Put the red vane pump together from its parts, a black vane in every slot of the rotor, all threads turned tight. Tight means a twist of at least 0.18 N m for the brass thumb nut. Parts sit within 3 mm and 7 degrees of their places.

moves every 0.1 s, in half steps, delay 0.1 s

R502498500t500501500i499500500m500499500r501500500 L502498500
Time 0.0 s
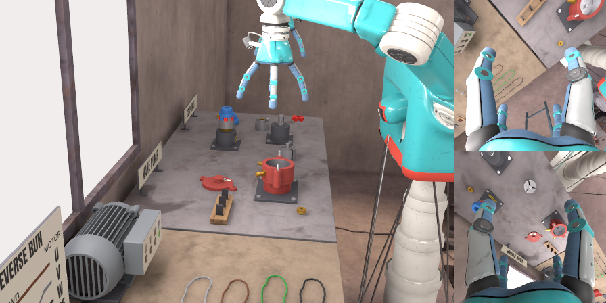C520 R544572671501600501493501400126t500427623i572500623m500572623r428500623e593531723 L529574547501600500507500600126t500573623i573500623m500427623r427500623e589533509

R510498507t500509500i491500500m500491500r509500500
R525496519t500512500i488500500m500488500r512500500
R546500534t500511500i489500500m500489500r511500500
R565510549t500508499i490500499m500490499r510500499
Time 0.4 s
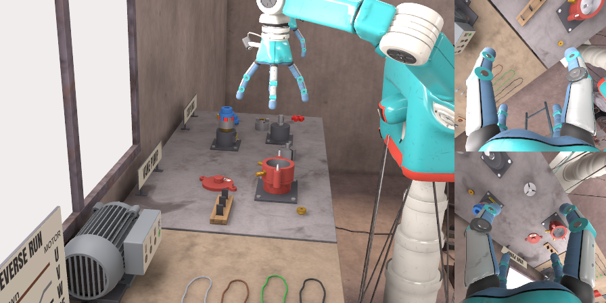C520 R547572674501600501493501400113t500437624i563500624m500563624r437500624e594531726 L528574547501600500507500600126t500573623i573500623m500427623r427500623e589533509

R561538549t500506500i490500500m500490500r510500500
R540576532t500505500i489500500m500489500r511500500e527524551
R517602513500500500500t500506500i488500500m500488500r512500500e506532532
R504608502t500507500i489500500m500489500r511500500e491536521
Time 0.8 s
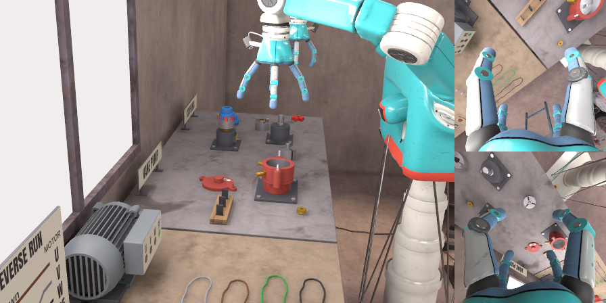C520 R558585682500600500493500400094t500444623i551500623m500551623r449500623e602534738 L529574548501600500507500600126t500573623i573500623m500427623r427500623e589533509

R502610500t500508500i489500500m500489500r511500500e483538513 L502496500
R502608500t500508500i488500500m500488500r512500500e481540511
R502610500t500508500i488500500m500488500r512500500e476542505
R500610500t500508500i488500500m500488500r512500500e476544503
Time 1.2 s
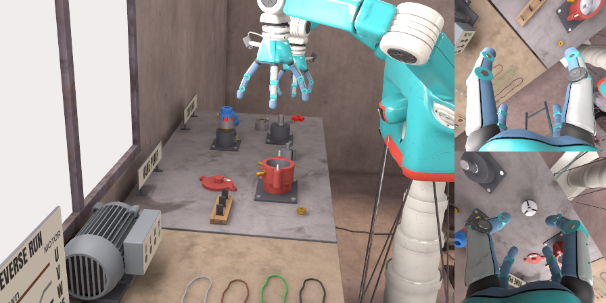C520 R558609682500600500493500400072t500454623i539500624m500539624r461500624e599543741 L529574548501600500507500600126t500573623i573500623m500427623r427500623e589533509

R500608500t500511500i487500500m500487500r513500500e474546499
R502602500t500512500i487500500m500487500r513500500e474546495
R502584500t500512500i494500500m500494500r506500500
R502560500t500513500i494500500m500494500r506500500
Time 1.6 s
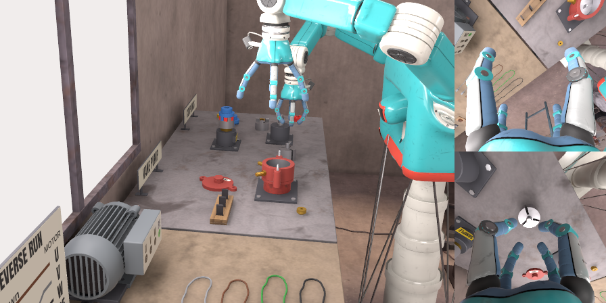C520 R558632682501600500493500400045t500466623i525500624m500525624r475500624e593552741 L529574548501600500507500600126t500573623i573500623m500427623r427500623e589533509

R500532500t500510499i498500499m500498499r502500499
Rt500507498i486500495m500486495r514500495
R502498500t500504500i498500500m500498500r502500500
R502496500t500506498i491500497m500491497r509500497
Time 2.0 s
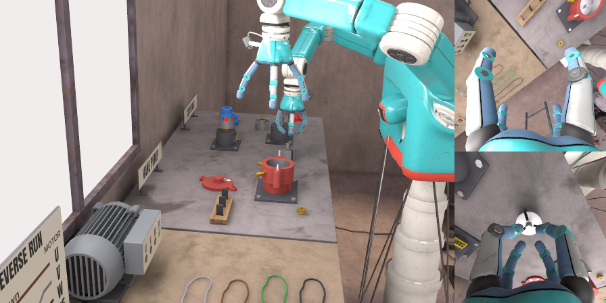C520 R558639682500600500493500400026t500478622i517500622m500517622r483500622e591557741 L529574548501600500507500600126t500573623i573500623m500427623r427500623e589533509

Rt500514494i484500491m500484491r516500491
Rt500502499i499500499m500499499r501500499
Rt500497502i508500503m500508503r492500503
hold
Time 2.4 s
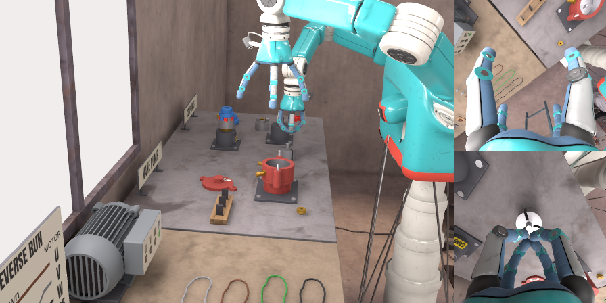C520 R558639682500600500493500400011t500486620i509500618m500510618r491500618e591557741 L529574548501600500507500600126t500573623i573500623m500427623r427500623e589533509

hold
hold
hold
R502494500
hold
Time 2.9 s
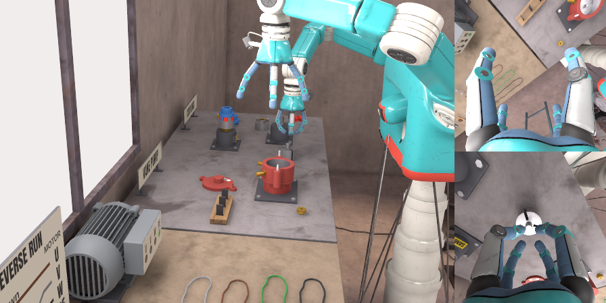C520 R558639682500600500493500400026t500480623i520500623m500520623r480500623e591557741 L529574548501600500507500600126t500573623i573500623m500427623r427500623e589533509

hold
hold
R500510500
R496524500
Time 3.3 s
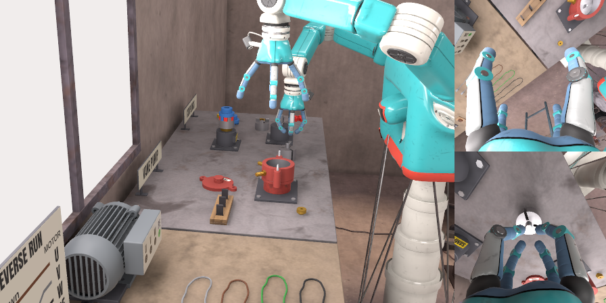C520 R558638682500600500493500400027t500480623i520500623m500520623r480500623e591557741 L529574548501600500507500600126t500573623i573500623m500427623r427500623e589533509

R496536500
R498542500
R500538500
R502528500t500504500i496500500m500496500r504500500
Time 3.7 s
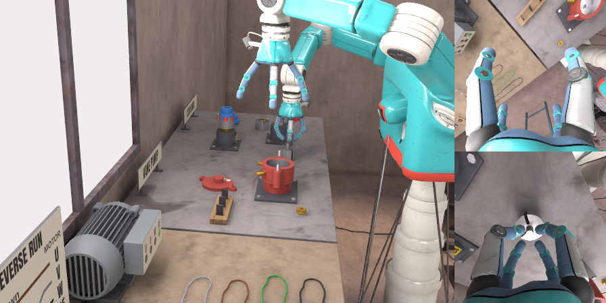C520 R557647682500600500493500400027t500480623i520500623m500520623r480500623e588562740 L529574548501600500507500600126t500573623i573500623m500427623r427500623e589533509

R502514500
R502506500t500504500i495500500m500495500r505500500
Rt500504500i495500500m500495500r505500500
Rt500504500i495500500m500495500r505500500
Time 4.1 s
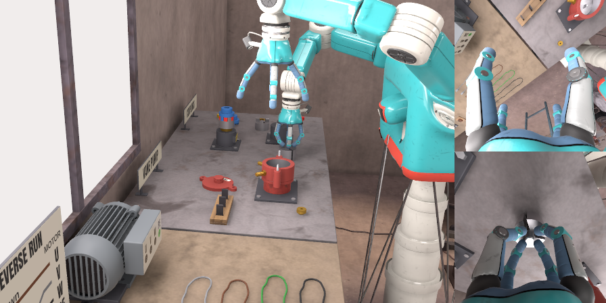C520 R557650682500600500493500400020t500484623i517500623m500517623r483500623e588564739 L529574548501600500507500600126t500573623i573500623m500427623r427500623e589533509

Rt500504500i495500500m500495500r505500500
Rt500504500i495500500m500497500r500500499
Rt500504500i495500500m500500499r500500499
Rt500499500m500500499
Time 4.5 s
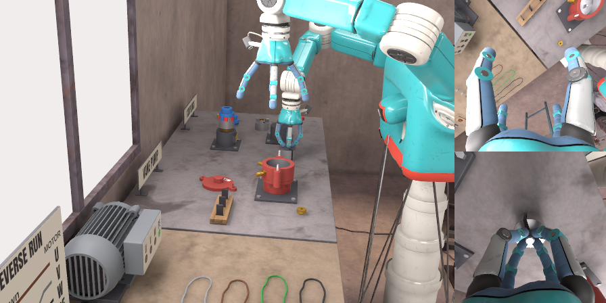C520 R557650682500600500493500400013t500488623i512500623m500514624r486500624e588564739 L529574547501600500507500600126t500573623i573500623m500427623r427500623e589533509

Rt500507496i489500494m500486493r514500494
Rt500513492i481500487m500477487r523500488
R500494500t500515491i479500485m500476486r524500486
R502476500i480500486m500478487e504482500
R502452500t500514491i479500486m500477486r524500485
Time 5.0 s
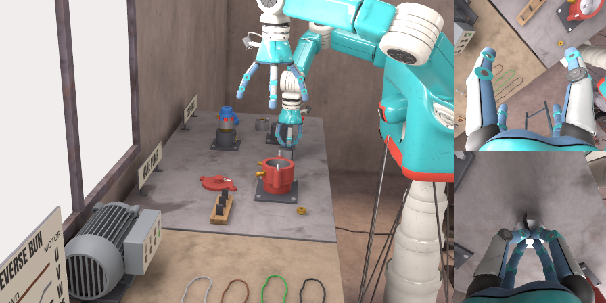C520 R557650682501600500493500400009t500489622i509500623m500512623r487500623e588564739 L529574548501600500507500600126t500573623i573500623m500427623r427500623e589533509

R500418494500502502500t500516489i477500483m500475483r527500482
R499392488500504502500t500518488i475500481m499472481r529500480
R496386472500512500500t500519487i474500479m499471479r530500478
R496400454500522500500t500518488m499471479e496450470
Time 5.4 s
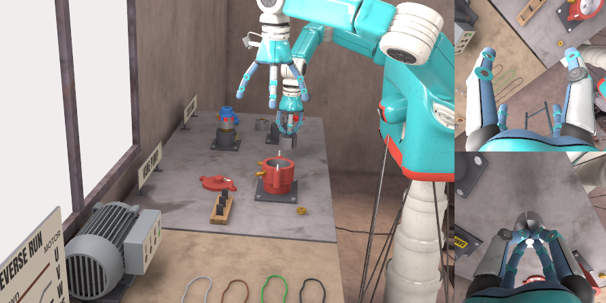C520 R557636681500600500492500400008t500490622i509500623m500512623r487500623e591556740 L529574548501600500507500600126t500573623i573500623m500427623r427500623e589533509

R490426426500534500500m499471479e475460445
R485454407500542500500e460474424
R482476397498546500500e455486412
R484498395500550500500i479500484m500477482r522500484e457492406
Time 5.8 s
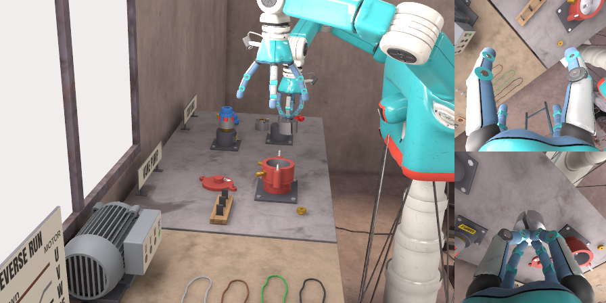C520 R554620664500600500464500407000t500494620i504500619m500506621r494500619e584547724 L529574547501600500507500600126t500573623i573500623m500427623r427500623e589533509

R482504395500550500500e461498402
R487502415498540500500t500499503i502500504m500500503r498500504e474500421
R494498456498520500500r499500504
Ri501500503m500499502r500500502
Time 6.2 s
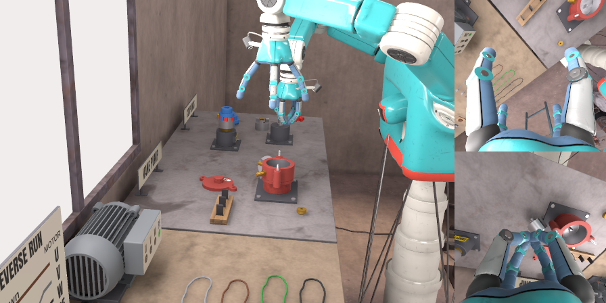C520 R550620645500600500438500421001t500493621i505500620m500507621r493500621e578546709 L529574547501600500507500600126t500573623i573500623m500427623r427500623e589533509

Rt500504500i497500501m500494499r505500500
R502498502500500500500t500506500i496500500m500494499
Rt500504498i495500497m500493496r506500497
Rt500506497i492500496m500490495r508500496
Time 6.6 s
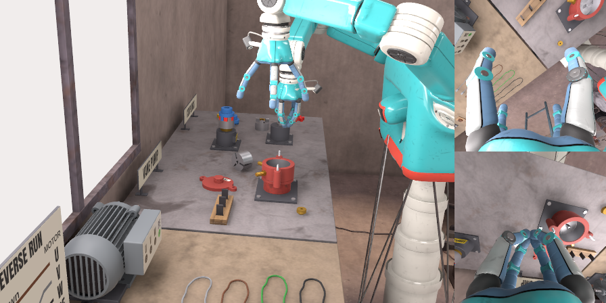C520 R550620644500600500437500423003t500492625i506500624m500508625r492500625e578546708 L529574547501600500507500600126t500573623i573500623m500427623r427500623e589533509

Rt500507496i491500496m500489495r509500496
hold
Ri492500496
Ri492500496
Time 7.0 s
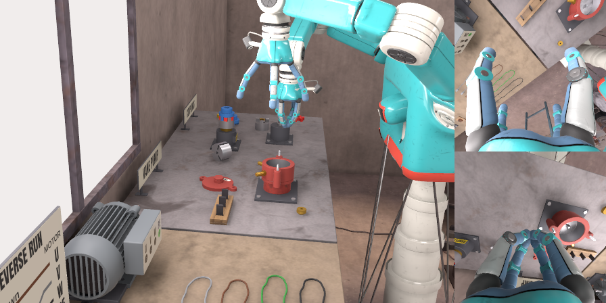C520 R550620644500600500437500423002t500492624i506500624m500508625r493500624e578546708 L529574547501600500507500600126t500573623i573500623m500427623r427500623e589533509

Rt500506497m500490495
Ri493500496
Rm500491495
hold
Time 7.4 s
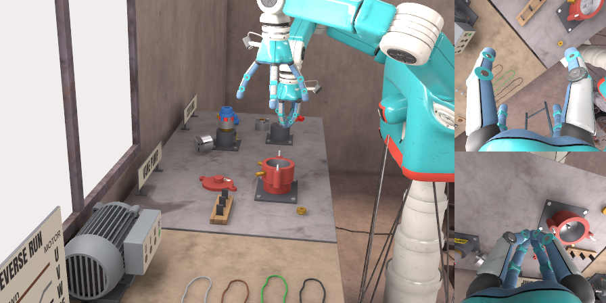C520 R550620644500600500437500423002t500492624i506500624m500507625r493500625e578546708 L529574548501600500507500600126t500573623i573500623m500427623r427500623e589533509

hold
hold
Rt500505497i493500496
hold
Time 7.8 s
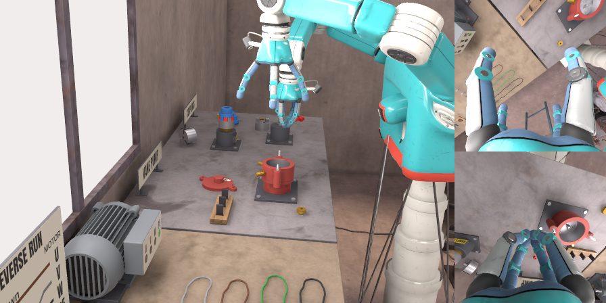C520 R550620644500600500437500423002t500492624i506500624m500508625r493500625e578546708 L529574548501600500507500600126t500573623i573500623m500427623r427500623e589533509

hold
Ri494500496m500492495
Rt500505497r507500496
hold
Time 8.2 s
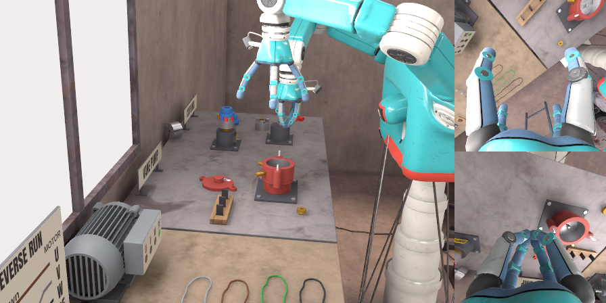C520 R550620644500600500437500423002t500492624i506500624m500508625r494500625e578546708 L529574548501600500507500600126t500573623i573500623m500427623r427500623e589533509

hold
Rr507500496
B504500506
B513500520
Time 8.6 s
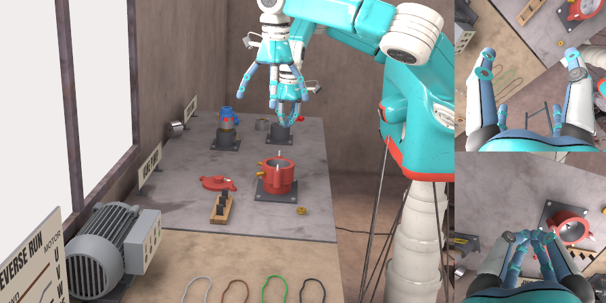C520 R550620644500600500437500423002t500492624i506500623m500508624r494500624e578546708 L529574548501600500507500600126t500573623i573500623m500427623r427500623e589533509

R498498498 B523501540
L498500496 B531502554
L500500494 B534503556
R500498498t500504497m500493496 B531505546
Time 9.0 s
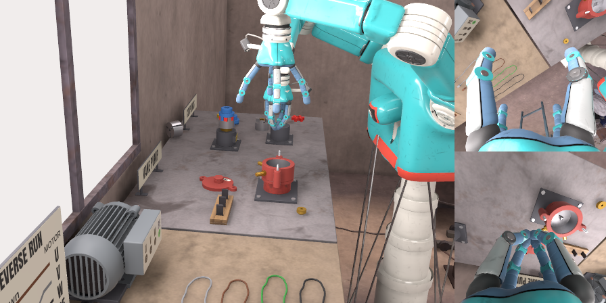C520 R539620634500600500445500416002t500492624i506500623m500508624r494500624e560546701 L528574536501600500497500600126t500573623i573500623m500427623r427500623e593533504

Ri495500497 B524506526
L502496502 B513508499
R504496506 L502496506
hold
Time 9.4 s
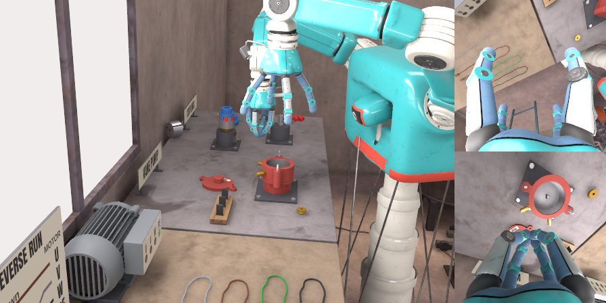C520 R527621621501600500455501411003t500492623i506500623m500508624r494500624e541546690 L528574522501600500485500599126t500573623i573500623m500427623r427500623e597533499

L506494500
Rr506500496
hold
hold
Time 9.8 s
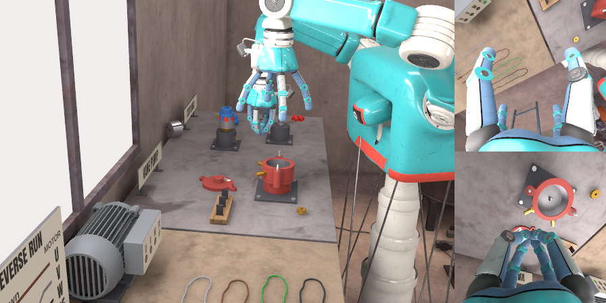C520 R528620623500600500454500411003t500492623i506500623m500508624r494500624e542546692 L527574524501600500487500599126t500573623i573500623m500427623r427500623e595533499

hold
hold
hold
R491498519504490502500t500504498m500494496 B500500500
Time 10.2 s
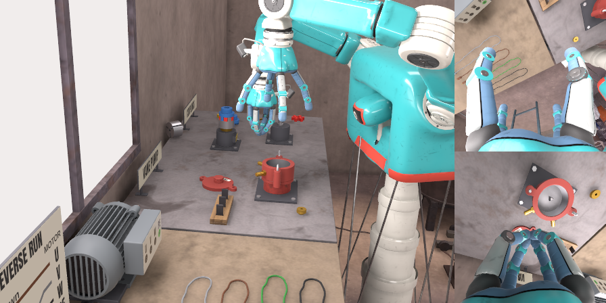C520 R529620623500600500454500411002t500492623i506500623m500508624r493500623e542546692 L527574524501600500487500599126t500573623i573500623m500427623r427500623e595533499

R478496537510480505500t500497499i503500499m500501498r499500499
R467496558516468507500t500480502i521500502m500520502r481500502
R454498575521458509500t500471501i536500501m500533501r467500501
R448500581522454507500t500472500i535500500m500534500r467500500e506496534
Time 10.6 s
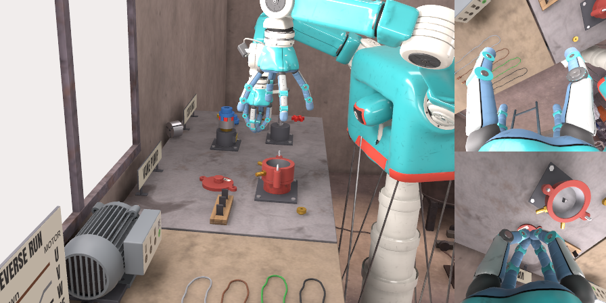C520 R524620631497600507467505406010t500488623i509500623m500511623r491500623e543546695 L528574524501600500487500599126t500573623i573500623m500427623r427500623e595533499

R450498583524454507500t500480498i523500498m500523498e508492532
R450496581524456507500i511500498m500511498
R448496581526456505500t500496499i504500499
R448498583528456502500i501500500m500501499
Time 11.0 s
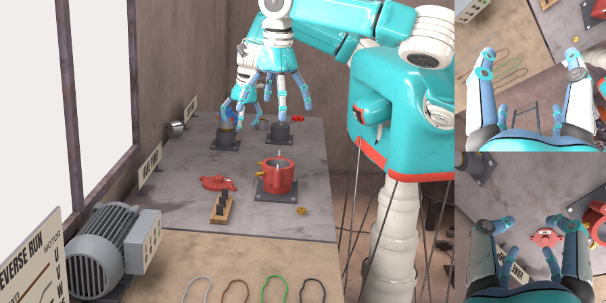C520 R513620649487597521499521402070t500458623i542500623m500542624r460500624e544546703 L528574524501600500487500599126t500573623i573500623m500427623r427500623e595533499

R448498583530456500500
R450498583530456498500m500499500e505500522
R450498583530456498500i499500500e507498524
R448498583532458498500t500501501r501500500e507500522
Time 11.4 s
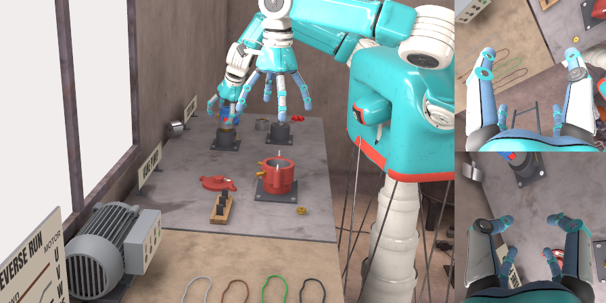C520 R501620667478591536530541414072t500458623i543500623m500543623r458500623e545546709 L527574524501600500487500599126t500573623i573500623m500427623r427500623e595533499

R448498583534458496500m500499500
R448498583534460494500
R450498583534462492500
R450498583536462492500
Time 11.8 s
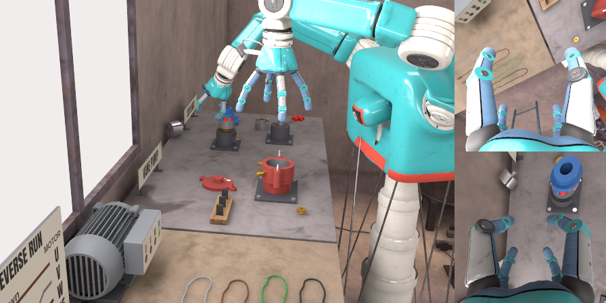C520 R489620686468582548555557439070t500458623i542500623m500542623r458500623e546547714 L527574524501600500487500599126t500573623i573500623m500427623r427500623e595533499

R450498583538462492500e503504514
R450498583538464490500e503504512
R448498581538466490500e501510510
R448500583539468488500e498514508
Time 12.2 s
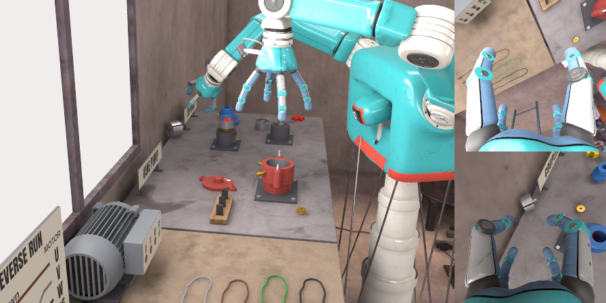C520 R478620704459570558572564474070t500459624i542500623m500542623r459500623e547549717 L527574525501600500487500599126t500573623i573500623m500427623r427500623e595533499

R452504579537470488500
R465522560530476490500e493536512
R480546537518486495500e488548509
R491560519508494498500
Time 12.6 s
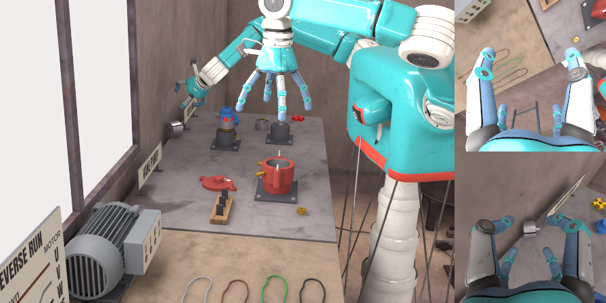C520 R467623720451558565580560507070t500459624i542500623m500542623r459500623e546554719 L527574524501600500487500599126t500573623i573500623m500427623r427500623e595533499

R496562504
R502564498
R502562500
R502556500
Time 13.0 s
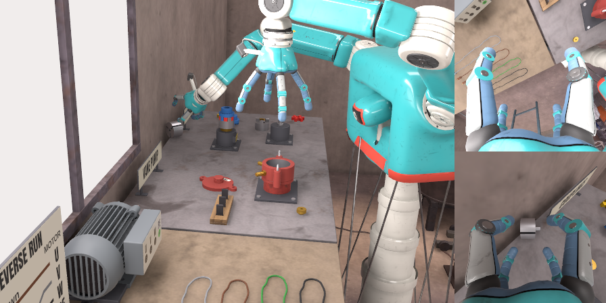C520 R466637722450556566581558511070t500459624i542500623m500542623r459500623e543563718 L527574524501600500487500599126t500573623i573500623m500427623r427500623e595533499

R502544500
R502524498
hold
R502496500
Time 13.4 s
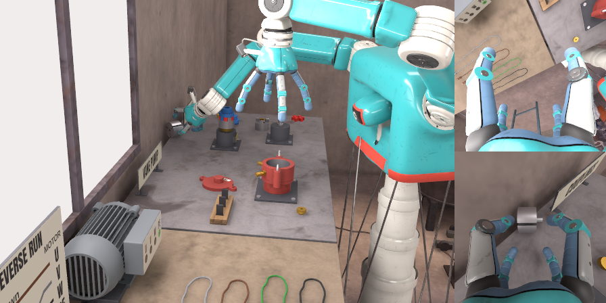C520 R466647722450556566580558511070t500459624i542500623m500542623r459500623e541570716 L527574524501600500487500599126t500573623i573500623m500427623r427500623e595533499

hold
hold
R500498502
R496500504
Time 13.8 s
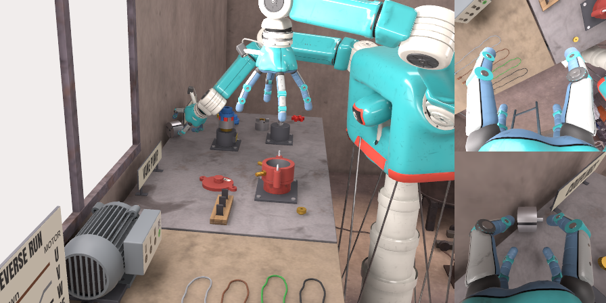C520 R466647722450556566580559511070t500459624i542500623m500542623r459500623e541570716 L527574524501600500487500599126t500573623i573500623m500427623r427500623e595533499

R494500506
R494502506
R494502506500498500500
R492502506
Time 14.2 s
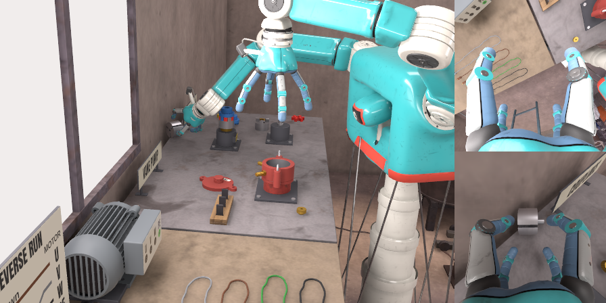C520 R465648724450556566581558511070t500459624i542500623m500542623r459500623e541571716 L527574524501600500487500599126t500573623i573500623m500427623r427500623e595533499

R492500508
R494502506
R494502506
R494502506
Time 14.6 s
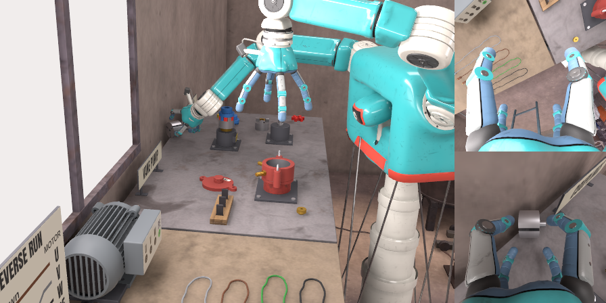C520 R463649725450556566580558511070t500459624i542500623m500542623r459500623e541573715 L527574524501600500487500599126t500573623i573500623m500427623r427500623e595533499

R494502508
R496504508
R496504508
R494502506
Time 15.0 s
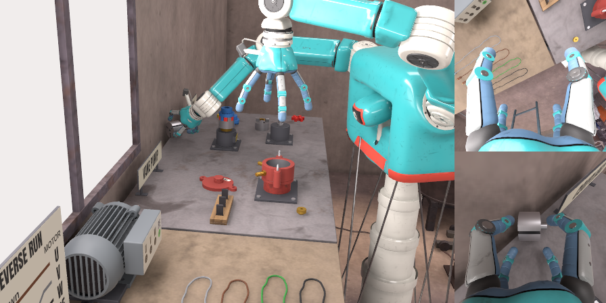C520 R461650727450556566580558511070t500459624i542500623m500542623r459500623e541575715 L527574524501600500487500599126t500573623i573500623m500427623r427500623e595533499

R494502506
R496504508
R496504508
R496502508
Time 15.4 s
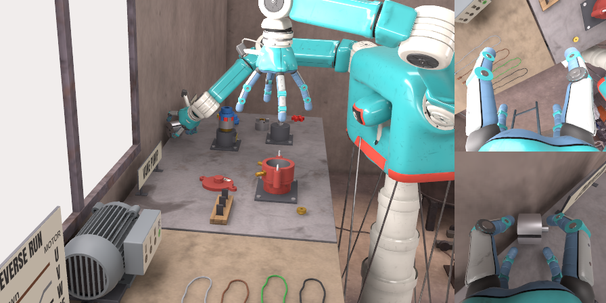C520 R460652728450556566580558511070t500459624i542500623m500542623r459500623e541576715 L527574524501600500487500599126t500573623i573500623m500427623r427500623e595533499

R496502508
R496504506
R496504506
R496502508
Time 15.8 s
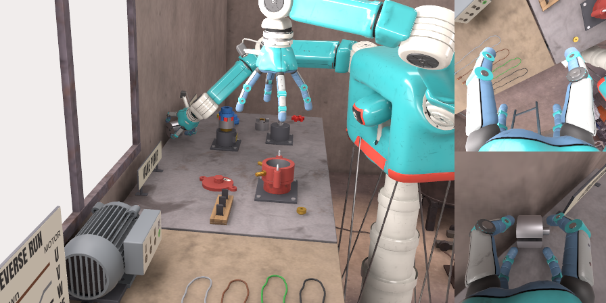C520 R459653730450556566580558511070t500459624i542500623m500542623r459500623e540578714 L527574524501600500487500599126t500573623i573500623m500427623r427500623e595533499

R494502508
R494502508
R498502504
hold
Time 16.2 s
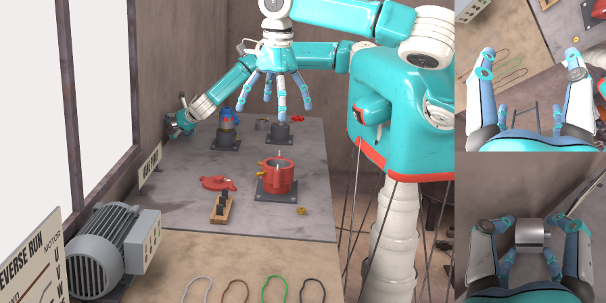C520 R457654732450556566580558511070t500459624i542500623m500542623r459500623e540581714 L527574524501600500487500599126t500573623i573500623m500427623r427500623e595533499

hold
Rt500502500i499500501m500498500r502500500
Rt500505500i495500501m500495500r505500500
Rt500505500i495500500
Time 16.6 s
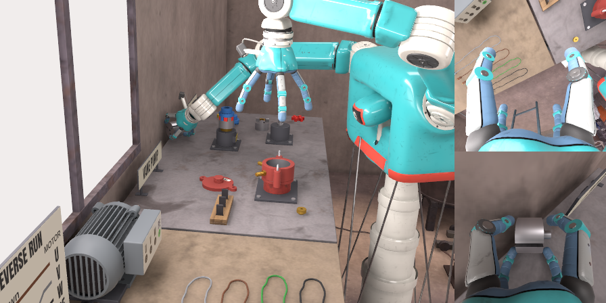C520 R457654731450556566580558511068t500459624i542500623m500541623r459500623e540581714 L527574524501600500487500599126t500573623i573500623m500427623r427500623e595533499

Rt500506500i495500500m500495500r505500500
Rt500503500i494500500m500495500r505500500
Rt500500499m500495500r505500500
Ri495500500m500495500r500500499
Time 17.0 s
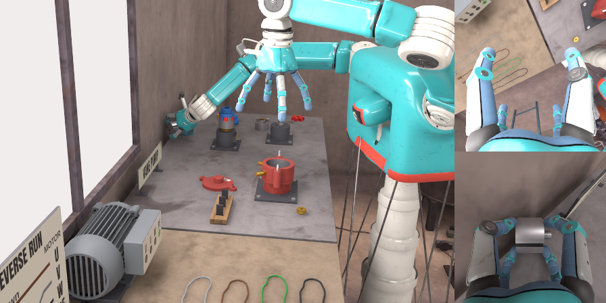C520 R457654731450556566580558511059t500464624i536500623m500536623r464500623e540581714 L527574524501600500487500599126t500573623i573500623m500427623r427500623e595533499

Rt500505499i496500499m500497499r504500499
Rt500516496i482500494m500482494r520500494
Rt500526491i469500486m500469486r534500486
Rt500530487i463500481m500463481r539500480
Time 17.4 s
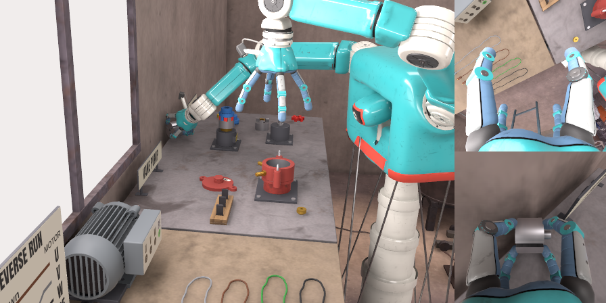C520 R457654731450556566580558511055t500465623i533500623m500533623r466500623e540581714 L527574524501600500487500599126t500573623i573500623m500427623r427500623e595533499

Rt500528488
R500496500r537500481
hold
hold
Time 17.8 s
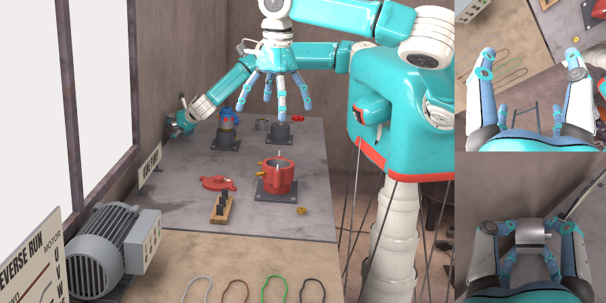C520 R457654732450556566580558511052t500467623i532500622m500532622r467500622e540581714 L527574524501600500487500599126t500573623i573500623m500427623r427500623e595533499

hold
hold
hold
R511486487
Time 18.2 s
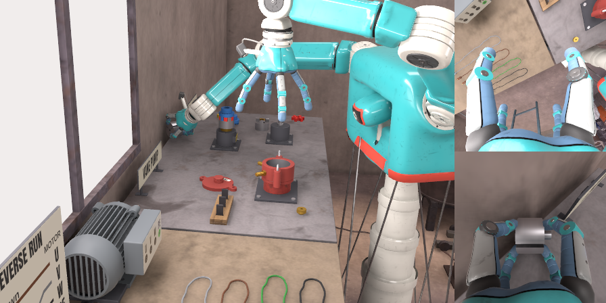C520 R457654732450556566580558511052t500467623i532500622m500532622r467500622e540581714 L527574524501600500487500599126t500573623i573500623m500427623r427500623e595533499

R521476475
R528462466498502500500
R534456460494506498500e502452502
R543452448483516489500
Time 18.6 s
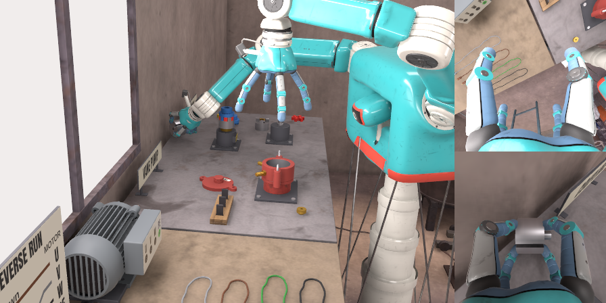C520 R462650726451558565581558509052t500467623i532500622m500532622r467500622e541576715 L527574525501600500487500599126t500573623i573500623m500427623r427500623e595533499

R553452439471524482500
R558456433465530478500
R560462433465532476500
R558468431465534474500
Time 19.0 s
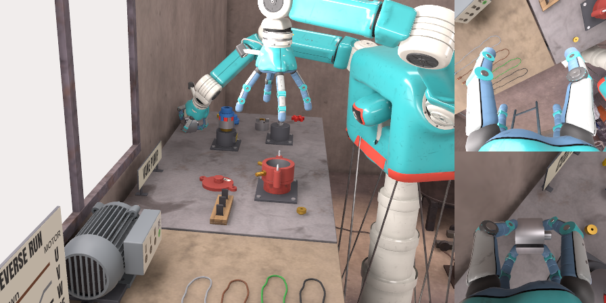C520 R473643713472576558587545483052t500467623i532500622m500532622r467500622e542566716 L527574525501600500487500599126t500573623i573500623m500427623r427500623e595533499

R558476431467536474500
R558484431469536474500
R560490433468536472500e493504486
R560494433470536470500e495510488
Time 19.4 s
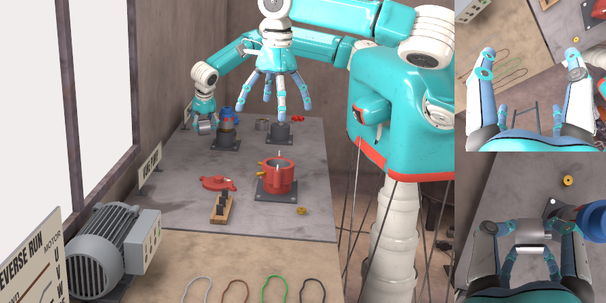C520 R488640696506592538584516448052t500467623i532500622m500532622r467500622e542564714 L527574525501600500487500599126t500573623i573500623m500427623r427500623e595533499

R558494433472536469500e493516488
R560496431472538467500e491522488
R558498433474538467500e493522490
R559502435476536465500e494530492
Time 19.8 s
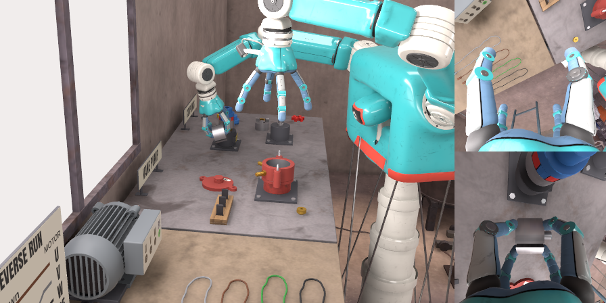C520 R499640683531593517570490429052t500467623i532500622m500532622r467500622e541567713 L527574525501600500487500599126t500573623i573500623m500427623r427500623e595533499

R561506435478536465500e496536498
R561512435480536463500e498538498
R559514435480536463500e498538498
R559518435480534461500e498548498
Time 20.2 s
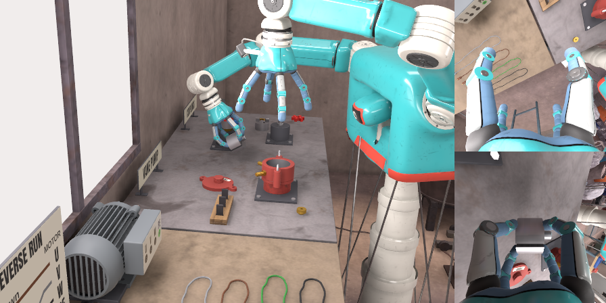C520 R512643668556582491542462418052t500467623i532500622m500532622r467500622e540574712 L527574525501600500487500599126t500573623i573500623m500427623r427500623e595533499

R559524437482532461500i465499482m499465482r537499482e500556500
R547530449486524469500i465499482m499465482r537499482e502554498
R530530466491516478500i465499482m499465482r537499482e502540492
R515518483i465499482m499465482r537499482
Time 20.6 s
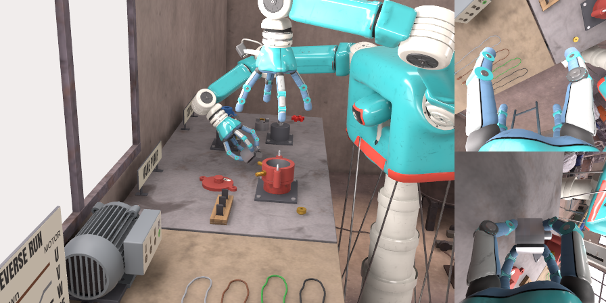C520 R523649656570564469513446417052t500467623i532500622m500532622r467500622e540585712 L527574524501600500487500599126t500573623i573500623m500427623r427500623e595533499

R508504496i465499482m499465482r537499482
R502494500500500500500i465499482m499465482r537499482
R502494502i465499482m498465482r537499482
Ri465499482m498465482r537499482
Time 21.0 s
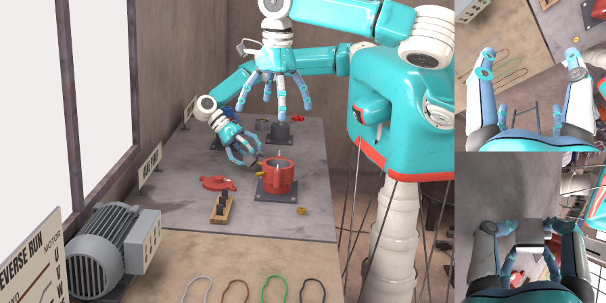C520 R524651654571562467510445417052t500467623i532500622m500532622r467500622e540588711 L527574525501600500487500599126t500573623i573500623m500427623r427500623e595533499

R502498500i465499482m498465482r537499482
R500502500i465499482m498465482r537499482
R500504500i465499482m498465482r537499482
R502502502i465499482m498465482r537499482
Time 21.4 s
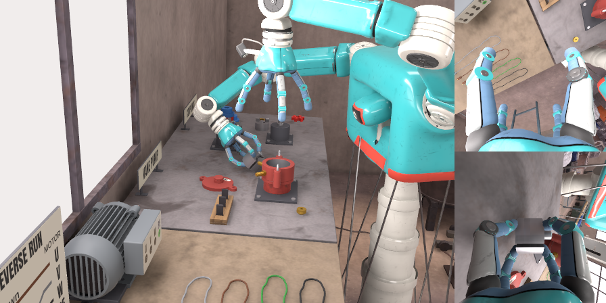C520 R524652654571562467510445417052t500467623i532500622m500532622r467500622e540588711 L527574525501600500487500599126t500573623i573500623m500427623r427500623e595533499

R502502502i465499482m498465482r537499482
R502502500i465499482m498465482r537499482
R502494500i465499481m498465482r537499481
Ri465499481m498465482r537499481
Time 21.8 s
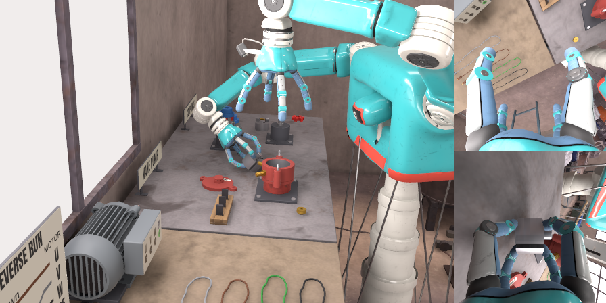C520 R524653654572562467510445417052t500467623i532500622m500532622r467500622e540589710 L527574525501600500487500599126t500573623i573500623m500427623r427500623e595533499

Ri465498482m498465482r537498482
Ri465498482m498465482r537498482
Ri465498482m498465482r537498482
Ri465498482m498465482r537498482
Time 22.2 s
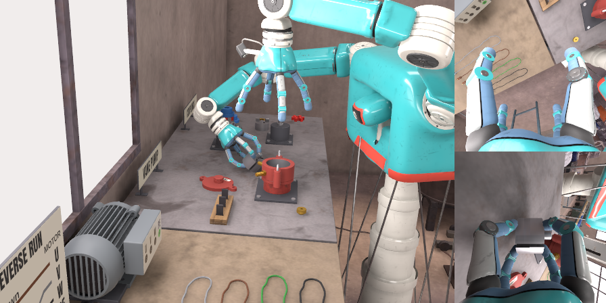C520 R524653654571562467510445417052t500467623i532500622m500532622r467500622e540589711 L527574525501600500487500599126t500573623i573500623m500427623r427500623e595533499

R502496500t500523491i469499486m498469486r532499486
Rt500510497i486499496m499486496r515499496
Rt500499500i501500500m500501500r500500501
Rt500498500i502500500m500502500r498500500
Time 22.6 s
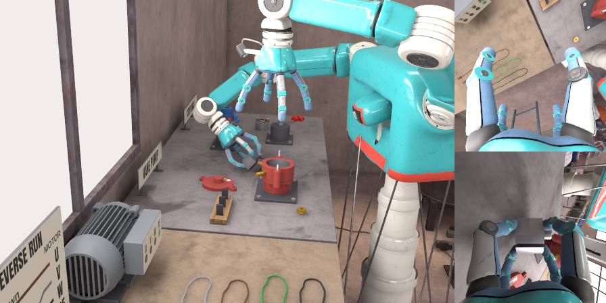C520 R524653654571562467510445417053t500466623i532500623m500533622r466500623e540589711 L527574525501600500487500599126t500573623i573500623m500427623r427500623e595533499

Rt500497500i503500500m500503500r498500500
Rt500497500i503500500m500503500r497500499
Rt500490500i512500500m500511500r490500500
Rt500479500i521500500m500519500r479500499
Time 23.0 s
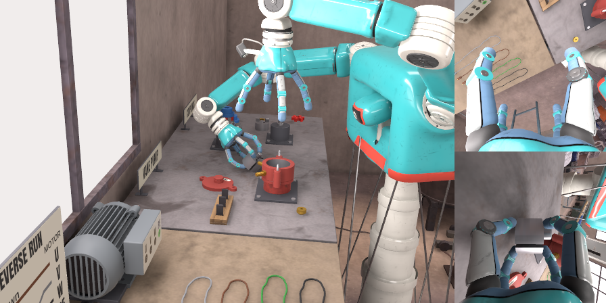C520 R524653654572562467510445417061t500462623i536500623m500536623r462500623e540589710 L527574525501600500487500599126t500573623i573500623m500427623r427500623e595533499

Rt500475499i520500501m500519501r475500499
Rt500486499i513500500m500514500r479500497
Rt500497500r491500499
Rt500502500r501500500
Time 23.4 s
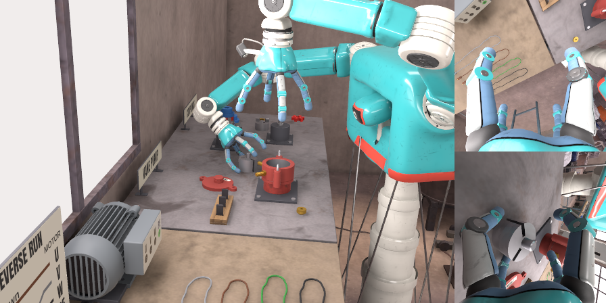C520 R525653654572562467510445417102t500440622i555500624m500555623r439500622e540589710 L527574524501600500487500599126t500573623i573500623m500427623r427500623e595533499

Rt500503501r503500501
Rr504500501
Rr504500501
hold
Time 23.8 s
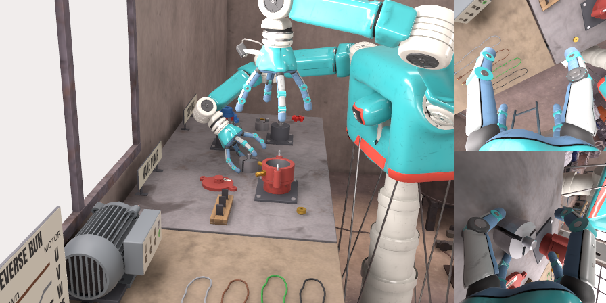C520 R524653654571562467510445417100t500443623i556500623m500557623r441500623e540589711 L527574524501600500487500599126t500573623i573500623m500427623r427500623e595533499

R502496500
R502494500
hold
R502494500
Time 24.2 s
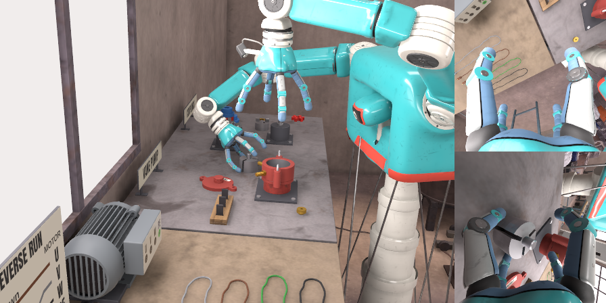C520 R525653654572562467510445417100t500443623i556500623m500557623r443500623e540589711 L527574524501600500487500599126t500573623i573500623m500427623r427500623e595533499

hold
hold
R500496500
R500494500
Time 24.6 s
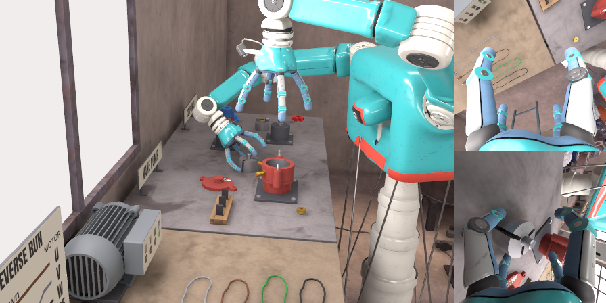C520 R525652654572562467510445417100t500443623i556500623m500557623r443500623e540589711 L527574524501600500487500599126t500573623i573500623m500427623r427500623e595533499

R502494500
hold
R502496502
hold
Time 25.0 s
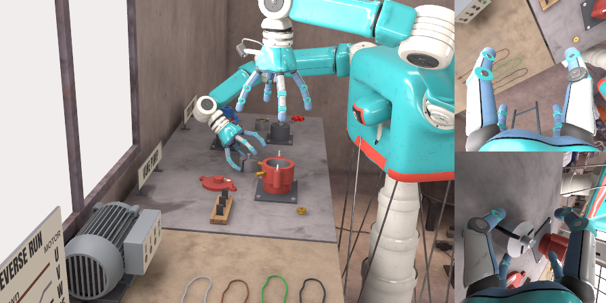C520 R524652654572562467510445417100t500443623i556500623m500557623r443500623e540589711 L527574525501600500487500599126t500573623i573500623m500427623r427500623e595533499

R502494500
hold
R502494500
R498482502
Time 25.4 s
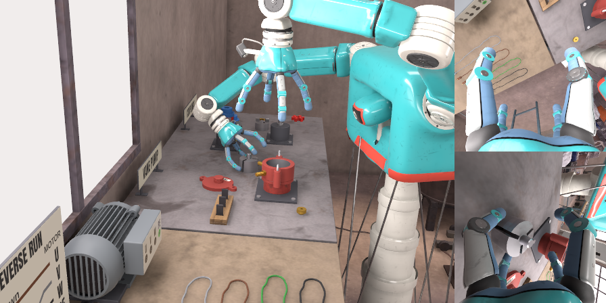C520 R524651654572562467510445417100t500443623i556500623m500557623r443500623e540588711 L527574524501600500487500599126t500573623i573500623m500427623r427500623e595533499

R492466504
R488458507
R488456507
R490456507
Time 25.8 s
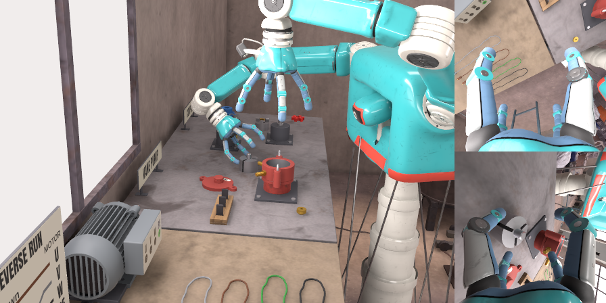C520 R522645655571562467510445417100t500443623i556500623m500557623r443500623e540586712 L527574524501600500487500599126t500573623i573500623m500427623r427500623e595533499

R490456505t500502500i498500500m500497500r502500500
R496464502505500514500t500510500i489500500m500488500r510500500e505460516
R504476500514500531500t500511500i488500500m500487500r512500500e507438526
R508482498518500543500t500510500i488500500m500487500r512500500
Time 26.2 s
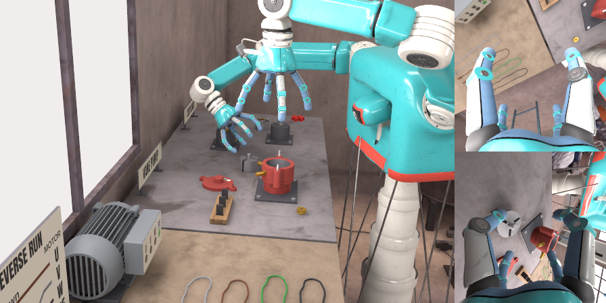C520 R521637656567568469514448416089t500448623i551500623m500551623r448500623e540580713 L527574524501600500487500599126t500573623i573500623m500427623r427500623e595533499

R508484498520500545500t500506500i488500500m500488500r512500500
R508486498520502543500t500504500i488500500m500488500r512500500
R508486496520500543500t500504500i488500500m500488500r512500500
R508484496520500543500t500508500i488500500m500488500r512500500
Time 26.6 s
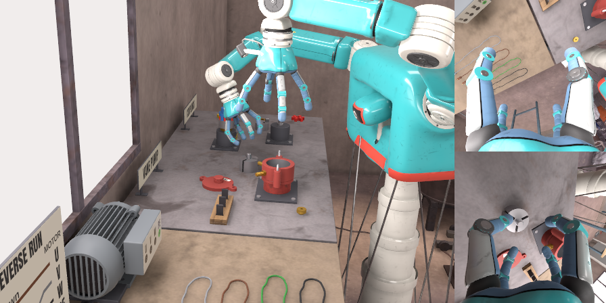C520 R521635656541589481527469409067t500456623i538500623m500537623r462500623e543566719 L527574524501600500487500599126t500573623i573500623m500427623r427500623e595533499

R508484498518500543500t500512500i488500500m500488500r513500500
R510486497518500545500t500512500i495500500m500495500r508500500e514446495
R510488497520500543500t500513500i494500500m500495500r506500500e511446485
R506490498513500527500t500503499i495500499m500495499r505500499
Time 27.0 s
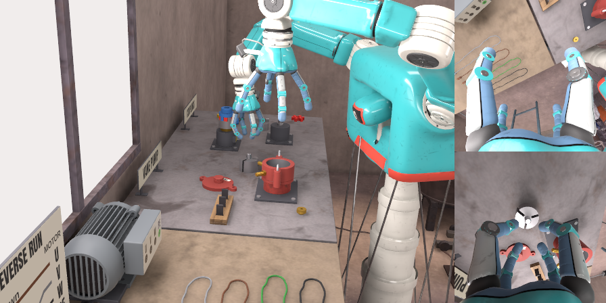C520 R522633655505600498534496406043t500470624i527500623m500526623r474500623e547552719 L527574524501600500487500599126t500573623i573500623m500427623r427500623e595533499

R502492498505500512500t500510496i482500494m500483494r517500494
Rt500503499i498500499m500499499r502500499
Rt500511497i489500495m500489496r512500495
Rt500498502i504500503m500504503r496500503
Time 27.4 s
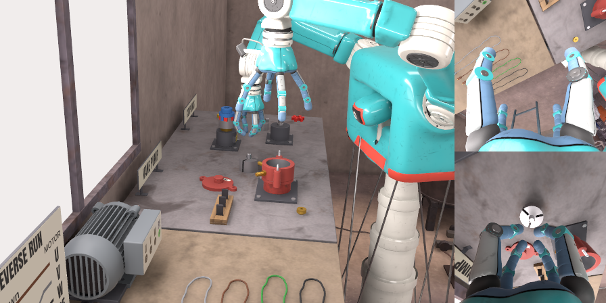C520 R522632655500600500535500406027t500477621i517500621m500518620r483500621e547551718 L527574525501600500487500599126t500573623i573500623m500427623r427500623e595533499

R504498500500508500500t500501502
R504498502500520500500t500499501i501500501m500501501r499500501
R506498502500536500500t500509497i489500495m500489495r511500495
R508498500500550498500t500501500i499500500m500499500r501500500
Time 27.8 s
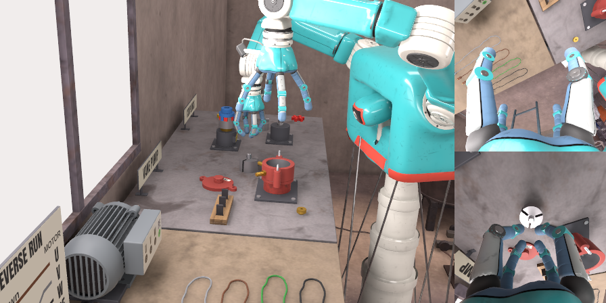C520 R523632655500600500520500402024t500480622i517500621m500517621r484500621e547550718 L527574525501600500487500599126t500573623i573500623m500427623r427500623e595533499

R508504500500556498500t500504499i494500498m500494498r505500498
R508512500500554500500t500497502i507500503m500507503r492500503e498498492
R506524500500536500500e495500490
R502530500500516500500
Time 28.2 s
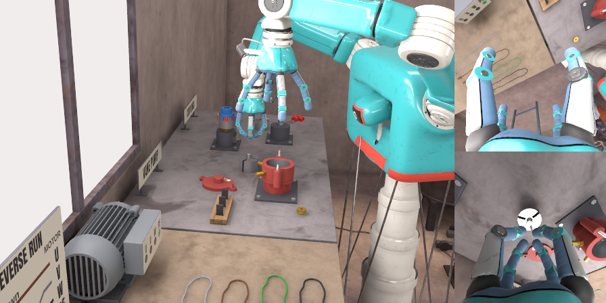C520 R524635655500600500486500401020t500481622i515500621m500515621r485500621e547550717 L527574525501600500487500599126t500573623i573500623m500427623r427500623e595533499

R500522502
R502508502
hold
hold
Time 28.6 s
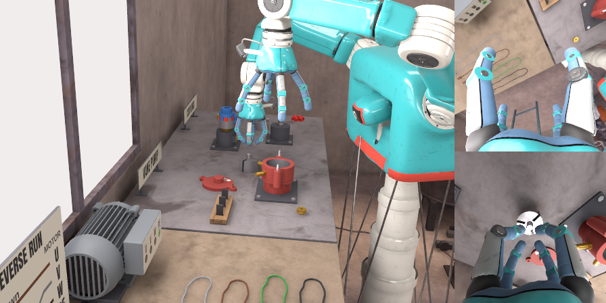C520 R524639655501600500483500402026t500480623i519500623m500519623r480500623e546551716 L527574525501600500487500599126t500573623i573500623m500427623r427500623e595533499

hold
R500510500
R500524498
R500538500
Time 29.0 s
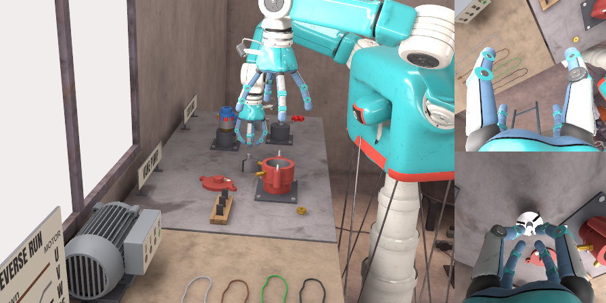C520 R524641655501600500483500402026t500480623i519500623m500520623r480500623e545553716 L527574524501600500487500599126t500573623i573500623m500427623r427500623e595533499

R500542500
R500536500
R500526500t500504500i497500500m500497500r503500500
R500514500t500505500i496500500m500496500r504500500
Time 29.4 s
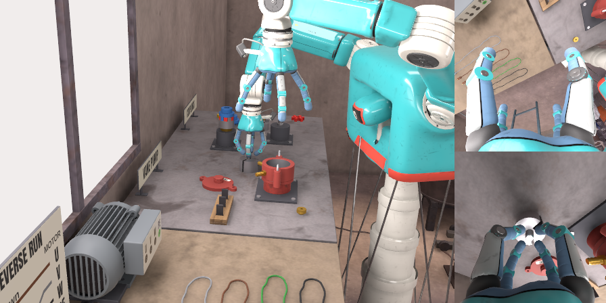C520 R523649655501600500483500401026t500480623i519500623m500520623r480500623e543557714 L527574524501600500487500599126t500573623i573500623m500427623r427500623e595533499

R500506500t500505500r504500500
R502500500t500505500i496500500m500496500r505500500
Rt500505500i496500500m500496500r504500500
Rt500505500i496500500m500496500r505500500
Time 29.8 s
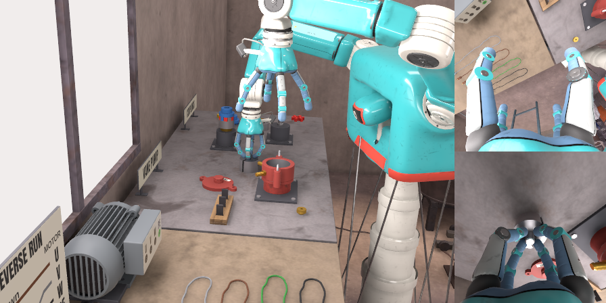C520 R523651655500600500483500401015t500487623i515500623m500515623r485500623e543559714 L527574524501600500487500599126t500573623i573500623m500427623r427500623e595533499

Rt500505500i496500500m500496500r503500500
Rt500500499i495500500m500501500r500500499
Rt500499499r499500499
Rm500500499
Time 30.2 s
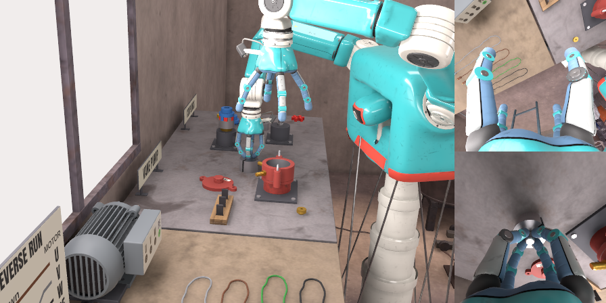C520 R523651655500600500483500401014t500488623i511500624m500515623r485500623e543559714 L527574524501600500487500599126t500573623i573500623m500427623r427500623e595533499

Rt500511495i488500493m500485493r515500493
Rt500515493i483500489m500480490r521500490
Rt500515493i482500488m500480489r522500489
Rt500516491i479500485m500477486r524500486
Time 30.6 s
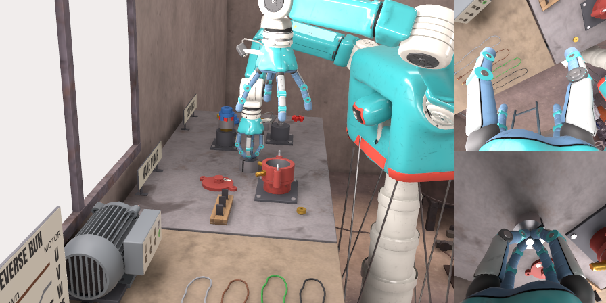C520 R523651655501600500483500401009t500490623i509500623m500512623r486500623e543559714 L527574525501600500487500599126t500573623i573500623m500427623r427500623e595533499

Rt500518488i476500482m500474482r527500482
Rt500519488r527500481
Ri475500481m500473481r528500480
Rt500519487m500472480
R500494500t500520486i474500480m500471479r529500479
R500478500r530500478
R500458500t500522485i472500478m500469477r531500476
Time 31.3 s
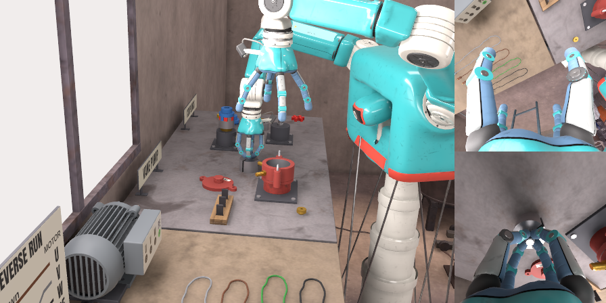C520 R523651655501600500483500401008t500491622i509500622m500512623r487500623e543559714 L527574524501600500487500599126t500573623i573500623m500427623r427500623e595533499

R502428498t500524483i470500475m500467473r534500473e517456511
R504402500t500524482i469500473m500466472r535500471e523446513
R504390498e525448515
R508396492i470500474e523454509
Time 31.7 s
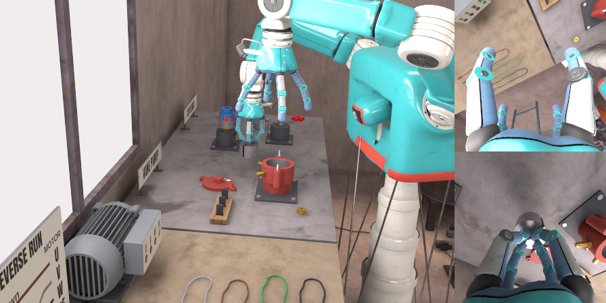C520 R523635655500600500483500401008t500491622i508500622m500512622r487500623e546551716 L527574524501600500487500599126t500573623i573500623m500427623r427500623e595533499

R520420467e511462483
R535444438500498500500e498470456
R544470418e489480437
R545486413e486488427
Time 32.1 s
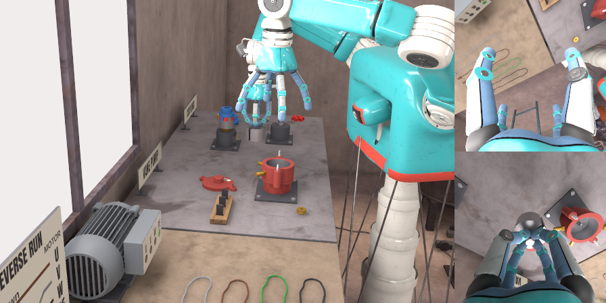C520 R528621646500600500484500401008t500491622i508500622m500512622r487500623e548543713 L527574525501600500487500599126t500573623i573500623m500427623r427500623e595533499

R547494411500498500500e488490421
R547494411e490494418
R547492411e494496418
R544492420498498500500i470501475m500466471r535501471e500498424
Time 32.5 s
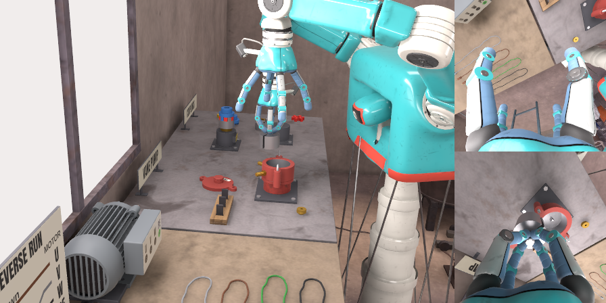C520 R538621626500600501485501401008t500491622i508500622m500512622r487500623e545541696 L527574524501600500487500599126t500573623i573500623m500427623r427500623e595533499

R535494438e503498440
R526494459
R513492479i470501475r535501470
R506492494i471501475r535501470
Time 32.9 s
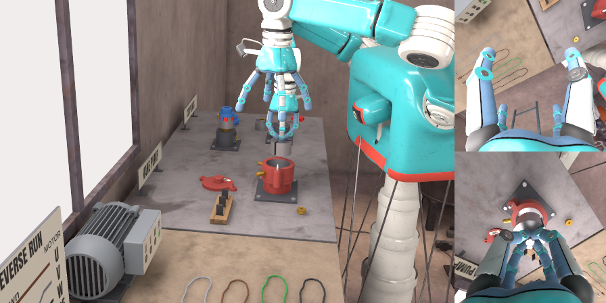C520 R544621614501600500486500401008t500491622i508500622m500512622r487500623e545541683 L527574524501600500487500599126t500573623i573500623m500427623r427500623e595533499

Ri471501475r535501470
Ri471501475r535501470
Ri471501476r535501470
Ri471501476r535501470
Ri471502476r535501470
Ri471502476r535501470
R502496502i471502476m501466471r535502470
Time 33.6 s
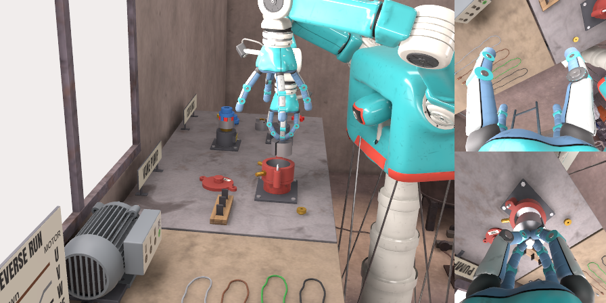C520 R544621614501600500486500401008t500491622i508500622m500512622r487500623e545541682 L527574524501600500487500599126t500573623i573500623m500427623r427500623e595533499

R500512502500498502500i471502476m501466471r535502470
R496528504500496502500i471502476m501466471r535502470
R498536504i471502477m501466471r535502470
R500536502500498500500i471502477m501466471r535502470
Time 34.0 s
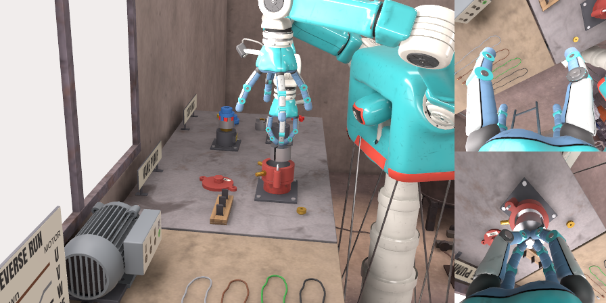C520 R543626614500600500487500401008t500491622i508500622m500512622r487500623e544543681 L527574524501600500487500599126t500573623i573500623m500427623r427500623e595533499

R504532500i471502477m501466471r535502470
R504526500i471502477m501466471r535502470e497510490
R504512500i471502477m501466471r535502470
Ri471502477m501466471r535502470
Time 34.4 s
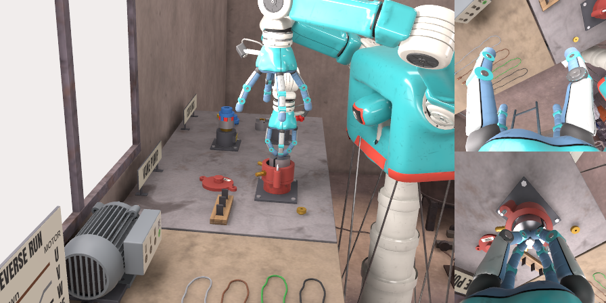C520 R544634614500600500488500401008t500491622i509500622m500512622r487500623e543547680 L527574524501600500487500599126t500573623i573500623m500427623r427500623e595533499

Ri471502477m501466471r535502470
Ri472502477m501466471r535502470
R502494500i472502478m501466471r535502470
R502498500i472502478m501466471r535502470
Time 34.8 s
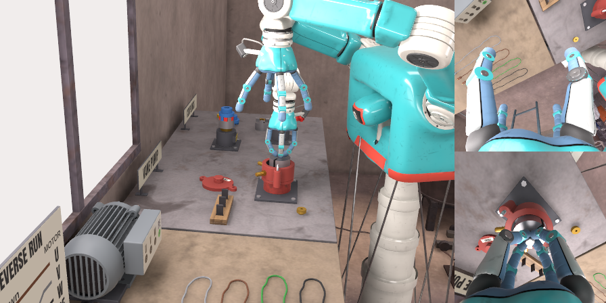C520 R544634614500600500488500401008t500491622i509500622m500512622r487500623e543547679 L527574524501600500487500599126t500573623i573500623m500427623r427500623e595533499

R502500502i472503478m501465471r535502470
R502502502i472503478m501465471r535502470
R502502500i472503478m501465471r535502470
R504504500i472503478m501466471r536502470
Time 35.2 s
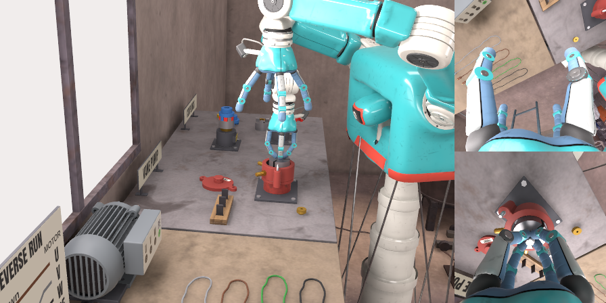C520 R543635614500600500488500401008t500491622i509500622m500512622r487500623e542548679 L527574524501600500487500599126t500573623i573500623m500427623r427500623e595533499

R504504500i472503478m501466471r536502470
R502502500i472503478m501465470r536502469
R502502500i472503478m501465470r535503469
R502502502i472503478m501465470r535503469
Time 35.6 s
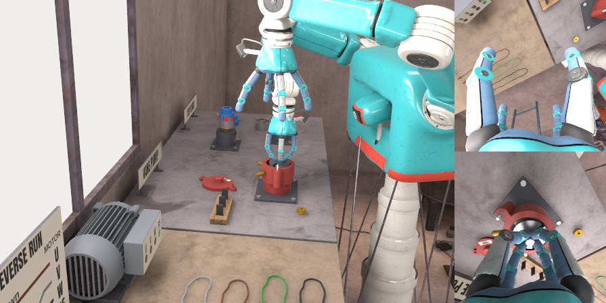C520 R543638614500600500488500401008t500491622i509500622m500512622r487500623e542550678 L527574524501600500487500599126t500573623i573500623m500427623r427500623e595533499

R502502502i472503478m501465470r535503469
Ri472503478m501465470r535503469
Ri472503479m501465471r535503470
Ri472503479m501466471r535503470
Ri472503479m501466471r535503470
Ri472503478m501465470r535503470
Ri472503478m501465470r535503470 Li504500498r496500498
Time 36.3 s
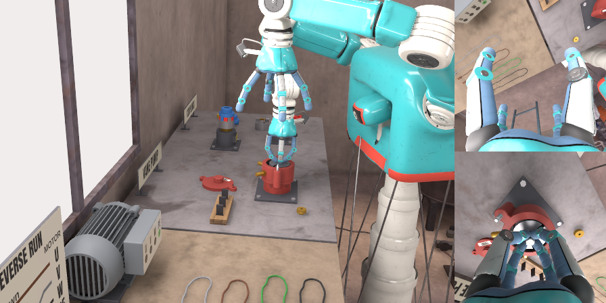C520 R544638614500600500488500401008t500491622i509500622m500512622r487500622e542550678 L527574524501600500487500599126t500573623i573500623m500427623r427500623e595533499

Ri472503479m501465471r535503470 Li511500494r489500494
Ri472503479m501466471r535503470 Li516500491r484500491
Ri472503479m501465471r535503470 Li519500488r481500488
Ri472503479m501465471r535503470
Ri472503478m501465470r535503469 Li510500493r490500493
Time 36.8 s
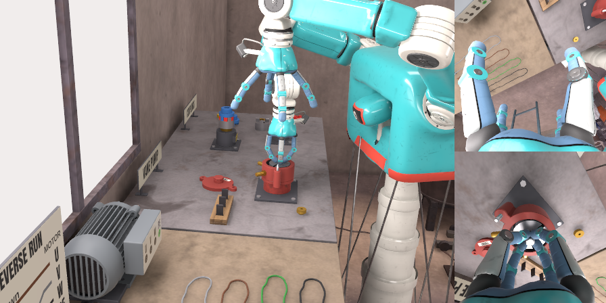C520 R544638614500600500488500401008t500491622i509500622m500512622r487500622e542550678 L527574524501600500487500599126t500573623i587500616m500427623r413500616e595533499

Ri472503478m501465470r535503469
Ri472503478m501465470r535503469
R502494500i472504478m501465470r535503469
Ri472504479m501465470r535503470
Ri472504479m501465470r535503470
Ri472504479m501465470r535503470
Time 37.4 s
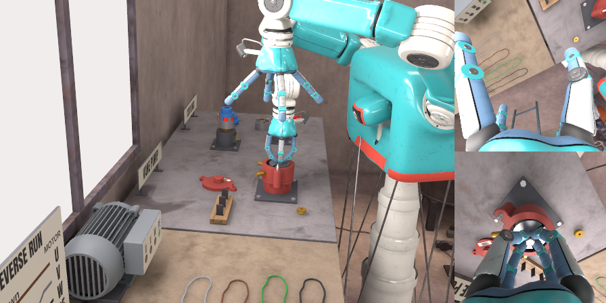C520 R544638614500600500488500401008t500491622i509500622m500512622r487500622e542550678 L527574524501600500487500599126t500573623i596500608m500427623r404500608e595533499

Ri472504479m501465470r535503470
Ri472504478m501465469r535503469
Ri472504478m501465469r535503469
Ri472504478m501465469r535503469
Rt501523483i473502480m501466471r534502471 Lt500499500m500501500
R502498500t500512493i486502492m501481489r519502489 L499496512500502500500t500491500m500509500
R502500500500498500500t500499500i500500501m500499500r501500500 L492496530500504500500t500488500m500512500
Rt500498500i502500500m500501500r499500500 L481498559500506500500t500489500m500511500
R502502502500498500500t500497500i503500500m500503500r498500500 L471498588500510500500t500491500m500511500
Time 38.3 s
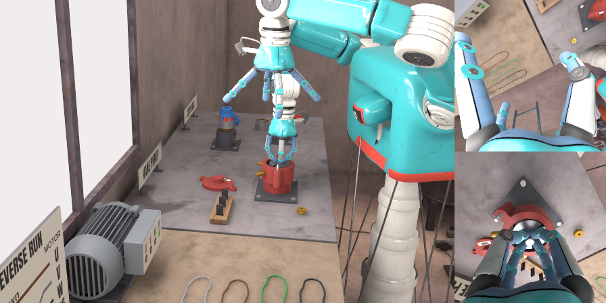C520 R544638614500600500489500401011t500489623i510500623m500513623r485500623e542550678 L525574531501600500489500599110t500562623i596500608m500438623r404500608e591533503

R502490502t500497499i503500499m500504499r497500499 L464496606500512500500t500493500m500511500
R502472502t500493500i508500500m500507500r494500500 L460496612500512502500m500511500e444490573
R502444504t500493500i508500500m500507500r493500500 L460496612500512502500t500495500m500511500e446492579
R503420510m500503501r497500501 L462494612500512502500t500494500m500511499e447498587
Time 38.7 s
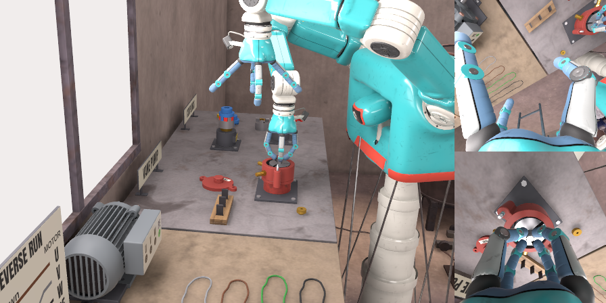C520 R544635615500600500489500401020t500484623i515500623m500518623r482500623e542549679 L518574552501600500497500600093t500555624i596500608m500449623r404500608e582531513

R504426534500504500500 L462496614500514502500t500493500m500511496e449504593
R506456570500510500500r501500500 L462496614500514502500t500492499m500512492e453510599
R507480594500514500500 L462500614500512500500t500492499m500513489e458518606
R509494602500516500500 L462508612500512500500t500492497m500512491
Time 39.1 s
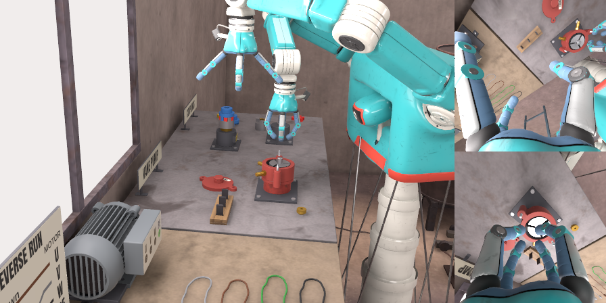C520 R544622625500600500484500401026t500481623i519500623m500520623r480500623e545541689 L510574577500600500507500600071t500547623i596500608m500463618r404500608e571532534

R509498602500516498500 L472538584500510502500t500492495m500511495
R507498602500516498500e529490595 L486582543500506502500t500490492m500510498
R507498598502516500500e535492592 L495608512t500488490m500512499
R509498598502516500500e539502594 L500616500t500489493m500511500
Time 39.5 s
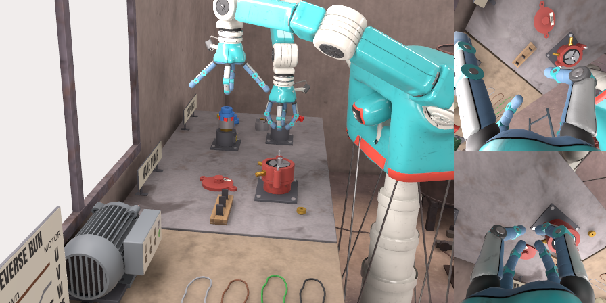C520 R546622647500600499473499404026t500480623i520500623m500520623r480500623e550538711 L505587592500600500513500599047t500535617i596500608m500476612r404500608e564539550

R510498604502516500500e547508598 L502618500t500492496m500505500
R507498602500514500500e555510595 L502616502t500494499m500505500
R507498600500514500500 L502618498t500495500
R509498598502516500500 L502618498t500495500
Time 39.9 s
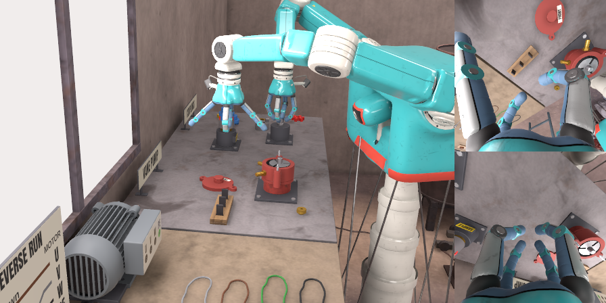C520 R547622669500600499462499408026t500480623i520500623m500520623r480500623e561539731 L505613592500600500513500599028t500525611i596500608m500484612r404500608e560548545

R509498584502514500500 L502618500t500493500
R505498560500508500500 L502612502
R502496534500504500500 L502594498t500495500
R503496514 L502566498t500500499m500501499
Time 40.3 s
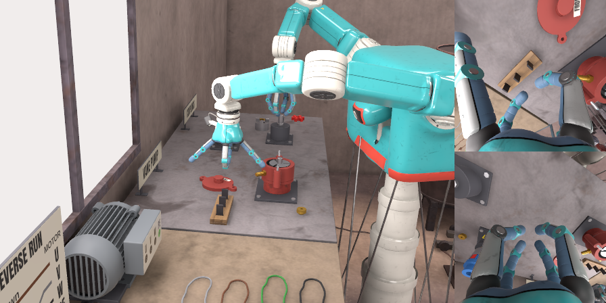C520 R549622685500600499454499411026t500480623i520500623m500520623r480500623e574544747 L505638592500600500513500599019t500518611i596500608m500485611r404500608e557561544

R502498502 L500534498t500498498i498500501m500504497r501500501e495516510
L500512500t500498500i499500500m500499500r501500500e499500510
L502498502i500500499m500499500r501500500e500500500
Li502500499m500498501r500500499
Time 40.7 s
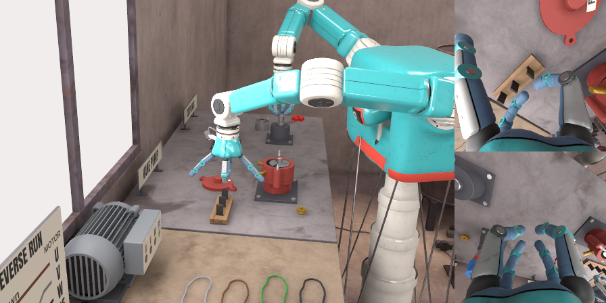C520 R549622685501600500454500411026t500480623i520500623m500520623r480500623e576544749 L505645592500600500513500599016t500516611i595500609m500486610r405500609e556566545

Lt500499500
Lr500500501
hold
Lr500500501
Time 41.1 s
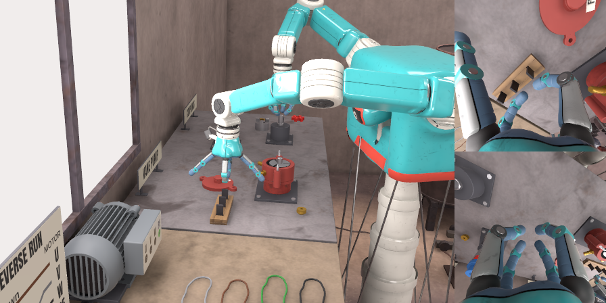C520 R549622685500600500454500411026t500480623i520500623m500520623r480500623e576544749 L505645592500600500513500599016t500515611i597500608m500486611r404500608e556566545

hold
Lr500500499
hold
L502494500
hold
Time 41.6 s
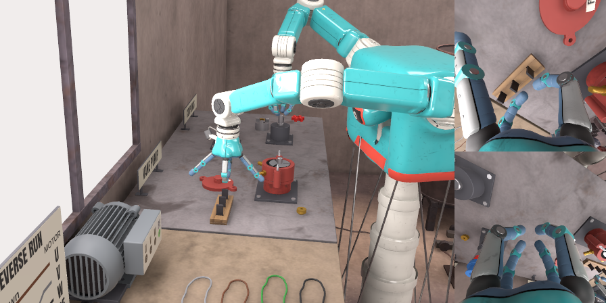C520 R549622685500600500454500411026t500480623i520500623m500520623r480500623e575544749 L505645592500600500513500599016t500515611i597500608m500486611r406500610e556566545

Lr498500498
Lr498500498
Lr498500498
L502498502r498500498
L500506504r498500498
L498516504r498500498
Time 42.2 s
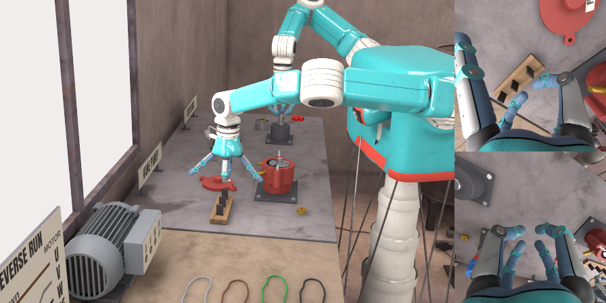C520 R549622685500600500454500411026t500480623i520500623m500520623r480500623e575544749 L505645592500600500513500599016t500515611i597500608m500486611r409500613e556566545

L498528504
L498532504
L500528502r496500497
L500518500t500495500m500504500r494500494
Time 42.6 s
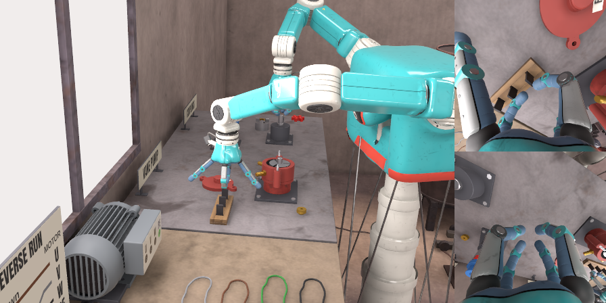C520 R549622685500600500454500411026t500480623i520500623m500520623r480500623e575544749 L504651593500600500513500599016t500515611i597500608m500486611r410500614e555570547

L500508500
L502502502t500495500m500505500
Lt500495500m500505500
L502498500t500495500m500505500
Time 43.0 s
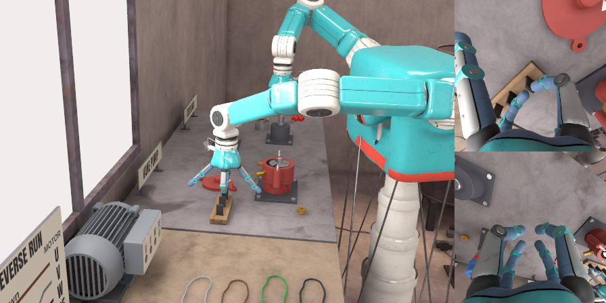C520 R549622685500600500454500411026t500480623i520500623m500520623r480500623e575544749 L504654593500600500513500599008t500510611i597500608m500489611r407500612e555572548

Lt500495500m500505500
Lm500503500
Lt500499498i499500501m500503497r497500497
Lt500497497i496500503m500506495r499500500
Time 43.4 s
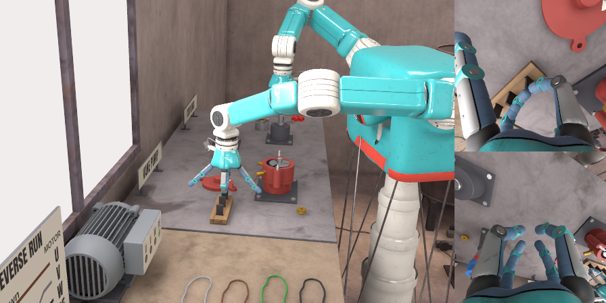C520 R549622685500600500454500411026t500480623i520500623m500520623r480500623e575544749 L504654593500600500513500599001t500506612i597500608m500492612r407500612e555572548

Li494500505r502500502
Lt500496498r503500503
L502494500i495500504r504500503
L502476500i495500504r504500503
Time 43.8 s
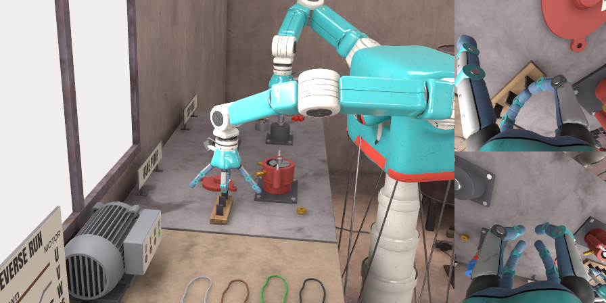C520 R549622685500600500454500411026t500480623i520500623m500520623r480500623e575544749 L504654593500600500513500599000t500506611i592500612m500493611r409500613e555572548

L502450500i495500504
L502414502t500496497i495500504
L506392502i497500502
L523390511i499500500r499500500
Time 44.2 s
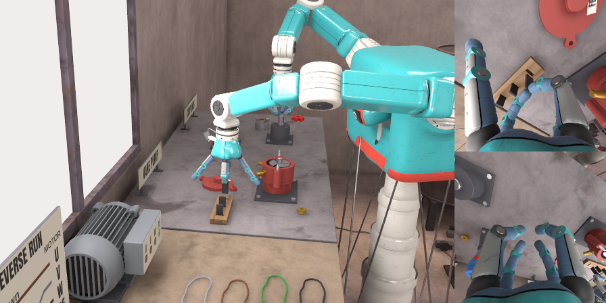C520 R549622685500600500454500411026t500480623i520500623m500520623r480500623e575544749 L504641593500600500513500599000t500506611i586500617m500493611r414500617e556562545

L543406522
L574444538i499500500e520438491
L601480549500498500500i496500502r501500500e518446497
L613496554i495500503m500506497r502500501
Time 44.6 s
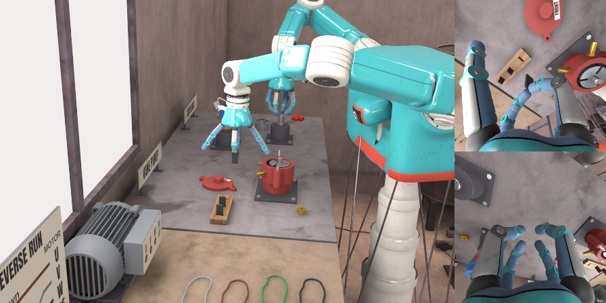C520 R549622685501600500454500411026t500480623i520500623m500520623r480500623e575544749 L513625597500600500513500599000t500506611i585500617m500493611r414500617e559552543

L613498556i495500503r503500502
L609500554r504500502
L601500551500498498500
L576504536
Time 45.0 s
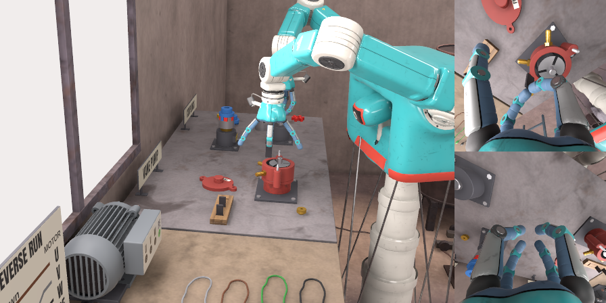C520 R549622685500600500454500411026t500480623i520500623m500520623r480500623e576544749 L537625608499600500512500599000t500506612i580500620m500493611r416500618e562543545

L547506523r503500501e503490520
L521504511e503494512
hold
hold
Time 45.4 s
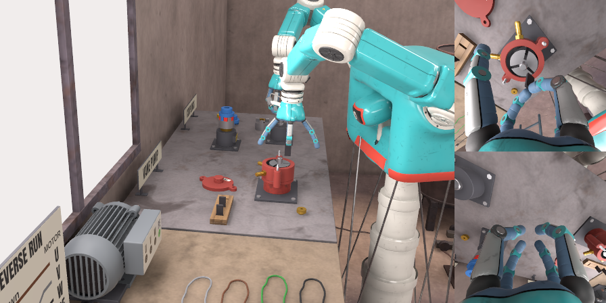C520 R549622685500600500454500411026t500480623i520500623m500520623r480500623e575544749 L549626614500600500511500599000t500506612i579500620m500493611r421500620e563540550

hold
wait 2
L502502500
L500508500
L500510500
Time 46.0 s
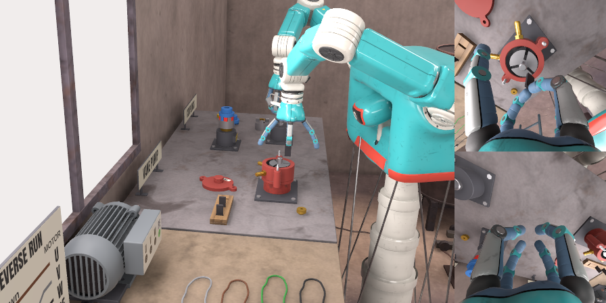C520 R549622685500600500454500411026t500480623i520500623m500520623r480500623e576544749 L549627614500600500511500599000t500506612i579500620m500493611r421500620e563540550

L500508500
L502508500
L502510500
L502510500
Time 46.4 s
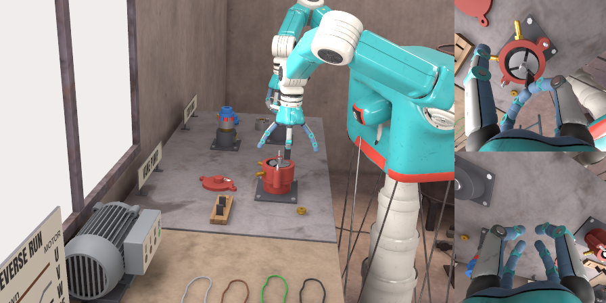C520 R549622685500600500454500411026t500480623i520500623m500520623r480500623e576544749 L548630614500600500511500599000t500506612i579500620m500493611r421500620e563542550

L500508500
L502508500
L502508500
L502508500
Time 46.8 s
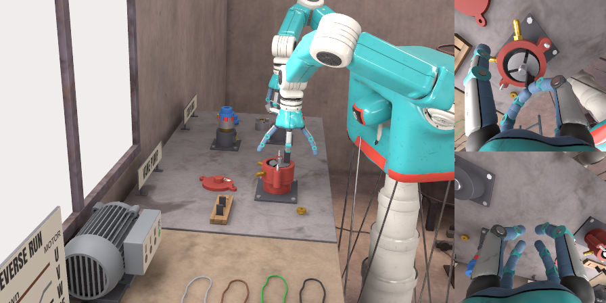C520 R549622685500600500454500411026t500480623i520500623m500520623r480500623e576544749 L549632614500600500511500599000t500506612i579500620m500493611r421500620e562543551

L500508500
hold
hold
L502498500
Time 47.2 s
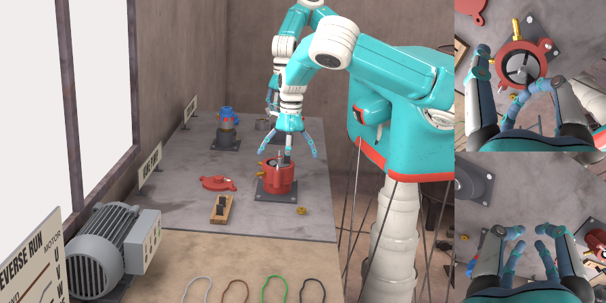C520 R549622685500600500454500411026t500480623i520500623m500520623r480500623e576544749 L548634614500600500511500599000t500506612i579500620m500493611r421500620e562544551

L502506500
L502514500
L502520502
L502522502500502500500
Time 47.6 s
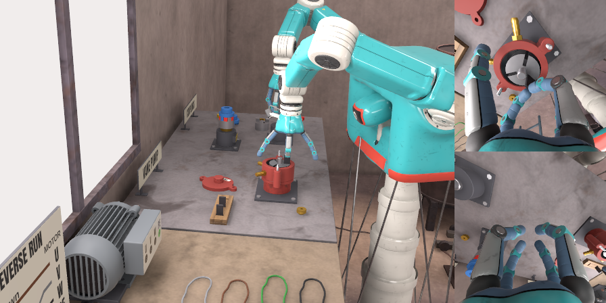C520 R549622685500600500454500411026t500480623i520500623m500520623r480500623e576544749 L548636614500600500511500599000t500506612i579500620m500493612r421500620e561546552

L502522500
L500518500t500497497m500504497
L500510500t500499499m500501499
Lt500501500m500499500
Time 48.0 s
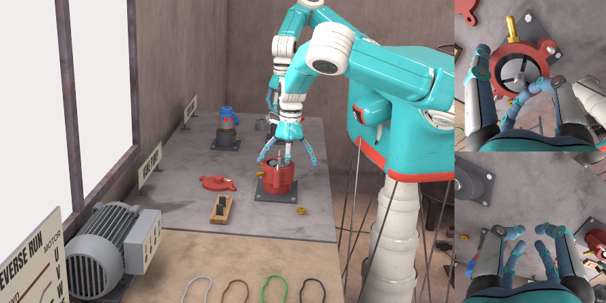C520 R549622685500600500454500411026t500480623i520500623m500520623r480500623e576544749 L548640614500600500512500599000t500506612i579500620m500493611r421500620e560548553

Lt500502500m500497500
Lt500504500m500496500
Lt500508500i505500497m500492500r495500497
Li511500493m500494500r489500494
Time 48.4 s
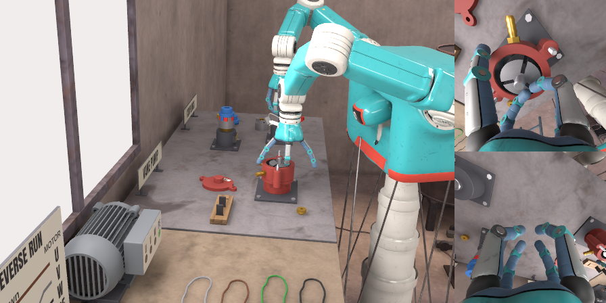C520 R549622685500600500454500411026t500480623i520500623m500520623r480500623e576544749 L548641614500600500512500599004t500508612i579500620m500491611r421500620e560549553

Li511500493r487500492
Li511500492r491500494
Li508500494r492500494
Li506500495
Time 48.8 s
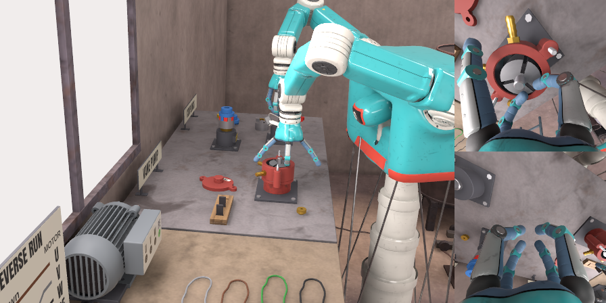C520 R549622685500600500454500411026t500480623i520500623m500520623r480500623e576544749 L548641614500600500512500599016t500515612i590500614m500486611r410500613e560549553

Li504500497r495500496
hold
hold
L502494500
L502476500
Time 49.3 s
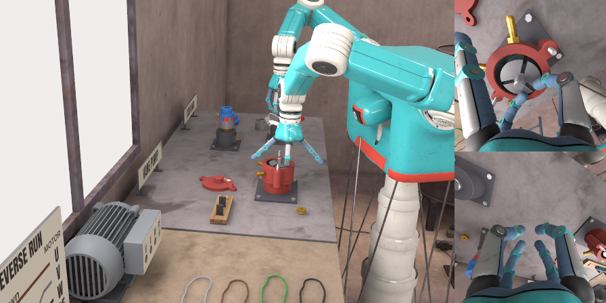C520 R549622685500600500454500411026t500480623i520500623m500520623r480500623e576544749 L548641614500600500512500599016t500515612i596500609m500485611r404500609e560549553

L498458496
L473452479
L446454459
L423470440e503502452
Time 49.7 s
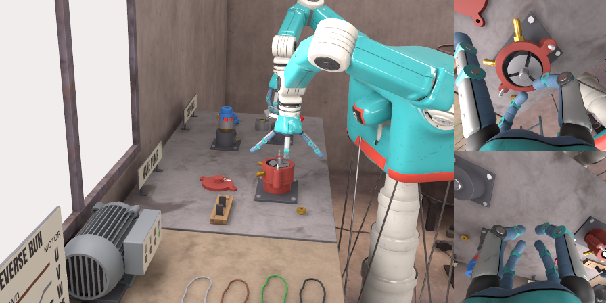C520 R549622685500600500454500411026t500480623i520500623m500520623r480500623e576544749 L546634612500600500512500599016t500515612i596500609m500485611r404500608e561545550

L412488429e500514454
L408498427
L406498427
L406500427
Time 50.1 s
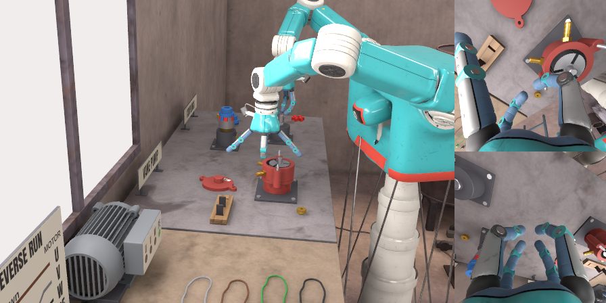C520 R549622685500600500454500411026t500480623i520500623m500520623r480500623e575544749 L525631597501600500512500599016t500515612i596500609m500485611r404500608e561550538

L410504429
L423528440
L437554453
L464558472
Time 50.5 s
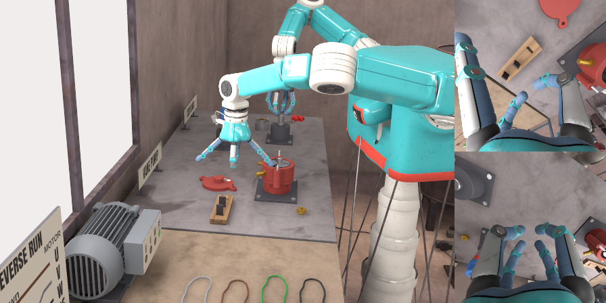C520 R549622685500600500454500411026t500480623i520500623m500520623r480500623e575544749 L508633584501600500512500599016t500515612i596500609m500485611r404500608e559557536

L485546489498502502500
L498522498
L502506502
hold
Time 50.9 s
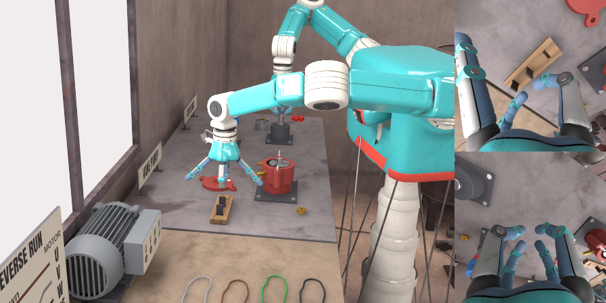C520 R549622685500600500454500411026t500480623i520500623m500520623r480500623e575544749 L503644580500600500513500599016t500515612i596500609m500485611r404500608e557566538

hold
hold
L502506500
L502518498
L500530498
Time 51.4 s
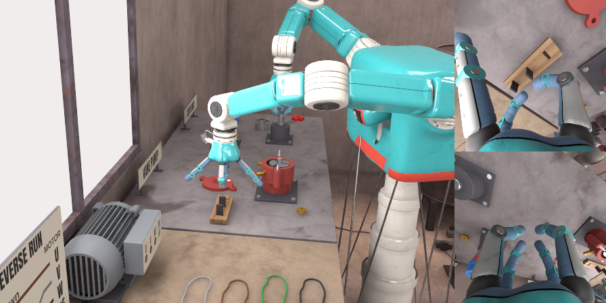C520 R549622685500600500454500411026t500480623i520500623m500520623r480500623e575544749 L503645580500600500513500599016t500515612i596500609m500485611r404500608e557566538

L500536500
L500530500
L500520500t500495500m500504500
L502510500m500505500
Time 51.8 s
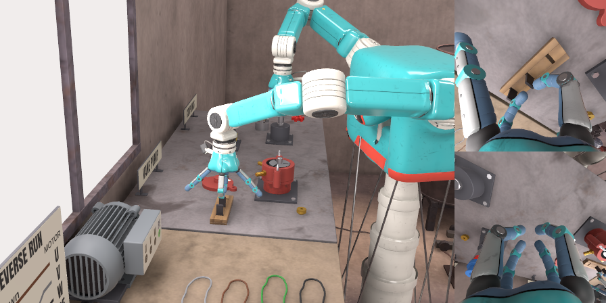C520 R549622685500600500454500411026t500480623i520500623m500520623r480500623e575544748 L502652580500600500513500599016t500515612i596500609m500485611r404500608e556571539

L502504502t500495500m500505500
Lt500495500m500505500
Lt500495500m500505500
Lt500495500m500505500
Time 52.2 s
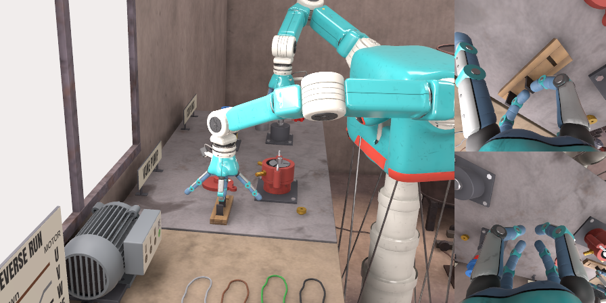C520 R549622685500600500454500411026t500480623i520500623m500520623r480500623e575544748 L502654580500600500513500599006t500509612i596500609m500490611r404500608e556572539

Lt500498499m500502499
Lt500498497m500504496r501500501
Lt500497496i496500503m500506494r505500504
Li494500505m500506495
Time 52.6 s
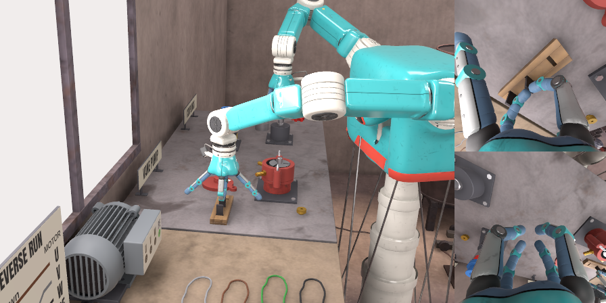C520 R549622685500600500454500411026t500480623i520500623m500520623r480500623e575544748 L502654580500600500513500599001t500507612i596500609m500492612r404500608e556572539

Lt500496498m500506497r505500504
L502494500i495500504r505500504
L502476500i495500504r505500504
Re500500500 L502454500i494500504r506500504e504468496
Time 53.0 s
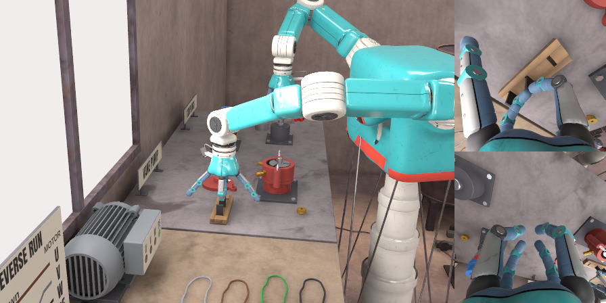C520 R549622685500600500454500411026t500480623i520500623m500520623r480500623e575544748 L503654580500600500513500599000t500506611i590500613m500493611r409500613e556572539

L502422500t500496497i496500503m500506496r506500504e506450496
L506398504500496500500i498500501r506500504e512436493
L521390517502484500500i498500501r506500503
L540402534502470500500i499500500
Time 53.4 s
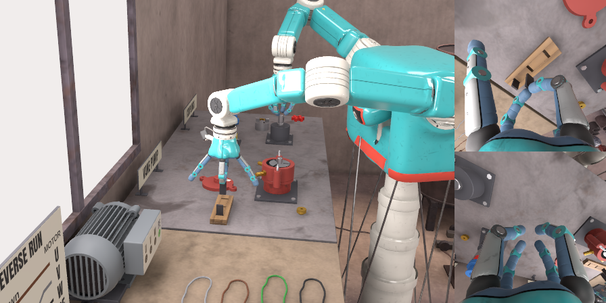C520 R549622685500600500454500411026t500480623i520500623m500520623r480500623e575544748 L503639580500600500511500599000t500506611i586500617m500493611r416500617e558562538

L565438553500450500500i498500501
L584472570500434498500i497500502r502500501
L592492575500428498500
L592496577502426500500
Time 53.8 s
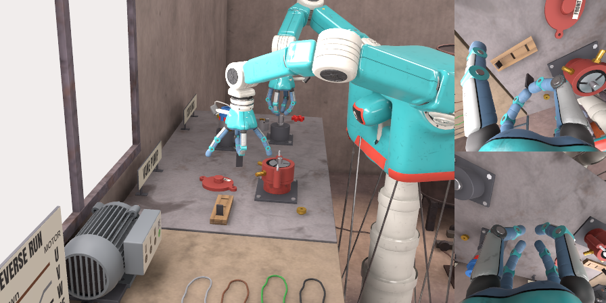C520 R549622685500600500454500411026t500480623i520500623m500520623r480500623e575544748 L516625591500600500477500597000t500506611i583500618m500493611r420500620e561548538

L592496575502426500500e517450549
L586498569500430500500
L563502553500446500500
L538508532502464500500
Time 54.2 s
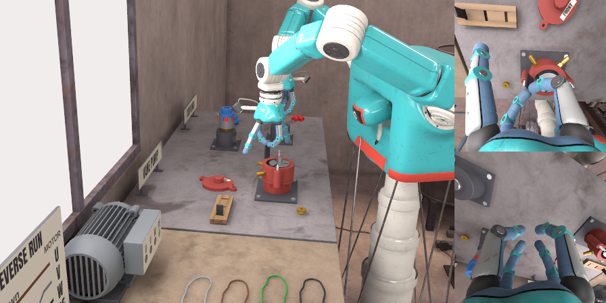C520 R549622685501600500454500411026t500480623i520500623m500520623r480500623e575544748 L535625606500600500431500572000t500506611i581500620m500493611r421500620e565537549

L517506513502482500500
L506500504500494498500
hold
hold
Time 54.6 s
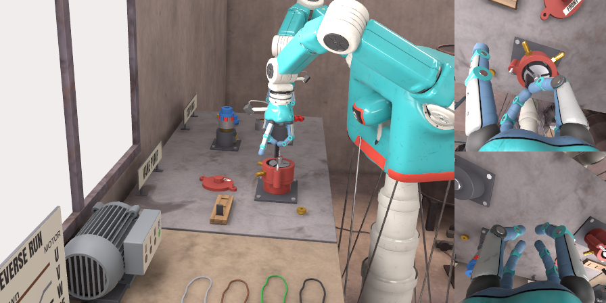C520 R549622685500600500454500411026t500480623i520500623m500520623r480500623e576544748 L540626611500600500420500559000t500506611i581500620m500493611r421500620e566536553

hold
L502500500
L502504500
L502508500
L502510502500502502500
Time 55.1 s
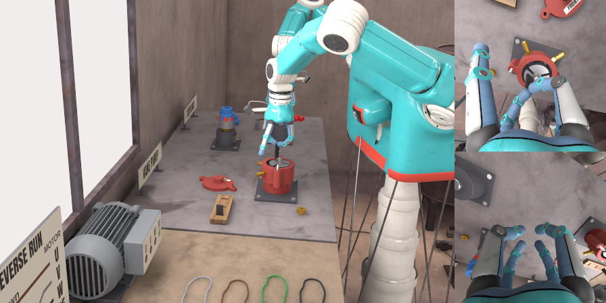C520 R549622685500600500454500411026t500480623i520500623m500520623r480500623e576544749 L540627611501600500420501560000t500506611i581500620m500493611r421500620e566536553

L502510502
L502508500
L500508500
L500508502
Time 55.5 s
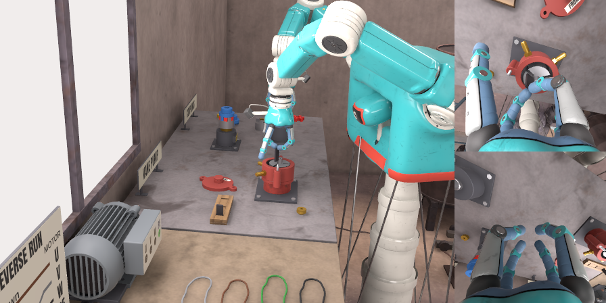C520 R549622685500600500454500411026t500480623i520500623m500520623r480500623e576544749 L541630611500600500420500560000t500506611i581500620m500493611r421500620e565537554

L502508502
L502508500498500500500
L502510500
L502510500
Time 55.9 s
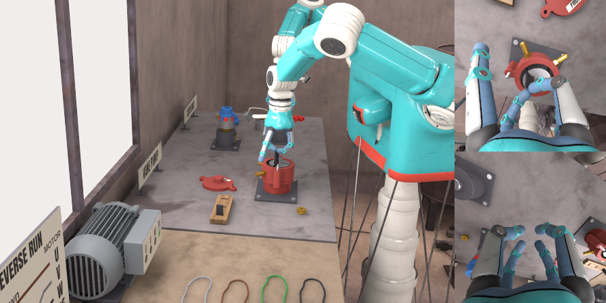C520 R549622685500600500454500411026t500480623i520500623m500520623r480500623e576544749 L540632611500600499420500560000t500506611i581500620m500493611r421500620e564538554

L502506500
hold
L500498500
hold
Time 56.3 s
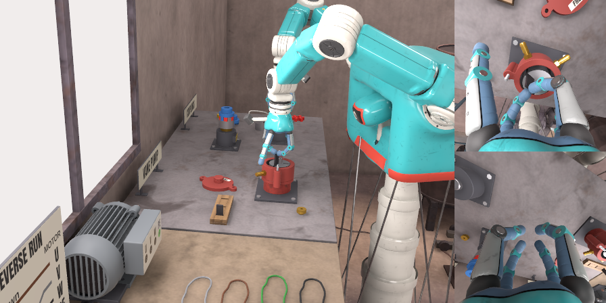C520 R549622685500600500454500411026t500480623i520500623m500520623r480500623e576544749 L541634611500600499420500560000t500506611i581500620m500493611r421500620e564539555

hold
L502506500
L502516500
L502522500
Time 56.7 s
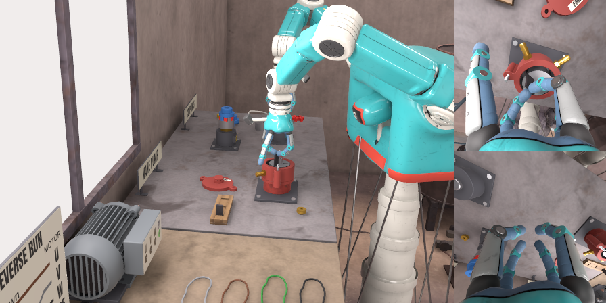C520 R549622685500600500454500411026t500480623i520500623m500520623r480500623e576544749 L540634611500600499420500560000t500506611i581500620m500493611r421500620e564540555

L502522500
L502520500
L502518500t500497498i501500499m500505496
Lt500499499i501500500m500502499
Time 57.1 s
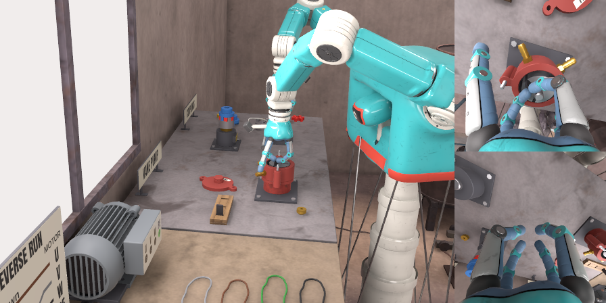C520 R549622685500600500454500411026t500480623i520500623m500520623r480500623e576544749 L540639611500600499420500560000t500506611i581500620m500493612r421500620e562542556

Lt500501500i500500501m500499500
Lt500502500m500498500
Lt500504500m500496500
L500498500t500507500i504500498m500493500r497500498
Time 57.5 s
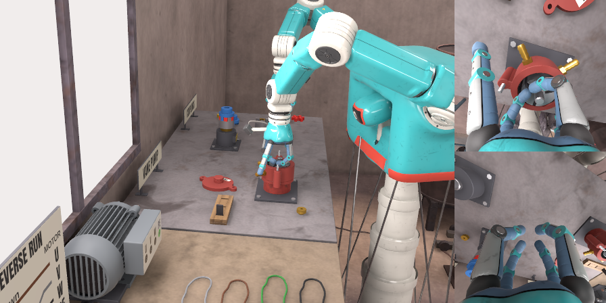C520 R549622685500600500454500411026t500480623i520500623m500520623r480500623e576544749 L541641611500600499420500560001t500507611i582500620m500493611r421500620e562543557

Lt500507500i507500495r490500494
Li513500491r487500492
Lr488500492
Li509500493r491500493
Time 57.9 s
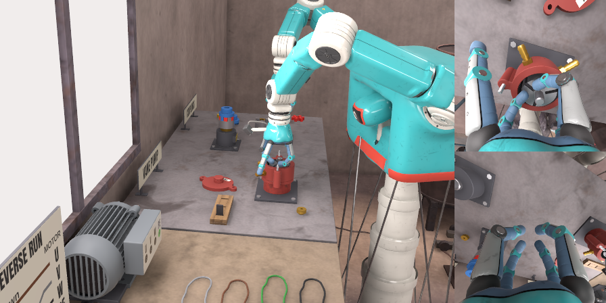C520 R549622685500600500454500411026t500480623i520500623m500520623r480500623e576544749 L540641611500600499420500560014t500514611i586500617m500486611r414500616e562543557

Lr494500495
Li503500497
Li503500497
L502496500i503500497
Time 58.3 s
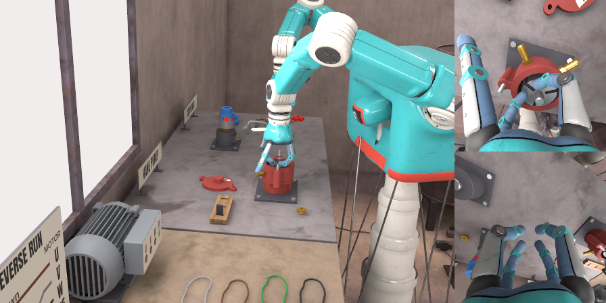C520 R549622685500600500454500411026t500480623i520500623m500520623r480500623e576544749 L540641611500600499420500560016t500515611i593500611m500486611r405500609e562543557

L502492500
L502476500
L498458496502502500500
L477450473502516500500
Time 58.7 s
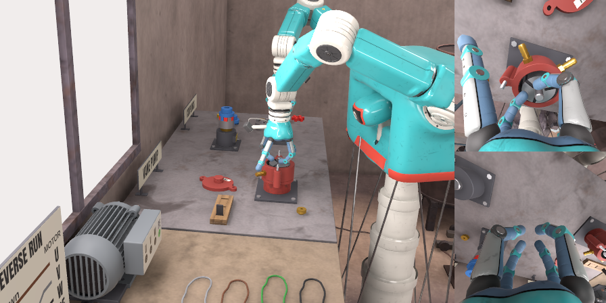C520 R549622685500600500454500411026t500480623i520500623m500520623r480500623e576544749 L540638611500600499420500560016t500515611i593500612m500486611r405500609e563542556

L453454444500532500500
L434472423500542500500
L423490414500548500500
L421498408498552500500e495534444
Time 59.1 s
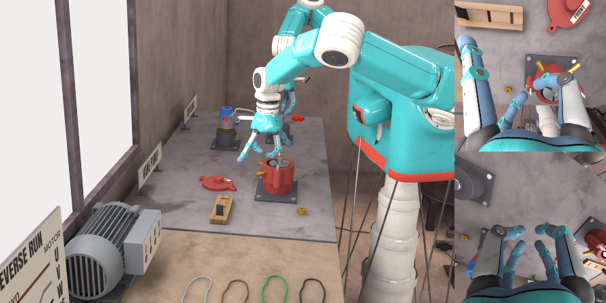C520 R549622685500600500454500411026t500480623i520500623m500520623r480500623e576544749 L529630598500600500437500578016t500515611i593500612m500486611r405500609e563542544

L421498408498552500500
L421498408500552500500
L423504412500554500500
L434530421498558500500
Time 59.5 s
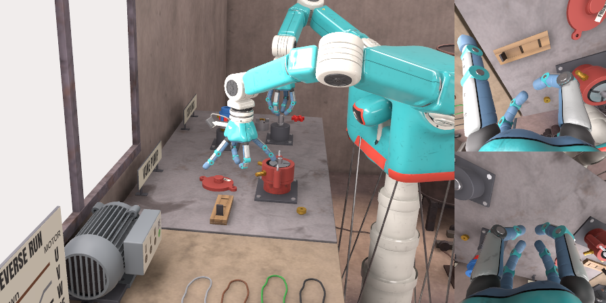C520 R549622685500600500454500411026t500480623i520500623m500520623r480500623e576544749 L511631579501600501471500596016t500515611i593500612m500486611r405500609e562551533

L447554439498560502500
L470560466500548502500
L489548489500532502500
L500524500
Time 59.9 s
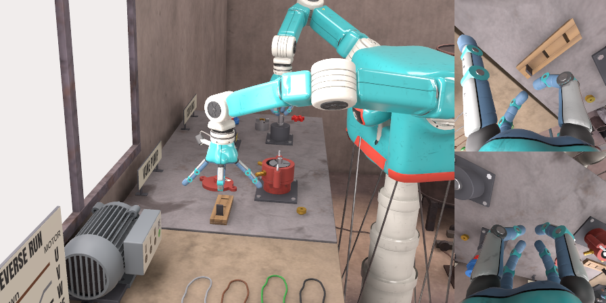C520 R549622685500600500454500411026t500480623i520500623m500520623r480500623e576544749 L501642568500600501508499600016t500515611i593500612m500486611r405500609e559563530

L502506502498504500500
L502498502
L502498502500500500500
L502496500
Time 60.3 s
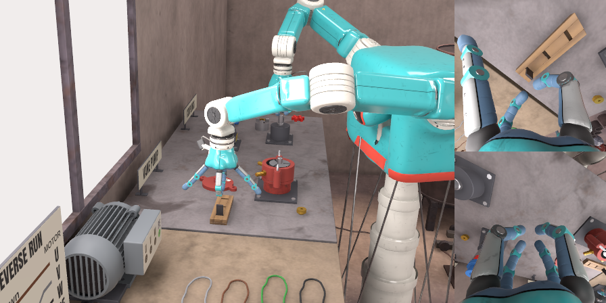C520 R549622685500600500454500411026t500480623i520500623m500520623r480500623e576544749 L501644568500600500513500599016t500515611i593500612m500486611r405500609e559565531

hold
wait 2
L502506500
L500518500
L500528500
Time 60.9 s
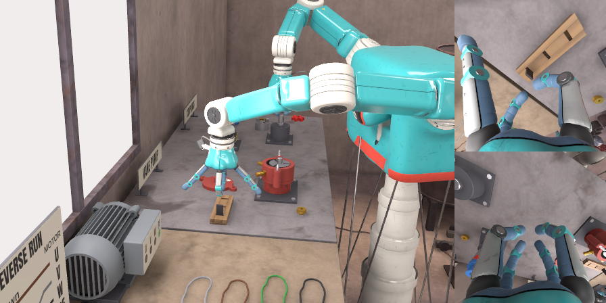C520 R549622685500600500454500411026t500480623i520500623m500520623r480500623e576544749 L501645568500600500512500599016t500515611i593500612m500486611r405500609e559566531

L500532500
L500530500
L500522500t500495500m500505500
L500510498
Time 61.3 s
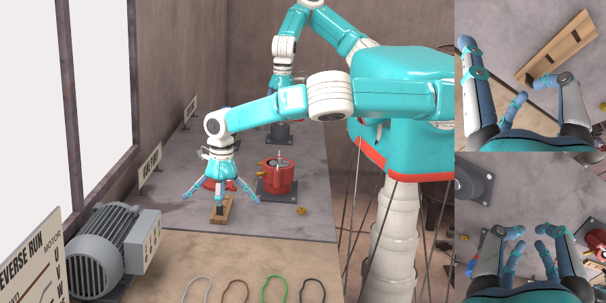C520 R549622685500600500454500411026t500480623i520500623m500520623r480500623e576544749 L501652568500600500512500599016t500515611i593500612m500486611r405500609e558570532

L502504498t500495500m500505500
Lt500495500m500506500
Lt500495500m500506500
Lt500495500m500506500
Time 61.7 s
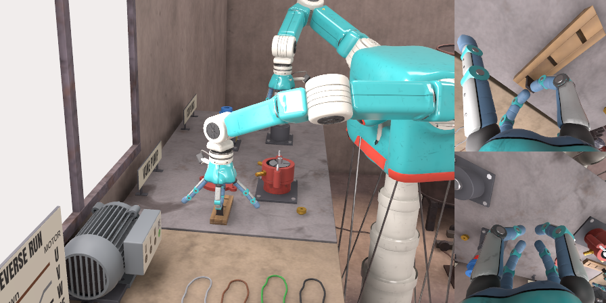C520 R549622685500600500454500411026t500480623i520500623m500520623r480500623e576544749 L501654568500600500512500599005t500509611i593500612m500491612r405500609e558572532

Lt500499499m500502498
Lt500497497i502500498m500505495r501500501
Lt500497496i499500501m500506494r504500503
Lt500496497i497500502m500506496r505500504
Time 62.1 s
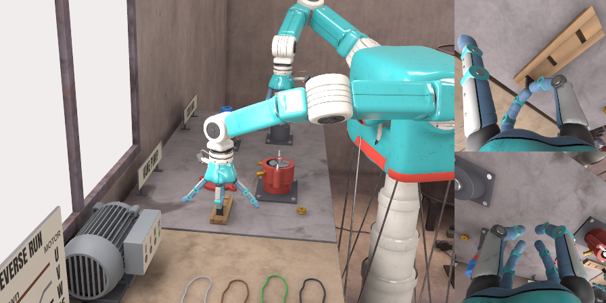C520 R549622685500600500454500411026t500480623i520500623m500520623r480500623e576544749 L501653568500600500512500599000t500507611i593500612m500493611r405500609e558571532

Li496500503r505500504
L502494500r505500504
L502476502i495500503r505500504
L502454502i495500503r506500504
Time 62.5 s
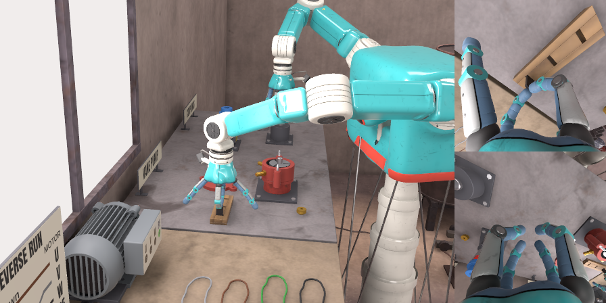C520 R549622685500600500454500411026t500480623i520500623m500520623r480500623e576544749 L501653568500600500512500599000t500507611i589500614m500493611r410500613e558571532

L504422506500502500500i495500503r506500504e510448495
L511398513500508500500i495500503r506500503
L526394535500518500500i495500503r506500503
L545408556500530500500
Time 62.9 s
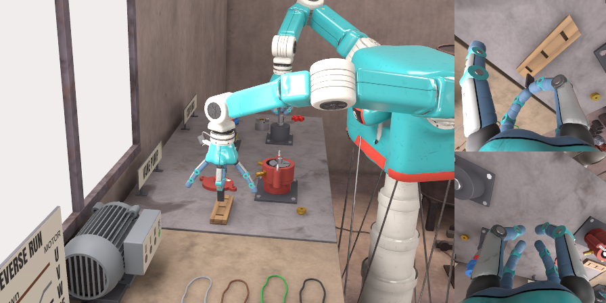C520 R549622685500600500454500411026t500480623i520500623m500520623r480500623e575544748 L501638569500600500515500599000t500507611i584500618m500493611r416500617e559561531

L560438577500542500500
L569468590500550500500
L573490596500554498500
L573496598500554500500
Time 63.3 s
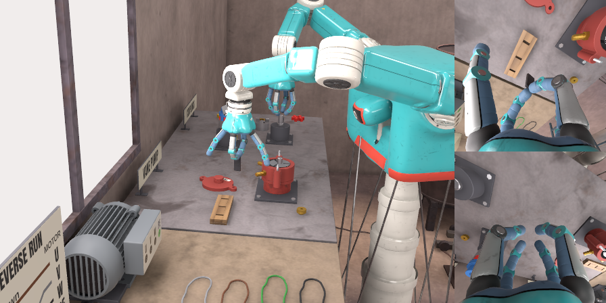C520 R549622685500600500454500411026t500480623i520500623m500520623r480500623e575544748 L513625584500600500543500590000t500507611i580500620m500493611r420500619e562551532

L575498598500554500500e495486548
L575498596500554500500e495488554
L573498594500552500500e495492556
L569498588500550500500
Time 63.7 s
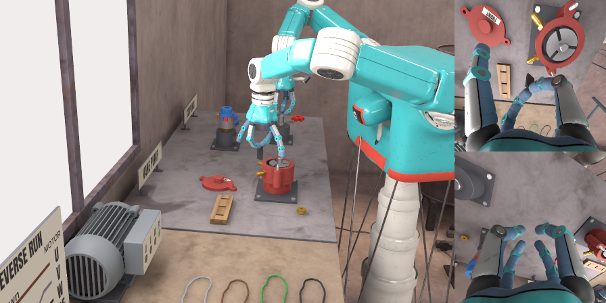C520 R549622685500600500454500411026t500480623i520500623m500520623r480500623e576544748 L530625605500600500575501566000t500507611i580500620m500493611r420500619e561548542

L552502567500540500500
L532508542500526498500
L515504519502512498500
L504500504
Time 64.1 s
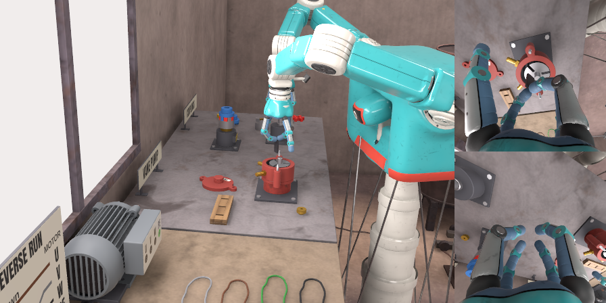C520 R549622685500600500454500411026t500480623i520500623m500520623r480500623e575544748 L541626619500600499591500540000t500507611i580500620m500493611r420500619e560549553

hold
L502498500500500500500
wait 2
L500500500
L500504498
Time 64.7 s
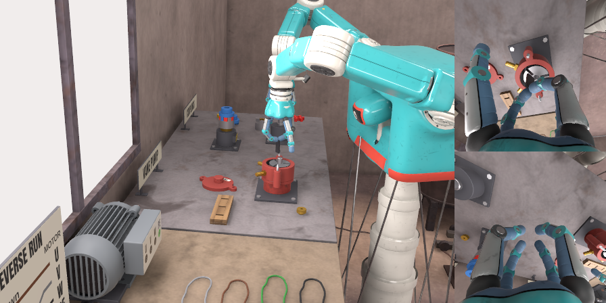C520 R549622685500600500454500411026t500480623i520500623m500520623r480500623e575544748 L542626620500600500592500539000t500507611i580500620m500493611r420500619e560549553

L500508498
L500508498
L500508498
L500510498502500502500
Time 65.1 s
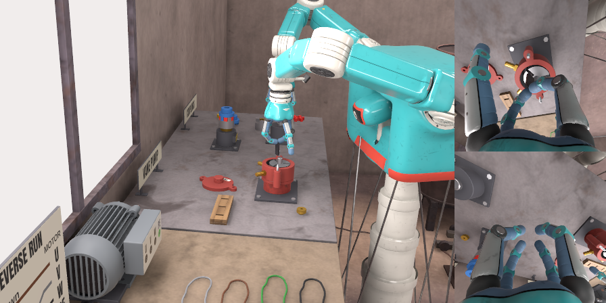C520 R549622685500600500454500411026t500480623i520500623m500520623r480500623e575544748 L541628620500600500592499539000t500507611i580500620m500493611r420500619e559550553

L502510498
L502508498
L502508500
L502510500
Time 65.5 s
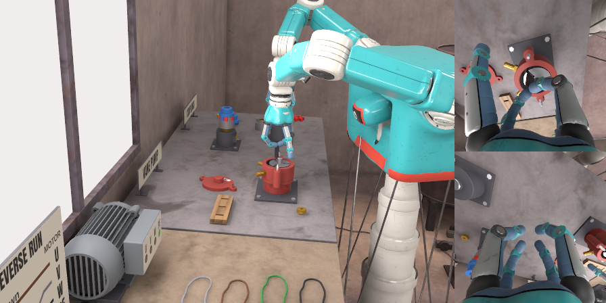C520 R549622685500600500454500411026t500480623i520500623m500520623r480500623e575544748 L541630619500600501592500539000t500507611i580500620m500493611r420500619e559552552

L500510500
L500510500
L502506500
hold
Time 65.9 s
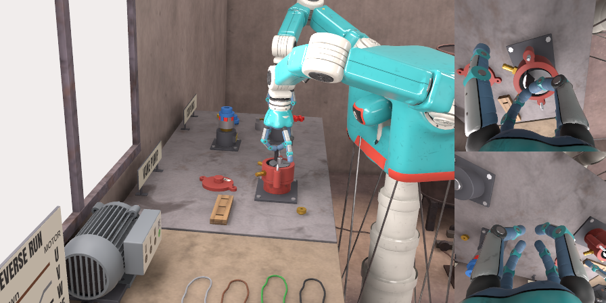C520 R549622685500600500454500411026t500480623i520500623m500520623r480500623e575544748 L541633619500600501592500539000t500507611i580500620m500493611r420500619e558553552

hold
hold
R489496485t500492501i508500501m500508500r492500500 L502506500
R474496465500502500500 L502514500
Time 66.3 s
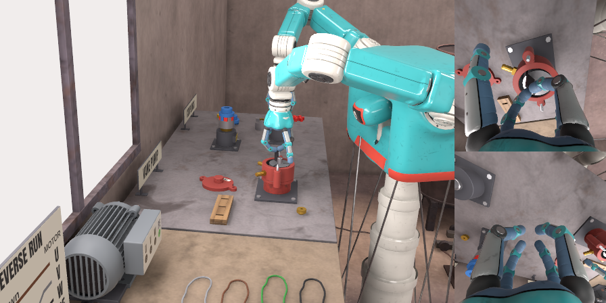C520 R549622685500600500454500411026t500480623i520500623m500520623r480500623e575544748 L541634619500600501592500539000t500507611i580500620m500493611r420500619e558553552

R455498440500504500500t500493500i507500500 L502522500
R440498423e430480420 L500522500
R431498412500504500500e427486408 L502522500
R429496408e433496405 L502518500t500497498i499500500m500504497
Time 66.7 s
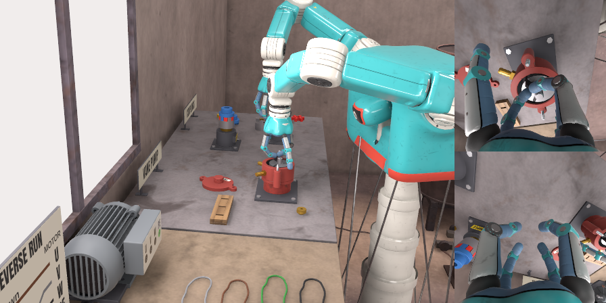C520 R537622671501600500452500412041t500473623i527500623m500527623r473500623e564541737 L541639619500600501592500539000t500507611i580500620m500494611r420500619e557556553

R431496406500504502500 Lt500499499m500502499
R429496408500504502500 Lt500501500i501500500m500499500
R429496408500504500500 Lt500502500i501500500m500498500
R429496406498504500500 Lt500504500m500496500
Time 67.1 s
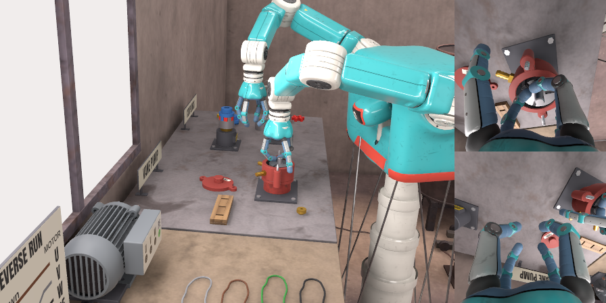C520 R521622651501600501449501414042t500472623i527500623m500528623r472500623e550542716 L541641619500600501592500539000t500507611i580500620m500493611r420500619e557557554

R429496408498504502500 Lt500507500i505500497m500492500r494500497
R429500410500504502500e474528395 L502494500i509500494r489500493
R437518417500504502500 L502476500i510500493r488500492
R448544433 L502454500i510500493r489500493
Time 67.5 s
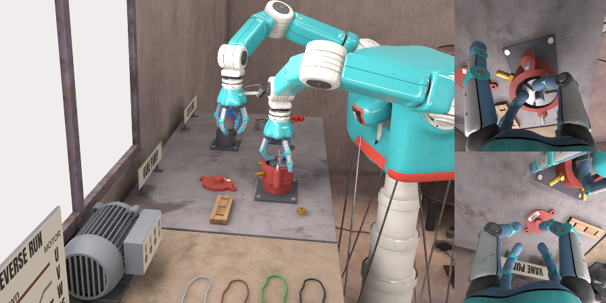C520 R506623631501600500447501415042t500472623i527500623m500528623r472500623e542548694 L541640619500600501592500539014t500514611i585500617m500487611r414500616e557557554

R468574462 L504426500498498500500i508500493r492500495
R487592489 L506408492i506500495r496500497
R500578502e491542490 L518426461498494498500r498500498e522448457
R502552502 L532456426500488498500i503500497
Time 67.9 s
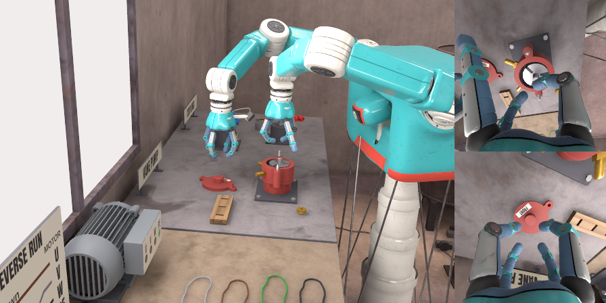C520 R500640624501600500446501416042t500472623i527500623m500528623r472500623e538561681 L542624618500600500591500540016t500514611i593500611m500485611r405500610e559550551

R502524500 L539480404500484500500r498500498
L541492400500482500500r498500498
L541498402500484498500
L541500400500484498500e545484407
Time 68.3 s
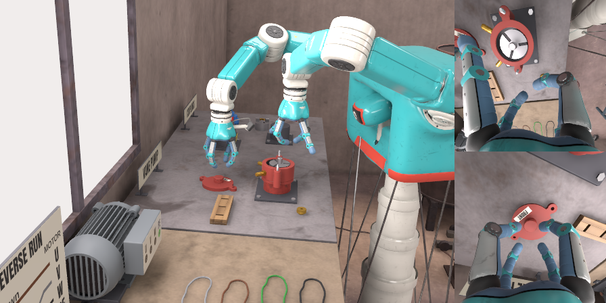C520 R500645624500600500446500416042t500472623i527500623m500528623r472500623e538565681 L549621597500600500586500551016t500515611i593500611m500485611r407500612e565542533

L541498398500482500500r498500498
L541496400498482500500r498500498
L541498400498484500500r496500496
L541500400500484498500
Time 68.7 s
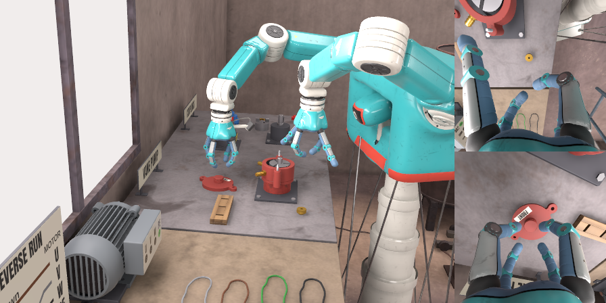C520 R500645624500600500446500416042t500472623i527500623m500528623r472500623e538565681 L558621572500600500578500563016t500515611i593500611m500485611r409500613e580540507

L541498400500484498500e584506417
L541498400500484500500e594508423
L539496402500484500500e602516428
R502498500 L541498400498484500500e609524434
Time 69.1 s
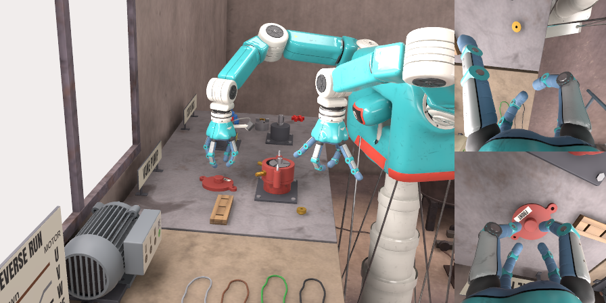C520 R500645624500600500446500416042t500472623i527500623m500528623r472500623e538564681 L565621553500600501571500571016t500515611i593500611m500485611r408500612e595541494

L539498400498484500500e613528444
L539498404500484500500e612532458
L532498424500486500500
L521498449500492498500
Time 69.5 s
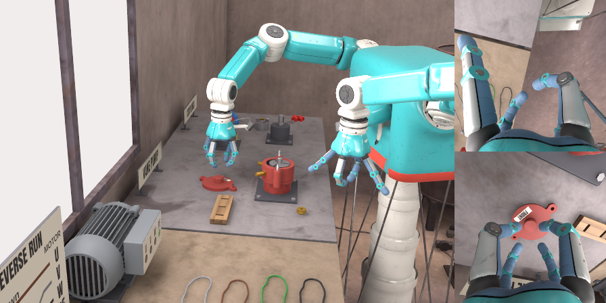C520 R500645624500600500446500416042t500472623i527500623m500528623r472500623e538565681 L573621531500600501562500579016t500515611i593500611m500485611r408500612e619548481

L511498473498496498500
L504498492498498500500
hold
hold
R500512498
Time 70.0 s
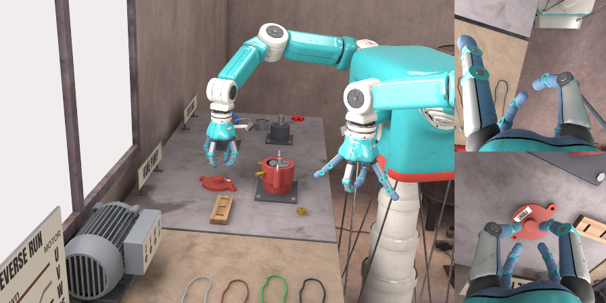C520 R500645624500600500446500416042t500472623i527500623m500528623r472500623e538565681 L575621526500600500559500580016t500515611i593500611m500485611r408500612e628550479

R498526498
R498540498
R498544500
R500542500
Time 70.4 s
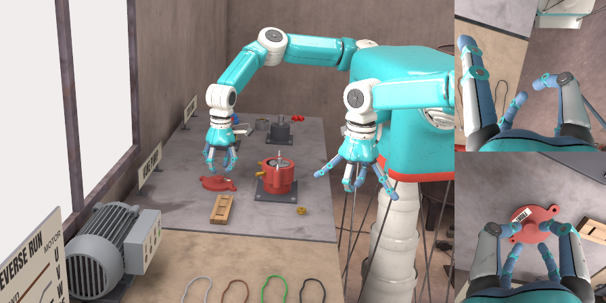C520 R500651624500600500446500416042t500472623i527500623m500528623r472500623e537569679 L575621526500600500559500580016t500515611i593500611m500485611r408500612e627550479

R500532500t500504500i496500500m500495500r504500500
R502518500i495500500m500494500r505500500
Rt500504500r505500500
Rt500504500i495500500m500494500r505500500
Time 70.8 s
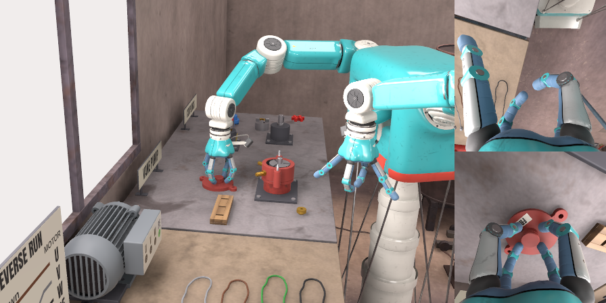C520 R500658624500600500446500416036t500475623i525500623m500525624r474500623e537574678 L575621526500600500559500580016t500515611i593500611m500485611r408500612e627550479

R500498502t500504500i495500500m500494500r505500500
Rt500504500i495500500m500494500r505500500
Rt500504500i495500500m500499499r506500500
Rt500501500i499500500m500497499r502500499
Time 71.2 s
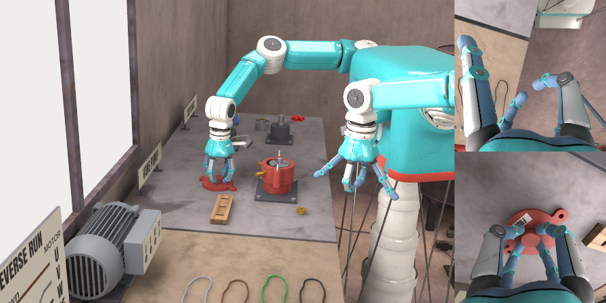C520 R500658624500600500446500416028t500479623i520500623m500520624r479500624e537574678 L575621526500600500559500580016t500515611i593500611m500485611r408500612e627550479

Rt500506497i490500495m500487494r511500495
Rt500512493i480500489m500477488r520500489
R502498500t500517491i474500484m500471483r527500484
R502494500r526500485 L502496500
R502478500i476500486m500473484e502482502
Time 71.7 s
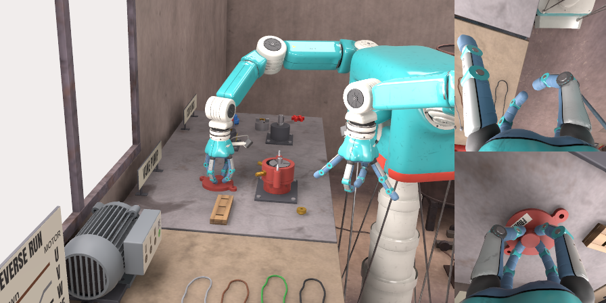C520 R500658624500600500446500416024t500481622i518500622m500519623r481500623e537574678 L575621526500600500559500580016t500515611i593500611m500485611r408500612e627550479

R502454500e500470504
R500422500e503452510
R502396500e505438510
R502386498
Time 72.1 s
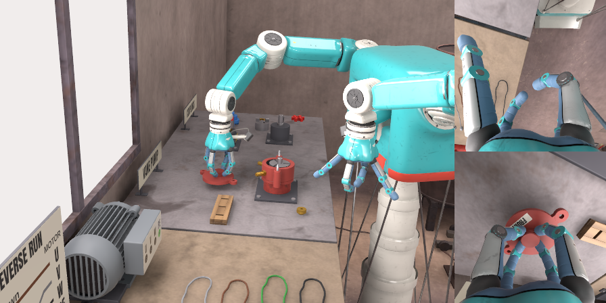C520 R499648624500600500446500416024t500481622i518500622m500519623r481500623e538565680 L575621526500600500559500580016t500515611i593500611m500485611r408500612e627550479

R510390497500504500500
R534414496500522500500
R560440493500542500500
R580466490500556500500e516444507
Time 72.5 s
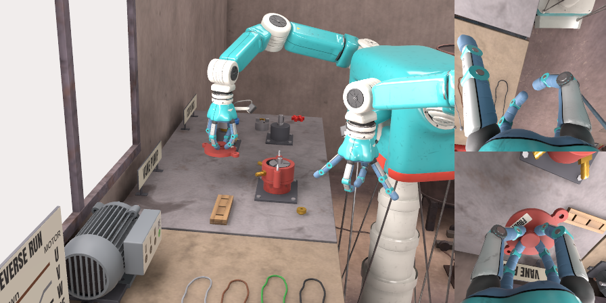C520 R502630623500600500441500419024t500481622i518500622m500519623r481500623e540555682 L575621526500600500559500580016t500515611i593500611m500485611r408500612e627550479

R589484487498562500500e520444501
R593494485498566500500
R595494485500568498500
R593494487500566498500
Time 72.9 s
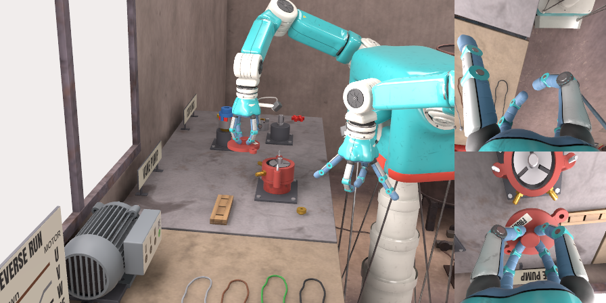C520 R520626621500600500412500453024t500481622i518500622m500519623r481500623e544544683 L575621526500600500559500580016t500515611i593500611m500485611r408500612e628550479

R587494487500562500500e527454479
R570494490500550500500e525462477
R550494493500536498500e517474483
R524494499500518500500
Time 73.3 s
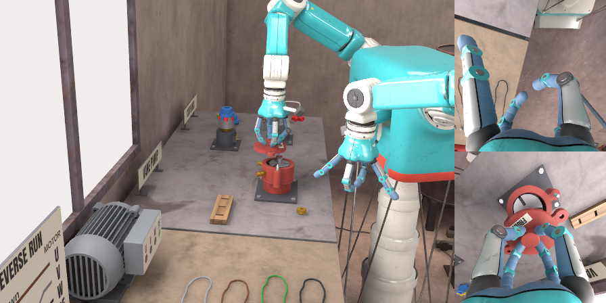C520 R538626618500600500400500495024t500481622i518500622m500519623r481500623e549535679 L575621526500600500559500580016t500515611i593500611m500485611r408500612e628550479

R508494500500506500500
hold
hold
hold
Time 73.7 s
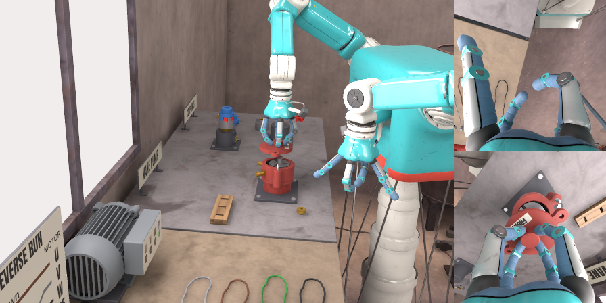C520 R541626617500600500400500504024t500481622i518500622m500519623r481500623e550533678 L575621526500600500559500580016t500515611i593500611m500485611r408500612e627550479

R507500490500500502500
R513508479
R513512479500500502500
R509512487500500502500
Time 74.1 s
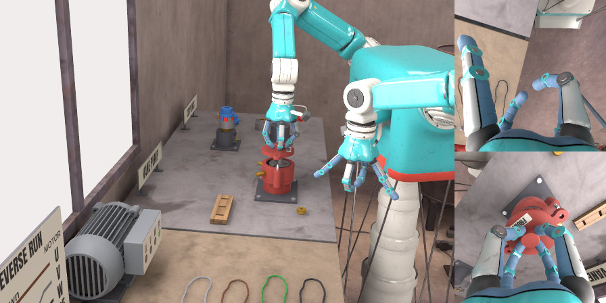C520 R543628615500600501400500504024t500481622i518500622m500519623r481500623e550534675 L575621526500600500559500580016t500515611i593500611m500485611r408500612e627550479

hold
R502498500
R502494500
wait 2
R502498500
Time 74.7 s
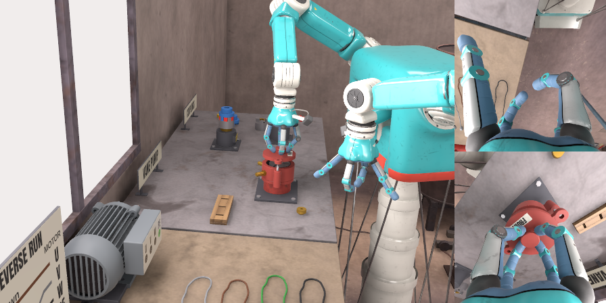C520 R543630614499600501400499504024t500481622i518500622m500519623r481500623e550535673 L575621526500600500559500580016t500515611i593500611m500485611r408500612e627550479

R502502500
R502506502
R502504502
R502506502
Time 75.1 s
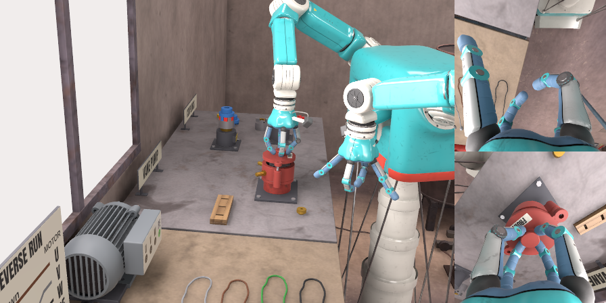C520 R543632614499600501400499504024t500481622i518500622m500519623r481500623e549536672 L575621526500600500559500580016t500515611i593500611m500485611r408500612e627550479

R502506500
R502506498
R502504498
R502504500
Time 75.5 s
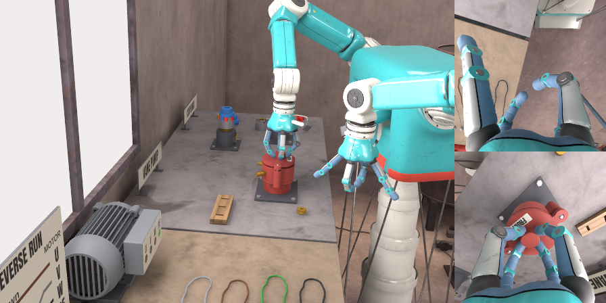C520 R543635614499600501400499504024t500481622i518500622m500519623r481500623e549537672 L575621526500600500559500580016t500515611i593500611m500485611r408500612e627550479

R502504500
hold
hold
R502494500
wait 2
Rt500516491i476501486m500474485r525501485
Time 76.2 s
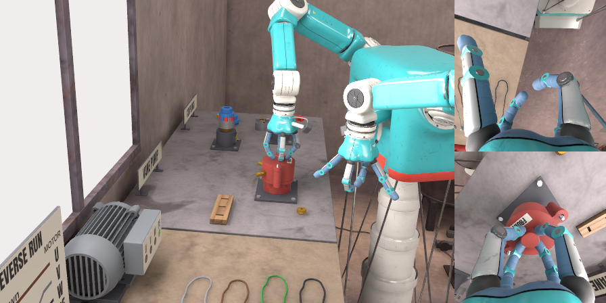C520 R543636614499600501400499504024t500481622i518500622m500519623r481500623e548538671 L575621526500600500559500580016t500515611i593500611m500485611r408500612e627550479

R502498500t500514493i479501489m500477488r522501488
Rt500506497i491500496m500490496r510500496
R502500500500498500500t500499500i501500500m500501500r499500500
Rt500498500i502500500m500502500r498500500
R502500500500498500500t500497500i503500500m500503500r497500500
R502484502t500496500i504500500m500503500r497500500
R502462502500498500500i503500500m500504500r497500500
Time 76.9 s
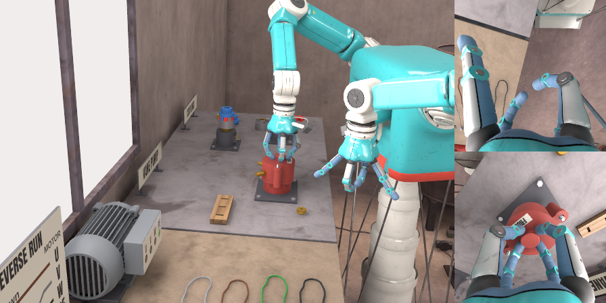C520 R543636614499600501400499503029t500479622i520500623m500521623r479500623e548538671 L575621526500600500559500580016t500515611i593500611m500485611r408500612e627550479

R497440514500492498500i503500500m500504500r497500500
R490426535500484498500t500499501i503500500
R480446567500468498500t500499501e503478584
R469476600500454500500r499500500e498494602
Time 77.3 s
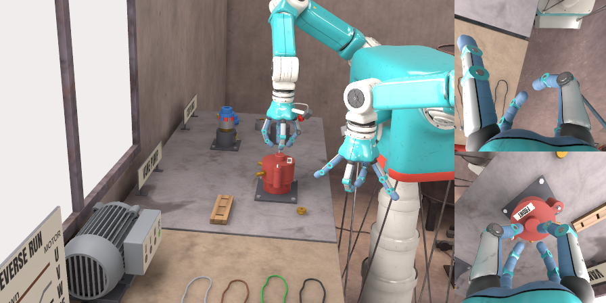C520 R542625617500600500400500496036t500476623i524500623m500525623r475500623e550534679 L575621526500600500559500580016t500515611i593500611m500485611r408500612e627550479

R464496614500448500500t500499500e496510614
R462500616500444500500e504516614
R464500616502444500500
R464498618502444500500
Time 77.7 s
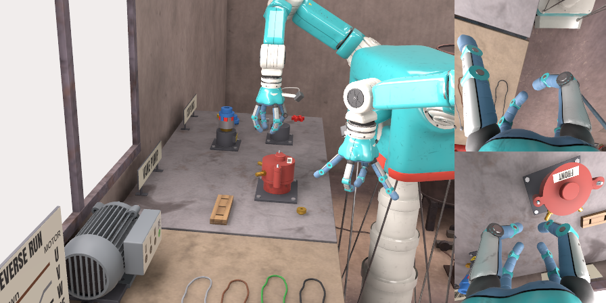C520 R535622640500600499408500460038t500475623i525500623m500526624r475500623e550534703 L575621526500600500559500580016t500515611i593500611m500485611r408500612e627550479

R464498616500444500500
R464498616500444502500e535522594
R462496616502444502500e541518584
R464496614502444502500e542522576
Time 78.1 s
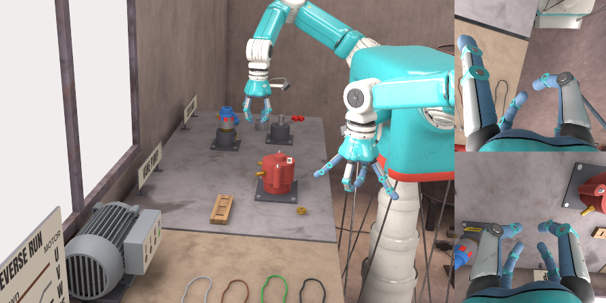C520 R527622665500600499432500426038t500475623i526500623m500526624r474500623e556540726 L575621526500600500559500580016t500515611i593500611m500485611r408500612e628550479

R464498616502444500500e542526570
R464498616502444500500e541524560
R464498614500444500500e539522550
R462498616500442502500e536522544
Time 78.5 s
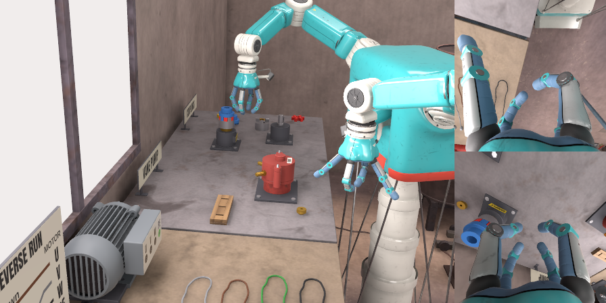C520 R519622690500600500468500405038t500474623i526500623m500526624r474500623e566545741 L575621526500600500559500580016t500515611i593500611m500485611r408500612e627550479

R462498616502442502500e530520534
R462498616502444502500e525518527
R464498614502444500500e519518521
R464500614500442500500e509518514
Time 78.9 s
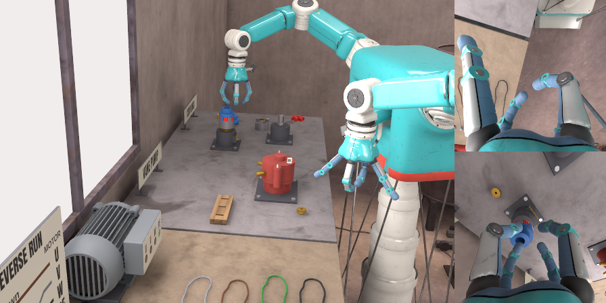C520 R511622716500600500509500400038t500474623i526500623m500526624r474500623e573549749 L575621526500600500559500580016t500515611i593500611m500485611r408500612e627550479

R469528600500444500500
R474564582502444502500
R485590549502452502500
R495602520502464502500
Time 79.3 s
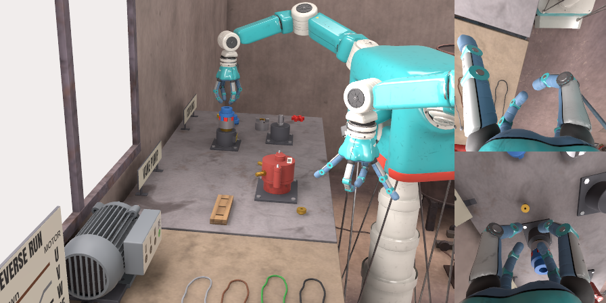C520 R504632739501600500552499415038t500474623i526500623m500526624r474500623e571557751 L575621526500600500559500580016t500515611i593500611m500485611r408500612e628550479

R500588504500476502500
R500560500500486500500e481520491
R500530498500492500500
hold
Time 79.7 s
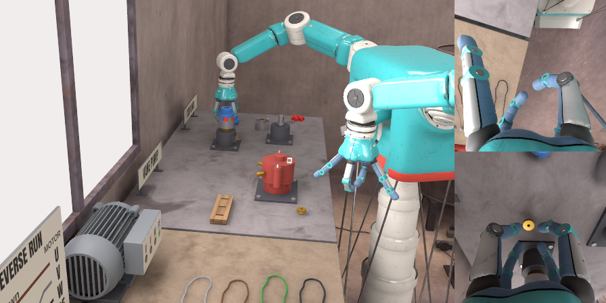C520 R503648740501600500565499424038t500474623i526500623m500526624r474500623e568562750 L575621526500600500559500580016t500515611i593500611m500485611r408500612e628550479

R502500500
hold
hold
hold
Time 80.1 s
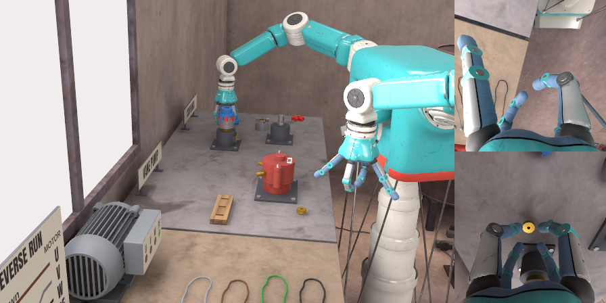C520 R503650740500600500566500425038t500474623i526500623m500526624r474500623e567562750 L575621526500600500559500580016t500515611i593500611m500485611r408500612e627550479

R500506500
R500518500
R500532498
R498536498
R498532500
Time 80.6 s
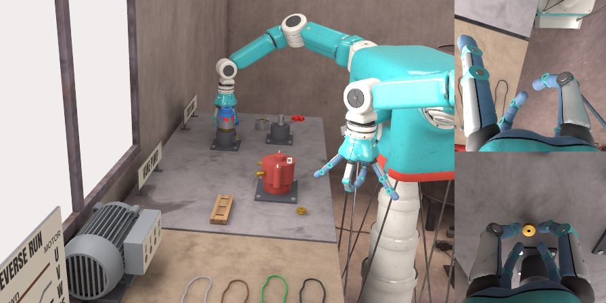C520 R503655740501600500566499425038t500474623i526500623m500526624r474500623e565566749 L575621526500600500559500580016t500515611i593500611m500485611r408500612e627550479

R498522500t500504500i497500500m500495499r504500500
R502512500t500505500i496500500m500494499r505500500
Rt500505500m500494500
Rt500505500i496500500m500495500r505500500
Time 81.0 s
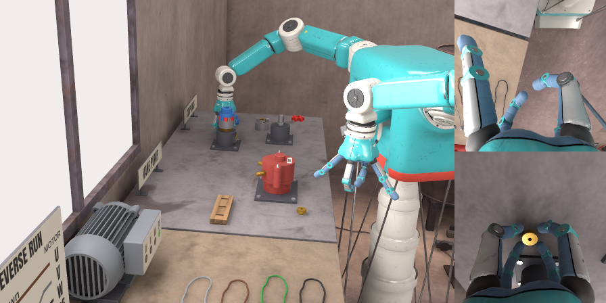C520 R503660740501600500566499425033t500477623i524500623m500523623r477500623e564568748 L575621526500600500559500580016t500515611i593500611m500485611r408500612e627550479

R500498500t500505500i496500500m500496500r505500500
Rt500505500i496500500m500495500r505500500
Rt500503500i496500500m500499500r505500500
Rt500499500i496500501r500500499
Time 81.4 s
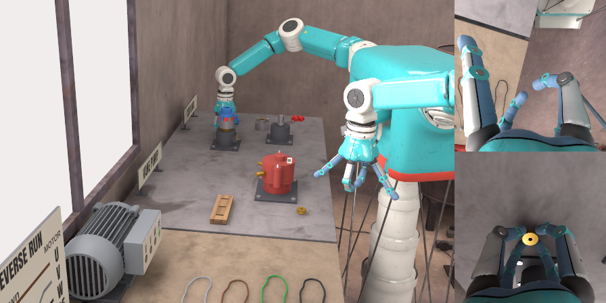C520 R503660740500600500566499425024t500482623i520500623m500519623r481500624e564568748 L575621526500600500559500580016t500515611i593500611m500485611r408500612e627550479

Ri498500500m500500499r500500499
Rt500506497i494500497m500491496r508500496
Rt500511496i489500494m500485494r515500494
Rm500486494
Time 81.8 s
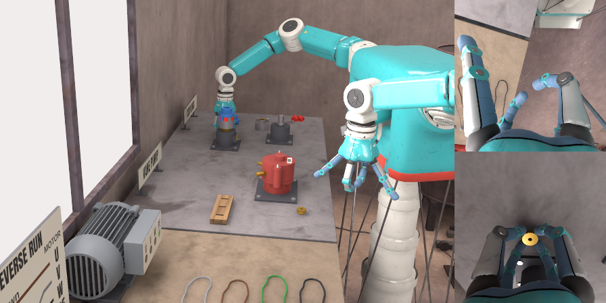C520 R503660740500600500566499425022t500483623i517500623m500518623r481500623e564568748 L575621526500600500559500580016t500515611i593500611m500485611r408500612e627550479

hold
hold
R502476500
R502452500
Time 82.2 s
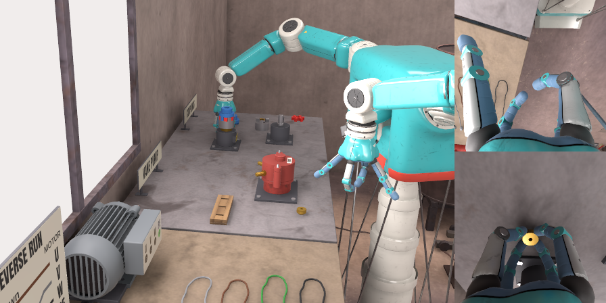C520 R503660740501600500566499425021t500484623i517500623m500518623r483500623e564568748 L575621526500600500559500580016t500515611i593500611m500485611r408500612e627550479

R502420500e520458507
R502394498
R505382488500494500500
R513384473500486500500
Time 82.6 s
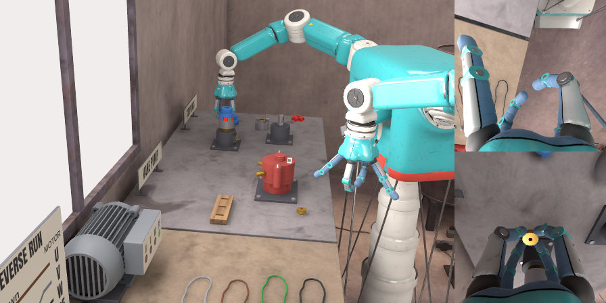C520 R503641739500600500566500425021t500484624i517500623m500518623r483500623e568560750 L575621526500600500559500580016t500515611i593500611m500485611r408500612e627550479

R523400447500472500500t500510495i488500494m500484493r516500493
R534424420500458500500t500512494i486500493m501483492r517500491
R541454402500448500500m501482491r518500490e508476496
R544480391500442500500r518500491e495480488
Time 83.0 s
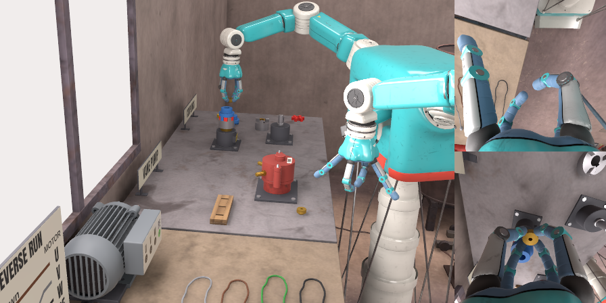C520 R508622726500600500582500443020t500484623i517500623m500518623r483500623e574553752 L575621526500600500559500580016t500515611i593500611m500485611r408500612e627550479

R546494387500440498500t500510495i488500494m501485493r515500493
R546498385500442498500t500509495i490501495m501487494r512501494
R546498385500440500500m501487494
R546498387500440500500t500509496i490501496m501487494e464486464
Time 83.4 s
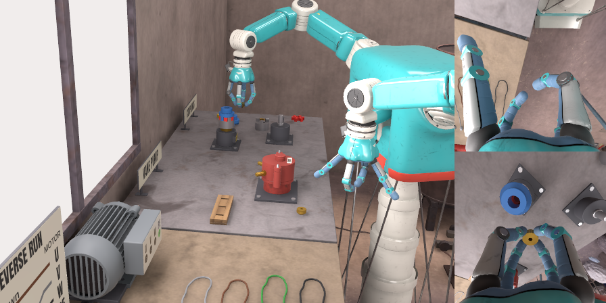C520 R518621701500600501599500484021t500484623i517500623m500518623r483500623e571550748 L575621526500600500559500580016t500515611i593500611m500485611r408500612e627550479

R546498387498442500500m501487494e460484456
R546498387498442500500e455488450
R548496385500440500500m501487494r513501494e451488441
R548496385500440500500m501487494r513501494e448490429
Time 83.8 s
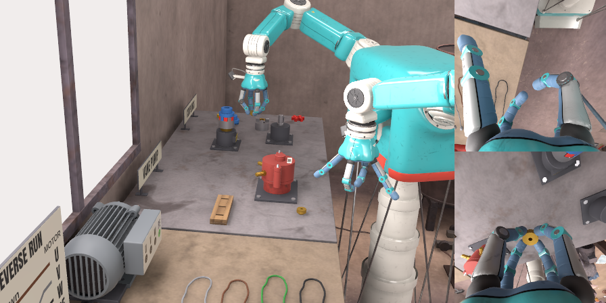C520 R527621677500600500596500529021t500483623i517500623m500518623r483500623e563547739 L575621526500600500559500580016t500515611i593500611m500485611r408500612e627550479

R546498387500442500500i490501495m501487494r513501494e450492423
R546498387500442500500i490501495m502487494r513501494e451494415
R546496387498440500500m502487494r513501494e455498406
R546498387498440498500i491501496m502487494r513501494e461500402
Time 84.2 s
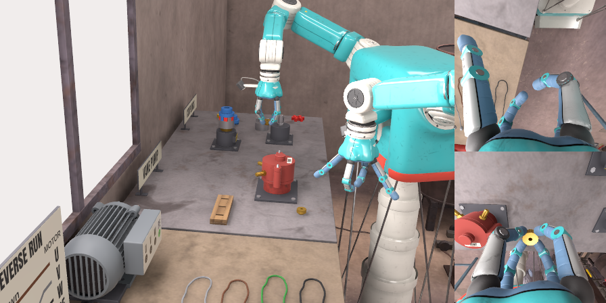C520 R537621652500600501574500568021t500483623i517500623m500518623r483500623e551545722 L575621526500600500559500580016t500515611i593500611m500485611r408500612e628550479

R544508393500440500500i491501496m502487494r513501494e465508400
R539518406500442500500i491501496m502487494r513501494e471518405
R525530441500452500500i491501496m502487494r513501494e479526437
R511538477498468500500i491501496m502487494r513501494e487526473
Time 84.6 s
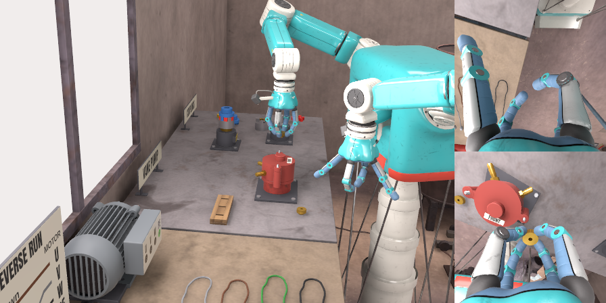C520 R546624630500600501537499593021t500483623i517500623m500517623r483500623e543546701 L575621526500600500559500580016t500515611i593500611m500485611r408500612e627550479

R502524498498486500500i491501496m502487494r513501494
R502506502i491501496m502487494r513501494
Ri491501496m502487494r513501494
Ri491501496m502487494r513501494
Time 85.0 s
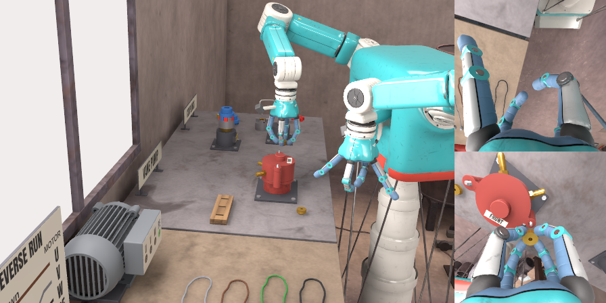C520 R546629629500600500528500596021t500483623i517500623m500518623r483500623e541550697 L575621526500600500559500580016t500515611i593500611m500485611r408500612e627550479

R500498502i491501496m502487494r513501494
Ri491501496m502487494r513501494
Ri491501496m502487494r513501494
Ri491501496m503487494r513501494
R500498500500498500500i491501496m503487494
R494506498500488500500i491501496m503487494r512501494
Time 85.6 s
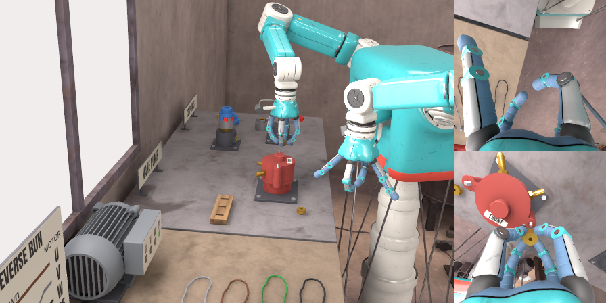C520 R546629629500600500528500596021t500483623i517500623m500518623r483500623e541550697 L575621526500600500559500580016t500515611i593500611m500485611r408500612e627550479

R488514495500478500500i491501496m503487494r512501494
R490516495500484500500i491501496m503487494r512501494
R496512498500492502500i491501496m503487494r512501494
R500510500500498502500i491501496m503487494r512501494
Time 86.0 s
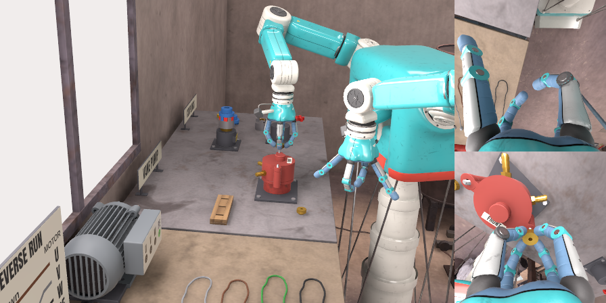C520 R544632628501600500518500598021t500483623i517500623m500518623r483500623e540553696 L575621526500600500559500580016t500515611i593500611m500485611r408500612e627550479

R502508500i491501496m503487494r512501494
Ri491501496m503487494r512501494
Ri491501496m503487494
Rt501511495i489501495m503485493r514501494
Rt501512494i488501495m503484492r516501493
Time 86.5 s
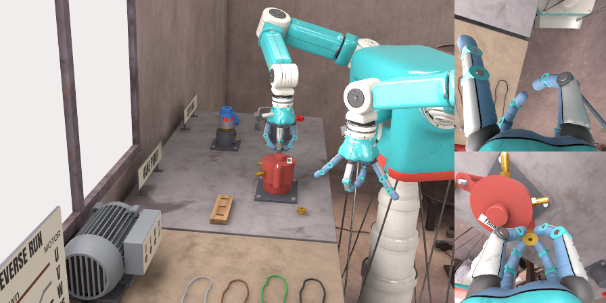C520 R544634628500600500517500599021t500483623i517500623m500517623r483500623e540554696 L575621526500600500559500580016t500515611i593500611m500485611r408500612e627550479

R500500502500508500500t501513493i486501493m503482490r517501491
R500500502500548500500t501513493i486501493m503482490r517501491
R500500500500590500500t501513493i486501493m503482491r517501491e504486494
R500498500500612500500t501513493m503483491r517501491
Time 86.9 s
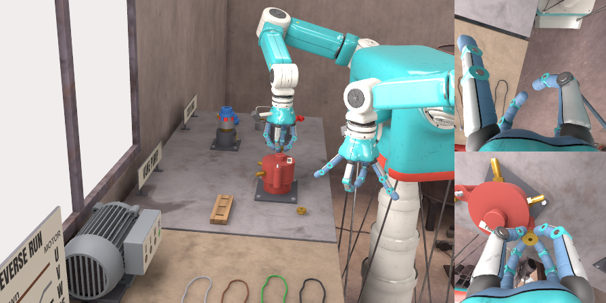C520 R544634628500600500540500592020t500484623i517500623m500517623r483500623e540554696 L575621526500600500559500580016t500515611i593500611m500485611r408500612e627550479

R500498500500616500500i487501494m503483492e506482492
R500498500500616500500t501511495i489501495m503485493r514501493
R500498500500614500500t501509495i490501496m503486494r513501494e506484492
R500498500498616498500t501509496i491501496m503487494r512501495
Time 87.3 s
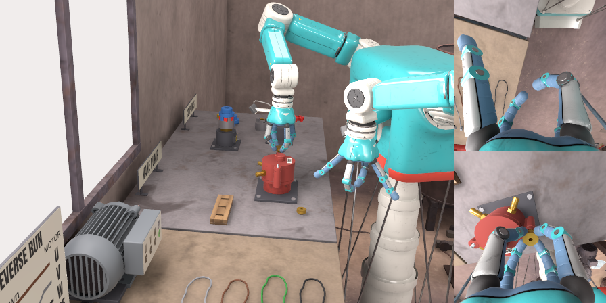C520 R544634628500600500595500530020t500484623i517500623m500518623r483500623e541550694 L575621526500600500559500580016t500515611i593500611m500485611r408500612e627550479

R500498498498616500500t501509495i490501495m503485493r513501494e507480490
R500498498500618500500t501511495i488501495m504484492r514501494
R500498498500616500500t501512494i486501494m504482491r516501492e507478486
R500498498500616500500t501512494i485501493m504481490r517501492
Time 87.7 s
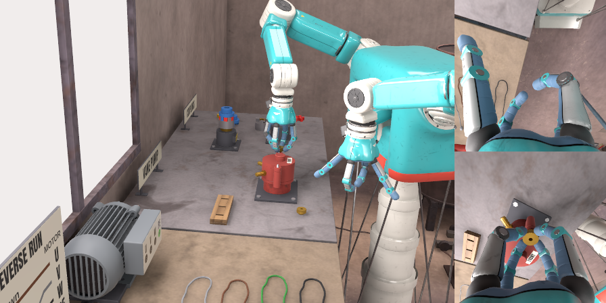C520 R544634628500600500579500438020t500484623i517500623m500518623r483500623e543545692 L575621526500600500559500580016t500515611i593500611m500485611r408500612e628550479

R500498498498616500500t501512494i485501493m504481490r516501492e509478485
R498498498498616500500t501512494i485501493m504482491r516501492
R498496500500614500500t501512494i485501493m504482491r516501492e513476485
R498496500500616498500t501512494i486501493m504482491r516501492
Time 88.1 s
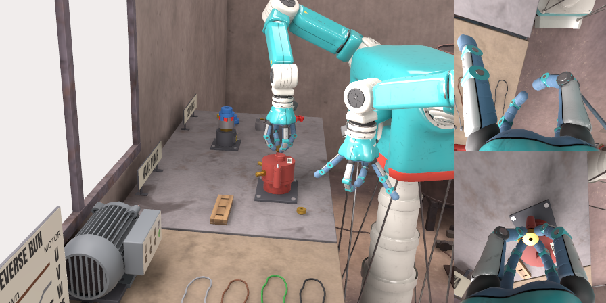C520 R544634628500600500516500401020t500484623i517500623m500517623r484500623e545541690 L575621526500600500559500580016t500515611i593500611m500485611r408500612e627550479

R498498498498618500500t501512494i485501493m504482491r516501492e515472481
R498496500498616500500t501512494i485501493m504482491r516501492
R498496500500616500500i486501493m504482490r515501492e519470475
R498496500500616500500t501512494i485501493m504482491r515501492
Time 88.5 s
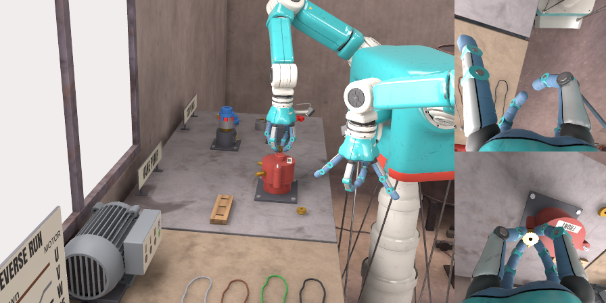C520 R544634629501600500435500424020t500484623i517500623m500517623r484500623e548536686 L575621526500600500559500580016t500515611i593500611m500485611r408500612e627550479

R498496500500614500500t501513494i485501493m504482491r515501493e522470471
R500496500500616500500t501513494i485501493m504482491r515501493
R500496500500618500500t501513494i485501493m505482491r515501493
R500496500498616500500t501513493i485501492m505482490r515501492e530470464
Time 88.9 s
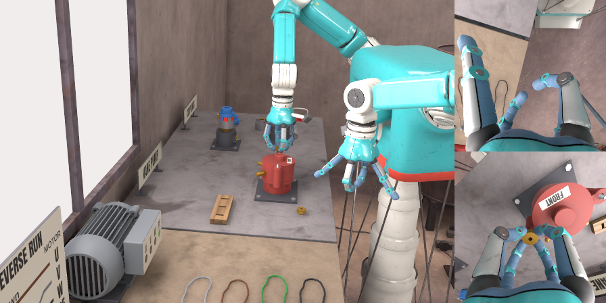C520 R544634628501600500401500510020t500483623i517500623m500517623r483500623e553528678 L575621526500600500559500580016t500515611i593500611m500485611r408500612e627550479

R500496500498616500500t501513493i485501492m505482490r516501492
R500496500500616500500t501513493i485501492m505482490r516501492e515488481
R500496500500608500500t501510495i489501495m503486493r512501494e506496494
R500496500500566500500t500503498i496500498m501495498r504500498
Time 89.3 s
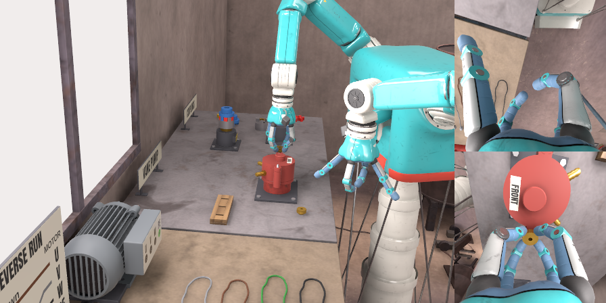C520 R544634628500600500434500575020t500484623i517500623m500517623r483500623e557525674 L575621526500600500559500580016t500515611i593500611m500485611r408500612e627550479

R500496500500514500500t500499500i501500500m500501500r499500500
R500496500500454500500t500498500i502500500m500502500r498500500
R500496500500408500500t500497500i503500500m500503500r497500500
R500498502500388502500t500496500i505500500m500504500r497500500e474524533
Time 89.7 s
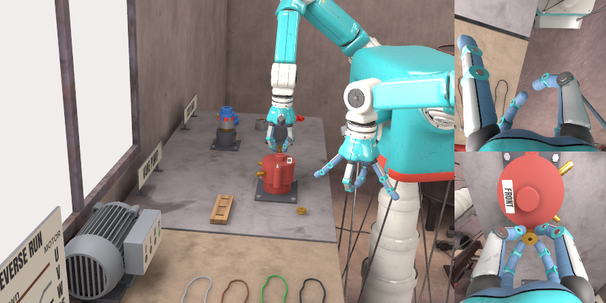C520 R544634628501600500430500572024t500481623i518500623m500519623r480500624e556525675 L575621526500600500559500580016t500515611i593500611m500485611r408500612e628550479

R502498502500386502500i503500500m500503500r497500500
R504498500500386500500t500498500i502500500
R502498500500384500500i501500500e477530527
R500498502500386502500
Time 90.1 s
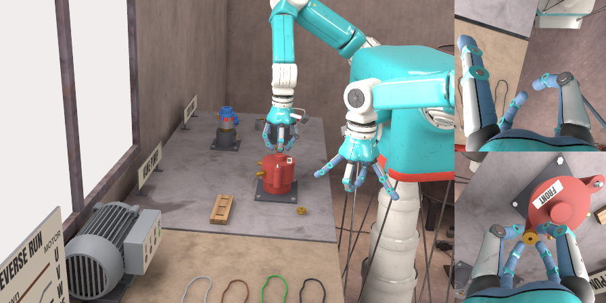C520 R544634628501600500400501495031t500478623i522500623m500522623r478500624e550532683 L575621526500600500559500580016t500515611i593500611m500485611r408500612e628550479

R502498500500384502500
R502498500502384500500e483528519
R500498502502386500500
R500496500500386500500e489520517
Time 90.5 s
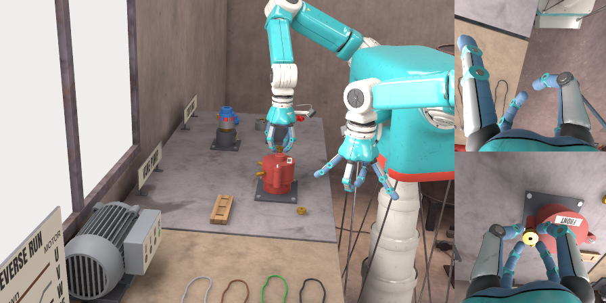C520 R544634629500600500439501421031t500477623i522500623m500522623r477500624e546538687 L575621526500600500559500580016t500515611i593500611m500485611r408500612e627550479

R502498500500386502500
R502498500500386502500
R502498500500386500500e489526513
R500498500500384500500
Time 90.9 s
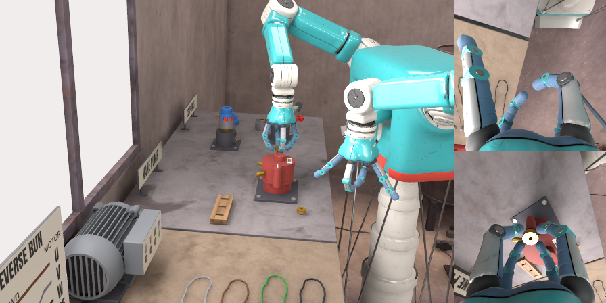C520 R544634628500600500519500402031t500477623i522500623m500522623r477500624e544543691 L575621526500600500559500580016t500515611i593500611m500485611r408500612e628550479

R500498500500386502500e492518508
R500498500500386502500
R502498502502384500500e494516508
R502498500500384500500
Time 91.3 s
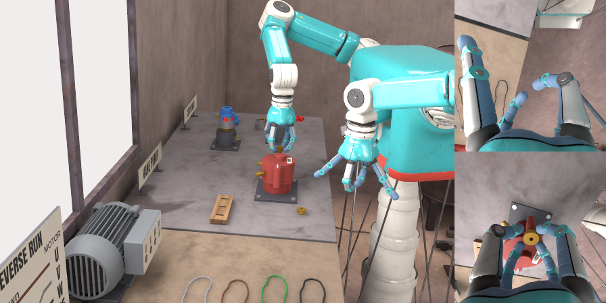C520 R544634628500600500587500450031t500477623i522500623m500522623r477500624e542547693 L575621526500600500559500580016t500515611i593500611m500485611r408500612e627550479

R502496500500384500500
R502496500500384502500e494516506
R500498500500386502500
R502498500500386500500e496512504
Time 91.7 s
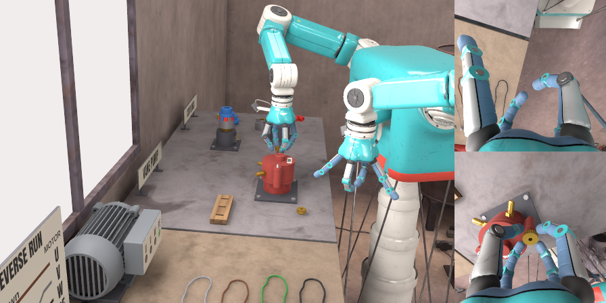C520 R544634628500600500590500543031t500477623i522500623m500522623r477500624e540552695 L575621526500600500559500580016t500515611i593500611m500485611r408500612e627550479

R502498500500386500500t500505500i496500500m500496500r505500500
R500498500500384500500t500506500m500495500r506500500
R500498502500392500500t500506500i496500500m500495500r506500500e498510502
R500498502500432502500t500506500i495500500m500495500r507500499
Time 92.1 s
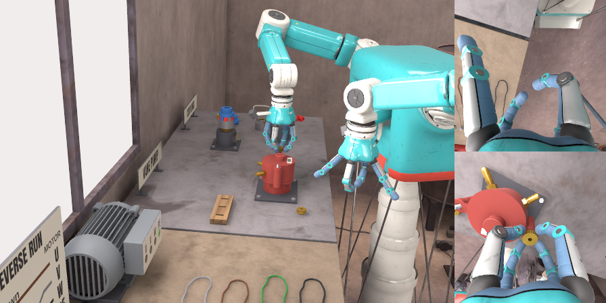C520 R544634628501600500537500593024t500482624i519500623m500519623r480500624e540555696 L575621526500600500559500580016t500515611i593500611m500485611r408500612e627550479

Rt500501500i495500500m500499500r502500499
R502498500500496500500i495500500
Rt500504498i499500499m500496498r505500498
Rt500509496i493500496m500490495r512500495
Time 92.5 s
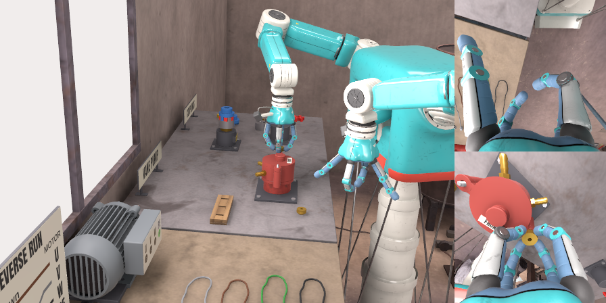C520 R544634628500600500518500598023t500482624i516500624m500519624r480500624e540555696 L575621526500600500559500580016t500515611i593500611m500485611r408500612e628550479

R502498502500508500500t500512495i489500494m500485493r517500493
R502498502500548500500r516500493
R500496502500590500500
R500496502500610500500t500511495i487500494m500485494r516500493e504486496
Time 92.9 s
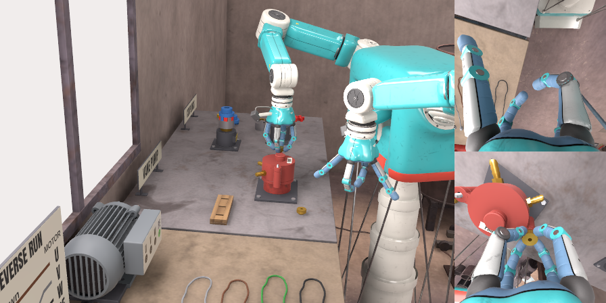C520 R544634628500600500541500591020t500484624i516500623m500517623r482500624e540555696 L575621526500600500559500580016t500515611i593500611m500485611r408500612e628550479

R500496500500614500500t500510495i489500495m500487494r514500493
R502496500500616500500t500511495m500486494r516500493e506480492
R502498500500616500500t500510495r515500493
R500498500500616500500
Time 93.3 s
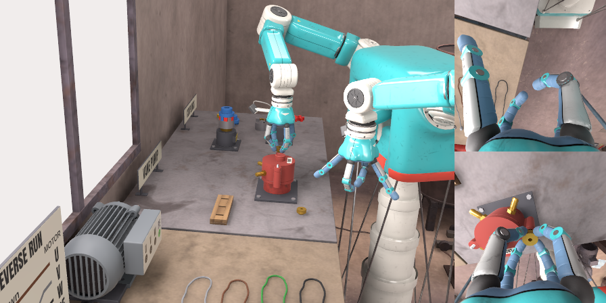C520 R544634628500600500598500519020t500484624i516500623m500518624r482500624e541551695 L575621526500600500559500580016t500515611i593500611m500485611r408500612e628550479

R500496498498616500500e506484492
R500496498498616500500i488500494m500485493r515500493
R500496498500614500500t500511495i486500493m500483492r517500492e507478490
R500498498500616500500t500512494i484500492m500482491r518500491
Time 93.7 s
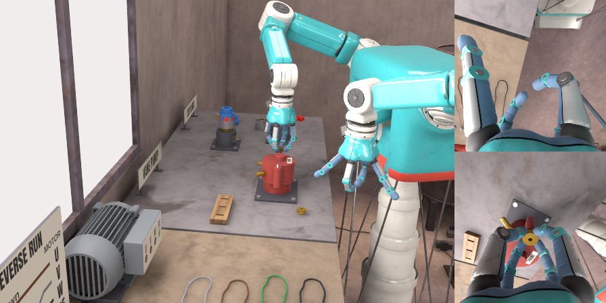C520 R544634629500600500585500447020t500484624i516500623m500518624r483500624e542548694 L575621526500600500559500580016t500515611i593500611m500485611r408500612e627550479

R500496498500616500500t500513493i484500491m500481490r519500490e507480488
R498496498498618500500
R498498498498616500500e509478487
R498496498500616500500t500513494m500482491r518500491
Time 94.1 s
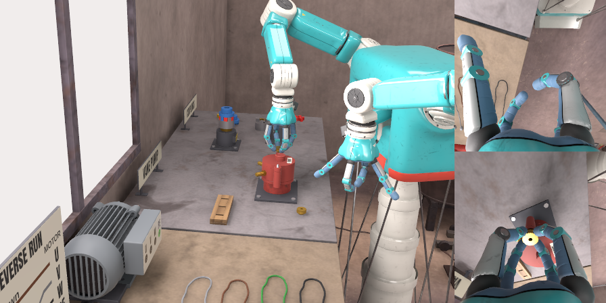C520 R544634629500600500515500401020t500484623i516500623m500517623r483500624e543544692 L575621526500600500559500580016t500515611i593500611m500485611r408500612e627550479

R498496498500616500500e511476483
R498496498500616500500
R498496500498616500500e515474481
R498496500498616500500
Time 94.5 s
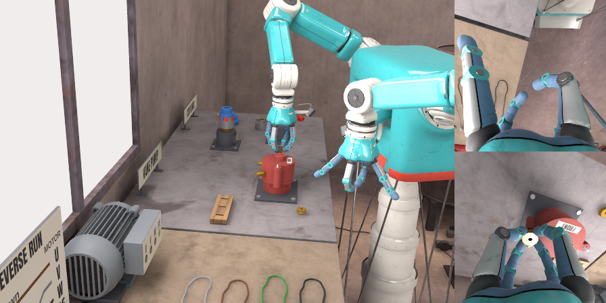C520 R544634628500600500435501424020t500484624i516500623m500517623r483500624e546539688 L575621526500600500559500580016t500515611i593500611m500485611r408500612e627550479

R498496500500616500500e519470477
R498498500500616500500
R498498500500616500500e521472473
R498496500498616500500
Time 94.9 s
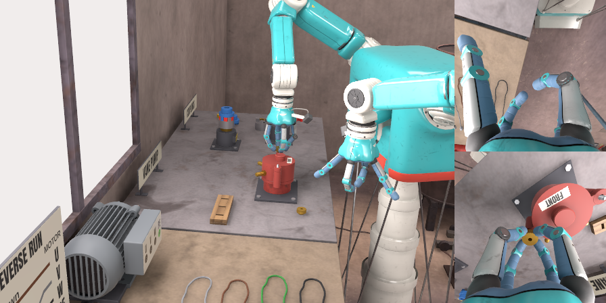C520 R544634628500600500400500500020t500484624i516500622m500517623r483500624e549533683 L575621526500600500559500580016t500515611i593500611m500485611r408500612e627550479

R498496500500616500500e524470469
R498498500500616500500
R500496500500608500500t500510495i488500494m500486493r514500493
R500496500498566500500t500503498i496500498m500495498r505500498e521482477
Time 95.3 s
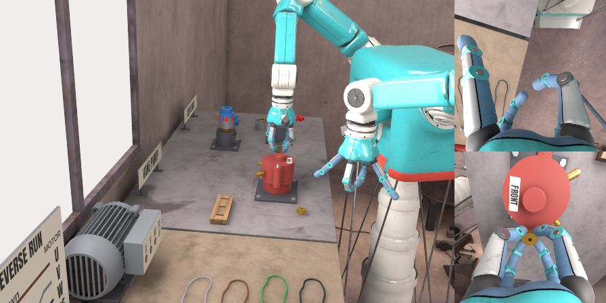C520 R544634628500600500434500575020t500484624i516500622m500517623r482500624e554527677 L575621526500600500559500580016t500515611i593500611m500485611r408500612e627550479

R500498500500514500500t500499500i501500500m500501500r499500500
R500496500500454500500t500498500i503500500m500502500r498500500
R500498502500410500500t500497500i503500500m500503500r497500500
R500498502500388502500t500496500i504500500m500504500r497500500e474526533
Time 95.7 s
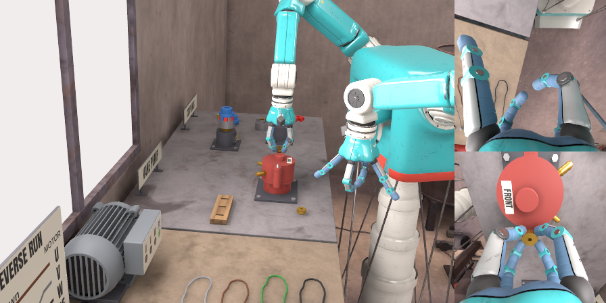C520 R544634628501600500431501572024t500482624i518500622m500519624r479500625e555526675 L575621526500600500559500580016t500515611i593500611m500485611r408500612e627550479

R502498502500384502500t500494500i504500501m500504500r497500499
R502498500500384500500t500496499m500502500r498500499e478528529
R502498500500386500500t500498499r499500499
R500498500500386502500t500501499
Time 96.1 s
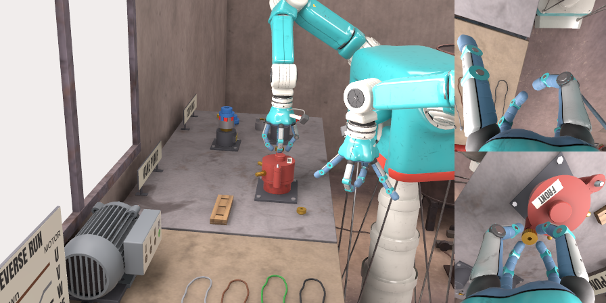C520 R544634628500600500401500485033t500476623i521500623m500523624r477500623e549534684 L575621526500600500559500580016t500515611i593500611m500485611r408500612e628550479

R502498502500386502500i501500500e483528521
R502498502500384500500
R502498500500384500500e487524517
R500498500500384502500
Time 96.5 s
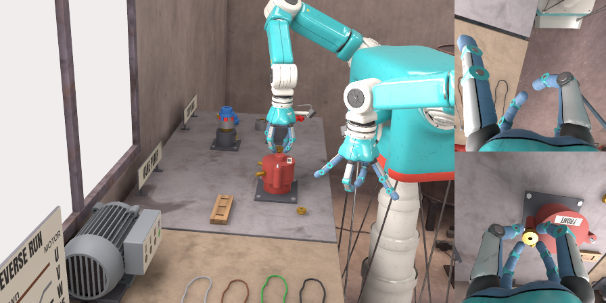C520 R544634628501600500438500421032t500477623i522500623m500523624r477500623e546538688 L575621526500600500559500580016t500515611i593500611m500485611r408500612e628550479

R500496500500386502500
R502498500502384500500e489522511
R502498500502384500500
R502498500500386502500
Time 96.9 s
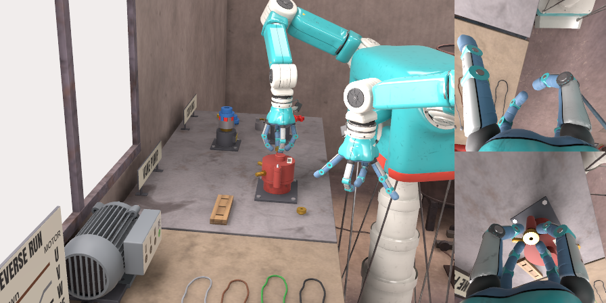C520 R544634628501600500519500402032t500477623i522500623m500523624r477500623e544544691 L575621526500600500559500580016t500515611i593500611m500485611r408500612e628550479

R500498502500386502500e493520512
R500498500500386500500
R502498498500384500500e494516506
R502498500500384500500
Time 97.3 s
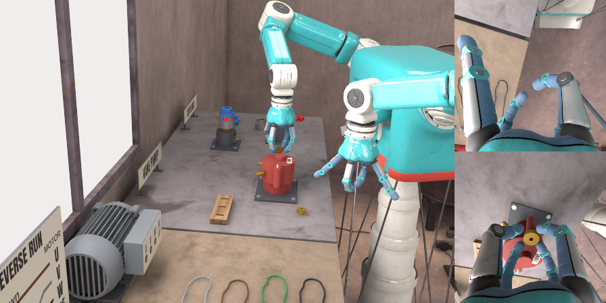C520 R544634628501600500586500450032t500477623i522500623m500523624r477500623e542548694 L575621526500600500559500580016t500515611i593500611m500485611r408500612e627550479

R502496502500384502500e496512506
R502498502500386502500
R502498500500386500500
R500498500500386500500e496514504
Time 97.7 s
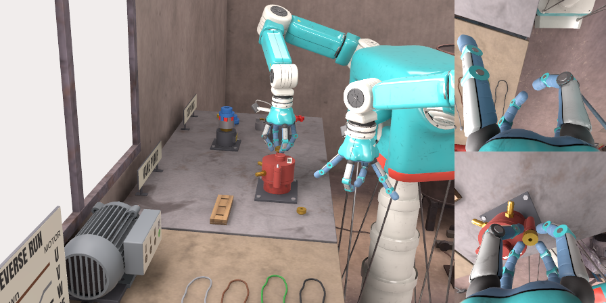C520 R544634628500600500595500532032t500477623i522500623m500523624r477500623e541551695 L575621526500600500559500580016t500515611i593500611m500485611r408500612e627550479

R500496500500384500500t500504500i496500500m500495499r504500500
R502496500500384502500t500505500i495500500m500494499r505500500
R502498500500392502500i495500500r505500500e496514504
R500498502500432500500t500505500i494500500m500495500r506500500
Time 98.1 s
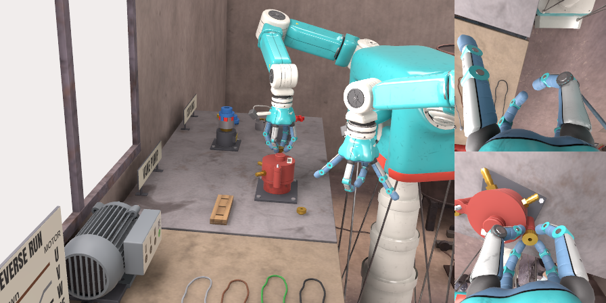C520 R544634628500600500530500596024t500481623i519500623m500519623r480500624e540556697 L575621526500600500559500580016t500515611i593500611m500485611r408500612e628550479

R500498500500474500500t500505500i494500500m500501500r501500500
Rt500499500i494500500
Rt500503498i495500497m500494497r508500496
R502498502500508500500t500507496i489500494m500486494r515500493
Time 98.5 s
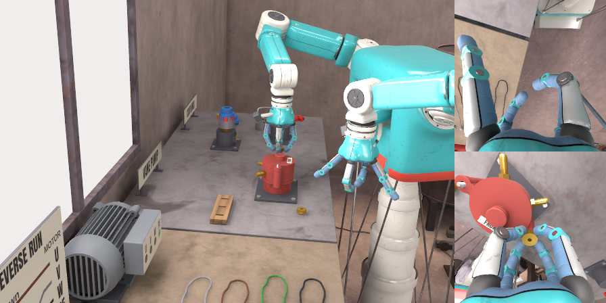C520 R543634628500600500518500598024t500482624i516500624m500520623r479500624e540556697 L575621526500600500559500580016t500515611i593500611m500485611r408500612e627550479

R502498502500548500500t500509496i489500493r516500493
R502498500500592500500e504486492
R502498500500612500500
R502496500500614500500
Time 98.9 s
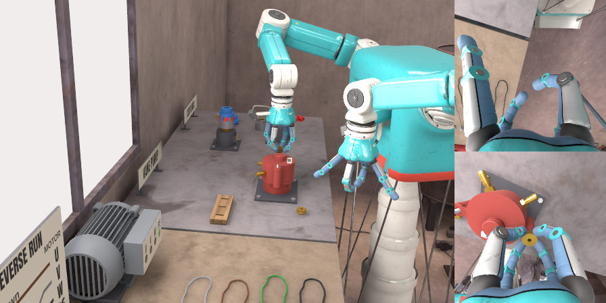C520 R543634628500600500560500580021t500484623i515500623m500518623r481500623e540555696 L575621526500600500559500580016t500515611i593500611m500485611r408500612e627550479

R502496500500614500500e504486494
R502498498498616500500
R502496498498616500500e506482492
R500496498500616500500t500508496i487500493m499486493r515500493
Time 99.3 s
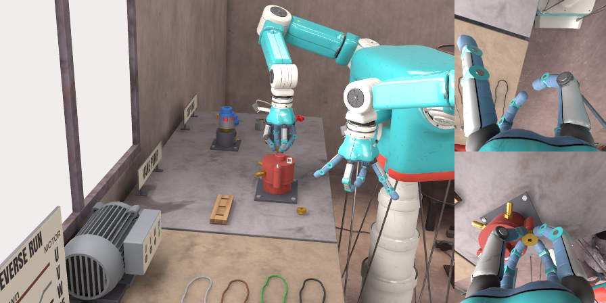C520 R544634629500600500600500508021t500484623i516500623m500518623r481500623e541552695 L575621526500600500559500580016t500515611i593500611m500485611r408500612e627550479

R500498498500616500500t500509496i485500493m499484493r517500492e505484488
R500498498498616500500t500510495i484500491m499482491r519500491
R500496496498616500500e507480490
R498496496500616500500
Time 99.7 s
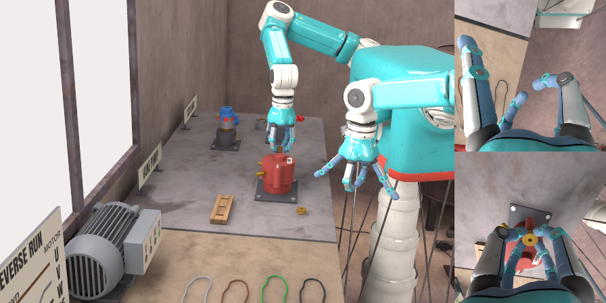C520 R544634629500600500571500430020t500484623i516500623m500518623r482500623e542548694 L575621526500600500559500580016t500515611i593500611m500485611r408500612e627550479

R498496496500616500500i484500492r518500491e509476485
R496496498498616500500
R496496498498616500500e509478487
R496496498500616500500
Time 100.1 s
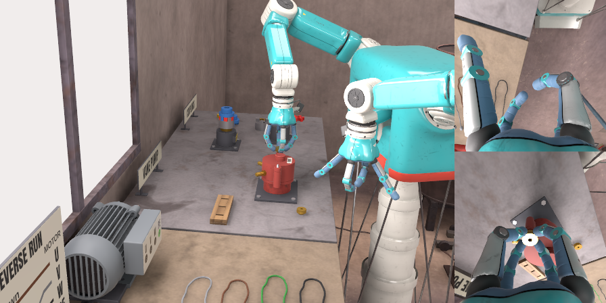C520 R544634628500600500483500402020t500484623i516500623m500518623r482500623e544542690 L575621526500600500559500580016t500515611i593500611m500485611r408500612e627550479

R496498498500616500500e513474481
R496498500500616500500
R496496500500616500500
R496498500500616500500e515474479
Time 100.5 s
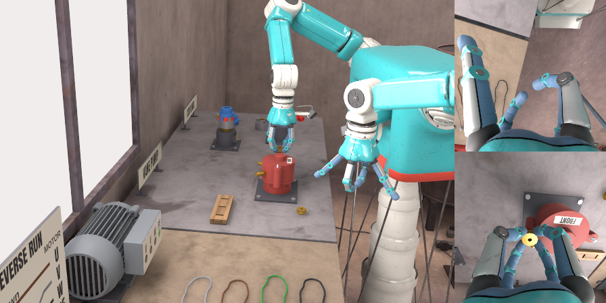C520 R544635628500600500420500440020t500484623i516500623m500517623r482500623e546538687 L575621526500600500559500580016t500515611i593500611m500485611r408500612e627550479

R496498502500616500500
R498496502500616500500e521470475
R498496502500616500500
R498498502500616500500
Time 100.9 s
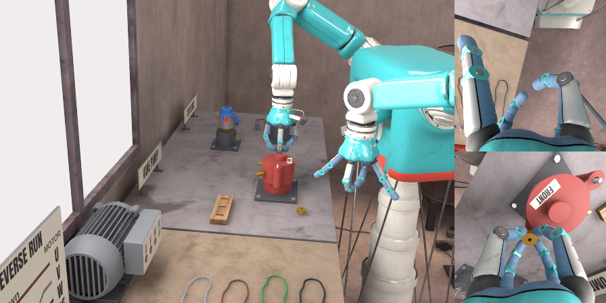C520 R544635628501600500402500521020t500483623i516500623m500517623r482500623e550533683 L575621526500600500559500580016t500515611i593500611m500485611r408500612e627550479

R500498502500616500500e526470467
R500496502500608500500t500508496i488500494m499488494r514500494
R500496502500566500500t500503499i496500498m500496498r505500498
R502498502500514500500t500499500i501500500m500501500r499500500
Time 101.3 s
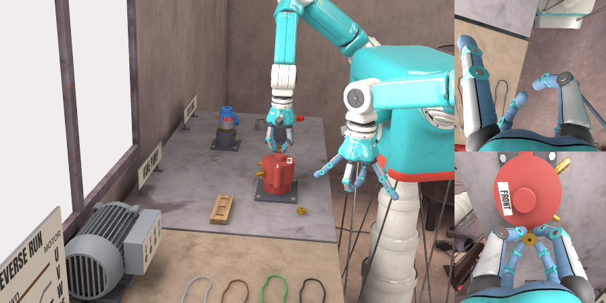C520 R544635628500600500447500585020t500484623i515500623m500517623r481500624e555527676 L575621526500600500559500580016t500515611i593500611m500485611r408500612e627550479

R502498502500454500500t500498500i502500500m500502500r498500500
R502498502500408500500t500497500i503500500m500503500r497500500e479520527
R500498502500388502500t500496500i504500500m500503500r497500500
R502498500500386502500i503500500
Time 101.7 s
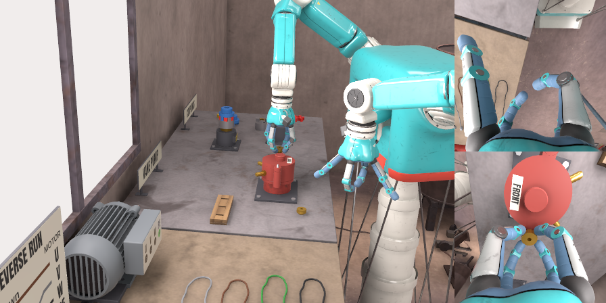C520 R544635628500600500417500556026t500480623i518500623m500520623r479500624e553529678 L575621526500600500559500580016t500515611i593500611m500485611r408500612e627550479

R502496500500386500500e478530529
R500498500500386500500i502500500m500501500
R500498500500386502500i502500500m500501500r500500499e483526521
R502498500500386502500
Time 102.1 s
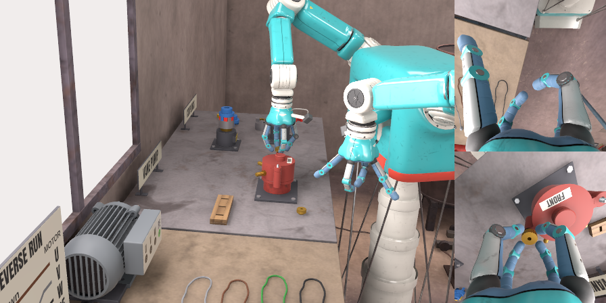C520 R543635628500600500407500464031t500478623i521500623m500522623r477500624e547536686 L575621526500600500559500580016t500515611i593500611m500485611r408500612e628550479

R502496500500386500500
R502498502500384500500i501500500e487526517
R500498502500384502500
R502498500500384502500
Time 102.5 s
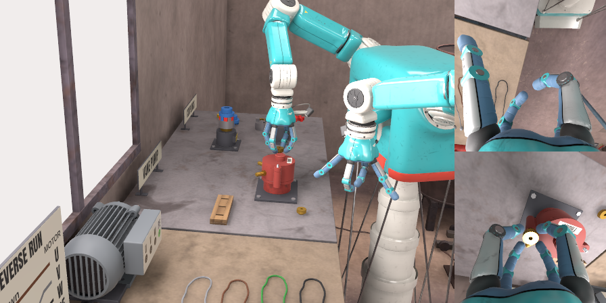C520 R544635628500600500467500406031t500478623i522500623m500522623r477500623e544542690 L575621526500600500559500580016t500515611i593500611m500485611r408500612e628550479

R502498500502386500500e490520509
R500498500502384500500
R502496500500386500500
R502498502500386502500e494516508
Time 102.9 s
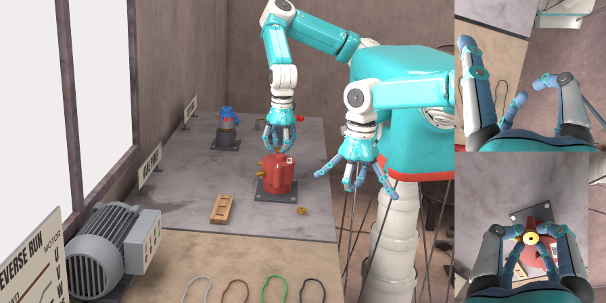C520 R544635628501600500540500408031t500478623i523500623m500522623r477500623e543545692 L575621526500600500559500580016t500515611i593500611m500485611r408500612e627550479

R500498502500386502500
R502496498500384500500
R502498500500384500500e494518506
R500498500500386502500
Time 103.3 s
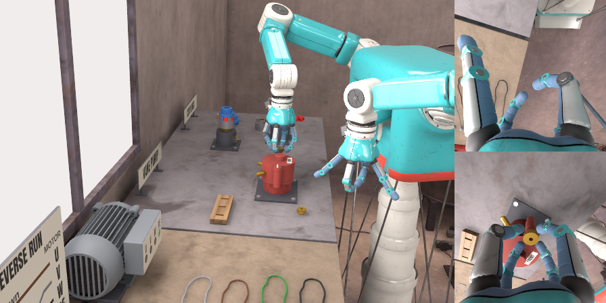C520 R544634628501600500595499470031t500478623i523500623m500522623r477500623e541550694 L575621526500600500559500580016t500515611i593500611m500485611r408500612e627550479

R502498500500386502500
R502498500500386500500e496512506
R502498502500386500500
R500496500500386500500t500504500i496500500m500496500r504500500
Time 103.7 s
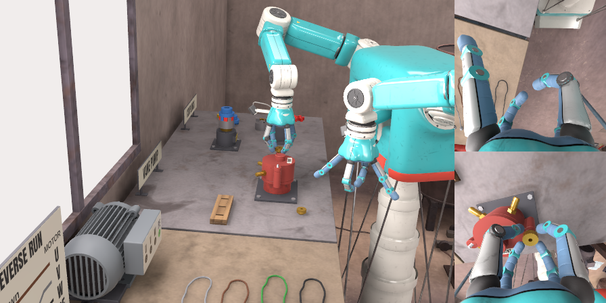C520 R544635628500600500585500552031t500478623i523500623m500522623r477500623e540553695 L575621526500600500559500580016t500515611i593500611m500485611r408500612e628550479

R502498500500386502500t500505500i495500500m500495500r505500500e496514504
R500498500500392502500t500505500i495500500m500495500
R502498500500432500500t500505500i495500500m500495500r505500500
R502498502500476500500t500505500i495500500m500499500r500500499
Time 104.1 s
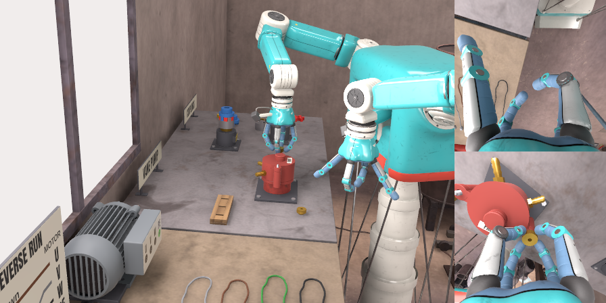C520 R544635628500600500520500598023t500482623i518500623m500519624r481500623e539556697 L575621526500600500559500580016t500515611i593500611m500485611r408500612e627550479

R500498502500496500500t500500499i495500500r499500500
Rt500504498i496500498m500495498r505500498
Rt500508496i491500495m500488495r512500495
Rt500510496i490500494m500486494r515500494
hold
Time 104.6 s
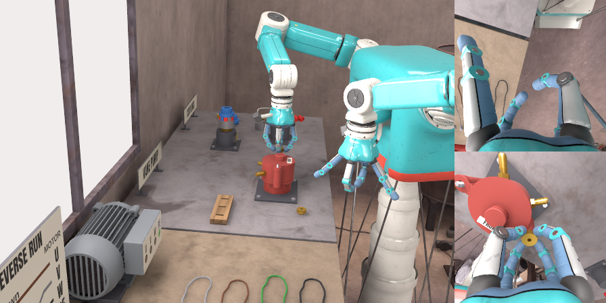C520 R544635628500600500518500598021t500483623i516500623m500518623r481500623e539557697 L575621526500600500559500580016t500515611i593500611m500485611r408500612e627550479

R502496500500526500500i490500495
R502496500500572500500e504484494
R502498500500604500500
R502498500500612500500
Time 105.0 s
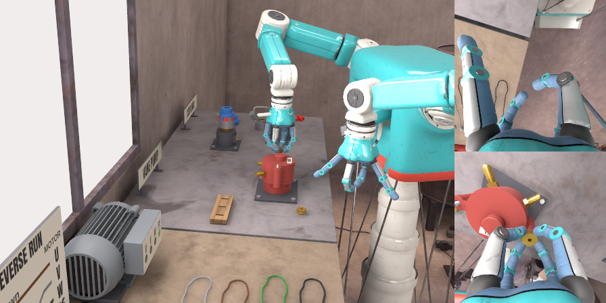C520 R544635628500600500551500586020t500484623i516500623m500517623r482500623e540555696 L575621526500600500559500580016t500515611i593500611m500485611r408500612e627550479

R500496500500614500500e504486496
R500496500500616500500t500510495i488500494m499485493r514500494
R500496498500616500500m499485493e505482490
R500498498500614500500t500511495i486500493m499483492r516500493
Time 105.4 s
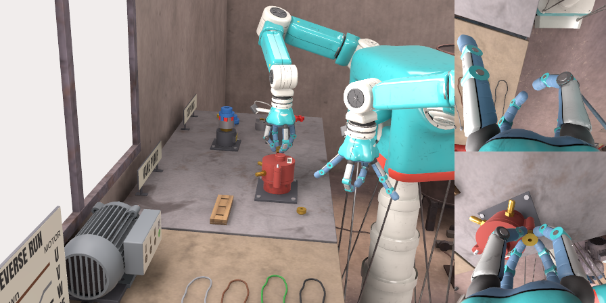C520 R544635629500600500598500518020t500484623i516500623m500517624r482500623e540552695 L575621526500600500559500580016t500515611i593500611m500485611r408500612e627550479

R500498498500614500500t500512494i485500492m499482491r517500492
R500496498498616500500m499482491e506484492
R500496498498616500500m499482491
R498496498500616500500e507480488
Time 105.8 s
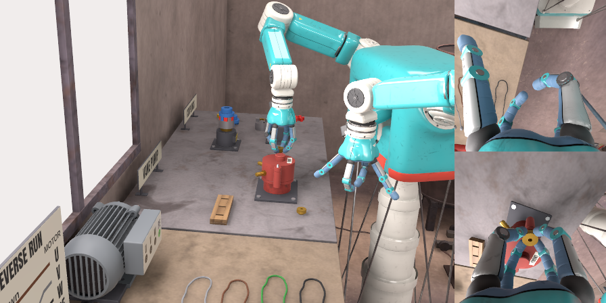C520 R544635629500600500578500438020t500484623i516500623m500517623r483500623e541549694 L575621526500600500559500580016t500515611i593500611m500485611r408500612e627550479

R498498498500616500500
R498496498500614500500e509476487
R498496498500616500500
R498498498500616500500
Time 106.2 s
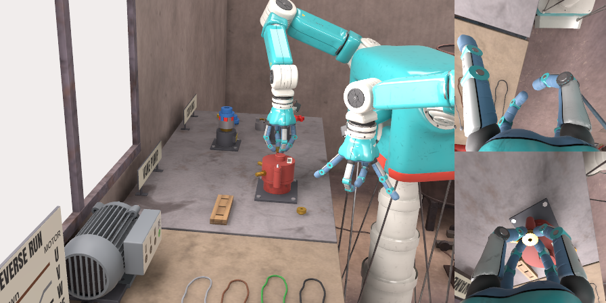C520 R544635629501600500504500400020t500484623i516500623m500517623r483500623e543545692 L575621526500600500559500580016t500515611i593500611m500485611r408500612e627550479

R496496498498616500500e509480487
R496496500500616500500
R498498500500616500500e513474481
R498498500500616500500
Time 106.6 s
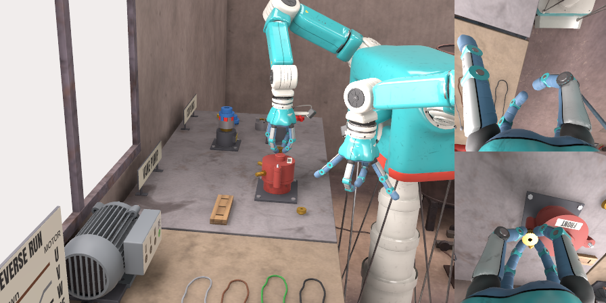C520 R544635628501600500420501440020t500484623i516500623m500517623r483500623e546539687 L575621526500600500559500580016t500515611i593500611m500485611r408500612e627550479

R498496500500616500500e517472479
R498496500500614500500
R498496500500616500500e521470475
R498498500500616500500
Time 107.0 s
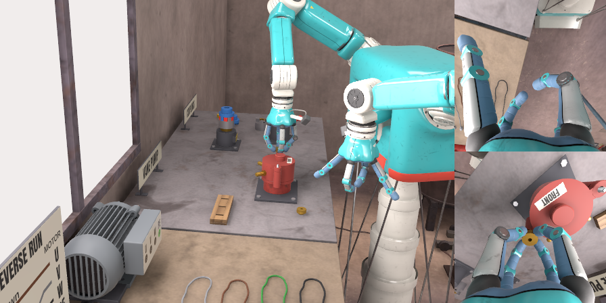C520 R544635628501600500401501510020t500484623i516500623m500517623r482500623e548535684 L575621526500600500559500580016t500515611i593500611m500485611r408500612e627550479

R498498500500616500500
R500496502500616500500e526470467
R500496502500590500500t500506497i492500496m500491496r509500496
Rt500501500i499500500m500499500r501500500
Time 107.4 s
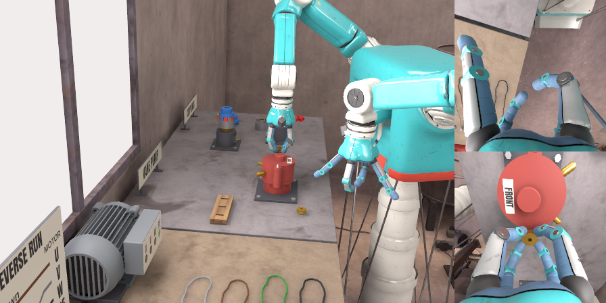C520 R544635628501600500442500581020t500484623i516500623m500517623r482500623e553528678 L575621526500600500559500580016t500515611i593500611m500485611r408500612e627550479

R500496500500482502500t500498500i502500500m500501500r499500500
R500498500500428502500t500497500i503500500m500503500r498500500
R502498502500396500500t500496499i504500499m500504499r497500499e476526531
R500498502500386500500t500495499i505500500m500505499r496500499
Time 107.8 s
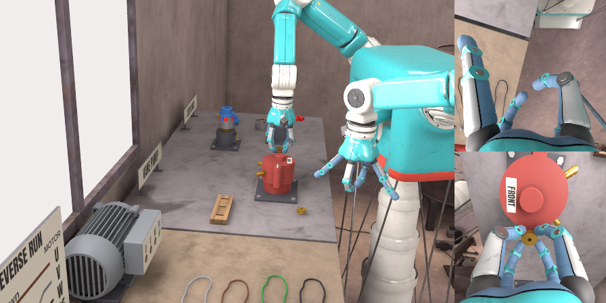C520 R544635628500600500423500564025t500481624i518500623m500519624r479500624e553529678 L575621526500600500559500580016t500515611i593500611m500485611r408500612e627550479

R500498500500386500500m500503500
R502498500500384500500t500498500m500502500r499500500e481528525
R502498500500386502500
R502498500500386502500
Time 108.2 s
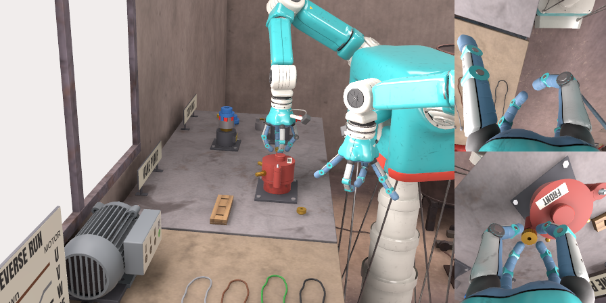C520 R543635628500600500401500484033t500477623i522500623m500523623r477500623e548535685 L575621526500600500559500580016t500515611i593500611m500485611r408500612e627550479

R502498500500386500500e485526519
R500498502500386500500
R500496500500386502500
R502498500500386502500e491520511
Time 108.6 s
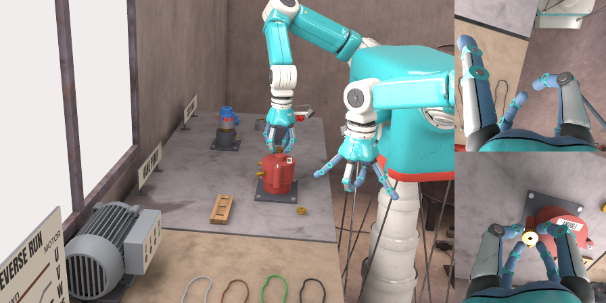C520 R543635628500600500447500415033t500477623i522500623m500523623r477500623e545541689 L575621526500600500559500580016t500515611i593500611m500485611r408500612e628550479

R502498500502384500500
R502498500502384500500
R502498500500386500500e493518510
R502498502500384502500
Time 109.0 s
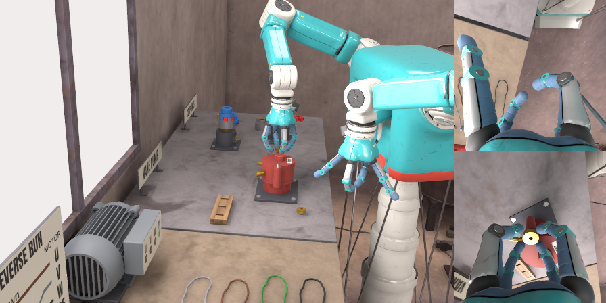C520 R544635628501600500540500408033t500477623i522500623m500523623r477500623e542547692 L575621526500600500559500580016t500515611i593500611m500485611r408500612e627550479

R502498502500384502500
R500498500500386500500e494518508
R500498500500386500500
R502496500500384500500e496512506
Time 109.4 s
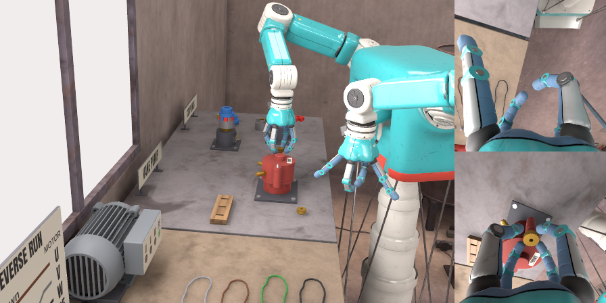C520 R543635628500600500591500459033t500477623i522500623m500523623r477500623e541550694 L575621526500600500559500580016t500515611i593500611m500485611r408500612e627550479

R502498502500384500500
R502498500500384502500
R502498500500386502500e496514504
R502496500500384500500
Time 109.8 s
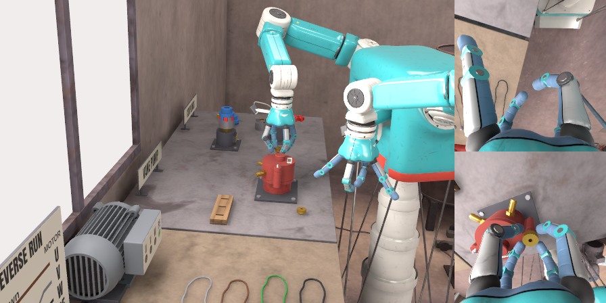C520 R544635628500600500585500553033t500477623i522500623m500523623r477500623e540554696 L575621526500600500559500580016t500515611i593500611m500485611r408500612e628550479

R500496500500386500500t500505500i496500500m500495500r505500500e496514506
R500498500500386502500
R500498500500410502500t500505500i496500500m500495500e498506502
R502498502500454500500t500505500i495500500m500495500r500500499
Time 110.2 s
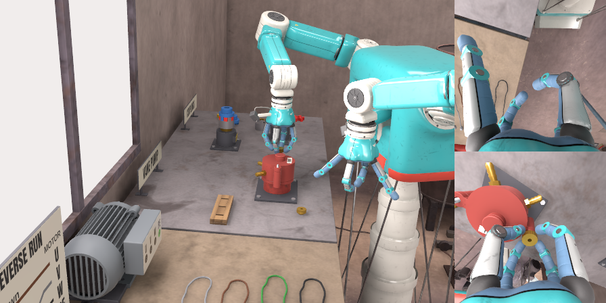C520 R544635628500600500529500596026t500481623i520500623m500520623r480500623e539556697 L575621526500600500559500580016t500515611i593500611m500485611r408500612e628550479

Rt500505500m500499500r499500500
Rt500500499i495500500
Rt500502499i499500500m500497499r502500500
R502498500500524500500t500510495i488500494m500485493r515500494
R502498500500566500500t500519490i477500485m500473484r527500485
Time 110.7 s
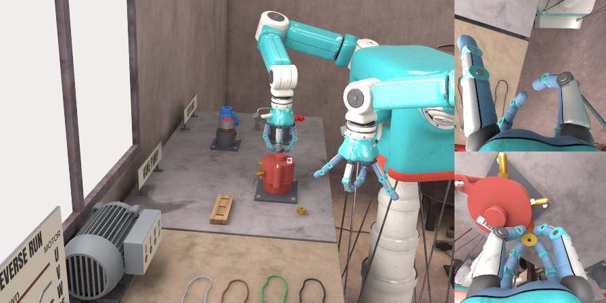C520 R543635628500600500518500598024t500482623i516500624m500519624r479500624e539556697 L575621526500600500559500580016t500515611i593500611m500485611r408500612e627550479

R502498500500594500500t500524485i469500477m500467477r533500478e504486492
R502498500500604500500t500519488i475500483m500472482r527500483
R502496498500604500500t500519489i476500484
R502496498498604500500t500519489i475500484m500471481r528500482e504488494
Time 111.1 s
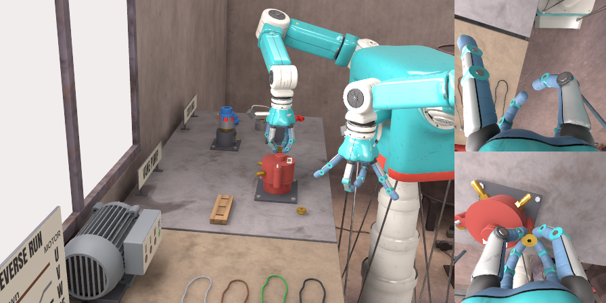C520 R543635629500600500571500570019t500485622i514500622m500517623r481500623e540554696 L575621526500600500559500580016t500515611i593500611m500485611r408500612e627550479

R502496498498606500500t500522486i472500480m500468477r531500478
R502496496500606500500t500524484i469500476m500465473r534500475
R500496496500606500500t500525483i468500475m500464472r535500474e503486490
R500496496498606500500
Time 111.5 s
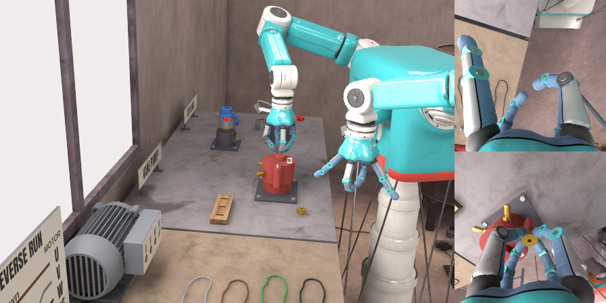C520 R544635629500600500600500500019t500485622i514500622m500517623r482500622e541552695 L575621526500600500559500580016t500515611i593500611m500485611r408500612e628550479

R498496496498606500500e506482492
R498496498500606500500
R498496498500606500500
R498496498500606500500e507482490
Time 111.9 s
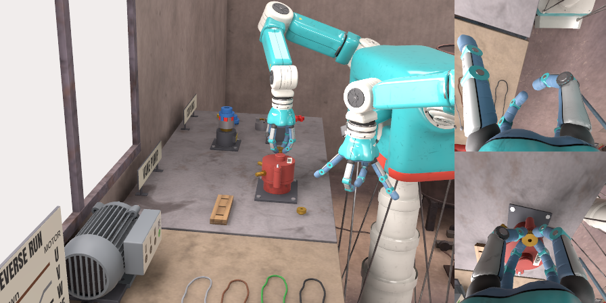C520 R544635629501600500570500429019t500485622i515500622m500517623r483500622e542549693 L575621526500600500559500580016t500515611i593500611m500485611r408500612e627550479

R496496498500606500500
R496496498500606502500
R496496498498606502500e509478487
R496496500498604500500
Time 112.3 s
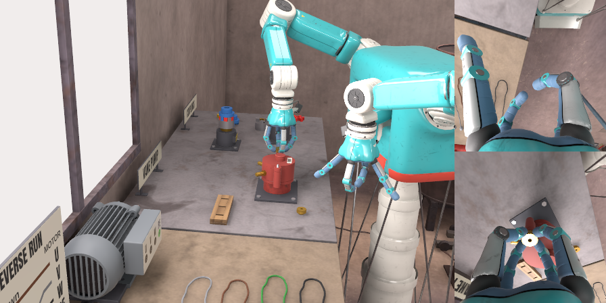C520 R544635628501600500499500400019t500485622i515500622m500517623r483500622e543545691 L575621526500600500559500580016t500515611i593500611m500485611r408500612e628550479

R496496500500592500500
R496496500500570500500e507484490
R496496500500554500500
R496496500500548502500
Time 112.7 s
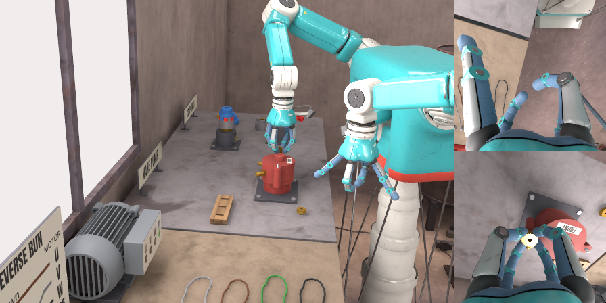C520 R544635628501600500439500421019t500485622i515500622m500517623r483500622e545541689 L575621526500600500559500580016t500515611i593500611m500485611r408500612e628550479

R496496500500546502500
R496496502500546500500
R496496502500540500500
R496496502500528500500
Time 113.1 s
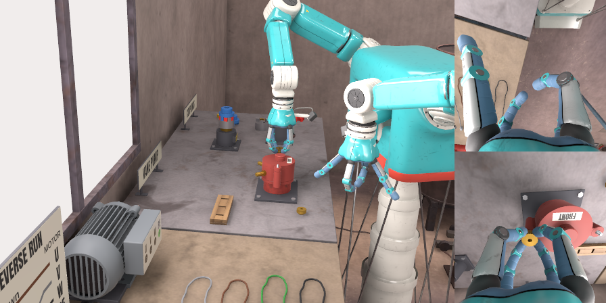C520 R544635628501600500416500446018t500485622i515500622m500516623r483500622e546539688 L575621526500600500559500580016t500515611i593500611m500485611r408500612e627550479

R496496502500520502500
R496496502500516502500
R496496502500516500500e504492494
R500498500500500500500
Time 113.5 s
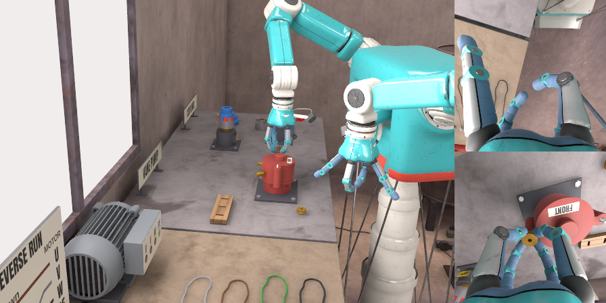C520 R544635628500600500408500461018t500485622i515500622m500516623r483500622e546539687 L575621526500600500559500580016t500515611i593500611m500485611r408500612e627550479

hold
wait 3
Rt500524485i468500476m500465474r532500477
Rt500512494i483500491m500481490r518500491
R500498500500498500500t500499500i499500500m500500501r501500500
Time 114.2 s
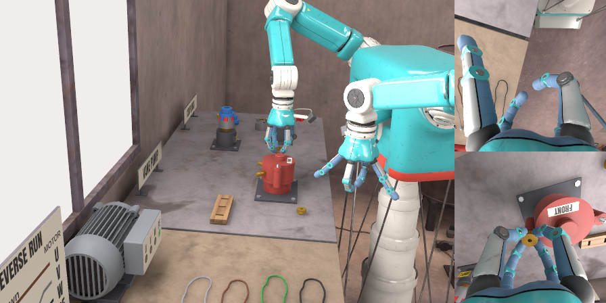C520 R544635628500600500408500461019t500484622i515500622m500516623r482500622e546538686 L575621526500600500559500580016t500515611i593500611m500485611r408500612e627550479

Rt500498500i501500500m500501500r499500500
R500496502500498500500t500498500i502500500m500503500r498500500
R502484502t500497499i503500499m500503499r497500499
R502468500t500494500i508500500m500507500r493500500
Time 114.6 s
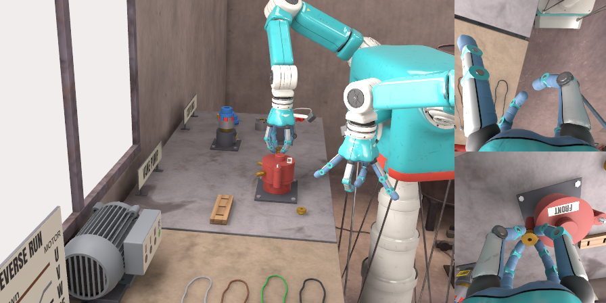C520 R544635628501600500409500459024t500481623i518500623m500519623r480500623e546538687 L575621526500600500559500580016t500515611i593500611m500485611r408500612e627550479

R502460500t500494500i508500500r494500500
R502464500m500505500r496500501
R502478500
Rt500499500
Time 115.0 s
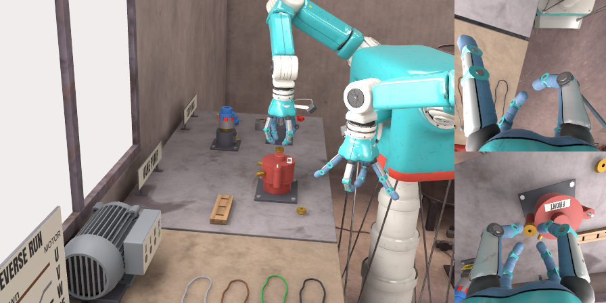C520 R544628628500600500409500459036t500475623i525500623m500525623r474500623e548535689 L575621526500600500559500580016t500515611i593500611m500485611r408500612e627550479

hold
hold
B500500505
B500500518
B500500537
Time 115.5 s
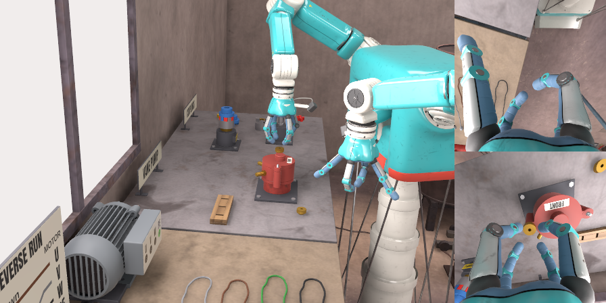C520 R544628628501600500409500459037t500475623i526500623m500525623r474500623e547535688 L575621526500600500559500581016t500515611i593500611m500485611r408500612e630550479

R504496500500500502500 L506498500 B500501552
L504498498 B500503556
B500504553
B500505542
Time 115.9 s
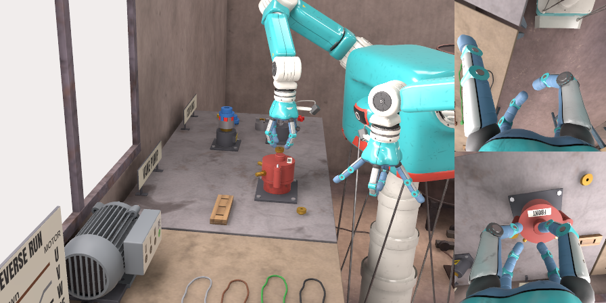C520 R544627617500600500415500448037t500475623i526500623m500525623r474500623e540534679 L588621520500600500548500587016t500515611i593500611m500485611r408500612e646550480

B500507523
hold
L498498502
hold
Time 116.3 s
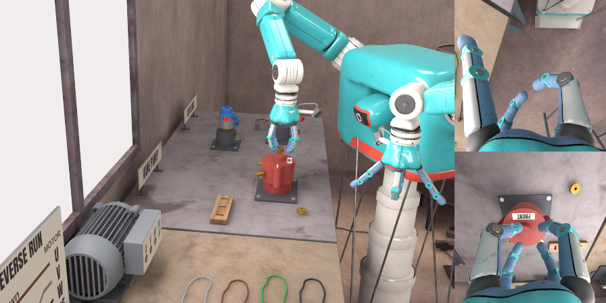C520 R544628611500600500419500441037t500475623i526500623m500525623r474500623e536534672 L596621518500600500541500591016t500515611i593500611m500485611r408500612e657550482

hold
hold
R502498498500498500500 B500500500
R506498492500484500500
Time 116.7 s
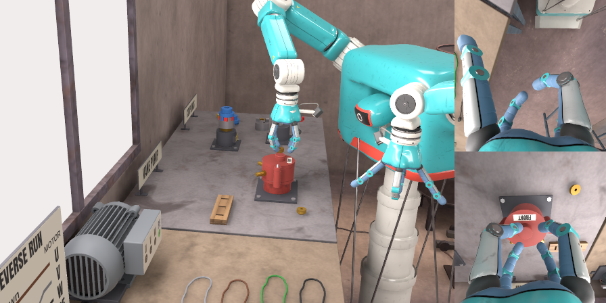C520 R545627611500600500419500441037t500475623i526500623m500525623r474500623e536534672 L596621518500600500541500591016t500515611i593500611m500485611r408500612e657550483

R511496481500466500500
R514498465500440500500
R517500451500418500500e496524462
R523498445500406502500e500526454
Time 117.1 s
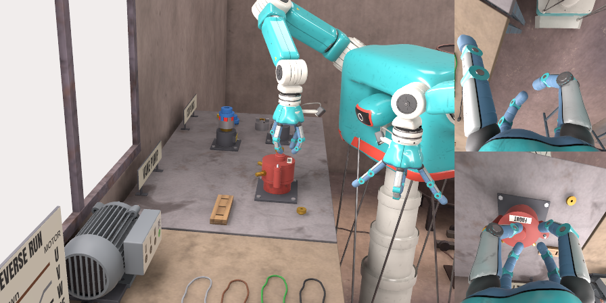C520 R547628605500600500443500418037t500475623i526500623m500525623r474500623e535538666 L596621518500600500541500591016t500515611i593500611m500485611r408500612e658550483

R525496443500404502500e500530454
R523498441500400500500e501534452
R523498441500400500500
R523498443500402502500
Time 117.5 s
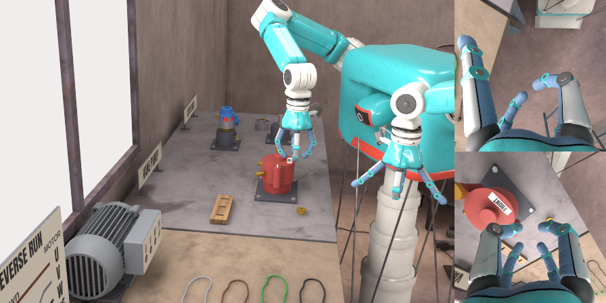C520 R551628594500600500504500400037t500475623i526500623m500525623r474500623e535543658 L596621518500600500541500591016t500515611i593500611m500485611r408500612e658550483

R523500445500402502500
R521520449500410500500e511540451
R518544457500424500500e511544453
R511572473500454502500e506550466 L500498500
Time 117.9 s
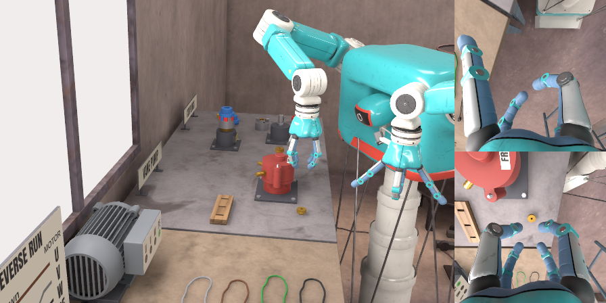C520 R555629582500600500568500427037t500475623i526500623m500525623r474500623e537552648 L596621518500600500541500591016t500515611i593500611m500485611r408500612e657550483

R504588492e499558478
R500578502e499548484
R500552502
R502524500
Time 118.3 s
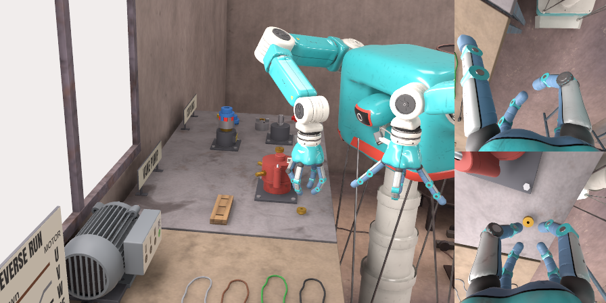C520 R557646579500600501581500442037t500475623i526500623m500525623r474500623e537563642 L596621518500600500541500591016t500515611i593500611m500485611r408500612e657550483

hold
hold
hold
hold
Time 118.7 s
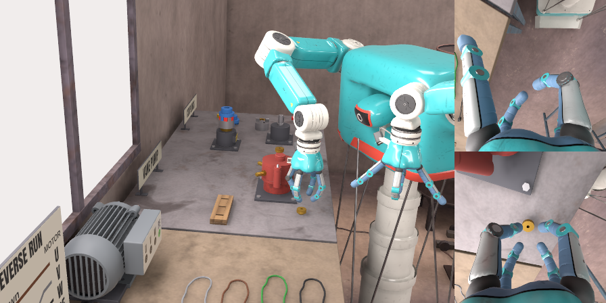C520 R557650578500600500581500442037t500475623i526500623m500525623r474500623e537565641 L596621518500600500541500591016t500515611i593500611m500485611r408500612e657550483

R498506502
R494520502
R496532500
R498538500
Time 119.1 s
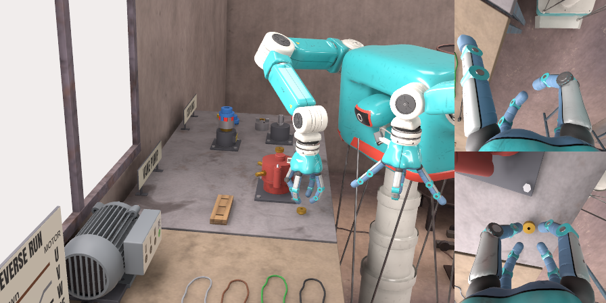C520 R556652579500600500581501442037t500475623i526500623m500525623r474500623e537566641 L596621518500600500541500591016t500515611i593500611m500485611r408500612e657550483

R500532500
R500522502t500503500i496500500m500496500r504500500
R502512500t500504500m500495500r505500500
Rt500504500i496500500r505500500
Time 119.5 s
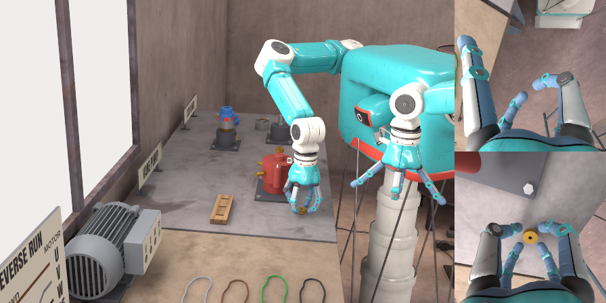C520 R556659579500600500581500442037t500475623i526500623m500525623r475500623e537571640 L596621518500600500541500591016t500515611i593500611m500485611r408500612e657550483

R500500500t500504500i496500500m500495500r506500500
Rt500504500i496500500m500495500r505500500
Rt500504500i496500500m500495500r506500500
Rt500504500i495500500m500499500r506500500
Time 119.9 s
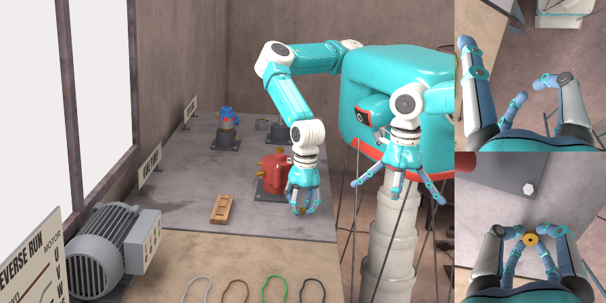C520 R556660579500600500581500441026t500480623i521500623m500520623r481500624e537572640 L596621518500600500541500591016t500515611i593500611m500485611r408500612e657550483

Rt500499500i495500500r501500499
Rt500502499i497500499m500495498r505500498
R502498500t500506497i491500495m500488495r511500494
Rt500510495i486500492m500484492r517500491
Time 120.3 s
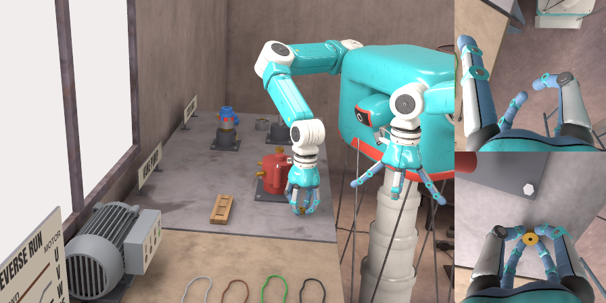C520 R555660579500600500581500441024t500481623i518500624m500519623r482500624e537572640 L596621518500600500541500591016t500515611i593500611m500485611r408500612e657550483

Rt500508497i489500495m500488495r513500494
hold
hold
R502478502
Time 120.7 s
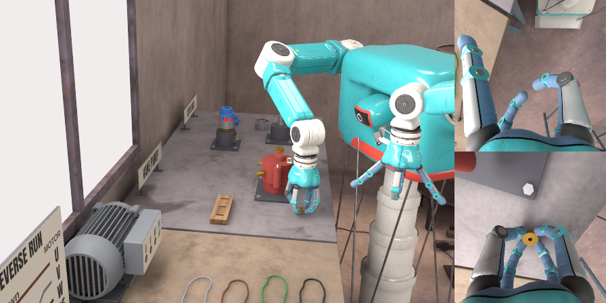C520 R556660579500600500581500441021t500483623i518500623m500517623r483500623e537572640 L596621518500600500541500591016t500515611i593500611m500485611r408500612e657550483

R502454502e500466506
R502424500e499448512
R502400500500498500500e497440520
R500386502500494498500e497438524
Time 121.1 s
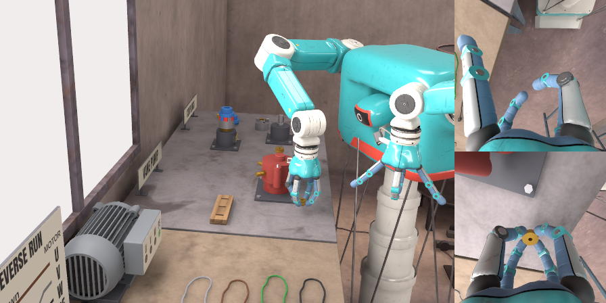C520 R556651579500600500581500441021t500483623i518500623m500517623r483500623e537566642 L596621518500600500541500591016t500515611i593500611m500485611r408500612e657550482

R498390508500484500500e499440526
R489422519500452500500t500508496i488500494m500487493r514500493e490466533
R482464531500418500500t500509495i486500493m500485492r516500492e480494537
R476490537500402500500t500510494i485500492m500483491r517500491e476508539
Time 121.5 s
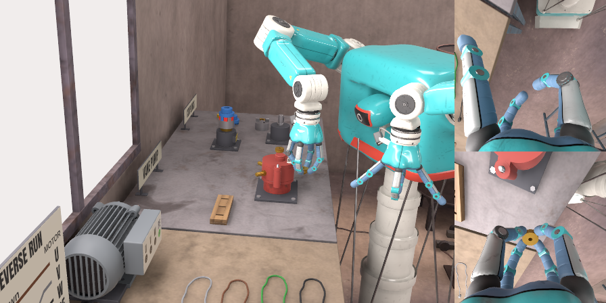C520 R555630580500600500590500456021t500483623i518500623m500517623r483500623e536554648 L596621518500600500541500591016t500515611i593500611m500485611r408500612e657550482

R476498537500398502500t500510495i485500493m501484492e476514539
R478498537500398502500e478514539
R478498537502400500500m501484492e480510541
R476500539502400500500e482512539
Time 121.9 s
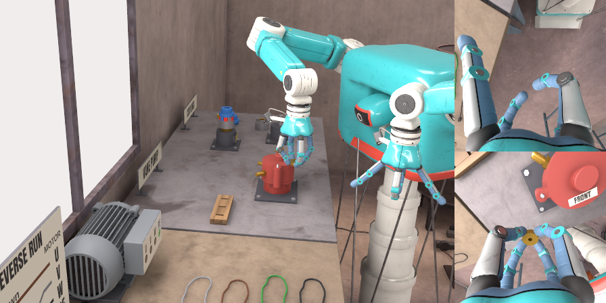C520 R549629588500600499596500529020t500483622i517500622m500517623r484500623e531557657 L596621518500600500541500591016t500515611i593500611m500485611r408500612e657550483

R476498537500398502500e482514541
R478498537500400502500e484514541
R480496533500406500500e488508537
R485498527500428500500
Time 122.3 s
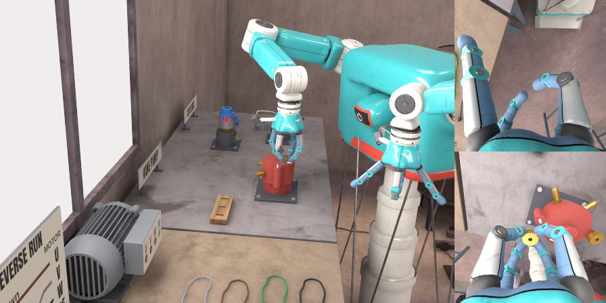C520 R544629597500600500551500586020t500483622i517500622m500517623r484500623e527559666 L596621518500600500541500591016t500515611i593500611m500485611r408500612e657550482

R491498517500452500500 L502496500
R496498508500476500500t500507497i491500496m501489495r512500495
Rm501489495
Rm501489495
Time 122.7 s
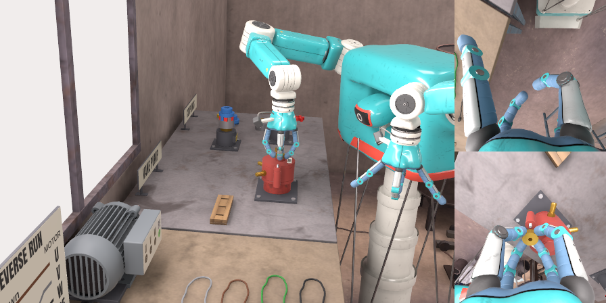C520 R542629601500600500514500599021t500483622i518500623m500517623r483500623e526560670 L596621518500600500541500591016t500515611i593500611m500485611r408500612e657550483

Rm501489495
hold
hold
R496506498500488502500i490499496m501488495r512499494
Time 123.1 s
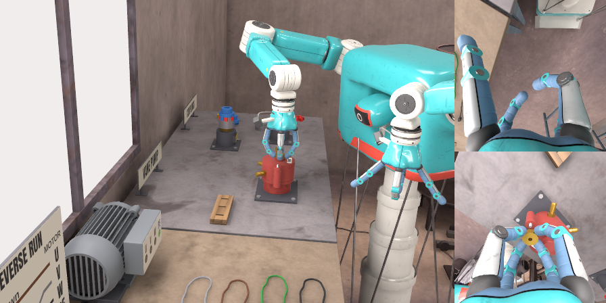C520 R542629600500600500514500599021t500483622i518500623m500517623r483500623e526560670 L596621518500600500541500591016t500515611i593500611m500485611r408500612e657550483

R492516496500476502500i490499496m501488495r512499494
R496518496500482500500i490499496m501488495r512499494
R500514498500492500500i490499496m501488495
R500510500i490499496m501488495
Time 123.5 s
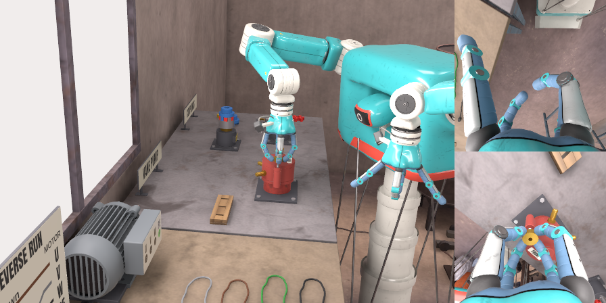C520 R540633600500600500503500600021t500483622i518500623m500517623r484500623e526563669 L596621518500600500541500591016t500515611i593500611m500485611r408500612e657550483

R500508502m502488494r512499494
Ri490499496m502488494r512499494
Rt500508496i490499495m502488494r513499494
Rt500509496i488499494m502486493r515499493
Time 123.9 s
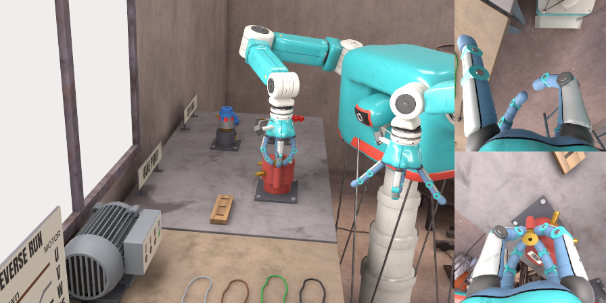C520 R540634600500600500502500600021t500483622i518500623m500517623r484500623e526564669 L596621518500600500541500591016t500515611i593500611m500485611r408500612e657550483

Rt500510495i486499493m502485492r516499492
R502500502500508500500t500511494i486499493m502484491r517499491
R502500500500548500500t500511495i486499494m502484492r517499492
R502500500500590498500i486499493m502484492r517499491e502492498
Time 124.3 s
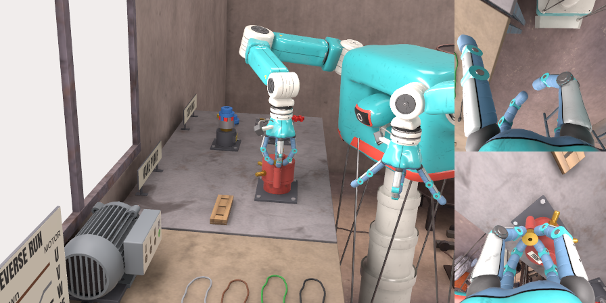C520 R540634600500600500504500600020t500483622i517500623m500516623r484500623e526564669 L596621518500600500541500591016t500515611i593500611m500485611r408500612e657550483

R502498500500612498500i486499493m502484492r517499491
R500498500500618500500i486499494m502484492r516499492e504488494
R500498500500616500500t500509496i488499495m502486494r514499494
R500498500500616500500t500508496i490499495m502488494r512499494e504486496
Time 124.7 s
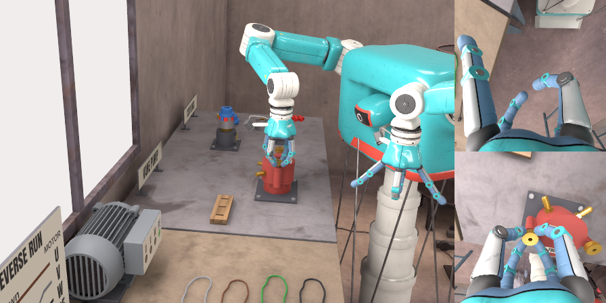C520 R540634600500600500571500570020t500483622i517500622m500516623r484500623e526562668 L596621518500600500541500591016t500515611i593500611m500485611r408500612e657550483

R500498498500618498500t500507497i491499496m502489495r512499495
R500498498500618500500t500508496i489499495m502487493r514499493
R500498500498614500500t500507497i490499496m502488495r512499495e504486498
R500498500498614500500t500508496i489499495m502486493r513499493
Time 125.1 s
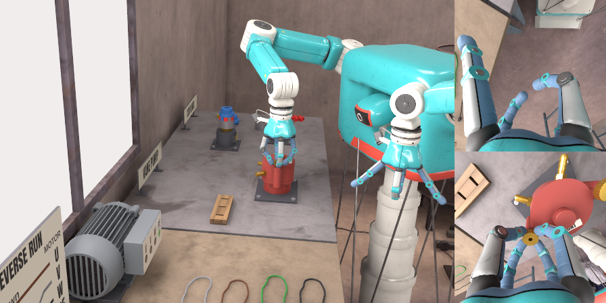C520 R540634599500600500600500491021t500483622i518500623m500517623r484500623e527560668 L596621518500600500541500591016t500515611i593500611m500485611r408500612e657550483

R498498500500616500500t500510495i487499494m502485492r515499492e506484494
R498498500500616498500t500509496i489499495m502486493r513499493
R498498500500616500500t500508496i489499495m502487494r512499494e506482496
R498498500500616500500t500509496i488499495m502486493r514499494
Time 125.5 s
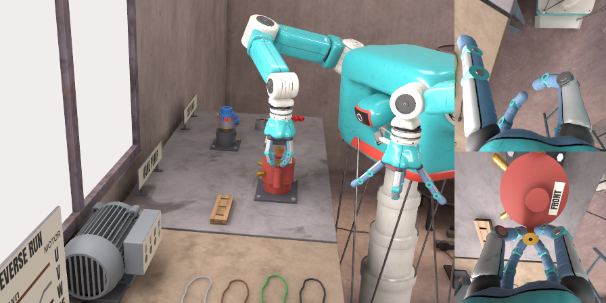C520 R540634599500600500559500419020t500483622i518500623m500517623r484500623e528556667 L596621518500600500541500591016t500515611i593500611m500485611r408500612e657550483

R498498500500616500500t500510495i486499493m503484492r515499492e508480494
R498496500498616500500i485499493m503483491r516499492
R498496500498614500500i485499493m503483492r516499492
R500496502498616500500i485499493m503484492r516499492e510478493
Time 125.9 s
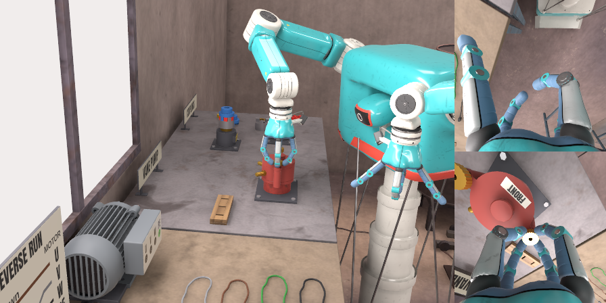C520 R540634600500600500477500403020t500483622i518500623m500517623r484500623e529552666 L596621518500600500541500591016t500515611i593500611m500485611r408500612e657550483

R500496502500616500500t501511495i485499493m503484492r516499492
R500496500500616498500i485499493m503484491r515499492e512478491
R500496502498616498500i485499493m503484492r516499492
R500496502498616500500i485499493m503484491r516499492
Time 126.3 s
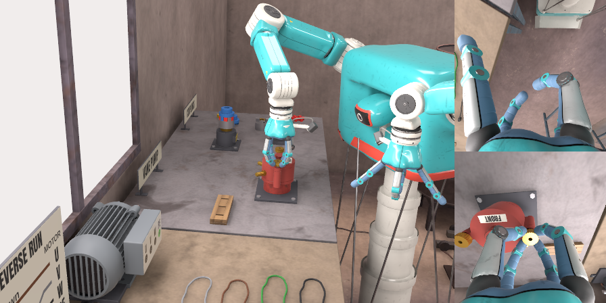C520 R540634600500600500411500454020t500483622i518500623m500516623r484500623e531548664 L596621518500600500541500591016t500515611i593500611m500485611r408500612e657550483

R500496502500616500500i485499493m503484492r516499492e517470487
R502496500500616500500i485499493m503484492r515499492
R502496500500616500500i485499493m503484492r515499492
R502496500500608500500t500509496i489499495m502488494r512499494
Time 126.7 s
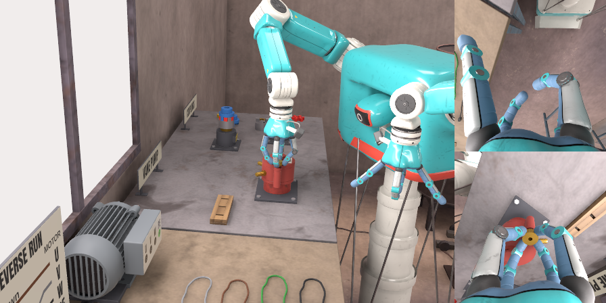C520 R540634600500600500407500537020t500483623i518500623m500516623r484500623e535542662 L596621518500600500541500591016t500515611i593500611m500485611r408500612e657550483

R502496500500568500500t500503498i496500498m501496498r504500498e513482489
R500496502500516500500t500499500i501500500m500501500r499500500
R500496502500454500500t500498500i502500500m500502500r498500500
R500496502500408500500t500497500i503500500m500503500r497500500e485520513
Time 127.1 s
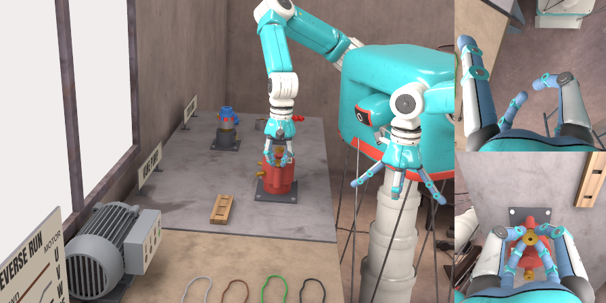C520 R540634600500600500436500577022t500482623i518500623m500518623r483500623e537539660 L596621518500600500541500591016t500515611i593500611m500485611r408500612e657550483

R502498502500388500500t500497500i503500500
R502498500500384502500
R502498500500384502500m500502500r497500500e485526511
R502498500500386500500m500502500
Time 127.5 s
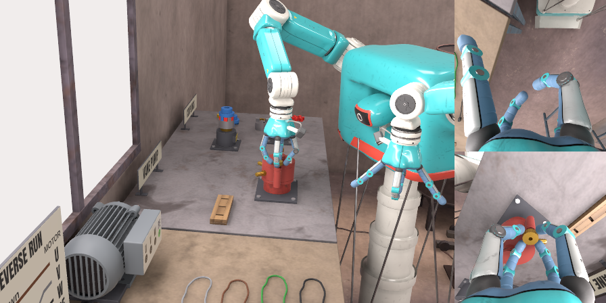C520 R540634600500600500401500511028t500478623i521500623m500520623r480500623e533544663 L596621518500600500541500591016t500515611i593500611m500485611r408500612e657550483

R502496500500386500500i501500500m500502500e488522509
R500498502500386500500t500499500
R500498502500384502500
R502498500500386502500e492518504
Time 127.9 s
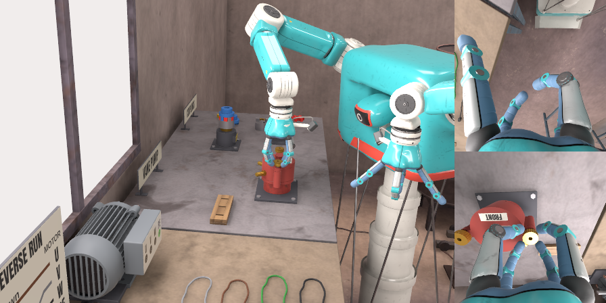C520 R540634600500600500426500433031t500478623i522500623m500522623r478500623e530549665 L596621518500600500541500591016t500515611i593500611m500485611r408500612e657550483

R502496500502386502500
R502496500502384502500
R502498500500384500500e492520506
R500498500500386500500
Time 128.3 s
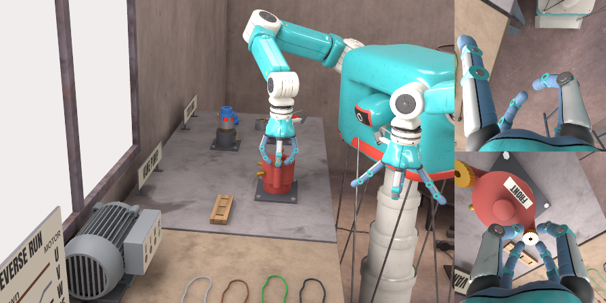C520 R540634600500600500513500401032t500477623i523500623m500522623r478500623e528554667 L596621518500600500541500591016t500515611i593500611m500485611r408500612e657550483

R500498500500386502500e494514506
R502498500500384502500
R502498502502386500500
R502498502502386500500e496514502
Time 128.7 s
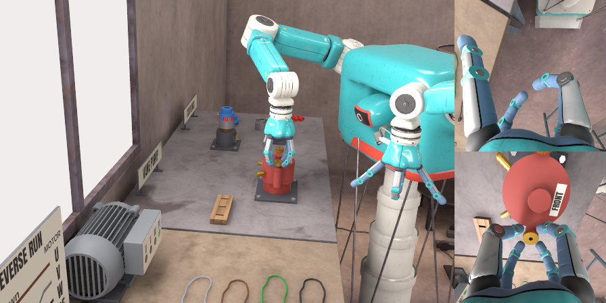C520 R540634600500600500583500445032t500477623i523500623m500522623r478500623e527558668 L596621518500600500541500591016t500515611i593500611m500485611r408500612e657550483

R500496500500384500500
R502496500500386502500e496512504
R500498500500384502500
R502498500500386500500e498506502
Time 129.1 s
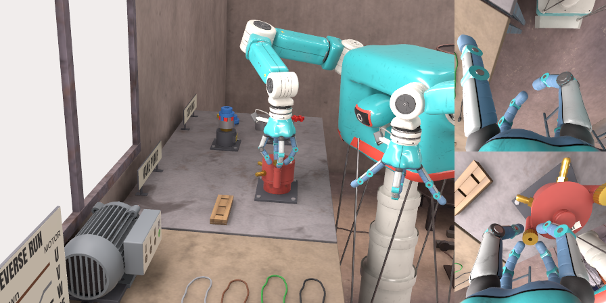C520 R540634600500600500599500517032t500477623i523500623m500522623r478500623e526560668 L596621518500600500541500591016t500515611i593500611m500485611r408500612e657550483

R502498500500384500500
R500496500500386502500t500503500i496500500m500496500r505500500
R502498502500386500500t500504500i495500500m500495500
R502498500500392500500t500504500r506500500e498508502
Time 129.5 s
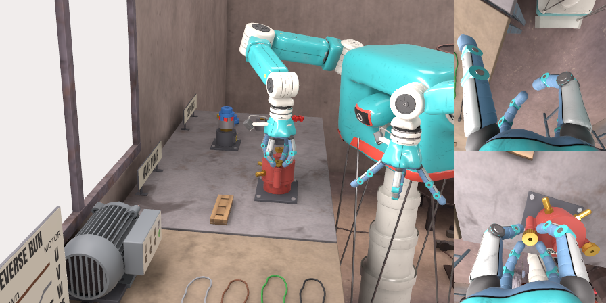C520 R540634600500600500552500585031t500478623i522500623m500522623r478500623e526563669 L596621518500600500541500591016t500515611i593500611m500485611r408500612e657550483

R500498500500432500500t500504500i495500500m500495500r506500500
R500496500t500504500i495500500m500495500r501500499
Rt500502500i499500500m500499500r501500499
R500498502500500500500t500503498i493500497m500493496r509500496
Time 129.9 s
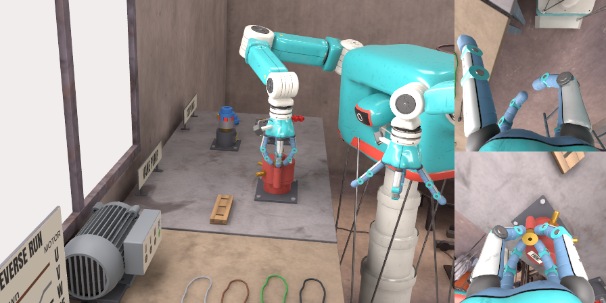C520 R540634600500600500503500600023t500482623i518500624m500518624r482500624e526564669 L596621518500600500541500591016t500515611i593500611m500485611r408500612e657550483

Rt500507496i489500494m500488493r515500493
R502498500500508502500i488500494m500487493r515500493
R500496500500548500500m500489495r514500494
R500496500500590500500
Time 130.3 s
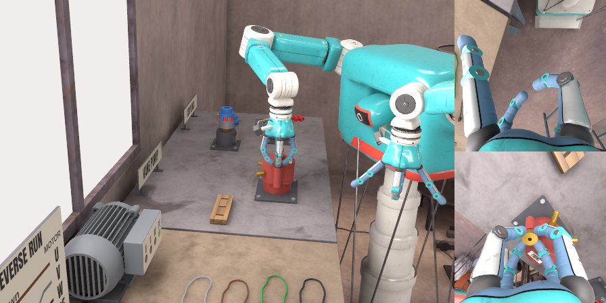C520 R540634600500600500506500600021t500483622i517500623m500517623r483500623e526564669 L596621518500600500541500591016t500515611i593500611m500485611r408500612e657550483

R500496500500610500500e502488500
R500496500498614500500t500507497m500488495
R500496500498616500500t500508496i487500493m500486493r516500492e504486496
R500496500500616500500t500509495i485500492m500484492r517500491
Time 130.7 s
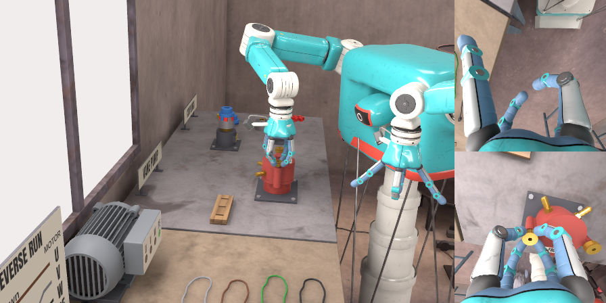C520 R540634600500600500572500569021t500483622i517500623m500517623r483500623e526562669 L596621518500600500541500591016t500515611i593500611m500485611r408500612e657550483

R500496500500616500500i484500492r518500491
R500496500500616500500t500509496e504484498
R500496500500616500500
R500496500500616500500m500483492e506484494
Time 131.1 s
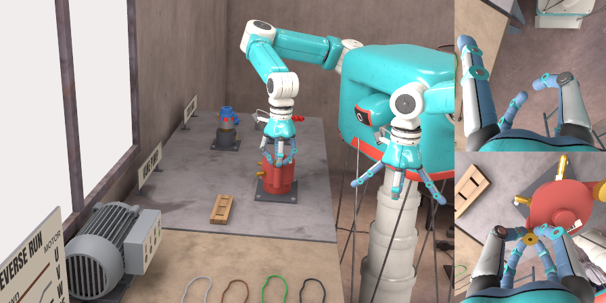C520 R540634600500600500600500491020t500483622i516500623m500517623r483500623e527559668 L596621518500600500541500591016t500515611i593500611m500485611r408500612e657550483

R500496500498616498500
R500496500498616500500e506480498
R500496500500616500500
R500496500500616498500
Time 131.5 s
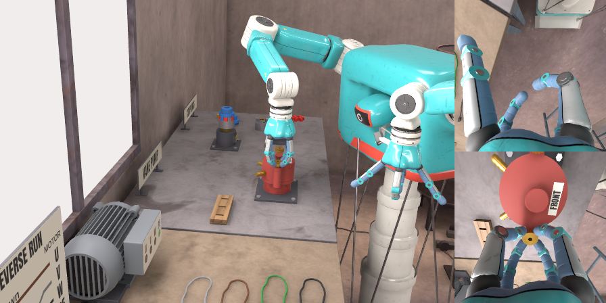C520 R540634600500600500558500419020t500483622i517500623m500517623r483500623e528556667 L596621518500600500541500591016t500515611i593500611m500485611r408500612e657550483

R500496500500616498500e506482498
R500496500500616500500t500506497i489500494m500489495r512500495
R500496500500616500500t500507497i487500494m500487494r514500494
R500496500500616500500t500509496i485500493m500486493r515500493e510478493
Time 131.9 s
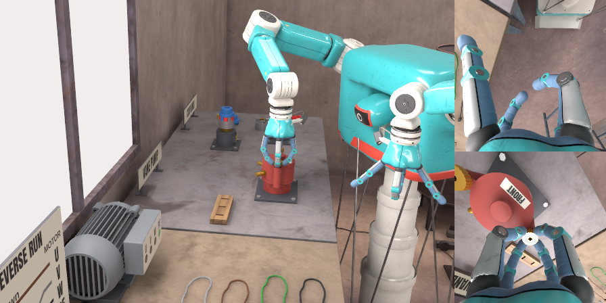C520 R540634600500600500476500403020t500483622i517500623m500517623r483500623e529553666 L596621518500600500541500591016t500515611i593500611m500485611r408500612e657550483

R500496500500616500500t500510495i484500491m500484492r517500491
R500496500500616500500e512474493
R500496500498616500500
R500496500498616500500t500509496i486500493m500486493r516500492e514474491
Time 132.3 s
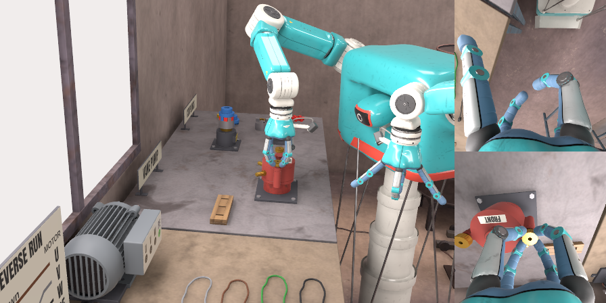C520 R540634600500600500411500455020t500483622i517500623m500516623r483500623e531548664 L596621518500600500541500591016t500515611i593500611m500485611r408500612e657550483

R502496500498616498500t500510495i484500492m500485492r517500491
R502496500500614498500e515476487
R502496500500616500500t500508496i487500493m500487493r515500493
R502496500500608500500t500505498i492500496m500492496r509500496
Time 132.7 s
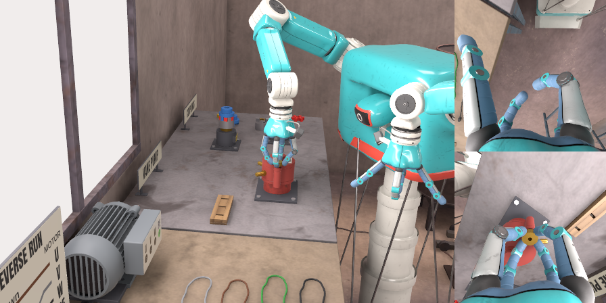C520 R540634600500600500412500548020t500483622i516500623m500516623r483500623e535541661 L596621518500600500541500591016t500515611i593500611m500485611r408500612e657550483

R502496500498566500500t500502500i497500499m500497499r503500499
R500496500500514500500t500499500i501500500m500501500r499500500
R500496500500454500500t500498500i502500500m500501500r498500500e496506502
R502498500500408500500t500497500i503500500m500503500r497500500
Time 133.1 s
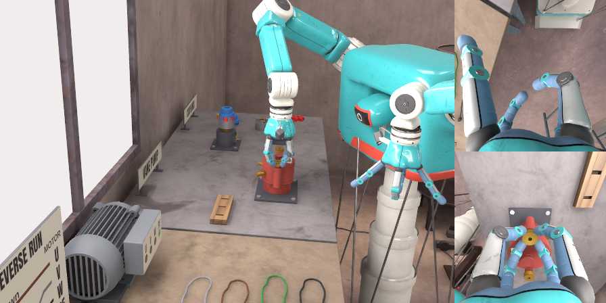C520 R540634600500600500436500577022t500482623i518500623m500518623r482500624e536540660 L596621518500600500541500591016t500515611i593500611m500485611r408500612e657550483

R502498502500390502500t500497500i503500500
R500498502500386502500
R500498500500386502500i502500500m500503500r497500500e487522511
R502498500500386500500t500499500i502500500r498500499
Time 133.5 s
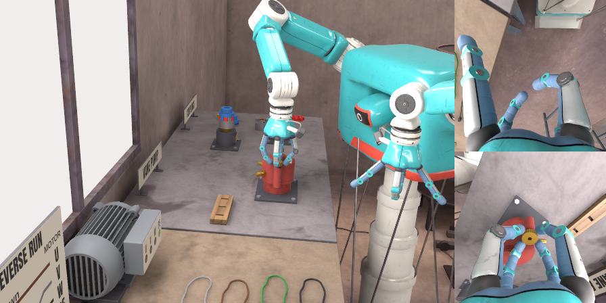C520 R540634600500600500401500512028t500479623i520500623m500520623r479500624e533545663 L596621518500600500541500591016t500515611i593500611m500485611r408500612e657550483

R502498502502384500500
R500498502502384502500e488522509
R500498500500386502500
R502498500500384500500e492518506
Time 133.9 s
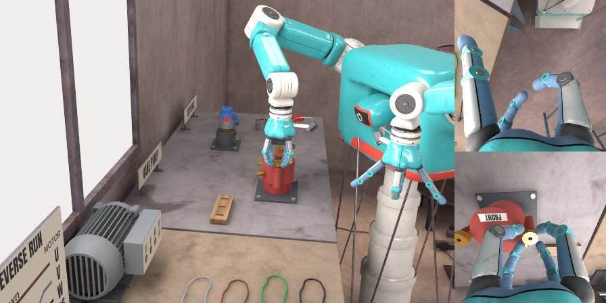C520 R540634600500600500425500433031t500478623i522500623m500523623r477500623e530550665 L596621518500600500541500591016t500515611i593500611m500485611r408500612e657550483

R502498502500384500500
R502496500500384502500
R502498500500386502500e494516504
R502498500500384500500
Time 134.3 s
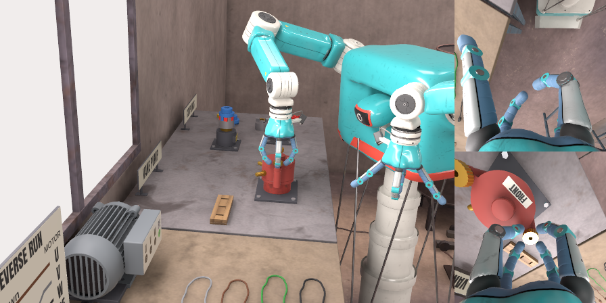C520 R540634599500600500513500401032t500478623i522500623m500523624r477500623e528555667 L596621518500600500541500591016t500515611i593500611m500485611r408500612e657550483

R500498502502386502500
R500498502500384502500e496512502
R502498502500384500500
R502496500500386500500
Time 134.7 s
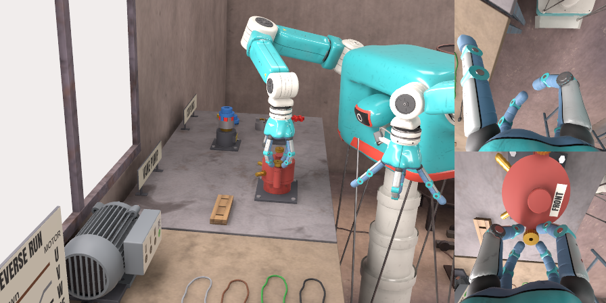C520 R540634600500600500577500436032t500478623i522500623m500523624r477500623e527557668 L596621518500600500541500591016t500515611i593500611m500485611r408500612e657550483

R502498500500386502500e496514502
R502498500500384502500
R502496500500384502500
R500498502500386500500e498508502
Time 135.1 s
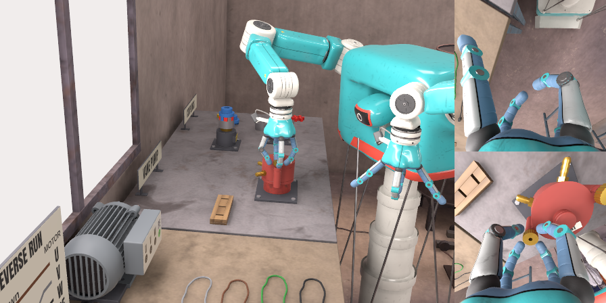C520 R540634599500600500599500517032t500478623i522500623m500523624r477500623e526561668 L596621518500600500541500591016t500515611i593500611m500485611r408500612e657550483

R500498502500386500500
R502498500500386502500t500504500i496500500m500495500r504500500
R502498500500384502500t500505500i495500500m500494500r505500500
R502498500500392502500e498508502
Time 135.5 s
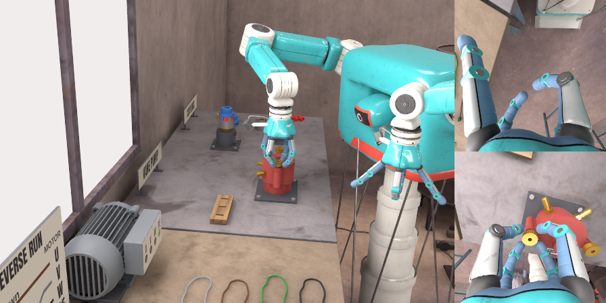C520 R540634600500600500544500590029t500479623i521500623m500521624r478500623e526564669 L596621518500600500541500591016t500515611i593500611m500485611r408500612e657550483

R500496500500432500500t500505500i495500500m500494499r505500500
Rt500499500i495500500m500498499r501500500
R502498502500496500500i495500500m500499499
Rt500504499i496500498m500494498r506500498
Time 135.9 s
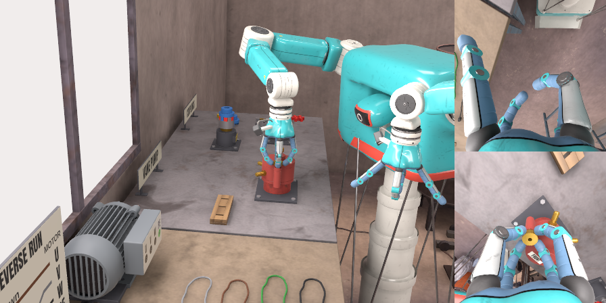C520 R540634599500600500504500600023t500482624i517500624m500519624r481500624e525564669 L596621518500600500541500591016t500515611i593500611m500485611r408500612e657550483

R502498502500508500500t500509497i490500495m500488495r512500495
R502498500500548500500t500510496i488500493m500486494r514500494
R502498500500592500500e502490498
R502496500500610500500i488500494
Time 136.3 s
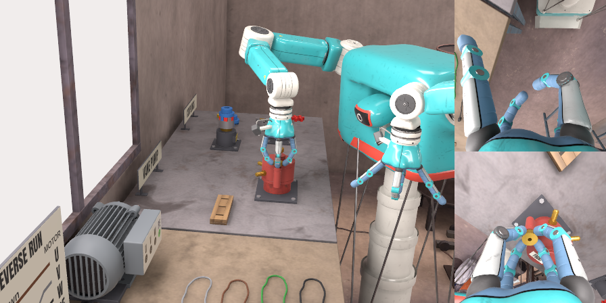C520 R540634600500600500518500598021t500483623i516500623m500517623r482500623e525564669 L596621518500600500541500591016t500515611i593500611m500485611r408500612e657550483

R502496500500616500500t500509496m500486493r513500494
R502498500500616498500e504486496
R502496500500614500500
R502496500500616500500i487500494m500485493r514500494
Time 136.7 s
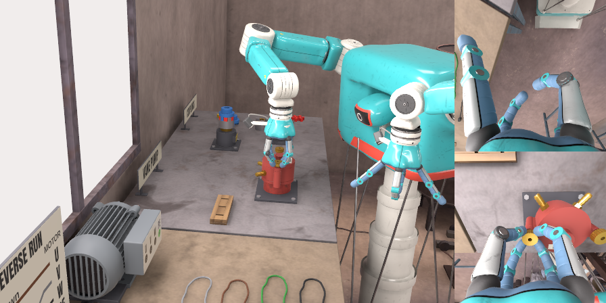C520 R540634600500600500591500542021t500483623i516500623m500517623r482500623e526561668 L596621518500600500541500591016t500515611i593500611m500485611r408500612e657550483

R500498500498616500500t500510495r514500493
R500496500498616500500i486500493m500484492r515500493e504486498
R500496500500614500500t500511494i484500492m500482491r516500492
R500496500500614500500t500512494r517500491e506484494
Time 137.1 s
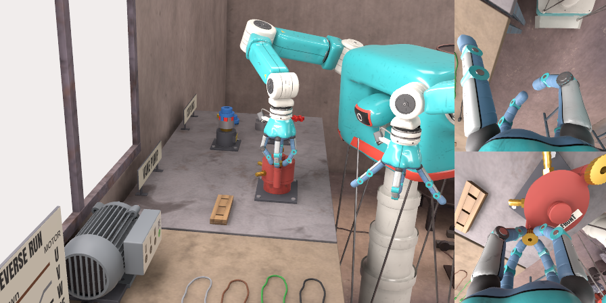C520 R540634600500600500595500469020t500483623i516500623m500517623r482500623e527559668 L596621518500600500541500591016t500515611i593500611m500485611r408500612e657550483

R500496500500616498500
R500496500498616500500m501482491e506482496
R500496500500618500500
R500496500500616500500e508482492
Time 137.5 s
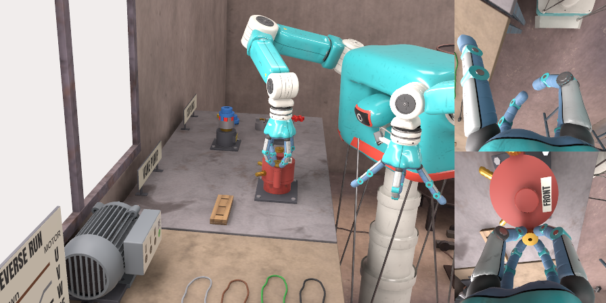C520 R540635600500600500539500408020t500484623i516500623m500517623r483500623e528556667 L596621518500600500541500591016t500515611i593500611m500485611r408500612e657550483

R500496500500616500500
R500496500498616500500e508480494
R498496500498616500500i484501492m501482490r516501492
R500496500500614500500i484501492m501482490r516501492e510478493
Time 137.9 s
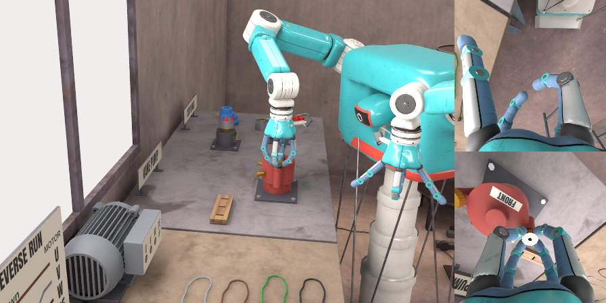C520 R540635600500600500455500411020t500483623i516500623m500517623r483500623e529552666 L596621518500600500541500591016t500515611i593500611m500485611r408500612e657550483

R500496500500616498500i484501492m501482491r516501492
R500496500498616500500i484501492m501482491r516501492e512476493
R500496500498614500500i484501492m502482491r516501492
R500496500500614500500i484501492m502482491r516501492e515474487
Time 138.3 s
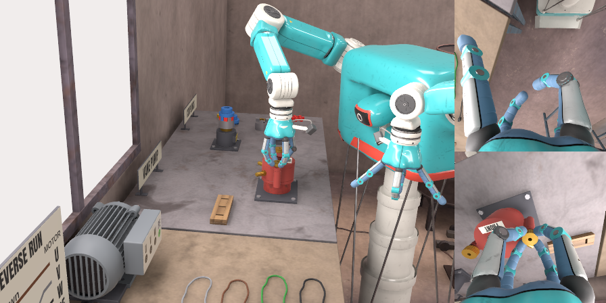C520 R540635600500600500403500476020t500483623i516500623m500517623r483500623e531548664 L596621518500600500541500591016t500515611i593500611m500485611r408500612e657550483

R500496500500616498500i484501492m502482490r516501492
R500496500500616500500i484501492m502482490r516501492e517472487
R500496500500608500500t500509495i488501494m501486493r512501494
R502496500500566500500t500503498i496500498m501495498r504500498
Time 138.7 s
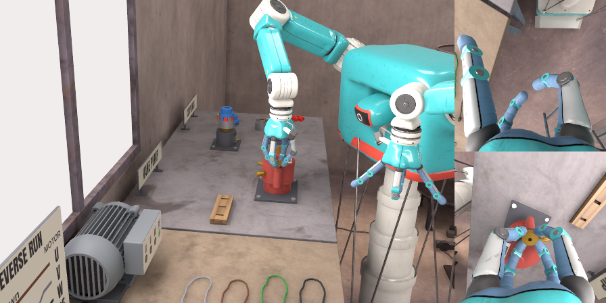C520 R540635600500600500418500557020t500483623i516500623m500517623r483500623e535542661 L596621518500600500541500591016t500515611i593500611m500485611r408500612e657550483

R502496500498514500500t500499500i501500500m500501500r499500500
R502496502500454500500t500498500i502500500m500502500r498500500
R502498502500408500500t500497500i503500500m500503500r497500500e487518513
R500498500500390500500t500496500i504500500m500504500r496500500
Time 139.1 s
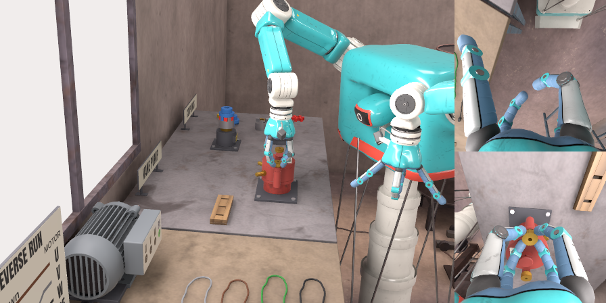C520 R540635600500600500427500568024t500482623i518500623m500519624r481500623e535542661 L596621518500600500541500591016t500515611i593500611m500485611r408500612e657550483

R502498500500384502500
R502498502500384502500i503500500r499500500e487524511
R502498502500386502500
R500498502502386502500
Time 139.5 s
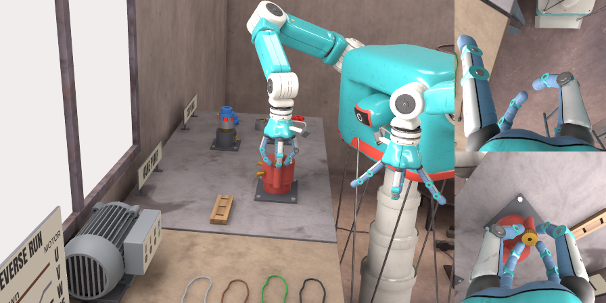C520 R540635600500600500400500491031t500478623i521500623m500522624r477500623e532547664 L596621518500600500541500591016t500515611i593500611m500485611r408500612e657550483

R500498502502384500500i501500500e490520507
R502498500500384500500
R502498500500384500500
R502498502500384502500e492520504
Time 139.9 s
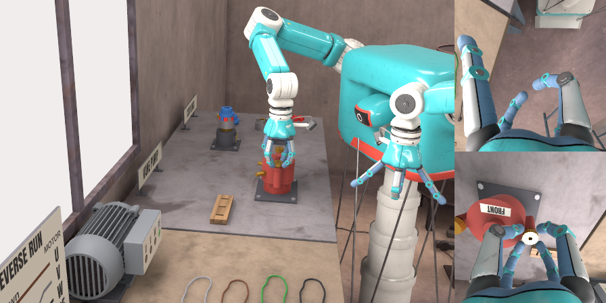C520 R540635600500600500441500419031t500478623i522500623m500523624r478500623e530551666 L596621518500600500541500591016t500515611i593500611m500485611r408500612e657550483

R500498500500386502500
R502496500500384502500e494516504
R502498500500386500500
R502498502502384500500e496512502
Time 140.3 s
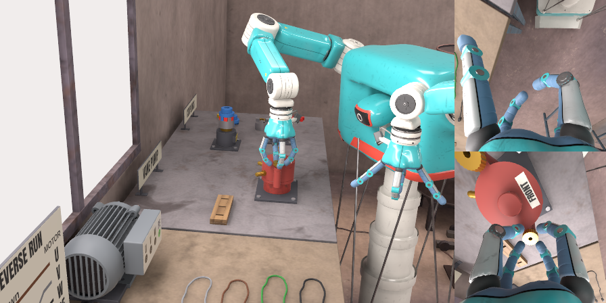C520 R540635599500600500523500403031t500478623i523500623m500523624r478500623e528556667 L596621518500600500541500591016t500515611i593500611m500485611r408500612e657550483

R500498502502386502500
R500496500500386502500
R502498500500386500500e496514502
R502498502500384500500
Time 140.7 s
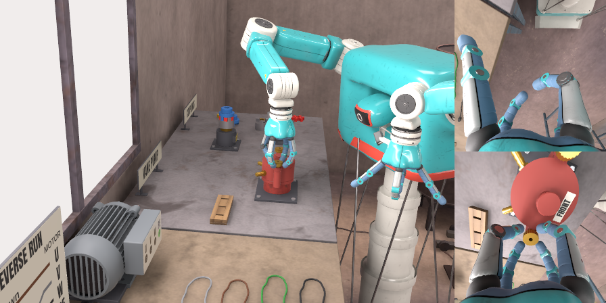C520 R540635599500600500588500453031t500478623i523500623m500523624r478500623e527559668 L596621518500600500541500591016t500515611i593500611m500485611r408500612e657550483

R502496500500384500500
R500498500500386502500e498510500
R500498500500384502500
R502496500500386500500
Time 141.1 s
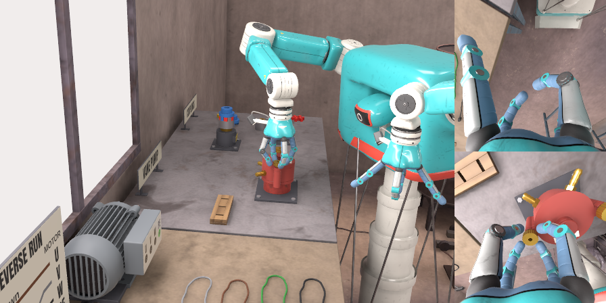C520 R540635600500600500593500537031t500478623i523500623m500523624r478500623e526562668 L596621518500600500541500591016t500515611i593500611m500485611r408500612e657550483

R502498502500384500500t500504500i495500500m500495500r505500500e498508502
R502498502500384502500t500505500m500494500
R502496500500394502500t500505500i495500500m500494500r506500500
R502498500500432500500t500505500i494500500m500493500r506500500
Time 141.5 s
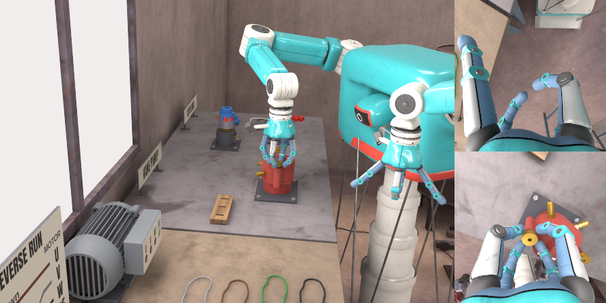C520 R540635600500600500534500594026t500480623i520500623m500520624r480500624e526563669 L596621518500600500541500591016t500515611i593500611m500485611r408500612e657550483

R500498502500474500500t500501500i494500500m500498499r501500499
Rt500503499i496500498m500494497r505500498
Rt500507496i490500495m500488494r512500494
Rt500511495i486500492m500483492r517500492
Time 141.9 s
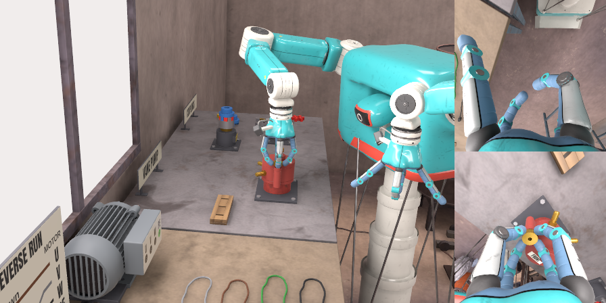C520 R540634600500600500504500600023t500482624i517500624m500518624r481500624e525565669 L596621518500600500541500591016t500515611i593500611m500485611r408500612e657550483

Rt500509496i489500494m500487494r514500494
R500498500500526500500
R500498500500572500500r513500494e502494496
R500498500500602500500
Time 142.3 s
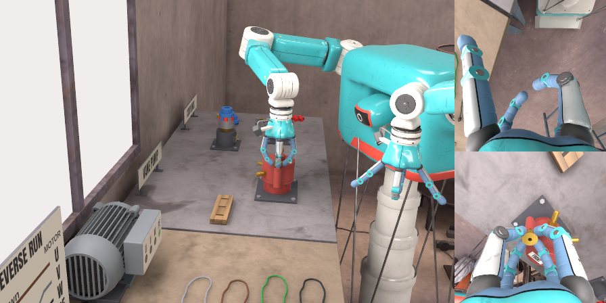C520 R540635600500600500511500599020t500483623i516500623m500517623r483500623e525565669 L596621518500600500541500591016t500515611i593500611m500485611r408500612e657550483

R500498500500614500500e502488500
R500498500498616500500t500510495i487500493m500485492r515500492
R500498500498616500500t500511494i485500492m500483491r517500491e504486496
R500496500500616498500m499482491
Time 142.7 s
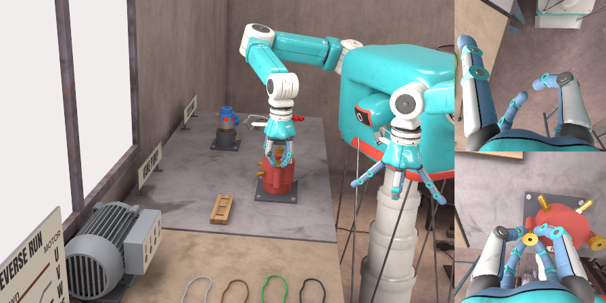C520 R540635600500600500579500561020t500483623i517500623m500517623r483500623e526563669 L596621518500600500541500591016t500515611i593500611m500485611r408500612e657550483

R500496500500616498500r517500491
R500498500500616500500e504486496
R500496500500616500500t500509495i486500493m499484492r515500492
R500496500500616500500t500510495i485500492m499482491r517500491
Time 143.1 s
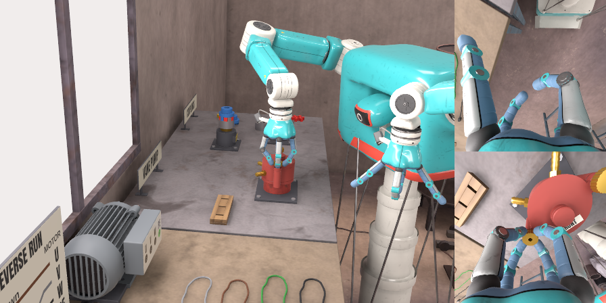C520 R540635600500600500598500480020t500484623i516500623m500517623r483500623e527560668 L596621518500600500541500591016t500515611i593500611m500485611r408500612e657550483

R500496500500614500500t500511495m499482491e506484494
R500496500500614500500i484500492m499482491
R500496500500614500500m499482491e506482496
R500496500498616500500
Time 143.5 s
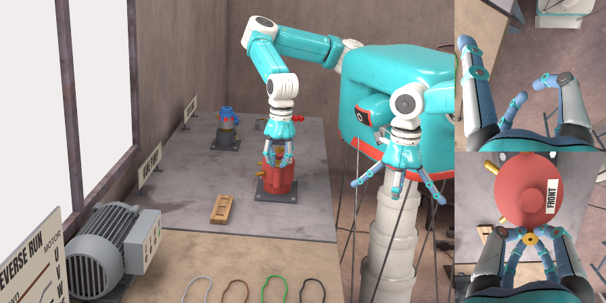C520 R540635600500600500549500413020t500483623i517500623m500517623r483500623e528557667 L596621518500600500541500591016t500515611i593500611m500485611r408500612e657550483

R500498500498616500500e506484496
R500496500500616500500
R500496500500614498500e509480489
R500498500500616498500
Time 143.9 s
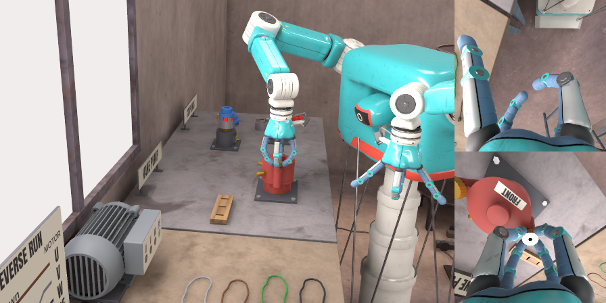C520 R540635600500600500466500406020t500483623i517500623m500517623r483500623e529553666 L596621518500600500541500591016t500515611i593500611m500485611r408500612e657550483

R500496500500614500500
R500496500500616500500e511478489
R500498500498616500500t500508496i489500495m499488494r511500495
R500496500498616500500t500509495i488500494m499486493r513500494
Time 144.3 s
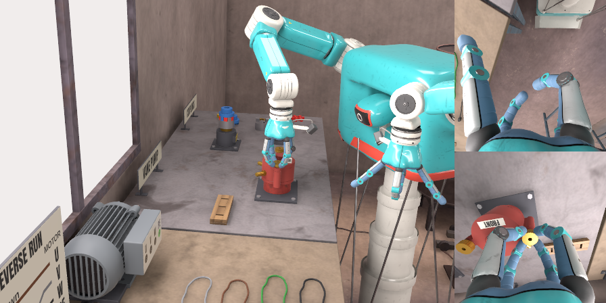C520 R540635600500600500407500464020t500483623i517500623m500516623r483500623e531549664 L596621518500600500541500591016t500515611i593500611m500485611r408500612e657550483

R500496500500616500500t500511495i486500494m499485493r515500493e515474487
R500498500500614500500t500510495i488499494m499486493r514499493
R502496500500614500500t500509496i489499495m499487494r513499494
R502496500498590500500t500504498i494500497m500493497r507500497
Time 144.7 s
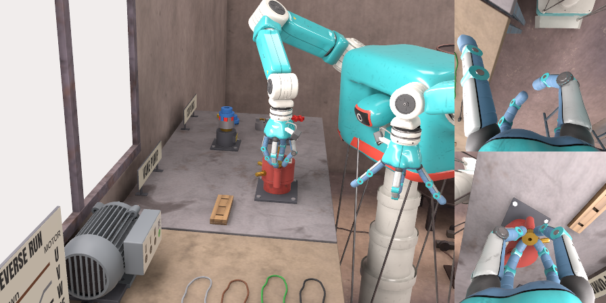C520 R540635600500600500412500547020t500483623i516500623m500517623r483500623e534544662 L596621518500600500541500591016t500515611i593500611m500485611r408500612e657550483

R500498500498542500500t500499500i499500500m500499500r501500500
R500496500500484500500t500498500i502500500m500501500r499500500e500500500
R502498500500428500500t500497500i503500500m500502500r498500500
R502498500500396500500t500497500i504500500m500503500r497500500
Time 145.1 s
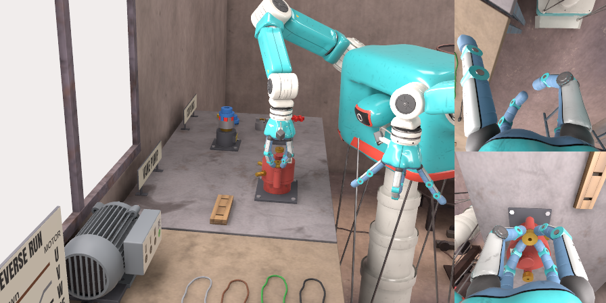C520 R540635600500600500427500568024t500481623i518500623m500518624r481500624e534543661 L596621518500600500541500591016t500515611i593500611m500485611r408500612e657550483

R500498502500386500500m500503499r497500499e485524511
R500498502500386502500m500503499
R502498500500386502500t500499500i502500500
R502498500502384502500t500499500m500502500r499500500
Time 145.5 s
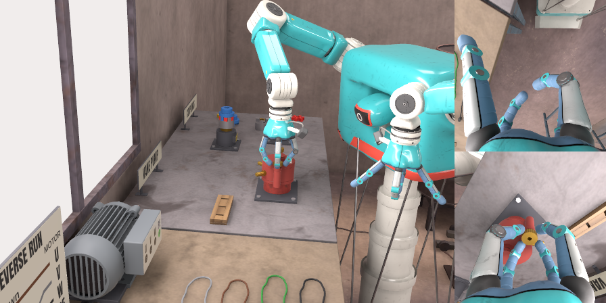C520 R540635600500600499400500501029t500479623i521500623m500521623r479500623e532547664 L596621518500600500541500591016t500515611i593500611m500485611r408500612e657550483

R500498500502384502500e490520509
R500498502500386500500
R502498502500386500500e492516508
R502498502500386502500
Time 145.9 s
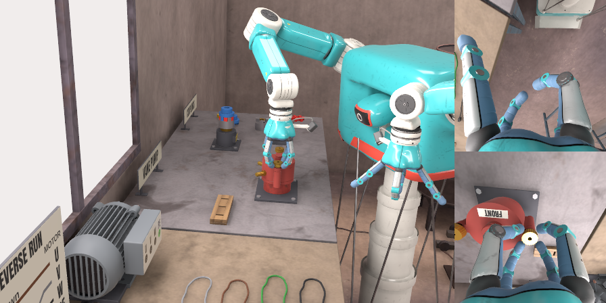C520 R540635600500600500434500425031t500478623i522500623m500523623r478500623e529552666 L596621518500600500541500591016t500515611i593500611m500485611r408500612e657550483

R502496500500386502500
R502496500502386500500e494516504
R502498500502386500500
R502498500500384502500
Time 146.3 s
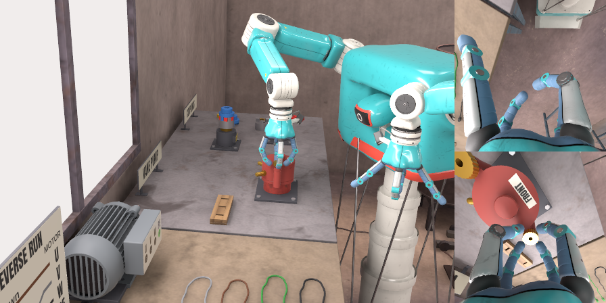C520 R540635600500600500523500403032t500478623i522500623m500523623r478500623e528556667 L596621518500600500541500591016t500515611i593500611m500485611r408500612e657550483

R502498500500384502500e496514502
R500498502500384500500
R502498500500384500500e496514502
R500498502500386502500
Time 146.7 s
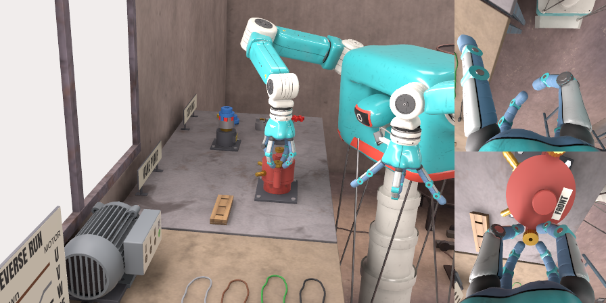C520 R540635600500600500584500445032t500478623i522500623m500523623r478500623e527559668 L596621518500600500541500591016t500515611i593500611m500485611r408500612e657550483

R502496500500386502500e498506502
R502498500500386500500
R502498500500384500500
R500498502500384502500e498510500
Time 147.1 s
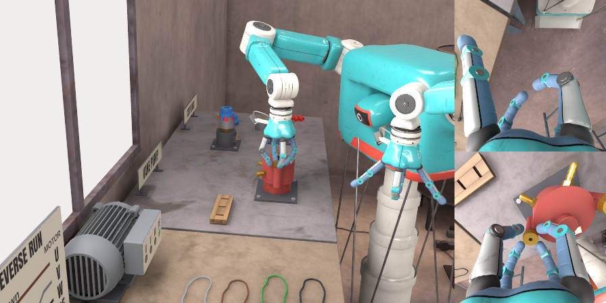C520 R540635599500600500596500527032t500478623i522500623m500523623r478500623e526561668 L596621518500600500541500591016t500515611i593500611m500485611r408500612e657550483

R500496502500384502500
R502498500500386502500t500505500i495500500m500495500r504500500
R502498500500386500500
R502498500500410500500t500505500i495500500m500495500r505500500e500504498
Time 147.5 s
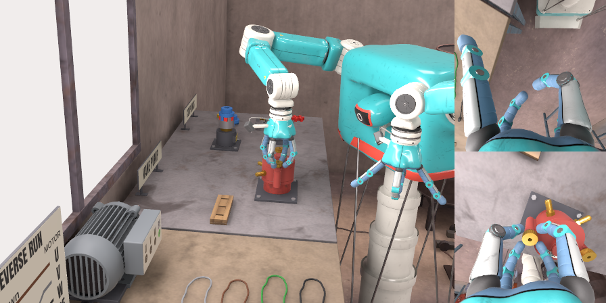C520 R540635600500600500533500594028t500480623i521500623m500521623r479500623e525565669 L596621518500600500541500591016t500515611i593500611m500485611r408500612e657550483

R500498502500456500500t500505500i495500500m500495500r505500500
Rt500501500i495500500m500499500r499500500
Rt500502499i497500499m500496499r503500499
Rt500507496i491500495m500490495r510500495
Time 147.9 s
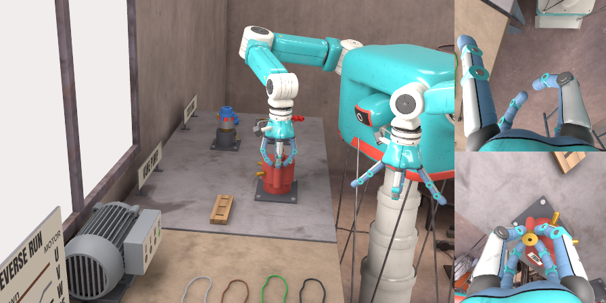C520 R540635599500600500503500600023t500482624i518500624m500519624r481500624e525565669 L596621518500600500541500591016t500515611i593500611m500485611r408500612e657550483

R502498500500524500500t500514492i482500489m500480489r521500489
R502498500500564500500t500520489i474500483m500473483r528500483
R502496500500594500500t500519489m500473483r528500483
R502496500500604500500e504488494
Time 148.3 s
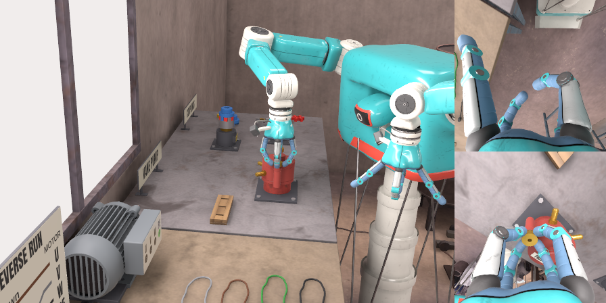C520 R540635600500600500525500597020t500484623i516500622m500517623r482500623e525565669 L596621518500600500541500591016t500515611i593500611m500485611r408500612e657550483

R502496500500606500500
R502496500500604500500r526500484
R502496500500604500500e502488500
R502496500500606500500
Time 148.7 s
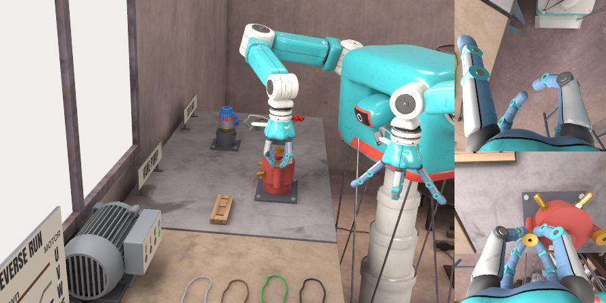C520 R540635600500600500586500552019t500484622i516500622m500517623r483500622e526563669 L596621518500600500541500591016t500515611i593500611m500485611r408500612e657550483

R502496500500606500500
R500496500498608500500e504488496
R500496500498606500500t500521488i472500481m500470480r529500481
R500496498500606500500t500523485i469500477m500467476r532500477
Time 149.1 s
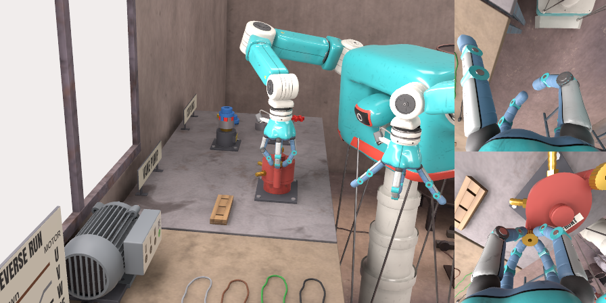C520 R540635600500600500597500476019t500484622i516500622m500517623r483500622e526560668 L596621518500600500541500591016t500515611i593500611m500485611r408500612e657550483

R500496498500606498500t500525483i466500474m500465473r535500474e506486492
R500496500500604500500
R500496500500606500500r534500474
R500496500500606500500e506484494
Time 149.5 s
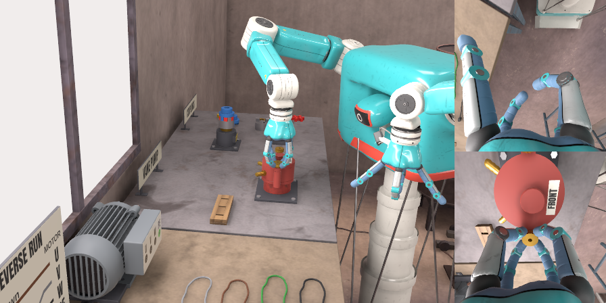C520 R540635600500600500551500414019t500484622i516500622m500517623r483500622e527557667 L596621518500600500541500591016t500515611i593500611m500485611r408500612e657550483

R500496500498606500500
R498496500498606500500
R498496500500594500500e506486496
R498496500500568500500
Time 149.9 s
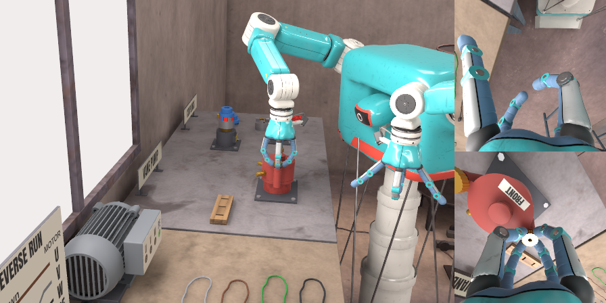C520 R540635600500600500467500406019t500484622i516500622m500517623r483500622e529554666 L596621518500600500541500591016t500515611i593500611m500485611r408500612e657550483

R498496500500552500500
R498496500500548500500
R498496500500546500500
R498496500498546500500e504488498
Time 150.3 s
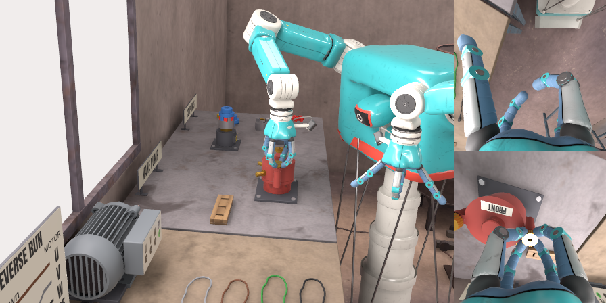C520 R540635600500600500436500423019t500484622i516500622m500516623r483500622e529553665 L596621518500600500541500591016t500515611i593500611m500485611r408500612e657550483

R498496500498546500500
R498496500500546500500
R498496500500540500500
R498496500500528500500
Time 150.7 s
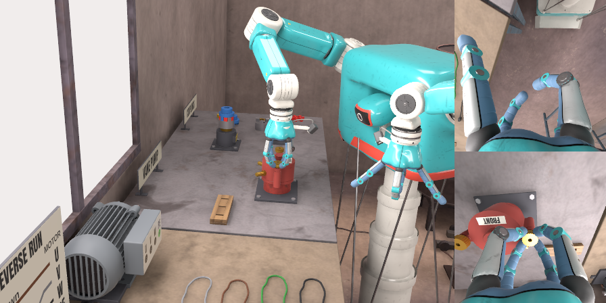C520 R540635600500600500415500448019t500484622i515500622m500516622r483500622e530551665 L596621518500600500541500591016t500515611i593500611m500485611r408500612e657550483

R498496502500520500500
R498496502500518500500
R500496500500516502500
R500496500500516502500
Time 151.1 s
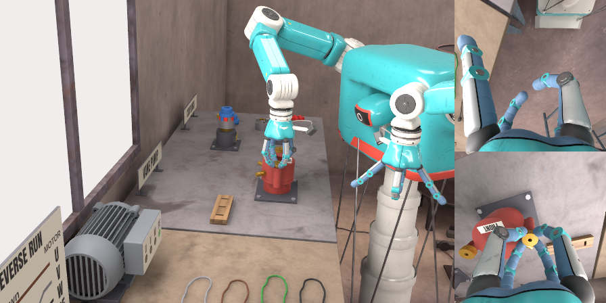C520 R540635600501600500407500464019t500484622i515500622m500516623r483500622e530550665 L596621518500600500541500591016t500515611i593500611m500485611r408500612e657550483

R498494502500522500500
R498494502500534500500e506488498
R500496500500542500500
R500496502500546500500
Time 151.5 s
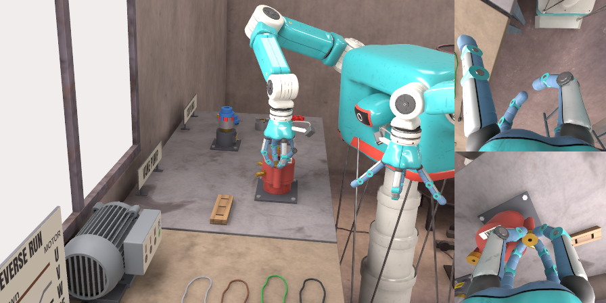C520 R540635600500600500402500481019t500484622i515500622m500516623r483500622e531549664 L596621518500600500541500591016t500515611i593500611m500485611r408500612e657550483

R500494502500546500500
R500494502500546500500
R500496502500540500500
R500496502500528500500
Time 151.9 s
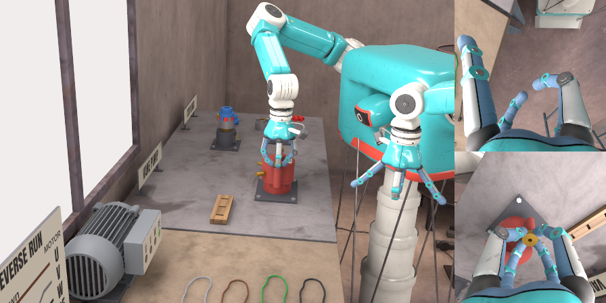C520 R540635599500600500401500514019t500484622i515500622m500516623r483500622e532547663 L596621518500600500541500591016t500515611i593500611m500485611r408500612e657550483

R500494502500520500500
R500494502500516500500e504490500
R500496502500516500500
R500496502500516502500 L502498502
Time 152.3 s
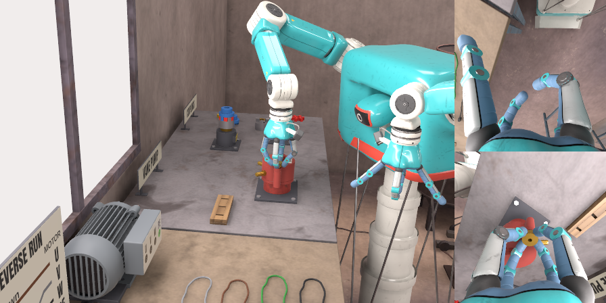C520 R540635600500600500405500530019t500484622i515500622m500516622r483500622e532546663 L596621518500600500541500591016t500515611i593500611m500485611r408500612e657550483

R502496502500494500500
hold
hold
L502496500
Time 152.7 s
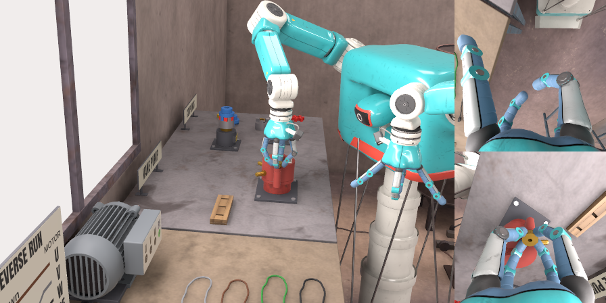C520 R540635600501600500405500530019t500484622i515500622m500516622r483500622e532546663 L596621518500600500541500591016t500515611i593500611m500485611r408500612e657550483

hold
Rt500514493i481499489m500480489r520499489
R502496502500500500500t500501500i499500500m500499500r501500500
R502496502500498500500t500498500i501500500m500501500r499500500
Rt500497500i502500500m500502500r498500500
R502490500t500500499i499500499m500499499r500500499
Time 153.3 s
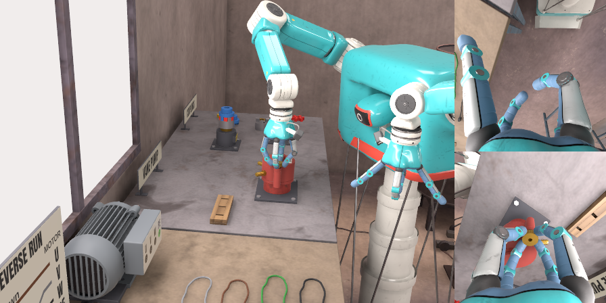C520 R540635600500600500404500529022t500483623i517500623m500518623r482500623e532546663 L596621518500600500541500591016t500515611i593500611m500485611r408500612e657550483

R502474500t500499499i500500499m500500499r499500499
R500450504t500491500i510500499m500510499r490500500
R501428512t500487501i514500500m500514500r487500501
R502420532500498502500m500512501
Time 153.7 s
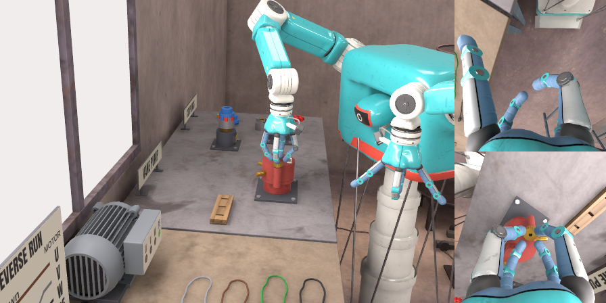C520 R540630600501600500404500529026t500480622i519500622m500520623r480500622e533544665 L596621518500600500541500591016t500515611i593500611m500485611r408500612e657550483

R499422558
R498434574500500500500e510458582
R498446580t500499500m500501500e513464585
R500458568
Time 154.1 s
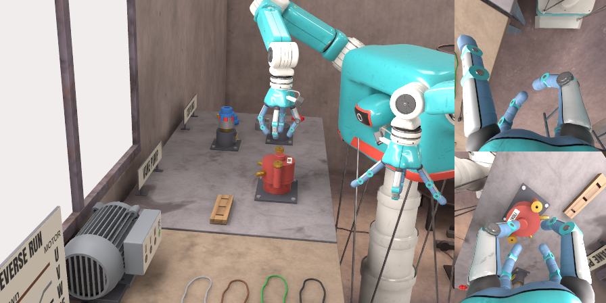C520 R540614611500600500404500529049t500469623i532500623m500531623r469500623e535534679 L596621518500600500541500591016t500515611i593500611m500485611r408500612e657550483

R499470548
R500482528
R501492512
hold
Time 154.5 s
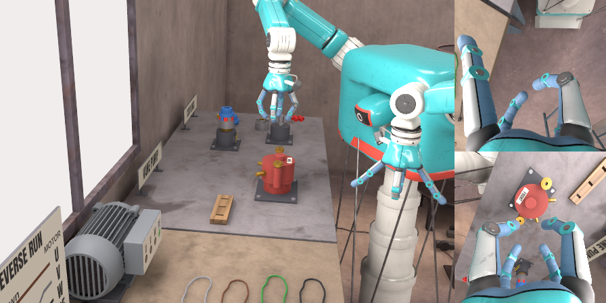C520 R539608622500600500404500529050t500469623i532500623m500532623r468500623e537531691 L596621518500600500541500591016t500515611i593500611m500485611r408500612e657550483

hold
hold
hold
hold
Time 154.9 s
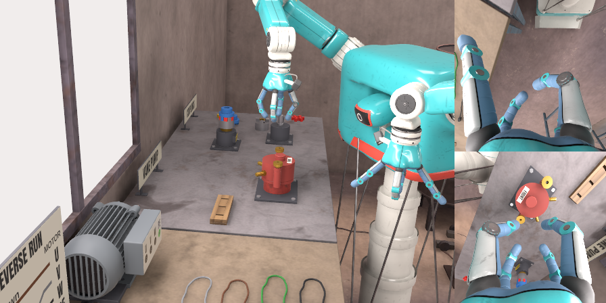C520 R539608622500600500404500529050t500469623i532500623m500532623r468500623e537531691 L596621518500600500541500591016t500515611i593500611m500485611r408500612e657550483

hold
hold
hold
hold
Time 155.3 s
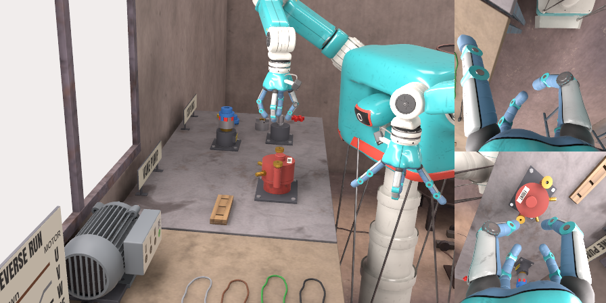C520 R539608622500600500404500529050t500469623i532500623m500532623r468500623e537531691 L596621518500600500541500591016t500515611i593500611m500485611r408500612e657550483

done
